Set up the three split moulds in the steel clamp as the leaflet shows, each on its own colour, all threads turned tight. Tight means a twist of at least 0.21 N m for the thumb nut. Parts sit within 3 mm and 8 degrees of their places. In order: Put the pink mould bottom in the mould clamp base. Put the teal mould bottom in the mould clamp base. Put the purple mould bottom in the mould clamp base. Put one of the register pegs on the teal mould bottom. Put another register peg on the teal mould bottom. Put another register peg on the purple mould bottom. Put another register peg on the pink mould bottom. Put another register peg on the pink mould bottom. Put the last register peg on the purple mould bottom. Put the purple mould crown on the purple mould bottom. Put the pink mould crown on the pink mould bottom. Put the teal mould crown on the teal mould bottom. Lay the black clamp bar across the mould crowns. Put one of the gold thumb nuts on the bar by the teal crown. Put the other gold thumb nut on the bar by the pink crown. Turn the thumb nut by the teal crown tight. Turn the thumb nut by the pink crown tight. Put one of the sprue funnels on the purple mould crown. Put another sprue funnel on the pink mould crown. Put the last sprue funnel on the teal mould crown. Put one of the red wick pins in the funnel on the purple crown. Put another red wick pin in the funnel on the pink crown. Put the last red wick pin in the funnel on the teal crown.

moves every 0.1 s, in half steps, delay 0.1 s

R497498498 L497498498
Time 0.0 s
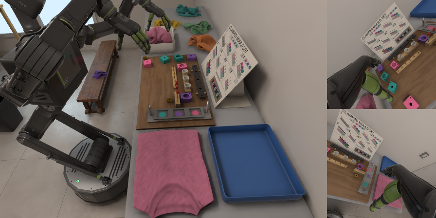C545 R466591427499600500599501485096t515488623i521606624m504606625r487607622l472604602e419559358 L486616526499600500401499515096t515512623i521394624m504394625r487393622l472396602e419619562

B504498499
B514492498
B528485496
B540479494
L513500489 B548475492
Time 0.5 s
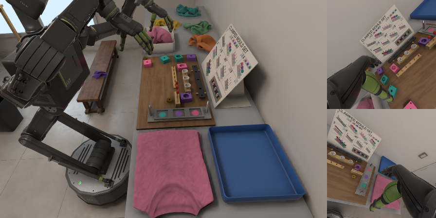C545 R471590422500600500599500485096t515488623i521606624m504606625r487607622l472604602e424559354 L492616521500600500401500516096t515512623i521394624m504394625r487393622l472396602e425619558

B550473492
B548474492
B541478493
B530484495
B517491498
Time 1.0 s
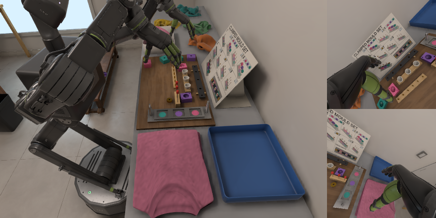C545 R495592400499600501598502482096t515488623i521606624m504606625r487607622l472604602e444559335 L519616499499600500402499519096t515512623i521394624m504394625r487393622l472396602e450619539

hold
hold
hold
hold
hold
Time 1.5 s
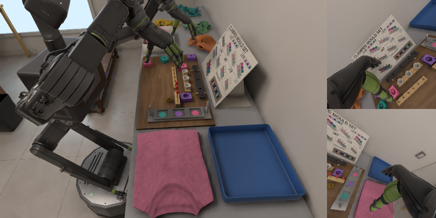C545 R495591400499600500598501482096t515488623i521606624m504606625r487607622l472604602e447559332 L519616499499600500402499519096t515512623i521394624m504394625r487393622l472396602e454619537

hold
hold
hold
hold
hold
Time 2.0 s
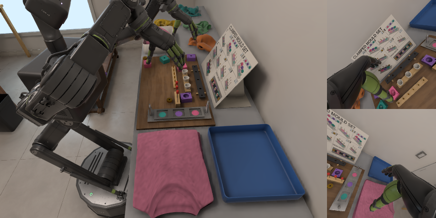C545 R496591399499600500598501482096t515488623i521606624m504606625r487607622l472604602e447559332 L520616498499600500402499519096t515512623i521394624m504394625r487393622l472396602e455619536

hold
Li501500500r500508501l500501501
Li502500500m501500500r500538496l502520507
Lm502500500r502563471l505552498
Li502500500r502554450l507563471
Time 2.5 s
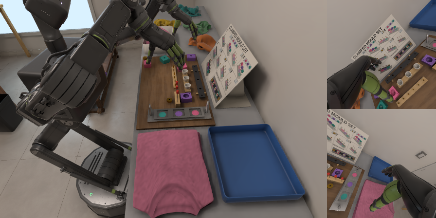C545 R496591399499600500598501482096t515488623i521606624m504606625r487607622l472604602e447559332 L520616498499600500402499519096t515512623i522395624m504394625r487418621l473408607e455619536

Lr502527451l505542452
Lr501505472
Ll500500482
hold
R497500482 L498504503500488500500t500489501i500515501m500512500r500500499l501500498e488494509
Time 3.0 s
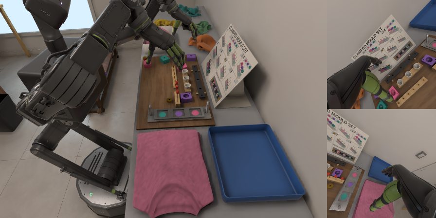C545 R496591399499600500598501482096t515488623i521606624m504606625r487607622l472604602e447559332 L520616498499600500402499519096t515512623i524395624m506394625r490460567l478461561e455619536

R494506455 L497516512500466500500t500488501e477488517
R490512425 L496526519500446500500t500487501i500513500m500512500e478490515
R489516402 L496534519500438500500t500488500i500510500m500512500e486498508
R489518390 L497538521501434498500t500488500i500505500m500512500e494502503
R489520387 L499540522501434498500t500495500i500505500m500505500e496496502
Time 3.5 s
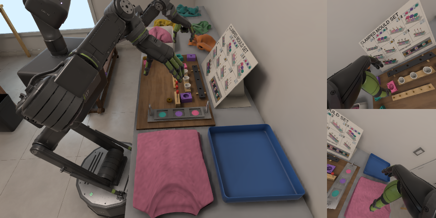C545 R495594382499600501598501482096t515488623i521606624m504606625r487607622l472604602e442563320 L520623502499600500402499479068t515495624i524414626m506411625r490460566l479461560e451618539

R488522389 L498540524500434500500t500496500i500503500m500505500e499492502
R488524392 L497540526500434500500t500495500i500503500r500500499e505490499
R488528392 L498544524500434500500t501481498i499509499m500510498r500500497l500500498e513494494
R488530389 L498546524500434500500t500494500i500504500m500504500r500500499l500500499e517490491
R488530392 L500546521500436500500t500504500i500499500m500499500r500500501e515474495
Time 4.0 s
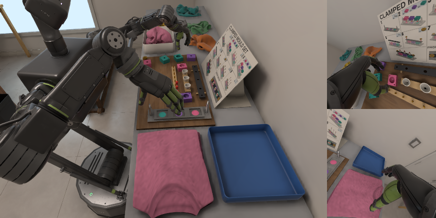C545 R492601353499600501598501482096t515488623i521606624m504606625r487607622l472604602e428576299 L520635509499600499432499427044t516480624i523422625m506422624r490460565l479461559e451616539

R488530396 L500546521500438500500l500500501e514460496
R488536401 L498550524500436500500t500506500e515460495
R489540402 L497558526500436500500e519470490
R489548402 L498568524502436501500e524486486
R489556406 L496578523502440501500e526504483
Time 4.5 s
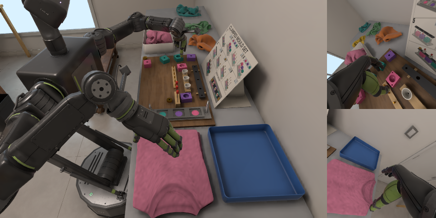C545 R490612326499600501598501482096t515488623i521606624m504606625r487607622l472604602e410589287 L520650515500600499485499401054t515488624i524419625m506419625r490460566l478461560e455608537

R492560422 L497576517500452500500
R495560449 L498564511501472498500
R494548474 L499544506500488500500
R496524491 L498520503500496500500
hold
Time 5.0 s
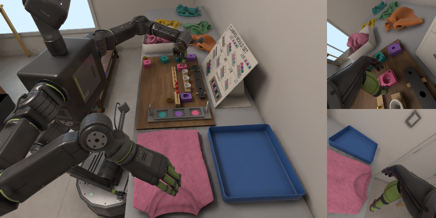C545 R488626311499600501598501482096t515488623i521606624m504606625r487607622l472604602e398599284 L520666519499600500515500401054t515488624i524419625m506419625r490460566l478461560e460611534

hold
hold
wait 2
R496496500 L497496498
hold
L497496501
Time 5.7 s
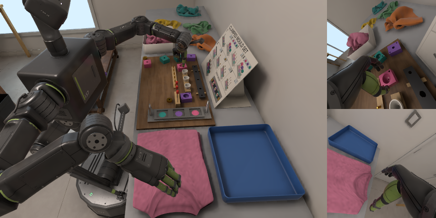C545 R488626311499600501598501482096t515488623i521606624m504606625r487607622l472604602e398599284 L520666518499600500515500401054t515488624i524419625m506419625r490460566l478461560e460611534

hold
hold
L498508499
L497518498
L497524498
L498524499t500494500i500505500m500505500
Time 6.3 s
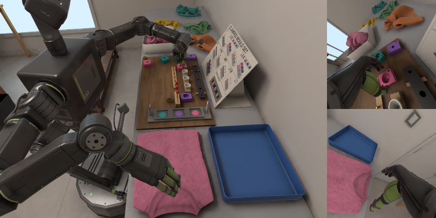C545 R488626311499600501598501482096t515488623i521606624m504606625r487607622l472604602e397599284 L520668518499600500515500401054t515488624i524419625m506419625r490460566l478461560e460612534

L500518500
L497510501t500494500i500505500
L497502501t499500500i500505500m500505500
Lt500497500i500502500m500501500
Lt501489498i500504499m500504499r500499498l501499498
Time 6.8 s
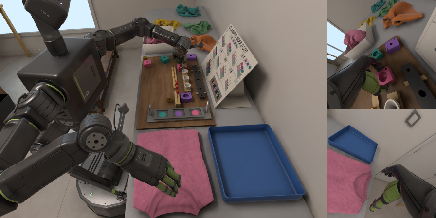C545 R488626311499600501598501482096t515488623i521606624m504606625r487607622l472604602e397599284 L520672518499600500515500401045t515485624i524424625m506424625r490460566l478461560e460613533

Lt501481497i499506499m500506498r500500497
Lt501480497i499508499m500508498l501500497
Lt501481497i499510499m500509498r500500497l501500497
Lr500500497
Rr500499500 Lr500500497l500500498
Ri501500500m501500500r500480501l501492504 Lr500500497l500500498
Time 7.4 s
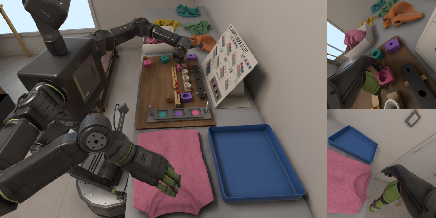C545 R488626311499600501598501482096t515488623i521606624m504606625r487607622l472604602e397599284 L520672518499600500515500401043t515482624i524424626m506424625r490460562l479461555e460613533

Ri502500500m502500500r501448487l503463506
Rr502437457l507439486 Lr500499497l500499498
Ri502500500r502457447l506446461
Rr502485460l505472455
Rr501499486l501496473 Lr500499498l500499498
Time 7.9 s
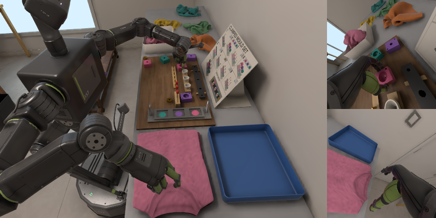C545 R488626311499600501598501482096t515488623i523605624m506606625r489540576l479539580e397599284 L520672518499600500515500401043t515482624i524424626m506424625r490459558l479460553e460613533

Rr500500498l500500491
Ri500498501r500500497l500501495
Rt500506502i500495502m500497501 L497488501r499498499l500499500
Rt500504501i500496501m500495500 L500476500
Rt500509502i500494501m500495500l500500498 L508466498
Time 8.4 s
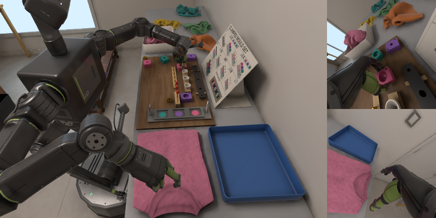C545 R488626311499600501598501482096t515490624i524602625m506605626r490540566l479539560e397599284 L520671518499600500515500401043t515482624i524424626m506424625r490458556l478458551e460613533

Rt500523503i499487501m500488500r500500497l501500497 L517460491
Rt500504501i500499500m500499500r500501500l501500500 L529448470500502500500
Rt500513501i500495501m500493500r500501498l500500499 L535440446e546460464
Rt500492498i500503499m500500499r500500502l500500501e500500500 L533442422500504500500e553440452
Rt500503500i500497500m500494500r500500499l500500499 L526446407e550438446
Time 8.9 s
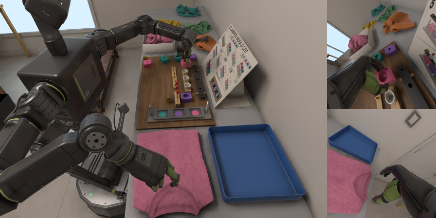C545 R488626311499600501598501482074t515506627i524594627m506596626r490541565l479539559e397599284 L527659510499600500514500401043t515482624i524424626m506424625r490457556l478458551e466609528

Rt500493498i500502499m501499500r500500501l500500501 L517458394500504500500e550446437
Rt500498499i500499499m501496500r500500501 L513468392e546454432
Ri500499499m500498500 L510476390500504500500e546462425
Rt500502500i500497500m500495500 L506482388498504499500e540464422
Rt500503500i500495500 L503486386498504499500e535456414
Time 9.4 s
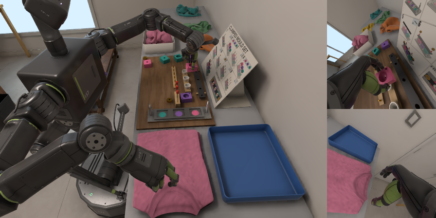C545 R488626311499600501598501482076t515501625i523593625m506591625r490540566l478539559e397599284 L531650481499600500510501401043t515482624i524424626m506424625r490457556l478458551e479595511

Rm500495500 L500490387500504500500e529452406
Rt500502500i500496500 L500494387500504500500e524454398
Rt500502500i500496500m500496500 L499500389498504499500e519464395
Ri500496500 L499504389498504499500e515484398
Rt500502500 L496510390500504500500e510496395
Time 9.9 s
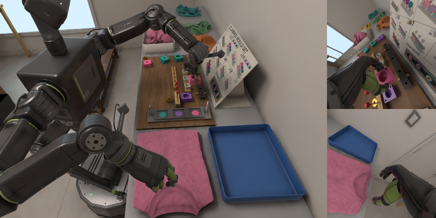C545 R488626310499600501598501482066t515505625i523586626m506585625r490540566l478539559e397599284 L531649451500600500507500400043t515482624i524424626m506424625r490457556l478458551e486584485

Rt500502500 L495516391500504500500e505506395
Rt500502500 L496524394498504499500e501518397
Rt500503500 L496538403498504499500
L495550416498504499500
Rt500500499m500499500 L496552447
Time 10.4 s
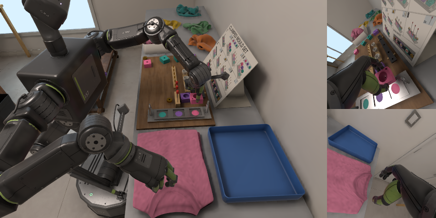C545 R488626310499600501598501482061t515508625i523584626m506584625r490540566l478539559e397599284 L530657422500600501504501400043t515482624i524424626m506424625r490457556l478458551e488587458

Rt500509500i500494500m500495499r500500498l500500499 L498546476
Rt500501500i500499500m500500499r499500500l501500500 L499526495
Ri500501500m500501500
Rr500500501l500500501 Lt502481496
hold
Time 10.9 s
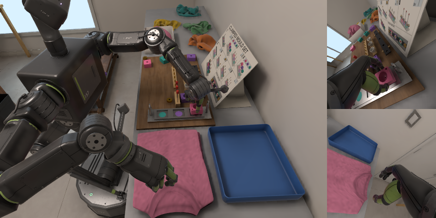C545 R488626311499600501598501482058t515510625i523583626m506583625r490540566l479539559e398599284 L530665417500600500503500400043t515482624i524424626m506424625r490457556l478458551e488595450

R499498502
hold
L499498506
R500498504
hold
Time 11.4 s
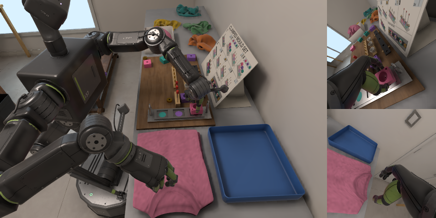C545 R488626311499600501598501482059t515510625i523584626m506584625r490540566l478539560e398599284 L530665417500600500503500400043t515482624i524424626m506424625r490457556l478458551e488595450

hold
hold
L496506502
L494512503501502498500
hold
hold
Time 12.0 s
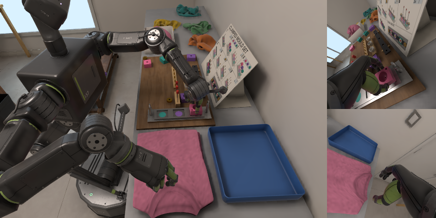C545 R488626311499600501598501482059t515510625i523584626m506584625r490540566l478539560e398599284 L530667417500600500502500400043t515482624i524424626m506424625r490457556l478458551e488595451

hold
L499500502500498500500
L499502502
L497508501
L498512503
L498508503
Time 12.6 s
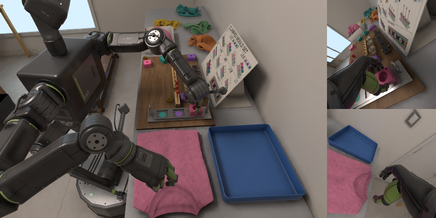C545 R488626311499600501598501482059t515510625i523584626m506584625r490540566l478539560e398599284 L530668417500600500503500400043t515482624i524424626m506424625r490457556l478458551e488596450

hold
L499498502
hold
Lt501486498i499508499m500507499
Lt500495500i500503500m500502500
Lt500501500i500499500m500499500
Lt500503500i500497500m500497500
Lt500503500i500497500m500497500
hold
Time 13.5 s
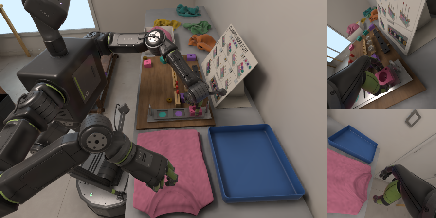C545 R488626311499600501598501482059t515510625i523584626m506584625r490540566l478539560e398599284 L530670417500600500503500400048t515484625i524422626m506422625r490457556l478458551e488597450

Lm500499500r500501502l500501501
Lr501503503l501502505
Lr500501505l500501503
Lr500501503l501502505
Lr500500502l501501504
L498494503t500502500i500498500m500498500r500499504
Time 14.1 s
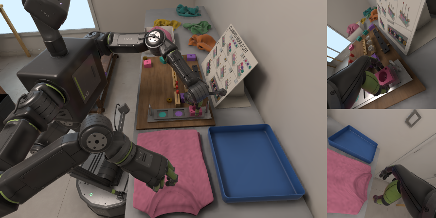C545 R488626311499600501598501482059t515510625i523584626m506584625r490540566l478539560e398599284 L530670417500600500503500400050t515486625i524421626m506420625r490459560l478460555e488597450

L498480503r500499504
L496462507l500500502
L495456529500506500500r500500502
L493460556500516500500r500501501
L490468586500524500500
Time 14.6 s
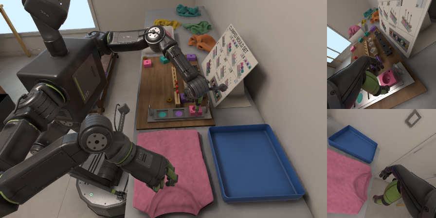C545 R488627311499600501598501482059t515510625i523584626m506584625r490540566l478539560e398599284 L529663419501600501501501400054t515488625i524419626m506418625r490458565l479461560e488593454

L486476605499528502500
R498496503 L485484614499528502500r500501501e486460617
L484488616500530500500
L485490614502530501500
L485492614502530501500
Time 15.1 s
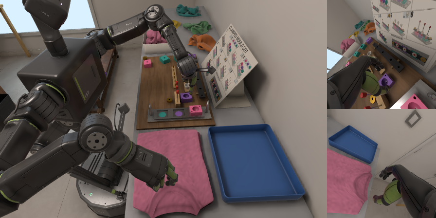C545 R488626311499600501598501482059t515510625i523584626m506584625r490540566l478539560e398599284 L527658446501600500476500403054t515488625i524419626m506418625r490460566l479461560e486582484

L485494614502530501500e450486615
L484496616500530500500e442504617
L484498616500532500500e434532623
L484500616502530501500e425556623
L485500614502530501500e412562613
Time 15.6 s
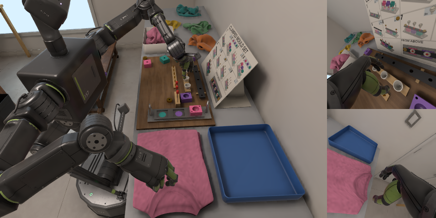C545 R488626311499600501598501482059t515510625i523584626m506584625r490540566l478539560e398599284 L523657476500600500449500414054t515488625i524419626m506418625r490460566l479461560e472583517

L484502616500530500500e402562598
L485502614500530500500e392560588
L485504614500530500500e389564573
L484506613502530501500
L483508615502530501500
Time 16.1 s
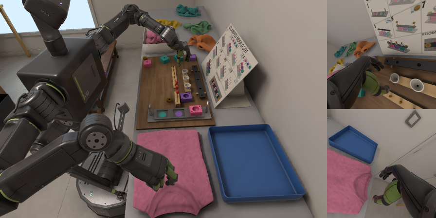C545 R488626311499600501598501482059t515510625i523584626m506584625r490540566l478539560e398599284 L520657506499600499427499431054t515488625i524419626m506418625r490460566l479461560e446599542

L485508614501532498500
L486512612501532498500
L485518607502530501500
L485524598502526501500e447530504
L491528571501520498500
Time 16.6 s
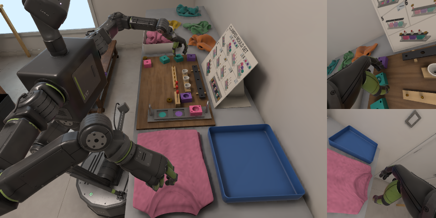C545 R488626311499600501598501482059t515510625i523584626m506584625r490540566l478539560e398599284 L516661537499600500411499455054t515488625i524419626m506418625r490460566l479461560e422611549

L495530541501512498500
L497520517
hold
hold
hold
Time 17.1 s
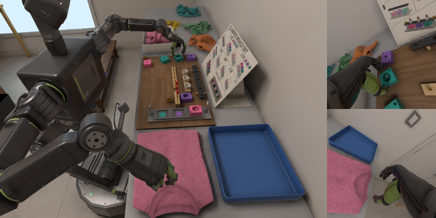C545 R488626311499600501598501482059t515510625i523584626m506584625r490540566l478539560e398599284 L515667548499600500407499464054t515488625i524419626m506418625r490460566l479461560e417614549

hold
hold
L500498496
hold
hold
hold
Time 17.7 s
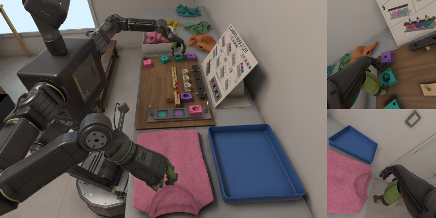C545 R488626311499600501598501482059t515510625i523584626m506584625r490540566l478539560e398599284 L515667547499600500407499464054t515488625i524419626m506418625r490460566l479461560e417614549

L501504498
L503512499
L503518499
L500522500t500495500i500505500m500505500
L498518499
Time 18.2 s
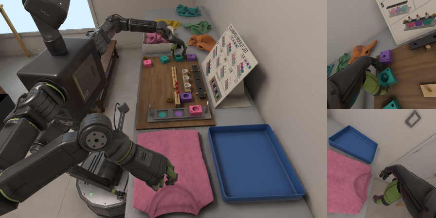C545 R488626311499600501598501482059t515510625i523584626m506584625r490540566l478539560e398599284 L516670547499600500407499464054t515488625i524419626m506418625r490460566l479461560e418614549

L498510499i500506500m500505500
L501502498t500496500i500506500m500505500
Lt500501500i500501500m500502500
Lt500493499i499504499m500503499r500500499l500500499
Lt501485497i499506498m500505498r500500497l501500497
Lt502479496i499509498m500508498
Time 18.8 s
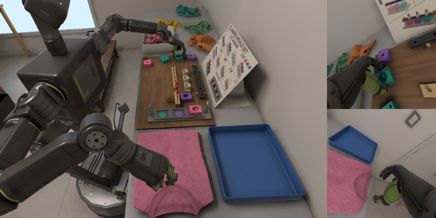C545 R488626311499600501598501482059t515510625i523584626m506584625r490540566l478539560e398599284 L516672547499600500407499464045t515484625i524425626m506424625r490460566l478461559e418613549

Lt502481496r500500497
L500496500t501481497i499511499m500509498r500500497l501500497
L498486499
L497476498498502499500i499511498r500500497
L490470497r500500497l500500498
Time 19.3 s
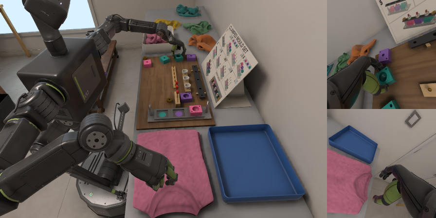C545 R488626311499600501598501482059t515510625i523584626m506584625r490540566l478539560e398599284 L516671547499600500407499464043t515483624i524425626m507425625r490460561l479461555e418613549

L482466492500504500500
L469456473500512500500t502480496r500499497l500500498e473520498
L460450449500524500500e463526497
L458454425500534500500
L463462407502540501500r499499499l500499499
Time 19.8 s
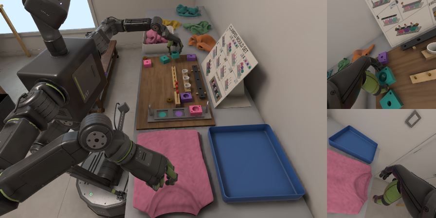C545 R488626311499600501598501482059t515510625i523584626m506584625r490540566l478539560e398599284 L509660540500600500403500476043t515483624i524425625m507425625r491460557l479461552e411618549

L470472400501542503500
L474478397499544502500e500504500
L478484393498544499500r500498499l500499499e509500501
L478488393500544500500e518494501
L481490392499544502500e529486503
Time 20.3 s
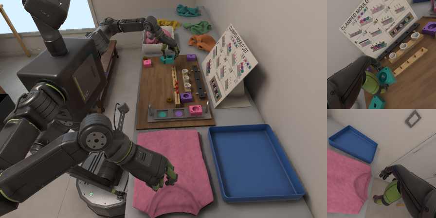C545 R488626311499600501598501482059t515510625i523584626m506584625r490540566l478539560e398599284 L501654513500600501401500515043t515483624i524425625m507425625r490458556l478459551e409618549

L483492393499544502500e535480504
L484496392499544502500e545476503
L484496392498544499500e555470497
L487498394498544499500e560466495
L487502394500544500500
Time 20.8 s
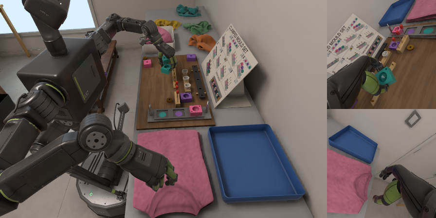C545 R488626311499600501598501482059t515510625i523584626m506584625r490540566l478539560e398599284 L496653484500600501415499553043t515483624i524425625m507425625r490457556l478459551e420613549

L487502394500544500500
L487504394499544502500
L487504394497544501500
L490506393498544499500e597456456
L490510393498544499500e599454444
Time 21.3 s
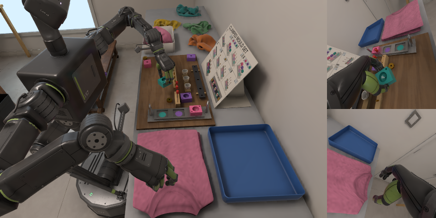C545 R488626311499600501598501482059t515510625i523584626m506584625r490540566l478539560e398599284 L492655456499600501444499583043t515483624i524425625m507425625r490457556l478459551e442601544

L492512394498542499500
L491512396498542499500
L491514396500542500500
L492520401500540500500e582492413
L493526408498536499500e569500415
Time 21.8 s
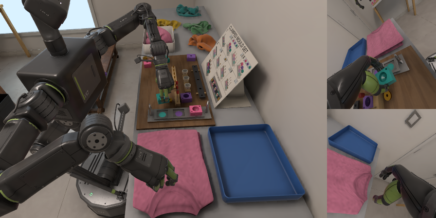C545 R488626311499600501598501482059t515510625i523584626m506584625r490540566l478539560e398599284 L490659427499600501480498598043t515483624i524425625m507425625r490457556l478459551e468593525

L495528437498526499500e546508439
L497528466498516499500
L500518488
hold
hold
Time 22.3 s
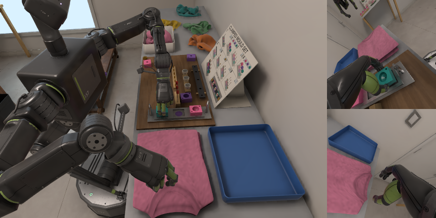C545 R488626311499600501598501482059t515510625i523584626m506584625r490540566l478539560e398599284 L489666415499600501498499600043t515483624i524425625m507425625r490457556l478459551e479594510

hold
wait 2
L498498503
L497498505
hold
hold
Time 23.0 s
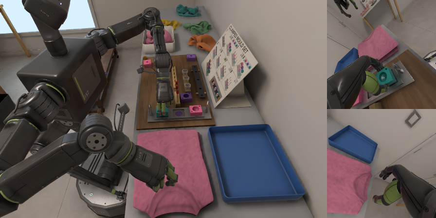C545 R488626311499600501598501482059t515510625i523584626m506584625r490540566l478539560e398599284 L489666415500600501497499600043t515483624i524425625m507425625r490457556l478459551e479594511

hold
L498504503
L498508503499500502500t503480496m499509498l500499500
L498506503
hold
hold
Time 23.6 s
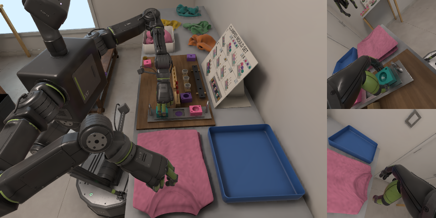C545 R488626311499600501598501482059t515510625i523584626m506584625r490540566l478539560e398599284 L489667416499600500497500600043t516483625i524425625m506425625r490457556l478458551e479595511

hold
L499500502501502498500
L499506502
L499512502
L499510502
hold
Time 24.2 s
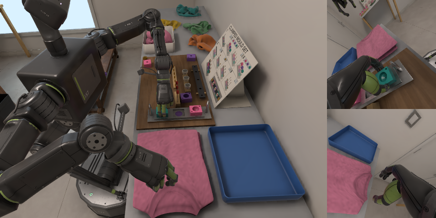C545 R488626311499600501598501482059t515510625i523584626m506584625r490540566l478539560e398599284 L489669416499600501498499600043t516483625i524425625m506425625r490457556l478458551e480596511

hold
Lt500480496i500509499
Lt500485497i500507499m500506498
Lt500495500i500502500m500502500
Lt500501500i499499500m500499500
Lt500503500i499497500m500497500
Lt500503500i500497500m500497500
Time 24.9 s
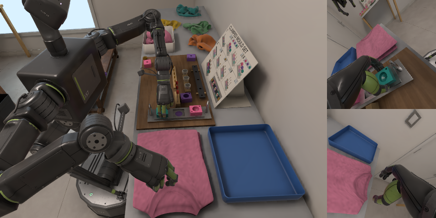C545 R488626311499600501598501482059t515510625i523584626m506584625r490540566l478539560e398599284 L489669416499600501498499600045t516484625i524424626m506425625r490457556l478458551e480596511

hold
Lt500501500m500498500r500501501l500501501
Li500499500r500501502l500500503
Lt499499500r500502506l500501504
Lr500501504l501502506
Lr500502504
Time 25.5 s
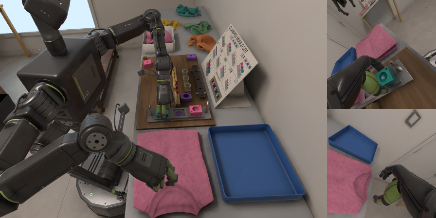C545 R488626311499600501598501482059t515510625i523584626m506584625r490540566l478539560e398599284 L489669416499600501498499600051t516487625i524421626m506421625r490458559l478458553e480596511

L496496502t500501500i500498500m500498500r500502503l501500502
L497478501r500501503l500500502
L499458502t500502500i500497500m500497500
L505444507499500502500r500500502l500501502
L513436514500500504500m500499500r500499502e487478515
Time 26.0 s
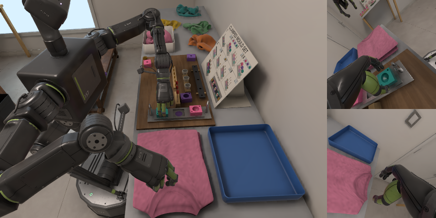C545 R488626311499600501598501482059t515510625i523584626m506584625r490540566l478539560e398599284 L489665416499600501498499600053t515487625i524419626m506419625r490461564l478460559e479595511

L530428529501498510500e484482521
L546424545500498516500e481492526
L561434558498496520500e484506523
L569448565497496521500e491512516
L575470571498496524500e500514504
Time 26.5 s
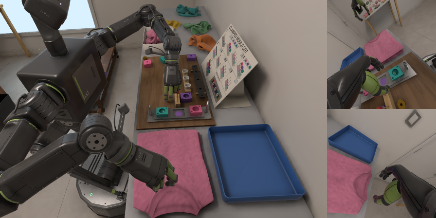C545 R488626311499600501598501482059t515510625i523584626m506584625r490540566l478539560e398599284 L498647424489599500496499600055t515488625i524418626m506418625r490460566l478461560e475592517

L578492573498496524500e508518493
L572526567499496522500e515526486
L561554558501496519500
L543576541501496514500
L527586525500498507500
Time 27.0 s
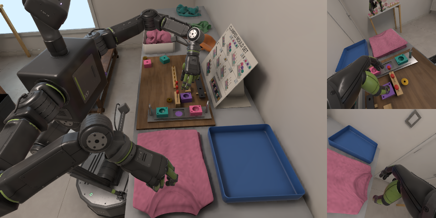C545 R489626311499600501598501482059t515510625i523584626m506584625r490540566l478539560e398599284 L517649442468595497493500600055t515488625i524418626m506418625r490460566l478461560e477598516

L513576514501500503500
L503556506
L499528502
Le503496499
hold
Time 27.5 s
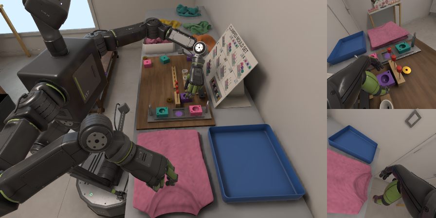C545 R488626311499600501598501482059t515510625i523584626m506584625r490540566l478539560e398599284 L521666445464593497492500600055t515488625i524418626m506418625r490460566l478461560e479608513

hold
L498508499
L498518499498498499500
L497526501
L498526503t500495500i500505500m500505500
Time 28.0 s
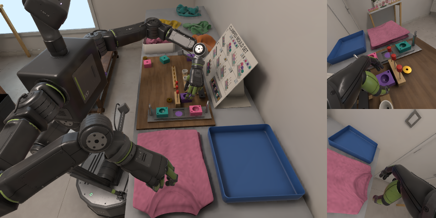C545 R488626311499600501598501482059t515510625i523584626m506584625r490540566l478539560e398599284 L521668445465594497491500600055t515488625i524418626m506418625r490460566l478461560e479608513

L499520502
L500512500i500505500m500505500
Lt500496500i500505500m500505500
L497498501t500501500i500505500m500505500
Lt500499500i500501500m500501500
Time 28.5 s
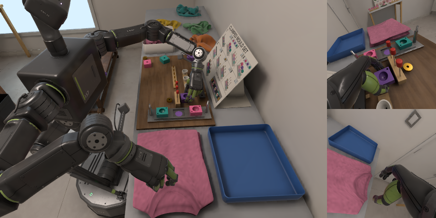C545 R488626311499600501598501482059t515510625i523584626m506584625r490540566l478539560e398599284 L521673445465594496491501600046t515484625i524423626m506423625r490460566l478461560e479610512

Lt500491499i500503499m500502499r500500499l501500499
Lt501483497i499505499m500505498r500500497l501500497
Lt501479496i499508499m500508498
L499496502t501482496r500500497
L499486502t501481496i499512498m500511497r500500497l501500497
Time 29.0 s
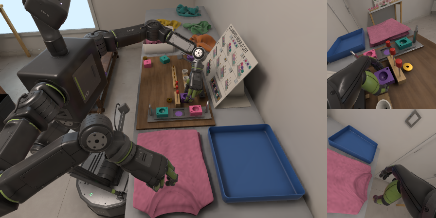C545 R488626311499600501598501482059t515510625i523584626m506584625r490540566l478539560e398599284 L521673445465594496491501600043t515482624i524424626m506424625r490460563l479461557e479610512

L500476500
L507468495r500500497
L519462488i499511498r500500497l500500498
L531448470500502500500e526478459
L535436451e531472442
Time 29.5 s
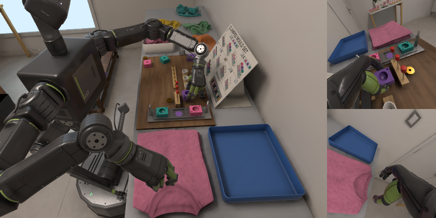C545 R488626311499600501598501482059t515510625i523584626m506584625r490540566l478539560e398599284 L524666443465594496491501600043t515482624i524425626m506424625r491460559l479461554e480608511

L523436428500504500500t502481496r500499498l500499498e531472435
L501450410500504500500e527478437
L473474406500506500500e518488453
L449502416500506500500r499499499l500499499e508496474
L432530442e497504505
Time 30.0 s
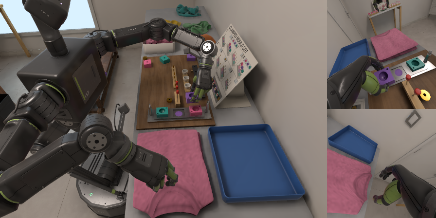C545 R488626311499600501598501482059t515510625i523584626m506584625r490540566l478539560e398599284 L525655421464593498496500600043t515483624i524425625m506425625r491459557l479460551e487602496

L426548472498502499500
L441548494498502499500r500498499l500499500
L462540506
L481520505
L494506503
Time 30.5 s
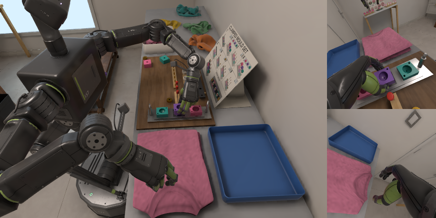C545 R488626311499600501598501482059t515510625i523584626m506584625r490540566l478539560e398599284 L510666416465594499497500600043t515483624i524425625m506425625r490457556l478458551e486605500

hold
hold
L496504502
L496510502
L498508503499498502500
hold
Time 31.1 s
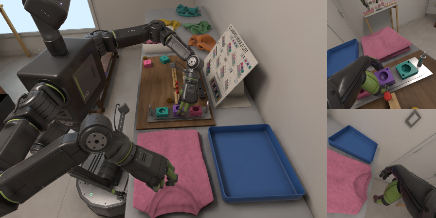C545 R488626311499600501598501482059t515510625i523584626m506584625r490540566l478539560e398599284 L510667416465594498497501600043t515483624i524425625m506425625r490457556l478458551e485606500

L498498503500500500500
hold
L499498502
L499498502
L497500501503500499500
L496508502
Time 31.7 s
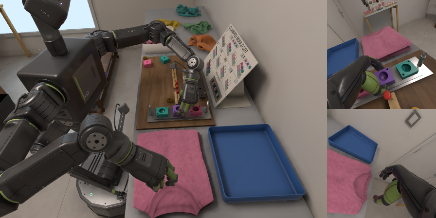C545 R488626311499600501598501482059t515510625i523584626m506584625r490540566l478539560e398599284 L510668416464593498497500600043t515483624i524425625m506425625r490457556l478458551e485607500

L499512502
L499510502
L499502502
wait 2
Lt501490499i500505499m500505499
Lt500501500i500501500m500501500
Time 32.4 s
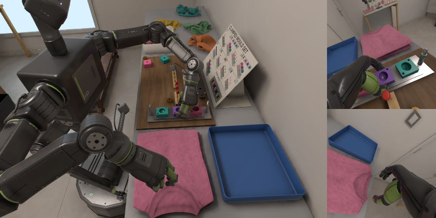C545 R488626311499600501598501482059t515510625i523584626m506584625r490540566l478539560e398599284 L510670416465594499497499600043t515483624i524425625m506425625r490457556l478458551e486608500

Lt500502500i500498500m500498500
Lt500503500i500496500m500496500
Lm500497500
Li500498500
Lr500501502l500501501
Lt500499500r500502506l500500503
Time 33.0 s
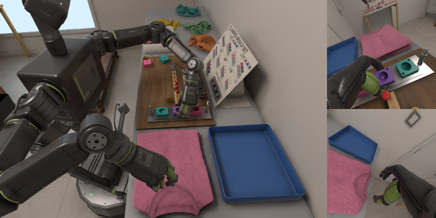C545 R488626311499600501598501482059t515510625i523584626m506584625r490540566l478539560e398599284 L510670416465594499497499600050t515486624i524421625m507421625r490457556l478458551e486608500

Lr500501505l500501504
Lr500501503l501502506
Lr500500502
L499490502t500502500i500498500m500498500r500500502l500501502
Re500500500 L497472501r500500502l500500502e499482502
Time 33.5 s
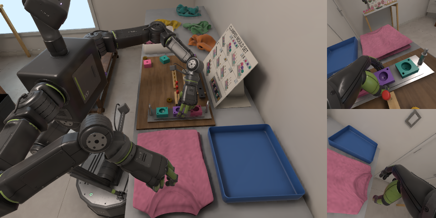C545 R488626311499600501598501482059t515510625i523584626m506584625r490540566l478539560e398599284 L510670416465594499497499600049t515486624i524421625m507421625r490459561l479461557e486608500

L496454502m500498500r500500502e498472503
L496442502r500500502e498472503
L499436502r500500502e496468502
L499434502
L496434502r500501501
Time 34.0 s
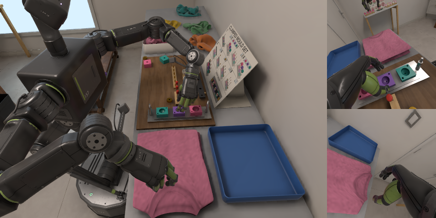C545 R488626311499600501598501482059t515510625i523584626m506584625r490540566l478539560e398599284 L510658416465594499497499600053t515487624i524419625m507419625r490459565l478461559e485601501

L498434503r500501501
L499450502
L499474502
hold
hold
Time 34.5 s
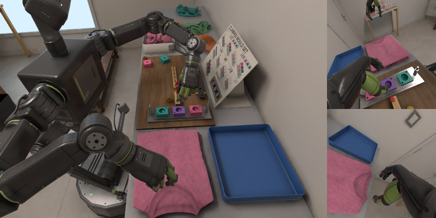C545 R488626311499600501598501482059t515510625i523584626m506584625r490540566l478539560e398599284 L510645416465594500497499600053t515488624i524419625m507419625r490460566l478461559e484595501

hold
Lt500503501i499496501m499504498
Lt500510501i497488501m498518489
Lt500518500i495481500m499532472
Lt500520498i494481498m500532458
Lt500515497i494488497m502517464
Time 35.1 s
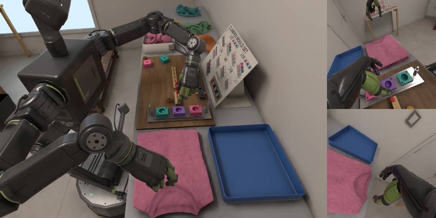C545 R488626311499600501598501482059t515510625i523584626m506584625r490540566l478539560e398599284 L510645416465594500497499600062t515501625i520403626m504445606r490460566l478461559e484595501

Lt500508498i496495498m501506478
hold
Lm500501496
hold
R499498506498498499500 L497496505498500499500t500489502i500506502
R498500527496494500500e509492501 L496494519498500496500t500483502i500512502
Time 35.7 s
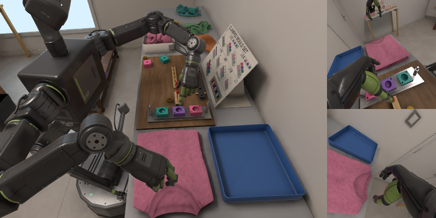C545 R488626311499600501598501482059t515510625i523584626m506584625r490540566l478539560e398599284 L510645416465594500497499600072t515513623i515395624m506457574r490460566l478461559e484595501

R500502553493488500500e520488502 L496492535499500495500t500485501i500512501
R500506581490482501500e535482507 L497490542500498493500t500490500i500511500
R502512598488478500500 L496492544500498493500t500491499i500509499
R503512603487476499500 L496490544498500492500t500488500i500511500
R501514602487476499500 L497492542498500492500t500488500i500511500
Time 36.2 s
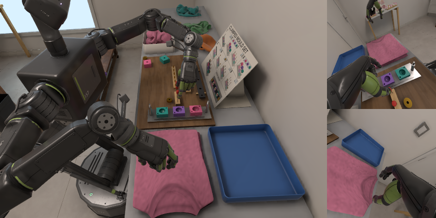C545 R489628326500600494600500494059t515509625i523584626m506584625r490540566l478539560e405596285 L509644424469595498496500600044t515493625i515412626m506457574r490460566l478461559e480594509

R500516604487476499500 L497492542500498493500t500489500i500512500
R500518604488476500500 L494492543500498493500t500491500i500512500e476496534
R501522602488476500500 L494494543500500493500t500492500i500512500e473496535
R500526601488476497500e577480542 L494496543498500492500t500491500i500512500e477500533
R499530598489476496500e577484547 L495498541500500493500t500491500i500506500
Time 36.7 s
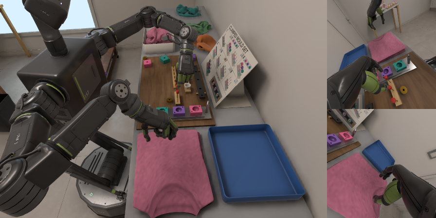C545 R490633353502598482599501516059t515509625i523584626m506584625r490540566l478539560e424591292 L509642435476597497495502600019t515477625i515430626m506457574r490460566l478461559e474594519

R501532595489476496500 L495498541500498493500t500496500i500505500
R499542590490478497500 L495500541500498493500t500498500i500501500
R499550578491480495500 L495500541498500492500t500495498i501508498r500500499
R499550555495486497500 L495502541500500493500t500499500i500502500r499500500
R497544529497492498500 L496502539500498493500t501493498i501508498m500500499r500500499
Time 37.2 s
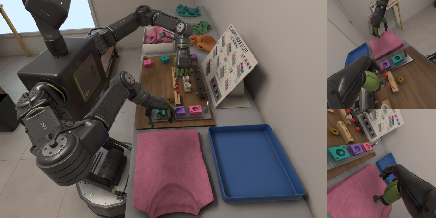C545 R490644377510596473593500537059t515509625i523584626m506584625r490540566l478539560e444590306 L509643446484599495495504600007t515469624i516438625m506457574r490460566l478461559e466596527

R498526511 L494504538500498493500t501489497i502511497m500500497r500500497l501500498
L494506538500500493500t500501500i500497500m500500501r500500501l501500501
L494510538500500493500
L495512536499500495500i498491502m500500502r500500502
L496514535499498495500i499497501
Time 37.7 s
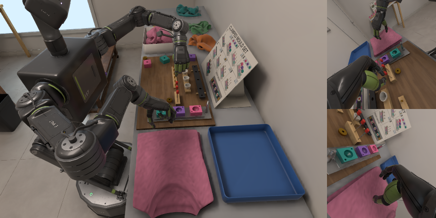C545 R490650381512595471592500540059t515509625i523584626m506584625r490540566l478539560e449593309 L508645457490599494494505600001t515465623i517442625m506457574r490460566l479461559e459599534

L496518535500498493500
L495522532500500493500
L495522529501500494500
L495526525500500496500
L496530523500500496500
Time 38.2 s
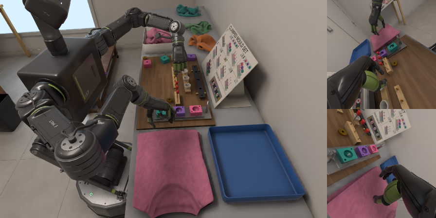C545 R491650381512595472592500540059t515509625i523584626m506584625r490540566l478539560e448593309 L508650466496600493493507600005t515468624i516439626m506457575r490460566l479461560e452602539

L498532520500498496500
L497534514
L497536510499500497500
L498538508
Re500500500 L497536505e500500500
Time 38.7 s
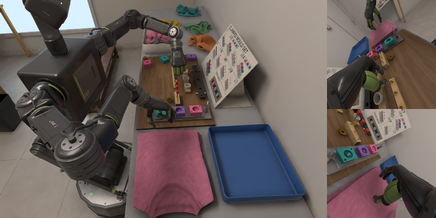C545 R491650381512595472592500540059t515509625i523584626m506584625r490540566l478539560e448593309 L508660471499600492493507599005t515468624i516439626m506457574r490460566l479461560e448605541

L499532502
L498516499
L497506498
L498498499
hold
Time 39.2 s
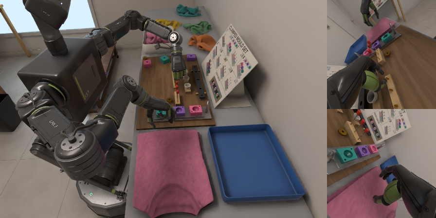C545 R491650381512595472592500540059t515509625i523584626m506584625r490540566l478539560e448593309 L507667472499600492493508599005t515468624i516439626m506457574r490460566l479461560e448605541

hold
hold
R498498496 L498496496
R496498495
L498496496
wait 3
L498508499
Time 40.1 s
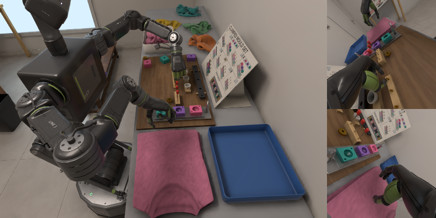C545 R490650380512595472592500540059t515509625i523584626m506584625r490540566l478539560e448593309 L507667472500600492493508599005t515468624i516439626m506457574r490460566l479461560e449605541

L498518499
L498524499
L498522499
L499516497
L498510496
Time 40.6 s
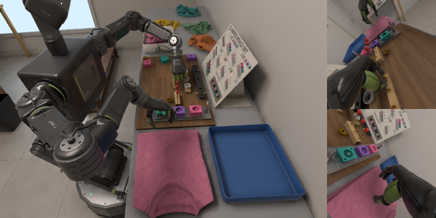C545 R490650380512595472592500540059t515509625i523584626m506584625r490540566l478539560e448593309 L507671472499600492493508599005t515468624i516439626m506457574r490460566l479461560e449606541

hold
hold
Lt500496500i500505500
L498498499
Li501506500
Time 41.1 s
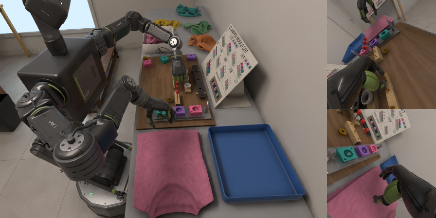C545 R490650380512595472592500540059t515509625i523584626m506584625r490540566l478539560e448593309 L507673472499600492493508599003t515467624i516441626m506457574r490460566l479461560e450607540

Lt500497500i501506500
Lt500497501i501505500
Lt500497500i501505499
Lt500499499l500500499
Lt500498498i500504498m500500498r500500498l500500498
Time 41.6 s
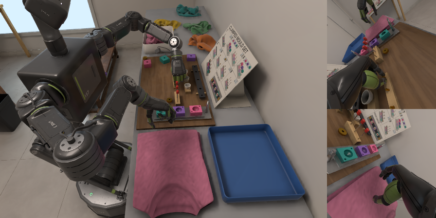C545 R490650380512595472592500540059t515509625i523584626m506584625r490540566l478539560e448593309 L507673472500600492493508599000t515464625i517446626m506457574r490460566l479461560e450607540

Lt500498499m500500497r500500497l500500497
Li500503499m500500497
Lm500500497r500499498
hold
hold
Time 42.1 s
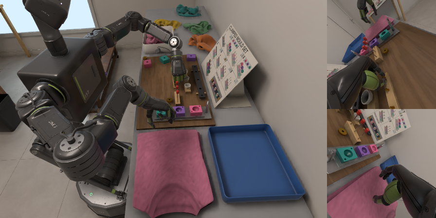C545 R490650380512595472592500540059t515509625i523584626m506584625r490540566l478539560e448593309 L507673472499600492493508599000t515465624i516447626m506457571r490460563l479461557e450607540

L498480499
L498460496
L490448485
L479444472
L467442449
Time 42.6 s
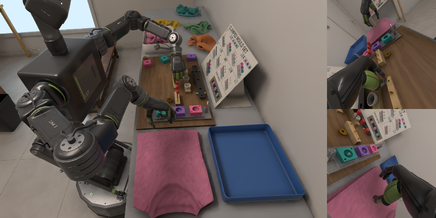C545 R490650380512595472592500540059t515509625i523584626m506584625r490540566l478539560e448593309 L506665470500600492493508599000t515465624i516447626m506457570r490459563l479461557e449606541

L458446428
L455454414e521482487
L454462411e528478484
L456470408t501496499r500500499l500500499e540480475
L459478403e549478466
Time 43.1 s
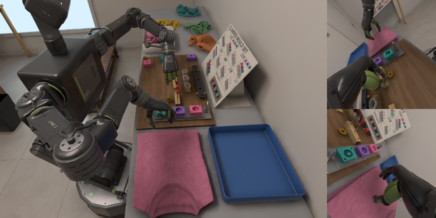C545 R490650380512595472592500540059t515509625i523584626m506584625r490540566l478539560e448593309 L496653450500600493493507600000t515465624i516447626m506457570r490459563l479461557e452602539

L465490399499500502500e561478454
L474502400e567480444
L494522409e567484435
L513540425
R498498499 L522542453
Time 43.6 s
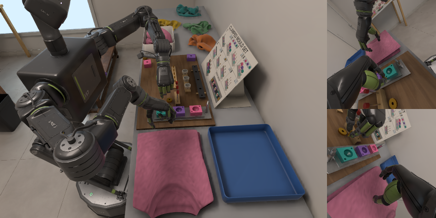C545 R490650380512595472592500540059t515509625i523584626m506584625r490540566l478539560e448593309 L490655425499600493493507600000t515464624i516447626m506457570r490459562l478461556e468596525

L522536478
L514522496
hold
hold
L498498499
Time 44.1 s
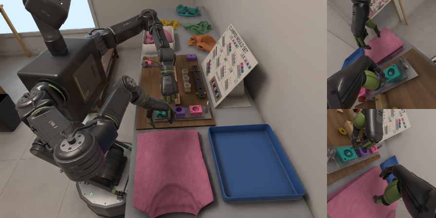C545 R490650380512595472592500540059t515509625i523584626m506584625r490540566l478539560e448593309 L494661420499600492493507599000t515464624i516447626m506457570r490459562l478461556e474598519

hold
L498500499499500497500
L498502499500500496500
L498506499
L498508499
L498508499
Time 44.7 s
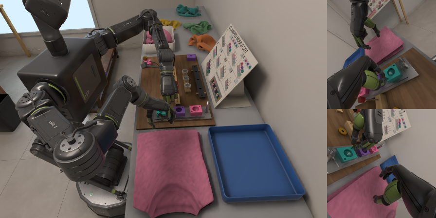C545 R490650380512595472592500540059t515509625i523584626m506584625r490540566l478539560e448594309 L494662420501600492493508599000t515464624i516447626m506457570r490459562l478461556e474599519

L498508499
hold
hold
hold
hold
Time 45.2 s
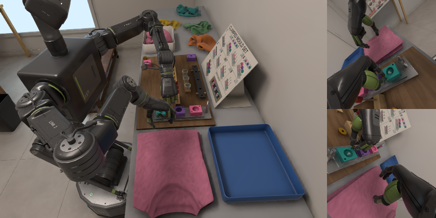C545 R490650380512595472592500540059t515509625i523584626m506584625r490540566l478539560e448594309 L494664420501600492493508599000t515464624i516447626m506457570r490459562l478461556e475599518

L498504499502500501500
L498510499
L497508501
L497502501
hold
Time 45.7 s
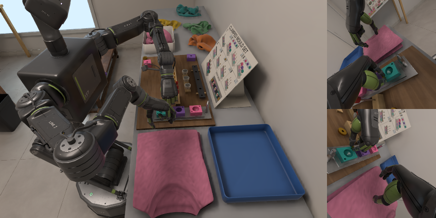C545 R490650380512595472592500540059t515509625i523584626m506584625r490540566l478539560e448594309 L494666420500600493493507600000t515464624i516447626m506457570r490459562l478461556e475600518

hold
hold
hold
hold
L497500501
hold
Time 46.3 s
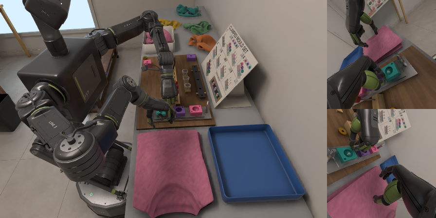C545 R490650380512595472592500540059t515509625i523584626m506584625r490540566l478539560e448594309 L494666420500600493493507600000t515464624i516447626m506457570r490459562l478461556e475600518

hold
hold
Lt500499500i500501500
Lt500501500i500501500
Lt500502500i500498500
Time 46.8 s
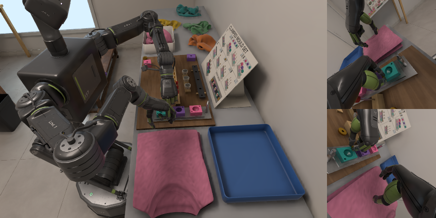C545 R490650380512595472592500540059t515509625i523584626m506584625r490540566l478539560e448594309 L494666420500600493493507600000t515464624i516446626m506457570r490459562l478461556e475600518

Lt500504500i500496500
L498498499t500504500
Lt500502500i499496500
Lt500499500
hold
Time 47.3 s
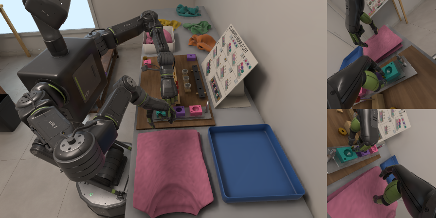C545 R490650380512595472592500540059t515509625i523584626m506584625r490540566l478539560e448594309 L494666420500600493493507600004t515469624i516443626m506457570r490459562l478461556e475600518

Li499497500m500500502r500500502l500500501
Li500497500l500500502
Lm500500502
Lm500500502r500500502l500500502
Lm500500502r500500502
Ll501500501
Ll501500501
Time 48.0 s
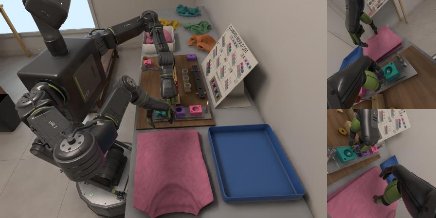C545 R490650380512595472592500540059t515509625i523584626m506584625r490540566l478539560e448593309 L494666420500600493493507600004t515467624i516439626m506457574r490459565l478461559e475600518

R501494491501498498500 L498486499t500501500
R503486474504494493500 L497466501
R506482453507490488500 L499452513
R510484430510484483500 L504448537500496500500e471480530
R515492418511480481500 L512452564500492500500
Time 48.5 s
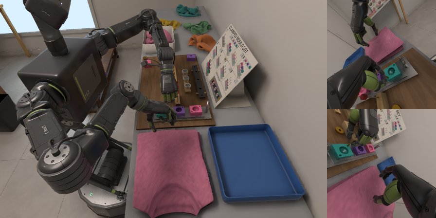C545 R492648374519595476589493545059t515509625i523584626m506584625r490540566l478539560e442594302 L494659422500600493493507600005t515468624i516439626m506456574r490459566l479461560e474598520

R515500418511480481500 L516462588500488500500
R511508433509484484500 L519474603500488500500
R508516454507488488500 L522484607499488502500
R506516473 L522492610501486503500
R502508489502498497500 L521498609502486501500
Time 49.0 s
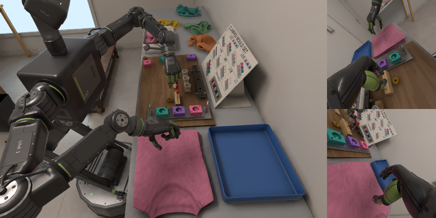C545 R496650357536593488580477556059t515509625i523584626m506584625r490540566l478539560e416602287 L500651447501600492482508598005t515468624i516439626m506456574r490459566l479461560e457600535

L521506609500488500500
L521516609500488500500
L518532598500488500500
L517550586502488501500
L514556561502492501500
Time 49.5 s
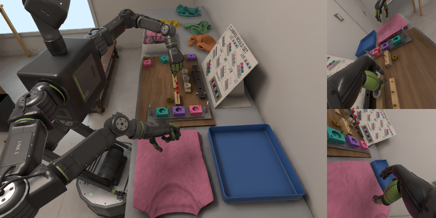C545 R496650356537592489579476556059t515509625i523584626m506584625r490540566l478539560e414604287 L506657475502600492470508595005t515468624i516439626m506456574r490459566l479461560e440605545

L507554532
R499498497 L501538510
L499518502
hold
hold
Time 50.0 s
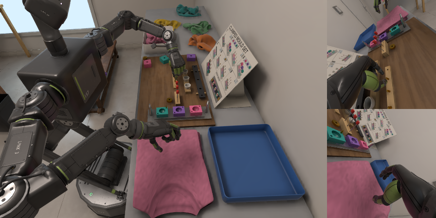C545 R496650356537592489579476556059t515509625i523584626m506584625r490540566l478539560e414603287 L507667481501600493468507594005t515468624i516439626m506456574r490459566l479461560e438607545

hold
hold
hold
L499496497
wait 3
L498508499
L498518499
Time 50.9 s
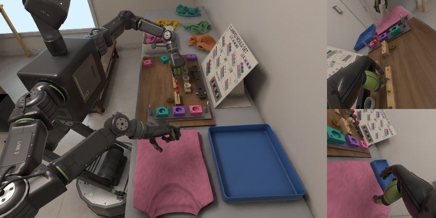C545 R496650356537592489579476556059t515509625i523584626m506584625r490540566l478539560e414603287 L507667481501600493468507594005t515468624i516439626m506456574r490459566l479461560e438607545

L498524499500498500500
L500522500
L499516502
L497510501
hold
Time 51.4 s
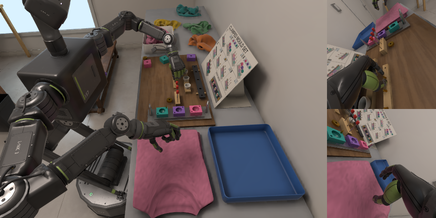C545 R496650356537592489579476556059t515509625i523584626m506584625r490540566l478539560e414603287 L507672481501600493467507594005t515468624i516439626m506456574r490459566l479461560e439608545

hold
hold
Lt500495500i500506500
hold
Li500507500
Lt500495500i501507499
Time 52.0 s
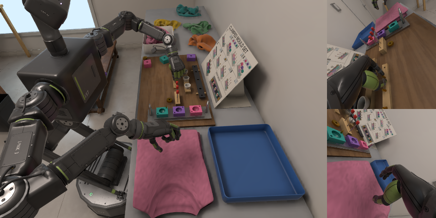C545 R496650356537592489579476556059t515509625i523584626m506584625r490540566l478539560e414603287 L507673481501600493467507594000t515465624i516443626m506456574r490459566l479461560e439608545

hold
Lt501498499
Lt501497498m500500498r500500499l500500498
Lm500500497r500500498
Lt500497499r500500497l500500498
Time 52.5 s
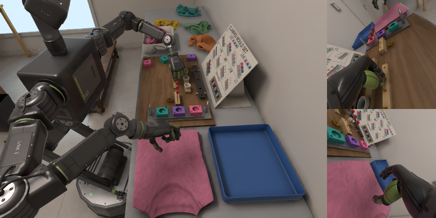C545 R496650356537592489579476556059t515509625i523584626m506584625r490540566l478539560e414603287 L507673481501600493467507594000t515464624i516446626m506456574r490459565l479461559e439608545

Lm500500498l500500498
hold
hold
hold
hold
hold
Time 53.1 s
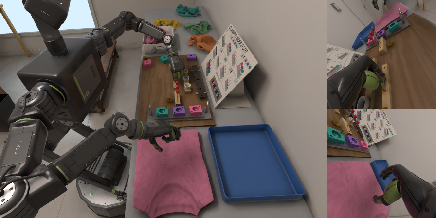C545 R496650356537592489579476556059t515509625i523584626m506584625r490540566l478539560e414603287 L507673481501600493467507594000t515464624i516446626m506456570r490460563l479461556e439608545

hold
hold
L499480502
L497462498
L493448484
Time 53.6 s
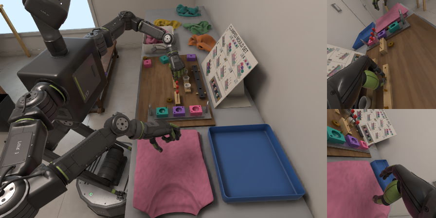C545 R497650356537592489579476556059t515509625i523584626m506584625r490540566l478539560e414603287 L507670482502600493467507594000t515464624i516446626m506456570r490460563l479461556e439608545

L486446464
Re499500502 L479450437e512486495
L472456412e522484490
L467464400e534484485
L465474399e544484479
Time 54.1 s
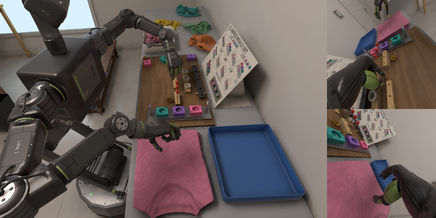C545 R496650356537592488579476556059t515509625i523584626m506584625r490540566l478539560e414603287 L502658467502600493467507594000t515464624i516446626m506456570r490460563l479461556e440605545

Re502492501 L465478397e552480474
L465484397e560480468
L465490397e568478458
L465494397e573478450
L465498397e575474437
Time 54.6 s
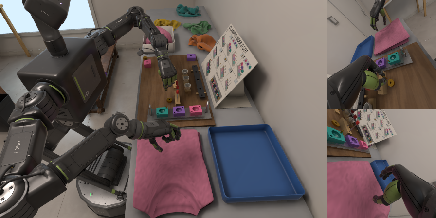C545 R496650356537592488579476556059t515509625i523584626m506584625r490540566l478539560e414603287 L493654439501600494467507594000t515464624i516446626m506456570r490460563l479461556e455600537

L465504397497500501500
L465512404
R497496501500500500500 L467518412
L478528439
L488530468
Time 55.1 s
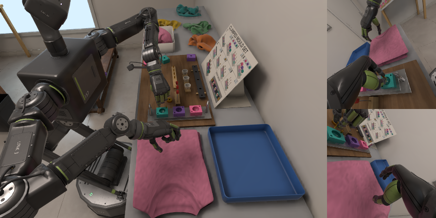C545 R496650356536592489579476556059t515509625i523584626m506584625r490540566l478539560e414603287 L484658414501600493468507594000t515464624i516446626m506456570r490460563l479461556e475596517

L494518490
hold
L499498502
hold
hold
hold
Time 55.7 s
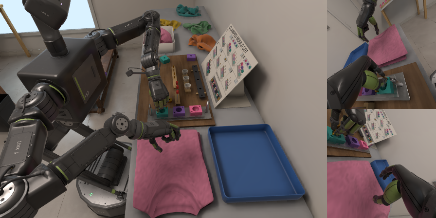C545 R496650356536592489579476556059t515509625i523584626m506584625r490540566l478539560e414603287 L484661411501600492467507594000t515464624i516446626m506456570r490460563l479461556e478599513

R499498502
L498500503
hold
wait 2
L499500502497502498500
L499502502493502496500
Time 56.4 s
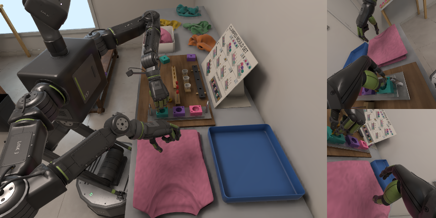C545 R496650356536592489579476556059t515509625i523584626m506584625r490540566l478539560e414603287 L484661412501600492468508594000t515464624i516446626m506456570r490460563l479461556e478599513

L496504502493500496500
L497504501
L499506502
L500508500
hold
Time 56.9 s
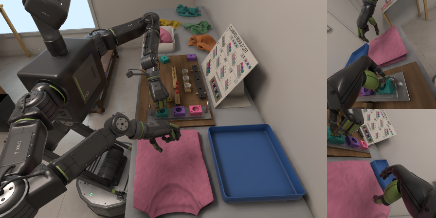C545 R496650356536592489579476556059t515509625i523584626m506584625r490540566l478539560e414603287 L484663412503599488468512594000t515464624i516446626m506456570r490460563l479461556e477602515

hold
hold
L499504502499500502500
L497510501t502497499m500500499
L497510501
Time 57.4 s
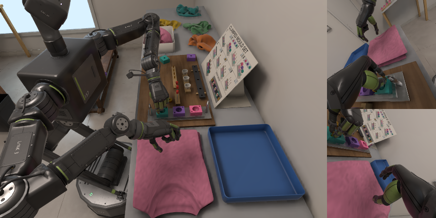C545 R496650356536592489579476556059t515509625i523584626m506584625r490540566l478539560e414603287 L484665411502599488468512594000t515464624i516446626m506456570r490460563l479461556e478602515

L499502502
L499498502
hold
hold
hold
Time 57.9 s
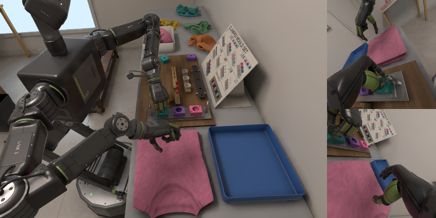C545 R496650356536592489579476556059t515509625i523584626m506584625r490540566l478539560e414603287 L484665411502599488468512594000t516464624i516446626m506456569r490460563l479461556e478603515

Lt500498500i500502500
Lt500499500i500501500
Lt500502500i500498500
Lt500505500i499496500
Lt500505500i499495500
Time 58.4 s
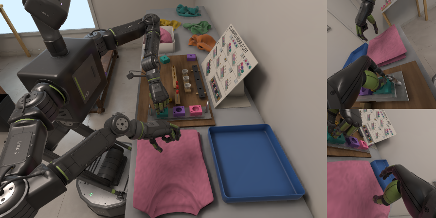C545 R496650356536592489579476556059t515509625i523584626m506584625r490540566l478539560e414603287 L484665411502599488468512594000t516465624i516446626m506456569r490460563l479461556e478603515

Li499494500
Lt500503500i499494500
Lt500503500i499495500
Li499495500
Li499495499
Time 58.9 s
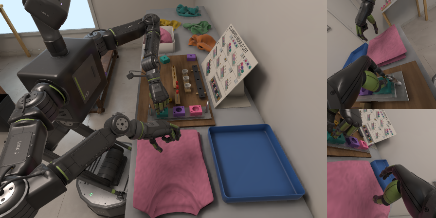C545 R496650356536592489579476556059t515509625i523584626m506584625r490540566l478539560e414603287 L484665411502599488468512594003t516469624i516445626m506456569r490460563l479461556e478603515

hold
Li500497499
hold
hold
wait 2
L499478502t500503501i499497500m500500502r500500502l500500502
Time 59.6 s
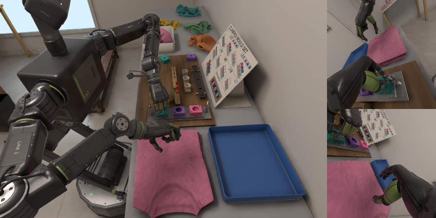C545 R496650356536592489579476556059t515509625i523584626m506584625r490540566l478539560e414603287 L484665411502599488468512594006t516470624i516441626m506456569r490460563l479461556e478603515

L499456506e493464505
L505448524500498500500t499499501m500501503e479458525
L510456547502496501500t499496500i500499500m500500502r500500502l500500501
L518468573502492501500m500500502l500500501
L523478592502492501500
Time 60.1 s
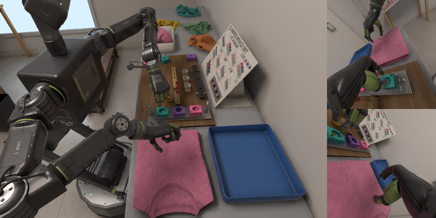C545 R496650356536592489579476556059t515509625i523584626m506584625r490540566l478539560e414603287 L486656418502599489466511593007t515469625i515439626m506457573r490460565l478461558e473596520

L526486600502492501500m500500501
L526492600502490501500l501500501
L528498599502490501500
L528500599503490499500
L527504598503490499500
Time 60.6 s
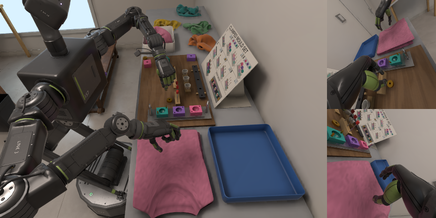C545 R496650356536592489579476556059t515509625i523584626m506584625r490540566l478539560e414603287 L493653445503599490458510590005t515468625i515438626m506457574r490460566l479461560e453600538

L526506600502492501500
L527508598502492501500
L527510598504490500500
L527516598504490500500
L526522596502490501500
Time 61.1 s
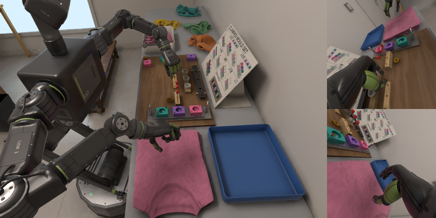C545 R496650356536592489579476556059t515509625i523584626m506584625r490540566l478539560e414603287 L501656471503600492450508586005t515468625i515438626m506457574r490460566l479461560e435606547

L525528588502492501500
L522534577503494499500
L514536552503494499500
L506534526
L502520508
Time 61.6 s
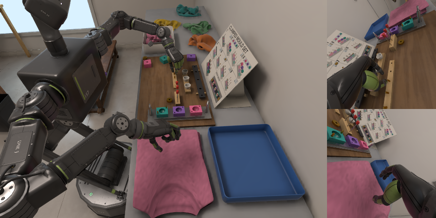C545 R496650356536592488579476556059t515509625i523584626m506584625r490540566l478539560e414603287 L507665490503600493444508583005t515468625i515438626m506457574r490460566l479461560e428608548

hold
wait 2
L498498499
hold
L498498496
hold
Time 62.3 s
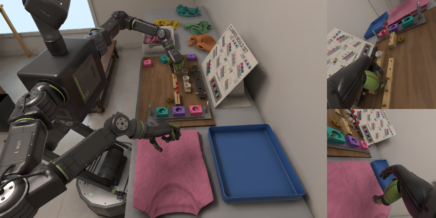C545 R496650356536592488579476556059t515509625i523584626m506584625r490540566l478539560e414603287 L507667491504600494444507583005t515468625i515438626m506457574r490460566l479461560e428608548

hold
hold
L498508499
L500518500
L500522500
L498522499
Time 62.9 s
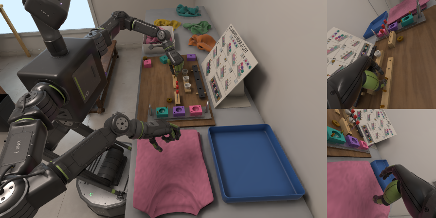C545 R496650356536592488579476556059t515509625i523584626m506584625r490540566l478539560e414603287 L507669491504600494444507583005t515468625i515438626m506457574r490460566l479461560e428608548

L498516499
L501508498
L498504499
L498500499
hold
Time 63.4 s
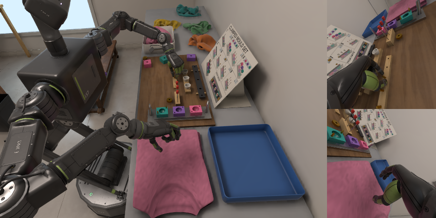C545 R496650356536592488579476556059t515509625i523584626m506584625r490540566l478539560e414603287 L507673491504600494444507583005t515468624i515438626m506457574r490460566l479461560e429608548

hold
Lt500495500i500506500
hold
Lt500494500i501506500
Lt500495500i501507500
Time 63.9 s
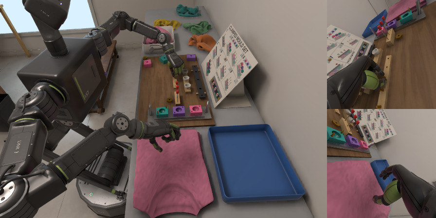C545 R496650356536592488579476556059t515509625i523584626m506584625r490540566l478539560e414603287 L507673491504600494444507583000t515464625i516443626m506457574r490460566l479461560e429608548

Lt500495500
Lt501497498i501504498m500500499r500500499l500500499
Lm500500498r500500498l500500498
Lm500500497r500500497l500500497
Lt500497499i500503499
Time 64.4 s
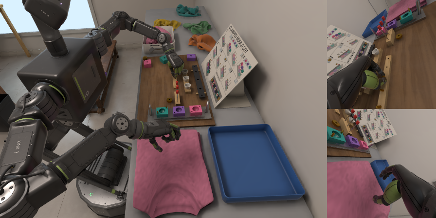C545 R496650356536592488579476556059t515509625i523584626m506584625r490540566l478539560e414603287 L507673491504600494444507583000t515463624i517445625m506456573r490460565l479461558e429608548

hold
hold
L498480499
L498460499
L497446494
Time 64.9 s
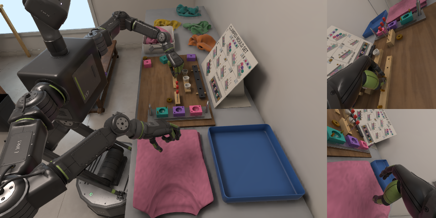C545 R496650356536592488579476556059t515509625i523584626m506584625r490540566l478539560e414603287 L507670491504600494444507583000t515462624i516446625m506457571r491460563l479461557e429608548

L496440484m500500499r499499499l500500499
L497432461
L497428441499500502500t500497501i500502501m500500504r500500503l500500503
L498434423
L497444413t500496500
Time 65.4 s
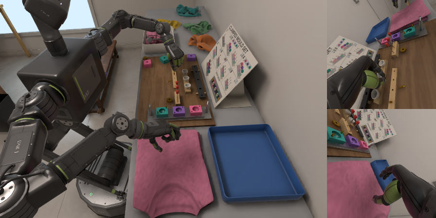C545 R496650356536592488579476556059t515509625i523584626m506584625r490540566l478539560e414603287 L506654482503600493444507583000t515460624i516447626m507457572r490459564l479461558e430607548

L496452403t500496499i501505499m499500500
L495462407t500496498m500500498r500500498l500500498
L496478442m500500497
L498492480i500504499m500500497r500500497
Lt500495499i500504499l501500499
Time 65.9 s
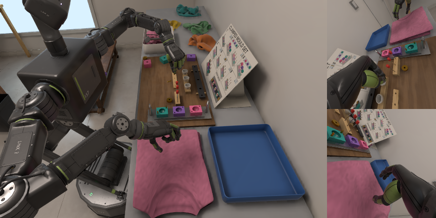C545 R497650356536592489579476556059t515509625i523584626m506584625r490540566l478539560e414603287 L506645462503600494444507583000t515460625i517449626m506457572r490460564l478461558e444603543

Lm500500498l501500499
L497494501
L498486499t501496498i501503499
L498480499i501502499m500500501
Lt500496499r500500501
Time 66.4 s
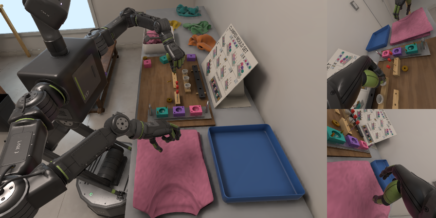C545 R496650356536592489579476556059t515509625i523584626m506584625r490540566l478539560e414603287 L506643462503600493444507583000t515461625i517450625m506457570r490460562l479461557e444603543

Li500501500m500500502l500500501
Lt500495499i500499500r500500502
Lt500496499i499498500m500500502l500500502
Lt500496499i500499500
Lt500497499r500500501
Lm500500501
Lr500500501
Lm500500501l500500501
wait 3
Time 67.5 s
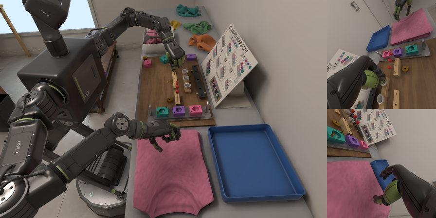C545 R496650356536592489579476556059t515509625i523584626m506584625r490540566l478539560e414603287 L506642462503600493444507583000t515461625i518450625m506457574r490460566l479461560e444603543

hold
hold
hold
hold
hold
hold
Li500498500
hold
hold
hold
hold
hold
hold
hold
hold
hold
Lt500497499
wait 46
Lt500502500i499490502
Lt499519503i497472504
Lt499536502i498459502
Lt501540500i499453497
Lt501532496
Lt501521495i500482495
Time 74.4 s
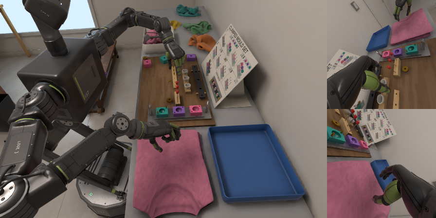C545 R496650356536592489579476556059t515509625i523584626m506584625r490540566l478539560e414603287 L506642462503600493444507583052t514498627i515404627m506457574r490460566l479461560e444603543

Li500494498
hold
Lt500501500
hold
hold
L498504508503504499500t500486502i499508502
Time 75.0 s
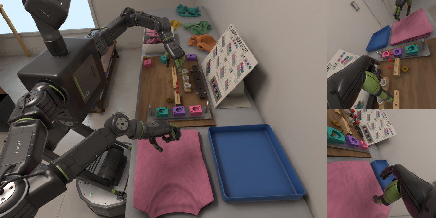C545 R496650356536592489579476556059t515509625i523584626m506584625r490540566l478539560e414603287 L506642462503600493444507583072t515513623i515395624m506457574r490460566l479461560e444603543

L496510516503506499500i499512501
L494514519503508499500t500487500i500512501
L494514519503508499500t500491496i500507499
L495514520503508499500t500490489i500509489
L495516520503508499500t501488483i501511484
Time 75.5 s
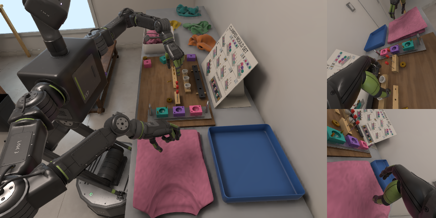C545 R496650356536592489579476556059t515509625i523584626m506584625r490540566l478539560e414603287 L505645466503600496449505586046t515494623i515410625m506457574r490460566l479461560e441604544

L495516518503508499500i501511484
L495514518502508497500t501489491i501510491
L494514519502508497500t501490497i501511497
L494516519503508499500t501489499i501510499
L495516518503508499500t501491500i502511500
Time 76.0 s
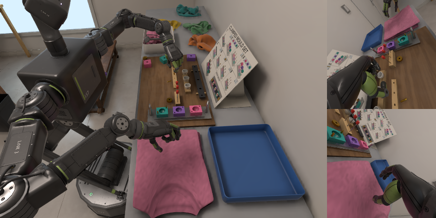C545 R496650356536592489579476556059t515509625i523584626m506584625r490540566l478539560e414603287 L504650471505600497456505590020t517478606i517429608m506457574r490460566l479461560e438605546

L496516519503508499500i501505500
L495516518503508499500i500505500
L496518516503508499500t500503500i500501499
L496518516504508498500t499505499i500503499m500500498r500500499l500500498
L496516516502508497500t500498500i500501500m500500501r500500501l501500500
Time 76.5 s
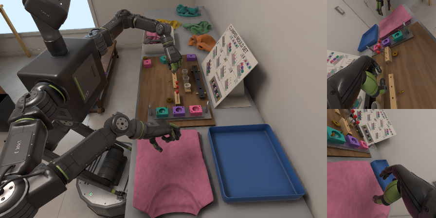C545 R496650356536592489579476556059t515509625i523584626m506584625r490540566l478539560e414603287 L503655476505600499463503593010t518472607i518437607m506457574r490460566l479461560e435606546

L496516516501506498500t500496500m500500501
L496518516503506499500t500496500l500500501
L496518516503506499500t500501500i500501500
L496518516501508498500t500501499i500502499m500500498r500500498l500500499
L495520513501506498500t500500499i500501500m500499500r500500499l501500500
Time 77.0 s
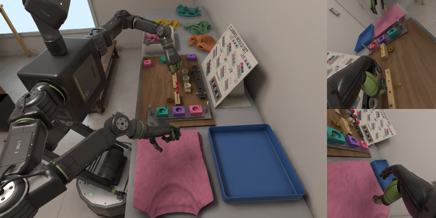C545 R496650356536592489579476556059t515509625i523584626m506584625r490540566l478539560e414603287 L502660481507600500469502595008t517470606i518438608m506457574r490460566l479461560e433607547

L495520513503506499500t500498499i500501499m500500498r500500498l500500499
L497520514503506499500m500500498r499500498l500500498
L497520514501506498500t500499500
L496520511501506498500t500499501i500499501m500500502r500500502l500500501
L497522510m500500502r500500502
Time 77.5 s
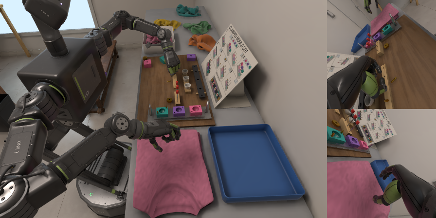C545 R496650356536592489579476556059t515509625i523584626m506584625r490540566l478539560e414603287 L501666485508600501475501597005t517468605i518439607m506457571r490460563l479461557e432607547

L497522510501504498500t500500501m500500502r500500502
L498522508501504498500m500500501
L497522505
L498524503503502499500
L498524503
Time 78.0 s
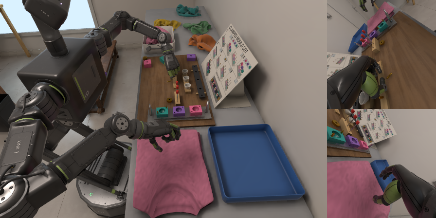C545 R496650356536592488579476556059t515509625i523584626m506584625r490540566l478539560e414603287 L501673487509600502478500597006t517468606i518438608m506457574r490460566l478461559e431608547

L499522502
L498512499
L498502499
hold
hold
L499504497
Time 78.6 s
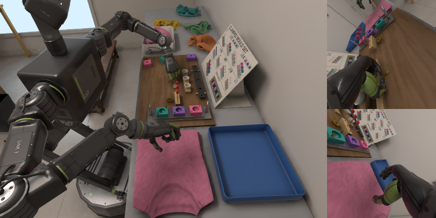C545 R496650356536592488579476556059t515509625i523584626m506584625r490540566l478539560e414603287 L501677488509600502478500598006t517468606i518438608m506457574r490460566l478461559e432608547

L499512497498498499500
L499514497
L498510499t500495500i500505500
L498508499
L498506499i500505500
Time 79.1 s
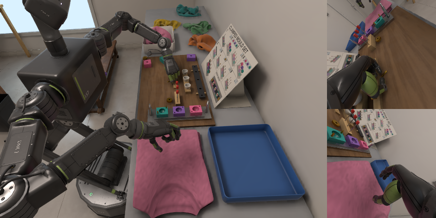C545 R496650356536592488579476556059t515509625i523584626m506584625r490540566l478539560e414603287 L501680487510600502477501597002t517466607i518440608m506457574r490460566l478461559e433608547

Li501505500
L498502499i500505500
Lt500499500i500505500
Lt500502499i500501499
Lt501499498i501502498m500500498r500500498l501500499
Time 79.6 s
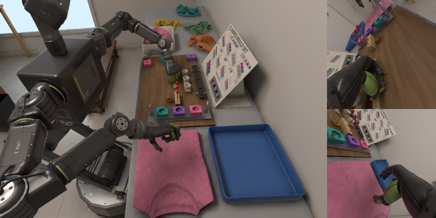C545 R496650356536592489579476556059t515509625i523584626m506584625r490540566l478539560e414603287 L501680487510600501477501597000t517463607i519446608m506457574r490460566l478461559e433608547

Lt501498498m500500497r500500497l501500497
Li501503499m500500497
Lm500500497r500500497
Lt500497499i500503500m500500497r500500497l500500498
Lm500500497l500500498
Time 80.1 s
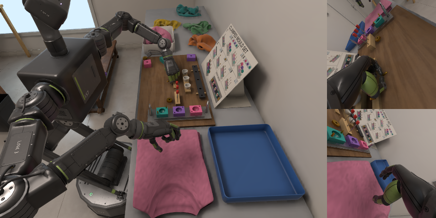C545 R496650356536592489579476556059t515509625i523584626m506584625r490540566l478539560e414603287 L501681487510600502477501597000t518464606i520447607m506457570r490460562l479461556e433609547

Lm500500497r500500497l500499498
Lm500500497r500499498l501499498
Ri500501500
Rt500496500i499506501m499489496 Lm500499498r500499499l500499498
Rt500488500i496514500m498473484
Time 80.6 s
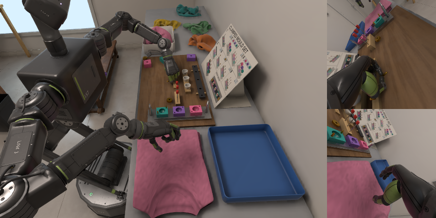C545 R496650356536592489579476556059t515509625i523584626m506583625r490540566l478539560e414603287 L501680487510600502477501597000t517464606i519447607m507457566r490459559l479460553e433608547

Rt500482499i494518499m499465465
Rt500483498i494515497m501472455 Lr500499499
Rt500489498i495508498
hold
Rm500500495
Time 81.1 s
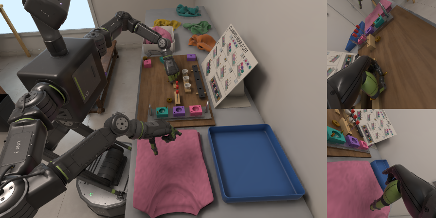C545 R496650356536592489579476556070t515489623i516604624m506543577r490540566l478539560e414603287 L501680487510600502477501597000t517464606i519447607m507456565r490458558l478459552e433608547

hold
hold
hold
hold
hold
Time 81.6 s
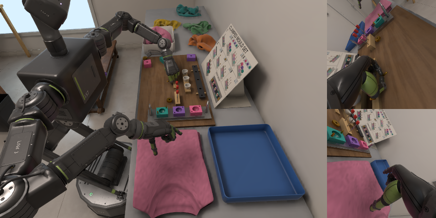C545 R496650356536592489579476556072t515488623i515606624m506544574r490540566l478539560e414603287 L501680487510600502477501597000t517464606i519447607m507456565r490458558l478459552e433608547

hold
hold
hold
hold
Rt500502501i500498501 L500492500
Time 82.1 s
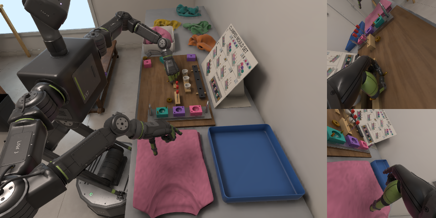C545 R496650356536592489579476556072t515488623i515606624m506544574r490540566l478539560e414603287 L501680487510600502477501597000t517464606i519447607m507456565r490458558l478459552e433608547

Rt500505502i500495502 L500484500
L499478497
Rt500504501i500496501 L499476497t501496498i501504498
Rt500506501i500495501 L498466496501498503500
Rt500518503i500484503m500500498r500500498l501500498 L499454495498492508500t500497499i500503498
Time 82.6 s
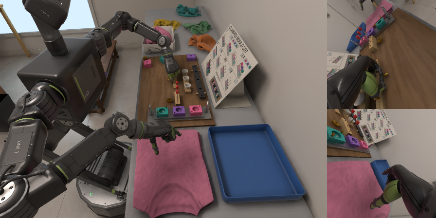C545 R496650356536592488579476556064t515493625i515600625m506544574r490540566l478539560e414603287 L501676487509600502477500597000t518464606i520447608m507456565r490458558l478459552e432608547

Rt500503500i500497500m501500500r500501500l501500500 L498438483492478518500i500502499m500500501r500500501l500500501
Rt500512501i500487501m500500498r500500498l500500498 L499426469487464531500m500500502r500500502l500501502
Rt500494498i500505498m500500501r500500501l500500501 L499430462480456539500t500498499
Rt500497498i500502498 L498446460476452542500m500500502
Rt500496498i500504498 L498456460473448540500
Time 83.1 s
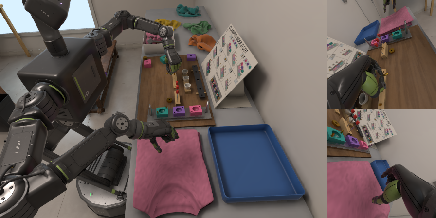C545 R496650356536592488579476556049t515503626i515590627m506544573r490540565l479539559e414603287 L500660480486598490451502587000t517463606i519447608m507456567r490458560l478460554e434607547

Rt500501499i500499499m500500501 L496464463467448537500
Rt500510501i500490501m500500499r500500499l500500499 L493470464465450533500
Rt500502500i500499500m500500501r499500500l500499500 L491474463462450529500
Rr500500501l501500500 L491478463460448525500
Rm500500501r500500501 L490480462458450522500
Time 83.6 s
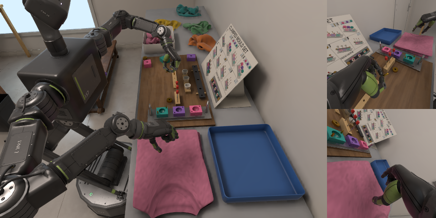C545 R496650356536592489579476556045t515506625i515587626m506544574r490540566l479539559e414603287 L498651468470581450416502554000t517463606i519447608m507456567r490458560l478460554e431607548

Ri500502500 L490484465459456516500e461506508
Re501504498 L491488472465462512500e465508505
L494492483480476507500
hold
hold
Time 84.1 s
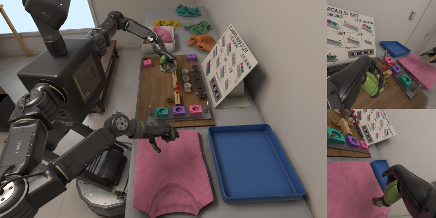C545 R496650356536592488579476556049t515503624i515591625m506544575r490540566l479539560e414603287 L497647460483560422403502523000t517463606i519447608m507456567r490458560l478460554e422608549

L500500500498500499500
hold
hold
R498484511502504504500t500507500i500494500
R499468525507508508500t500513500i500488500
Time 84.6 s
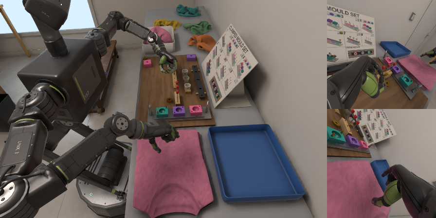C545 R496650356536593488580476556049t515503624i515590625m506544575r490540566l479539560e414603287 L497647460483560422403502523000t517463606i519447608m507456567r490458560l478460554e422608549

R500460548514512512500i500488500
R501462567518518517500t500511500i500488500
R502468577520522521500t500509500i500488500e578466540
R501474579523522520500t500509500i500488500e574466545
R501478579526524519500t499509500i500488500e567478543
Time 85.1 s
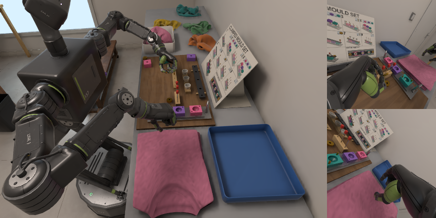C545 R496641372521598498590482540023t515520624i515572626m506544575r490540566l479539560e428597293 L497647460483560422403502523000t517463606i519447608m507456567r490458560l478460554e422608549

R499482578527524518500t500509500i500494500
R499482578528522516500t500505500
R499484578528522516500t501510497i502488496m500500499r500500499l500500499
R499486578529524514500t500503500i500498500m500500499l499500500
R499488578530524512500t501511497i502488496m500500499l500500499
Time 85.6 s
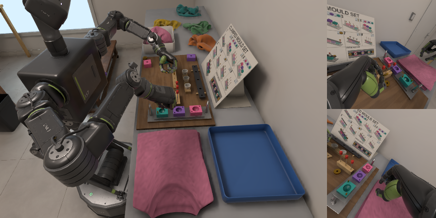C545 R496637395506598520598490515003t516533623i516558624m506544574r490540566l479539559e445594305 L497648460483560422403502523000t517463606i519447608m507456567r490458560l478460554e422608549

R497490577531522511500t502522491i504479490m500500497r500500497l500500498
R496492579532522509500t500503499i500497499m500500501r500501500l501500500
R497492577530524508500t501508497i501493498m500500498r500501498l500500499e541508553
R495494578531524506500t499491503i498511504m500500502r500500502l500500502e538510554
R495496578532524505500t499493503
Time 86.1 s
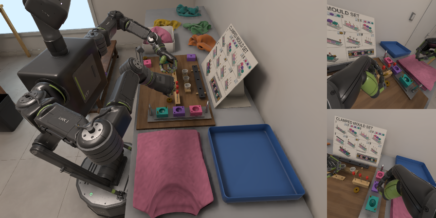C545 R496635417504589545600499492000t516540621i517551622m506544572r490541564l479539558e457596319 L497647460483560422403502523000t517463606i519447608m507456567r490458560l478460554e422608549

R495498578533524503500
R495500578534522501500t500497501
R495504578534522501500
R494508579533524498500
R493512577532524497500
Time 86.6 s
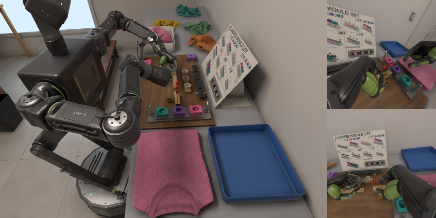C545 R496635439515573567596507472005t515532624i515561625m506544574r490540566l479539560e466603336 L497648460483560422403502523000t517463606i519447608m507456567r490458560l478460554e422608549

R492520562525518496500
R494524543518514497500
R496518519510508499500
R498506503
hold
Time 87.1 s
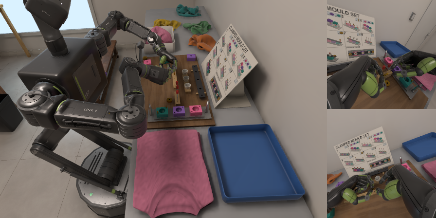C545 R495639452525560576591511461005t515532624i515561625m506544574r490540566l479539560e470613350 L497648461483560422403502523000t517463606i519447608m507456567r490458560l478460554e422608549

R498498499
hold
R499502506
R498504511501498498500
R497506512503498499500
R498506511503500499500
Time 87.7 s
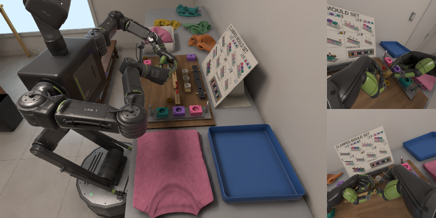C545 R495640453525560576592511461005t515532624i515561625m506544574r490540566l479539560e470614352 L497648460483560422403502523000t517463606i519447608m507456567r490458560l478460554e422608549

R500508512
R502508513
R501508514
R502508513
R500504507
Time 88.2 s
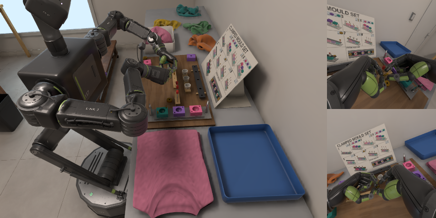C545 R496642457525559577592511462005t515532624i515561625m506544574r490540566l479539560e470616355 L497648460483560422403502523000t517463606i519447608m507456567r490458560l478460554e422608549

hold
hold
hold
R497498501
hold
hold
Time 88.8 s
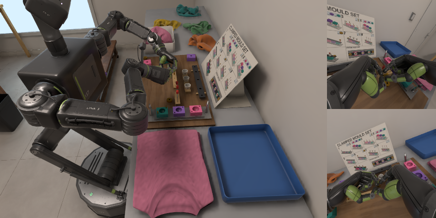C545 R496643459525559577592511462005t515533624i515561625m506544574r490540566l479539560e470616356 L497648461483560422403502523000t517463606i519447608m507456567r490458560l478460554e422608549

Rt500504500i501495500
Rt500505500
Ri500495500
Rt500505500i500495500
Rt500505500i500494500
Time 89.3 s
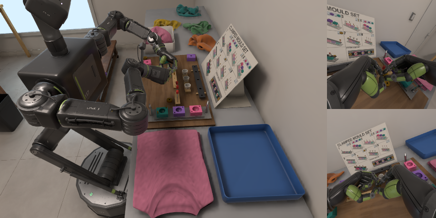C545 R496643459525559577592511462000t515536625i516557626m506544574r490540566l479539560e470616356 L497648461483560422403502523000t517463606i519447608m507456567r490458560l478460554e422608549

Rt501506500 Lt501498500i500503498
Rt501504499 Li501504497
Rt501505498i501495498m500500498r500500498l500500498 Lt502497500m500500499
Rm500500497 Lt502497499i501505497m500500498r499500499l501499499
Rm500500497r500500497l501500497 Lr499500498
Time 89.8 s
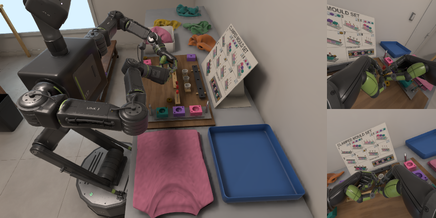C545 R496643458525559577592511462000t514537625i516554626m506544573r490540565l478539559e470616356 L497648461483560422403502523000t517463606i520447608m507456567r490458560l478460554e422608549

Rm500500498r500501498 Lm500500498r500499498
Ll500500499
Rm500500499
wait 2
Rt502504499r500500499 Lt501498499i500502498
Lt500499500i500501500
Lt500502500i500498500
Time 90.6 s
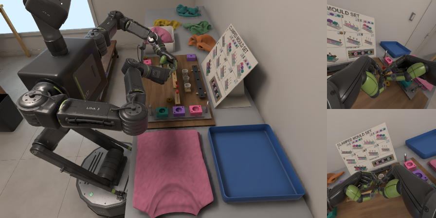C545 R496643458525559577592511462000t514537625i516554626m506544570r490541562l479539557e470616356 L497647461483560422403502523000t517463606i519447608m507456565r490457558l478459552e422608549

Lt500505501i500496500
Lt500509502i499490500m500500502r500500502l500500502
Ri500496499 Lt501509502i498489500m500501506
Lt502508501i498490500m500500506r500503504l501503503
Lt502505499i499498500m500500506r500502504l501502503
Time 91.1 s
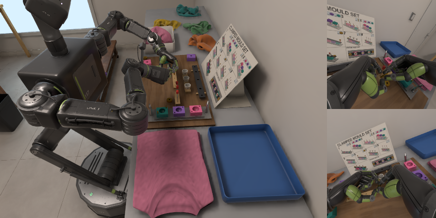C545 R496643459525559577592511462000t515537625i516554626m506544570r490541562l479539557e470616356 L497648461483560422403502523009t516471607i518437608m507457569r490458560l478459554e422608549

Li500501500m500500504r499500503l500501503
Lt503501499i501503500r500499503l500500502
Lt500497500i500502500r500500502l500500502
Rt500504499 Lt500495500r500500502
Lm500500501r500500502l500500502
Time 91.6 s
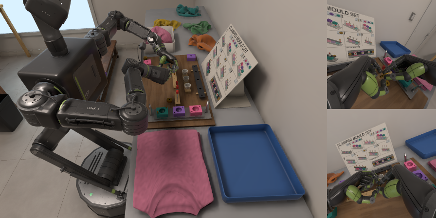C545 R496643459525559577592511462000t516537625i516555626m506544570r490541562l479539557e470616356 L497648460483560422403502523011t518474607i518437608m507457573r490459564l479461558e422608549

Lt500496499r500501501
L501494503t500496499r500501501
L502488513
L504484521
L501484522t500498500
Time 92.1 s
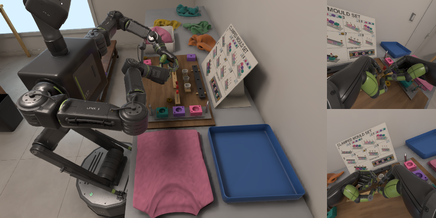C545 R496643459525559577592511462000t515538625i516555626m506544570r490541562l479539557e470616356 L498646463483560422403502523006t517469606i518437608m507457574r490460566l478461560e421608549

L502484520t500499500
L501484522t500500501
L501484522t500501500
L502484520
L503486515
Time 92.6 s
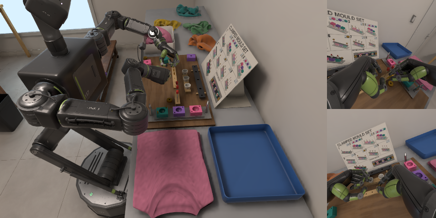C545 R496643459525559577592511462000t515538625i516555626m506544570r490541562l479539557e470616356 L499643469483560422403502523006t517468606i518437608m507457574r490460566l478461560e418608550

L500492507
hold
hold
R504496472485492503500 L523486497511510497500
R511496444469482505500 L549474496522520494500
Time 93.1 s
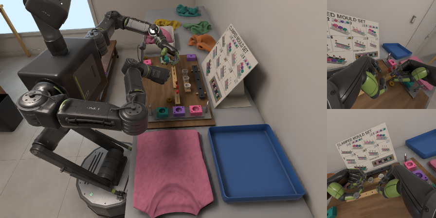C545 R496643458524560576592511462000t515538625i516555626m506544570r490541562l479539557e470616356 L499642471483560422403502524006t517469606i518437608m507457574r490460566l478461560e417608550

R517496422457476507500 L580470493534532489500
R518500413448472507500 L602474491544540484500
R519502410443472502500 L610478489547544478500e643470444
R518508411443472499500 L610484489545544473500e628464433
R515514414443470495500 L607488490544546468500e618466423
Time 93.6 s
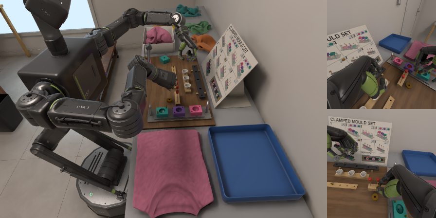C545 R500645436507588546598502481000t515538625i516555626m506544570r490541562l479539557e468601342 L524637470472585456417502555006t517469606i518437608m507457574r490460566l478461560e447604542

R512526415445470491500 L603496492540546466500e602478418
R512538419450474490500 L602502491537544464500e587482416
R509552432458478490500 L596512493533540463500e575490418
R504554456473486491500 L575522494525532468500
R500546479487494495500t499503499i501495498 L548528497517522478500
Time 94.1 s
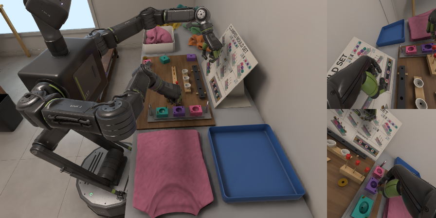C545 R504656414508600506599491507000t515538625i516555626m506544570r490541562l479539557e464593335 L552638469491599494446500584006t517469606i518437608m507457574r490460566l478461560e473598520

R499526495 L522518501510510487500
hold
R497498498500500500500 L498498499
hold
hold
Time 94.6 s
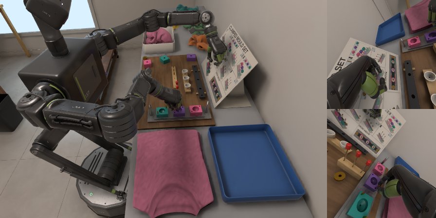C545 R504661413509600502599490509000t514537625i516554626m506544570r490541562l479539557e465596335 L557642470499600500452499588006t517469606i518437608m507457574r490460566l478461560e477599515

hold
R501506498502500504500
R501512498503500506500
R499512497501500505500
R498508499
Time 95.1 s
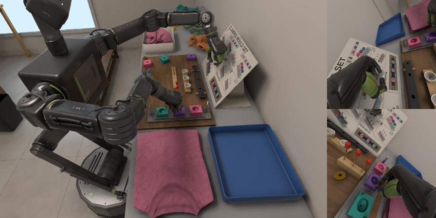C545 R504663413506600504599494509000t514537625i516554626m506544570r490541562l479539557e465597334 L557642470499600500452499588006t517469606i518437608m507457574r490460566l478461560e477599515

R498504499
Rt501504499
hold
hold
R497500498
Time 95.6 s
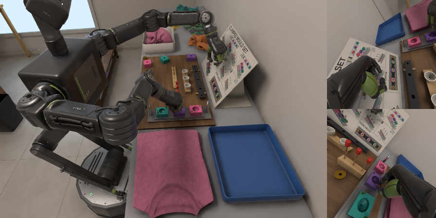C545 R504664413506600504599494509000t514537625i516554626m506544570r490541562l479539557e465597334 L557642470499600500452499587006t517469606i518437608m507457574r490460566l478461560e477599515

R496502500
R497502498500502500500
R498498499
hold
hold
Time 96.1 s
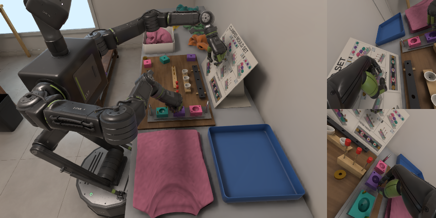C545 R504665413506600503600494508000t514537625i516554626m506544570r490541562l479539557e465598335 L557642470499600500452499587006t517469606i518437608m507457574r490460566l478461560e477599515

R498502499
R499506497501498498500
Rt502505499i500497499
hold
hold
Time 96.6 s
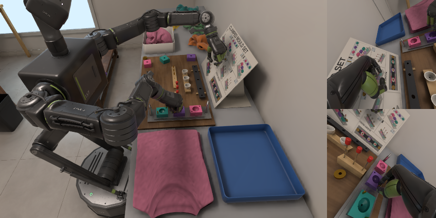C545 R504666412506600504599493509000t515537625i516554626m506544570r490541562l479539557e465598334 L557642470499600500452499587006t517469606i518437608m507457574r490460566l478461560e477599515

Rt500502499i500498499
Rt499499500i500499500
Rt499497500i500502500
Rt500495500i500504500
Rt500495500i499506500m500500501r500500501l500500501
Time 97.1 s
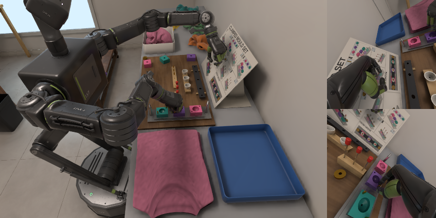C545 R504666412506600504599493509000t514535625i516556626m506544570r490541562l479539557e465598334 L557642470499600500452499587006t517469606i518437608m507457574r490460566l478461560e477599515

Rt500498500i499505500m500500502r500500502l500500502
Rm500500502
Rt501501500m500500502r500500502l500500502
Rm500500502r500500502
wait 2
Lt501501501i500499502
Lt501507509i498490511
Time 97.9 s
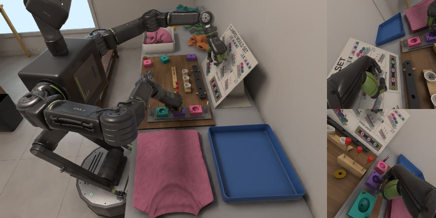C545 R504666412506600504599493509005t515533625i515561626m506544574r491541566l479539559e465598334 L557642470499600500452499587006t517469606i518437608m507457574r490460566l478461560e477599515

Lt501520517i497474517
Lt501534516i498465513
Lt500533509i500472505
Lt498524501i501484500
Lt496512498i500492499
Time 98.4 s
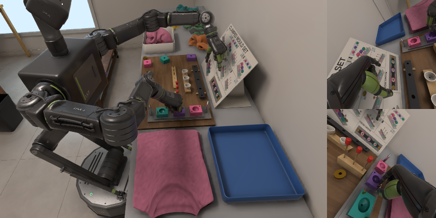C545 R504666412506600504599493509005t515533625i515561626m506544574r491541566l479539559e465598334 L557642470499600500452499587062t518505625i515399625m507457574r490460566l478461560e477599515

hold
hold
R498476499t500499500 L485498505498500499500t500489501i500512501
R498454496 L473500515i500518502
R499440481 L467502518t500485501i500516501
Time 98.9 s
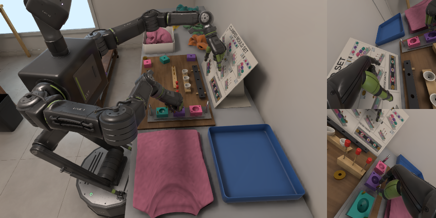C545 R505663412506600504599493509005t515532625i515561626m506544574r491541566l479539559e465598334 L556642470499600499452500587062t515506624i515402625m507457574r490460566l478461560e476599516

R505440459499498502500 L468502516498498499500t500488500i500514500
R514446432498496503500 L469504514t500488500i500512500
R519456410498494503500 L468504516t500487500i500513500
R521466399498494503500 L468504516500498500500t500489500i500512500
R520474396498494503500 L468504516t500490500i500512500
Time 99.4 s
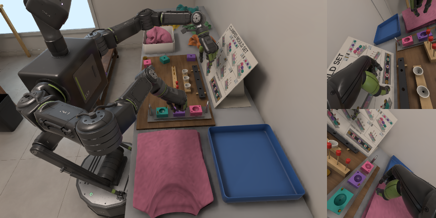C545 R508649397504600503599495512006t515532625i515561626m506544574r491541566l479539559e457590322 L548644476500600499451501587031t515487625i515424625m507457574r490460566l478461560e469601525

R521482395498494503500 L467504518498498499500t500491500i500512500
R522488397497494505500 L468504516t500491500i500505500e469500526
R522498397497494505500 L469506517t500490500i500505500
R521506404498494503500 L469504517t500499499
R513518425499496502500 L469506517498498499500t500496498i501509498m500500498r500500498l501499498
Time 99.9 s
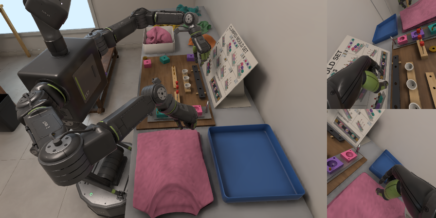C545 R514647369500600501598500518006t515532625i515561626m506544574r491541566l479539559e443590305 L540646480501600498449502586011t515473625i515437625m507457574r490460566l478461560e461601532

R508522449499496502500 L468504516t500499500i500501500m499500500r500499500l501500500
R502516476 L467506518t500494500i500504499m500500499r500500499l500500499
L469506517t500493499i500503499m500500497r500500497l500500497
L469508517498498499500t500501500i500499500m500500501r500500501l500500501
L469508517t500498500i500501500m500500501r500500501l500500501
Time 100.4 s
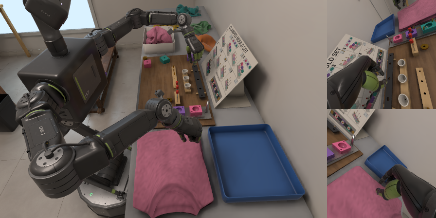C545 R516650360499600501598501520006t515532625i515561626m506544574r491541566l479539559e438594300 L532648485501600497449503586002t515467623i516443624m507457572r490460564l479461557e453603538

L469508517t500501501i499495501m500500502r500500503l500500502
L470506515500498500500t500498500i500501500r499500500
L469506517t500500501i500497501r500500501
L468508516498498499500
L469510514
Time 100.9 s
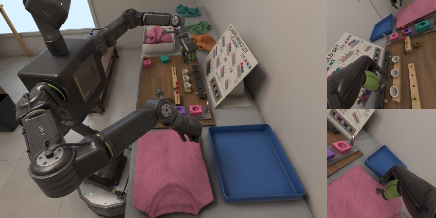C545 R516650360499600501598501520006t515532625i515561626m506544574r491541566l479539559e439594300 L524650490502600496447504585004t515468624i516440625m507457574r490460566l478461559e445605543

L470510515
L470510515
L470512515498498499500
L470512515
L470512515
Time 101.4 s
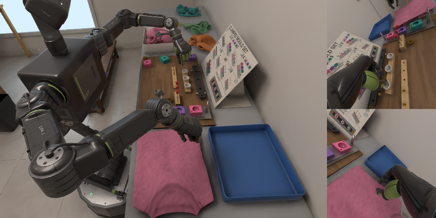C545 R516650360499600501598501520006t515532625i515561626m506544574r491541566l479539559e439594300 L517654495503600495446506584005t515468625i516439626m506457574r490460566l478461559e436606546

L473514515
L474516513
L474520513497498501500
L474522513
L478524510
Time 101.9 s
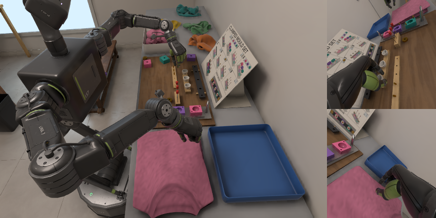C545 R516650360499600501598501520006t515532625i515561626m506544574r491541566l479539559e439594300 L510659499503600493445507583005t515468625i516439626m506457574r490460566l478461559e428607548

L483524509
L488528505
L492526502
L496516500
L498504499501498498500
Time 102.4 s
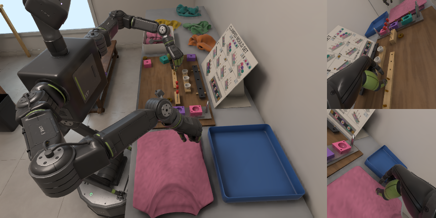C545 R516650360499600501598501520006t515532625i515561626m506544574r491541566l479539559e439594300 L507666501503600493445507583005t515468625i516439626m507457574r490460566l478461559e425607549

hold
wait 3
L497496498
L497494498
hold
hold
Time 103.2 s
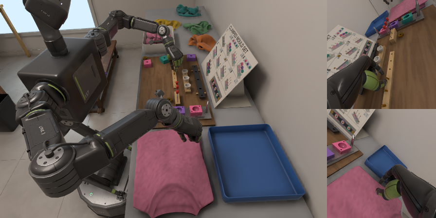C545 R516650360499600501598501520006t515532625i515561626m506544574r491541566l479539559e439594300 L507666501503600494444507583005t515468625i516439626m506457574r490460566l478461559e424607549

hold
L499506497
L500516496
L499524497
L497526498
L497520498
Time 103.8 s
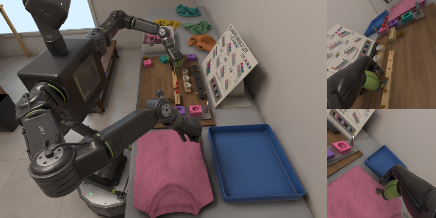C545 R516650360499600501598501520006t515532625i515561626m506544574r491541566l479539559e439594300 L507670500503600494444507583005t515468625i516439626m507457574r490460566l478461559e425607549

L498510499
hold
hold
hold
Lt499494500i500505500
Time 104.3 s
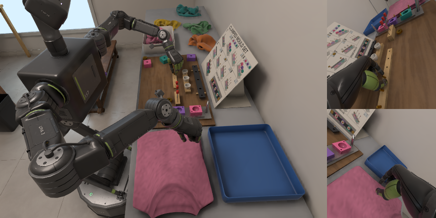C545 R516650360499600501598501520006t515532625i515561626m506544574r491541566l479539559e439594300 L507673500503600494444507583005t515468625i516439626m506457574r490460566l478461559e426607549

hold
Lt499493500i500506500
Lt500493500i500506500
Lt501494499i501506499
Lt501495498i501504498r500500499
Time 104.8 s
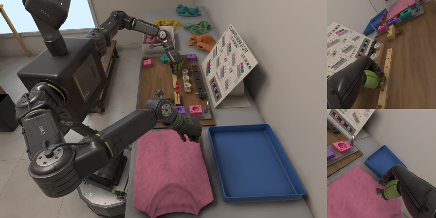C545 R516650360499600501598501520006t515532625i515561626m506544574r491541566l479539559e439594300 L507673500503600494444507583000t515463625i516444626m506457574r490460566l478461559e426607549

Lm500500498r500500497l501500498
Lm500500497
Lr500500497
hold
Lm500500499l500499499
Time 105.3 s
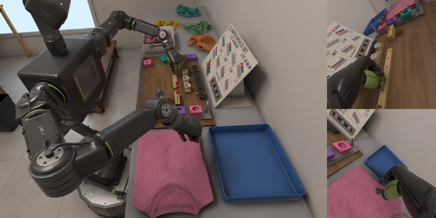C545 R516650360499600501598501520006t515532625i515561626m506544574r491541566l479539559e439594300 L507673500503600494444507583000t515462625i516445625m507457571r490460564l479461557e426607549

L498494496
L498480496
L500460496
L503448483
L510446467
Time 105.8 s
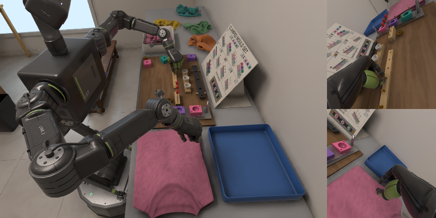C545 R516650360499600500598501520006t515532625i515561626m506544574r491541566l479539559e439594300 L507669500503600494444507583000t515462625i516444625m507457570r490460563l479460556e425607549

L520452440
L527458416
L532464403
Re498500499 L533472402e576490477
L534478400
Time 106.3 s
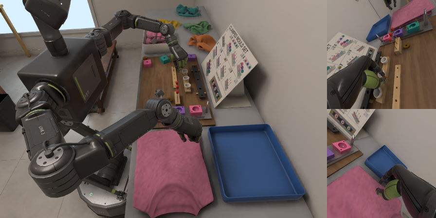C545 R516650360499600500598501520006t515532625i515561626m506544574r491541566l479539559e439594300 L513658483503600494444507583000t515462625i516444625m507457570r490460563l479460556e436607546

L533480402
L533486399
L533490399
L533494399
L533496402e575484437
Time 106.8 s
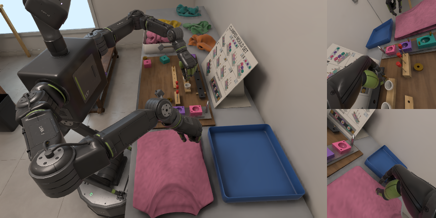C545 R516650360499600500598501520006t515532625i515561626m506544574r491541566l479539559e439594300 L522654457503600494444507583000t515462625i516444625m507457570r490460563l479460556e457604535

L534498400
L534502400
L531512405
L530520416
L519528442
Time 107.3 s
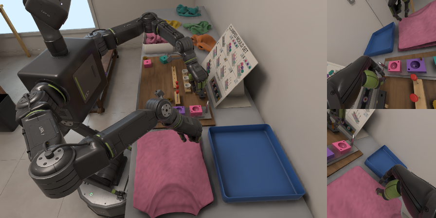C545 R516650360499600501598501520006t515532625i515561626m506544574r491541566l479539559e439594300 L532656430503600494444506583000t515462625i516444625m507457570r490460563l479460556e476602517

L509528468
L502518489
hold
hold
hold
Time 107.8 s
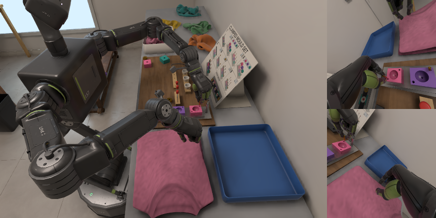C545 R516650360499600501598501520006t515532625i515561626m506544574r491541566l479539559e438594300 L535661421503600494444507583000t515462625i516444625m507457570r490460563l479460556e481605509

hold
hold
L499500502
L498500503
hold
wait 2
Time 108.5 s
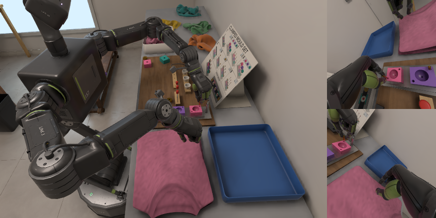C545 R516650360499600501598501520006t515532625i515561626m506544574r491541566l479539559e439594300 L535661422503600494444507583000t515462625i516444625m507457570r490460563l479460556e481605510

L501504498505500503500
L502510497510500503500e513492477
L500510496e508492482
L498508499503500499500
L495508501
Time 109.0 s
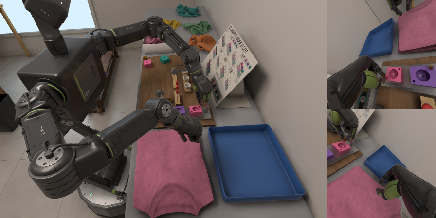C545 R516651360499600501598501520006t515532625i515561626m506544574r491541566l479539559e439593300 L536663421502600498444503583000t515462625i516444625m507457570r490460563l479460556e482603507

hold
hold
hold
L501508503501500503500
L500510504502500504500
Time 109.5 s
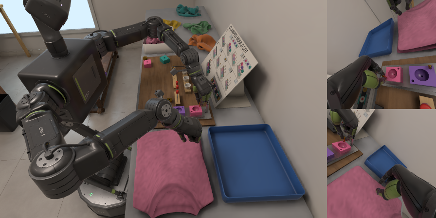C545 R516650360499600501598501520006t515532625i515561626m506544574r491541566l479539559e439594300 L535664421502600498445503583000t515462625i516445625m506457570r490460563l479460556e482604507

L500512504
hold
hold
L500504504
L500496504
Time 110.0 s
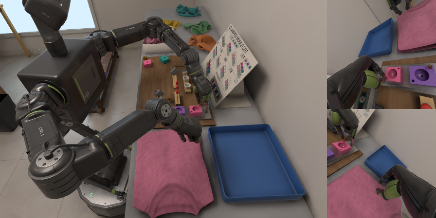C545 R516650360499600501598501520006t515532625i515561626m506544574r491541566l479539559e439594300 L535664421502600499445502583000t515462625i516445625m506457570r490460563l479460556e483604506

hold
L498496503
L498498503
hold
hold
L499498502
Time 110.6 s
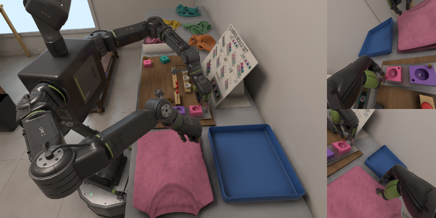C545 R516650360499600501598501520006t515532625i515561626m506544574r491541566l479539559e439594300 L535663422501600499445501583000t515462625i516444625m506457570r490460563l479460556e482604507

L499498502499498502500
L499502502
L499506502
hold
hold
L499506502
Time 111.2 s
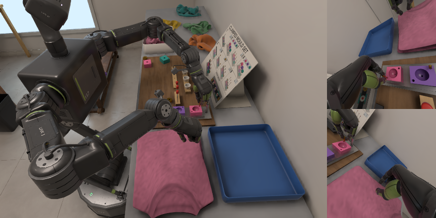C545 R516650360499600501598501520006t515532625i515561626m506544574r491541566l479539559e438594300 L535663422501600498444502583000t515462625i516444625m506457570r490460563l479460556e482604507

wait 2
L499500502
L497494501
L497494501
hold
L497496501
hold
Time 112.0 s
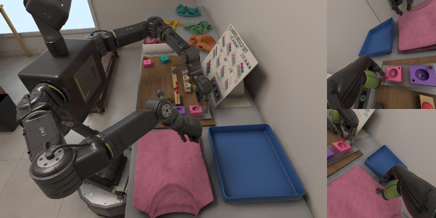C545 R516650360499600501598501520006t515532625i515561626m506544574r491541566l479539559e439594300 L535663422500600499444501583000t515462625i516444625m507457570r490460563l479460556e482604507

hold
L497498501497500498500
L495500501495502497500
hold
L497500501
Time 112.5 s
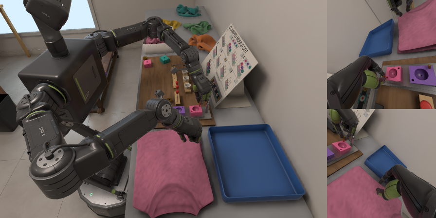C545 R516650360499600501598501520006t515532625i515561626m506544574r491541566l479539559e438594300 L535663422501600497445503583000t515462625i516444625m507457570r490460563l479460556e482604508

L498504499
L500508500
hold
hold
hold
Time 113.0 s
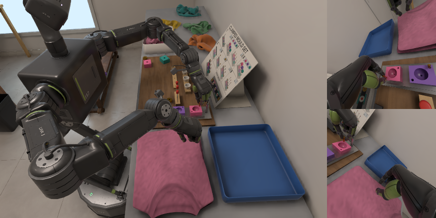C545 R516650360499600501598501520006t515532625i515561626m506544574r491541566l479539559e438594300 L535664422502600496445504583000t515462625i516444625m507457570r490460563l479460556e482605508

L499496502
L499492502
L499492502
L497494501
hold
hold
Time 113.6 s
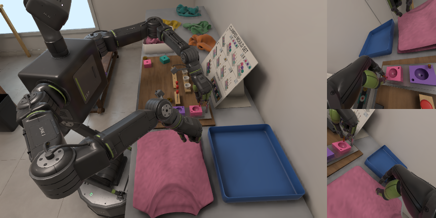C545 R516650360499600501598501520006t515532625i515561626m506544574r491541566l479539559e438594300 L535663422501600497445504583000t515462625i516444625m507457570r490460563l479460556e482604508

hold
L500502500499498497500
L500506500
L497508501500500500500
L497506501
hold
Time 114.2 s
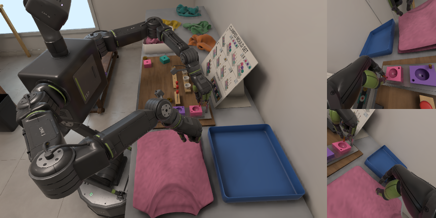C545 R516650360499600501598501520006t515532625i515561626m506544574r491541566l479539559e438594300 L535664422503600496444505583000t515462625i516444625m507457570r490460563l479460556e482605508

hold
L499498502
L499492502
hold
hold
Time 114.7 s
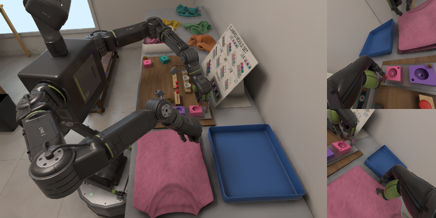C545 R516650360499600501598501520006t515532625i515561626m506544574r491541566l479539559e439594300 L535663422502600496444504583000t515462625i516444625m507457570r490460563l479460556e482605508

hold
hold
L498488499
L498478499500496500500
L497472501500480500500
L495474501500462500500
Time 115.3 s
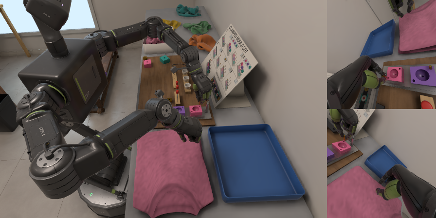C545 R516650360499600501598501520006t515532625i515561626m506544574r491541566l479539559e438594300 L535661422502600496443504582000t515462625i516444625m507457570r490460563l479460556e482604508

L496480500500446500500e502470492
L497488498499436502500e508478482
L498494499497432501500e512488475
L497500501498430499500
L498502499500428500500
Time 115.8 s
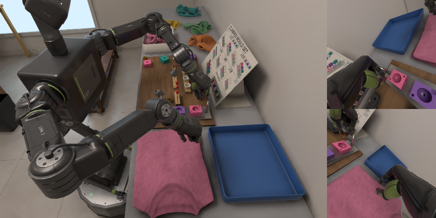C545 R516650360499600501598501520006t515532625i515561626m506544574r491541566l479539559e439594300 L535657422503600497411503546000t515462625i516444625m507457570r490460563l479460556e482598506

L497504498500428500500e523498444
L498506499500430500500
L497510501500432500500e521500436
L496516500500442500500e517504443
L496518500500456500500
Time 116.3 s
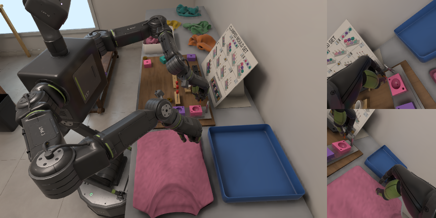C545 R516650360499600501598501520006t515532625i515561626m506544574r491541566l479539559e439594300 L535659422504600500402504483000t515462625i516444625m507457570r490460563l479460556e488598492

L497512501500476500500
L497502501500492500500
hold
hold
L497500501
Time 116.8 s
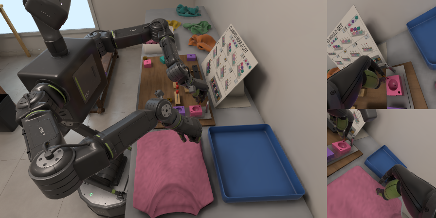C545 R516650360499600501598501520006t515532625i515561626m506544574r491541566l479539559e438594300 L535662422504600501407504463000t515462625i516444625m507457570r490460563l479460556e489599486

L498502499498500499500
L497506501
L497506501
L497508501
L499508502
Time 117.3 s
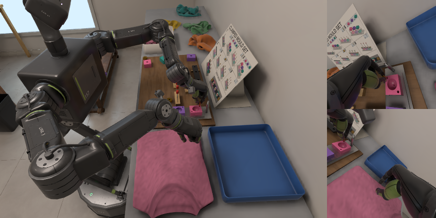C545 R516650360499600501598501520006t515532625i515561626m506544574r491541566l479539559e438594300 L534663422505600500407504463000t515462625i516444625m507457570r490460563l479460556e489600486

hold
hold
L497498501
hold
hold
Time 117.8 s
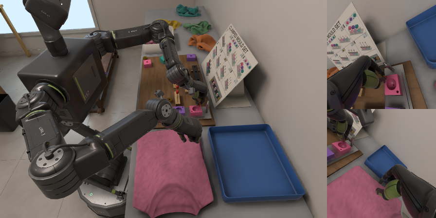C545 R516650360499600501598501520006t515532625i515561626m506544574r491541566l479539559e438594300 L534664422505600500407504463000t515462625i516444625m507457570r490460563l479460556e489601486

L500504500
L501510498
L500508500
L499502502498500499500
hold
hold
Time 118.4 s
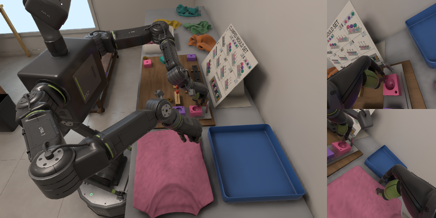C545 R516650360499600501598501520006t515532625i515561626m506544574r491541566l479539559e439594300 L535666422505600500407504463000t515462625i516444625m507457570r490460563l479460556e490602486

Lt501497499i500503499
Lt500499500i500501500
Lt500501500i500499500
Lt500503500i500497500
Lt500505500i500495500
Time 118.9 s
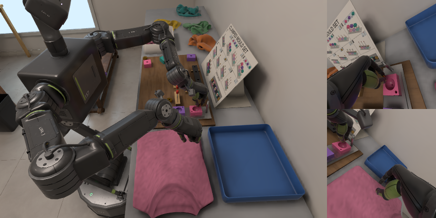C545 R516650360499600501598501520006t515532625i515561626m506544574r491541566l479539559e439594300 L535666422505600499407504463000t515462625i516444626m507457570r490460563l479460556e490602486

hold
Li499498500
hold
hold
hold
L497476501t500503500i500499500m500500502r500500501l500500501
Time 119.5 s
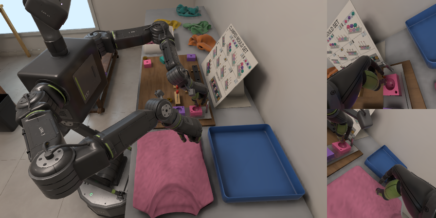C545 R516650360499600501598501520006t515532625i515561626m506544574r491541566l479539559e439594300 L535666422505600499407504463003t515467625i515440626m507457570r490460563l479460556e490602486

L495456504t501503500r500500502l500500502
L489448528500502500500t501501500m500500502l500501502e490468529
L481456558500506500500m500500502r500500502
L472466585500508500500t500499500l500500501
L466478600502510501500r500500501l500500501
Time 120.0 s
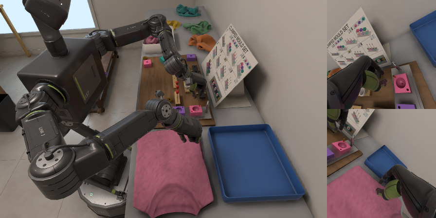C545 R516650360499600501598501520006t515532625i515561626m506544574r491541566l479539559e438594300 L532656430505600499406505466006t515469625i516439626m507457573r490460565l479461559e487597493

L463486608502512501500
L465492609502512501500e435498606
L465498609503510499500
L463498608501510498500
L462502607500512500500
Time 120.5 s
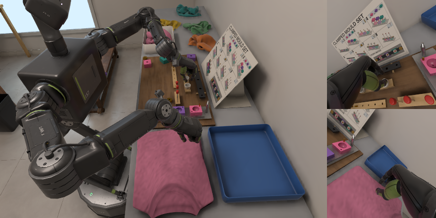C545 R516650360499600501598501520006t515532625i515561626m506544574r491541566l479539559e439594300 L523654458506600500403506475005t515468625i516439626m507457574r490460566l478461559e472596522

L463504608502512501500
L464508606502510501500
L464510606503510499500
L464514606501510498500
L463518605501510498500
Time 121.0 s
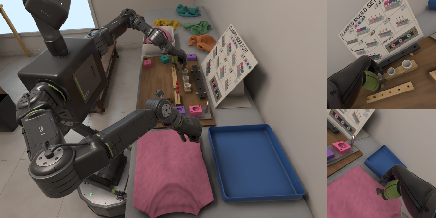C545 R516650360499600501598501520006t515532625i515561626m506544574r491541566l479539559e439594300 L514656487506600500401506486005t515468625i516439626m507457574r490460566l478461559e443604544

L463526601502510501500
L469532590502510501500e403528512
L478538563
L488536532501504498500
L494524510
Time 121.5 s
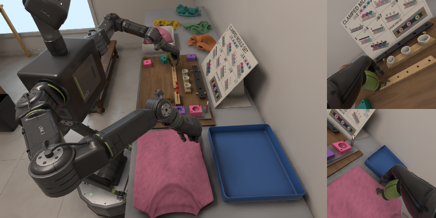C545 R516650361499600501598501520006t515532625i515561626m506544574r491541566l479539559e439594300 L507664510506600500400506493005t515468625i516439626m507457574r490460566l478461559e416611550

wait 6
L499496497
hold
hold
hold
L498506496
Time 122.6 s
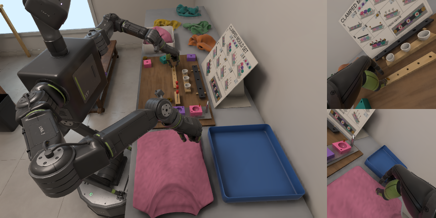C545 R516650360499600501598501520006t515532625i515561626m506544574r491541566l479539559e439594300 L507666510507600501400507494005t515468625i516439626m507457574r490460566l478461559e414611550

L496514495500498500500
L498522496
L498524499
L498518499
L497510498
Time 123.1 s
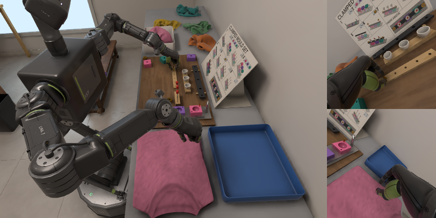C545 R516650360499600501598501520006t515532625i515561626m506544574r491541566l479539559e439594300 L507672510506600500400506493005t515468625i516439626m507457574r490460566l478461559e416611550

L498502499
L498498499
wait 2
Lt500494500i501505500
hold
Lt500494500i501506500
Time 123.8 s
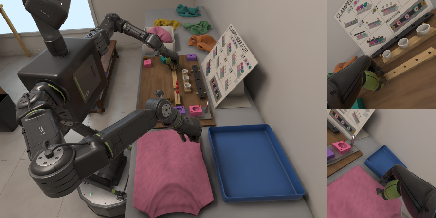C545 R516650360499600501598501520006t515532625i515561626m506544574r491541566l479539559e439594300 L506673510507600500400507493002t515466625i516441626m507457574r490460566l478461559e416611550

Lt500495500i500506500
Lt500499500i500505500
Lt500496499i500503499
Lt500495498i501503498m500500499r500500499l501500499
Lt500491498i501505498m500500498r500499498l501500498
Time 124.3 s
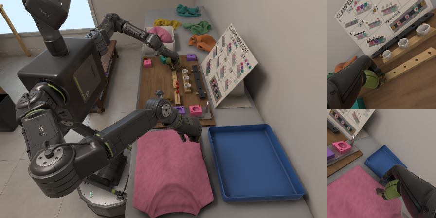C545 R516650360499600501598501520006t515532625i515561626m506544574r491541566l479539559e439594300 L506673510507600500400507493000t515463625i516446626m507457574r490460566l478461559e416611550

Lt500492498m500500497r500500497
Lr500499498l500500498
hold
hold
hold
L498480499
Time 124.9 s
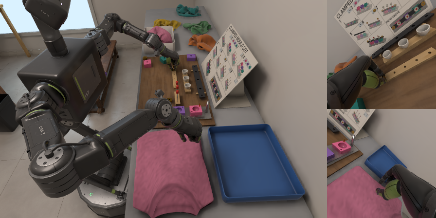C545 R516650360499600501598501520006t515532625i515561626m506544574r491541566l479539559e439594300 L507673510507600500400507493000t515463625i517447626m507457571r490459563l479461557e416611550

L498460496
L500446484500504500500
L503442467500510500500
L511442437500520500500
L516446412500528500500t502491498m500500499r500500499
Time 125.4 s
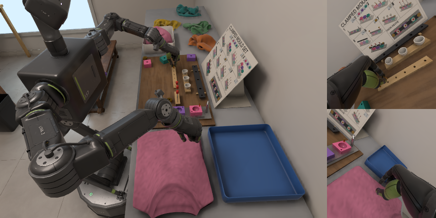C545 R516650360499600500598501520006t515532625i515561626m506544574r491541566l479539559e439594300 L507662505507600500400507498000t514464625i517447626m507457571r490459563l479461557e416611550

L520456396500532500500
L521466392500532500500
L519474391500534500500
L517478390498534499500e583474472
L520482389498534499500e588472463
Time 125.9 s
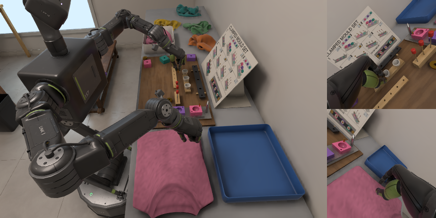C545 R516650360499600500598501520006t515532625i515561626m506544574r491541566l479539559e439594300 L513652478506600498404506528000t515464626i517447626m507457570r490459562l479461557e436606546

L520486389500534500500e586468459
L520492389500534500500
L520492389499534497500
L519496386498534499500
L520500389498534499500
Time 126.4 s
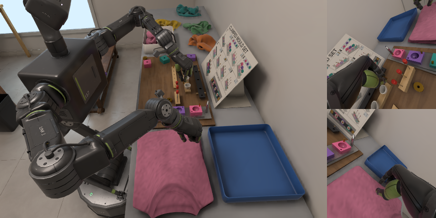C545 R516650360499600501598501520006t515532625i515561626m506544574r491541566l479539559e439594300 L518650448505600496418506556000t515464626i517447626m507457570r490459562l479461557e459598534

L521506392498534499500
L519514391498534499500e567496423
L519522395499532497500e561498417
L516532408499528497500
L511540437498520499500
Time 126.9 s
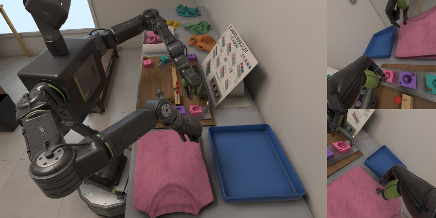C545 R516651360499600501598501520006t515532625i515561626m506544574r491541566l479539559e439594300 L524655419504600494439507579000t515464626i517447626m507457570r490459562l479461557e478596514

L506536469498510499500
L502524492
hold
hold
hold
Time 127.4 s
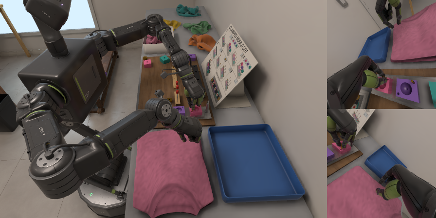C545 R516650360499600501598501520006t515532625i515561626m506544574r491541566l479539559e438594300 L525661412503600493444507583000t515464626i517447626m507457570r490459562l479461557e483600506

L497498501
hold
L497498501504500500500
L500500500512502503500
L501502498514502503500
L499506497
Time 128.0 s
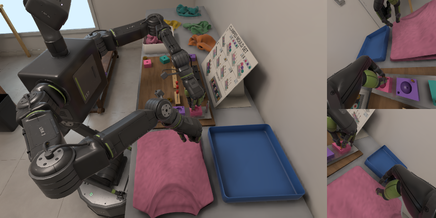C545 R516650360499600501598501520006t515532625i515561626m506544574r491541566l479539559e438594300 L525662412502600499445502583000t515464626i517447626m507457570r490459562l479461557e483600504

L498508499
L497508501
L499506502
hold
hold
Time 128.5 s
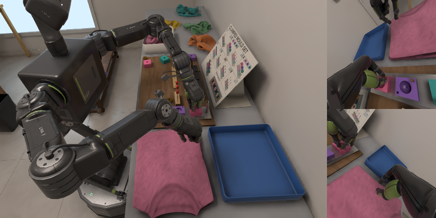C545 R516650360499600501598501520006t515532625i515561626m506544574r491541566l479539559e438594300 L525664412502600501445500583000t515464626i517447626m507457570r490459562l479461557e484600502

hold
hold
L497498501
L496498502
hold
hold
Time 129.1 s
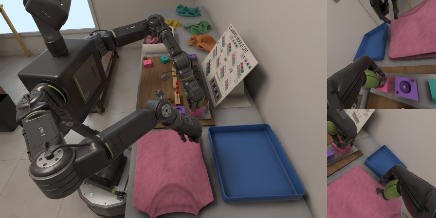C545 R516650360499600501598501520006t515532625i515561626m506544574r491541566l479539559e438594300 L525664412502600501445500583000t515464626i517447626m507457570r490459562l479461557e484600503

hold
L497504501502498501500
L498510499
L498508499
hold
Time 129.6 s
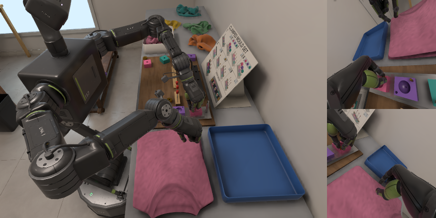C545 R516650360499600501598501520006t515532625i515561626m506544574r491541566l479539559e438594300 L525666412501600501444499583000t515464626i517447626m507457570r490459562l479461557e484601502

hold
Lt500493498i500502499
Lt500498499i500501500
Lt500501500i500499500
Lt501503500i500496501
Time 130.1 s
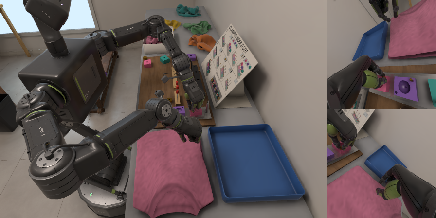C545 R516650360499600501598501520006t515532625i515561626m506544574r491541566l479539559e438594300 L525666412501600501444499583000t515465626i516447626m507457570r490459562l479461557e484601502

Lt500505500i499495501
Lt500506499i498487500m500500502r500500502l500500501
Lt500503499i499491499m500500503l500500502
Lt500499499i500495499m500500504r500501503
Li500500499r499500502l500500502
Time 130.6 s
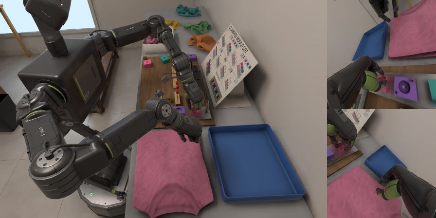C545 R516650360499600501598501520006t515532625i515561626m506544574r491541566l479539559e438594300 L525666412501600501444499583008t515470625i515438626m507457572r491459564l479461558e484601502

Lt500497500i500501500
Lr500500501
Lt500499500
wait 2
R484488516494506494500 L497478501t500501500
R466480536489510487500 L497456505
R447480560481516480500 L491448527e486474524
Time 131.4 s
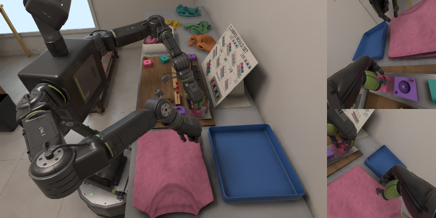C545 R515650361500600499598500518006t515532625i515561626m506544574r491541566l479539559e439593300 L525664412501600501444499583004t515467625i516439626m507457574r490460566l478461559e484600502

R436488576476522477500 L485458554497500501500e473478547
R435496585474524473500 L484470581
R440506581473522475500 L483482598497500501500
R455512562479516481500 L481486605
R467518541485512489500e550496573 L480490604
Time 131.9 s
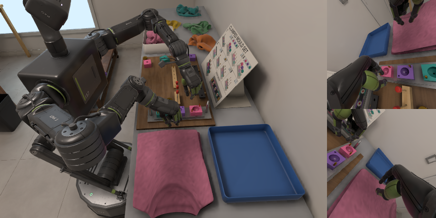C545 R501648379519595477598481503006t515532625i515561626m506544574r491541566l479539559e452587315 L522655428501600500444501583005t515468625i516439626m507457574r490460566l478461559e475597517

R481514517e526498543 L479492601498500499500
L479494601
R497500498500500500500 L478500603
L478500603499502502500
L478502603497502501500
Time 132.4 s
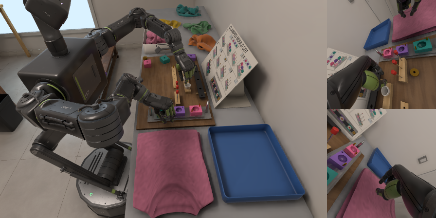C545 R497650384522593470597476499006t515532625i515561626m506544574r491541566l479539559e458587325 L517653456502600498444503583005t515468625i516439626m507457574r490460566l478461559e456601536

L480502604
L480506604500500500500
L481506602498500499500
L479508601
L479512601
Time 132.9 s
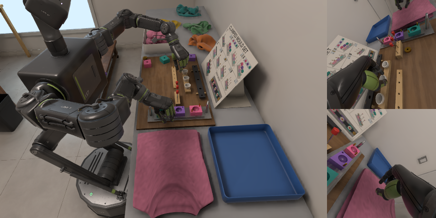C545 R497650384522593470597476499006t515532625i515561626m506544574r491541566l479539559e458587325 L512655484503600496445505583005t515468625i516439626m507457574r490460566l478461559e436606546

L480514599500500500500
L480518599497500501500
L482524596e464510502
L483530585e474510501
L487534559e484508500
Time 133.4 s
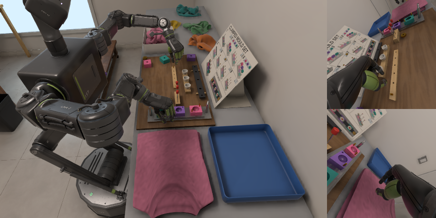C545 R497650384522593470597476499006t515532625i515561626m506544574r491541566l479539559e458587325 L508660511503600493445507583005t515468625i516439626m507457574r490460566l478461559e422608549

L492532530501500498500
L497520510
L497506501500500500500
hold
hold
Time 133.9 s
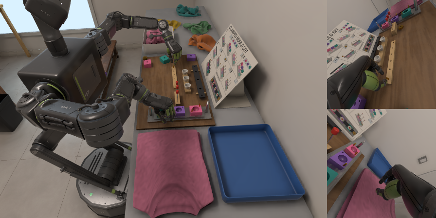C545 R497650384522593470597476499006t515532625i515561626m506544574r491541566l479539559e458587325 L506667520503600493445507583005t515468625i516439626m507457574r490460566l478461559e420609549

hold
hold
L499496497
L500496496
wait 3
L498508499
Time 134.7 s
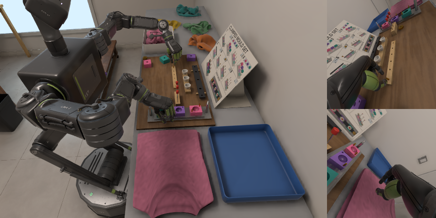C545 R497650384522593470597476499006t515532625i515561626m506544574r491541566l479539559e458587325 L506667519503600493445507583005t515468625i516439626m507457574r490460566l478461559e420609549

L498518499
L498522499
L498522499
L498516499
L499508497
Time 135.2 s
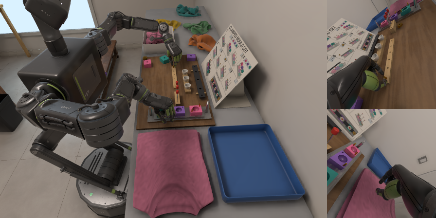C545 R497650384522593470597476499006t515532625i515561626m506544574r491541566l479539559e458587325 L506671519503600493445507583005t515468625i516439626m507457574r490460566l478461559e421609549

L498502496
L497500498
hold
hold
hold
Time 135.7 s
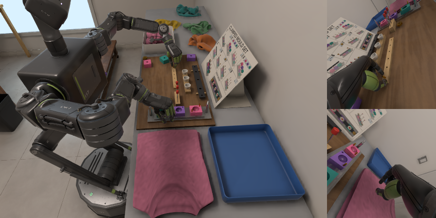C545 R497650384522593470597476499006t515532625i515561626m506544574r491541566l479539559e458587325 L506673519503600493445507583005t515468625i516439626m507457574r490460566l478461559e422609549

Lt501500499
hold
hold
hold
Li500503500
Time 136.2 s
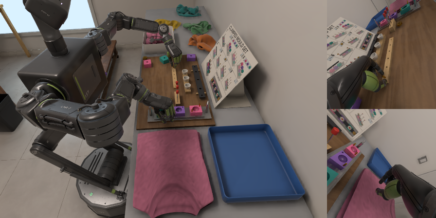C545 R497650384522593470597476499006t515532625i515561626m506544574r491541566l479539559e458587325 L506673519503600493445507583005t515468624i516439626m507457574r490460566l478461559e422609549

Lt500497501i500505500
Li500506500
Li501506500
Lt500494500i501506500
Lt501494500
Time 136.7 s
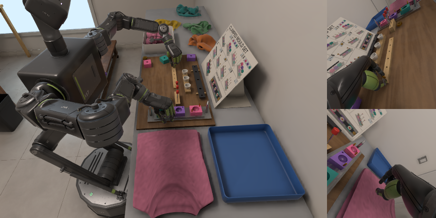C545 R497650384522593470597476499006t515532625i515561626m506544574r491541566l479539559e458587325 L506673519503600493445507583001t515466625i516445626m507457574r490460566l478461559e421609549

Lt500494499i500501499
Li501505498
Li501506498m500500498r500500498l501500499
Lt501497499m500500497r500500497l501500498
hold
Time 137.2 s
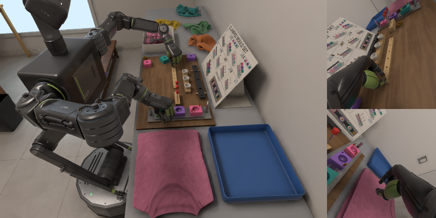C545 R497650384522593470597476499006t515532625i515561626m506544574r491541566l479539559e458587325 L506673519503600493445507583000t515463625i517446626m507457574r490460565l479461559e421609549

Lm500500498l500500498
hold
hold
hold
hold
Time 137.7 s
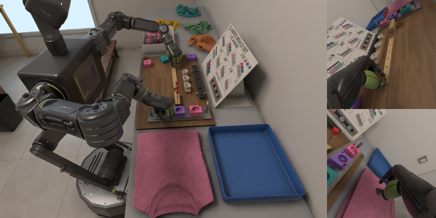C545 R497650384522593470597476499006t515532625i515561626m506544574r491541566l479539559e458587325 L506673519503600493445507583000t515464625i517447626m507457570r490460563l479461557e422609549

hold
hold
hold
hold
hold
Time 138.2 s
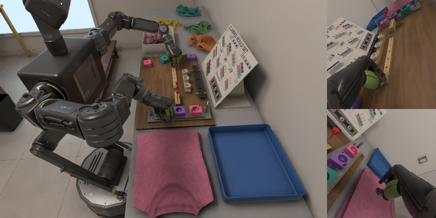C545 R497650384522593470597476499006t515532625i515561626m506544574r491541566l479539559e458587325 L506673519503600493445507583000t515464625i517447626m507457570r490460563l479461557e422609549

hold
L498480499
L499462495
L503448479501506498500
L508446458502512501500
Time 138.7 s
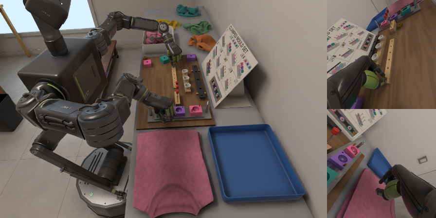C545 R497650384522593470597476499006t515532625i515561626m506544574r491541566l479539559e458587325 L506669519503600493445507583000t515464625i517447626m507457570r490460563l479461557e421609549

L517450429500520500500
L523458407500528500500t500495498i500504499m500500499r500499499
L523468396500532500500
L522474393500534500500
L521478392500534500500
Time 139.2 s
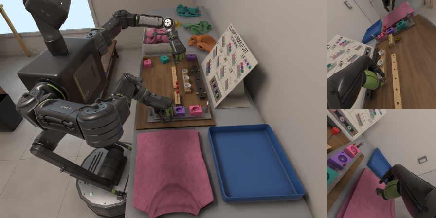C545 R497650384522593470597476499006t515532625i515561626m506544574r491541566l479539559e458587325 L511658500502600493463507593000t515464624i516446626m507457570r490459562l479461557e432607547

L522482390498532499500e583480464
L520486389498532499500e587478457
L519488391498534499500e586480450
L517492390500534500500
L515492389500534500500
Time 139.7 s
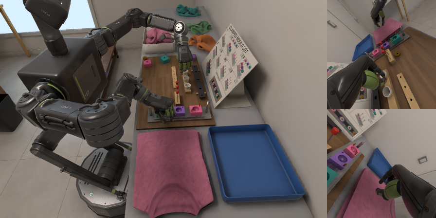C545 R497650384522593470597476499006t515532625i515561626m506544574r491541566l479539559e458587325 L517654471499600492493508599000t515464624i516446626m507457570r490459562l479461556e455602537

L512496387500534500500
L511498389498532499500e574496423
L505502387498532499500e567496419
L499506389498534499500e565504411
L488514396499532497500e551508419
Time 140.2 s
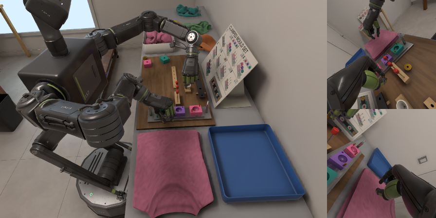C545 R497650384522593470597476499006t515532625i515561626m506544574r491541566l479539559e459587325 L520654441496600492524508597000t515464624i516446626m507457570r490459562l479461556e476600517

L478522406501528498500e539510428
L471526437500518500500
L471526467
L481516489498502499500
hold
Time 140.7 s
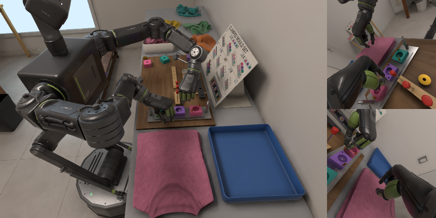C545 R497650384522593470597476499006t515532625i515561626m506544574r491541566l479539559e459587326 L515660421495600493544508590000t515464624i516446626m507457570r490459562l479461556e484603502

L497498501
hold
L498498499
L499500497499500502500
L499502497498500503500
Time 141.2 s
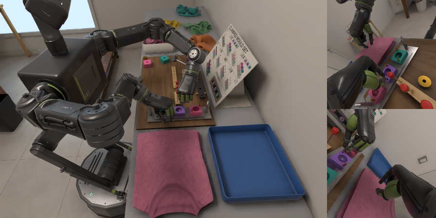C545 R497650384522593470597476499006t515532625i515561626m506544574r491541566l479539559e459587325 L514661421495600492544509589000t515464624i516446626m507457570r490459562l479461556e484604503

L499504497
L498506499
L498508499
L498508499t501497499i501505498
hold
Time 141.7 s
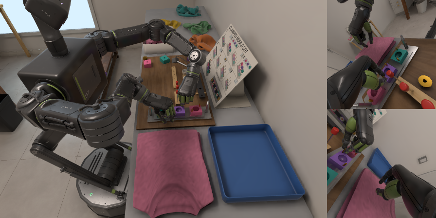C545 R497650384522593470597476499006t515532625i515561626m506544574r491541566l479539559e459587325 L514663421493599492544510589000t515464624i516446626m507457570r490459562l479461556e485605502

hold
hold
hold
L498504499
L498510499500498500500
L497508498
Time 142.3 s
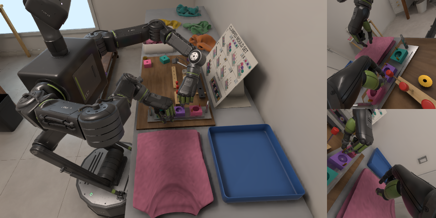C545 R497650384522593470597476499006t515532625i515561626m506544574r491541566l479539559e459587325 L514664420494599492544510589000t515465624i517447626m507457570r490459562l479461556e485606502

hold
L498498499
hold
Li500503499
Lt500499500i500501500
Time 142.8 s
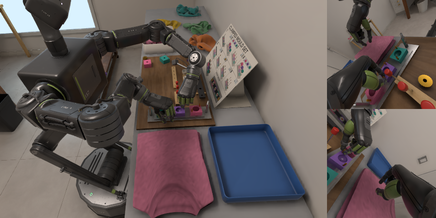C545 R497650384522593470597476499006t515532625i515561626m506544574r491541566l479539559e459587325 L514666420494599492543510590000t515465624i517447626m507457570r490459562l479461556e485607502

Lt500501500i500499500
Lt500504500i500497500
Lt500505500i500496500
hold
Lt500499500i499495500m500500502r500500502l500500501
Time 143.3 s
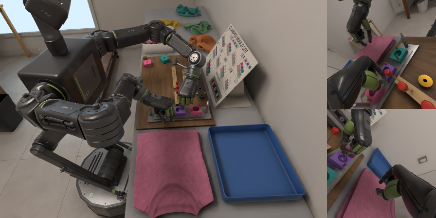C545 R497650384522593470597476499006t515532625i515561626m506544574r491541566l479539559e459587325 L514666420493599492543510590002t515468624i516444626m507457570r490459562l479461556e485607502

Lt500498500l500500502
Lm500500502
Lm499500502r499500502l500500502
Lm499500502
Lm500500502
Lr500501501
Lm500500501
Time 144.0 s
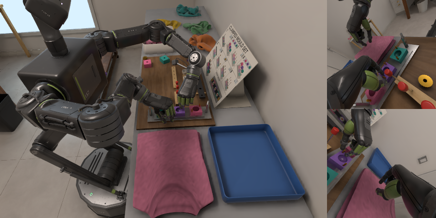C545 R497650384522593470597476499006t515532625i515561626m506544574r491541566l479539559e459587325 L514666420493599492543510590004t515467624i515439626m506457574r490460566l478461559e485607502

hold
L498496499t500501500i500499500
L498486499
L496474500
L496464500
L498460499e502480497
L498474499e500484496
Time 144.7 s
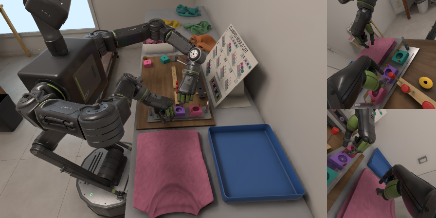C545 R497650384522593470597476499006t515532625i515561626m506544574r491541566l479539559e459587325 L514660420494599491543510590005t515468624i516439626m506457574r490460566l478461559e485605502

L497490498
hold
hold
hold
Lt500504501i500493501m500500504
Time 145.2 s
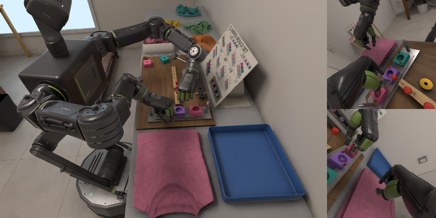C545 R497650384522593470597476499006t515532625i515561626m506544574r491541566l479539559e458587325 L514658420494599492543510590005t515468624i516439626m506457574r490460566l478461559e484603502

Lt500518503i501479503m499496522
Lt500533501i503466501m498473543
Lt500537498i506465498m498449545
Lt501528496i506476496m501447528
Li505488497m502461508
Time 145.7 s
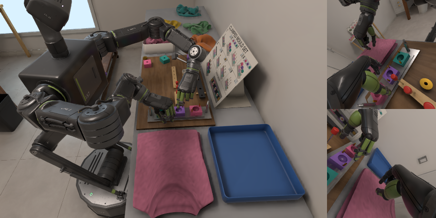C545 R497650384522593470597476499006t515532625i515561626m506544574r491541566l479539559e458587325 L514658420494599492543510590076t515503626i520402626m504422623r490460566l478461559e484603502

Lm502481499
Lm501492499
R498496499 L500498504500498500500t500495501i501505501m500506500
R498480492 L507496527500488500500t500484501i500512501m500512500
R495462481502502501500 L514496556500476500500t500484501i500513501m500512500
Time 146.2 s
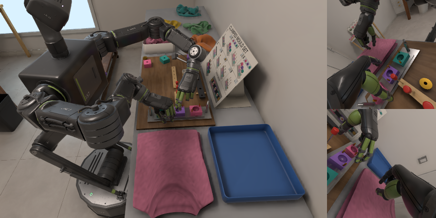C545 R497650384522593470597477499006t515532625i515561626m506544574r491541566l479539559e458587325 L514658421493599492542510590096t515509624i524398625m506398625r490460566l478461559e484603503

R491448456505504503500 L523494585503464499500t499488500i500511500m500511500
R490442430509504508500 L527492601503456499500t500497500i500502500m500503500e453492574
R489446406513504510500 L528492608503450499500t500489500i500506500m500508499r500500498l501500498e446488575
R488456396514504508500 L529494606503450499500t500496500i500501500m500501500r501500500l501500500e442490568
R487466391513506510500 L529496606503452499500t500489500i500504500m500504500r500500499l500500499
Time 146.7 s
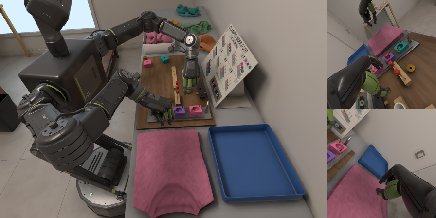C545 R495637367516596476598482494006t515532625i515561626m506544574r491541566l479539559e444582309 L522657446497600492505508600064t515491625i523411626m506412625r490460565l479461559e473601520

R487468391513506510500 L529494606503452499500t500505500i501500500m500499501r500500501l500500501
R488472389513506510500 L529496611504452500500
R488476392514506508500 L527496610504452500500m500499500
R488480389514506508500 L527496610504452500500e453496533
R486482388514506508500 L525498609503452499500i499500500
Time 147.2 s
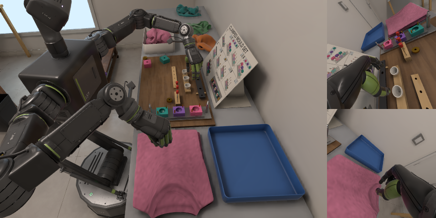C545 R492630339507599488599491487006t515532625i515561626m506544574r491541566l479539559e416590290 L530657475500600494461505592066t515494625i524412626m506412626r490460566l479461559e458602534

R487484391513506510500 L524498606503452499500
R488486396513506510500 L525500609503450502500
R490490416510504506500 L524500611503450502500
R493494440507502504500 L521502611502452501500
R495496469503502502500 L518504609502452501500
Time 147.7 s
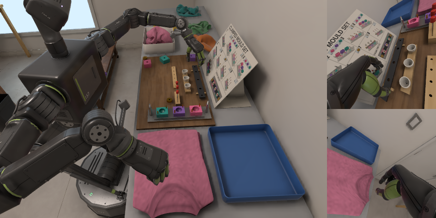C545 R489627313500600500598500482006t515532625i515561626m506544574r491541566l479539559e399598284 L537657504501600497425503566067t515494625i523412626m506412625r490460566l479461559e448603541

R497498489 L517506611503452502500
R498498499 L514508612503452502500e488500505
L509512609502452501500e488498505
L499516606502454501500e487504506
L488524597503460502500e485506505
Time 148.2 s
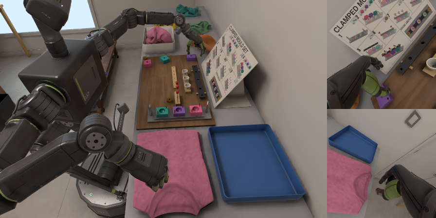C545 R488626311500600501598500482006t515532625i515561626m506544574r491541566l479539559e397598284 L542660534500600499404500527067t515494625i523412626m506412625r490460566l479461559e444604543

L480528567502472501500
L477526533500486500500
L483518513
hold
hold
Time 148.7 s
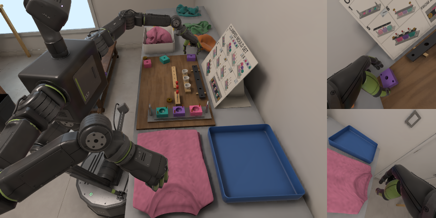C545 R488626311500600500598500482006t515532625i515561626m506544574r491541566l479539559e397599284 L537666547499600499400499509067t515494625i523412626m506412625r490460566l479461559e440606545

hold
Re498490499 L499506497503500499500e503488499
L500516496503498499500
L500524496
L498530499t500495500i500504500m500505500
L498520499
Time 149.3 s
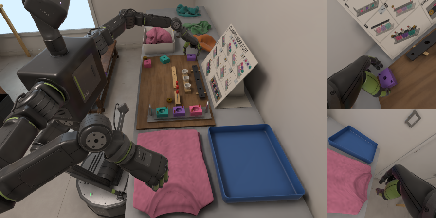C545 R488627311500600500598500482006t515532625i515561626m506544574r491541566l479539559e397597284 L538670546499600500400499509067t515494625i523412626m506412625r490460566l479461559e441605544

L498512499m500505500
Lt500496500i500504500m500505500
Lt500496500i500504500m500505500
Li500504500m500505500
Lt500501500i500505500m501500500
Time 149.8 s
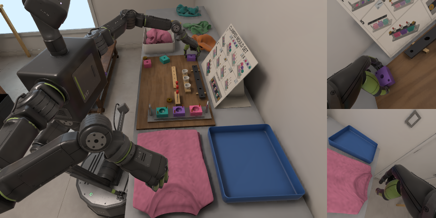C545 R488626311500600500598500482006t515532625i515561626m506544574r491541566l479539559e397597284 L538673546499600500400499509055t515489625i523418626m506419625r490460566l479461559e441606544

hold
Lt500497500i500501500m500502500
Ri500501500 Lt500488499i500503499m499506499r500500498l500500499
Rt500496500i500507501m500499504 Lt501480498i500506499m499509498r500500497l501500497
Rt499482502i499521502m499502520 Lt501480497i499508499m500509498
Rt500467501i504534501m498523542 Lt501480497i499510499m500511498r500500497l501499497
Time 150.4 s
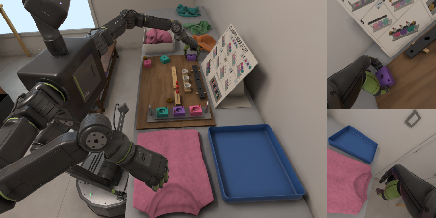C545 R488626311500600500598500482009t515530625i515565626m506543577r491541566l479539559e397597284 L538673547499600500400499509051t515487624i524421625m506421625r490460564l479461557e441606544

Rt500462498i505535498m497554545 Lr500500497l501500498
Rt501472496i505524496m500553529 Lm500511497l500500498
Ri506512497m502540509 Lr500500497l500500498
Rm503518500
Lr500499497l500499498
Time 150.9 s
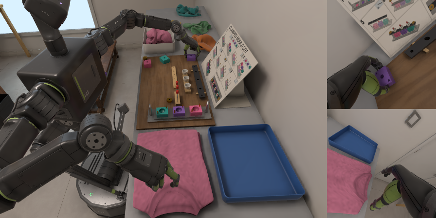C545 R488626311500600500598500482096t515489623i522604625m505601626r491541566l479539559e397597284 L538673547499600500400499509051t515487624i523421625m507421625r490460560l479460554e441606544

hold
Rm500501500
Lr500499499l500499499
hold
Rt500502501i500497501m500498500 L498490499
L498480499r499499499l500499499
Rt500507502i500499500m500499500 L497468494
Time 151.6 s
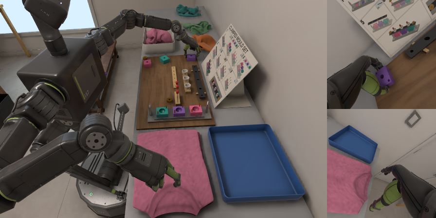C545 R488626311500600500598500482096t515488623i524606624m507606625r491541566l479539559e397597284 L538673547499600500400499509051t515487624i523421625m507421625r490459557l478459552e441605544

Rt500513503i500497501m500496501r500500499l500500499 L495460485
Rt500505500i500495500m500495500r500499501l500500501 L490452465
Rt500501500 L486444439500498500500
Rt500499499i500496500m500496500l500500501 L481444417
Ri500501500m500499500 L480448403500498500500
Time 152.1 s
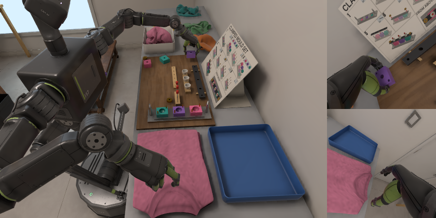C545 R488626311500600500598500482087t515497625i524598626m506600625r491540566l479539560e397597284 L536663540499600500400499508051t515487624i523421625m507421625r490458556l478458551e437605546

Rt500508501i500497501m500497500r499501498l500500498 L477456399
Rt500503500i500495500m500495500r499500500l500500499 L478460398500498500500
Rt500503500i500496500 L478462398499498502500
Rt500501499i500498499m500495500r500500501 L477466395499498502500
Rt500502500i500497500m500495500 L477470395499498502500e528480488
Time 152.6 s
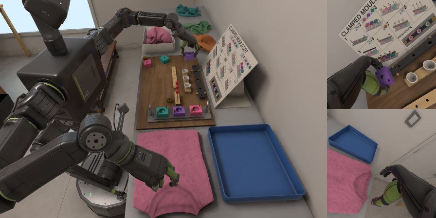C545 R488626311500600500598500482078t515501625i524594626m506595625r490540566l478539559e397597284 L530651513500600501400500506051t515487624i523421625m507421625r490458556l478458551e436604546

Rt500503500i500496500m500495500l501500501 L477472395500498500500e534474485
Rt499504500i500495500m500495500 L477472395500498500500e540472482
Ri500496500m500495500 L476474397499498502500e545470477
Rt500503500i500496500m500495500 L477476395497498501500e552464470
Rt500503500i500495500 L476478394500496500500
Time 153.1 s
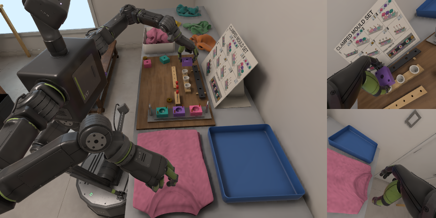C545 R488626311500600500598500482067t515505625i524588625m506587625r490540566l479539560e397597284 L524644485499600501400499504051t515487624i523421625m507421625r490458556l478458551e446598541

Rt500503500 L476480394
Rt500500499i500500499 L477482392499498502500
Rt500506500i500497500m500496499r500500499l500500499 L478486393e565458436
Rt500502500i500499500m500500499l500500499 L476488394499498502500
Ri500499500m500501500l500500499 L474490393498498499500
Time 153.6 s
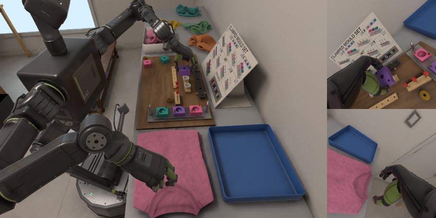C545 R488627311500600500598501482060t515508624i524584625m506583625r490540566l479539560e397598284 L518640457499600501400499502051t515487624i523421625m507421625r490458556l478458551e463587528

Rt500499500i500501500l500500501 L476494394498498499500
Rl500500501 L476500394500498500500e556470403
L476508397500498500500e550474397
L479524405500498500500e544490403
L482548423e539512416
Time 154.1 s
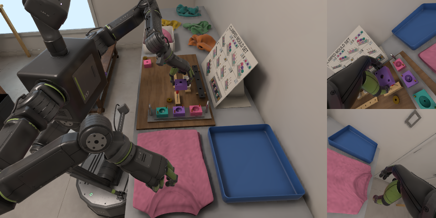C545 R488627311500600500598501482059t515510624i524584625m506584625r490540566l478539560e397598284 L512640428499600501400499499051t515487624i523421625m507421625r490458556l478458551e479579504

L488564452498498499500e530526439
L495564481
L498550499
L498532503
L498516503
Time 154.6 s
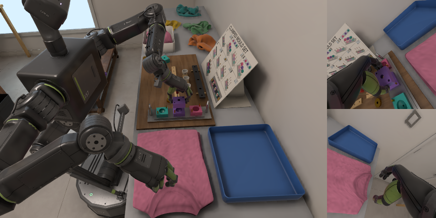C545 R488627311500600501598500482059t515510624i524584625m506584625r490540566l478539560e397597284 L509655416499600501400499498051t515487624i523421625m507421625r490458556l478458551e486585490

hold
hold
hold
hold
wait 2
R499496506 L499498506
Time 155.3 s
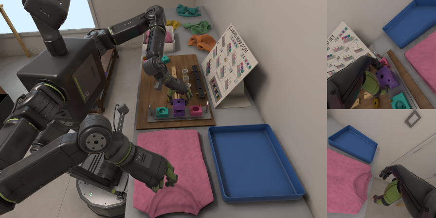C545 R488627311500600501598500482059t515510624i524584625m506584625r490540566l478539560e397597284 L509657416499600500400499498051t515487624i523421625m507421625r490458556l478458551e486586490

hold
hold
hold
L499504502
L499512502501500503500
L498514503
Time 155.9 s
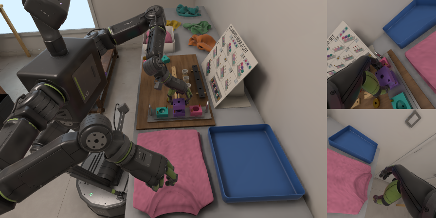C545 R488626311500600501598500482059t515510624i524584625m506584625r490540566l478539560e397597284 L509658417499600500400499498051t515487624i523421625m507421625r490458556l478458551e486587491

L498512503500500500500
L498512503
L499512502
L499512502
L499510502
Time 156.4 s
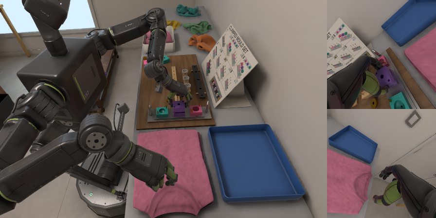C545 R488626311500600501598500482059t515510624i524584625m506584625r490540566l478539560e397597284 L509662417498600501400498498051t515487624i523421625m507421625r490458556l478458551e487589490

L499506502
hold
hold
hold
Lt500490499i500505499m500505499
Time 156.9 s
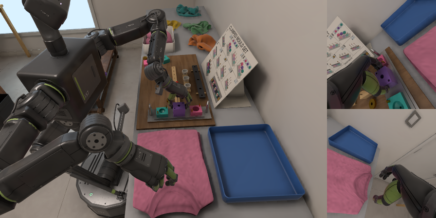C545 R488626311500600501598500482059t515510624i524584625m506584625r490540566l478539560e397597284 L509664417498600501400498498051t515487624i523421625m507421625r490458556l478458551e487590490

Lt500501500i500501500m500501500
Lt500502500i500498500m500498500
Lt500503500i500496500m500496500
hold
hold
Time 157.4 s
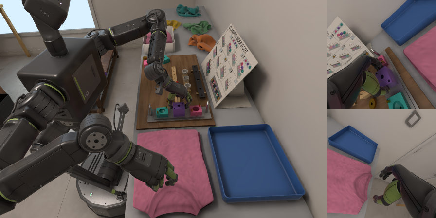C545 R488626311500600501598500482059t515510624i524584625m506584625r490540566l478539560e397597284 L509663417498600501400498498056t515490624i523419625m507419625r490458556l478458551e487590490

Lt500499500i500499500m500499500r500501502l500501501
Lt500499500r500502506l501502505
Ll500502503
Ll501502505
Lr500500502l501501504
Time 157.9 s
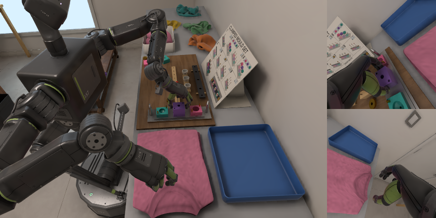C545 R488626311500600501598500482059t515510624i524584625m506584625r490540566l478539560e397597284 L509663417498600501400498498058t515490624i524417625m507417625r490460562l478460555e487590490

L498490503t500502500i500498500m500498500r500500502
L498472503r500500502e495480501
L496452502i500498500r500500502l500500501e491468504
L497434501r500500502l500500501e489466507
L497428514t500498500i500501500m499501500l500500501e484464521
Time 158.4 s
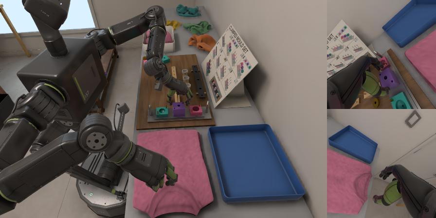C545 R488626311500600501598501482059t515510624i524584625m506584625r490540566l478539560e397597284 L509657417498600501400498498061t515492624i524415625m507415625r490460565l479461559e486586490

L494428538500498500500t500498500e475466543
L490440566m500501500e466476568
L485460591e456490588
L484476604500498500500e447504604
L482488607e440518604
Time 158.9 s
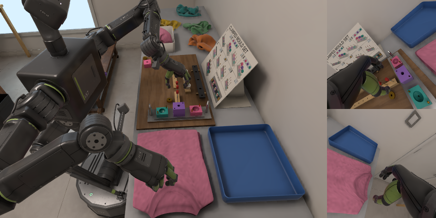C545 R488626311500600501598500482059t515510624i524584625m506584625r490540566l478539560e397597284 L507642432499600500400499497059t515490624i524416625m506416625r490460566l479461560e478579505

L482498607500498500500e433530600
L479502608500496500500e425536595
L479506608e415544592
L478508607502498501500e408552583
L475512608502498501500e400560574
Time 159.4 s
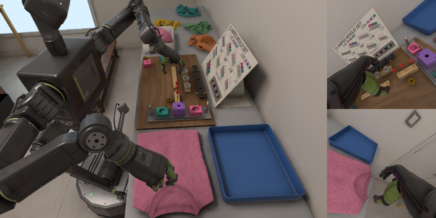C545 R488626311500600501598500482059t515510624i524584625m506584625r490540566l478539560e397597284 L503642461499600500400499495059t515490624i524416625m507416625r490460566l479461560e459588532

L474514605500496500500
L474516605
L474516605502498501500
L470520605502498501500
L469522602500496500500
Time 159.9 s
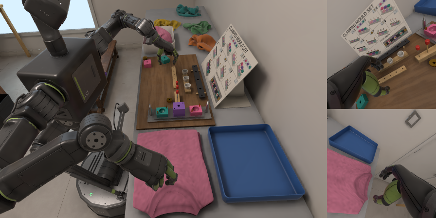C545 R488626311500600501598500482059t515510624i524584625m506584625r490540566l478539560e397597284 L496646489499600500400499493059t515490624i524416625m507416625r490460566l479461560e430607548

L466524600e389572496
L464524599502498501500e397568487
L460526597502498501500e402560478
L457530595500498500500
L450534591500498500500
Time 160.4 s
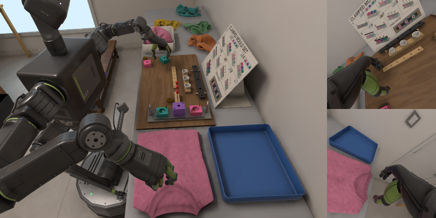C545 R488626311500600501598500482059t515510624i524584625m506584625r490540566l478539560e397597284 L487653516499600500401499490059t515490624i524416625m507416625r490460566l479461560e400625547

L443536583502498501500e412536461
L433536568502498501500e413532455
L423538550500498500500e412530445
L428536530e421524445
L446530506e439506458
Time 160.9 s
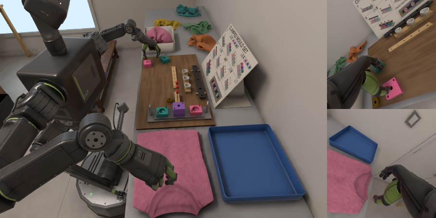C545 R488626312500600500598500482059t515510624i524584625m506584625r490540566l478539560e397597284 L469663534499600500401499488059t515490624i524416625m507416625r490460566l479461560e375635535

L468518495e461492475
L489508496e480492491
hold
L503500499
hold
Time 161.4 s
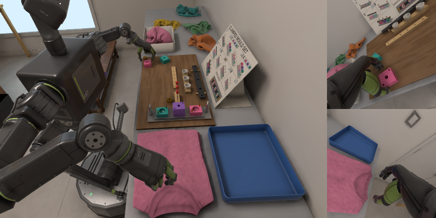C545 R488626311500600500598500482059t515510624i524584625m506584625r490540566l478539560e397597284 L463666534499600500401499488059t515490624i524416625m507416625r490460566l479461560e366635529

hold
hold
L504500498
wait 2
L503500499500498500500
hold
L500502500
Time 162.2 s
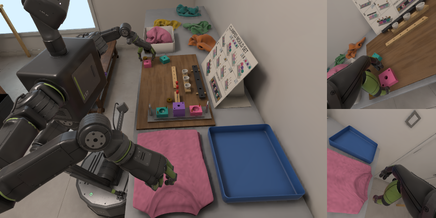C545 R488626311500600500598500482059t515510624i524584625m506584625r490540566l478539560e397597284 L463666534499600500401499488059t515490624i524416625m507416625r490460566l479461560e366635529

L501510498
L503518499e493490500
L503522499e492484502
L503524499t500495500i500505500m500505500e492484502
L502518501e495486501
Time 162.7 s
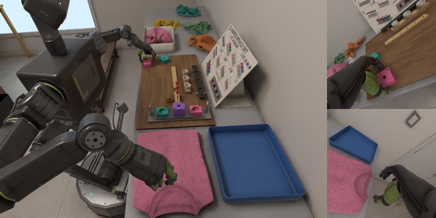C545 R488626311500600500598500482059t515510624i524584625m506584625r490540566l478539560e397597284 L463670534499600500401499487059t515490624i524416625m507416625r490460566l479461560e366633529

L502510501i500505500m500505500e494484503
L502504501t500496500i500505500m500505500e496490502
Lt500496500i500505500m500505500e497498501
Lt500496500i500505500m500505500
Lt500498500i500501500m500501500
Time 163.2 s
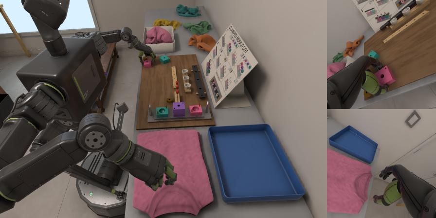C545 R488626311500600500598500482059t515510624i524584625m506584625r490540566l478539560e397597284 L463673534499600500401499487046t515485625i524424625m507424625r490460566l479461560e365630530

Lt500490499i500503500m500504499r500500499l500500499
Lt501483497i499507499m499507498r500500497l501500497
L503498499t501480496i499508498m499508497
L503488499t501480496i499511498m499511497r500500497e500488504
L503476499m500511497r500500497l501500497e499474509
L511476504e506466517
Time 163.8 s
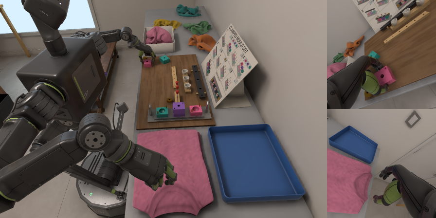C545 R488626311500600500598500482059t515510624i524584625m506584625r490540566l478539560e397597284 L464671534499600500401499487043t515482624i523425625m506425625r490460562l479461557e365629530

L524478507r500500497e523474525
L546468504500506500500r500499497l500500498e544482537
L565456496500514500500e564482546
L575450474502522501500e581484549
L575448453502528501500r500499498l500499498
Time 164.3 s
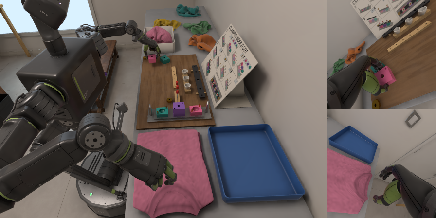C545 R488626311500600500598500482059t515510624i524584625m506584625r490540566l478539560e397597284 L474662534499600500400499494043t515483624i524425625m506425625r490460558l479461553e374623538

L572450435501532498500
L566456425500534500500
L561460417500536500500r500499499l500499499
L557462413500536500500e595478520
L553466411498536499500e595482511
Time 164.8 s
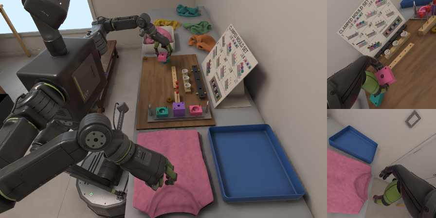C545 R488626311500600500598500482059t515510624i524584625m506584625r490540566l478539560e397597284 L492651515499600501403498525043t515483624i524425625m506425625r490458556l478459551e398616548

L551470407498538499500
L547472407501538498500
L544476403500538500500
L543476400498538499500
L541478401498536499500
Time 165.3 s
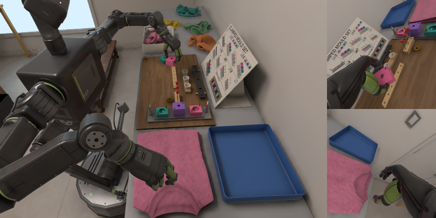C545 R488626311500600500598500482059t515510624i524584625m506584625r490540566l478539560e397597284 L505644489498600501418498557043t515483624i524425625m506425625r490458556l478459551e424608549

L539480400500536500500
L539484400500538500500
L536486401498538499500
L536488401498538499500
L535492398498538499500
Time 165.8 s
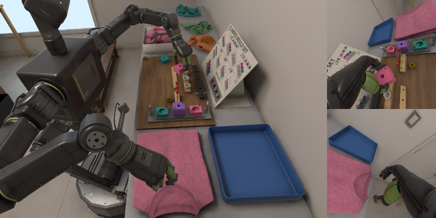C545 R488626311500600500598500482059t515510624i524584625m506584625r490540566l478539560e397597284 L515640463498600501443498582043t515483624i524425625m506425625r490458556l478459551e450599540

L534496397498538499500
L531502398500538500500e581490422
L531508398501538498500e577492415
L530516400499536497500e569500413
L528526403498534499500
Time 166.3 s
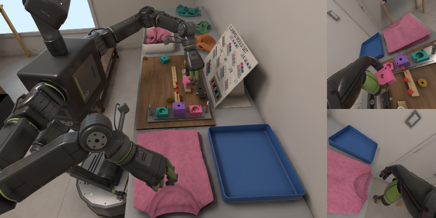C545 R488626311500600500598500482059t515510624i524584625m506584625r490540566l478539560e397597284 L525642435498600501475498597043t515483624i524425625m506425625r490458556l478459551e473595520

L525544415498532499500
L519558430498526499500
L511558460498516499500
L504548484
L501526498
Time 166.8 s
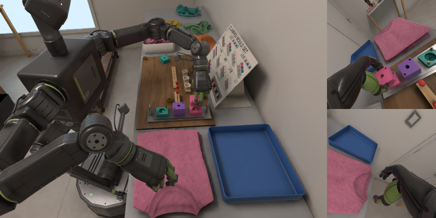C545 R488627311500600501598501482059t515510624i524584625m506584625r490540566l478539560e397598284 L530655416498600500498499600043t515483624i524425625m506425625r490458556l478459551e486602499

L499508502501500498500
L498498503
hold
hold
hold
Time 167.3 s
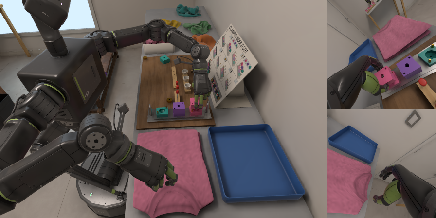C545 R488626311500600501598500482059t515510624i524584625m506584625r490540566l478539560e397598284 L530657416499600501498499600043t515483624i524425625m506425625r490458556l478459551e486604499

hold
L495496504
hold
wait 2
L501506503499500502500
L501512503
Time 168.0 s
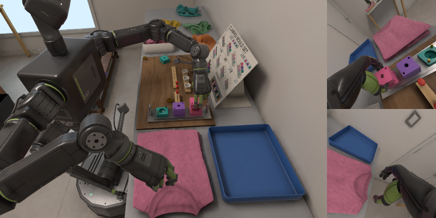C545 R488626311500600501598500482059t515510624i524584625m506584625r490540566l478539560e397598284 L530657417499600501498499600043t515483624i524425625m506425625r490458556l478459551e486604499

L499514502e503504495
L499512502e503502495
L499512502e502504497
L499514502e502508497
L499510502e501506498
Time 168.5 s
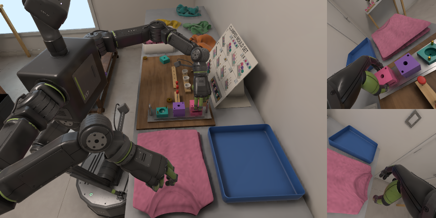C545 R488627311500600501598501482059t515510624i524584625m506584625r490540566l478539560e397597284 L530662417498600501498499600043t515483624i524425625m506425625r490458556l478459551e486606499

L498512503t502480496m500510498r499499500l500499500
hold
hold
hold
hold
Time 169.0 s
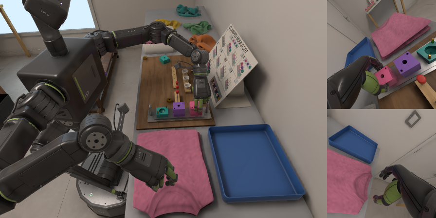C545 R488626311500600501598500482059t515510624i524584625m506584625r490540566l478539560e397597284 L530664417498600501498499600043t515483624i524425625m507425626r490457556l478458551e486607499

Lt501490499i499505499m500505499
Lt499500500i500501500m500501500
Lt500502500i500498500m500498500
Lt500503500i500496500m500496500
hold
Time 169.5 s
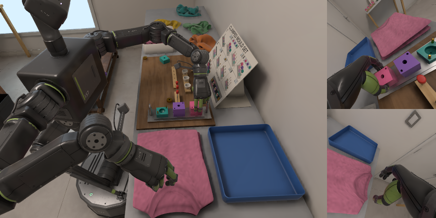C545 R488626311500600501598500482059t515510624i524584625m506584625r490540566l478539560e397597284 L530664417498600501498499600047t515485625i524424625m507424626r490457556l478458551e486607499

hold
Lm500499500r500502502l500501501
Lt500499500r500501504l501502505
Ll500501503
Lr500501506l501502505
Ll500500503
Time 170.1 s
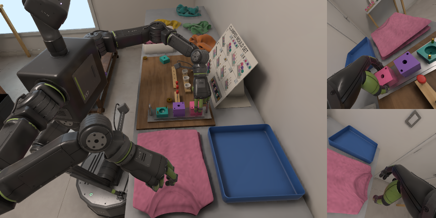C545 R488626311500600501598500482059t515510624i524584625m506584625r490540566l478539560e397597284 L530664417498600501498499600050t515486625i524421625m507421626r490459559l478460554e486607499

Lr500501505
Lr500500502l501500502
L499494502t500502500i500498500m499498500r500500502l501501502
L499486502l501501502
L497474501
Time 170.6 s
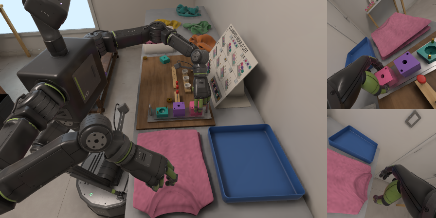C545 R488626311500600501598500482059t515510624i524584625m506584625r490540566l478539560e397597284 L530663417498600501498499600050t515486625i524420625m507420626r490460565l479461558e486607499

L496466502
L495462513500494500500t500503500i500497500m500497500
L490464533500484500500
L481470561500474500500e467474566
L474476586500462500500e449472588
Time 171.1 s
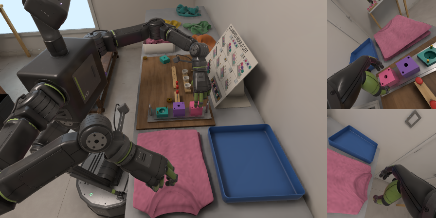C545 R488627311500600501598501482059t515510624i524584625m506584625r490540566l478539560e397597284 L529656419498600501493499600057t515489625i524417625m506417626r490460566l479461559e484603502

L467482601499454502500e434476598
L465488605499452502500
L466492603500452500500
L468496604500452500500
L468496604500452500500
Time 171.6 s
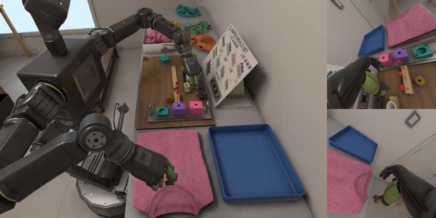C545 R488626311500600501598500482059t515510624i524584625m506584625r490540566l478539560e397597284 L522652445498600500454499589059t515490625i524416625m506416626r490460566l479461559e467598527

L467498606502452501500
L466500603502452501500
L466502603500452500500
L466502603500452500500
L468502604502452501500
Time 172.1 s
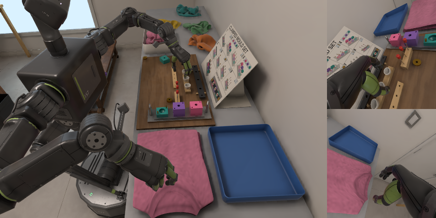C545 R488626311500600501598500482059t515510624i524584625m506584625r490540566l478539560e397597284 L513652473499600499420499560059t515490625i524416625m506416626r490460566l479461559e443603544

L468504604502452501500
L467508601502452501500
L467508601502454501500e422530508
L468510604502452501500
L469510602500452500500
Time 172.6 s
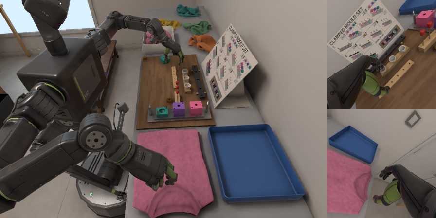C545 R488626311500600501598500482059t515510624i524584625m506584625r490540566l478539560e397597284 L505653501499600500402499519059t515490625i524416625m506416626r490460566l479461559e419610549

L467514601500452500500
L469516602502452501500
L469518602502452501500e451518493
L469522598502456501500e454520492
L472528592500458500500e458514492
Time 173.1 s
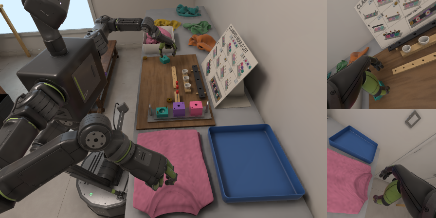C545 R488626311500600501598500482059t515510624i524584625m506584625r490540566l478539560e397597284 L497657528499600499403499474059t515490625i524416625m506416626r490460566l479461559e402616549

L477534572502466501500e473506494
L487536543502478501500
L495528520502488501500
L499514506
L500502500
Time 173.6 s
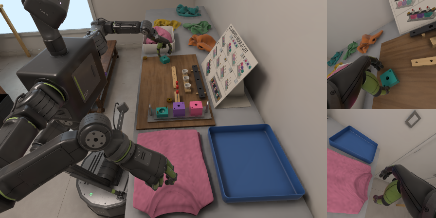C545 R488626312500600500598500482059t515510624i524584625m506584625r490540566l478539560e397597284 L492665545499600500414499450059t515490625i524416625m506416626r490460566l479461559e396618547

hold
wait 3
L503498495
hold
hold
hold
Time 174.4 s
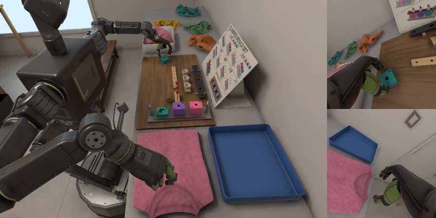C545 R488626311500600500598500482059t515510624i524584625m506584625r490540566l478539560e397597284 L492666544499600500414499449059t515490625i524416625m506416626r490460566l479461559e396617548

L501508498501500498500
L500518496
L499526497
L501528498t500495500i500505500m500505500
L500522500
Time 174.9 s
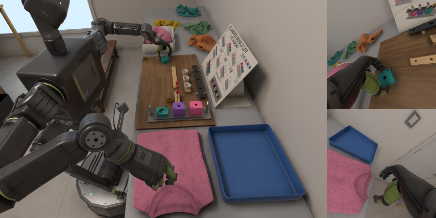C545 R488626311500600500598500482059t515510624i524584625m506584625r490540566l478539560e397597284 L492669544500600500414500449059t515490625i524416625m506416626r490460566l479461559e396617548

L500512500t500495500i500505500m500505500
L500504500t500496500i500505500m500506500
Lt500496500i500505500m500506500
Lt500496500i500505500m500506500
Lt500497499i500501500m500502499
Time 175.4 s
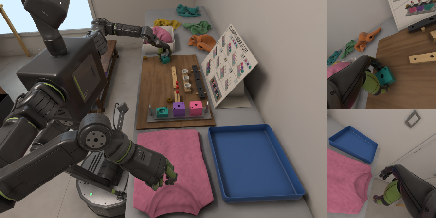C545 R488626311500600500598500482059t515510624i524584625m506584625r490540566l478539560e397597284 L492673544500600500414500449046t515485625i524424625m506424626r490460566l479461559e396617548

Lt500489498i500503499m500504498r500500498l500500499
Lt501482497i499507499m500507497r500500497l501500497
Lt501481497i499508499m500509498
L501486498t501481497i499510499m500510498r500500497l501499497
L501474498m500511497r500500497l501500497
L510470494498502499500i499510498e506504501
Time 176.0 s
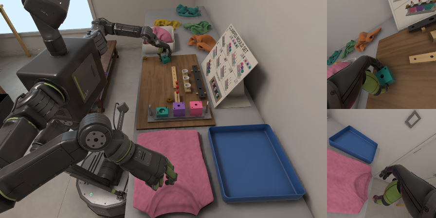C545 R488626312500600500598500482059t515510624i524584625m506584625r490540566l478539560e397597284 L492672544500600500414500449043t515483624i524424625m506425626r490460563l479461556e396617548

L521468484500508500500r500500497l500500498e519502504
L529458457500520500500e529498505
L529452429500532500500t501480496r500499497l500499498
L522456409500542500500
L514464400500546500500
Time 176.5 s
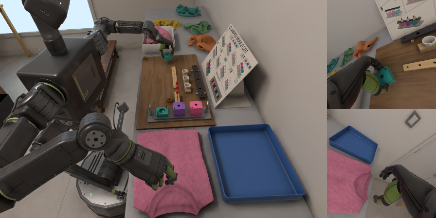C545 R488626312500600500598500482059t515510624i524584625m506584625r490540566l478539560e397597284 L498662535500600500408500462043t515483624i524425625m506425625r490460559l479460553e401616549

L505470395500548500500r500499498l500499499
L502474393500550500500e533494503
L500478392500552500500e537494503
L497480392500552500500t502480496r499498499l500499499e546490501
L494482390498550499500
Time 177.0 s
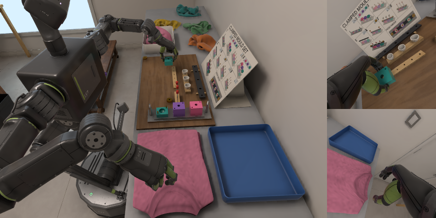C545 R488626311500600500598500482059t515510624i524584625m506584625r490540566l478539560e397597284 L499655508500600501400500506043t515483624i524425625m506425625r490459556l478459551e410614550

L494484390497550501500
L494486390499550502500
L491488391500552500500
L489490390498552499500
L488492392498550499500
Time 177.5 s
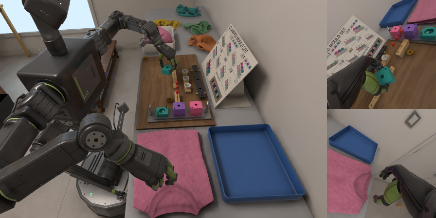C545 R488626311500600500598500482059t515510624i524584625m506584625r490540566l478539560e397597284 L497651478500600500414499551043t516483624i524425625m506425625r490457556l478458551e427608548

L488492392500550500500
L487494391500550500500e591462462
L488496389497552501500e595464451
L488498392498550499500e593470443
L484502392498550499500e592476433
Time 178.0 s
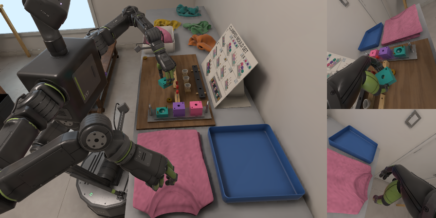C545 R488626311500600500598500482059t515510624i524584625m506584625r490540566l478539560e397597284 L494650449499600500447499585043t516483624i523425625m506425625r490457556l478458551e451599539

L485504394500550500500
L485508397500550500500
L486516404497546501500
L489522431497532501500
L493526464498518499500
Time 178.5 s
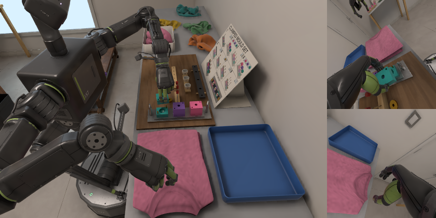C545 R488626311500600501598500482059t515510624i524584625m506584625r490540566l478539560e397597284 L490653421499600500491500600043t516483624i523425625m506425625r490457556l478458551e474596519

L496516486m499509498
hold
L498498503
hold
hold
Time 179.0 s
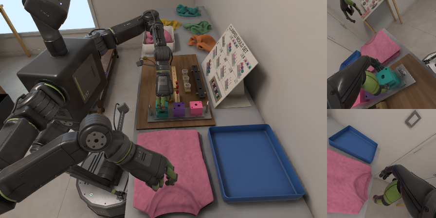C545 R488626311500600501598500482059t515510624i524584625m506584625r490540566l478539560e397597284 L489657416499600500499500600043t516483624i523425625m506425625r490457556l478458551e478598514

hold
L498498503
L497498505
hold
hold
hold
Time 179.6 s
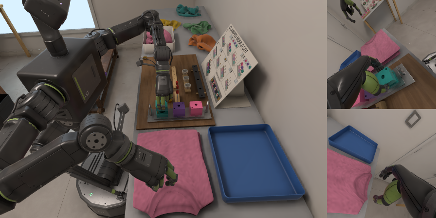C545 R488626311500600501598500482059t515510624i524584625m506584625r490540566l478539560e397597284 L489657416499600500499500600043t516483624i523425625m506425625r490457556l478458551e478598514

L500502500499502502500
L500506500498502503500e502500497
L498504499
hold
hold
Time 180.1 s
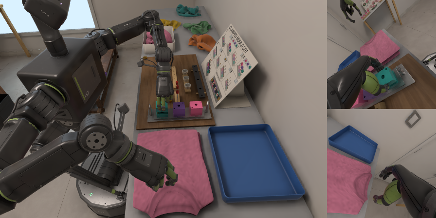C545 R488626311500600501598500482059t515510624i524584625m506584625r490540566l478539560e397597284 L489658415497600499499501600043t516483624i523425625m506425625r490457556l478458551e478598514

hold
Lt500480496m500509498
L499500502499502497500
L499504502
L499510502
L499512502
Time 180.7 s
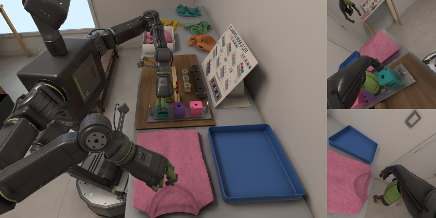C545 R488626311500600501598500482059t515510624i524584625m506584625r490540566l478539560e397597284 L489659415499600499500501600043t515483624i523425625m506425626r490457556l478458551e478598514

L499512502
L499512502
L499512502
hold
hold
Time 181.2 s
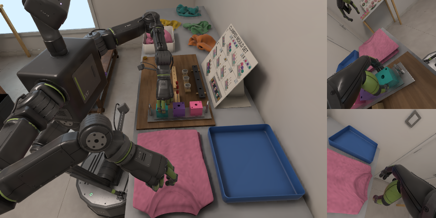C545 R488626311500600501598500482059t515510624i524584625m506584625r490540566l478539560e397597284 L489662415499600498500502600043t515483624i523425625m506425625r490457556l478458551e478600513

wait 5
Lt501486498i500506499m500507499
Lt500496500i500502500m500502500
Lt500501500i500499500m500499500
Lt500503500i500497500m500497500
L498502503t500503500i500496500m500496500
hold
Lt500501500i500499500r500501502l500501501
Lt500499500r500502504l500502504
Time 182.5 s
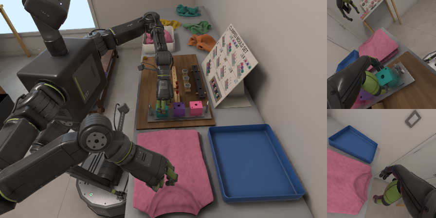C545 R488626311500600501598501482059t515510624i524584625m506584625r490540566l478539560e397597284 L489663416499600499500501600050t515487625i523421625m506421626r490457556l478458551e478600513

Lr500501503l501503504
Lr500501506l501501505
hold
Lr500500504l500500503
Lr500500502
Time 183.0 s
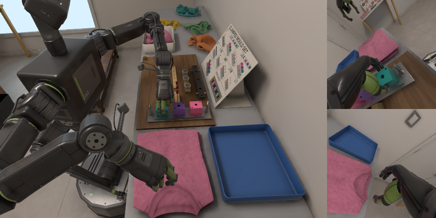C545 R488626311500600501598500482059t515510624i524584625m506584625r490540566l478539560e397597284 L489663416499600499500501600050t515486625i523421625m506421626r490459562l478460556e478600514

L499494502t500502500i500498500m500498500r500500502l500500502
L497478501
L498460503500498500500t500499500i500501500m500501500r500501502l501500502
L506448510500494500500t500492499i500504500m500505499r500501500l501500500
L515442522500486500500t500495500i500505500r500500501l501500500
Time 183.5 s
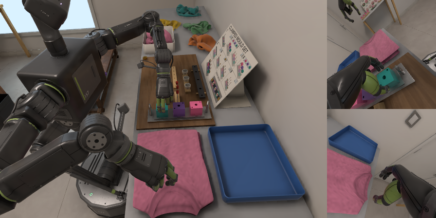C545 R488626311500600501598500482059t515510624i524584625m506584625r490540566l478539560e397597284 L489658416499600499500501600052t515487625i524420625m506419626r490459565l478460559e478599514

L531444546500470500500t500494499i500503500r501500500e467474541
L546450565499456502500t501488498i500506499m500506499r500499498l500500498e456474549
L555464577497450501500t500496500i500502500m500502500r500500499l500501500
L561476583498446499500t500503501i500499501m500499501r500500501
L562486584501444498500i500497501
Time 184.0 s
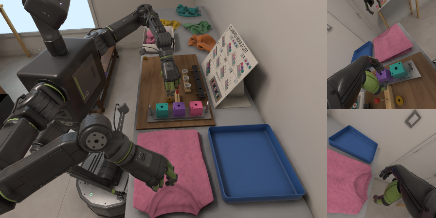C545 R488627311500600501598501482059t515510624i524584625m506584625r490540566l478539560e397598284 L499646428499600498470502595032t516474623i524427625m506427624r490459565l479461558e469593524

L562494584501442498500r500500501l500500501
L562500584500444500500
L562506584500444500500
L562512584501444498500e480504514
L560516580501444498500e484500512
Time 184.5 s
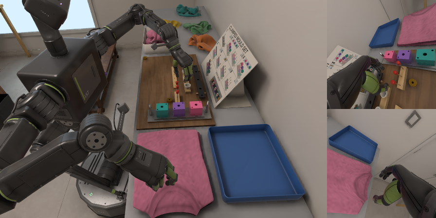C545 R488626311500600501598500482059t515510624i524584625m506584625r490540566l478539560e397597284 L516645450500600497426502567042t515481625i524424626m506424626r490460566l478461560e459596534

L560522580501444498500
L559530578503446499500
L558538575501448498500
L554546570501452498500
L546558561501458498500
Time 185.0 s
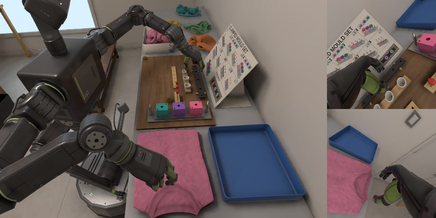C545 R488626311500600501598500482059t515510624i524584625m506584625r490540566l478539560e397597284 L533652472502600499403502523042t515481625i524424626m506424626r490460566l478461560e457598535

L536564546501468498500
L521560528501482498500
L507544511501492498500e512504491
L499524502e508500493
hold
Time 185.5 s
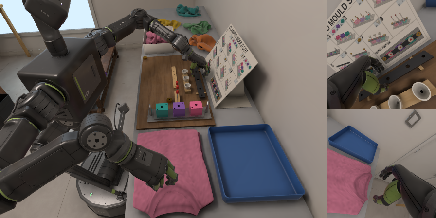C545 R488626311500600500598501482059t515510624i524584625m506584625r490540566l478539560e397597284 L541668482502600500400502498042t515481625i524424626m506424626r490460566l478461560e460601533

hold
hold
hold
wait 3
L497506498
L497516498
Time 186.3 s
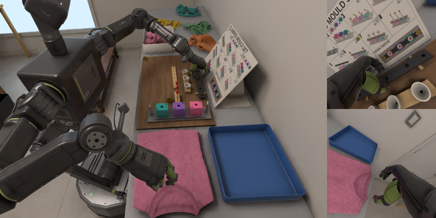C545 R488626311500600501598500482059t515510624i524584625m506584625r490540566l478539560e397597284 L541669482503600500400503498042t515481625i524424626m506424626r490460566l478461560e460601533

L498522499
L499520502t500494500i500506500m500506500
L497514501
L498508499502500501500t500494500i500506500m500506500
L498502499t500495500i500507500m500506500
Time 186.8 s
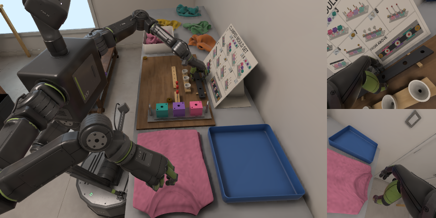C545 R488626311500600500598501482059t515510624i524584625m506584625r490540566l478539560e397597284 L541674482503600500400503498032t515477625i524430626m506430626r490460566l478461560e461603533

L498500499500500500500t500500499i500506500m500506500
Lt500498499i500502499m500501499
L497498501t501485496i499507497m500506497r500500498l501499499
Lt503471491i498511496m500510495r500500497l501500497
Lt504464487i498516495m499515494
Lt503466488i498517495r500500497l501500497
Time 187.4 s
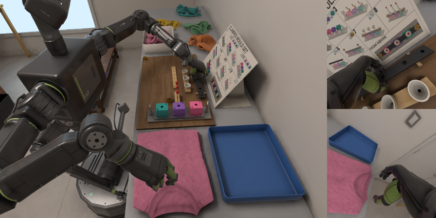C545 R488626311500600501598500482059t515510624i524584625m506584625r490540566l478539560e397597284 L541674482502600500400502498027t515475624i523433625m506433625r490460565l479461559e462603532

Lr500500497l501500497
L500496500
Lr500500497l500500498
L500496500
Lr500499497l500500498
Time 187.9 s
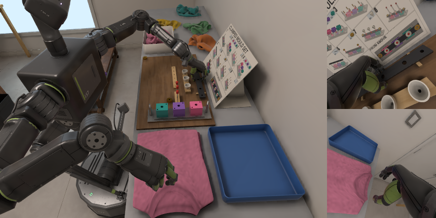C545 R488626311500600501598500482059t515510624i524584625m506584625r490540566l478539560e397597284 L541674482502600500400502498026t515474624i523433625m505433625r490460560l479461554e462603532

hold
hold
L497484501t504467487r499499498l500499499
L497472501
L497462498
L494456494500504500500
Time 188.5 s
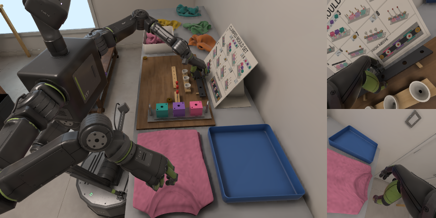C545 R488626311500600500598500482059t515510624i524584625m506584625r490540566l478539560e397597284 L541671482502600500400502498026t515474624i524433625m505433625r490459557l479460552e461603533

L489436482500514500500m500516493r500498499l500499499
L481416464500524500500
L470414444500538500500e496474500
L463422428500550500500e500472496
L458436416500558500500e504474493
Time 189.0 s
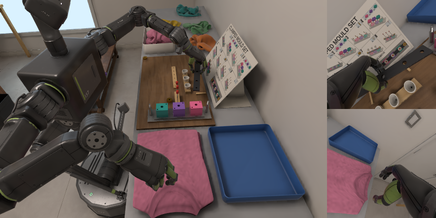C545 R488626311500600500598500482059t515510624i524584625m506584625r490540566l478539560e397597284 L536653472502600500402502520026t515474624i524433625m506433625r490457556l478459551e459598534

L456448408499564502500
L454458404499566502500
L451464400500568500500
L448476401500570500500
L449486399497570501500
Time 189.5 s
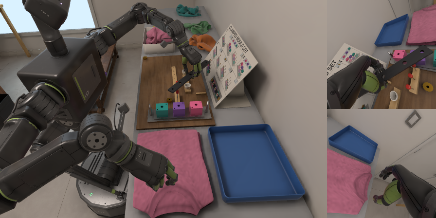C545 R488626311500600501598501482059t515510624i524584625m506584625r490540566l478539560e397597284 L524641447502600499430502572026t515474624i524433625m506433625r490457556l478459551e463593530

L452498399497570501500e546496452
L453508401499568502500
L454526407500564500500
L461542420498556499500
L473548450497536501500
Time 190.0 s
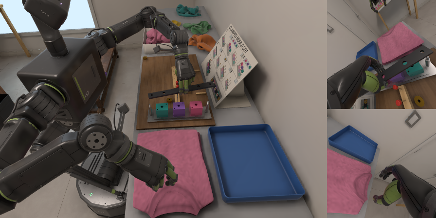C545 R488626311500600501598500482059t515510624i524584625m506584625r490540566l478539560e397597284 L512644421500600498486502599026t515474624i524433625m506433625r490457556l478459551e476594516

L487544479499518502500
L496526495500506500500
L497508501
hold
hold
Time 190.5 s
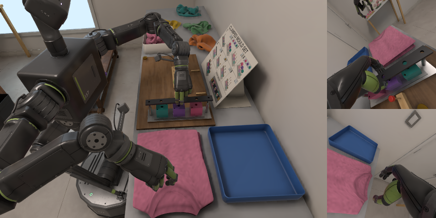C545 R488626311500600501598500482059t515510624i524584625m506584625r490540566l478539560e397597284 L509652416499600497499503600026t515474624i524433625m506433625r490457556l478459551e480599510

hold
hold
L500498504
hold
hold
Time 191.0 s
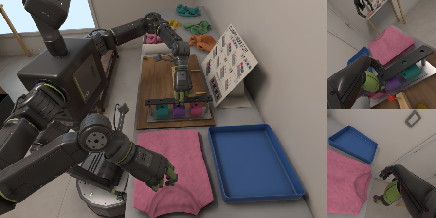C545 R488626311500600501598500482059t515510624i524584625m506584625r490540566l478539560e397597284 L509653416499600497498503600026t515474624i524433625m506433625r490457556l478459551e480600510

hold
L498502503
L501508503499500502500
L501506503
L499500502
hold
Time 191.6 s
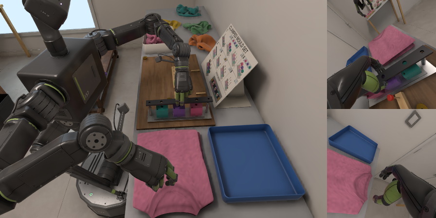C545 R488626311500600501598500482059t515510624i524584625m506584625r490540566l478539560e397597284 L509654417498600497498503600026t515474624i524433625m506433625r490457556l478459551e480601510

hold
hold
L499498502502498501500
L499500502
L499504502e501498498
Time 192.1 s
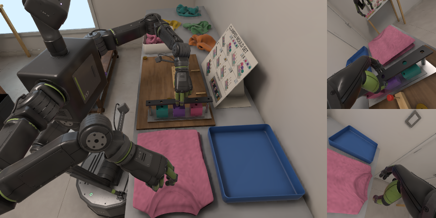C545 R488626311500600501598500482059t515510624i524584625m506584625r490540566l478539560e397597284 L509654417498600497498502600026t515474624i524433625m506433625r490457556l478459551e480601510

L497508501e501498498
L497504501
hold
hold
L499504502499500502500
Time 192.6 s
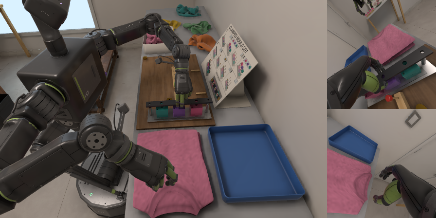C545 R488626311500600501598500482059t515510624i524584625m506584625r490540566l478539560e397597284 L509656416498600498497502600026t515474624i524433625m506433625r490457556l478459551e481600510

L501510503
L501512503499500502500
L499510502
hold
L499500502i498518494m500515494l500499500
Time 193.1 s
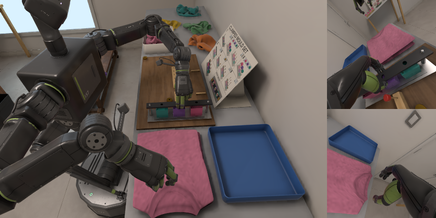C545 R488626311500600501598500482059t515510624i524584625m506584625r490540566l478539560e397597284 L509659416496600497497503600026t515474624i524433625m506433625r490457556l478459551e481602510

hold
hold
L496498502
hold
hold
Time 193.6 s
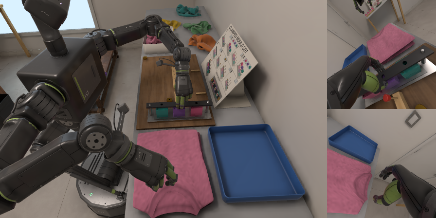C545 R488626311500600501598500482059t515510624i524584625m506584625r490540566l478539560e397597284 L509659416496600497497503600026t515474624i524433625m507433625r490457556l478458551e481602510

hold
L499498502499500497500
L499498502500498496500
hold
hold
L498500503t503475492i498513496m499512496
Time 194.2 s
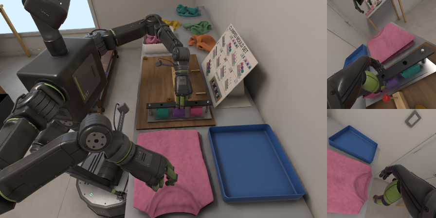C545 R488626311500600501598500482059t515510624i524584625m506584625r490540566l478539560e397597284 L509659417498600498496502600026t515474624i524433625m507433625r490457556l478458551e481602510

Lt501491498i499505499m499504499
Lt500501500i500499500m500499500
L497498501t500503500i500497500m500497500
Lt500504500i500496500m501496500
hold
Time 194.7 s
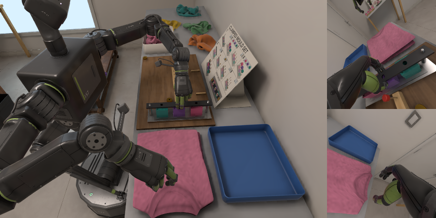C545 R488626311500600501598500482059t515510624i524584625m506584625r490540566l478539560e397597284 L509659417498600498496502600030t515476625i524431626m507431625r490457556l478458551e481602510

Li500499500
L499498502
Lm499501500r500502504l501502503
Ll500501503
Lt500499500r500502507l501502506
Lr500500504l500501504
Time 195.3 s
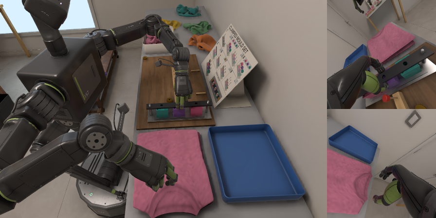C545 R488626311500600501598500482059t515510624i524584625m506584625r490540566l478539560e397597284 L509659417498600498496502600035t515479624i524429626m507428626r490459559l478459553e481602510

Lr500500502
Lt500502500i500498500m500498500r500500502l500500502
L499498502498502499500r500500502
L497496501497502498500t500495500i500506500m500506500r500501503l501500502
Li500506500m500506500
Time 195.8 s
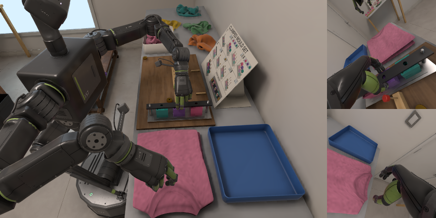C545 R488626311500600501598500482059t515510624i524584625m506584625r490540566l478539560e397597284 L509659416499600497497503600037t515479624i524427626m507427626r490459564l478460558e481602510

L498498503i500506500m500506500
Lt500499500i500502500m500501500
Lt500494499i499504499m499504499
Lt501488497i499507498m499506497r500500497l500500498
Lt501484496i499508498m499508497
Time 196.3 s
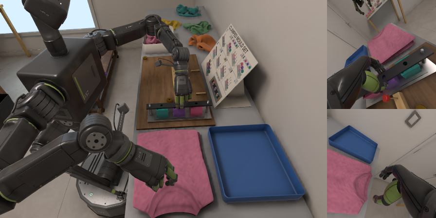C545 R488626311500600501598500482059t515510624i524584625m506584625r490540566l478539560e397597284 L509659416499600496497504600028t515476625i524432626m506432626r490460566l479461559e480602511

Lr500500497l501500497
Li499508498m500508498r500500497
Lt501485496l501499498
Lr500500497l500500498
hold
Lr500499497l500500498
L500498500
hold
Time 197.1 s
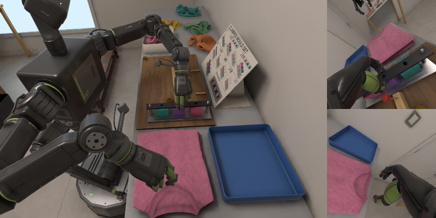C545 R488626311500600501598500482059t515510624i524584625m506584625r490540566l478539560e397597284 L509659417499600496497504600027t515475624i524433626m506433626r490460559l479460554e480602511

Lr500499498l500499498
hold
hold
Lr499499499l500499499
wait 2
Lt500492498i499504499m500504498
Lt500499500i500500501m500501500r501500500l500501500
Lt500502500i500498500m500498500
Lt500504500i500496500m500496500
Lt500505500i500494499m500493500r500501502l501500501
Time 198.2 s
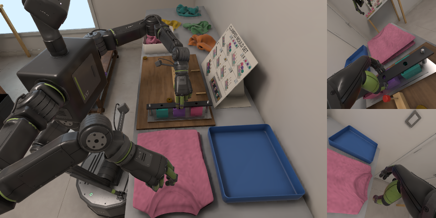C545 R488626311500600501598500482059t515510624i524584625m506584625r490540566l478539560e397597284 L509659416499600496497504600029t515477625i524432626m507432626r490458556l478459551e480602510

Lr500502506l501501503
Lt500501500m500497500r499500505
L497498501r499501503l500501506
Lt500499500m500501499r500500502
Li500501500r500500502
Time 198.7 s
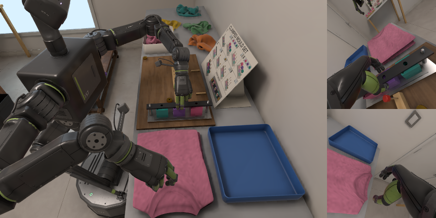C545 R488626311500600501598500482059t515510624i524584625m506584625r490540566l478539560e397597284 L509659416499600496497504600039t515481624i524426625m507426626r490459561l478460555e480602510

Lr500500502l501501502
Lr500500502l501500501
Lr500500502l501500501
L499490502r500500502l500500501
L498474503r500500502
L496458507500502500500t500496499i500501500m500501500
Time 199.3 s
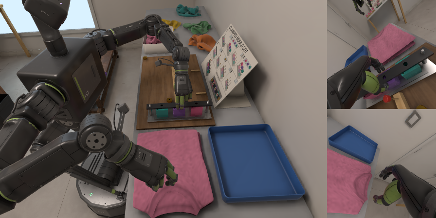C545 R488626311500600501598500482059t515510624i524584625m506584625r490540566l478539560e397597284 L509658416499600496497504600038t515480625i524427625m507427625r490460565l479461559e480602510

L493448512499506497500t501491498i499504499m500503499r500500499l500500499e493478508
L486440524501512494500t500496500i499502500m500501500r500501500l501500500e486472517
L478430543502522489500t500502501i500500501r500500501e476474530
L470434561501530487500i500498501m500499501r500500501l500500501
R498496503500500500500 L462448575501538482500
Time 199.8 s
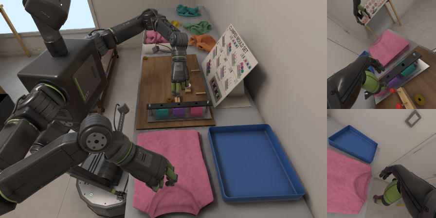C545 R488627311500600501598501482059t515510624i524584625m506584625r490540566l478539560e397598284 L506642423505600496510503599033t515476624i523429626m507428625r490460566l479461559e477596515

L461486579499540481500
L464530574498536483500
L473568559498528487500
L483586541500520493500e471530530
L491592525500512496500
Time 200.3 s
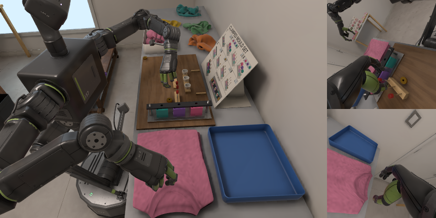C545 R488626311499600501598501482059t515510624i524584625m506584625r490540566l478539560e397598284 L499648440518598491540501592035t515478625i523428626m507428625r490460566l478461560e465601529

L495592513499506497500
L494584506501504498500
L497566505
L498540503
hold
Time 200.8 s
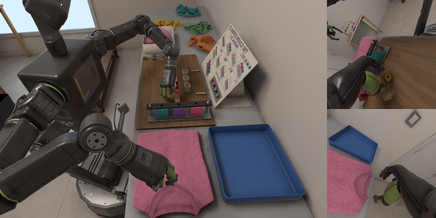C545 R488626311499600501598501482059t515510624i524584625m506584625r490540566l478539560e397598284 L498669443519598491544500590035t515478625i523428626m507428625r490460566l478461560e463609531

hold
L498498499
hold
L498502499498500499500
L499508497
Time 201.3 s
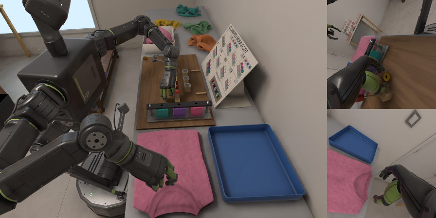C545 R488626311499600501598501482059t515510624i524584625m506584625r490540566l478539560e397598284 L498670443519598491544500590035t515478625i523428626m507428625r490460566l478461560e464610531

L499514497
L498518499
L497516501t500494500i500506500m500505500
L499510502
L499506502t500494500i500506500m500505500
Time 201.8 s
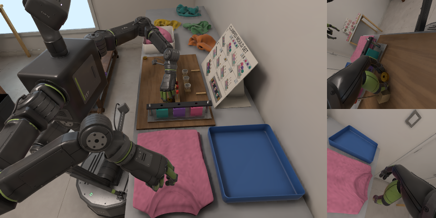C545 R488626311499600501598501482059t515510624i524584625m506584625r490540566l478539560e397598284 L498674442519598490544500590030t515476625i523431626m507430625r490460566l478461560e464611530

Lt500499500i500502500m500505500
Lm500505500
Lt500497499i500503499m500501500
Lt501490497i500506498m500502498r500500499l501500499
Lt501484496i499508498m499504498r500500497l501500497
Lm499505498
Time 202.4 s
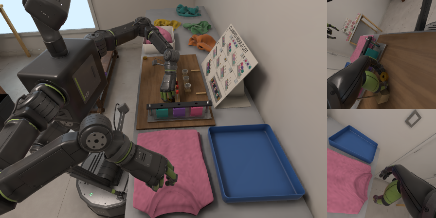C545 R488626311499600501598501482059t515510624i524584625m506584625r490540566l478539560e397598284 L498675442519598490544500590025t515474625i524433626m507434625r490460566l479461560e464612530

L497492501i499508498r500500497l501500497
L497480501i499509498m500506498r500500497l501500497
L494472503r500500497
L485470510r500500497l500500498e486486513
L472460509t502485496r500500497l500500498e482480515
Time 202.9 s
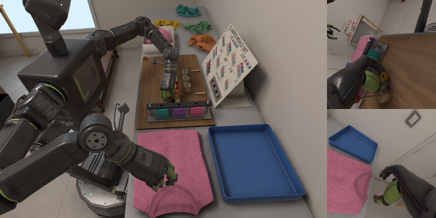C545 R488627311499600501598501482059t515510624i524584625m506584625r490540566l478539560e397598284 L497672443519598490544500590024t514473624i524433626m506434625r490460561l480461555e463611531

L454444504l500500498e477476519
L442438485m500506498r500499498l500499498
L440438461t503484496i498510498
L445448439t503483495i498510497m500507497r499499499l500499499
R500498500 L451456421r499499499l500499499
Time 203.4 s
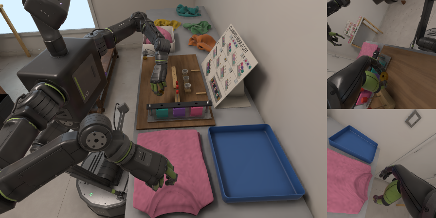C545 R488626311499600501598501482059t515510624i524584625m506584625r490540566l478539560e397597284 L486658440520597490544500590024t515472624i524433626m506434625r491460558l479460552e460605534

L459466414e559474446
L465474416t502482495i499511497r500499499l500499499e560472435
L473484431e548480445
L481492452e533490459
L490498473r500498499e518496476
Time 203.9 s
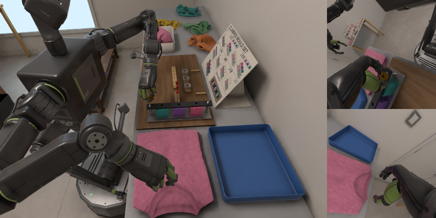C545 R488627311499600501598501482059t515510624i524584625m506584625r490540566l478539560e397597284 L475651419519598491544500590023t515472624i524433626m506435625r490458557l478459551e474599519

Le507500492
hold
hold
hold
L501504503501500503500
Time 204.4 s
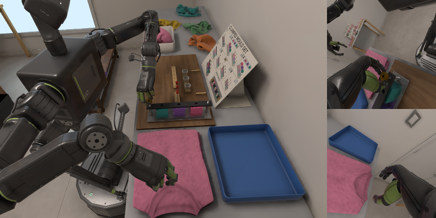C545 R488626311499600501598501482059t515510624i524584625m506584625r490540566l478539560e397597284 L474651416519598490544500590023t515472624i524434626m506435625r490457556l478458551e476599516

L501510503502500504500
L501512503
L501510503
L499510502
L499508502
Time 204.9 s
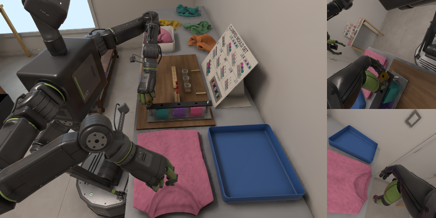C545 R488627311499600501598501482059t515510624i524584625m506584625r490540566l478539560e397597284 L475653416518598491544500590023t515472624i524434626m506435625r490457556l478458551e477600516

L499504502
L499500502
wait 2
Lt501491498i499506499m500503499
Lt500501500i500501500m500501500
Lt500502500i500498500m500498500
Lt500504500i500496500m500496500
L498500503
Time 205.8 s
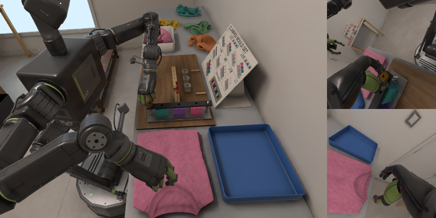C545 R488626311499600501598501482059t515510624i524584625m506584625r490540566l478539560e397597284 L475654416518598491544500590027t515475625i524432626m507433625r490457556l478458551e477601515

Lm500498500
Lr500502504l500500503
Lr500501503l500501503
Lr500502507l501502506
Li499501499m500499500r500501504l500501504
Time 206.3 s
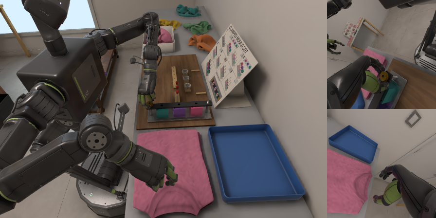C545 R488626311499600501598501482059t515510624i524584625m506584625r490540566l478539560e397597284 L475655416518598491544500590032t515477624i524429626m507430625r490458559l478459554e477601516

Lr500500504l500500503
Lr500500502l500500502
Lr500500502
L499490502t500503500i500497500m500497500
L499474502r500500502l500500501
L503462506i500497500r500501501
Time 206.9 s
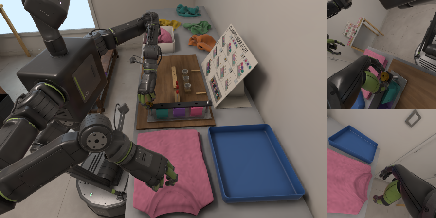C545 R488626311499600501598501482059t515510624i524584625m506584625r490540566l478539560e397597284 L475653416518598491544500590035t515478624i523429625m507428625r490459565l478460558e477601516

L513458517500498500500r500501501
L521460540501492503500l501501501
L521462572501486503500e449492561
L512468597502480504500e427496578
L500478608502478504500e412506581
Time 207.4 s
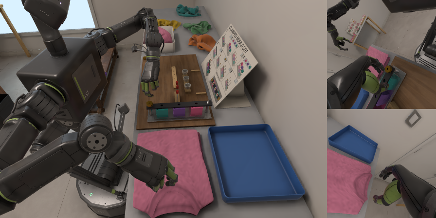C545 R488627311499600501598501482059t515510624i524584625m506584625r490540566l478539560e397597284 L479643427517598493537500593038t515480624i523427625m507427625r490460566l479461560e471598523

L493490609501476505500e402518578
L490496610501476505500e394526573
L487500610501476505500e386526562
L484506608501476505500
L483508610501476505500
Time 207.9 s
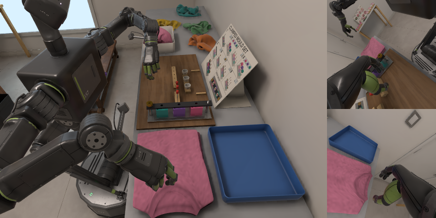C545 R488626311499600501598501482059t515510624i524584625m506584625r490540566l478539560e397597284 L478642456514599497516500599038t515480624i523427625m507427625r490460566l479461560e444602543

L481510609501478505500
L481512609501478505500
L479514608501476505500
L481514609501476505500e400526498
L479516608501476505500e408524491
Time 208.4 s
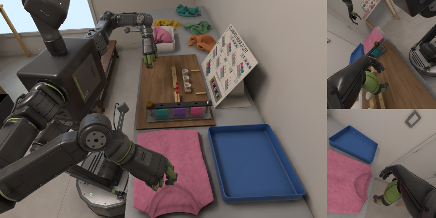C545 R488626311500600501598501482059t515510624i524584625m506584625r490540566l478539560e397597284 L472645485510600500494501600038t515480624i523427625m507427625r490460566l479461560e412610550

L480518606501476505500e425520487
L479522605501476505500e428516484
L480524604501478505500e440514484
L480524604500478504500
L477526604500478504500
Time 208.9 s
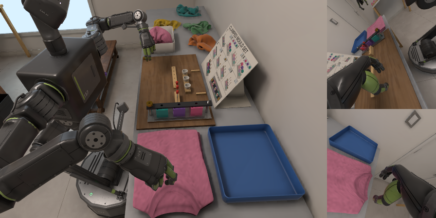C545 R488626311500600501598500482059t515510624i524584625m506584625r490540566l478539560e397597284 L467650514505600502473500596038t515480624i523427625m507427625r490460566l479461560e390615546

L477528604500476504500
L478530603500476504500
L477534600499478506500e485506494
L477540597499480506500e493510496
L481544590500480504500
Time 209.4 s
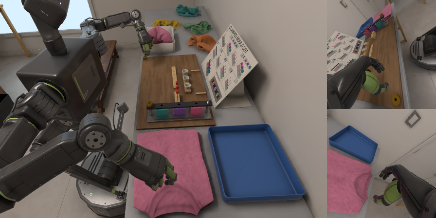C545 R488626311500600501598501482059t515510624i524584625m506584625r490540566l478539560e397597284 L460659541501600500453500588038t515480624i523427625m507427625r490460566l479461560e382616543

L485546570501484503500
L492546542502490501500
L496532519502496501500
L500514504
hold
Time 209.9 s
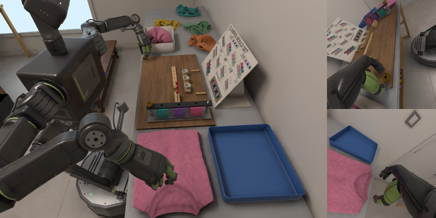C545 R488626312500600501598501482059t515510624i524584625m506584625r490540566l478539560e397597284 L457669555499600500444500583038t515480624i523427625m507427625r490460566l479461560e382618543

hold
hold
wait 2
L504498498
hold
L502498497
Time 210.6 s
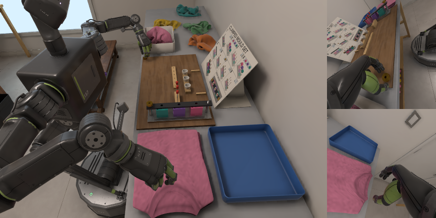C545 R488626312500600501598501482059t515510624i524584625m506584625r490540566l478539560e397597284 L457669555499600500444499583038t515480624i523427625m507427625r490460566l479461560e382618543

hold
hold
L503506499
L505512499
L505518499
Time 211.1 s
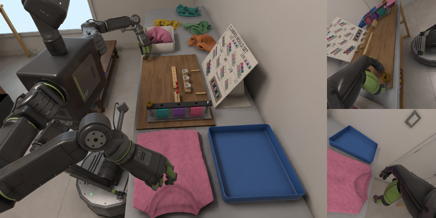C545 R488626312500600501598501482059t515510624i524584625m506584625r490540566l478539560e397597284 L458671554499600500444499583038t515480624i523427625m507427625r490460566l479461560e382618543

L503520499t500495500i500504500m500504500
L500516500
L500510500t500495500i500504500m500504500
L501504498t500495500i500504500m500504500
Li500504500m500504500
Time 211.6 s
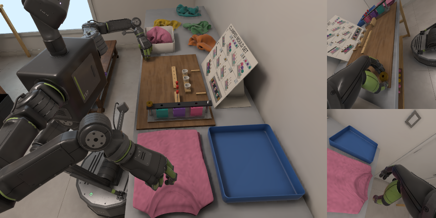C545 R488626312500600501598501482059t515510624i524584625m506584625r490540566l478539560e397597284 L458675554499600500444499583029t515475625i523431625m507431625r490460566l479461560e383619543

Lt500501500i500504500m500504500
Li500499500m500505500
Lt500494499i500501500m500501500
Lt501485497i499504499m500502499r500499498l500500498
L500496500t501486497r500500497
L501486498t501491498l501500497
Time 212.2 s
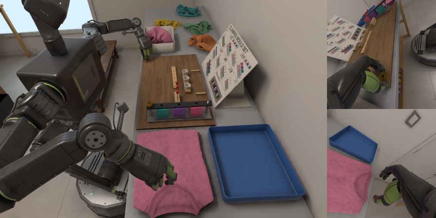C545 R488626312500600501598501482059t515510624i524584625m506584625r490540566l478539560e397597284 L458675554499600500444499583025t515473625i524432625m507434626r490460566l479461559e383619543

L502476497500498500500t501491498i500506499m499505498r500500497
L507468492500496500500t501489497i500507498m499506497r500500497l501499497
L513460485500494500500r500500497
L531454462500484500500t501487497i499508498m500506498r500500497l500500498
L545454441500474500500r500500497l500500498
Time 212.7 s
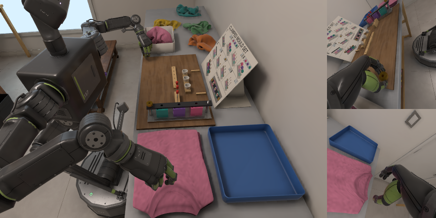C545 R488626312500600501598501482059t515510624i524584625m506584625r490540566l478539560e397597284 L459668553499600500442500581024t515472624i524433625m506434624r491460561l479460555e382618543

L556458426500466500500t501486496l500500498e502494501
L563464418500464500500t502485496m500507498r499499498l500499498
L567472416500462500500
L565478415498462499500t502483495i498509497m500508497l500499499
L566480413498460499500r500499499l500499499e538482515
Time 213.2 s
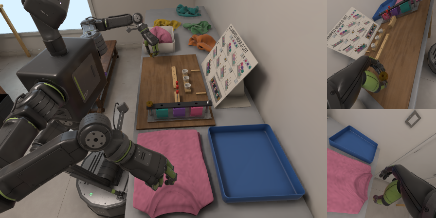C545 R488626311500600501598501482059t515510624i524584625m506584625r490540566l478539560e397597284 L474659534498600501421498561023t515472624i524433625m506434625r490459558l479460552e383614544

L566482413500460500500i498509498
L566482413500460500500r500499499l500499499
L565484415498460499500
L566486413499460497500
L563488414498460499500r500499499
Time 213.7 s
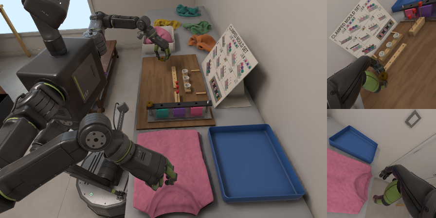C545 R488626311500600501598501482059t515510624i524584625m506584625r490540566l478539560e397597284 L491655511498600500404498529023t515472624i523433625m506434625r490458556l478458551e400608549

L564488412500460500500
L564490412500460500500
L564490412500460500500
L562490411500460500500
Re500502500 L561490410501460498500e646488434
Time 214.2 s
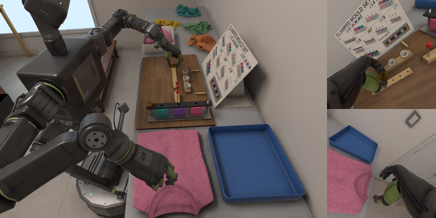C545 R488626311499600500598501482059t515510624i524584625m506584625r490540566l478539560e397597284 L508653488498600500400498494023t515472624i523433625m506434625r490457556l478458551e435606546

L561492410501460498500
L561492410500460500500
L557494408498460499500
L554494409500460500500
L554494409500462500500
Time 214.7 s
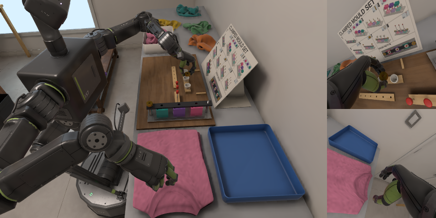C545 R488626311499600501598501482059t515510624i524584625m506584625r490540566l478539560e397597284 L524651464498600500409498458023t515472624i523433625m506434625r490457556l478458551e471604524

L553492408501462498500e573490373
L551494407501462498500e559484368
L549494406500462500500e544478366
L548496405498462499500e532480359
L538496406499464497500e519482359
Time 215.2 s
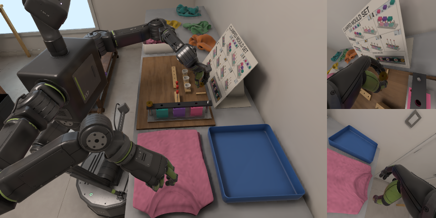C545 R488626311499600501598501482059t515510624i524584625m506584625r490540566l478539560e397597284 L539651438498600500430498428023t515472624i523433625m506434625r490457556l478458551e489600490

L527496412501466498500e503486361
L510498434499476497500
L493504459499488497500
L491502483
hold
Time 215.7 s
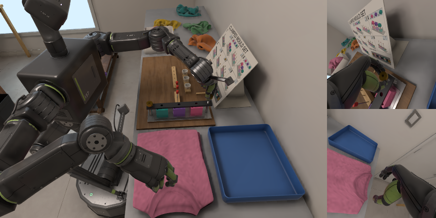C545 R488627311499600501598501482059t515510624i524584625m506584625r490540566l478539560e397598284 L544651418498600500450499413023t515472624i523433625m506434625r490457556l478458551e490598461

hold
hold
L498498503500498500500
hold
L496500502
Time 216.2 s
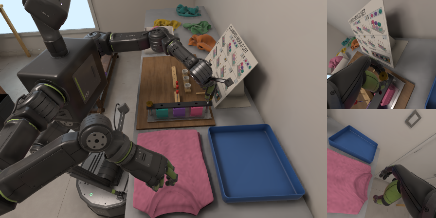C545 R488626311499600501598501482059t515510624i524584625m506584625r490540566l478539560e397598284 L544651417499600500451500413023t515472624i523433625m506434625r490457556l478458551e490599460

L496508500499500497500
L496510500
L496504502498498499500
hold
hold
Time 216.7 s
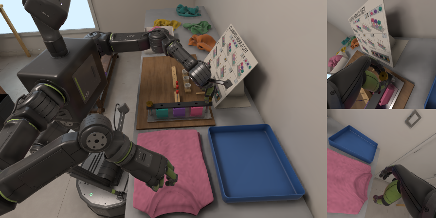C545 R488626311499600501598501482059t515510624i524584625m506584625r490540566l478539560e397598284 L543653417500600500452500412023t515472624i523433625m506434625r490457556l478458551e490600460

hold
hold
hold
L495498504
hold
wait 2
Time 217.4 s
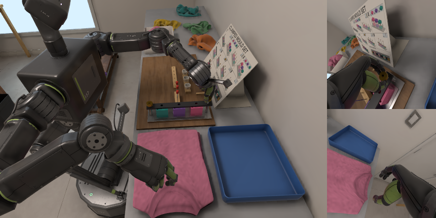C545 R488626311499600501598501482059t515510624i524584625m506584625r490540566l478539560e397598284 L543653417500600499452499412023t515472624i523433625m506434625r490457556l478458551e490600461

L499498502501502498500
L500500500
L499504502
L499508502
L499510502
L499508502
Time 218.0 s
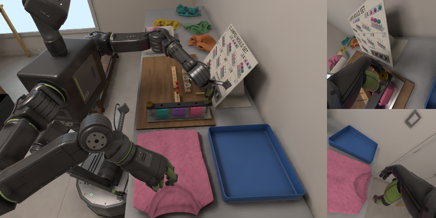C545 R488626311499600501598501482059t515510624i524584625m506584625r490540566l478539560e397598284 L543654417500600500451500413023t515472624i523433625m506434625r490457556l478458551e490600461

hold
L498500503
hold
hold
R495498529500494500500t500505500i500495500m500490500 Li499510497
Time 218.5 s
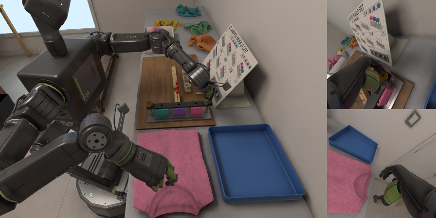C545 R488626311499600501598501482059t515510624i524584625m506584625r490540566l478539560e397598284 L543656417501600500451500413023t515472624i523433626m506434625r490457556l478458551e490601461

R490500557500488500500
R487502583500482500500i500495500m500495500
R485502598500478500500t500504500i500495500m500497500e525482505
R486504605500476500500t500504500i500495500
R485504607500476500500t500504500
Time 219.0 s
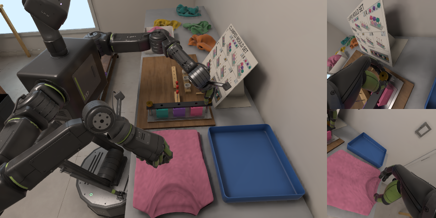C545 R486627329499600501600501496045t515516625i524577625m506575625r490540566l478539560e401596285 L543656417501600500451500413023t515472624i524433625m506434625r490457556l478458551e490601461

R485508607500476500500t500502500i500499500m500499500
R486508605500476500500t500509499i500496500m500496499r500500499l500500498
R486508605500476500500t500504500i500498500m500498500r500500501l501500500e557474521
R486508605500476500500t499500500i500500501m500501500r500500501
R486510605501476498500t500497500i500502500r500500501
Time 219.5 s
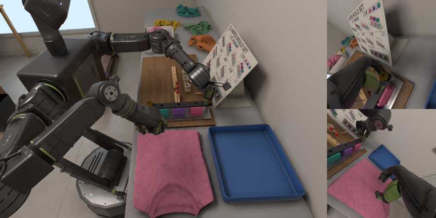C545 R482630357499600500598501518034t515523624i524572625m506572625r490540566l479539559e414590289 L543656417501600500451500413023t515472624i524433625m506434625r490457556l478458551e490601461

R485512607503476499500
R486512605502476501500
R486514605500476500500e576478553
R486516605501478498500e575480559
R484520604501478498500e574488563
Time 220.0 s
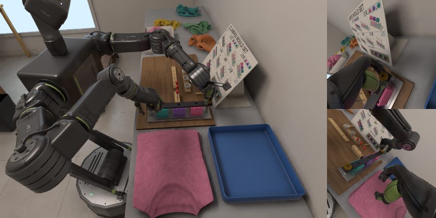C545 R479634385499600500592501540039t515520624i524574625m506574625r490540566l479539560e434584299 L543656417501600500451500413023t515472624i524433625m506434625r490457556l478458551e490601461

R485524602500476500500e572496567
R486528600502476501500
R486538593502480501500
R488544581501482498500
R492544553501488498500
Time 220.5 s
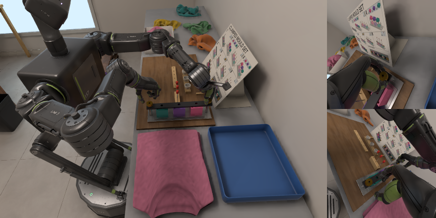C545 R475643411499600500582501557039t515520624i524574625m506574625r490540566l479539560e453583318 L543656417501600500451500413023t515472624i524433625m506434625r490457556l478458551e490601461

R497538526501494498500
R498522508
hold
hold
R497498501
hold
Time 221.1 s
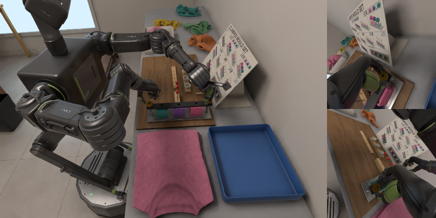C545 R475649416500600501579500561039t515520624i524574625m506574625r490540566l479539560e459588325 L543656417501600500451500413023t515472624i524433625m506435625r490457556l478458551e490601461

hold
R497498498
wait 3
R500508500499500502500
R500516500
R500520500
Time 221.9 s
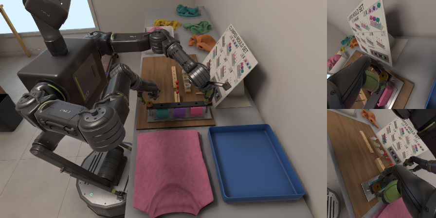C545 R475650416499600501579500561039t515520624i524574625m506574625r490540566l479539560e459589325 L543656417501600500451500413023t515472624i524433625m506435625r490457556l478458551e490601461

R499520502t500505500i500495500m500495500
R499516502
R497510501i500495500m500495500
Rt500504500i500495500m500495500
Rt500498500i500495500m500495500
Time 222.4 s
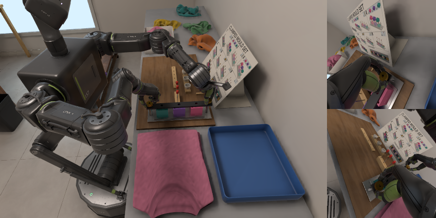C545 R475655416499600500579501561030t515524624i524569625m506569625r490540566l479539560e460592325 L543656417501600500451500413023t515472624i524433625m506435625r490457556l478458551e490601461

Rt500498500i500495500m500495500
Rt500501500i500499500m500499500
Rt500508499i499497499m500497499r500500499l500500499
Rt501515497i499494498m500495497r500500497l500500497
R498500499500508500500t501516496i499492498m500493497 L499498502500508500500t501487497i499507498m500505499
R498500499500544500500t501514497r500500497l501500497 L499498502500544500500t500496499i500502499m500502499
R497498501500584500500t501513497r500500497l501501497e532490573 L501498503500586500500t500499500i500501500m500501500
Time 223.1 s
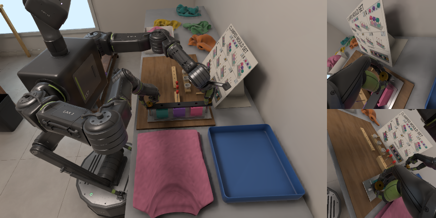C545 R475655416499600500581501559024t515526624i524566625m506565625r490540564l479539557e460592325 L543656417500600500450500414023t515473624i524433625m506435625r490457556l478458551e491601461

R498498503501606498500t501511498 L501498503500606500500i500501500m500501500
R499498502501612498500t501509498i499494498m499495498r500500497l500500498 L501498503500612500500t500498500e490490605
R497498501501614498500t502507499i499496499m499496499r500500497l500500498e522478614 L500498500500612500500
R497498501501614498500t503506499i499497499m500497499l500500498 L500498500500612500500
R497498501500604500500t503505499i499497499m500498499r500501499l500501499e509502586 L500496500501606498500e483508573
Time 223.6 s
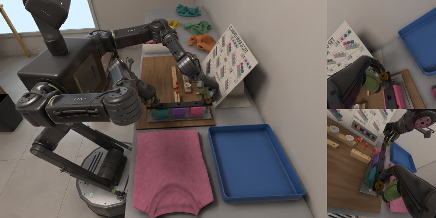C545 R475655416500600502596501472024t514526624i524565625m506565625r490540560l479540554e468590349 L544656418499600500401499487026t516475625i524433625m506434625r490457556l478458551e489599486

R497498501500594500500t502504499i499498499r500502500 L499498497501594498500t499496499m500501499e484504553
R498498499500588500500m500497499l500500501 L499498495498586499500
R498498499502584501500t503506499i499496499m500496499e501514542 L500498496499582502500t499496499
R497498501503580499500t503511498i499494499m500494499e498502531 L499498497500580500500i499503499
R496498500501578498500i499493499r499501498l500501499e498498524 L498496496500580500500t500496499
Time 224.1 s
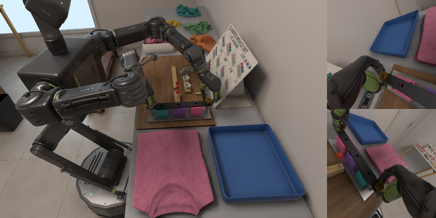C545 R475655416501600501540501409025t514526624i523566625m506566625r490542559l478540553e470592366 L544656418499600500426499567025t515474625i524432625m506434625r490457556l478458551e486602499

R498498499500578500500m500493498l500501498e498498520 L498496496500580500500t500495499
R498500499502580501500t502508498i499495499m500496498 L498498496500582500500e511554456
R498500499503582499500t501506499i500496499m500497499 L497498498501582498500i500503500e516556436
R498500499503582499500t501505499i500497499m500498499 L497500498500584500500t500494499i500501500r500502510l501503508
R498498499503578499500t501503500i500498500m500499500r500500501l501500501 L497500498502580501500t500494499i500502500m500502500r500502504l501503504
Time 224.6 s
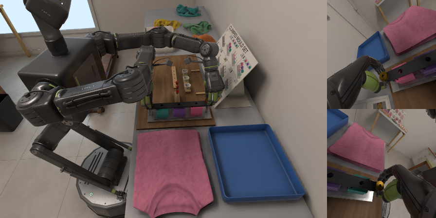C545 R475655416502600500468500405025t515526624i524566626m506565625r490542557l478541552e469593370 L544656417499600500491500600025t515474625i523432625m506434625r490457556l478458551e489613490

R498498499501552498500t501501500i499499500l500500501 L495498497501554498500t500498500i500501500m500501500r500500501l500500501
Rt500499500i499501500m500501500r500500499l499500500 L495498497501522498500t500501500i500499500m500499500l499498495
Rt501497500i500503500m500502500r500500499l500500499 Lt500503500i500497500m500496500r500500498
Rt501495500i500505500m500505500 Lt500505500i500494500m500494500r500500498l500499498
R498500499502500501500t500494500i500508500m500507500r500500503l501499502 Lt500506500m500494500r500500501l501500501
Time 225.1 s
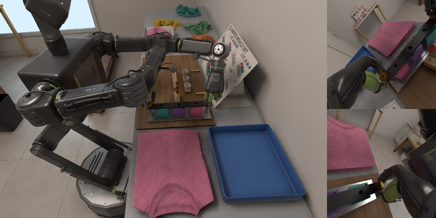C545 R475655416502600499435501424028t515524625i524568626m506567626r490542557l477541552e470595368 L544656417499600500530500595028t516476625i524431625m506433625r490459559l478459552e491612476

Rt500497500i500506500r500499504l500499503 Lt500504500r500501504l501501503
R498498496500500500500i500503500r500499503l500499503
Rr500497504l501498503 Ll500502505
Rr500498504l501498503 Lm500499501r500500502
R498498499500496500500l501499503 L497496501500496500500r500500502l500501504
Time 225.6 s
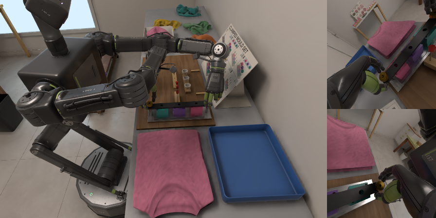C545 R475655416502600499435501424040t515520625i524575626m506574626r490541561l478540555e470596368 L544656417499600500530500595039t515481625i524426626m506427625r490460562l478460555e491612476

R498496499500468500500r500500502 L498496499500468500500r500500502l501500502
R498496499500436500500r500501502 L497496501500436500500r500500502l501500502
R496496500500420500500l500500501 L496496502498420499500r500500502
R496494500498416499500 L497494501498414499500e481492577
R497494498498414499500l500501501e495472497 L497494498498414499500
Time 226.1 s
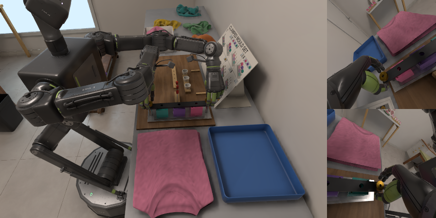C545 R475655416502600500468501405040t515520625i524574626m506574626r490540565l479538558e469594370 L544656418499600501492499600039t515481625i524426626m506426626r490460565l479461559e489614489

R498496496500414500500 L497494498498414499500
R500496496499416502500 L497496498497416501500
R499498497497416501500e497490489 L498496499497414501500e498490503
R498498499498414499500 L498498499500412500500
R497498498500410500500 L497496498500408500500
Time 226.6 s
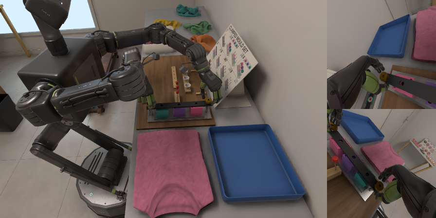C545 R475654416501600501546500411040t515520625i524574626m506574626r490540566l478539559e468588366 L544655418499600500424500565039t515481625i524426626m506426626r490460566l479461560e486609499

R498498496500404500500e495488433 L497496498500400500500
R499496497499396502500 L497496498500392500500
R499498497497390501500e488508401 L497498498500386500500e519492410
R499498497498386499500 L497498498500384500500
R498500499500388500500 L497498498500386500500
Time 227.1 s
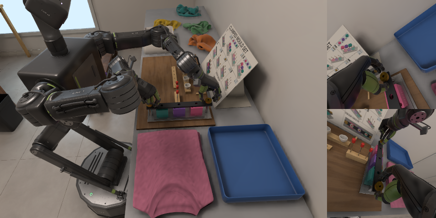C545 R475654416499600501599501483040t515520625i524574626m506574626r490540566l478539559e466585348 L544655418500600499403500477039t515481625i524426626m506426626r490460566l479461560e490607484

R498500499499390502500 L495500497501388503500e504494385
R498502499499398502500t500506500i500493500m500494500 L492502498501396503500t500493500i500505500m500506500
R498502499499408502500e466494439 L494498499500406500500e490474397
R498502499501416503500i500493500m500494500e468456472 L495502501500416500500t499493500i500506500m500506500
R501498503502440501500i500497499m500499499e478448494 L499494502500440500500t500496499i500502500m500502499
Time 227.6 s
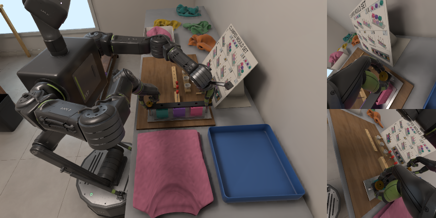C545 R475655415499600499569502572031t515524625i524570626m506570626r490540566l478539559e458587324 L543656417500600499464500407031t516476625i524430626m506430626r490460566l479461560e490605457

R501496503503474499500t500504499i499495499m500498499r500500499l501500499 L495500501499472502500t500492498i500504499m500504498r500500499l500499499
R499498502502494501500t501509498i499494498m500496498r500500497l501500497 Lt501489497i499506499m500506498r500500497l500500497
L496498502t501489497i499506498l501500497
Rt500506498i500494498m500496499r500500497 Li499506499r500500497l501500497
Rr500500497l500500498 Lm500505498r500500497l501499497
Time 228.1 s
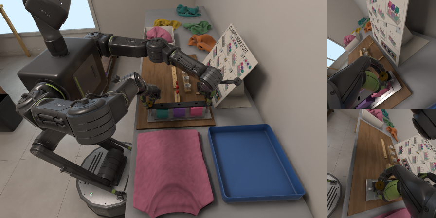C545 R475655416499600500547501588025t515527624i524568625m506567625r490540563l479539557e455580323 L544656417501600499491500400024t515473624i524433625m506433625r490460563l479461557e488604447

R497498501500520500500t500506499i499494499l500500498e505516499 L496498502500520500500
R497498501500552500500r500500497l501501498e516546500 L496498502502550501500r500500497l500500498
R498498499500574500500r500501497l501501498e527568506 L498498503500572500500r500500497l500500498
R498498499501588498500t502508498i499494499m500496499l500501498e535552536 L499498502500586500500
R500498500501600498500t502509498i499493498m500495499r500501498l500500498 L501498503500600500500
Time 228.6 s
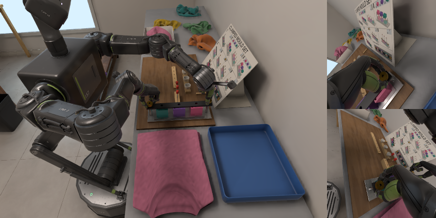C545 R475655416498600500572501569025t514528624i524567626m506567625r490540559l479540554e458588324 L543656417500600500461500408024t516473624i524433626m507434625r491460559l479460554e490603458

R497498501501608498500i499492498r500501498l500501498 L501498503500608500500i499506498m500504499r499499498l500499499e501484602
R497496501501612498500e535482608 L501498503500610500500
R497496501500614500500l500501499e526480616 L502498501500612500500
R497498501500614500500t501508498i499494499r499501499e517484607 L500498500500614500500i499505499r500498499l500499499
R498498499500608500500t501507498m500497499 L501498498501608498500
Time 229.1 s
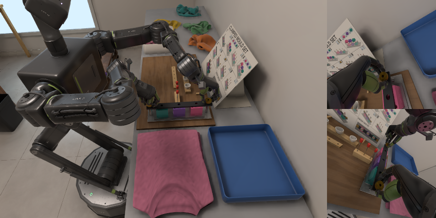C545 R475655416499600502598501479024t515527624i524567625m506567625r490542557l479542551e467589348 L544656418499600500402499481024t516473624i524434625m507434625r490459557l479459552e490600485

R497496498500600500500i499495499r500501499 L501498498501598498500e482508559
R497498498500594500500t502506499i499496499m500498499r500501500e503508559 L501498498500592500500
R497498498500586500500t502505499l500500501 L501498498500584500500
R497496498500580500500r500500501 L501498498497580501500
R497498498500578500500t502507499e500512523 L499498497499578502500
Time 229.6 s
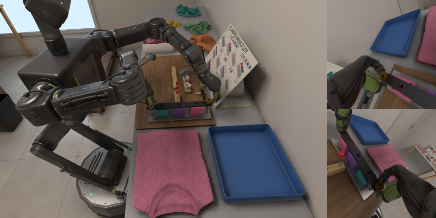C545 R475655416502600501543501410025t515526624i524567626m506567625r490543556l478542551e469591366 L544656418500600501424499565024t516473624i524433625m507434625r490458556l478458551e486602499

R497498498500578500500t501508498i499495498m500497499e499504518 L500498496500578500500
R497498498501580498500r500500499l501500499 L500498496500580500500e515546453
R498498499503582499500t501510498i499494499m500496499r500501499 L498498496500582500500t498489497e515554437
R498498499503584499500t501511498i499493499l500500499 L498500496500586500500
R498498499503582499500t501510498i499494499 L498500496502584501500t498491498m500503499
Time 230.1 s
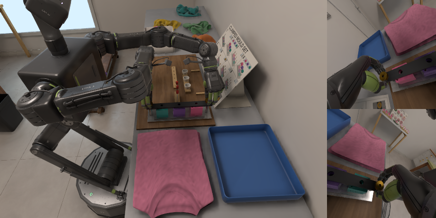C545 R475655416502600500471501404025t515526624i524566625m507566625r490543557l478542551e470594370 L544656417500600500488500599024t516473624i524433625m507434625r490458556l478458551e488612491

R497498498500558500500t501504499i500498499m500498499 L495498497502560501500t500496500i500502500m500501500
Rt500499500i500501500m500501500r500499500 L495498497t501501500i500499500m500499500
R496498500500504500500t501497500i500504500m500503500 L497498498500506500500t501502500i500497500m500497500
Rt501496500i500506500m500505500 Lt500504500i500495500m500495500
Rt500495500i500507500m500506500r500500503l500500501 Lt499506500i500494500m500493500r500500503l500501501
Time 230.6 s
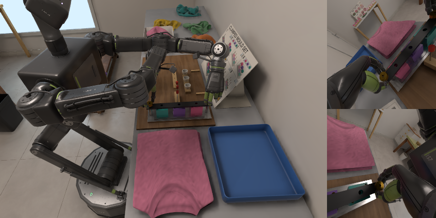C545 R475655416502600499435500424028t515524624i524568626m507567625r490542556l478542551e470596368 L544656417500600500530500595027t517475624i524432626m507433625r490458556l478458551e491612476

R499498497i500504500r500499504l501498505 Li500496500r500501504l501502505
Rr500497505l501499504 Lt499503500r500503504l500501504
R498498499501498498500m500502501r500499505l501498506 L496498500500496500500r500502505l500501503
R498498499500472500500r500499505 L497498501500472500500r500500504l500500502
R497496498500438500500m500501500r500501503e497482514 L499496502500440500500r500500504
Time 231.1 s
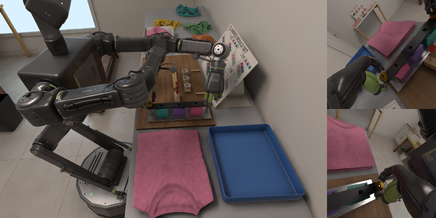C545 R475655416502600499435501424039t515520624i524573626m507573625r490540562l479540556e470596368 L544656417499600500529500596039t515481624i524426626m507426625r490460561l478460555e491612476

R497494498498420499500r500500502l500500502 L498494503500420500500l500500502
R497494498498416499500 L495494501498414499500r500500502
R499494497500414500500r500500501 L497494498498412499500l500500502
R499496497499414502500 L498494496498414499500e487478543
R499496497497416501500 L498496496497416501500
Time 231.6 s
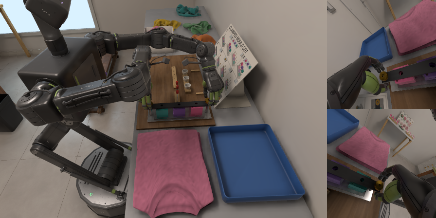C545 R475655416502600501498501400039t515519624i524573626m507574625r490540565l479539559e469591369 L544656418500600501462499593039t515481624i524426625m507426625r490460565l478460558e487613496

R499498497498416499500 L498496499497416501500
R499498497500414500500 L497498501500412500500
R498496496500410500500e496488451 L496496500500406500500
R498496496497404501500 L497498498498402499500l501501501
R499498497497396501500 L498496496498394499500
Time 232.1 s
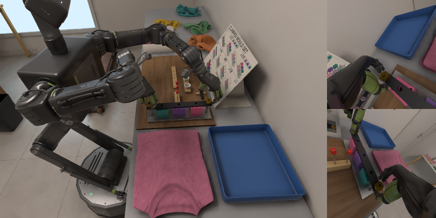C545 R475654416501600502571501430039t515519624i524573626m507574625r490540566l479539560e468586361 L544655418499600500407499537039t515481624i524426625m507426625r490460566l478460559e487608496

R501498498499390502500e488506401 L497496498500388500500
R498498499499388502500 L497498498502384501500
R498500499500388500500 L497500498502386501500
R498500499500390500500 L494502499499390502500
R498500499500396500500t500505500i500494500m500495500 L493502500499394502500t500495500i500505500m500505500
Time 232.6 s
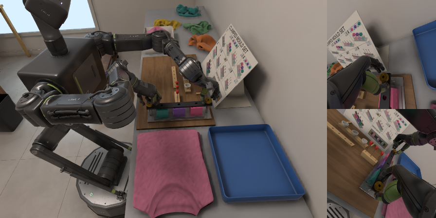C545 R475654416499600500597501522039t515519624i524573626m507574625r490540566l479539560e464586337 L544655417501600499419500442039t515481624i524426625m507426625r490460566l479461560e491609474

R500502500499408502500e465486441 L493500500501406503500e491460398
R499502502501418503500t500505500i500494500m500495500e468448475 L494500499501416503500t500495500i500505500m500505500
R501498503502436501500t500505500i500498500m500496500e474438497 L499492502499434497500t500496500i500504500m500504500
R502496501502468501500t500503499i499497499m500499499 L495502501500468500500i500502500m500501500
Rt500506498i499495498m499498499r500500498l500500498 Lt500494498i500504499m500503499r500500498l500499498
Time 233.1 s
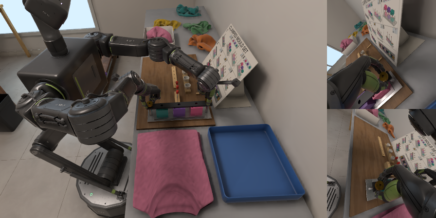C545 R475655416499600499551501586028t515525624i524568626m507569625r490540566l479539560e455579324 L544656417501600500487500401028t516475624i524432626m506432625r490460566l479461560e488605449

Rt500507498i499494499m499498499r500500497l501500497 L496498502t500493498r500500497l501500497
Ri499495499 L497498501500500500500l501500497
Rt500507499i499494499m500497500r500500497l501501497 Lt500492499i499505499m500503500r500500497l501500497
Rt500508498m500497499r500500497 Lr500500497
R499498502500514500500t500509498i499493498m500496499l500500498e504510500 L496498502500514500500m500503499l500500498
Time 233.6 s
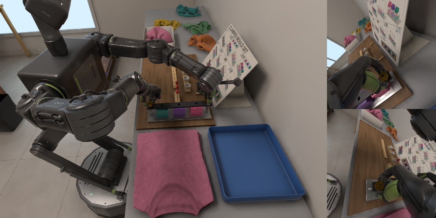C545 R475655416498600500548501588025t515527624i524567626m506567625r490540563l479540556e455578324 L543656417501600500491500400025t515473624i524433625m507434625r490460563l479461556e488606447

R497500501500544500500r500500497l500500498e515540495 L498498503500544500500t501492498r500500497l500500498
R497498501501566498500i499492498l500500498e524564502 L498498503500566500500t500492498i499506499l500500498
R500498500501582498500t502510498m500496499r500501497l500501498e532558525 L499498502500580500500r500499497l500499498
R500498500501594498500l500501498 L501498503500594500500t500490497m500503499l500499498e509480593
R499498502501606498500 L501498503500606500500t500489497i499506498m500504499
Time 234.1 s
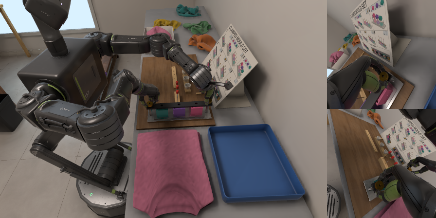C545 R475655416498600500580501560024t514527624i524567625m506566625r491541558l479540553e459588326 L543656417501600500450500413024t516473624i524433626m507434625r491460559l479460553e491604461

R499498502501612498500r499501499 L501498503500610500500r499499499l500499499
R497498501500614500500e530488612 L502498501502612501500r499499499
R497498501500614500500e520488610 L500498500502612501500l500499499
R498498499500612500500r500501499l500501499 L500498500500610500500
R498496499500602500500 L500498500498602499500r500499499e482504563
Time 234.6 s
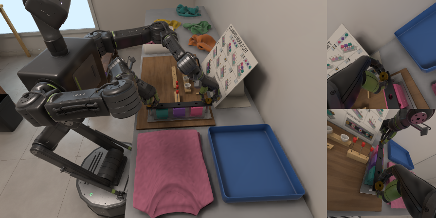C545 R475655416500600502593501464024t514527624i524566625m506566625r490542557l478541552e468587352 L544656418499600500400499496024t516473624i523434625m507435625r490458557l478459551e489602488

R498498499500594500500 L501498498498594499500
R497498498500588500500t504510498i499495499m500497499 L499498497500586500500e491508527
R497498498500582500500 L499498497500580500500
R498498499500580500500e499504530 L499498497500578500500
R497498498500580500500t504508498m500498499e496500523 L499498497500578500500
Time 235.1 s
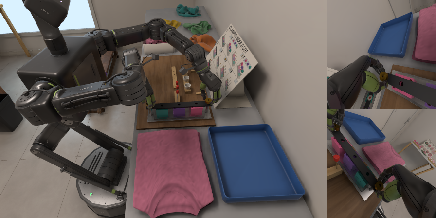C545 R475655416502600501534501406024t514527624i524566626m506566625r490543556l478542551e470592367 L544656418499600501432499573024t516473624i524433625m507434625r490457556l478458551e486604499

R497498501503580499500t504507499 L499498497500580500500
R498498499503582499500t503507499i499495499 L499498497500582500500e517544443
R498498499502584501500t502506499m500499500r500500501l500499501 L498498496500584500500e517544422
R498498499502586501500t502507499m500498500 L497500498502588501500
R498498499503568499500t501504499i499497499m500499500r499500500l501500500 L495500497502570501500t500495499i500504499m500502499
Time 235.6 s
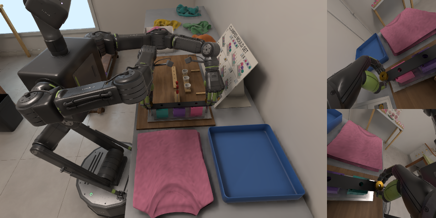C545 R475655416502600500461500408025t515527624i524567626m506566625r490543556l478542551e470594370 L544656417500600500498500600024t516473624i524433625m507434625r490457556l478458551e489614488

R497498498501534498500t500499500i500499500m500500499r500500499l500501499 L495498497502536501500t500501500i500501500m500501500
Rt500498500i500502500m500502500 Lt500502500i500497500m500498500
R497498501t501496500i500505500m500504500 Lt500503500i500495500m500495500
Rt501494500i500508500m500507501r500499502l501499502 Lt500505500i500493500m500492500r500501502l500501501
Rr500497503l500499502 Li500496500m500493500r500503503l501503503
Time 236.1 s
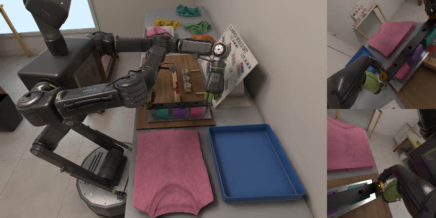C545 R475655416502600499434501424029t514524624i524569626m506568625r490542556l478542551e470596368 L544656417499600500530500595029t516476624i524431625m507432625r490457556l478458551e491613476

Rt500497500i500503500r500498506l501498505 Lr500502506l500502505
Rl500499503 Lt499501500m500499500r500501504
R497498498500480500500r500500503l501498505 L498496499501480498500r500500503l500500502
R497498498500446500500r500500502l501499504 L497496501501446498500r500500502l501500502
R498496499500422500500r500500502l501499504e496478516 L496496502498422499500r500500502
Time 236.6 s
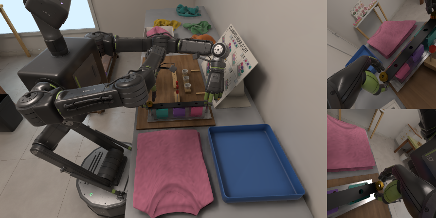C545 R475655416502600500439501421040t515519624i524574626m506574625r490540562l478540556e470596368 L544656417499600501525499597038t515480624i524427625m507426625r490460562l478461556e491613478

R498494499497414501500r500500502l500500502 L496494502498414499500r500500502
R497494498497414501500t500501500r500500502 L496494500498412499500r500500502l500500502
R498496496500414500500r500500502 L498494496498414499500r500500502
R499496495500414500500 L498496496497414501500r500500502l500500502
R498498496500416500500 L497496498497414501500
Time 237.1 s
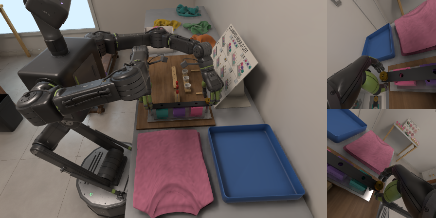C545 R475654416502600501511501401039t515520624i524574626m506574625r490540565l478539559e469590369 L544656418500600501451499587038t515480624i524427625m507426625r490460565l479461558e486614497

R498498499498414499500 L497496498498412499500
R498498499497408501500 L498496499498406499500
R499498497497402501500e496492438 L498498499498400499500
R499498497499396502500 L497498498500392500500
R499498497499390502500e488506403 L497496498500388500500
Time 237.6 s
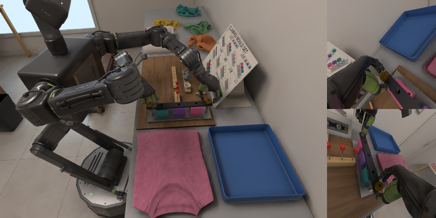C545 R475654416500600501582500442039t515520624i524574626m506574625r490540566l478539559e468585359 L544656418500600499402500522038t515480624i524427625m507426625r490460566l479461559e488611494

R499498497500388500500 L497496498500386500500
R499500497500388500500 L497500498500386500500e511500393
R498500499500390500500 L492502498501388503500e505484387
R498500499500396500500t500505500i500493500m501495500 L492502498501394503500t500496500i500504500m500504500
R498502499499408502500e466490439 L494500499501406503500e490460397
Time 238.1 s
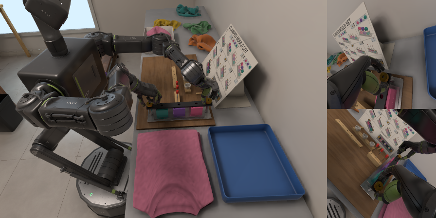C545 R475655416499600500592501540039t515520624i524574626m506574625r490540566l478539559e462587331 L544656417501600499431500428038t515480624i524427625m507426625r490460566l479461559e491609469

R499502502499416502500t500505500i500493500m500495500e469452473 L496502500499416502500t500496500i500504500m500504500e483460400
R501498503502434501500t500501500i500498500m500499500e474438497 L501490503499432497500t500496500i500504500m500504500
R502496501502466501500t500504499i499496499m500498499r500500499 L495498501500464500500m500504500
R502498501t501507498i499495498m500497498r500500497l501500497 Lt500501500i500499500m500499500
Rt501508498i499495498 Lt500497500i500502500m500501500r500500499l500500499
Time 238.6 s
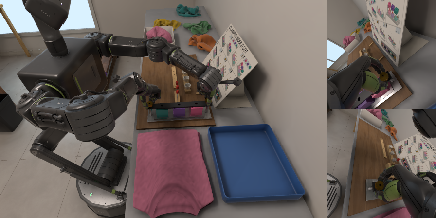C545 R475655416499600499548501588028t515525624i524568626m506569625r490540566l478539559e455578324 L543656417501600500491500400027t515475624i524432625m507432625r490460566l479461559e488604447

R499498502t500505499r500500497 Lt501492498i499504499m500502499r500500497l501500497
Rt500506499i500495499m500498500r500500497l501500497 Lt501491498i499505499m500504499
Lt500491498i499506499m500504499r500500497
Rr500500497 Lr500500497l501499497
R499496502i499495499m500497500r500500497l500500498
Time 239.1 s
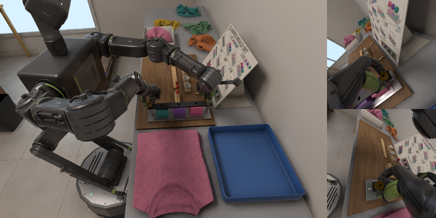C545 R475655416498600499548501588025t515527624i524567625m506567624r490540561l479539555e455578324 L543656417501600500491500400025t515473624i524432625m507434624r490460563l479461557e488604447

Lt501491498r500500497
Lr500500497l500500498
Rt501507498i499495499r499501499l500501499
L499498502500502500500
R497498501500524500500e506520497 L499498502500524500500r500499498l500499498
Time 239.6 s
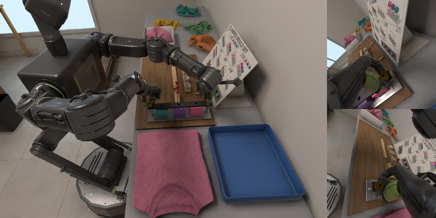C545 R475655416498600499548501588025t515526624i524567625m507566625r490540558l479539553e455578324 L543656417501600500490500400024t515473624i524433625m507434624r490460559l479460553e488604447

R497498501500554500500r500502499l500501499e518550497 L499498502500554500500
R499498502501574498500e529568505 L498498503500572500500t501492499
R499498502501588498500t501508499i499494499m500497499l500501499 L501498503500586500500t501491498r499499499l500499499
R499496502501600498500t501510498m500496498r500501499 L501498503500600500500t501494499i500505499m500502500e506480602
R499496502501608498500t501511498i499493498 L501498503500608500500t501493499r499498499l500499500
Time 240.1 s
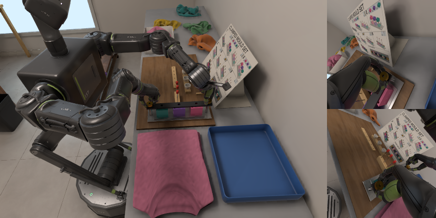C545 R475655416498600500584501554025t515526624i524567626m507566625r490542557l478541552e460588327 L543656417500600500444500417024t515473624i523433626m507434624r490459557l479459551e491602463

R499498502501612498500i499494498r500501499 L502498501500610500500t501492498
R499498502501614498500t503510498e525494613 L501498498500612500500t501490498i499505499e486498600
R497496501501614498500i499496499 L501500498500614500500t501491498
R497496501500606500500t504512497 L501498498500606500500t501492498i499504499
R497498501500596500500 L499498497500594500500t501493498e484502553
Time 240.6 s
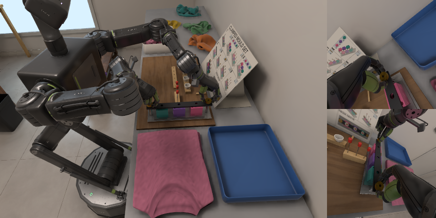C545 R475655416500600502590501457025t513526624i524565625m507566625r490543556l478541551e468588354 L544656418499600500400499505024t515473624i524433626m506434625r490457556l478458551e489600490

R498498499500590500500 L499500497500588500500i500504499m500501499
R498498499500584500500 L499498497500584500500
R497498501500580500500t504511498i499494499e501502535 L499498497500580500500t501492498i500505499m500502499
R498498499502580501500e498492527 L498500496501580498500t501490498i499506498m500503499
R498498499502580501500 L498498496501580498500
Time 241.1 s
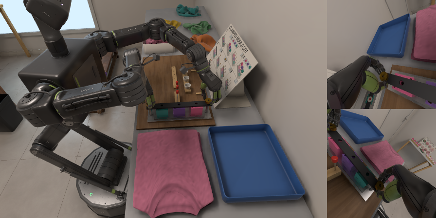C545 R475655416502600501530500405025t514527624i524566626m507567625r490543556l478541551e469593367 L544656418499600500434499575025t515473624i524433626m506434624r490457556l478458551e486603499

R498498499502580501500t504509498e499504513 L498498496500582500500t501489497i499507498m500504499e512554459
R497498501502582501500t504507499i499495499m499496499 L496498495500584500500t501489498e515560437
R497498501503586499500t504505499i499496499m499497499 L495500497500586500500
R498498499503586499500t503503499i499497499m500498499r500500501l500500501 L495500497503584499500t501491498i499506499m500503499
R498498499503558499500t500502500i500498500m500499500 L495498497503560499500t500496499i500502500m500501500
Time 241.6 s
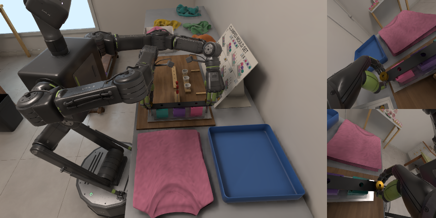C545 R475655416502600499457500410025t515527624i524567626m506567625r490543556l478541551e470594370 L544656417499600500504500600024t515473624i524433625m506435625r490457556l478458551e489614486

R498498499502524501500t499500500i500501500m501501500r500500499l500500499 L494498499t500501500i500499500m500499500
Rt499498500i500503500m500503500r500500499l500500499 Lt500502500i500496500m500497500
Rt500496500i500505500m500505500 Lt500504500i500494500m500494500
Rt500493500i500508499m500507500r500500503l501499503 Lt501505500m500492500r500500503l501502502
Rt500495500i500506499m500504500r500499504 L498498499500500500500t500504500i500497500r500501504l500501502
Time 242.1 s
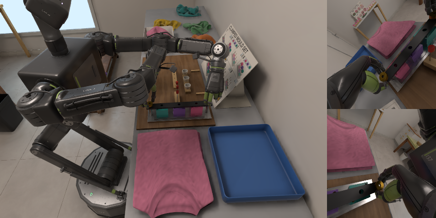C545 R475655416502600499435501424030t515524624i524570626m506570625r490543556l478541551e470595368 L544656417499600500530500596030t515476624i524430625m506432625r490457556l478458551e491612476

Ri500502499r500498507l501498506 Lr500502507l501502506
R498498499500498500500 L497498498500498500500i500499500m500499501l500500504
R497498498500472500500i500499500r499500504l500500503 L498496499501472498500r500500504l500501502
R497496498500438500500r500500502l500500502 L499496502501436498500r500500502l500500502
R496496500500418500500r500500502l500500502 L498494503500418500500r500500502
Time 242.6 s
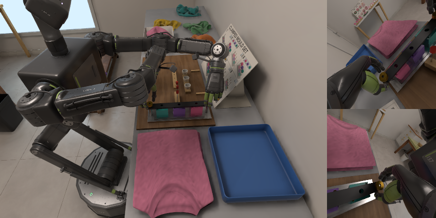C545 R475655416502600500441501419040t515520624i524574625m506574625r490541563l479539557e470595369 L544656417499600501522500598039t515480624i524427625m506426625r490459563l478460556e490613479

R496494500498414499500 L497494501498414499500e482492575
R498494496498414499500r500500502 L497494498498412499500r500500501l500500502
R500496496500414500500 L497494498498412499500
R499498497499416502500 L497496498498414499500
R498498499497416501500 L498498499497416501500l501501501
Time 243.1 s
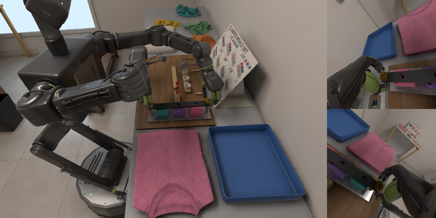C545 R475654416502600501516501401040t515520624i524574625m506574625r490541566l478539559e469590369 L544656418499600501447499585039t515480624i524426625m506426626r490459565l478460559e486611498

R498498499498414499500r500499500 L498498499497412501500
R499498497500410500500e497484450 L498496499498408499500
R498498496500404500500e497494434 L497496498500402500500
R499498497498396499500 L497496498500394500500
R499498497497390501500e487500402 L497498498500388500500
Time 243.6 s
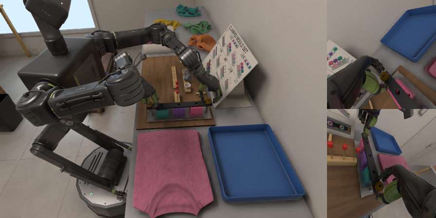C545 R475654416500600502584501445040t515520624i524574625m506574625r490540566l478539559e468586357 L544656418499600499402499518039t515480624i524426625m506426626r490459566l479461560e488607493

R499498497497388501500 L497498498500386500500
R498500499499388502500 L497498498500386500500
R498502499499390502500 L495502497501388503500e503500386
R498502499500398500500t500505500i500496500m500496500 L492504498501396503500t500495500i500505500m500506500
R498502499502408501500e466492439 L494498499502408501500e486476395
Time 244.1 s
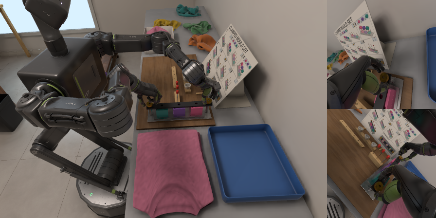C545 R475655416499600499590502544040t515520624i524574625m506574625r490540566l478539559e462587331 L544656418501600499434499425039t515480624i524426625m506426626r490459566l479461560e491607468

R497502501501416503500t500505500i500496500m500496500e469454473 L496500500500416500500t500495500i500505500m500506500
R502498501502440501500t500504500i500496500m500496500e478448494 L499494502498438499500t500496500i500504500m500504500
R503496502502474501500t500503500i500496500m500496500 L494502503499472502500t500497499i500502500m500502499l500500499
Rt500503499i500499500m500499500r500500499 Lt501493498i499503499m500504498r500500498l500500498
Rt501508498i499497499m500498499r500500498l501500498 Lt501489498i499505499m500505498r500500497l501500497
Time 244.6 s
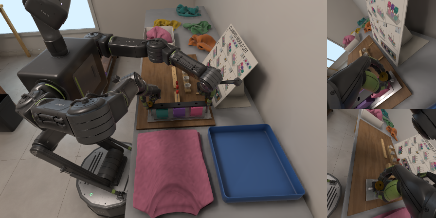C545 R475655416499600500547501588027t515526625i524568625m506568625r490540566l478539559e455580324 L544656417501600500491500400027t515475624i524433625m506433626r490459566l479461560e488605447

Rt501511497i499496499m500497499r500500497 Lt501489498
R499500502500520500500r500500497l501500497e506520497 L499496502500520500500r500500497l501499497
R499500502500552500500t501510498i500495499m500496499r500500497e517548498 L499496502500550500500i499506499m499505499r500500497
R499498502501574498500r500500497l500500498e527568509 L498498503500572500500l500500498
R501498503501588498500r500500497l500500498e535552536 L500498504500588500500r500500497l500500498
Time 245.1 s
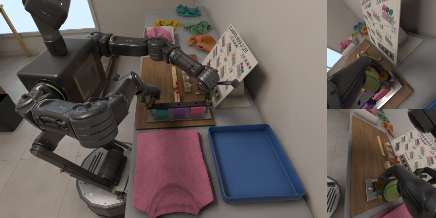C545 R475655416498600500562501579025t515528624i524568625m506567625r490540563l479539556e457584323 L544656417501600500474500403024t516473624i524433626m506434625r490460561l479460556e489604453

R501498503501600498500r500500497l500501498 L501498503500598500500t499491498m500504499l500500498
R498498503501608498500t502511497i499496499r500500497l500501498 L501498503500606500500t499492498i500504499m501503499r500499497l500499498e499486606
R498498503501612498500e536484610 L501498503500610500500t499493498m501502499l500499498
R499498502500612500500r500501498l500501498e526482616 L502498501500612500500t499494499i500503499
R499498502498614499500e518486609 L502498501500612500500t499495499i500502499m500501500r500499500l500499500
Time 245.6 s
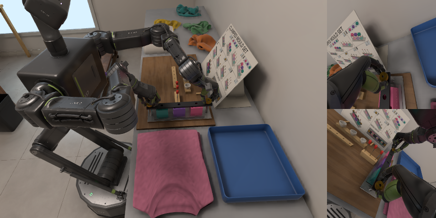C545 R475655416499600502600501499024t514527624i524567625m506566625r490540558l479540553e466590342 L544656418500600499408499462025t515474624i524434625m506435625r490459558l478460553e491601480

R499496502498608499500 L500498500501608498500t500493498i500503499m500502499
R499496502498598499500r499501499l500501499 L500498500500598500500t500491498r500499500e482506559
R500498500500592500500e502508561 L501498498500590500500t500490498i499505499m500504499r500499499l500500499
R498498499500588500500 L501498498498584499500i499506499
R498496499500582500500t505510498r500502499 L501498498498580499500t499489498m500505499
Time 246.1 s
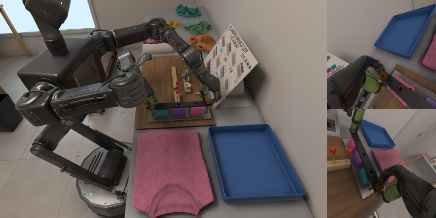C545 R475656416501600502557501418024t513527624i524567625m506567625r490541557l478542551e469590364 L544656418499600501415499553024t516473624i524433625m507434625r490458557l478459552e486602498

R498498499500578500500e500510528 L501498498499578502500t499490498r499499499l500499499
R498498499500580500500 L500498496501578503500t499492498i499505499m500504499
R500498500501582498500e499504513 L499498497502580501500t499495499i499504499m500502499e514544455
R500498500503582499500 L499500497500582500500t498496499i499503499r500501501l501501501e519548435
R498498499503582499500 L499500497499584502500t498497499m500501499r500501502l501501502
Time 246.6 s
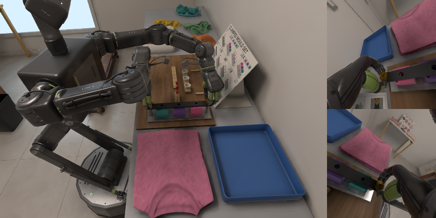C545 R475656416502600500486500401024t515528624i524567625m506567625r490543556l478542551e469593370 L544656417500600501473499596024t516473624i524433626m507434626r489457556l478458551e488610494

R498498499502584501500t503509498 L497500498501584503500t498498500i500502500m500501500r500501502l501502502
R498498499502560501500t501504499i500498499m500498499 L495500497501560503500t500499500i500502500r500500501l500500501
R498498499502526501500t499500500i500501500m500501500 L492500498502526501500t501501500i500501500m500499500r500499498l500499499
Rt500498500i500503500m500503500 L493498500t501502500i500498500m500497500l500499499
Rt501496500i500505500m500505500 Lt501504500i500495500m500495500l500499499
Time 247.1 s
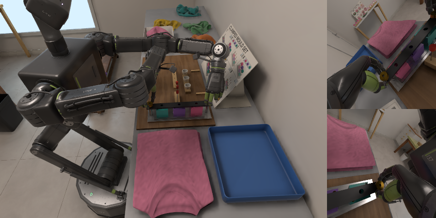C545 R475656416502600499435501424026t514527624i524568625m506567625r490543556l478542551e470596369 L544656417500600500530500596026t515474625i524432626m507434626r490458558l478459553e491612476

Rt501494500i500506500m500506500r500498502l500499501 L497498498t501506500i500493500m500492500r500501502l500500502
Ri500503500r500498506l501498505 Lt500505500i500496500r500503504l501502503
Rr500500505l500499503 Lm500497500r500502506l500501503
Rr500499503l501498505 Lr500501504l501502505
R498496499500476500500r500500502l500499504 L498496499500476500500
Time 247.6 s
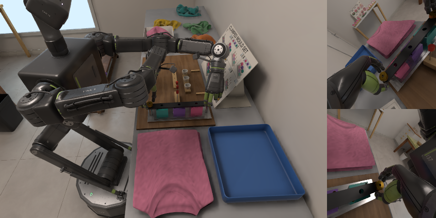C545 R475656417502600499435501424038t515521624i524574625m506574625r490541561l478540555e470596368 L544657417500600501530499595040t515480625i524426626m507425626r490460560l478460554e491612476

R497496498500442500500r500500502 L497496501500442500500r500500502
R496496500500422500500r500500502 L496494502498422499500r500500502l500500502
R497494498498416499500r500500502l501500501 L497494501498414499500r500500502
R498494496498414499500r500500502l501500501e496472500 L497496498498412499500r500500502
R499496495497414501500r500500502 L498494496498414499500l501500501
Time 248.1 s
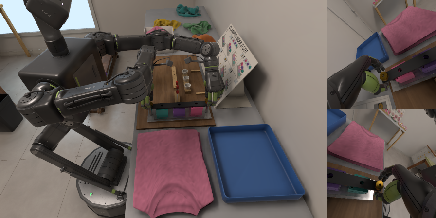C545 R475655417502600501481501402038t515520624i524573625m506574625r490541564l478539559e469593370 L544656418499600501479499598040t515480625i524426626m507426626r490460564l478461559e488614492

R499498497499414502500 L497494498497414501500
R498498499500418500500r500499501 L498496499497416501500r500500501
R498496499498414499500 L498498499498412499500
R499498497498410499500e498490455 L497496498498408499500
R499498497499404502500e499502437 L497498498498402499500
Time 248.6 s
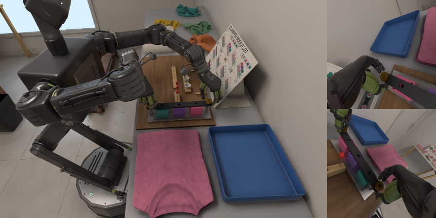C545 R475655416501600501557500418038t515520624i524573625m506574625r490540566l479539559e468587365 L544656418499600500416499554040t515480625i524426626m507426626r490460566l479461560e486610498

R499498497499396502500 L497498498500394500500
R499498497500390500500 L497498498500388500500
R498498496498388499500e479504391 L497498498500384500500
R497500498498388499500 L496498500499386502500
R498502499499390502500 L494500499501388503500e505502383
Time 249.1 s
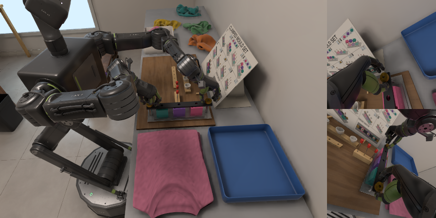C545 R475655416499600501600501500038t515520624i524573625m506574625r490540566l479539559e466586343 L544656418501600498408500461040t515480625i524426626m507426626r490460566l479461560e491608480

R500502500499396502500t500504500i500496500m500496500 L492502498501394503500t500494500i500507500m500506500e498480386
R500502500499406502500e466496434 L494500499501404503500e489470395
R497502501499414502500t500504500e469462466 L497498501500412500500i500507500m500506500
R501498503502434501500t500503500i500496500m500496500e475446491 L496498500500434500500t500499499i500503499m500501499
R503494502504468500500t500503500 L495500501500468500500t500494499i499504499m500503499r500500499l500500499
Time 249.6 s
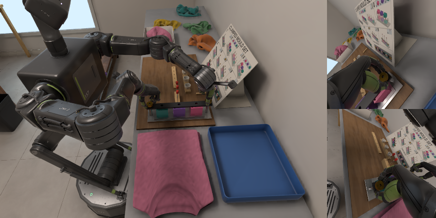C545 R475656416499600498560502580031t515524624i524570625m506570625r490540566l479539559e457584324 L544656417501600499476500403028t515475625i524432626m507432626r490460566l479461560e489605452

R502496501502492501500t500499500i500501500m500501500 Lt500490498i499506498m499505498r500500497l500500497
Rt501504499i499500500m499500500r500500499l500500499 L496498502500500500500t500492499m499504499l501500497
Rt501508498i499497499m500498499r500500497l500500497 Lt500494499i499504499m500502500r500500497
R499498502500514500500t501510498i499495499m500495499e504510500 L497498501500514500500t501493498i499505499m500503499r500500497l501499497
R496500502500544500500r500500497e514540499 L497498501500544500500t501491498i499506499
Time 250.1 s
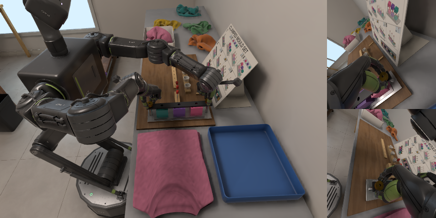C545 R475655416499600500548501588027t515526624i523568625m506568625r490540565l479539558e455580324 L544656417501600500490500400025t515474624i524434625m506434625r490460563l479461557e488606447

R498498503500570500500t501509498r500500497l501501498e527566506 L498498503500568500500m500504499r500500497
R499498502503586499500t502509498l501501498e532560528 L500498504500584500500t500492498i499507498r500499497l500500498
R499498502501598498500t503510498i499495499m500497499r500500497l501501498 L501498503502596501500t499491498l500500498
R498498503501608498500r500500497l500500498 L501498503502606501500r500499497l500500498e502486600
R500496504501612498500l500500498 L501498503500610500500t500490498l500499498
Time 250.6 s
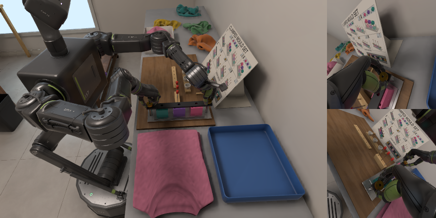C545 R475656416498600501590501543025t514527624i524567625m506566624r490540560l479540555e462591330 L544656417500600500433500425024t516473624i524434625m506434625r490459559l479460554e491604467

R499498502501614498500e529488614 L499498502500612500500r500499498e486494605
R499498502499614497500r500501498l500501498e519480612 L500498500500612500500
R499496502498610499500 L500498500500608500500r499499499l500499499
R499496502500602500500 L500500500500600500500e481508565
R499498502500596500500t504510498r499501499l500501499e504508562 L501500498500594500500
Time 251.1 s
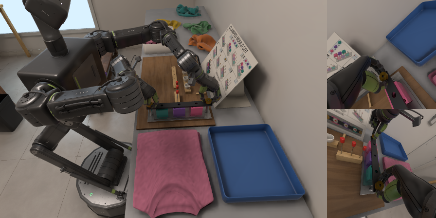C545 R475656416500600502584501445025t514527624i523567625m506566624r491541557l479541552e469589357 L544656417499600500402499518024t516473624i524434625m506434625r490458556l478459551e488603492

R500498500501588498500e500498537 L501498498500586500500e491508527
R497496501499582497500 L500498500497580501500
R499496502500580500500t505510498m500496499r500502500 L501498498499578502500
R500498500500580500500e501514522 L501500498500578500500t499492498r500499500
R498498499500582500500 L499500497500580500500m500503499e514536460
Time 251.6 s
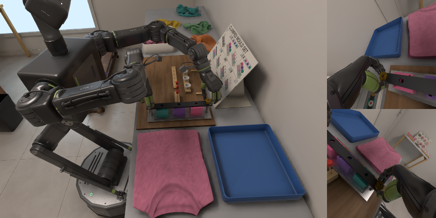C545 R475656416502600501520501402024t514528624i523568625m506567624r490542556l478542551e469592369 L544656417499600500444499583024t516473624i524433625m506434625r489458556l478458551e486606498

R498498499500582500500e500510507 L499498497500582500500i499506499e516544440
R500498500503584499500 L499500497502584501500e517538418
R500498500503586499500 L499500497502584501500
R499498497502566501500t501504499i500497499m500498499 L497500498501566503500t499496499i500503499m500501499
R499498497500532500500t499500500i500499500m500499500 L497500498501532503500t499500500i500500499m500501500
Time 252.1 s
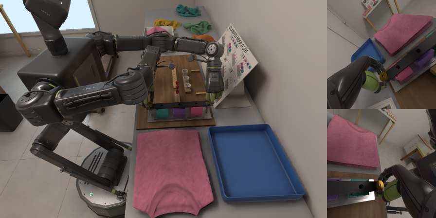C545 R475656417502600500447501415024t516528624i523568625m506567624r490543556l478542551e470595369 L544656417500600500516500599024t516473624i524433626m506434625r490457556l478458551e490614482

R498498499500510500500t500498500i500502500m500502500 Lt500502500i500498500m500498500
Rt501496500i500505500m500505500 Lt500504500i500496500m500495500
Rt501496500i500505500m500505500 Lt500507500i500494500m500492500r500501502l500501501
Rt500496500r500500501l500500501 L495498497500500500500t499505500r500500504l500500503
Rt500497500m500502500r500498503l500498504 Lr500501505l500501503
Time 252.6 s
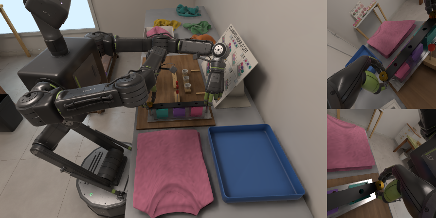C545 R475656417502600499435501424033t515524624i523572625m506571624r490543556l478542551e470596368 L544657417499600500529500596033t516477624i524429625m506429625r490457556l478458551e491613476

Rm500502500r500499503l500499503 Lm500499500r500501503l501502506
R497496498500482500500t500498500r500498506l501498505 L498496499500482500500r500503504
R498496499500448500500r500500504l500500503 L500496500500448500500r500502503l500500503
R497496501498424499500r500500504l500500503 L496496502500424500500r500501504l500500502
R496496500498416499500r500500502l500500502 L495494501498416499500
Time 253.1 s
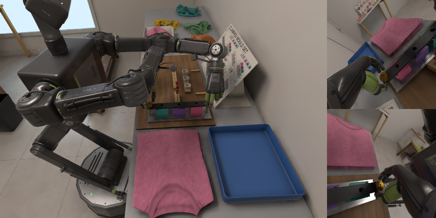C545 R475656416502600500448501414038t515520624i524573625m506574625r490541562l478540556e470595369 L545657417499600501513499599039t515480624i524426625m506426625r490460563l478461558e490614482

R497496498500414500500r500500502 L496494500498414499500
R499494495500414500500m500500501 L497496498498414499500e486484549
R499496495498416499500r500500502l501500501 L498496496498414499500r500500501l501500501
R499498497498416499500r500499501 L499496497497416501500
R498498499499414502500r500499501 L497498498497412501500
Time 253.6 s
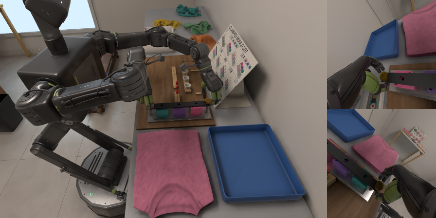C545 R475655416502600501525501403039t515520624i524573625m506574625r490541565l478540558e469589368 L544656418500600500439500579039t515480624i524426625m506426625r490460566l478461559e486613498

R498498499499408502500l500499501e497492452 L497496501500406500500
R499498497498404499500e498502439 L497496498500400500500
R498498496498396499500e492488426 L497498498500394500500
R499496497499390502500 L498494496498388499500
R499498497499388502500e479506396 L497498498500386500500
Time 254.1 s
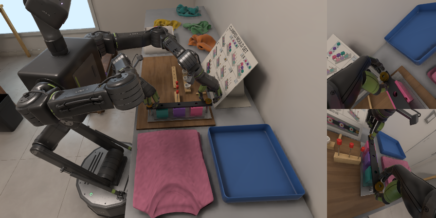C545 R475655416500600502591500458039t515520624i524573625m506574626r490540566l479539560e468586355 L544656418500600499400500504039t515480624i524426625m506426625r490460566l479461560e489610490

R498500499500388500500 L496500500501386503500
R498502499500390500500 L494502499501388503500e506492386
R499502497500394500500t500504500i500496500m500495499 L492502498501394503500t500495500i500505500m500505500e499468389
R498502499499404502500m500495499 L494498499502402501500
R499502502499414502500t500504500i500496500m500495500e470462464 L496496500500412500500e484472399
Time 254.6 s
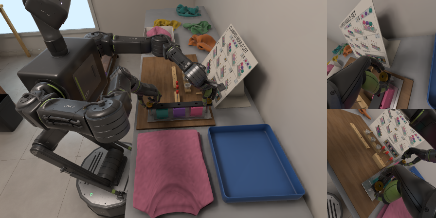C545 R475655416499600500583501555037t515521624i524573625m506573625r490540566l479539560e460588328 L544657417500600499444499417038t515480624i524427625m506427625r490460566l479461560e491608464

R501500503500432500500t500504500i500496500m500496500e476440493 L496500500500430500500t500496500i500504500m500504500
R503496502502464501500 L498494503499462497500t500499500i500501500m500501500
R501496503502490501500t500499500i500501500m500499500 L496500502500490500500t500495499i499502499m500502499r500500499l500500499
Rt500503500i500499500m500499500r500500499l500500499 Lt500492498i499504499m500504499r500500497l500500497
Rt501508498i500497499m500497499r500500497l501500497 Lt500495499i499502500m500502500
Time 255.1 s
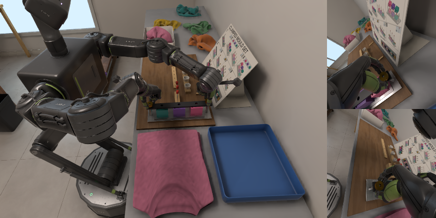C545 R475656416499600499548501588028t515525624i524568625m506567625r490540566l479539560e455580324 L543657417501600500491500400027t515474624i524432625m506432625r490460566l479461560e488605447

R498500499500512500500t501511498i499495499m500496499 L497498501500512500500t500495499i500503500m500502500r500500497
R497500501500542500500r500500497l501501497e513536498 L498498503500542500500t500494499i500504499m500502499r500500497l501499498
R499500502500568500500t501510498i499495499m500494498r500500497l501500497e526568503 L498498503500568500500t500495499l501499498
R499498502503584499500r500500497e532564525 L500498504500582500500t500494499i499505499m500503499r500500497l501499498
R499498502503596499500r500500497l500500498 L501498503500594500500r500500497l500500498e509478593
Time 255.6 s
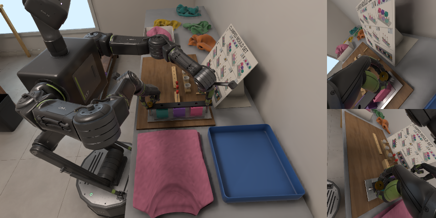C545 R475656416498600500569501572025t514527624i523567625m506566625r490540562l479539556e458587324 L543657417501600500464500407025t515473624i524433625m506433625r490460561l479460556e490604456

R498498503501606498500r500500497l500500498 L501498503500604500500t500493498l500500498
R498498503500612500500 L499498502500610500500t501491498m500503499r500499497l500500498
R498498503500614500500r500501498l500501498e532490617 L502498501500614500500t501490498i500504499m500504499l500499498
R499498502500614500500e519482615 L502498501500614500500t501489498i500505499l500499498
R497498501499612497500 L500498500500608500500r500499499
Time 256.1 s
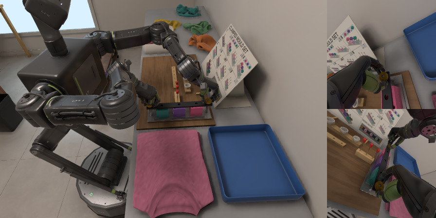C545 R475656416499600502599502485024t514526624i523566625m507566625r491540558l479539553e467590346 L544657417500600500403500476025t515474624i523433625m506434624r490460558l478459552e490600483

R497498501498602499500t504511497r499501499l500501499 L501498498500598500500r500499499e482508563
R497498501500592500500e504514565 L501498498500592500500e485500542
R497498501500584500500 L502498497500584500500
R497498501500582500500t504510498r500501499l500501499e499508541 L499498497500580500500r499498499
R499498502500580500500 L499500497500578500500
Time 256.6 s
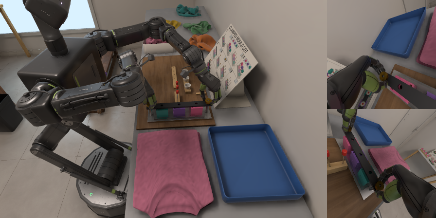C545 R475656416501600501549501413024t514527624i523566625m507566625r490541557l478541551e469591365 L544657418499600501421499561024t516473624i524433625m506434625r490459556l478459551e486601498

R499498502501580498500e499508525 L499500497500580500500t499490498
R499498502503582499500 L499498497500582500500e510550467
R499498502503582499500 L498498496500582500500e516558444
R499498502502582501500e501508503 L498500496500582500500t499492498i499504499m500502499
R500498500502584501500 L498500496501584498500t499493498
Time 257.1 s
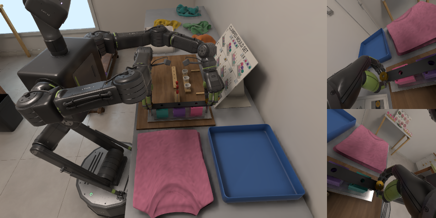C545 R475656416502600500478501402024t515527624i523567625m507566625r490542556l478542551e470594370 L544656417499600500481500598024t516473625i524433625m506434625r489457556l478458551e488612492

R500498500503572499500t501506499i500496499m500496499r500501500 L498500496501572498500t500496499i500502500m500501500
R498498499503540499500t500501500i500499500m500499500r500501500 L495500497502540501500t500499500i500501500m500501500
R498498499500514500500t500498500i500502500m500502500r500499500 L497498498503514499500t500501500i500498500m500498500
Rt500496500i500504500m500504500r500499500 Lt500503500i500496500m500496500
Rt501495500i500506500m500507500r500499501l500499501 Lt500506500i500492500m500492500r500501501l500501501
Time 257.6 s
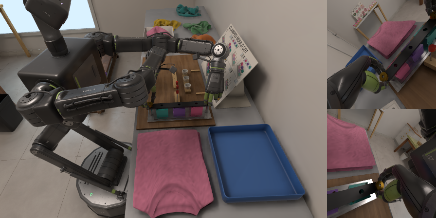C545 R475656416502600499435501424027t514526624i524568625m507567625r490543556l478542550e470596369 L544657417499600500530500596027t516475625i524433625m506434625r489457556l478458551e491612476

Rt500495500i500505500r500498503l501497503 Li500495500r500501502l500501504
Ri500503500r500499506l500499504 L497498498t499503500r500502506l500501503
Rt500498500l500499503 Lr500501504l501501505
R498498499500488500500r500500503l500499506 L497498501500486500500r500501506l501501504
R498496499500456500500r500500502l501499504 L499496502500456500500r500501505l500500503
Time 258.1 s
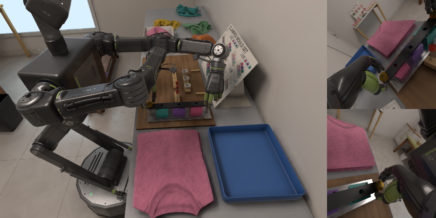C545 R475656416502600499435500424039t515520624i524574625m507574625r490540561l478540554e470596369 L544657417500600500530500595039t515480625i524426625m506426625r490459561l478460555e491612476

R496496500500428500500r500500502l501500504 L498496503500428500500l500500502
R496494500500416500500r500500502 L496494502498416499500
R497494498500414500500r500500502 L496494500498414499500r500500501
R498494496500414500500r500500502 L498494496497414501500l501500501
R499496495497416501500 L498494496497414501500
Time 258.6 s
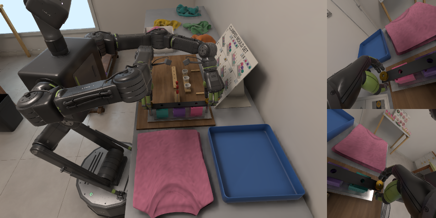C545 R475655417502600501490501400039t515520624i524574625m507574625r490540564l479539559e469592370 L544656418500600501470499595039t515481625i524426625m506426625r490460565l478460559e487613494

R499498497497418501500 L497496498498416499500
R498498499500416500500 L497496498498414499500l500501500
R498498499500410500500 L498496499498410499500
R498498496498408499500e502504441 L498496499500406500500
R500498496498400499500e495494428 L497496498499398502500
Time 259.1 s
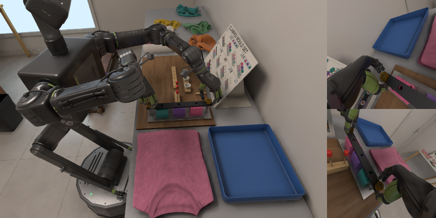C545 R475655416501600502565501424039t515520624i524574625m507574625r490540566l479539559e468587363 L544656418500600500411500545039t515481625i524426625m506426625r490460566l478461559e487609497

R499498497499392502500 L497498498500390500500
R499498497497388501500e482498400 L497498498500384500500
R498498499500388500500 L497498498500386500500
R498500499499390502500 L497500498500388500500
R499500497499392502500t500503500i500497500m500496500 L494502499501390503500t500496500i500503500m500503501e501486385
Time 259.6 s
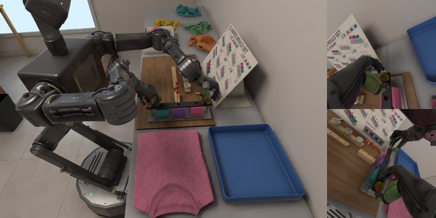C545 R475655416499600501599501512039t515520624i524574625m507574625r490540566l479539559e465587340 L544656418501600499413500450039t515481625i524426625m506426625r490460566l478461559e491608477

R498502499500402500500t500504500i500495500m500495500 L491502499501400503500t500494500i500505500m500504501
R500500500500412500500t500504500m500495500e468478452 L496496500500410500500m500504500e487478398
R499502502501422503500t500504500i500496500m500495500e473442487 L496502500499422502500t500495500i500505500m500505500
R502496504502452501500t500504500i500496500 L496496502500452500500t500497499i500501500m500503499
Rt500499500i499500500m500499500 L495500501500482500500t501492498i500503499m500504499r500499498l501499498
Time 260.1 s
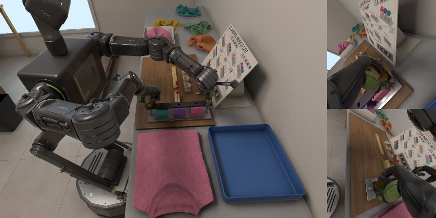C545 R475656416499600499554502584030t515524624i524569625m507569625r490540566l479539559e456582324 L544656417501600500483500401028t515475625i524432625m506431625r490460566l478461559e488605450

Rt500503499i499499499m500499499r500500499l500500499e498498499 Lt501489497i499505499m500505498r500500497
Rt501508498i499497499m500497498r500500497l500500497 Li499505499l501499497
Rt501512498i500494499m499494498 Li499505499r500500497
R499498502500506500500t501510498r500500497 L498498503500506500500i499506499m500504499r500500497l501500498
R497498501500532500500r500500497l501501498e509528496 L498498503500532500500l500500498
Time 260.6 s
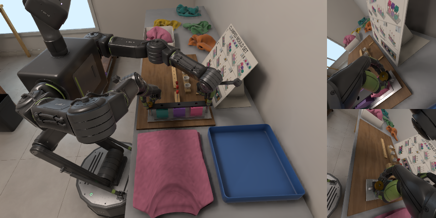C545 R475656416499600499548501588025t515527624i523567625m506566624r490540563l479539557e455580324 L543657417501600500491500400024t515472624i524432625m506434625r490460563l479460556e488605447

R497500501500560500500t501510498i499495499m500496499l501501498e521558500 L498496503500562500500r500500497l500500498
R499498502503578499500i499494499r500500497l501501498e529572517 L500498504500578500500
R499498502503594499500r500500497l500500498 L501498503500590500500t500490498r500499497l500499498
R499498502501606498500 L501498503500602500500e505482600
R499498502500610500500r500501498l500500498 L501498503500610500500
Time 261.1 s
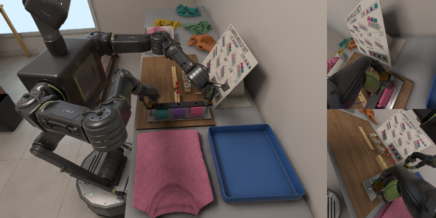C545 R475656416498600501587501550024t514527624i524567625m506565625r490540559l479540554e461591328 L543657417500600500440500420024t515473624i523433625m506434625r490460559l478460553e491603465

R499498502500612500500e532488613 L501498503500612500500i500504499r500499498l500499498
R499498502501614498500e522480619 L502498501500614500500
R497498501499614497500t503509498i499496499r499501499l500501499 L502498501500612500500
R497498501498606499500m500497499 L503498499500604500500r500498499
R497498501500598500500t504508498i499497499r499501499l500501499e507514568 L501498498500596500500e482502547
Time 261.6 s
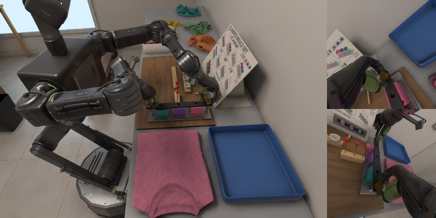C545 R475656416500600502588501452024t513526624i524566625m506565625r490541557l479541552e468589355 L544657418499600500401499510024t515473624i524433625m506434625r490458556l478458551e488602491

R497498501500590500500r500501499e501504554 L501498498500588500500
R498496499500584500500 L502498497498582499500t500491498m500503499
R497496501500580500500t504510498i500495499m500496499 L502498497498580499500
R499498502500580500500m500495499e499508525 L501498498500580500500
R500498500500580500500i499494499 L499498497500580500500
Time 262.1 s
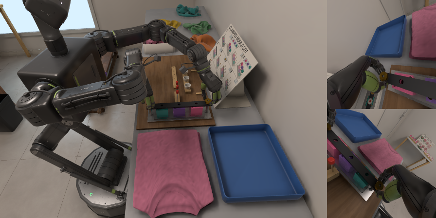C545 R475656416502600501525501403025t514527624i523567625m506566625r490542556l478542551e469592368 L544657418499600500439499579024t515473624i524433625m506434625r490457556l478458551e486605499

R498496499501582498500i499494498e499506509 L500496496500580500500e514544448
R498498499503582499500 L498498496500582500500e518544428
R500498500503584499500t504508498m500496498 L498500496502584501500t498492498
R500498500502578501500t502506499i499497499m500497499 L498498496502576501500t499495499i499503499m500502499
R498498499502548501500t501502500i500499500m500499500 L495498497500546500500t500499500i500501500m500501500
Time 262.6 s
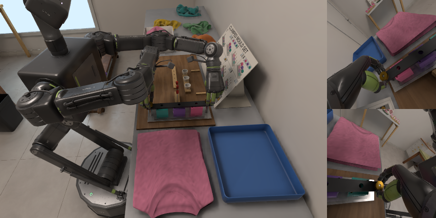C545 R475656416502600500452501412024t514527624i524567625m506566625r490542556l478542551e470595369 L544657417499600500509500600024t516473624i524432625m506434625r490457556l478458551e490614484

Rt500499500i500501500m500501500 L495498497500518500500t500501500i500499500m500499500
Rt501497500i500504500m500503500 Lt500503500i500496500m500496500
Rt501495500i500506500m500506500 Lt500505500i500494500m500494500
Rt501494500i500507500m500508500r500498503l500498504 Lt499506500m500493500r500501502l500501501
Rt501496500i500504500m500505500r500498506l500499503 Lt499504500r500502506l501502505
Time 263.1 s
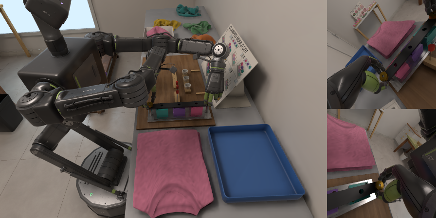C545 R475656417502600500435501424031t514524624i524570625m506569625r490542556l478542551e470596368 L544657417499600500530500595031t516476625i524429625m506431625r490457556l478458551e491613476

Ri500501500r500498505l501498506 Lr500502504l500502504
R498496499500492500500l501499504 L497496501501492498500r500502506l501502504
R498496499498462499500r500500502l501499504 L499496502501462498500r500501505l501501505
R497496498498432499500r500500502l500500502 L499496502500432500500l501500504
R496496500500418500500r500500502l500500502 L496496502497418501500
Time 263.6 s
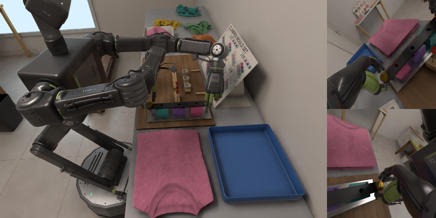C545 R475656416502600500444501417039t515520624i524574625m506574625r490540562l479539558e470595369 L545657417500600501519499598039t515480625i524426625m506426625r490460563l479461557e490613480

R497494498500416500500r500500502 L496494500498414499500r500500501
R498494496498416499500r500500502 L497494498498414499500
R499496495498416499500r500500502 L498494496498414499500
R499498497499416502500 L497496498497414501500
R499498497499416502500 L497496498497414501500
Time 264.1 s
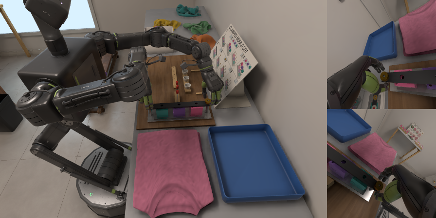C545 R475655416502600501519501402039t515520624i524574625m506574625r490540565l479539560e469590369 L544656418500600501445499583039t515480625i524426625m506426625r490460566l479461559e486613498

R498498499498412499500 L497496501498410499500
R498496499498408499500e498494451 L498498499500406500500
R499498497499402502500 L497498498500400500500
R499498497499394502500 L497496498500392500500
R499498497500390500500e482498402 L497498498500388500500
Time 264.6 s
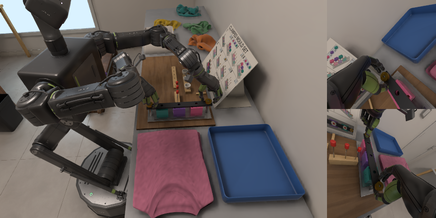C545 R475655416500600501586501449039t515520624i524574625m506574625r490540566l479539560e468587356 L544656418500600499401500514039t515480625i524426625m506426625r490460566l479461559e488610492

R499498497498388499500 L497498498500386500500
R499500497498390499500 L497500498499386502500e509498388
R498500499499392502500t500501500i500499500m500499500 L494502499501390503500t500498500i500502500e502474388
R498502499499398502500t500505500i500496500m500495500 L494500499501398503500t500494500i500505500m500504501
R498500499499410502500i500496500e467486444 L496496500500408500500i500505500e489474399
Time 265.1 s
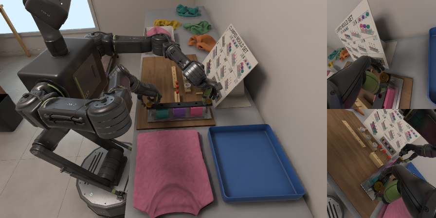C545 R475655416499600499588501547039t515520624i524574625m506574625r490540566l479539560e461587330 L544656418500600499437499422039t515480625i524426625m506426625r490460566l479461559e491608466

R497502501501420503500t500504500i500496500m500495500e472448481 L496500500500418500500t499495500i500506500m500504500
R502498504502446501500t500504500i500496500m500496500 L496496502500446500500t500499500i500501500m500501500
Rt500500499i499500500m500499500e493480500 L494500503499478502500t500495499i499502499m500503499
R501498503502498501500t500505499i500498500m500497499r500500499l500500499 L498498503500496500500t501490498i499505499m500505499r500500497l500500498
R499498502t501509498i499496499m500496498r500500497l500500497 L499498502t500492498i499504499
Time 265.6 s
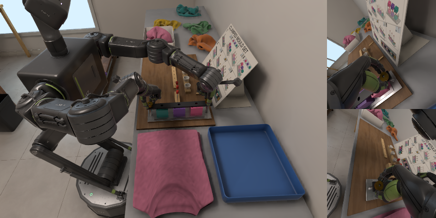C545 R475655416499600499548501588028t515525624i524568625m506568625r490540566l479539560e455580324 L543656417500600499491500400028t515475625i524432625m506430625r490460566l479461559e488605447

Rt501511498i500495499m500495498l501500497 Lt501492498i500504499l501500497
R499498502500502500500t501509498r500500497 L498498503500502500500t501492498i500505499r500500497
R497498501500526500500m500496499r500500497l501501498e506522497 L498498503500526500500l501499498
R497498501500556500500i499495499l501500498e518550501 L498498503500558500500t501491498i499505499m500503499r500500497l500500498
R499498502500578500500t501509498r500500497l500500498 L500498504500578500500r500500497l500500498
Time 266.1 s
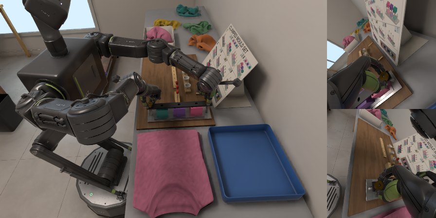C545 R475655416499600500554501584025t515527624i524568625m506566625r490540562l479539556e456581324 L544656417501600500484500401025t515473624i524433625m506433625r490460561l479461556e488605450

R499498502501590498500m500495499r500500497l500500498 L500498504500588500500t500489498i499506499m500503499l500500498
R498496503501594498500t504509499l500500498 L500498504501594498500t500489497r500499497l500499498e506482594
R497496505503594499500t506509498i499494499r500501498l500501498 L501498503501594498500l500499498
R498496503501576498500t504505499i500497499m500498499r500500499l500500499 L501496503500576500500t500494498i500503499m500501499r500500499l500500499
R497498505498540499500t502501500i500501500m500501500r500500501l500500501 L501496503500542500500t499499500i500500499m501500500r500501501l500501501
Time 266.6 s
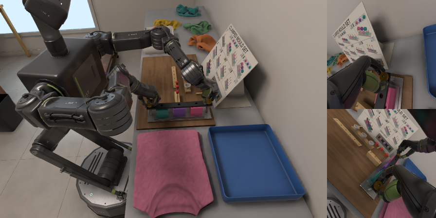C545 R475655415499600502598501520023t510528624i524567625m506564625r490540558l479540553e463586336 L543656417501600500418500442024t517473624i524433625m506434624r491459557l479460552e491602474

R498498503498512499500t501499500i500503500m500502500 Lt498502500i500498500m500498500
R499498502500502500500t502497500i500505500m500504500 Lt497503500i500495500m500495500
Rt503495500i500506500m500507500r500500502l500500502 Lt497505500i500494501m500493501r500500502l500500502
Rt504494500m500507500 Lt498505500i500495500
Rt504496500r500500502 Lt499503500r499499504
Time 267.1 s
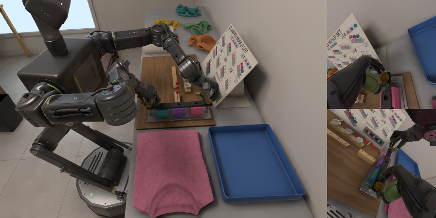C545 R475655416500600502600500502032t511523624i524571625m506569625r491540560l479540554e465586342 L544656418500600500409500458033t516477624i524429625m506430624r491460559l479461554e491602479

Rr500500502l500500502 Lm500498500r499500504l500500502
R497498498500484500500 L497498498500484500500m500499500r500501503
R498498499499452502500r500500502 L497498498500452500500r500500502l500500502
R499500497497426501500r500500502l500500502 L496500495499426502500r500500502
R498502496498416499500 L496500495500416500500l500500502e499508414
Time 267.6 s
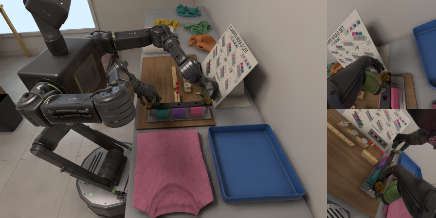C545 R475655416499600501598501518039t515520624i524574625m506574625r491540563l478540557e464586338 L544656418500600499417500444039t515480624i524426625m506426625r490461564l478461556e491602475

R498500499501430498500r500500502 L497500498500432500500r500500502
R498498499502464501500l501499502 L496498500500464500500l501500502
R499498502502488501500
R498498503500498500500 L498498503
hold
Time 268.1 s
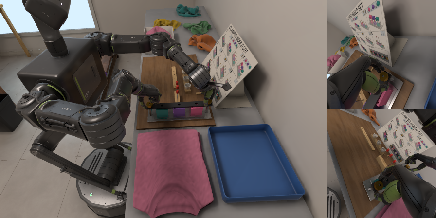C545 R475656416499600501579501561039t515520624i524574625m506574625r491540565l479539560e459587326 L543657417500600499452500413039t515480624i524426625m506426625r490460566l479461559e491604461

R497498501t500502500i500499500m500499500 L500500500t500496500i500501500m500502500
R496500502t501516497i499493499m500493498r499501499l500501498 L501500498502500501500t501484497i499507499m500507498r500499498l500500499
R495502504t500508500i500491500m500491500r499501501l500501500 Lt500491500i500509500m500505500r500499500l500500501
Rt500505500i500498500m500497500r500501500l500500499 L500498500t500502500i500504500m500504500
R498498503t502517495i499494498m499494498r500500498l500500498 Li500498501m500503501r500500501l500500501
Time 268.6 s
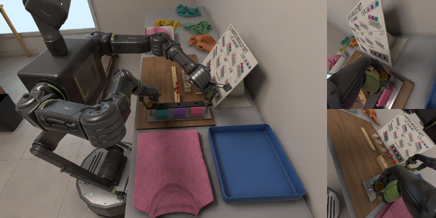C545 R475656416499600500579501561027t515526623i523568625m506568624r490540565l479539559e459588327 L544657417500600500451500413026t515473624i523432625m506431624r490460565l479461559e491604460

Rt504533487i498486495m499488494 Li500497500m500504500
R499498502t505539482i498483494m499484493r500500497l501500497 Lt500495499i500503499m500502499
Rt506540482i498481494m500482493r500500497l501501498 Lt502477494i499513497m499509496r500500498l500500498
Rt506539481i498480493m500481492l501501498 Lt504462485i498520494m499516492r500500497l501500497
Rt506539481r500500497l500500498 Lt504466487i498516495m499516493
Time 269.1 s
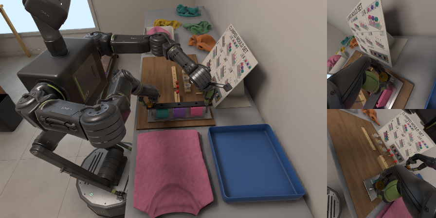C545 R475656416498600500579501561022t514529623i523566624m506566623r490540562l479540556e459588326 L544657417500600500451500413025t515474624i524434625m506434625r490460566l479461560e491604460

R501498503501512498500i497481493m499481492l500500498 L498498503500512500500t503471489i498514495m500515494r500500497l501499497
R500498504501536498500i496482494m499482493r500501497l500500498 L498498503500536500500t503470489i498515495r500500497
R500498504501554498500t506538482r500501497l500501498 L500498504502554501500t502469488l500500498
R501498503500560500500t508537483m499482492l500501498 L501498503501560498500t501468487i498516495r500500497l500500498e502488557
R502498501500562500500t509536484i498484494r499501498 L501498503501560498500t500465485i497517494m499515493l500500498
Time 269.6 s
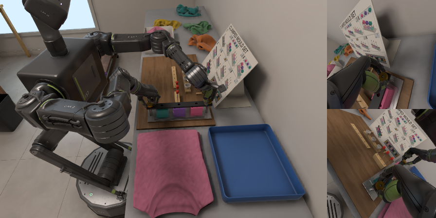C545 R474656416499600501591500542022t511529623i523565624m506567625r490541558l479540553e462588331 L544657417499600501433500426022t518473624i524435625m506436624r490460561l479460555e491604467

R500498500501558498500t510534485i498485495m499482492l500501499 L502498501500556500500t499464484r500499497l500499498
R500498500501546498500t510533486i498486495m499483493r500501499 L502498501500544500500t498466485m500514494r500499497l500499498
Rt511532487m499484493r500502499 L501498503500524500500t496467487i498516495m501513495l500499498
Rt512531488i498487496 Lt496469488i498515495m501512495r499499498
R501498498498502499500t512530488 L500498500t494470488m500511495l500499499
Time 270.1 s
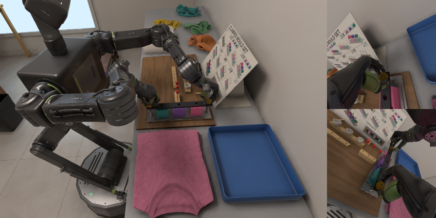C545 R475656417500600502600500501022t510529623i524564624m506567625r490542556l478542551e466588343 L544657417500600500408500460021t521472624i524435625m505437624r490459557l478459552e491602478

Rt512530488i497488496m500485494 Lt493473490i498513496m500510496r499499499
R500498500 Lt493474491i498512496m500509496r500498499
Rt507517495i498493498m500492497 Lt496485496i499507498m501505498r500499500
Rt501502500i501499500m500499500 Lt501498500i500501500m500501500r500501500
Rt500498500i501502500m499502500 Lt502501500i500498500m500498500
Rt500497500i500504500m499504500 L500498500t501503500i500496500m500496500
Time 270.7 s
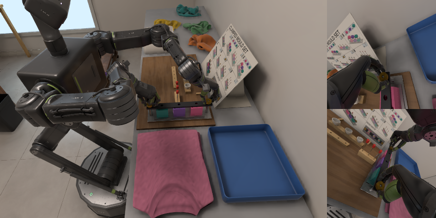C545 R475656416500600501600500501023t510528623i524564625m506567625r490543556l478542551e466587344 L544657418500600501408500460023t519474624i524435625m505436625r490457556l478458551e491602478

Rt502494500i500507500m500506500r500499502l500499501 Lt499505499i500493500m500493500r500501502l500501501
Rt504494500i499506500m501504500r500498504l501498503 Lt496505499m501493500r500501506l501503503
Rt505496501m501501501r500496505l501497504 Lt495503500i500497500r500500505l500501503
Rt503499501i499501501r500498506l501499505 Lt496500500r500500503l501501505
Rr500500504 Lt498499501m500499501r500500502l500501504
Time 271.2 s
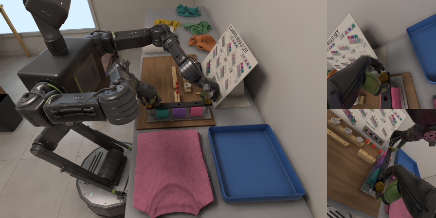C545 R475656416500600501600500501037t513520624i524572625m506573625r490541559l479540554e466587344 L544657418500600501408500460037t517480624i524428625m506428625r490460561l478460554e491602478

Rr500501503l500500503 Lr500500502l500500503
Rr500500502 Lr500500502l500500502
Rt501501500r500500502l500500502 Lt500499500r500500502
Rr500500502 Lr500500502
Lr500500502l501500501
Lr500500502
R497498498 L498498496
Ll500501501
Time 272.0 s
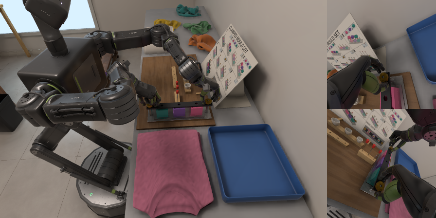C545 R475656417500600501600500501036t515521625i524572626m506572626r490540566l479539559e466587344 L544657418500600501408500460036t515479624i524428625m506427626r490459565l479460559e491602478

R498500496
hold
hold
R497496501501500503500t500501500i500498500m500499500 L497496501i500499500m500501500
R498494503t500506500i500493500m500493500 L495494501t500492499i500503500m500504499r500500499l500500499
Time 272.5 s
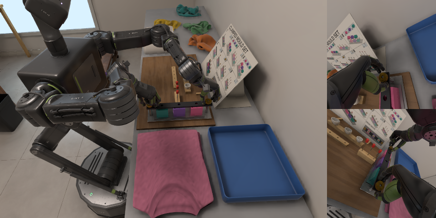C545 R475656416500600501600500501036t515521625i524572626m506572626r490540566l479539559e466588343 L544657417500600501408500460036t515479624i524428625m506427626r490460566l479461560e491602478

R499496502499500502500t500505499i500497499m500497499 Lt500495500i500504500m500505500r500501500
Rt501519496i499491498m500491497r500500498l500500499 Lt500489500i500511500m500511500
Rt500504500i500494500m500499500r500499500l500499500 Lt500493498i500502499m500503499r500499500
Rt500501500i500499500m500499500 Lt502477492i499508497m500508496r500499498l501499498
Rt501517495i499492498m499490497r500500499l501500499 Lt504462482i497515494m499515491r500500497
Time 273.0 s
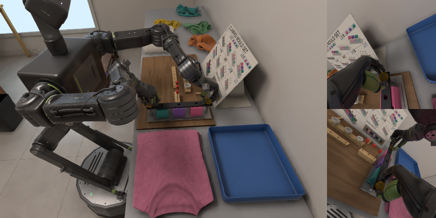C545 R475656416499600500600501501025t515527624i524566625m506568625r490540565l478539559e466587344 L544657417500600500408500460025t515474625i524433625m506434626r490460566l478461559e491602479

Rt504534485i497484494m499482492r500500497l501501497 Lt505459480i497519494m499518491r500500497l501499497
Rt504536484i497483494m499482492 Lt505459480i497521493m499519491r500500497
R498498499500504500500t504537483i497481493m500480491r500500497l501500497 L502496501500502500500r500500497l500500498
R498498499500520500500t504540481i497479492m500478490r500500497l500500498 L502496501500518500500m501519492r500500497l500500498
R498498499500536500500t504541479i497478491m499477489l500500498 L501496503500536500500r500500497l500500498
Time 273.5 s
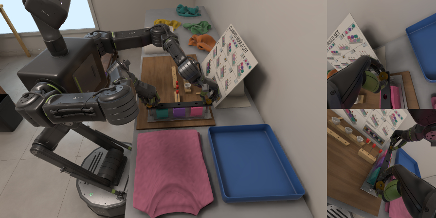C545 R475656417499600501600501500022t516529624i523565625m506567625r490540562l479540556e466587344 L543657417499600500408500461021t515471624i523434625m504435624r490460562l479460556e491602478

R498498499500544500500t505541479r500500497l500500498 L501496503500544500500e494498538
R498498499500544500500l500501498 L501496498501544498500t502459479m500517492r500499497l500499498
R497498494500542500500 L500496496501542498500
R497496494501536498500t512541479i497481492r500501498l500501498 L500496496499538497500
R497496494500524500500 L500496496498524499500t497459479m499515493r500499499l500499498
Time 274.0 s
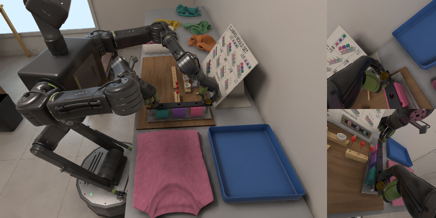C545 R475656417499600501594501465021t509530623i524563625m503567625r490540559l479540553e468589353 L543657418499600501400499495021t521471624i523433625m506437624r490459558l478459552e489602487

hold
Rt515541479i497480492m502476489r499501499l500501499
L500496496501502498500t495459479r499499499
Rt511532487i497485495m501482493 Lt496468487i499516495m501511495
Rt502512497i498495499m498493498r501500500 Lt498488497i500506499m501504499r500499500
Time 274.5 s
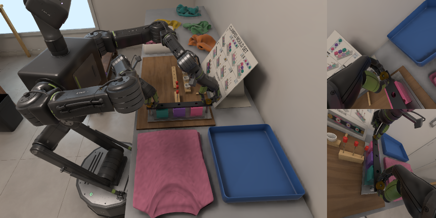C545 R475656417499600501590501456021t511530623i525563625m507568625r490541557l478542551e468589355 L544657418499600500400499505021t521471624i522433625m505438624r490458556l478458551e489603490

Rt498499500i499501500m497500500l500499501 Lt501501500i500499500m500499500r501501501
Rt499497500i499503500m498503500 Lt500503500i499497500m500497500
Rt499495499i499505499m499504499 Lt500504500i499495500m500495500
R497498498t503492500i499508500m500507499r499500503l500500502 Lt496506499i500493500m501492500r500502503l501502502
Rt505493501i499508500m501503500r499499504l500500503 Lt494506500i501497501m501493501r499501506l501502505
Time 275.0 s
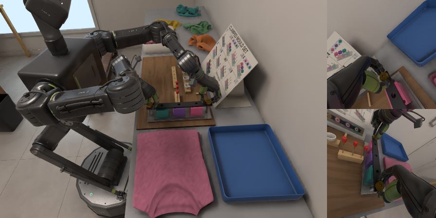C545 R475656416499600501589501455028t509526624i525568625m504570625r491541557l478541552e468589355 L544657417500600501400500506028t522475624i522430625m505434624r491458557l478458551e489603490

Rt505497501i499503500m502500500r499501505l501499503 Lt494503500i501500500m501496501l500501504
Rr500499505l501498504 Lt496500501i501502500r500500504l499499504
Ri500498500r500500504 Lr500500502l500501504
Rt501501500r500499503l501499503 Lr500500502l501501504
Rr500500502 Lt500499500r500500502
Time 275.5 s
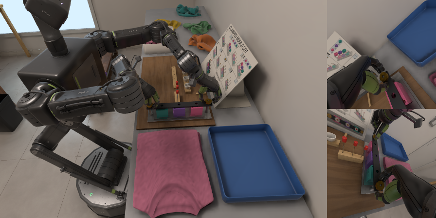C545 R475656417499600501589501455037t514521624i523573625m506573625r490540564l479539557e468589355 L544657418500600500400500506037t515480625i524428625m506428625r490460563l478460557e489603490

Rr500500502l500500502 Lr500500502
Ri500501500 Lt500498500
R499498497t501508499i500497500m500497499r500500499l500501500 L497496498t500493499i500502500m500503500
R500498496498500499500t500504500m500496500r500500501l500501500 L497496498499500502500t500495500i500504500m500505500
Rt500511500i500489500m500489500r500500501 Lt500489500i500511500m500512500
Rt500503501i500489501m500490501r500500501l500500501 L498498496t500499500i500507500m500506500
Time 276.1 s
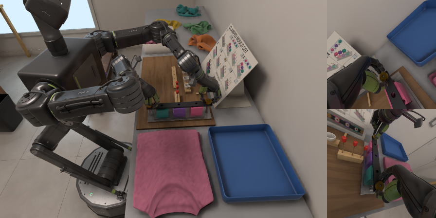C545 R475656416499600500589501455029t515525624i524570625m506569625r490540566l479539559e468589355 L544657417499600500400499506028t515475624i524431625m506432625r490460566l479461559e489603490

Rt500506498i500499499m500499499r500500499l501500500 Lt501485495i499504498m500504497r500500499l500500499
Rt502523492i498494497m500493495r500500497l501500498 Lt503469487i498511495m500511493r500500497l500500497
Rt505539481i497487493m499486491 L497498498t506456478i497518492m499517490
R499498497501502498500t505541480i497482493m499482491r500500497l500500497 L498496499500502500500t506459480r500500497
R499498497501516498500t505541480i498479493m499479491r500500497 L499496497501516498500t506459480i497521493m499520491r500500497l501499498e498494508
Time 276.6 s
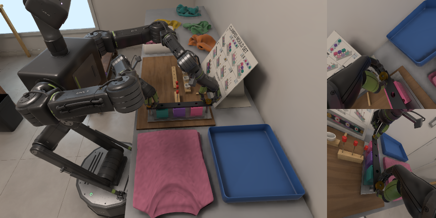C545 R475656416499600500589501455022t515529623i523566625m506567624r490540564l479540558e468589356 L543657417499600500400499506022t515471624i523433624m506434624r490460563l479461557e489603490

R500498496500530500500t505540480r500500497l500500498 L501496498501530498500l501499498
R500498496500538500500r500500497l501501498 L501496498500536500500r500500497l501499498
R500498496500538500500i496481493r500500497l501501498 L499496497500538500500t504459479m500518492r500500497l500500498
R499498495500538500500 L499496495500538500500
R499498495500536500500t511541479r500501497l500500498 L499496495498536499500t500459479r500499498l500500498
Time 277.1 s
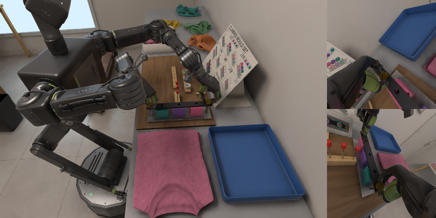C545 R475656417500600501574501433021t510529623i525564625m505567625r490540560l479540554e469590360 L544657418499600501406499533021t520471624i522433625m505437624r490460559l479460554e487603494

R497498494500524500500 L499496495499524497500
Rt515541479l500500498 Lt496459479i499523492m501515493r499499498l500499498
R497498494
Rt515541479m500478490r499501499l500501499 Lt494459479r499499499l500499499
Rt511532487i496487495m500483493r500501499 Lt495468487i498517495m501511495
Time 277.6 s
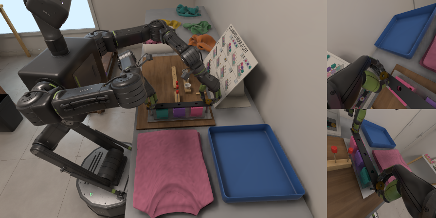C545 R475656417500600501564501423020t509530623i525563625m505567625r490541557l479541552e469592363 L544657418499600500411499545020t522471624i524433625m505438624r490459557l478459551e487604497

Rt504512497i498495499m501494498 L497496494500502500500t498488497i498506499m500504499
Rt500499500i500501500m501501500r500499501l500499501 Lt501501500i499499500m500499500r500501501l500501500
Rt500497500i500503500m500503500r500499501 L497496494t501503500i499496500m499497500
Rt500496500i500505500m500505500 Lt500504500i500495500m500495500
Rt503493500i499508500m500507500r500500503l501499503 Lt496506500i500493500m501493500r500500503l501502502
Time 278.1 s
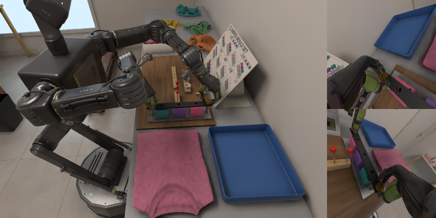C545 R475656416500600501564501423027t509526624i525566625m505569625r490541557l478540552e469592362 L544657417499600500411499546027t522474624i523431625m504435625r490459557l478460551e487604497

Rt505493500m501503500r500499504l501499504 Lt494505500i500498500m502492500r500500503l501501505
Rt505496500i499503500m501500500l500499503 Lt494503500m502495501r500499505
Rt503500500r500501504 Lm501499501r500500505
Rt502502501r500501504l500500502 Lr500501504l500500502
L498498499t499499500r500501503l500500502
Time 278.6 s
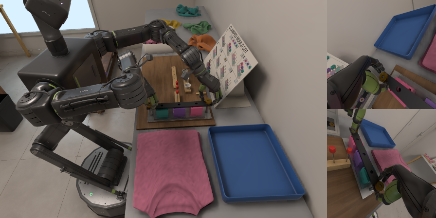C545 R475656416500600501564501423038t514520624i524572625m506572625r490540563l478539556e469592363 L544657417499600500411499546037t516479624i523428625m506427625r490459563l478461556e487604497

Lr500500502
Rr500499501l500500502 Ll501500502
R498498499500496500500 L498498499500496500500r500500501
R498498499500478500500 L498498499500476500500
R498498499500456500500t500501500i500501501m501501501 L497498498500456500500m500501500l500500501e507486476
R497498498500446500500t500507499i499498500m500498500l501500500 L497496498500446500500t500494499i500503500m500503499r500500499l500499500
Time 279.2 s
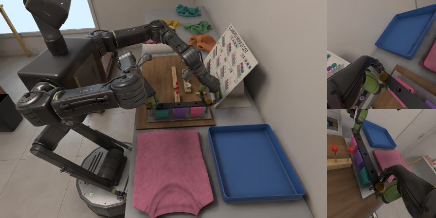C545 R475656416499600501569501427036t515521625i524572625m506572625r490540566l478539559e469591362 L544657417499600500408499539035t515479624i523428625m506428626r490460566l479461559e487604496

R496496500500448500500t500501500i500498500m500498500 L497496498500448500500t499500500i501500500m500501500r500499500l500500501
R497496501500468500500t500508498i499496499m500496499 L497496498500468500500t500492499i500504499m500504499r500500499l500500499
R497498501500488500500t500498500i500499500m500499500 L498498499500488500500t500502500i501500500m500499500r500500501l500501500
Li500500501
Ri500496501m500495501 Lt500503501i500504501m500505501
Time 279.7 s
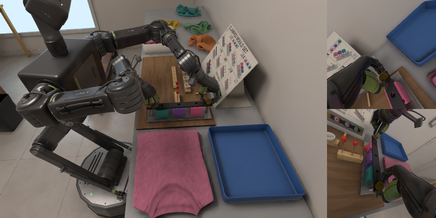C545 R475656416499600500589501455028t515526624i523570625m506570625r490540566l479539559e468589356 L544657417499600500400499506028t515474624i524431625m506431625r490460566l478461559e489602490

Rt500500501i500496500m500497500 Lt500501500i500504500m500503500
Rt501517496i499493498m500493497r500501499l500500499 Lt501488498i499506498m500506498r500500498l501499499
Rt503534488i498487495m499486493r500500497l500500498 Lt503471491i498513496m500512495r500500497l501499498
Rt505542480i498482493m499481491l500500497 Lt505458482i497519492m499518491l501499497
Rt505539481i498482493m499481491r500500497 Lt505458480i497521492m499520491r500500497
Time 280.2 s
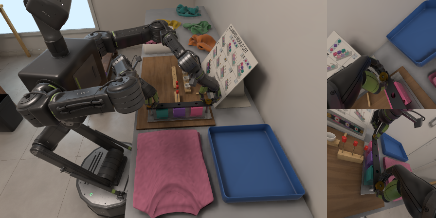C545 R475656416499600500589501455023t515528624i523566625m506567625r490540565l479539558e468589356 L544657417499600500400499506024t515473624i523434625m506435624r490460565l479461558e489602490

R499496497501502498500t505540480i498479492m500478490r500500497l501501498 L499496497501502498500i497522492r500500497l500500498
R499496497501516498500l501501498 L499496497501514498500r500500497l500500498
R499496497500530500500i497480493r500500497l501501498 L499496497500530500500t506459480r500500497l500500498
R499498497500536500500i496481493l500500498 L499496497500538500500t505459480r500500497l501499498
R499498497500538500500t507540480r499500497l500500498 L499496497500538500500
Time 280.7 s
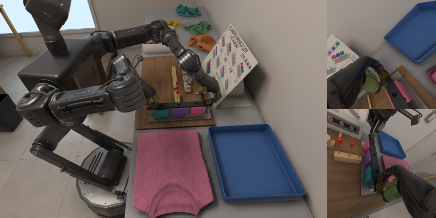C545 R475656417499600501584501446021t514529624i525564624m507568625r491540560l479540554e469590358 L544657417499600500401499517022t517472624i523434625m505436624r490460561l479460555e488602492

R498498496500538500500 L498496496500538500500m500517492r500499497l500499498
R496498495500536500500t511540479m498477489r500501498l500501498 L499496495500536500500
R496498495500522500500 L499496495501524498500t497459479i498523491l500499498
Rt514540480i496484494m497476489l500501499
R494496494500502500500m497475489r499501499 Lt494459479m500514493r500499499l500499499
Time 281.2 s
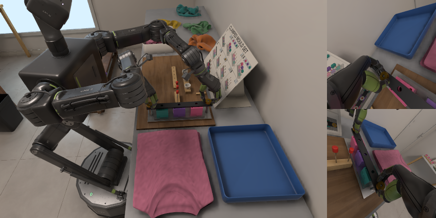C545 R476656417500600501564501423021t509530623i525562624m508569625r490541557l479541552e469592363 L544657418499600501411498545020t523472624i523434625m505439624r490459557l478459552e487604496

hold
Rt512531487i496487495m500481492 Lt495468487i498517494m500511495
Rt503511497i498495499m498493498r501500500 Lt497489497i499506498m500504498
Rt499499500i500501500m498501500 Lt500501500i500499500m500499500r500501501
R496498495t499497500i500503500m499503500 Lt500503500i500497500m500497500
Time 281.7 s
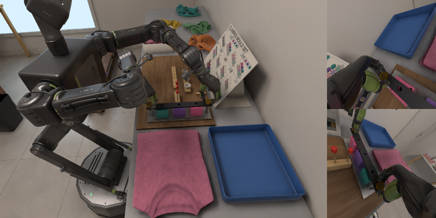C545 R475656417500600501564501423022t510529623i525564625m507569625r490541556l478541551e469592363 L544657418499600501411499546022t523473624i524434625m505438624r490458556l478458551e487604496

R496498495t500496500i500505500m499505500 Lt500504500i500495500m500495500
Rt503492500i499507500m499507500r499500503l501498502 Lt496506500i500493500m501491500r500501504l501502503
Rt505492500i498507500m500502500r499499503l500498506 Lt493505500i500497500m501491501l501503504
Rt505496501i499503501m500498500r499499507 Lt493502500m501494501r500500507l500501504
Rt503500501l500499503 Lm500499501l500501502
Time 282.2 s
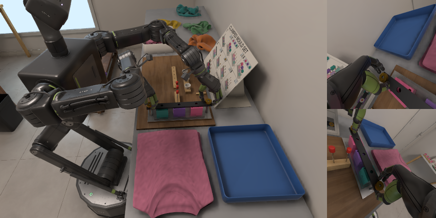C545 R475656416499600501563501423039t513520624i524573625m506575625r490541559l479539555e469592363 L544657417499600501411499546037t519480624i524427625m506428625r491460560l479460554e487604496

Ri500499500r500500504l500500502 Ll500500502
Rr500500502l501500502 Lt499499500m500501500r499500502
Rr500500502 L497498498l500500502
hold
Rl500500501 Lr500500501l500500502
hold
R498488499t500499500i500502501m500502500 Lt500502500i500498500m500498500
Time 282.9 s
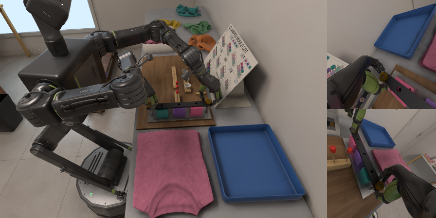C545 R475656416499600501564501423036t515521625i524572625m506572625r490540566l479539559e469592363 L544657417499600501411499546036t515479624i524428625m506428625r490460566l478461558e487604496

R498470499 Ll501500501
R498454492e493462489
R498444483500498500500e486442480
R501440462500492500500e477426457
R506442434500488500500e462412430
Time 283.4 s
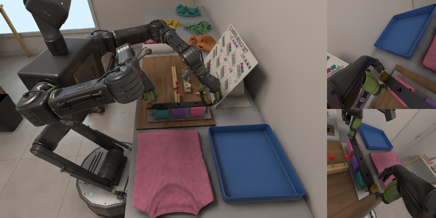C545 R475646414500600501565501424039t514520625i524574626m506574625r490540566l479539559e468584361 L544657417499600501411499546039t515480624i524426625m506426625r490460566l479461559e487604496

R508448414500484500500e445406411
R509456404500482500500e439426398
R510464402500482500500e445466388
R512470399500482500500e446496381
R511476396499480502500e440512380 L498488499
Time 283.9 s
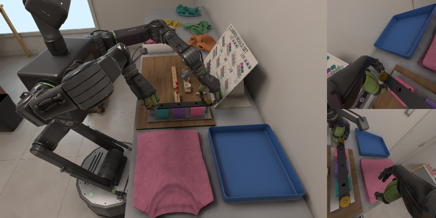C545 R478634391500600501576501435039t514520625i524574626m506574625r490540566l479539559e454565337 L544657417499600501411499546039t515480624i524426625m506426625r490460566l479460559e487604496

R511478396499480502500e432520385 L498470499
R511480396498482499500 L491458511500498500500t500502500i500498500m500498500
R510482395498482499500 L480460535500494500500
R509486397498480499500 L471474562500490500500
R510486398500480500500 L464486583500486500500e464492574
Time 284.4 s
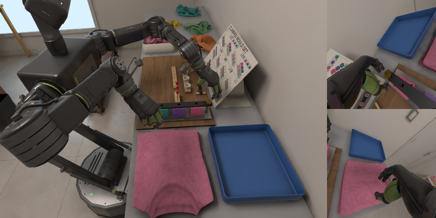C545 R482630362499600501586501449039t514520625i524574626m506574625r490540566l479539559e435571306 L541650422499600501410499543042t515482624i524424625m506424625r490460566l479460559e485601500

R512488399500480500500 L457502595499484502500e454494580
R513490397498480499500e409552446 L455512599499482502500
R510492398497480501500 L456520597499482502500
R510488398498480499500 L460520594500484500500
R510496398500480500500 L462536591502486501500
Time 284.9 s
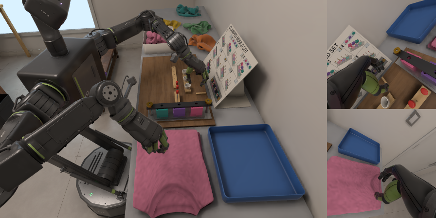C545 R485627335499600501594501467039t514520625i524574626m506574625r490540566l479539559e411585289 L531651447500600500404500529043t515482624i524424625m506424625r490460566l479460559e473600521

R511494400500482500500 L464542583500486500500
R510494411498484499500 L473544563500488500500
R507494432498486499500 L484542537
R504496456498490499500 L493530517
R501498482 L497514505
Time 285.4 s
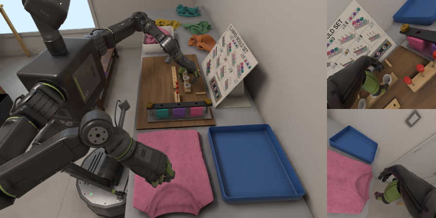C545 R488626312499600501598501481039t514520625i524574626m506574625r490540566l479539559e397595284 L524662463499600500402499520043t515482624i524424625m506424625r490460566l479460559e460606534

hold
L497498501500498500500
hold
hold
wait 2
R499498502
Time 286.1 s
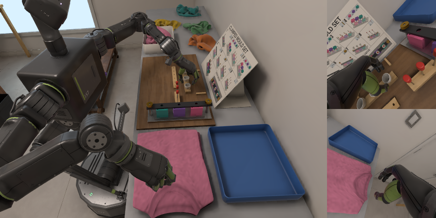C545 R488626311499600500598501482039t514520625i524574626m506574625r490540566l479539559e397595284 L524664463499600500402499519043t515482624i524424625m506424625r490460566l479460559e460606534

hold
R499498502
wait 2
L501506503
L502514504
L501520503
L499520502t500495500i500505500m500505500
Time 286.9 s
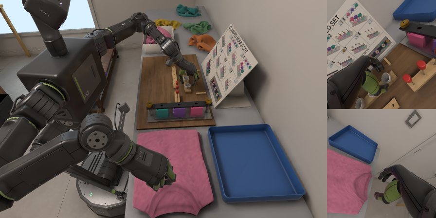C545 R489626311499600500598501482039t514520625i524574626m506574625r490540566l479539559e397595284 L524666464499600500402499519043t515482624i524424625m506424625r490460566l479460559e460607534

L499516502
L499510502m500505500
Lt500497500i500504500m500505500
L498500499t500502500i500504500m500505500
Li500504500m500505500
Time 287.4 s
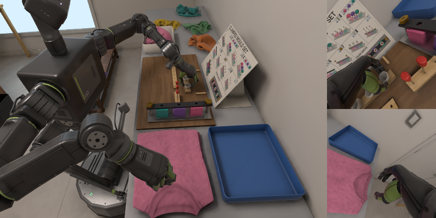C545 R489626311499600500598501482039t514520625i524574626m506574625r490540566l479539559e397595284 L524669464499600500402499519032t515478624i524430625m506431625r490460566l479460559e460608534

Li500504500m500505500
Li500504500m500505500
Li500504500m500505500
L497496501t500499500i499500500m500501499
L497488501t500494500i499501500m500502499r500500499
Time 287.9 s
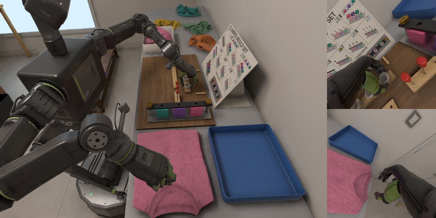C545 R489626311499600500598501482039t514520625i524574626m506574625r490540566l479539559e397595284 L525669464499600500402499519030t515481624i524435625m506437626r490460566l479460559e460608533

L497478501t500489499i499503499m500503498r500500497l500500498
L497468501t501487498i499505499m500505498
L498462499r500500497l500500497
L497454494t501488498i499507499m500508498r500500497
L491448483t500488498i500507498r500500497l501499498
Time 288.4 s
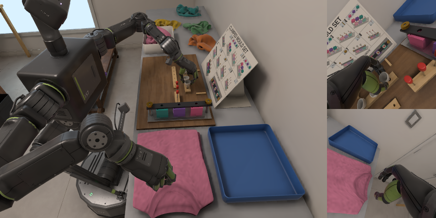C545 R488626311499600500598501482039t514520625i524574626m506574625r490540566l479539559e397595284 L524662464499600500402499519028t515478624i523435626m506436625r490460563l479460557e460607534

L485438462r500500497l501499498e523476481
L479432440r500500497l500499498e534466469
R497498501e497498501 L477436424
L472446417m499506497r500499497l500500498
L471450410
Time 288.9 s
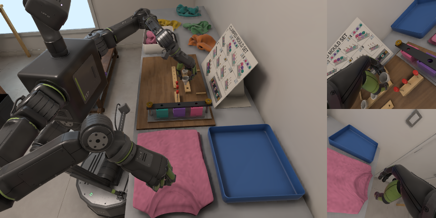C545 R488626311499600500598501482039t514520625i524574626m506574625r490540566l479539559e397595284 L520646449499600500402499519027t515479625i524436625m506437626r490460559l479459554e466600528

L469464409l500499498
L469474406
L469486406499500502500t501487497m500506498r500499499
L472510412
L476532429
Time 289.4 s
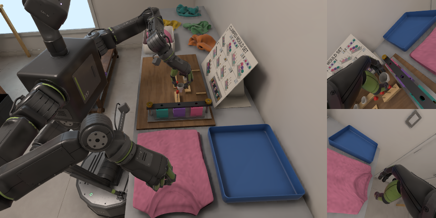C545 R488626311499600500598501482039t514520625i524574626m506574625r490540566l479539559e397595284 L512640424499600500402499519027t515479624i524436625m506437625r490459557l478458552e480593509

L485542457r499499499l500500499
L493538484
L498524499
hold
hold
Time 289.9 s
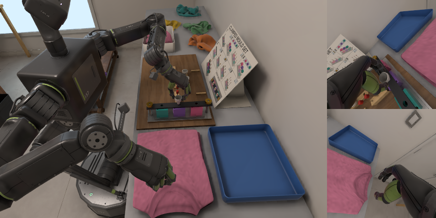C545 R488626311499600500598501482039t514520625i524574626m506574625r490540566l479539559e397595284 L510649416498600500402498519027t515479624i524436625m506437625r489458556l478458551e485597498

hold
hold
hold
L500498504
L499498506
hold
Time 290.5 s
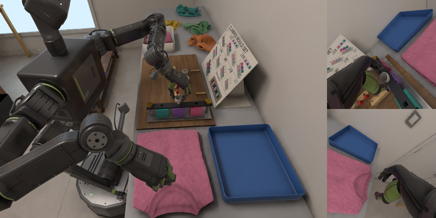C545 R488626311499600500598501482039t514520625i524574626m506574625r490540566l479539559e396595284 L510649416499600500402499519027t515479624i524436625m506437625r489458556l478458551e485597499

hold
hold
L502502504499500502500
L506506506498500503500e498498503
L504506505
hold
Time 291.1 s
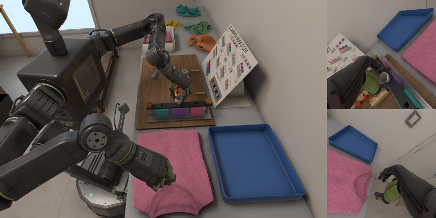C545 R488626311499600500598501482039t514520625i524574626m506574625r490540566l479539559e396594284 L511650417497600499402497519027t515479624i524436625m506437625r489458556l478458551e485597499

hold
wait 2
L499498502500502500500
L499500502
L498506503499500502500
L498510503
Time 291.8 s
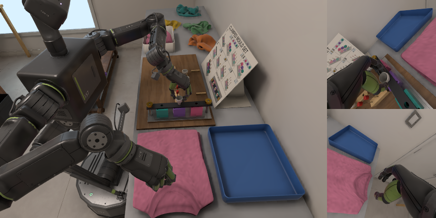C545 R488626311499600500598501482039t514520625i524574626m506574625r490540566l479539559e396594284 L511650417497600500402497520027t515479624i524436625m506437625r489458556l478458551e485597500

hold
hold
hold
L497504501
L497512501
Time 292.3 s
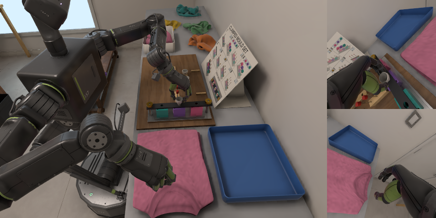C545 R488626311499600500598501482039t514520625i524574626m506574625r490540566l479539559e396594284 L510652417496600499402496520027t515479624i524436625m506437625r489458556l478458551e485598500

L496516502501500498500
L498512503
L499506502
hold
hold
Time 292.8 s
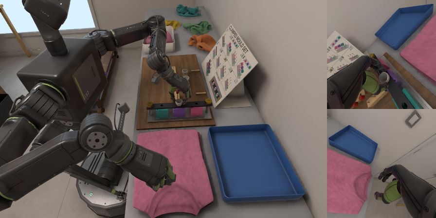C545 R488626311499600500598501482039t514520625i524574626m506574625r490540566l479539559e396594284 L510655417497600500402497520027t515479624i524436625m506437625r489458556l478458551e485600499

hold
Lt501493499i499503499m500503499
Lt500499500i500501500m500501500
Lt500502500i500498500m500498500
Lt500504500i500496500m500496500
Lt500504500i500496500m500496500
Lt500502500i500496500m500496500
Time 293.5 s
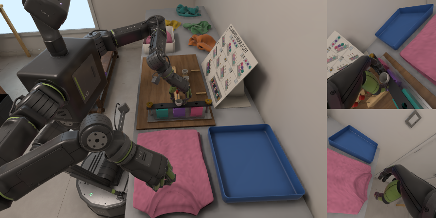C545 R488626311499600500598501482039t514520625i524574626m506574625r490540566l479539559e396594284 L510655417497600500402497520032t515481624i524434625m506435626r489458556l478458551e485600499

Lt500497500i500496500m500494500r501502503l500501501
Lr500502506l501502505
Lr500501505l501502504
Lt500498500r500500503l501501506
Lr500500502
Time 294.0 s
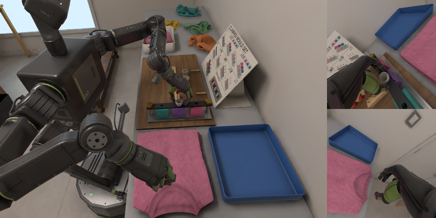C545 R488626311499600500598501482039t514520625i524574626m506574625r490540566l479539559e396594284 L510655417497600500402497520037t515480624i524428625m506428626r490460561l478460554e485600499

Lr500500502l500500503
Lr500500502
L499488502t500502500i500498500m500498500r500500502l500500501
L499470502r500500502
L499458513t500503500i500497500m500497500r500500502l501500501
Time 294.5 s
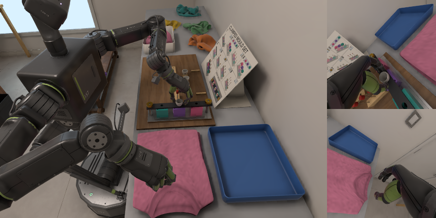C545 R488626311499600500598501482039t514520625i524574626m506574625r490540566l479539559e396594284 L510654417497600500402497520037t515479624i524428625m506427626r490460564l478461558e485599499

L504456533
L508466558r500500501
L515476582e461494572
L518486598e450500584
L517494602e444508581
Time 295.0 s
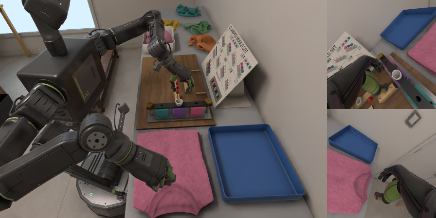C545 R488626311499600501598501482039t514520625i524574626m506574625r490540566l479539559e396594284 L513645427497600500402497520043t515482624i524425625m506424626r490460566l479461559e480596510

L518502600501500498500e441512575
L518508600
L517512600
L518516598
L519522596501500498500
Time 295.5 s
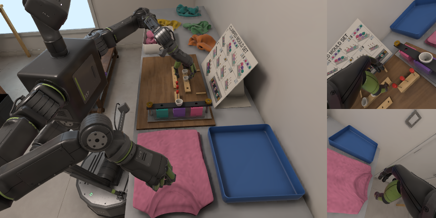C545 R488626311499600500598501482039t514520625i524574626m506574625r490540566l479539559e397595284 L518646454498600500402498520043t515482624i524425625m506424626r490460566l479461559e464600530

L517530595
L515540587
L513550574
L510552554
L505546528
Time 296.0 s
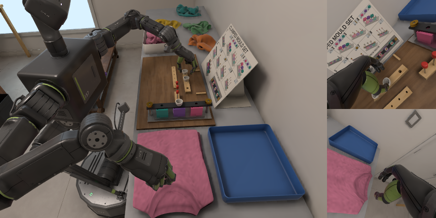C545 R488626311499600500598501482039t514520625i524574626m506574625r490540566l479539559e397595284 L523656478498600500402498520043t515482624i524425625m506424626r490460566l479461559e449605541

L501532510e495502501
L499514502e499498502
Le499498502
hold
hold
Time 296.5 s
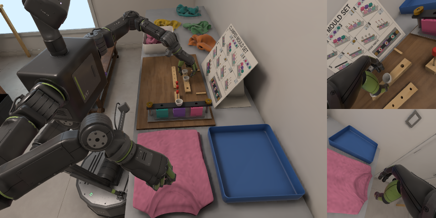C545 R488626311499600500598501482039t514520625i524574626m506574625r490540566l479539559e396594284 L524664481498600500402498520043t515482624i524425625m506424626r490460566l479461559e447606542

hold
hold
L499496497
hold
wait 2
L497508501499500497500
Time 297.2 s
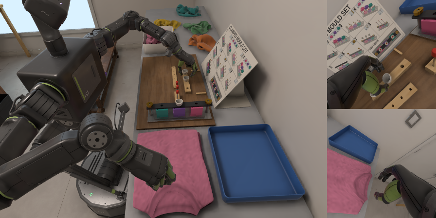C545 R488626311499600500598501482039t514520625i524574626m506574625r490540566l479539559e396594284 L524663481498600500402498520043t515482624i524425625m506424626r490460566l479461559e447606541

L497518501
L497522501
L500520500t500494500i500505500m500506500
L500516500
L499510502i500505500m500506499
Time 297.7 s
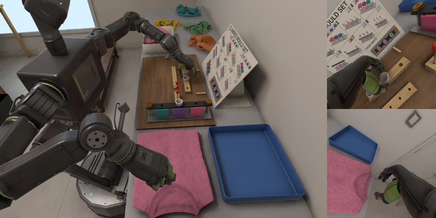C545 R488626311499600500598501482039t514520625i524574626m506574625r490540566l479539559e396594284 L524668481499600500402499520038t515480624i524427625m506427626r490460566l479461559e447607541

Lt500496500i500505500m500506499
L499500502501498498500t500501500i500505500m500506500
L498498499t500501500i500505500
L498498499t500496500i499501500m501500500
Lt501490498i499501499m500500498r500500499l500500499
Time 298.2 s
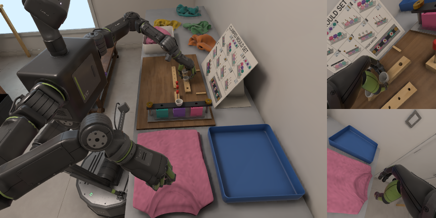C545 R488626311499600500598501482039t514520625i524574626m506574625r490540566l479539559e396594284 L524669481500600500402500519030t515479625i524434626m506434626r490460566l479461559e448608541

Lt501485497i499503499m500502498r500500497l500500497
Lt501487497i499505499m500505498
L500488500i499507498m500506498r500500497
L500478500r500500497l501499498
L498468499l501499498
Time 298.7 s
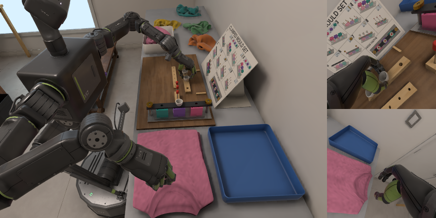C545 R488626311499600500598501482039t514520625i524574626m506574625r490540566l479539559e396594284 L524668481500600500402500519027t515475624i524432625m506433625r490460562l479460557e448608541

L498462499r500500497l501499498
L500452488498504499500i499506499l500500498
L502446473500508500500r500499497l500500498
Re500502500 L503448442500514500500e537480480
L508452414500520500500r500499498l500499498
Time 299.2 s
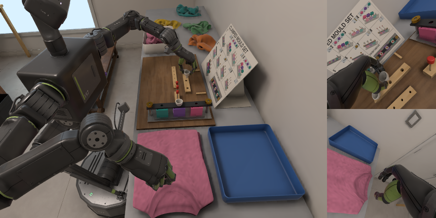C545 R488626311499600500598501482039t514520625i524574626m506574625r490540566l479539559e396594284 L524656477500600500403500523027t515475624i524432625m506433625r490459558l479460553e448606541

L509460397500524500500
L510472390500524500500
L511480389500526500500r499499499l500499499
L510484390500526500500
L510488390500526500500e565488431
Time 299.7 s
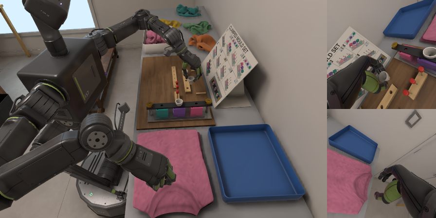C545 R489626311499600500598501482039t514520625i524574626m506574625r490540566l479539559e397595284 L527649449500600500410500544027t515475624i524432625m506433625r490458556l478458551e465601529

L508492389500526500500e560488428
L509494392498526499500e554488422
L508498401498524499500
L507498428498518499500
R499494502500500500500 L504502454498510499500
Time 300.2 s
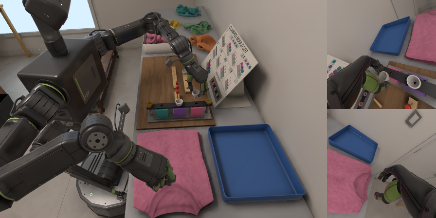C545 R488626311499600500598501482039t514520625i524574626m506574625r490540566l479539559e396595284 L530648421499600500423499563027t515475624i524432625m506433625r490458556l478458551e481599509

L500504479500504500500
hold
hold
R498498503 L500498504498500499500
hold
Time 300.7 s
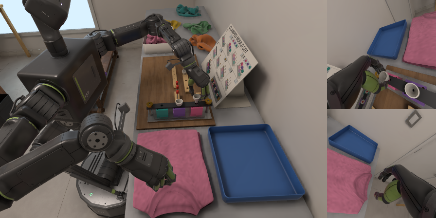C545 R488626311499600501598501482039t514520625i524574626m506574625r490540566l479539559e397595284 L530648416499600500425499566027t515475624i524432625m506433625r490458556l478458551e483599504

L500502504498500499500
L498506508496500500500
L498506508493500500500
hold
L498500503
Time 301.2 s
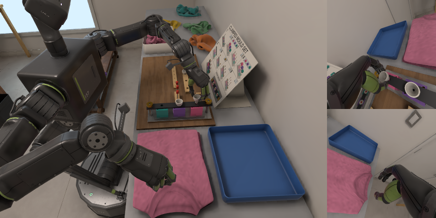C545 R488626311499600501598501482039t514520625i524574626m506574625r490540566l479539559e397595284 L530650417499600497425502566027t515475624i524432625m506433625r490458556l478458551e483601506

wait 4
L498498503
hold
hold
hold
L497500501502500501500
L497502501
L497506501
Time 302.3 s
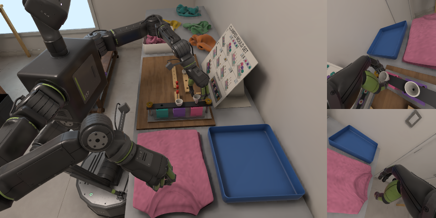C545 R488626311499600501598501482039t514520625i524574626m506574625r490540566l479539559e397595284 L530650417499600497425501566027t515475624i524432625m506433625r490458556l478458551e482601506

L499508502
L499506502
hold
hold
hold
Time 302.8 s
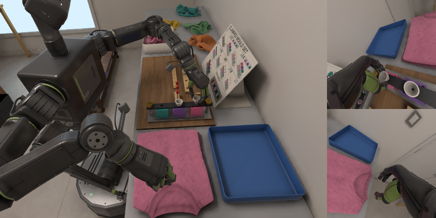C545 R488626311499600501598501482039t514520625i524574626m506574625r490540566l479539559e397595284 L530652417499600497425501566027t515475624i524432625m506433625r490458556l478458551e483602506

L499502502
L499510502
L499514502
L498512503
L498506503
hold
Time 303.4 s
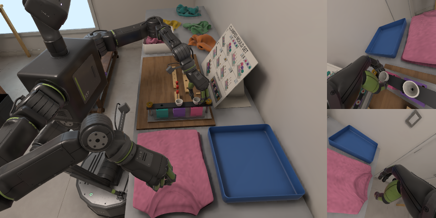C545 R489626311499600501598501482039t514520625i524574626m506574625r490540566l479539559e397595284 L530654417499600497425501566027t515475624i524432625m506433625r490458556l478458551e483603506

hold
Lt500492498i500504499m499504499r500499500
Lt500497500i500501500m500501500
Lt500501500i500499500m500499500r500501500
Lt500503500i500497500m501497500r500501500
Lt500503500i500496500m500497500
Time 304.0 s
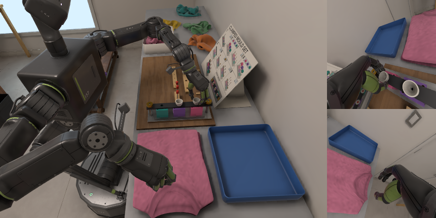C545 R488626311499600501598501482039t514520625i524574626m506574625r490540566l479539559e397595284 L530655417499600497425501566029t515476625i524432626m506432625r490458556l478458551e483603506

hold
Lt500501500m500498500r500501502l500501501
Lm500498500r500501506l501502505
Ll500501503
Ll501502505
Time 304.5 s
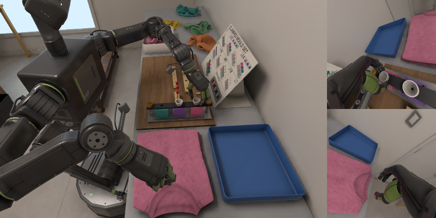C545 R488626311499600501598501482039t514520625i524574626m506574625r490540566l479539559e397595284 L530655417499600497425501566036t515479624i524428626m506428625r490460560l478459554e483603506

Lr500500502l500501504
Lr500500502
Lr500500502
L499496502t500502500i500498500m500498500r500500502l501500501
L499480502r500500502l501500501
L497460505t500503500i500497500m500497500
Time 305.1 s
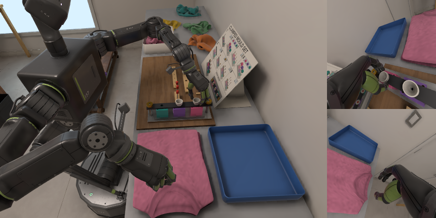C545 R488626311499600501598501482039t514520625i524574626m506574625r490540566l479539559e397595284 L530655417499600497425501566037t515479624i524427626m506427625r490460564l478461559e483603506

L495454525500496500500
L493460549500490500500e479480536
L491472576500486500500e466486555
L489484595500484500500e456494565
L488496606502480501500e450504568
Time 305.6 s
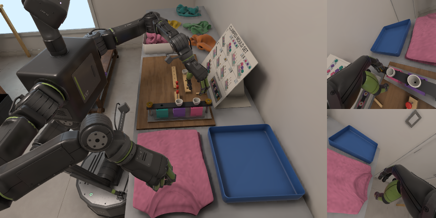C545 R489626311499600501598501482039t514520625i524574626m506574625r490540566l479539559e396594284 L529645426499600497421501561042t515482624i524424626m506425625r490460566l479461559e478599513

L489498604502480501500e446506566
L490504605502482501500e441506563
L490508605502482501500
L489510604502480501500
L490512602501480498500
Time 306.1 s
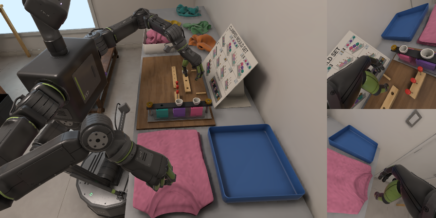C545 R488627311499600501598501482039t514520625i524574626m506574625r490540566l479539559e397595284 L527646454499600498411500546042t515482624i524424626m506425625r490460566l479461559e463601531

L490518602500482500500
L489520600502482501500
L489524600502482501500
L490530598502482501500
L491538592502484501500
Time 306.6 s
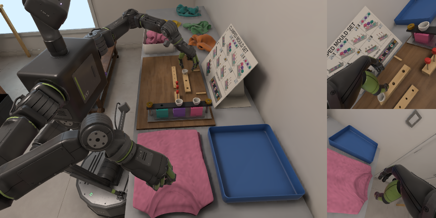C545 R488626311499600500598501482039t514520625i524574626m506574625r490540566l479539559e397594284 L524651481500600499405500530042t515482624i524424626m506425625r490460566l479461559e446605542

L493544577502486501500
L494544550501490498500
L497538526501494498500
L498522508
hold
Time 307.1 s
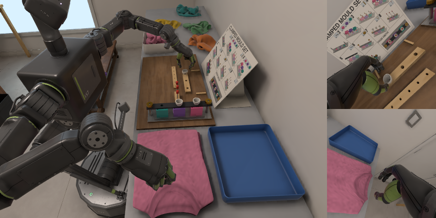C545 R488626312499600500598501482039t514520625i524574626m506574625r490540566l479539559e397594284 L523662499500600500402500519042t515482624i524424626m506425625r490460566l479461559e436607546

hold
hold
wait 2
L499496497
hold
hold
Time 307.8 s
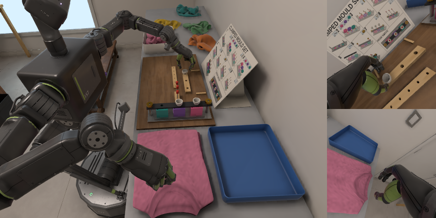C545 R488626311499600500598501482039t514520625i524574626m506574625r490540566l479539559e397594284 L523663498500600500402500519042t515482624i524424626m506425625r490460566l479461559e436607546

L500498500
hold
L500500500
L500506500
L502514501499500502500
L499520502
L497522501t500494500i500506500m500505500
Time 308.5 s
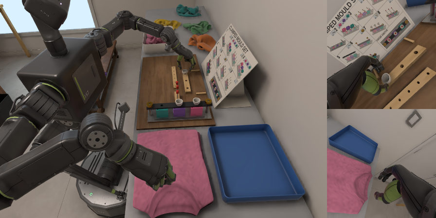C545 R488626311499600500598501482039t514520625i524574626m506574625r490540566l479539559e397594284 L524665498499600500402499519042t515482624i524424626m506425625r490460566l479461559e437607546

L497518501
L500510500t500494500i500506500m500505500
L500504500t500495500i500506500m500505500
Lt500501500i500506500m500505500
Li500506500m500505500
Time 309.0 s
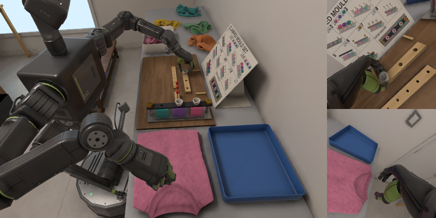C545 R488626311499600500598501482039t514520625i524574626m506574625r490540566l479539559e397594284 L523669499499600500402499519030t515477625i524432626m506431625r490460566l479461559e437608546

Li500501500m500505500
Lm500505500
Lt501496500i499504499m500501500
Lt501491499i499506499m500502499r500500499l500500499
Lr500500497l500500497
L497500501t501490498i499506498m500503498
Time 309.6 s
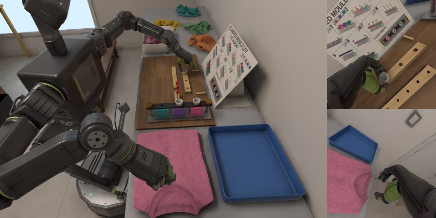C545 R488626311499600500598501482039t514520625i524574626m506574625r490540566l479539559e397594284 L524669499499600500402499519029t515479625i524435626m506435626r490460565l479461559e437608546

Lr500500497
Lm500504498r500500497l501499498
Ll501499498
Lt501490498r500500497l501499498
Li499507499l500500498
L498494499r500499497l500500498
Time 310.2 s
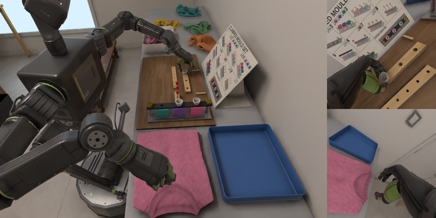C545 R488626311499600500598501482039t514520625i524574626m506574625r490540566l479539559e397594284 L523669499499600500402499519028t515478624i524435626m506435625r490460560l479460554e437608546

L498486499l500500498
L498474499t501489498r500499498l500499498
L497464501i499507498r500499498
L497456498l500499499
L496450495m500505499r500499499
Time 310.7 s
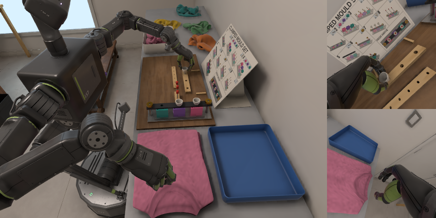C545 R488626311499600500598501482039t514520625i524574626m506574625r490540566l479539559e397594284 L523664499499600500402499519027t514478624i524435626m506435625r490458556l478459552e437607546

L490442478t501488498i499507498r499499499
L482432455500496500500
L473430431502494501500m499505498
L466440418502492501500t501487497i499507498e536482486
L462454409500492500500e544478479
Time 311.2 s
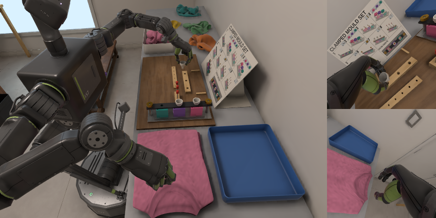C545 R488626311499600500598501482039t514520625i524574626m506574625r490540566l479539559e397594284 L519648488499600500401499516027t514478625i524436626m506435625r489457556l478458551e439606545

L461466404500492500500e557480473
L458474400499492502500e566480466
L459478398499492502500e574472455
L460486401500490500500
L458492400500490500500
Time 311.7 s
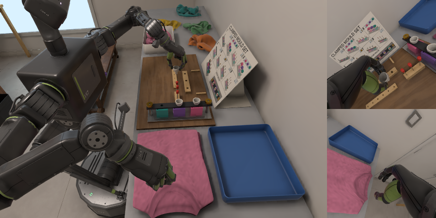C545 R488626311499600500598501482039t514520625i524574626m506574625r490540566l479539559e397594284 L508640462499600500400499508027t514478624i524436626m506435625r489457556l478458551e454600537

L457494397499492502500
L457500397499492502500
L458504400500490500500e579472395
L458508400500490500500e570470386
L459514403500492500500
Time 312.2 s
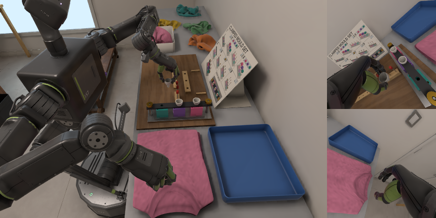C545 R489626311499600500598501482039t514520625i524574626m506574625r490540566l479539559e397594284 L497640435499600500400499499027t514478624i524436626m506435625r489457556l478458551e476593515

L460524408499492502500
L467530428499494502500e531488402
L481532457498496499500e514484439
L489526482498498499500e506494469
L495512497
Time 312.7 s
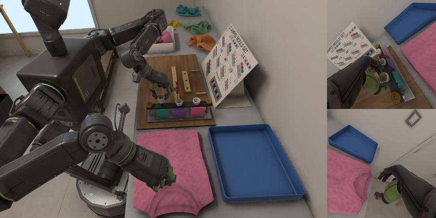C545 R488626311499600501598501482039t514520625i524574626m506574625r490540566l479539559e397594284 L489647416499600500400499493027t514478624i524436626m506435625r489457556l478458551e487589488

hold
hold
hold
hold
hold
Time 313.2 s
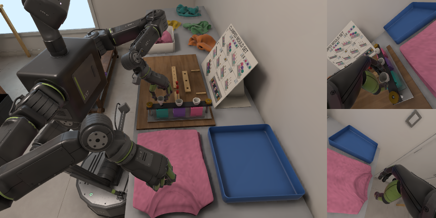C545 R488626311499600501598501482039t514520625i524574626m506574625r490540566l479539559e397594284 L489648415499600500400499493027t514478624i524436626m506435625r489457556l478458551e488589487

hold
L500498504
hold
hold
Lt503488498i498508498
hold
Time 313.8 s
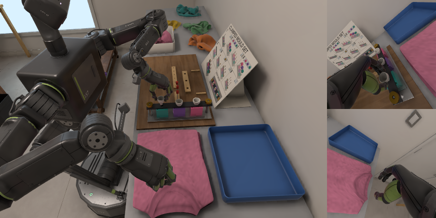C545 R488626311499600501598501482039t514520625i524574626m506574625r490540566l479539559e397594284 L489648416499600500400499494027t514478624i524436626m506435625r489457556l478458551e488589487

L500504504498500499500
L501508505497498498500
L501506505
Lt501487497
hold
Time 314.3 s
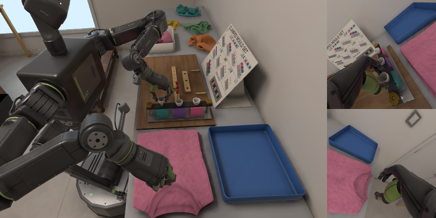C545 R488626311499600501598501482039t514520625i524574626m506574625r490540566l479539559e397594284 L490650416499600498400499493027t515478624i524435626m506436625r489457556l478458551e488590488

hold
L498500503498502499500
L498502503497502498500
L498506503
L498508503498500499500
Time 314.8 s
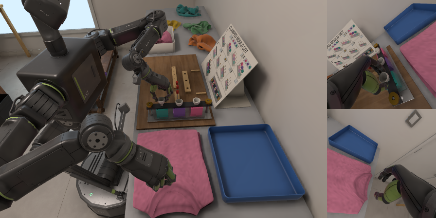C545 R488626311499600501598501482039t514520625i524574626m506574625r490540566l479539559e397594284 L490650416500600497400500494027t515478624i524435626m506436625r489457556l478458551e488591489

L499506502t500488498
hold
hold
hold
L499504502
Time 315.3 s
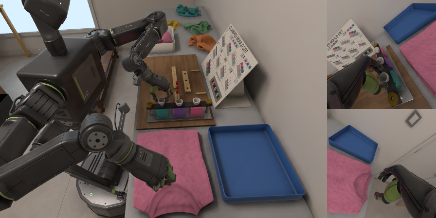C545 R488626311499600501598501482039t514520625i524574626m506574625r490540566l479539559e397594284 L490652416500600497400500494027t513478624i523436626m506436625r489457556l478458551e488592489

L499510502
L499514502
L499512502
L498508503
hold
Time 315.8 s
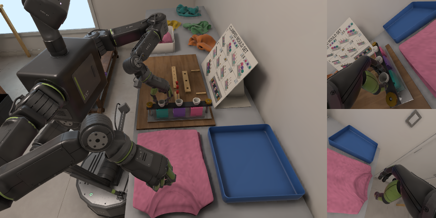C545 R488626311499600501598501482039t514520625i524574626m506574625r490540566l479539559e397594284 L490655416500600497400500494027t513478624i523436626m506436625r489457556l478458551e488593488

hold
L499498502502500501500t501490498i500506498m500503499
Lt500497500i500502500m500501500
Lt500501500i500499500m500499500
Lt500503500i499497500m500497500
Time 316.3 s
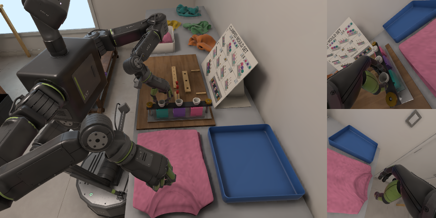C545 R488626311499600501598501482039t514520625i524574626m506574625r490540566l479539559e397594284 L490655416500600498400500494028t513479625i524435626m506435625r489457556l478458551e488594488

Lt500505500i499495500m500495500
hold
Lt501500500i500493500m500495500r500501502l500501502
Lt501497500i500496499r500501503l501502503
Lt501496500r500502507l501502506
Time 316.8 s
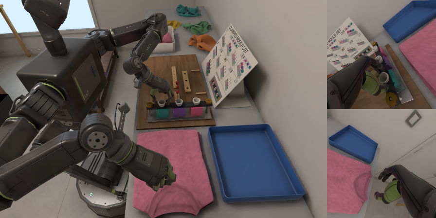C545 R488626311499600501598501482039t514520625i524574626m506574625r490540566l479539559e397594284 L490655416500600498400500494039t514483625i523428626m506429625r490458557l478459552e488594488

Lt501497500l500500504
Ll500500503
Lr500500502l500500502
Lr500500502
R500496507 Lt501501500i501498500m500498500
R512496528503498502500 Lr500500502l501500501
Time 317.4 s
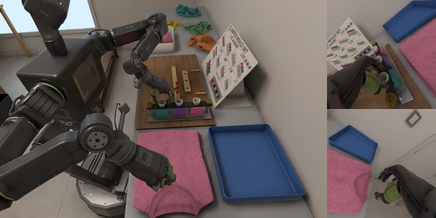C545 R488626311499600501598501482039t514520625i524574626m506574625r490540566l479539559e397594284 L490655416500600497400500494037t514479625i523427625m506428625r490460564l478460558e488594488

R526494552507496504500
R539494577513496505500 Lt500501500
R548494592515494506500 L498496503l500501501
R553496600515494506500 L498478503
R553496600515494506500 L500460504t500494500i500505500m500505500
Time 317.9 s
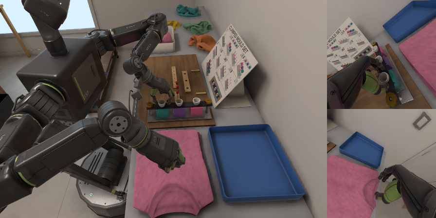C545 R496626326495599509599507485039t514520625i524574626m506574625r490540566l479539559e409589287 L490655416500600498400500493040t515481625i524425625m506426625r490460566l479461559e488593488

R551498601517494507500e581474540 L509452512500504500500
R552502599517494507500e580476546 L524454523501512498500i500505500m500505500
R552504599514494508500 L544462539503520499500t500495500i500505500m500505500
R553510600514494508500 L560472555504524498500i500505500
R553518597515494506500 L563488559504526498500t500494499i499502500m500503499l501500499e462508587
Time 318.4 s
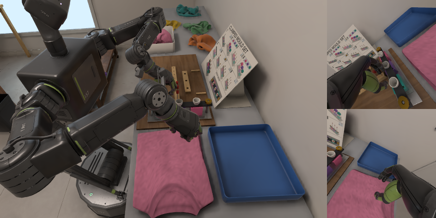C545 R511626353486597522598516492039t514520625i524574626m506574625r490540566l479539559e431582299 L495644421500600499400500502028t515474625i524431625m506432625r490460566l478461560e484589498

R548524590515494506500 L555500552504524498500t500499500m500501500l501500500
R534532566511496504500 L537510535503516499500i500501500
R521536540506498501500 L520518518501508498500
R509524517 L504514505
L498504499500502500500
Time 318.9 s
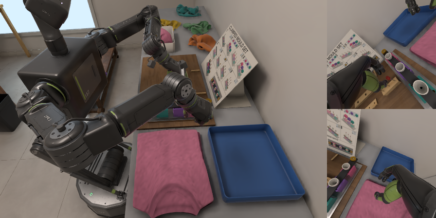C545 R522634373479593531598522499039t514520625i524574626m506574625r490540566l479539559e447585310 L508645432501600501402501519022t515471625i524434625m506434625r490460566l479461560e477592513

hold
R497498498500500500500
hold
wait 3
R498496499 L497498498
hold
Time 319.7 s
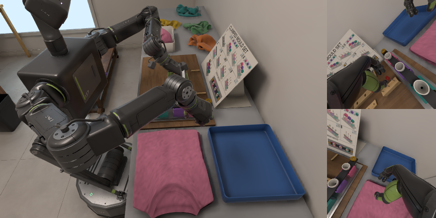C545 R522635374480593531598522499039t514520625i524574626m506574625r490540566l479539559e447586310 L508646432501600501402501520022t515472625i524435625m506434625r490460566l479461560e477593514

hold
hold
L498508499
L498518499
L497524501
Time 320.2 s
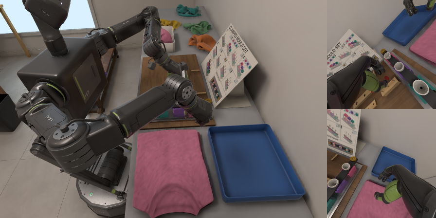C545 R522635374480593531598522499039t514520625i524574626m506574625r490540566l479539559e447586310 L508647431501600501402501520022t515472625i524435625m506434625r490460566l479461560e477593513

L497522501501500498500t500495500i500505500m500505500
L499516502
L498510499t500494500i500505500m500505500
Lt500495500i500505500m500505500
Lt500495500i500505500m500505500
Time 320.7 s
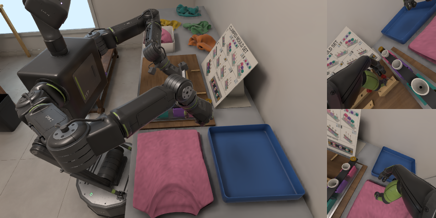C545 R522635374480593531598522499039t514520625i524574626m506574625r490540566l479539559e447586310 L508652431501600501402501520011t515466625i524440625m506439625r490460566l479461560e478596513

L499498502t500495500i500505500m500505500
Lt500499500i500506500m500501500
Lt500495498i499502499m500502499
Lt501490496i498503498m500504497r500500498l500499498
L498496499t501485495i498504498m500506497r500500497l501500497
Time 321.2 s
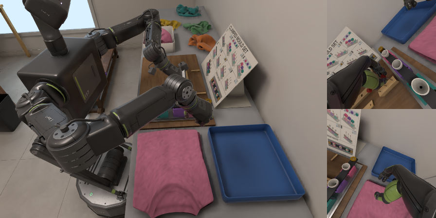C545 R522635374480593531598522499039t514520625i524574626m506574625r490540566l479539559e447586310 L508652432502600501402501520005t515464625i524445626m506443626r490460566l479461560e478596513

L498482499t501489496i499504498l501500497
L497464501t501490497i499505498r500500497l501499497
L497450501r500500497l501500497e494472503
L497438498l500500498
L497432494r500499497l500500498
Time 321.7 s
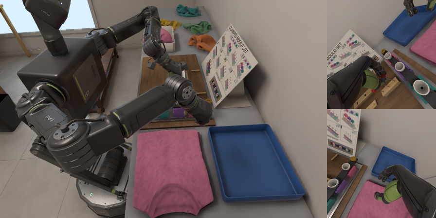C545 R522635374480593531598522499039t514520625i524574626m506574625r490540566l479539559e447586310 L508645432502600501402501520004t515463624i524444625m506443625r490460561l479461555e477593513

L498428487t501489496i499506498l500500498
L499426474498500499500r500499497l500499498
L501424459l500499498
L502440444t500489496m500506497r500499498e516458444
L501464438t500488496l500499499
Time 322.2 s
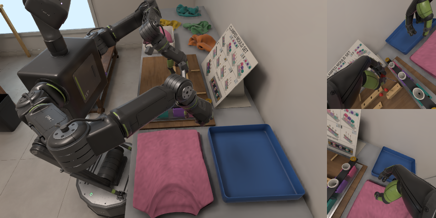C545 R522635374480593531598522499039t514520625i524574626m506574625r490540566l479539559e447586310 L509626425502600500402502519004t516462624i524444625m506443625r490459557l478460552e478584508

L501492454m500507497r500499499l500499499
L501510475498500499500t501488496r500499499
L500514493
Lt501487496
R497498501 Li498506498
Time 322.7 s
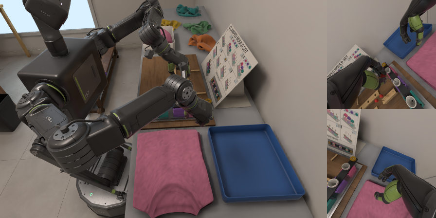C545 R522635374480593531598522499039t514520625i524574626m506574625r490540566l479539559e447586310 L509625416502600500402502519004t516462624i524444625m507443625r490458556l478459551e481581499

hold
L498498499499500497500
L497506501501500491500
L495514501501500487500
L495522501
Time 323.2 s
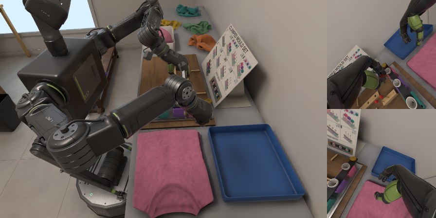C545 R522635373480593531598522499039t514520625i524574626m506574625r490540566l479539559e447586310 L509627416507600500402506520004t516462624i524444625m507443625r490458556l478459551e481581499

L497528501
L500532500
L500530500
L497520501
hold
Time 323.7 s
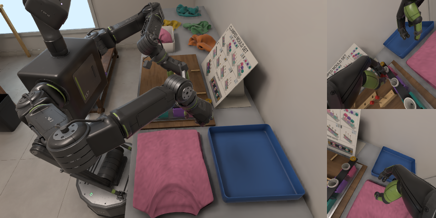C545 R522635373480593531598522499039t514520625i524574626m506574625r490540566l479539559e447586310 L509634416509600500402509520004t516462624i524444625m507443625r490458556l478459551e483585499

hold
L499504502
L499502502
L499494502
L499484502
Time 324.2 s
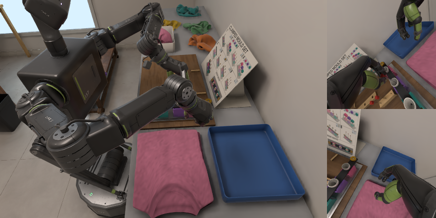C545 R522635373480593531598522499039t514520625i524574626m506574625r490540566l479539559e447586310 L509634416509600500402509520004t516462624i524444625m507443625r490458556l478459551e483585499

L497474501
L497472501e495482497
L497472501
L497474501
L497484501
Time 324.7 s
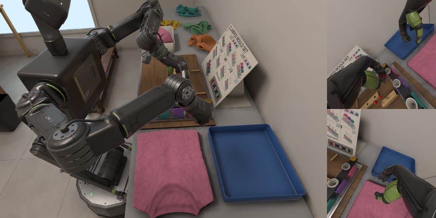C545 R522635373480593531598522499039t514520625i524574626m506574625r490540566l479539559e447586310 L509628416509600500402509520004t516462624i524444625m507443625r490458556l478459551e482582499

hold
hold
L500500500500500507500
L503502502501500514500
L503514502500498512500
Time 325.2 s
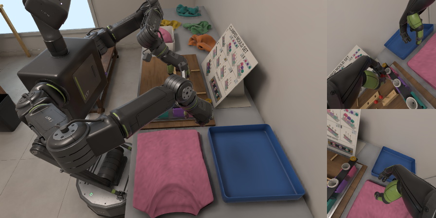C545 R522635373480593531598522499039t514520625i524574626m506574625r490540566l479539559e447586310 L509627416505600500402505519004t516462624i524444625m507443625r490458556l478459551e482581499

L499526502m499508496
L497532501
L497530501
L497518501
hold
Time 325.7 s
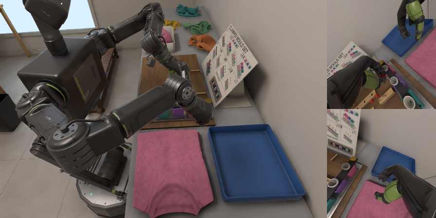C545 R522635373480593531598522499039t514520625i524574626m506574625r490540566l479539559e447586310 L510634416502600501402501519004t516462624i523444625m506443625r490458556l478459551e483585499

hold
L499516502
L499532502497502501500
L499538502e502518508
L499536502
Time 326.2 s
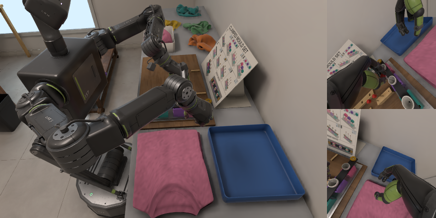C545 R522635373480593531598522499039t514520625i524574626m506574625r490540566l479539559e447586310 L510639416501600499402501520004t516462624i523444625m506443625r490458556l478459551e483587499

L499536502499500502500
L496534502497500501500
L494524506494500499500
L493512505491500495500
L494504503493500496500
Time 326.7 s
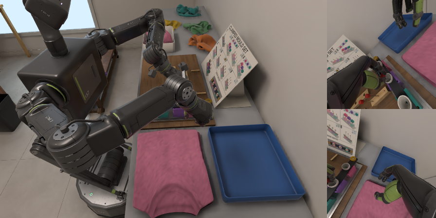C545 R522635373480593531598522499039t514520625i524574626m506574625r490540566l479539559e447586310 L509648417501600496402502520004t516462624i523444625m506443625r490458556l478459551e484592501

L496500502497500498500
hold
Lt500488496m500507497
L498496499
L497484501
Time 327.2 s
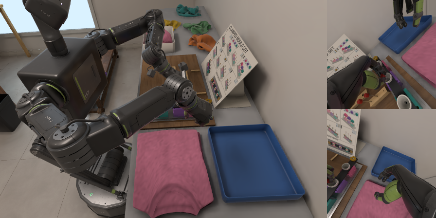C545 R522635373480593531598522499039t514520625i524574626m506574625r490540566l479539559e447586310 L509648417503600494402504519004t515462624i523444625m506443625r490458556l478459551e483594503

L497472501
L497466501
L497466501
L499466502
L497466501e495478501
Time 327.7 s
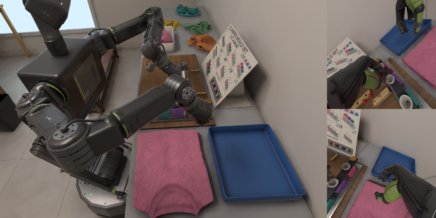C545 R522635373480593531598522499039t514520625i524574626m506574625r490540566l479539559e447586310 L509641417503600494402504520004t515462624i523444625m506443625r490458556l478459551e483591503

L498466499
L498466499
L497466501
L497466501
L497468501
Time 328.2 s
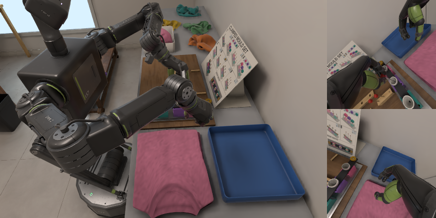C545 R522635373480593531598522499039t514520625i524574626m506574625r490540566l479539559e447586310 L509633417503600494402504520004t515462624i523444625m506443625r490458556l478459551e481586503

L498468499
L498478499
L497492501
hold
hold
hold
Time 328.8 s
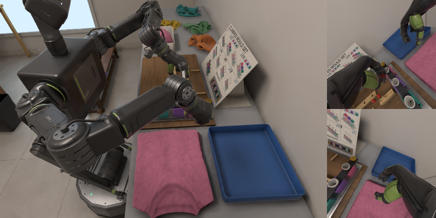C545 R522635373480593531598522499039t514520625i524574626m506574625r490540566l479539559e447586310 L509628417503600494402504520004t515462624i523444625m506443625r490458556l478459551e481583503

L497500494506500494500
L495502488511500488500
L494514490
L498526496
L499532502501498498500e505508496
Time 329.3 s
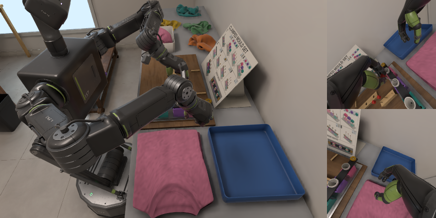C545 R522635373480593531598522499039t514520625i524574626m506574625r490540566l479539559e447586310 L508630416508600499402508520004t515462624i523444625m506443625r490458556l478459551e482583499

L499530502
L497518501
hold
hold
hold
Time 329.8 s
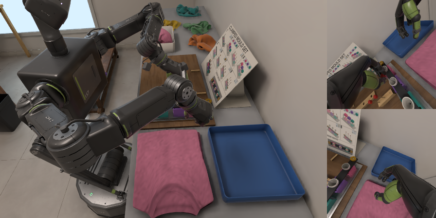C545 R522635373480593531598522499039t514520625i524574626m506574625r490540566l479539559e447586310 L508636416508600500402508519004t515462624i523444625m506443625r490458556l478459551e483585498

hold
L499514502
L499530502
L497538501
L497538501
L499538502
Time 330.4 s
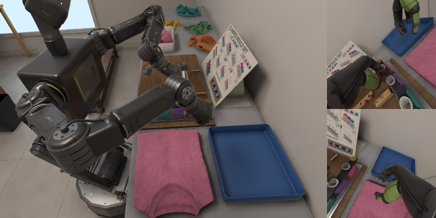C545 R522635373480593531598522499039t514520625i524574626m506574625r490540566l479539559e447586310 L509642416508600500402508519004t515462624i523444625m506443625r490458556l478459551e484588498

L499534502
L497524505495502497500
L497512510491502495500t499488496
L498504508493500496500
hold
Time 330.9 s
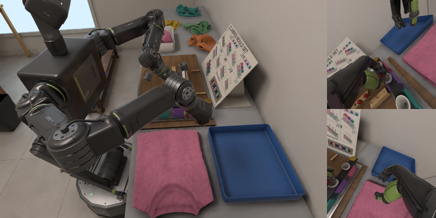C545 R522635373480593531598522499039t514520625i524574626m506574625r490540566l479539559e447586310 L508649417510599496403511520004t515462624i523444625m506443625r490458556l478459551e484593500

hold
hold
Lt500494498i500503499m500504498
Lt501500500i500500501m500501500
Lt500502500i500498500m500498500
Lt500504500i500496500m500496500
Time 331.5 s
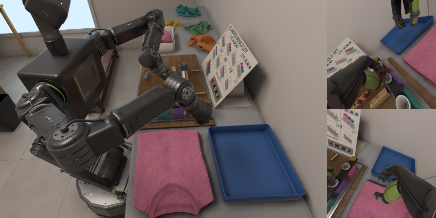C545 R522635373480593531598522499039t514520625i524574626m506574625r490540566l479539559e447586310 L508649417511599495403511519005t515463624i524443626m506442625r490458556l478459551e484593501

Lm500496500
Li500497500m500497500
Lt500502500m500499500r500500503l500501503
Lr500501504
Lr500503504l501502506
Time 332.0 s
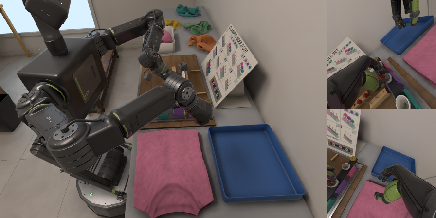C545 R522635373480593531598522499039t514520625i524574626m506574625r490540566l479539559e447586310 L508649417511599495403511519013t515467624i524439626m506438625r490458556l478459551e484593501

Lr500501505
Ll500500503
Lr500500504l500500502
Ll500500502
L497486501t500504500i500496500m500497500r500500502
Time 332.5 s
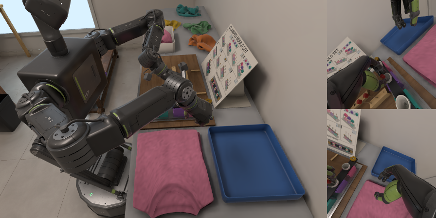C545 R522635373480593531598522499039t514520625i524574626m506574625r490540566l479539559e447586310 L508649417511599495403511519014t515468624i524439626m506438625r490459563l478460557e484593501

L497464501r500500502e495476501
L497452512m500497500
L499460534501500505500
L499476557501500510500
L502490577502500513500
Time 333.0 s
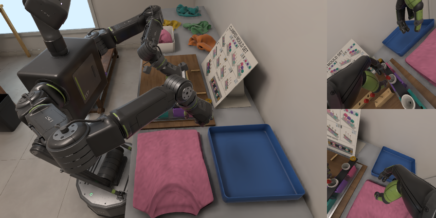C545 R522635373480593531598522499039t514520625i524574626m506574625r490540566l479539559e447586310 L508642420509599496402510519021t515471624i524435626m506435625r490460566l478461559e481589505

L501504583502500513500
L500514576503500511500
L499520557502500508500e466514547
L500524532501500505500e481510526
L499520513
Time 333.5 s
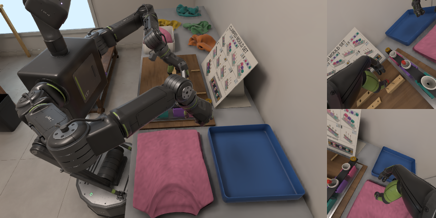C545 R522635374480593531598522499039t514520625i524574626m506574625r490540566l479539559e447586310 L509643439499600497402500519022t515471624i524435626m506435626r490460566l478461559e471593522

hold
hold
hold
L498508499
L498518499502500501500
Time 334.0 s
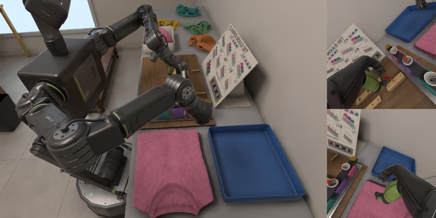C545 R522635374480593531598522499039t514520625i524574626m506574625r490540566l479539559e447586310 L509646441498600498402499519022t515471624i524435626m506435626r490460566l478461559e470594523

L498522499
L498520499t500495500i500506500m500505500
L498516499
L497510501t500495500i500507500m500506500
L497504501t500496500i500507499m500506499
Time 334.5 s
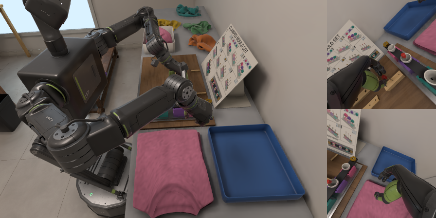C545 R522635374480593531598522499039t514520625i524574626m506574625r490540566l479539559e447586310 L509652441498600498402498519013t515468624i524440626m506439626r490460566l478461559e471596523

Lt500496500i500507500m500506500
Lt500501500i500506500m500505500
Li499501499m500505500
Lt501497499i499504498m500501499
Lt501490497i499505498m500502498r500500499
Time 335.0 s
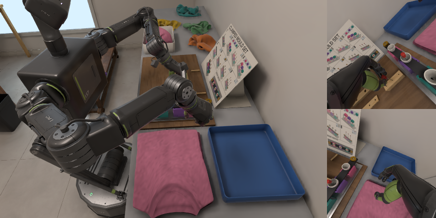C545 R522635374480593531598522499039t514520625i524574626m506574625r490540566l479539559e447586310 L509652441498600498402498519007t514468625i524445626m506446626r490460566l478461559e471597523

L498496499t501486496i499507498m500502498r500500497l501500497
L498482499m500503498
L498464499t502489497i498507498r500500497
L497448501m499504499r500500497l501499498
L498440499l501499498
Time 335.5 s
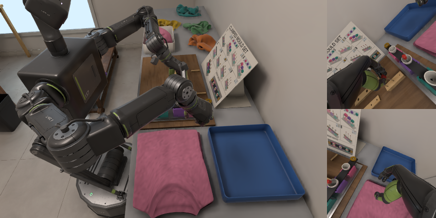C545 R522635374480593531598522499039t514520625i524574626m506574625r490540566l479539559e447586310 L509648441498600498402498519004t514465624i525446626m506446624r490460563l479461556e471595523

L505434491r500500497l500500498e503466488
L515430478m500503498r500500497l500500498e511462476
L529432461501500498500e523464460
L542440448502500497500i498508497r500499497l500499498e532466444
L552450438502500497500
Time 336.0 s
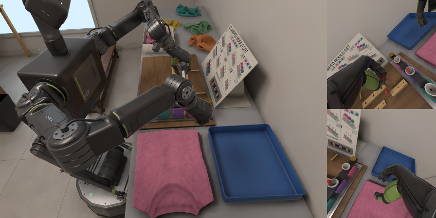C545 R522635374480593531598522499039t514520625i524574626m506574625r490540566l479539559e447586310 L514631436498600499402499519003t514464624i525446626m506447624r491460559l479460553e472587518

L555460432500500496500
L554472434500500496500t503489497i497508497r499499499l500499499
L549484443500500496500t503488497i497509497m500503499
L535502460500500496500t504487496i497509496m500504498r499499499
L517514478t504486496i497510496r500499499
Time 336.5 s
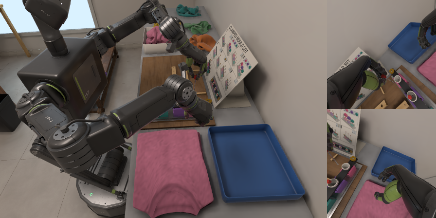C545 R522635373480593531598522499039t514520625i524574626m506574625r490540566l479539559e447586310 L528623419501600500402501520003t514464624i525446626m506447625r490458557l478458551e481582500

L507510492t503489496m500504498
Lt503491497i497508497m500503499r500499499
L497500501
hold
Li498509497m500502499
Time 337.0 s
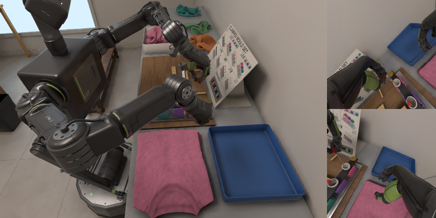C545 R522635373480593531598522499039t514520625i524574626m506574625r490540566l479539559e447586310 L530626417502600500402502519003t514464624i524445626m506447625r490457556l478458551e483583496

hold
L496502502498500499500
L498508503492500498500
L498518503490500497500e497512517
L498526503e499510509
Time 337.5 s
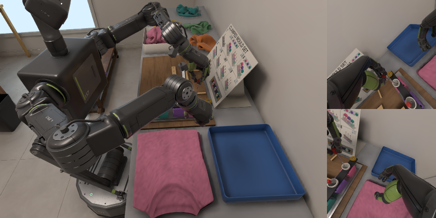C545 R522635373480593531598522499039t514520625i524574626m506574625r490540566l479539559e447586310 L530627417503600496402504519003t514464624i525446626m506447625r490457556l478458551e483584498

L497530501
L497532501
L497526501
hold
hold
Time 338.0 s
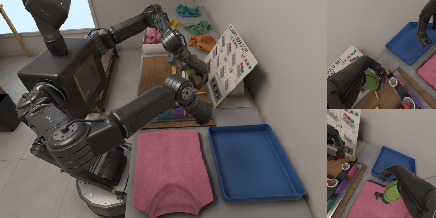C545 R522635373480593531598522499039t514520625i524574626m506574625r490540566l479539559e447586310 L530635417504600495402504519003t514464624i525446626m506447625r490457556l478458551e483587500

hold
hold
L498514499
L498530499
L497538501t504490497
L499536502498500499500
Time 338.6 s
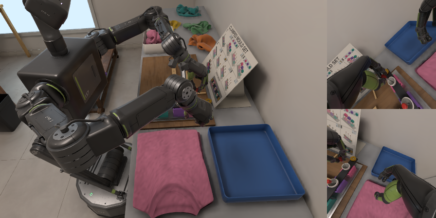C545 R522635373480593531598522499039t514520625i524574626m506574625r490540566l479539559e447586310 L530639417504600495402504519003t514464624i525446626m506447625r490457556l478458551e484589500

L497536501
L497534501
L496524495505500499500
L495512493509500496500
hold
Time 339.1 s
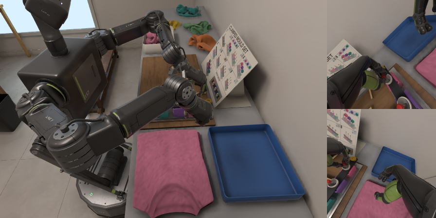C545 R522635374480593531598522499039t514520625i524574626m506574625r490540566l479539559e447586310 L530648417504600497402505519003t514464624i525446626m506447625r490457556l478458551e485594499

L497498498503500499500i497510496
hold
hold
L500498500
Le500494496
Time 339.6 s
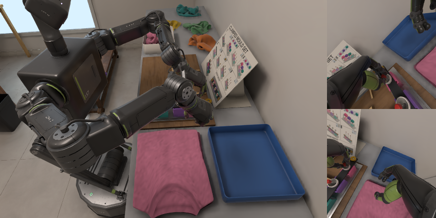C545 R522635373480593531598522499039t514520625i524574626m506574625r490540566l479539559e447586310 L529648416505600499402505520003t514464624i525446626m506447625r490457556l478458551e485593497

hold
hold
Lt502495499i498505499m500501500
Lt500501500i500501500m500501500
Lt500502500i500498500m500498500
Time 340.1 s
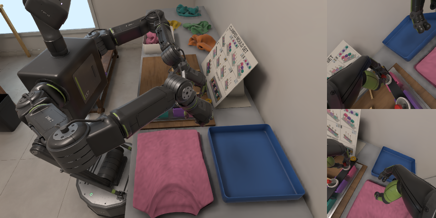C545 R522635373480593531598522499039t514520625i524574626m506574625r490540566l479539559e447586310 L530648416505600499402505520004t514465624i525445627m506446625r490457556l478458551e485593497

Lt500504500i500496499m500495500
Lt500504500i500495500m500494500
Li500496500m500496500
Lt501499500i499495500m500497500r500502503l500500502
Lt501498500i499497499m500498500r500502506l500501503
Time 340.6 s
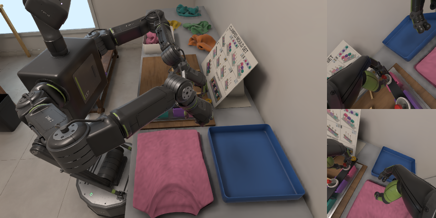C545 R522635373480593531598522499039t514520625i524574626m506574625r490540566l479539559e447586310 L530648416505600499402505520014t514470624i525440626m506441625r490457556l478458551e485593497

Lr500501505
Li499500500r500500503l501502505
Lm500499500r500500502l500501503
Lr500500502l500500503
Lr500500502l500500502
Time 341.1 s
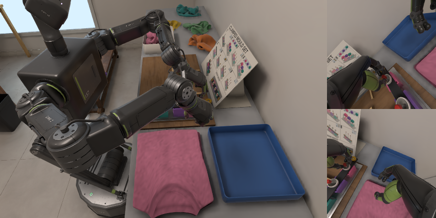C545 R522635373480593531598522499039t514520625i524574626m506574625r490540566l479539559e447586310 L530648416505600499402505520014t515468624i524438626m506439625r490459562l478460557e485593497

L497488501t500504500i500496499m500496500r500500502
L497468501r500500502
L491456511i500497500r500500502l500500501
L478458531501500503500
L465468554l501501501
L453480574501500505500
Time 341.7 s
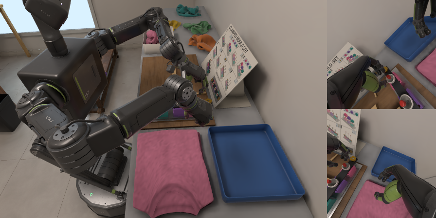C545 R522635373480593531598522499039t514520625i524574626m506574625r490540566l479539559e447586310 L528641419505600499402505520022t515471624i524435625m506435625r490459565l478460559e483590500

L447492585501500505500e455498578
L444502585501500505500e449502577
L446510582503500506500
L449520577503500506500
L462526559501500505500
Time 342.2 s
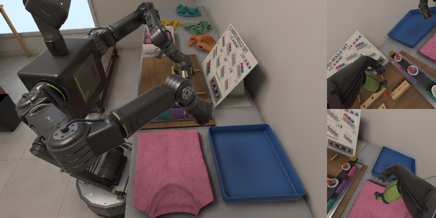C545 R522635374480593531598522499039t514520625i524574626m506574625r490540566l479539559e447586310 L514640440501600500402500520022t515472624i524435626m506435625r490459566l479461560e471590521

L476530537
L488524516
L495512504
hold
hold
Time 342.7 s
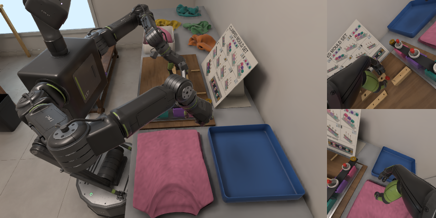C545 R522635374480593531598522499039t514520625i524574626m506574625r490540566l479539559e447586310 L509646450498600501402498520022t515472624i524435626m506435625r490459566l479461560e464595529

hold
L498508499
L498518499500498500500
L497522498
L497522498t500495500i500506500m500504500
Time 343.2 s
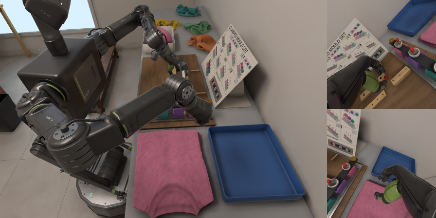C545 R522635374480593531598522499039t514520625i524574626m506574625r490540566l479539559e447586310 L509649450498600501402498519022t515472624i524435626m506435625r490459566l479461560e465596529

L498516499
L497510501t500495500i500506500m500504501
Lt500495500i500506500m500504500
Lt500496500i500506500m500505500
L498498499t500498500i500506500m500505500
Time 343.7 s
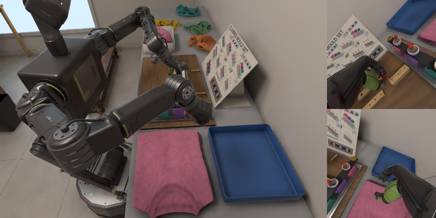C545 R522635374480593531598522499039t514520625i524574626m506574625r490540566l479539559e447586310 L509652450498600501402498519009t515466625i524442626m506440625r490459566l479461560e465597529

Lt500501500i500501499m500505500
Lm500505500
Lm500505500
L498496499t501492498i499505499m500501499
L498482499t501488497i499507499m500501498r500500497l500500498
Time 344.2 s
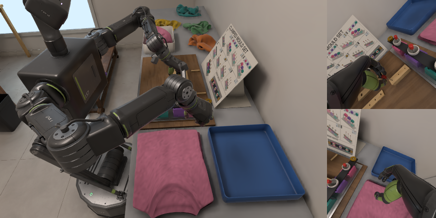C545 R522635374480593531598522499039t514520625i524574626m506574625r490540566l479539559e447586310 L509652450498600501402498519007t515467625i524444625m506447626r490459566l479461560e465597529

L498464499t501489497
L496448500t501490497i499507498m500503498r500500497l501500497
L495440497t502489497i498508497m500504498r500500497l501499497e498470496
L490432485500498500500
L481430468500494500500r500500497l500500498
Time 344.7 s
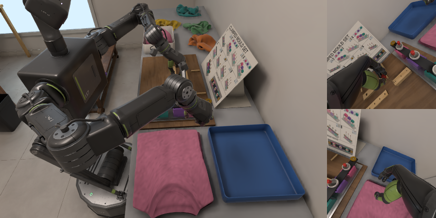C545 R522635374480593531598522499039t514520625i524574626m506574625r490540566l479539559e447586310 L508641449498600501402498518003t514464624i525446626m506446625r490459562l479461556e464594529

L466438446500488500500t503490497r500500497l500500498
L456448424501484498500
L450460414500482496500t504488496i497508497r500499497l500499498e548440408
L448470410500480496500t504487495i497509496m499504498l500499498e544438396
L449478413499480497500t504485495i497510496m499505498e538446390
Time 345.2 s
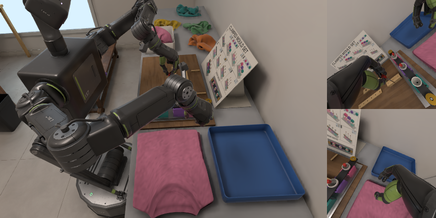C545 R522635373480593531598522499039t514520625i524574626m506574625r490540566l479539559e447586310 L499627432500600500400500506003t514464624i524445626m506446625r490459558l479460553e474580513

L452484419499482497500r499499499l500499499e529456392
L465494441501488498500m500504498l500499499
L477502464500492500500t503486496r499499499
L488502484
L495500497t503491498i498509497m500501500r500499499
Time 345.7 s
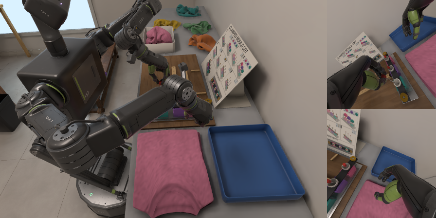C545 R522635373480593531598522499039t514520625i524574626m506574625r490540566l479539559e447586310 L489625416502600501400502493003t514464624i524445626m506447624r490458556l478458551e480570489

Lt503491497
hold
Lm500502499
hold
L498502503498500496500
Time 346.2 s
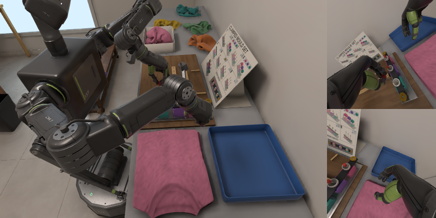C545 R522635373480593531598522499039t514520625i524574626m506574625r490540566l479539559e447586310 L489625416502600501400502493003t514464624i524445626m506447625r490457556l478458551e480570488

L497508505493500492500
L497518505492500493500
L498526503
L497530501
L497532501t504490497i497510496m500501499
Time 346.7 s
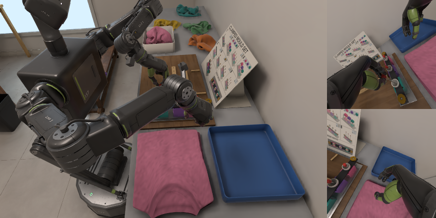C545 R522635373480593531598522499039t514520625i524574626m506574625r490540566l479539559e447586310 L489630416505600497400505493003t514464624i524445626m506447625r490457556l478458551e481573490

L497526501
hold
hold
hold
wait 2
L499498502t504489497i498511496m500501500
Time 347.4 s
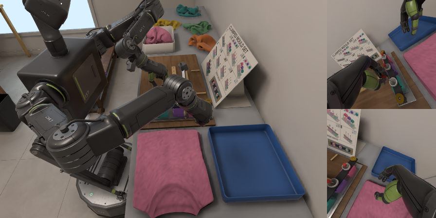C545 R522635373480593531598522499039t514520625i524574626m506574625r490540566l479539559e447586310 L489634416505600497400505493003t514464624i524445626m506447624r490457556l478458551e483575489

hold
hold
hold
L499514502t504488496m500502499
L497530501499500497500i496511495
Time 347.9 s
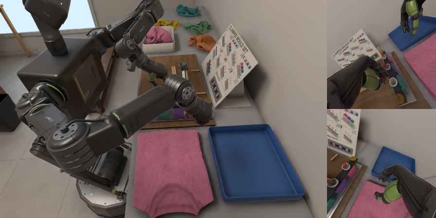C545 R522635373480593531598522499039t514520625i524574626m506574625r490540566l479539559e447586310 L489635416506600497400505493003t514464624i525446626m506446625r490457556l478458551e483575489

L497538501
L497538501498502499500t504487496i496512495e507516495
L497538501
L496536502498500499500
L494526503499500495500i497513495
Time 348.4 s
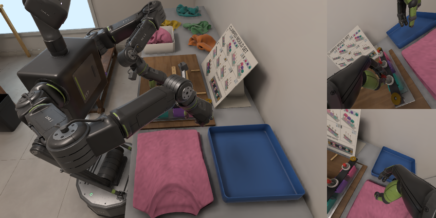C545 R522635373480593531598522499039t514520625i524574626m506574625r490540566l479539559e447586310 L489645416506600496400506494003t514464624i524445626m506447625r490457556l478458551e485580487

L493512505496500491500
L494504503498500492500
hold
hold
hold
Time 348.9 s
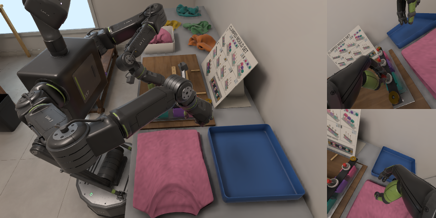C545 R522635373480593531598522499039t514520625i524574626m506574625r490540566l479539559e447586310 L488648417511599494401511494003t514464624i525446626m506447625r490457556l478458551e486582486

Lt502493498i498506498m500501500
Lt500501500i500501500m500501500
Lt500502500i500498500m500498500
Lt500504500i500496500m500496500
Lt501505500i501491500m500493500r500501502l500501501
Li499493499m500493500r500503503l501503503
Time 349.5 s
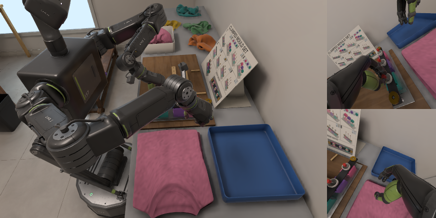C545 R522635373480593531598522499039t514520625i524574626m506574625r490540566l479539559e447586310 L488648417511599494401511493007t514467624i525443626m506445625r490457556l478458551e486582486

Lt501500500i499497499m500496500r500502506l501502505
Li499501499r500501504
Lr500500503l500500502
Lr500500502l500500502
Lr500500502
Lr500500502
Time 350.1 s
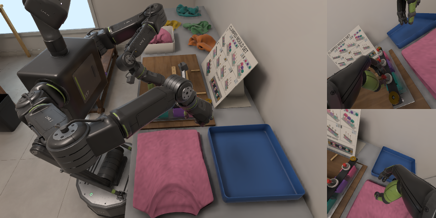C545 R522635373480593531598522499039t514520625i524574626m506574625r490540566l479539559e447586310 L488648417511599494401511493015t515468624i524438625m506439625r490460562l478461557e486582486

Lr500500502l501500502
R494490494 L497488501t500504500i500496500m500496500r500500502
R488474484498500499500 L496468502r500500502
R476462465495502497500 L499450506t500512500i500488500m500488500l500500501
R464458442490504494500 L504440514499502502500t500515500i500485500m500485500
R455462426488506493500e440482456 L514438531501504503500e471474562
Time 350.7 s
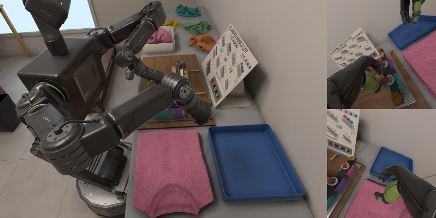C545 R520631369481593530598521498039t514520625i524574626m506574625r490540566l479539559e444584308 L488642417511599494401511493025t515473624i524433625m506433625r490460565l479461559e485579488

R451468417488506493500e434488455 L525440556501506503500e458484593
R449474416488506493500e431496456 L536448578502508504500e450504615
R449480416485504494500 L542462591502510504500e444524618
R450482414485504494500 L546472596502510504500e439534610
R449486413485506494500 L546482596504510505500e437540598
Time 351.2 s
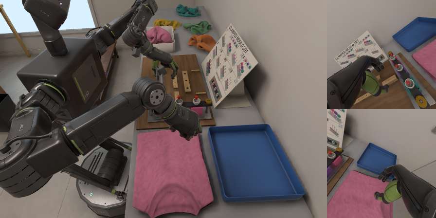C545 R508623347489597520599513491039t514520625i524574626m506574625r490540566l479539559e426582296 L496629433508600495400508500050t515486624i524421625m506421625r490460566l479461559e473578512

R449490413485506494500 L545488595504510505500e436542583
R450494411485506494500 L545490595504510505500
R450498414487506495500 L545494595504512505500
R451504417487506495500 L546498596505512503500
R459514430489504496500 L546502596503510502500
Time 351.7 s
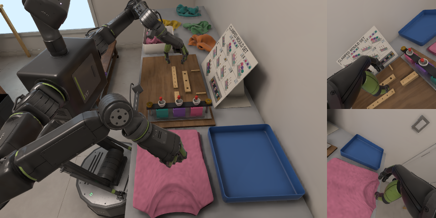C545 R495622323496600507599505484039t514520625i524574626m506574625r490540566l479539559e407588287 L509626458502600497401503510050t515486624i524421625m506421625r490460566l479461559e457589534

R471522454490502497500 L544502592503510502500
R483522474 L538504582502508504500
R493510489 L529504565503506502500
L518502540502504501500
R500498500 L506500517
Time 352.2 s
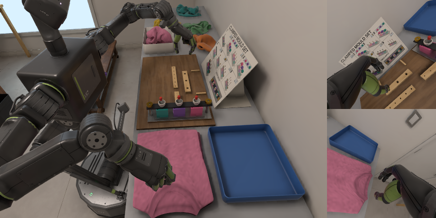C545 R488626311499600501598501482039t514520625i524574626m506574625r490540566l479539559e397595284 L520627480499600499402499518050t515486624i524421625m506421625r490460566l479461559e447597541

hold
hold
hold
hold
hold
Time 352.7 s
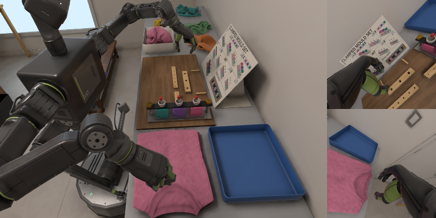C545 R488626311499600501598502482039t514520625i524574626m506574625r490540566l479539559e397595284 L521627482499600500402499519050t515486624i524421625m506421625r490460566l479461559e446597542

hold
hold
hold
hold
hold
L500498500
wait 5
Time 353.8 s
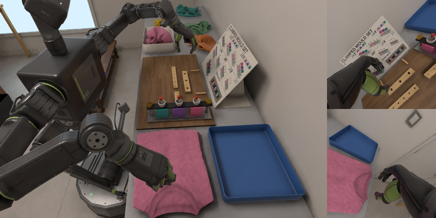C545 R488626311499600501598502482039t514520625i524574626m506574625r490540566l479539559e397595284 L521627482499600500402499519050t515486624i524421625m506421625r490460566l479461559e446597541

done
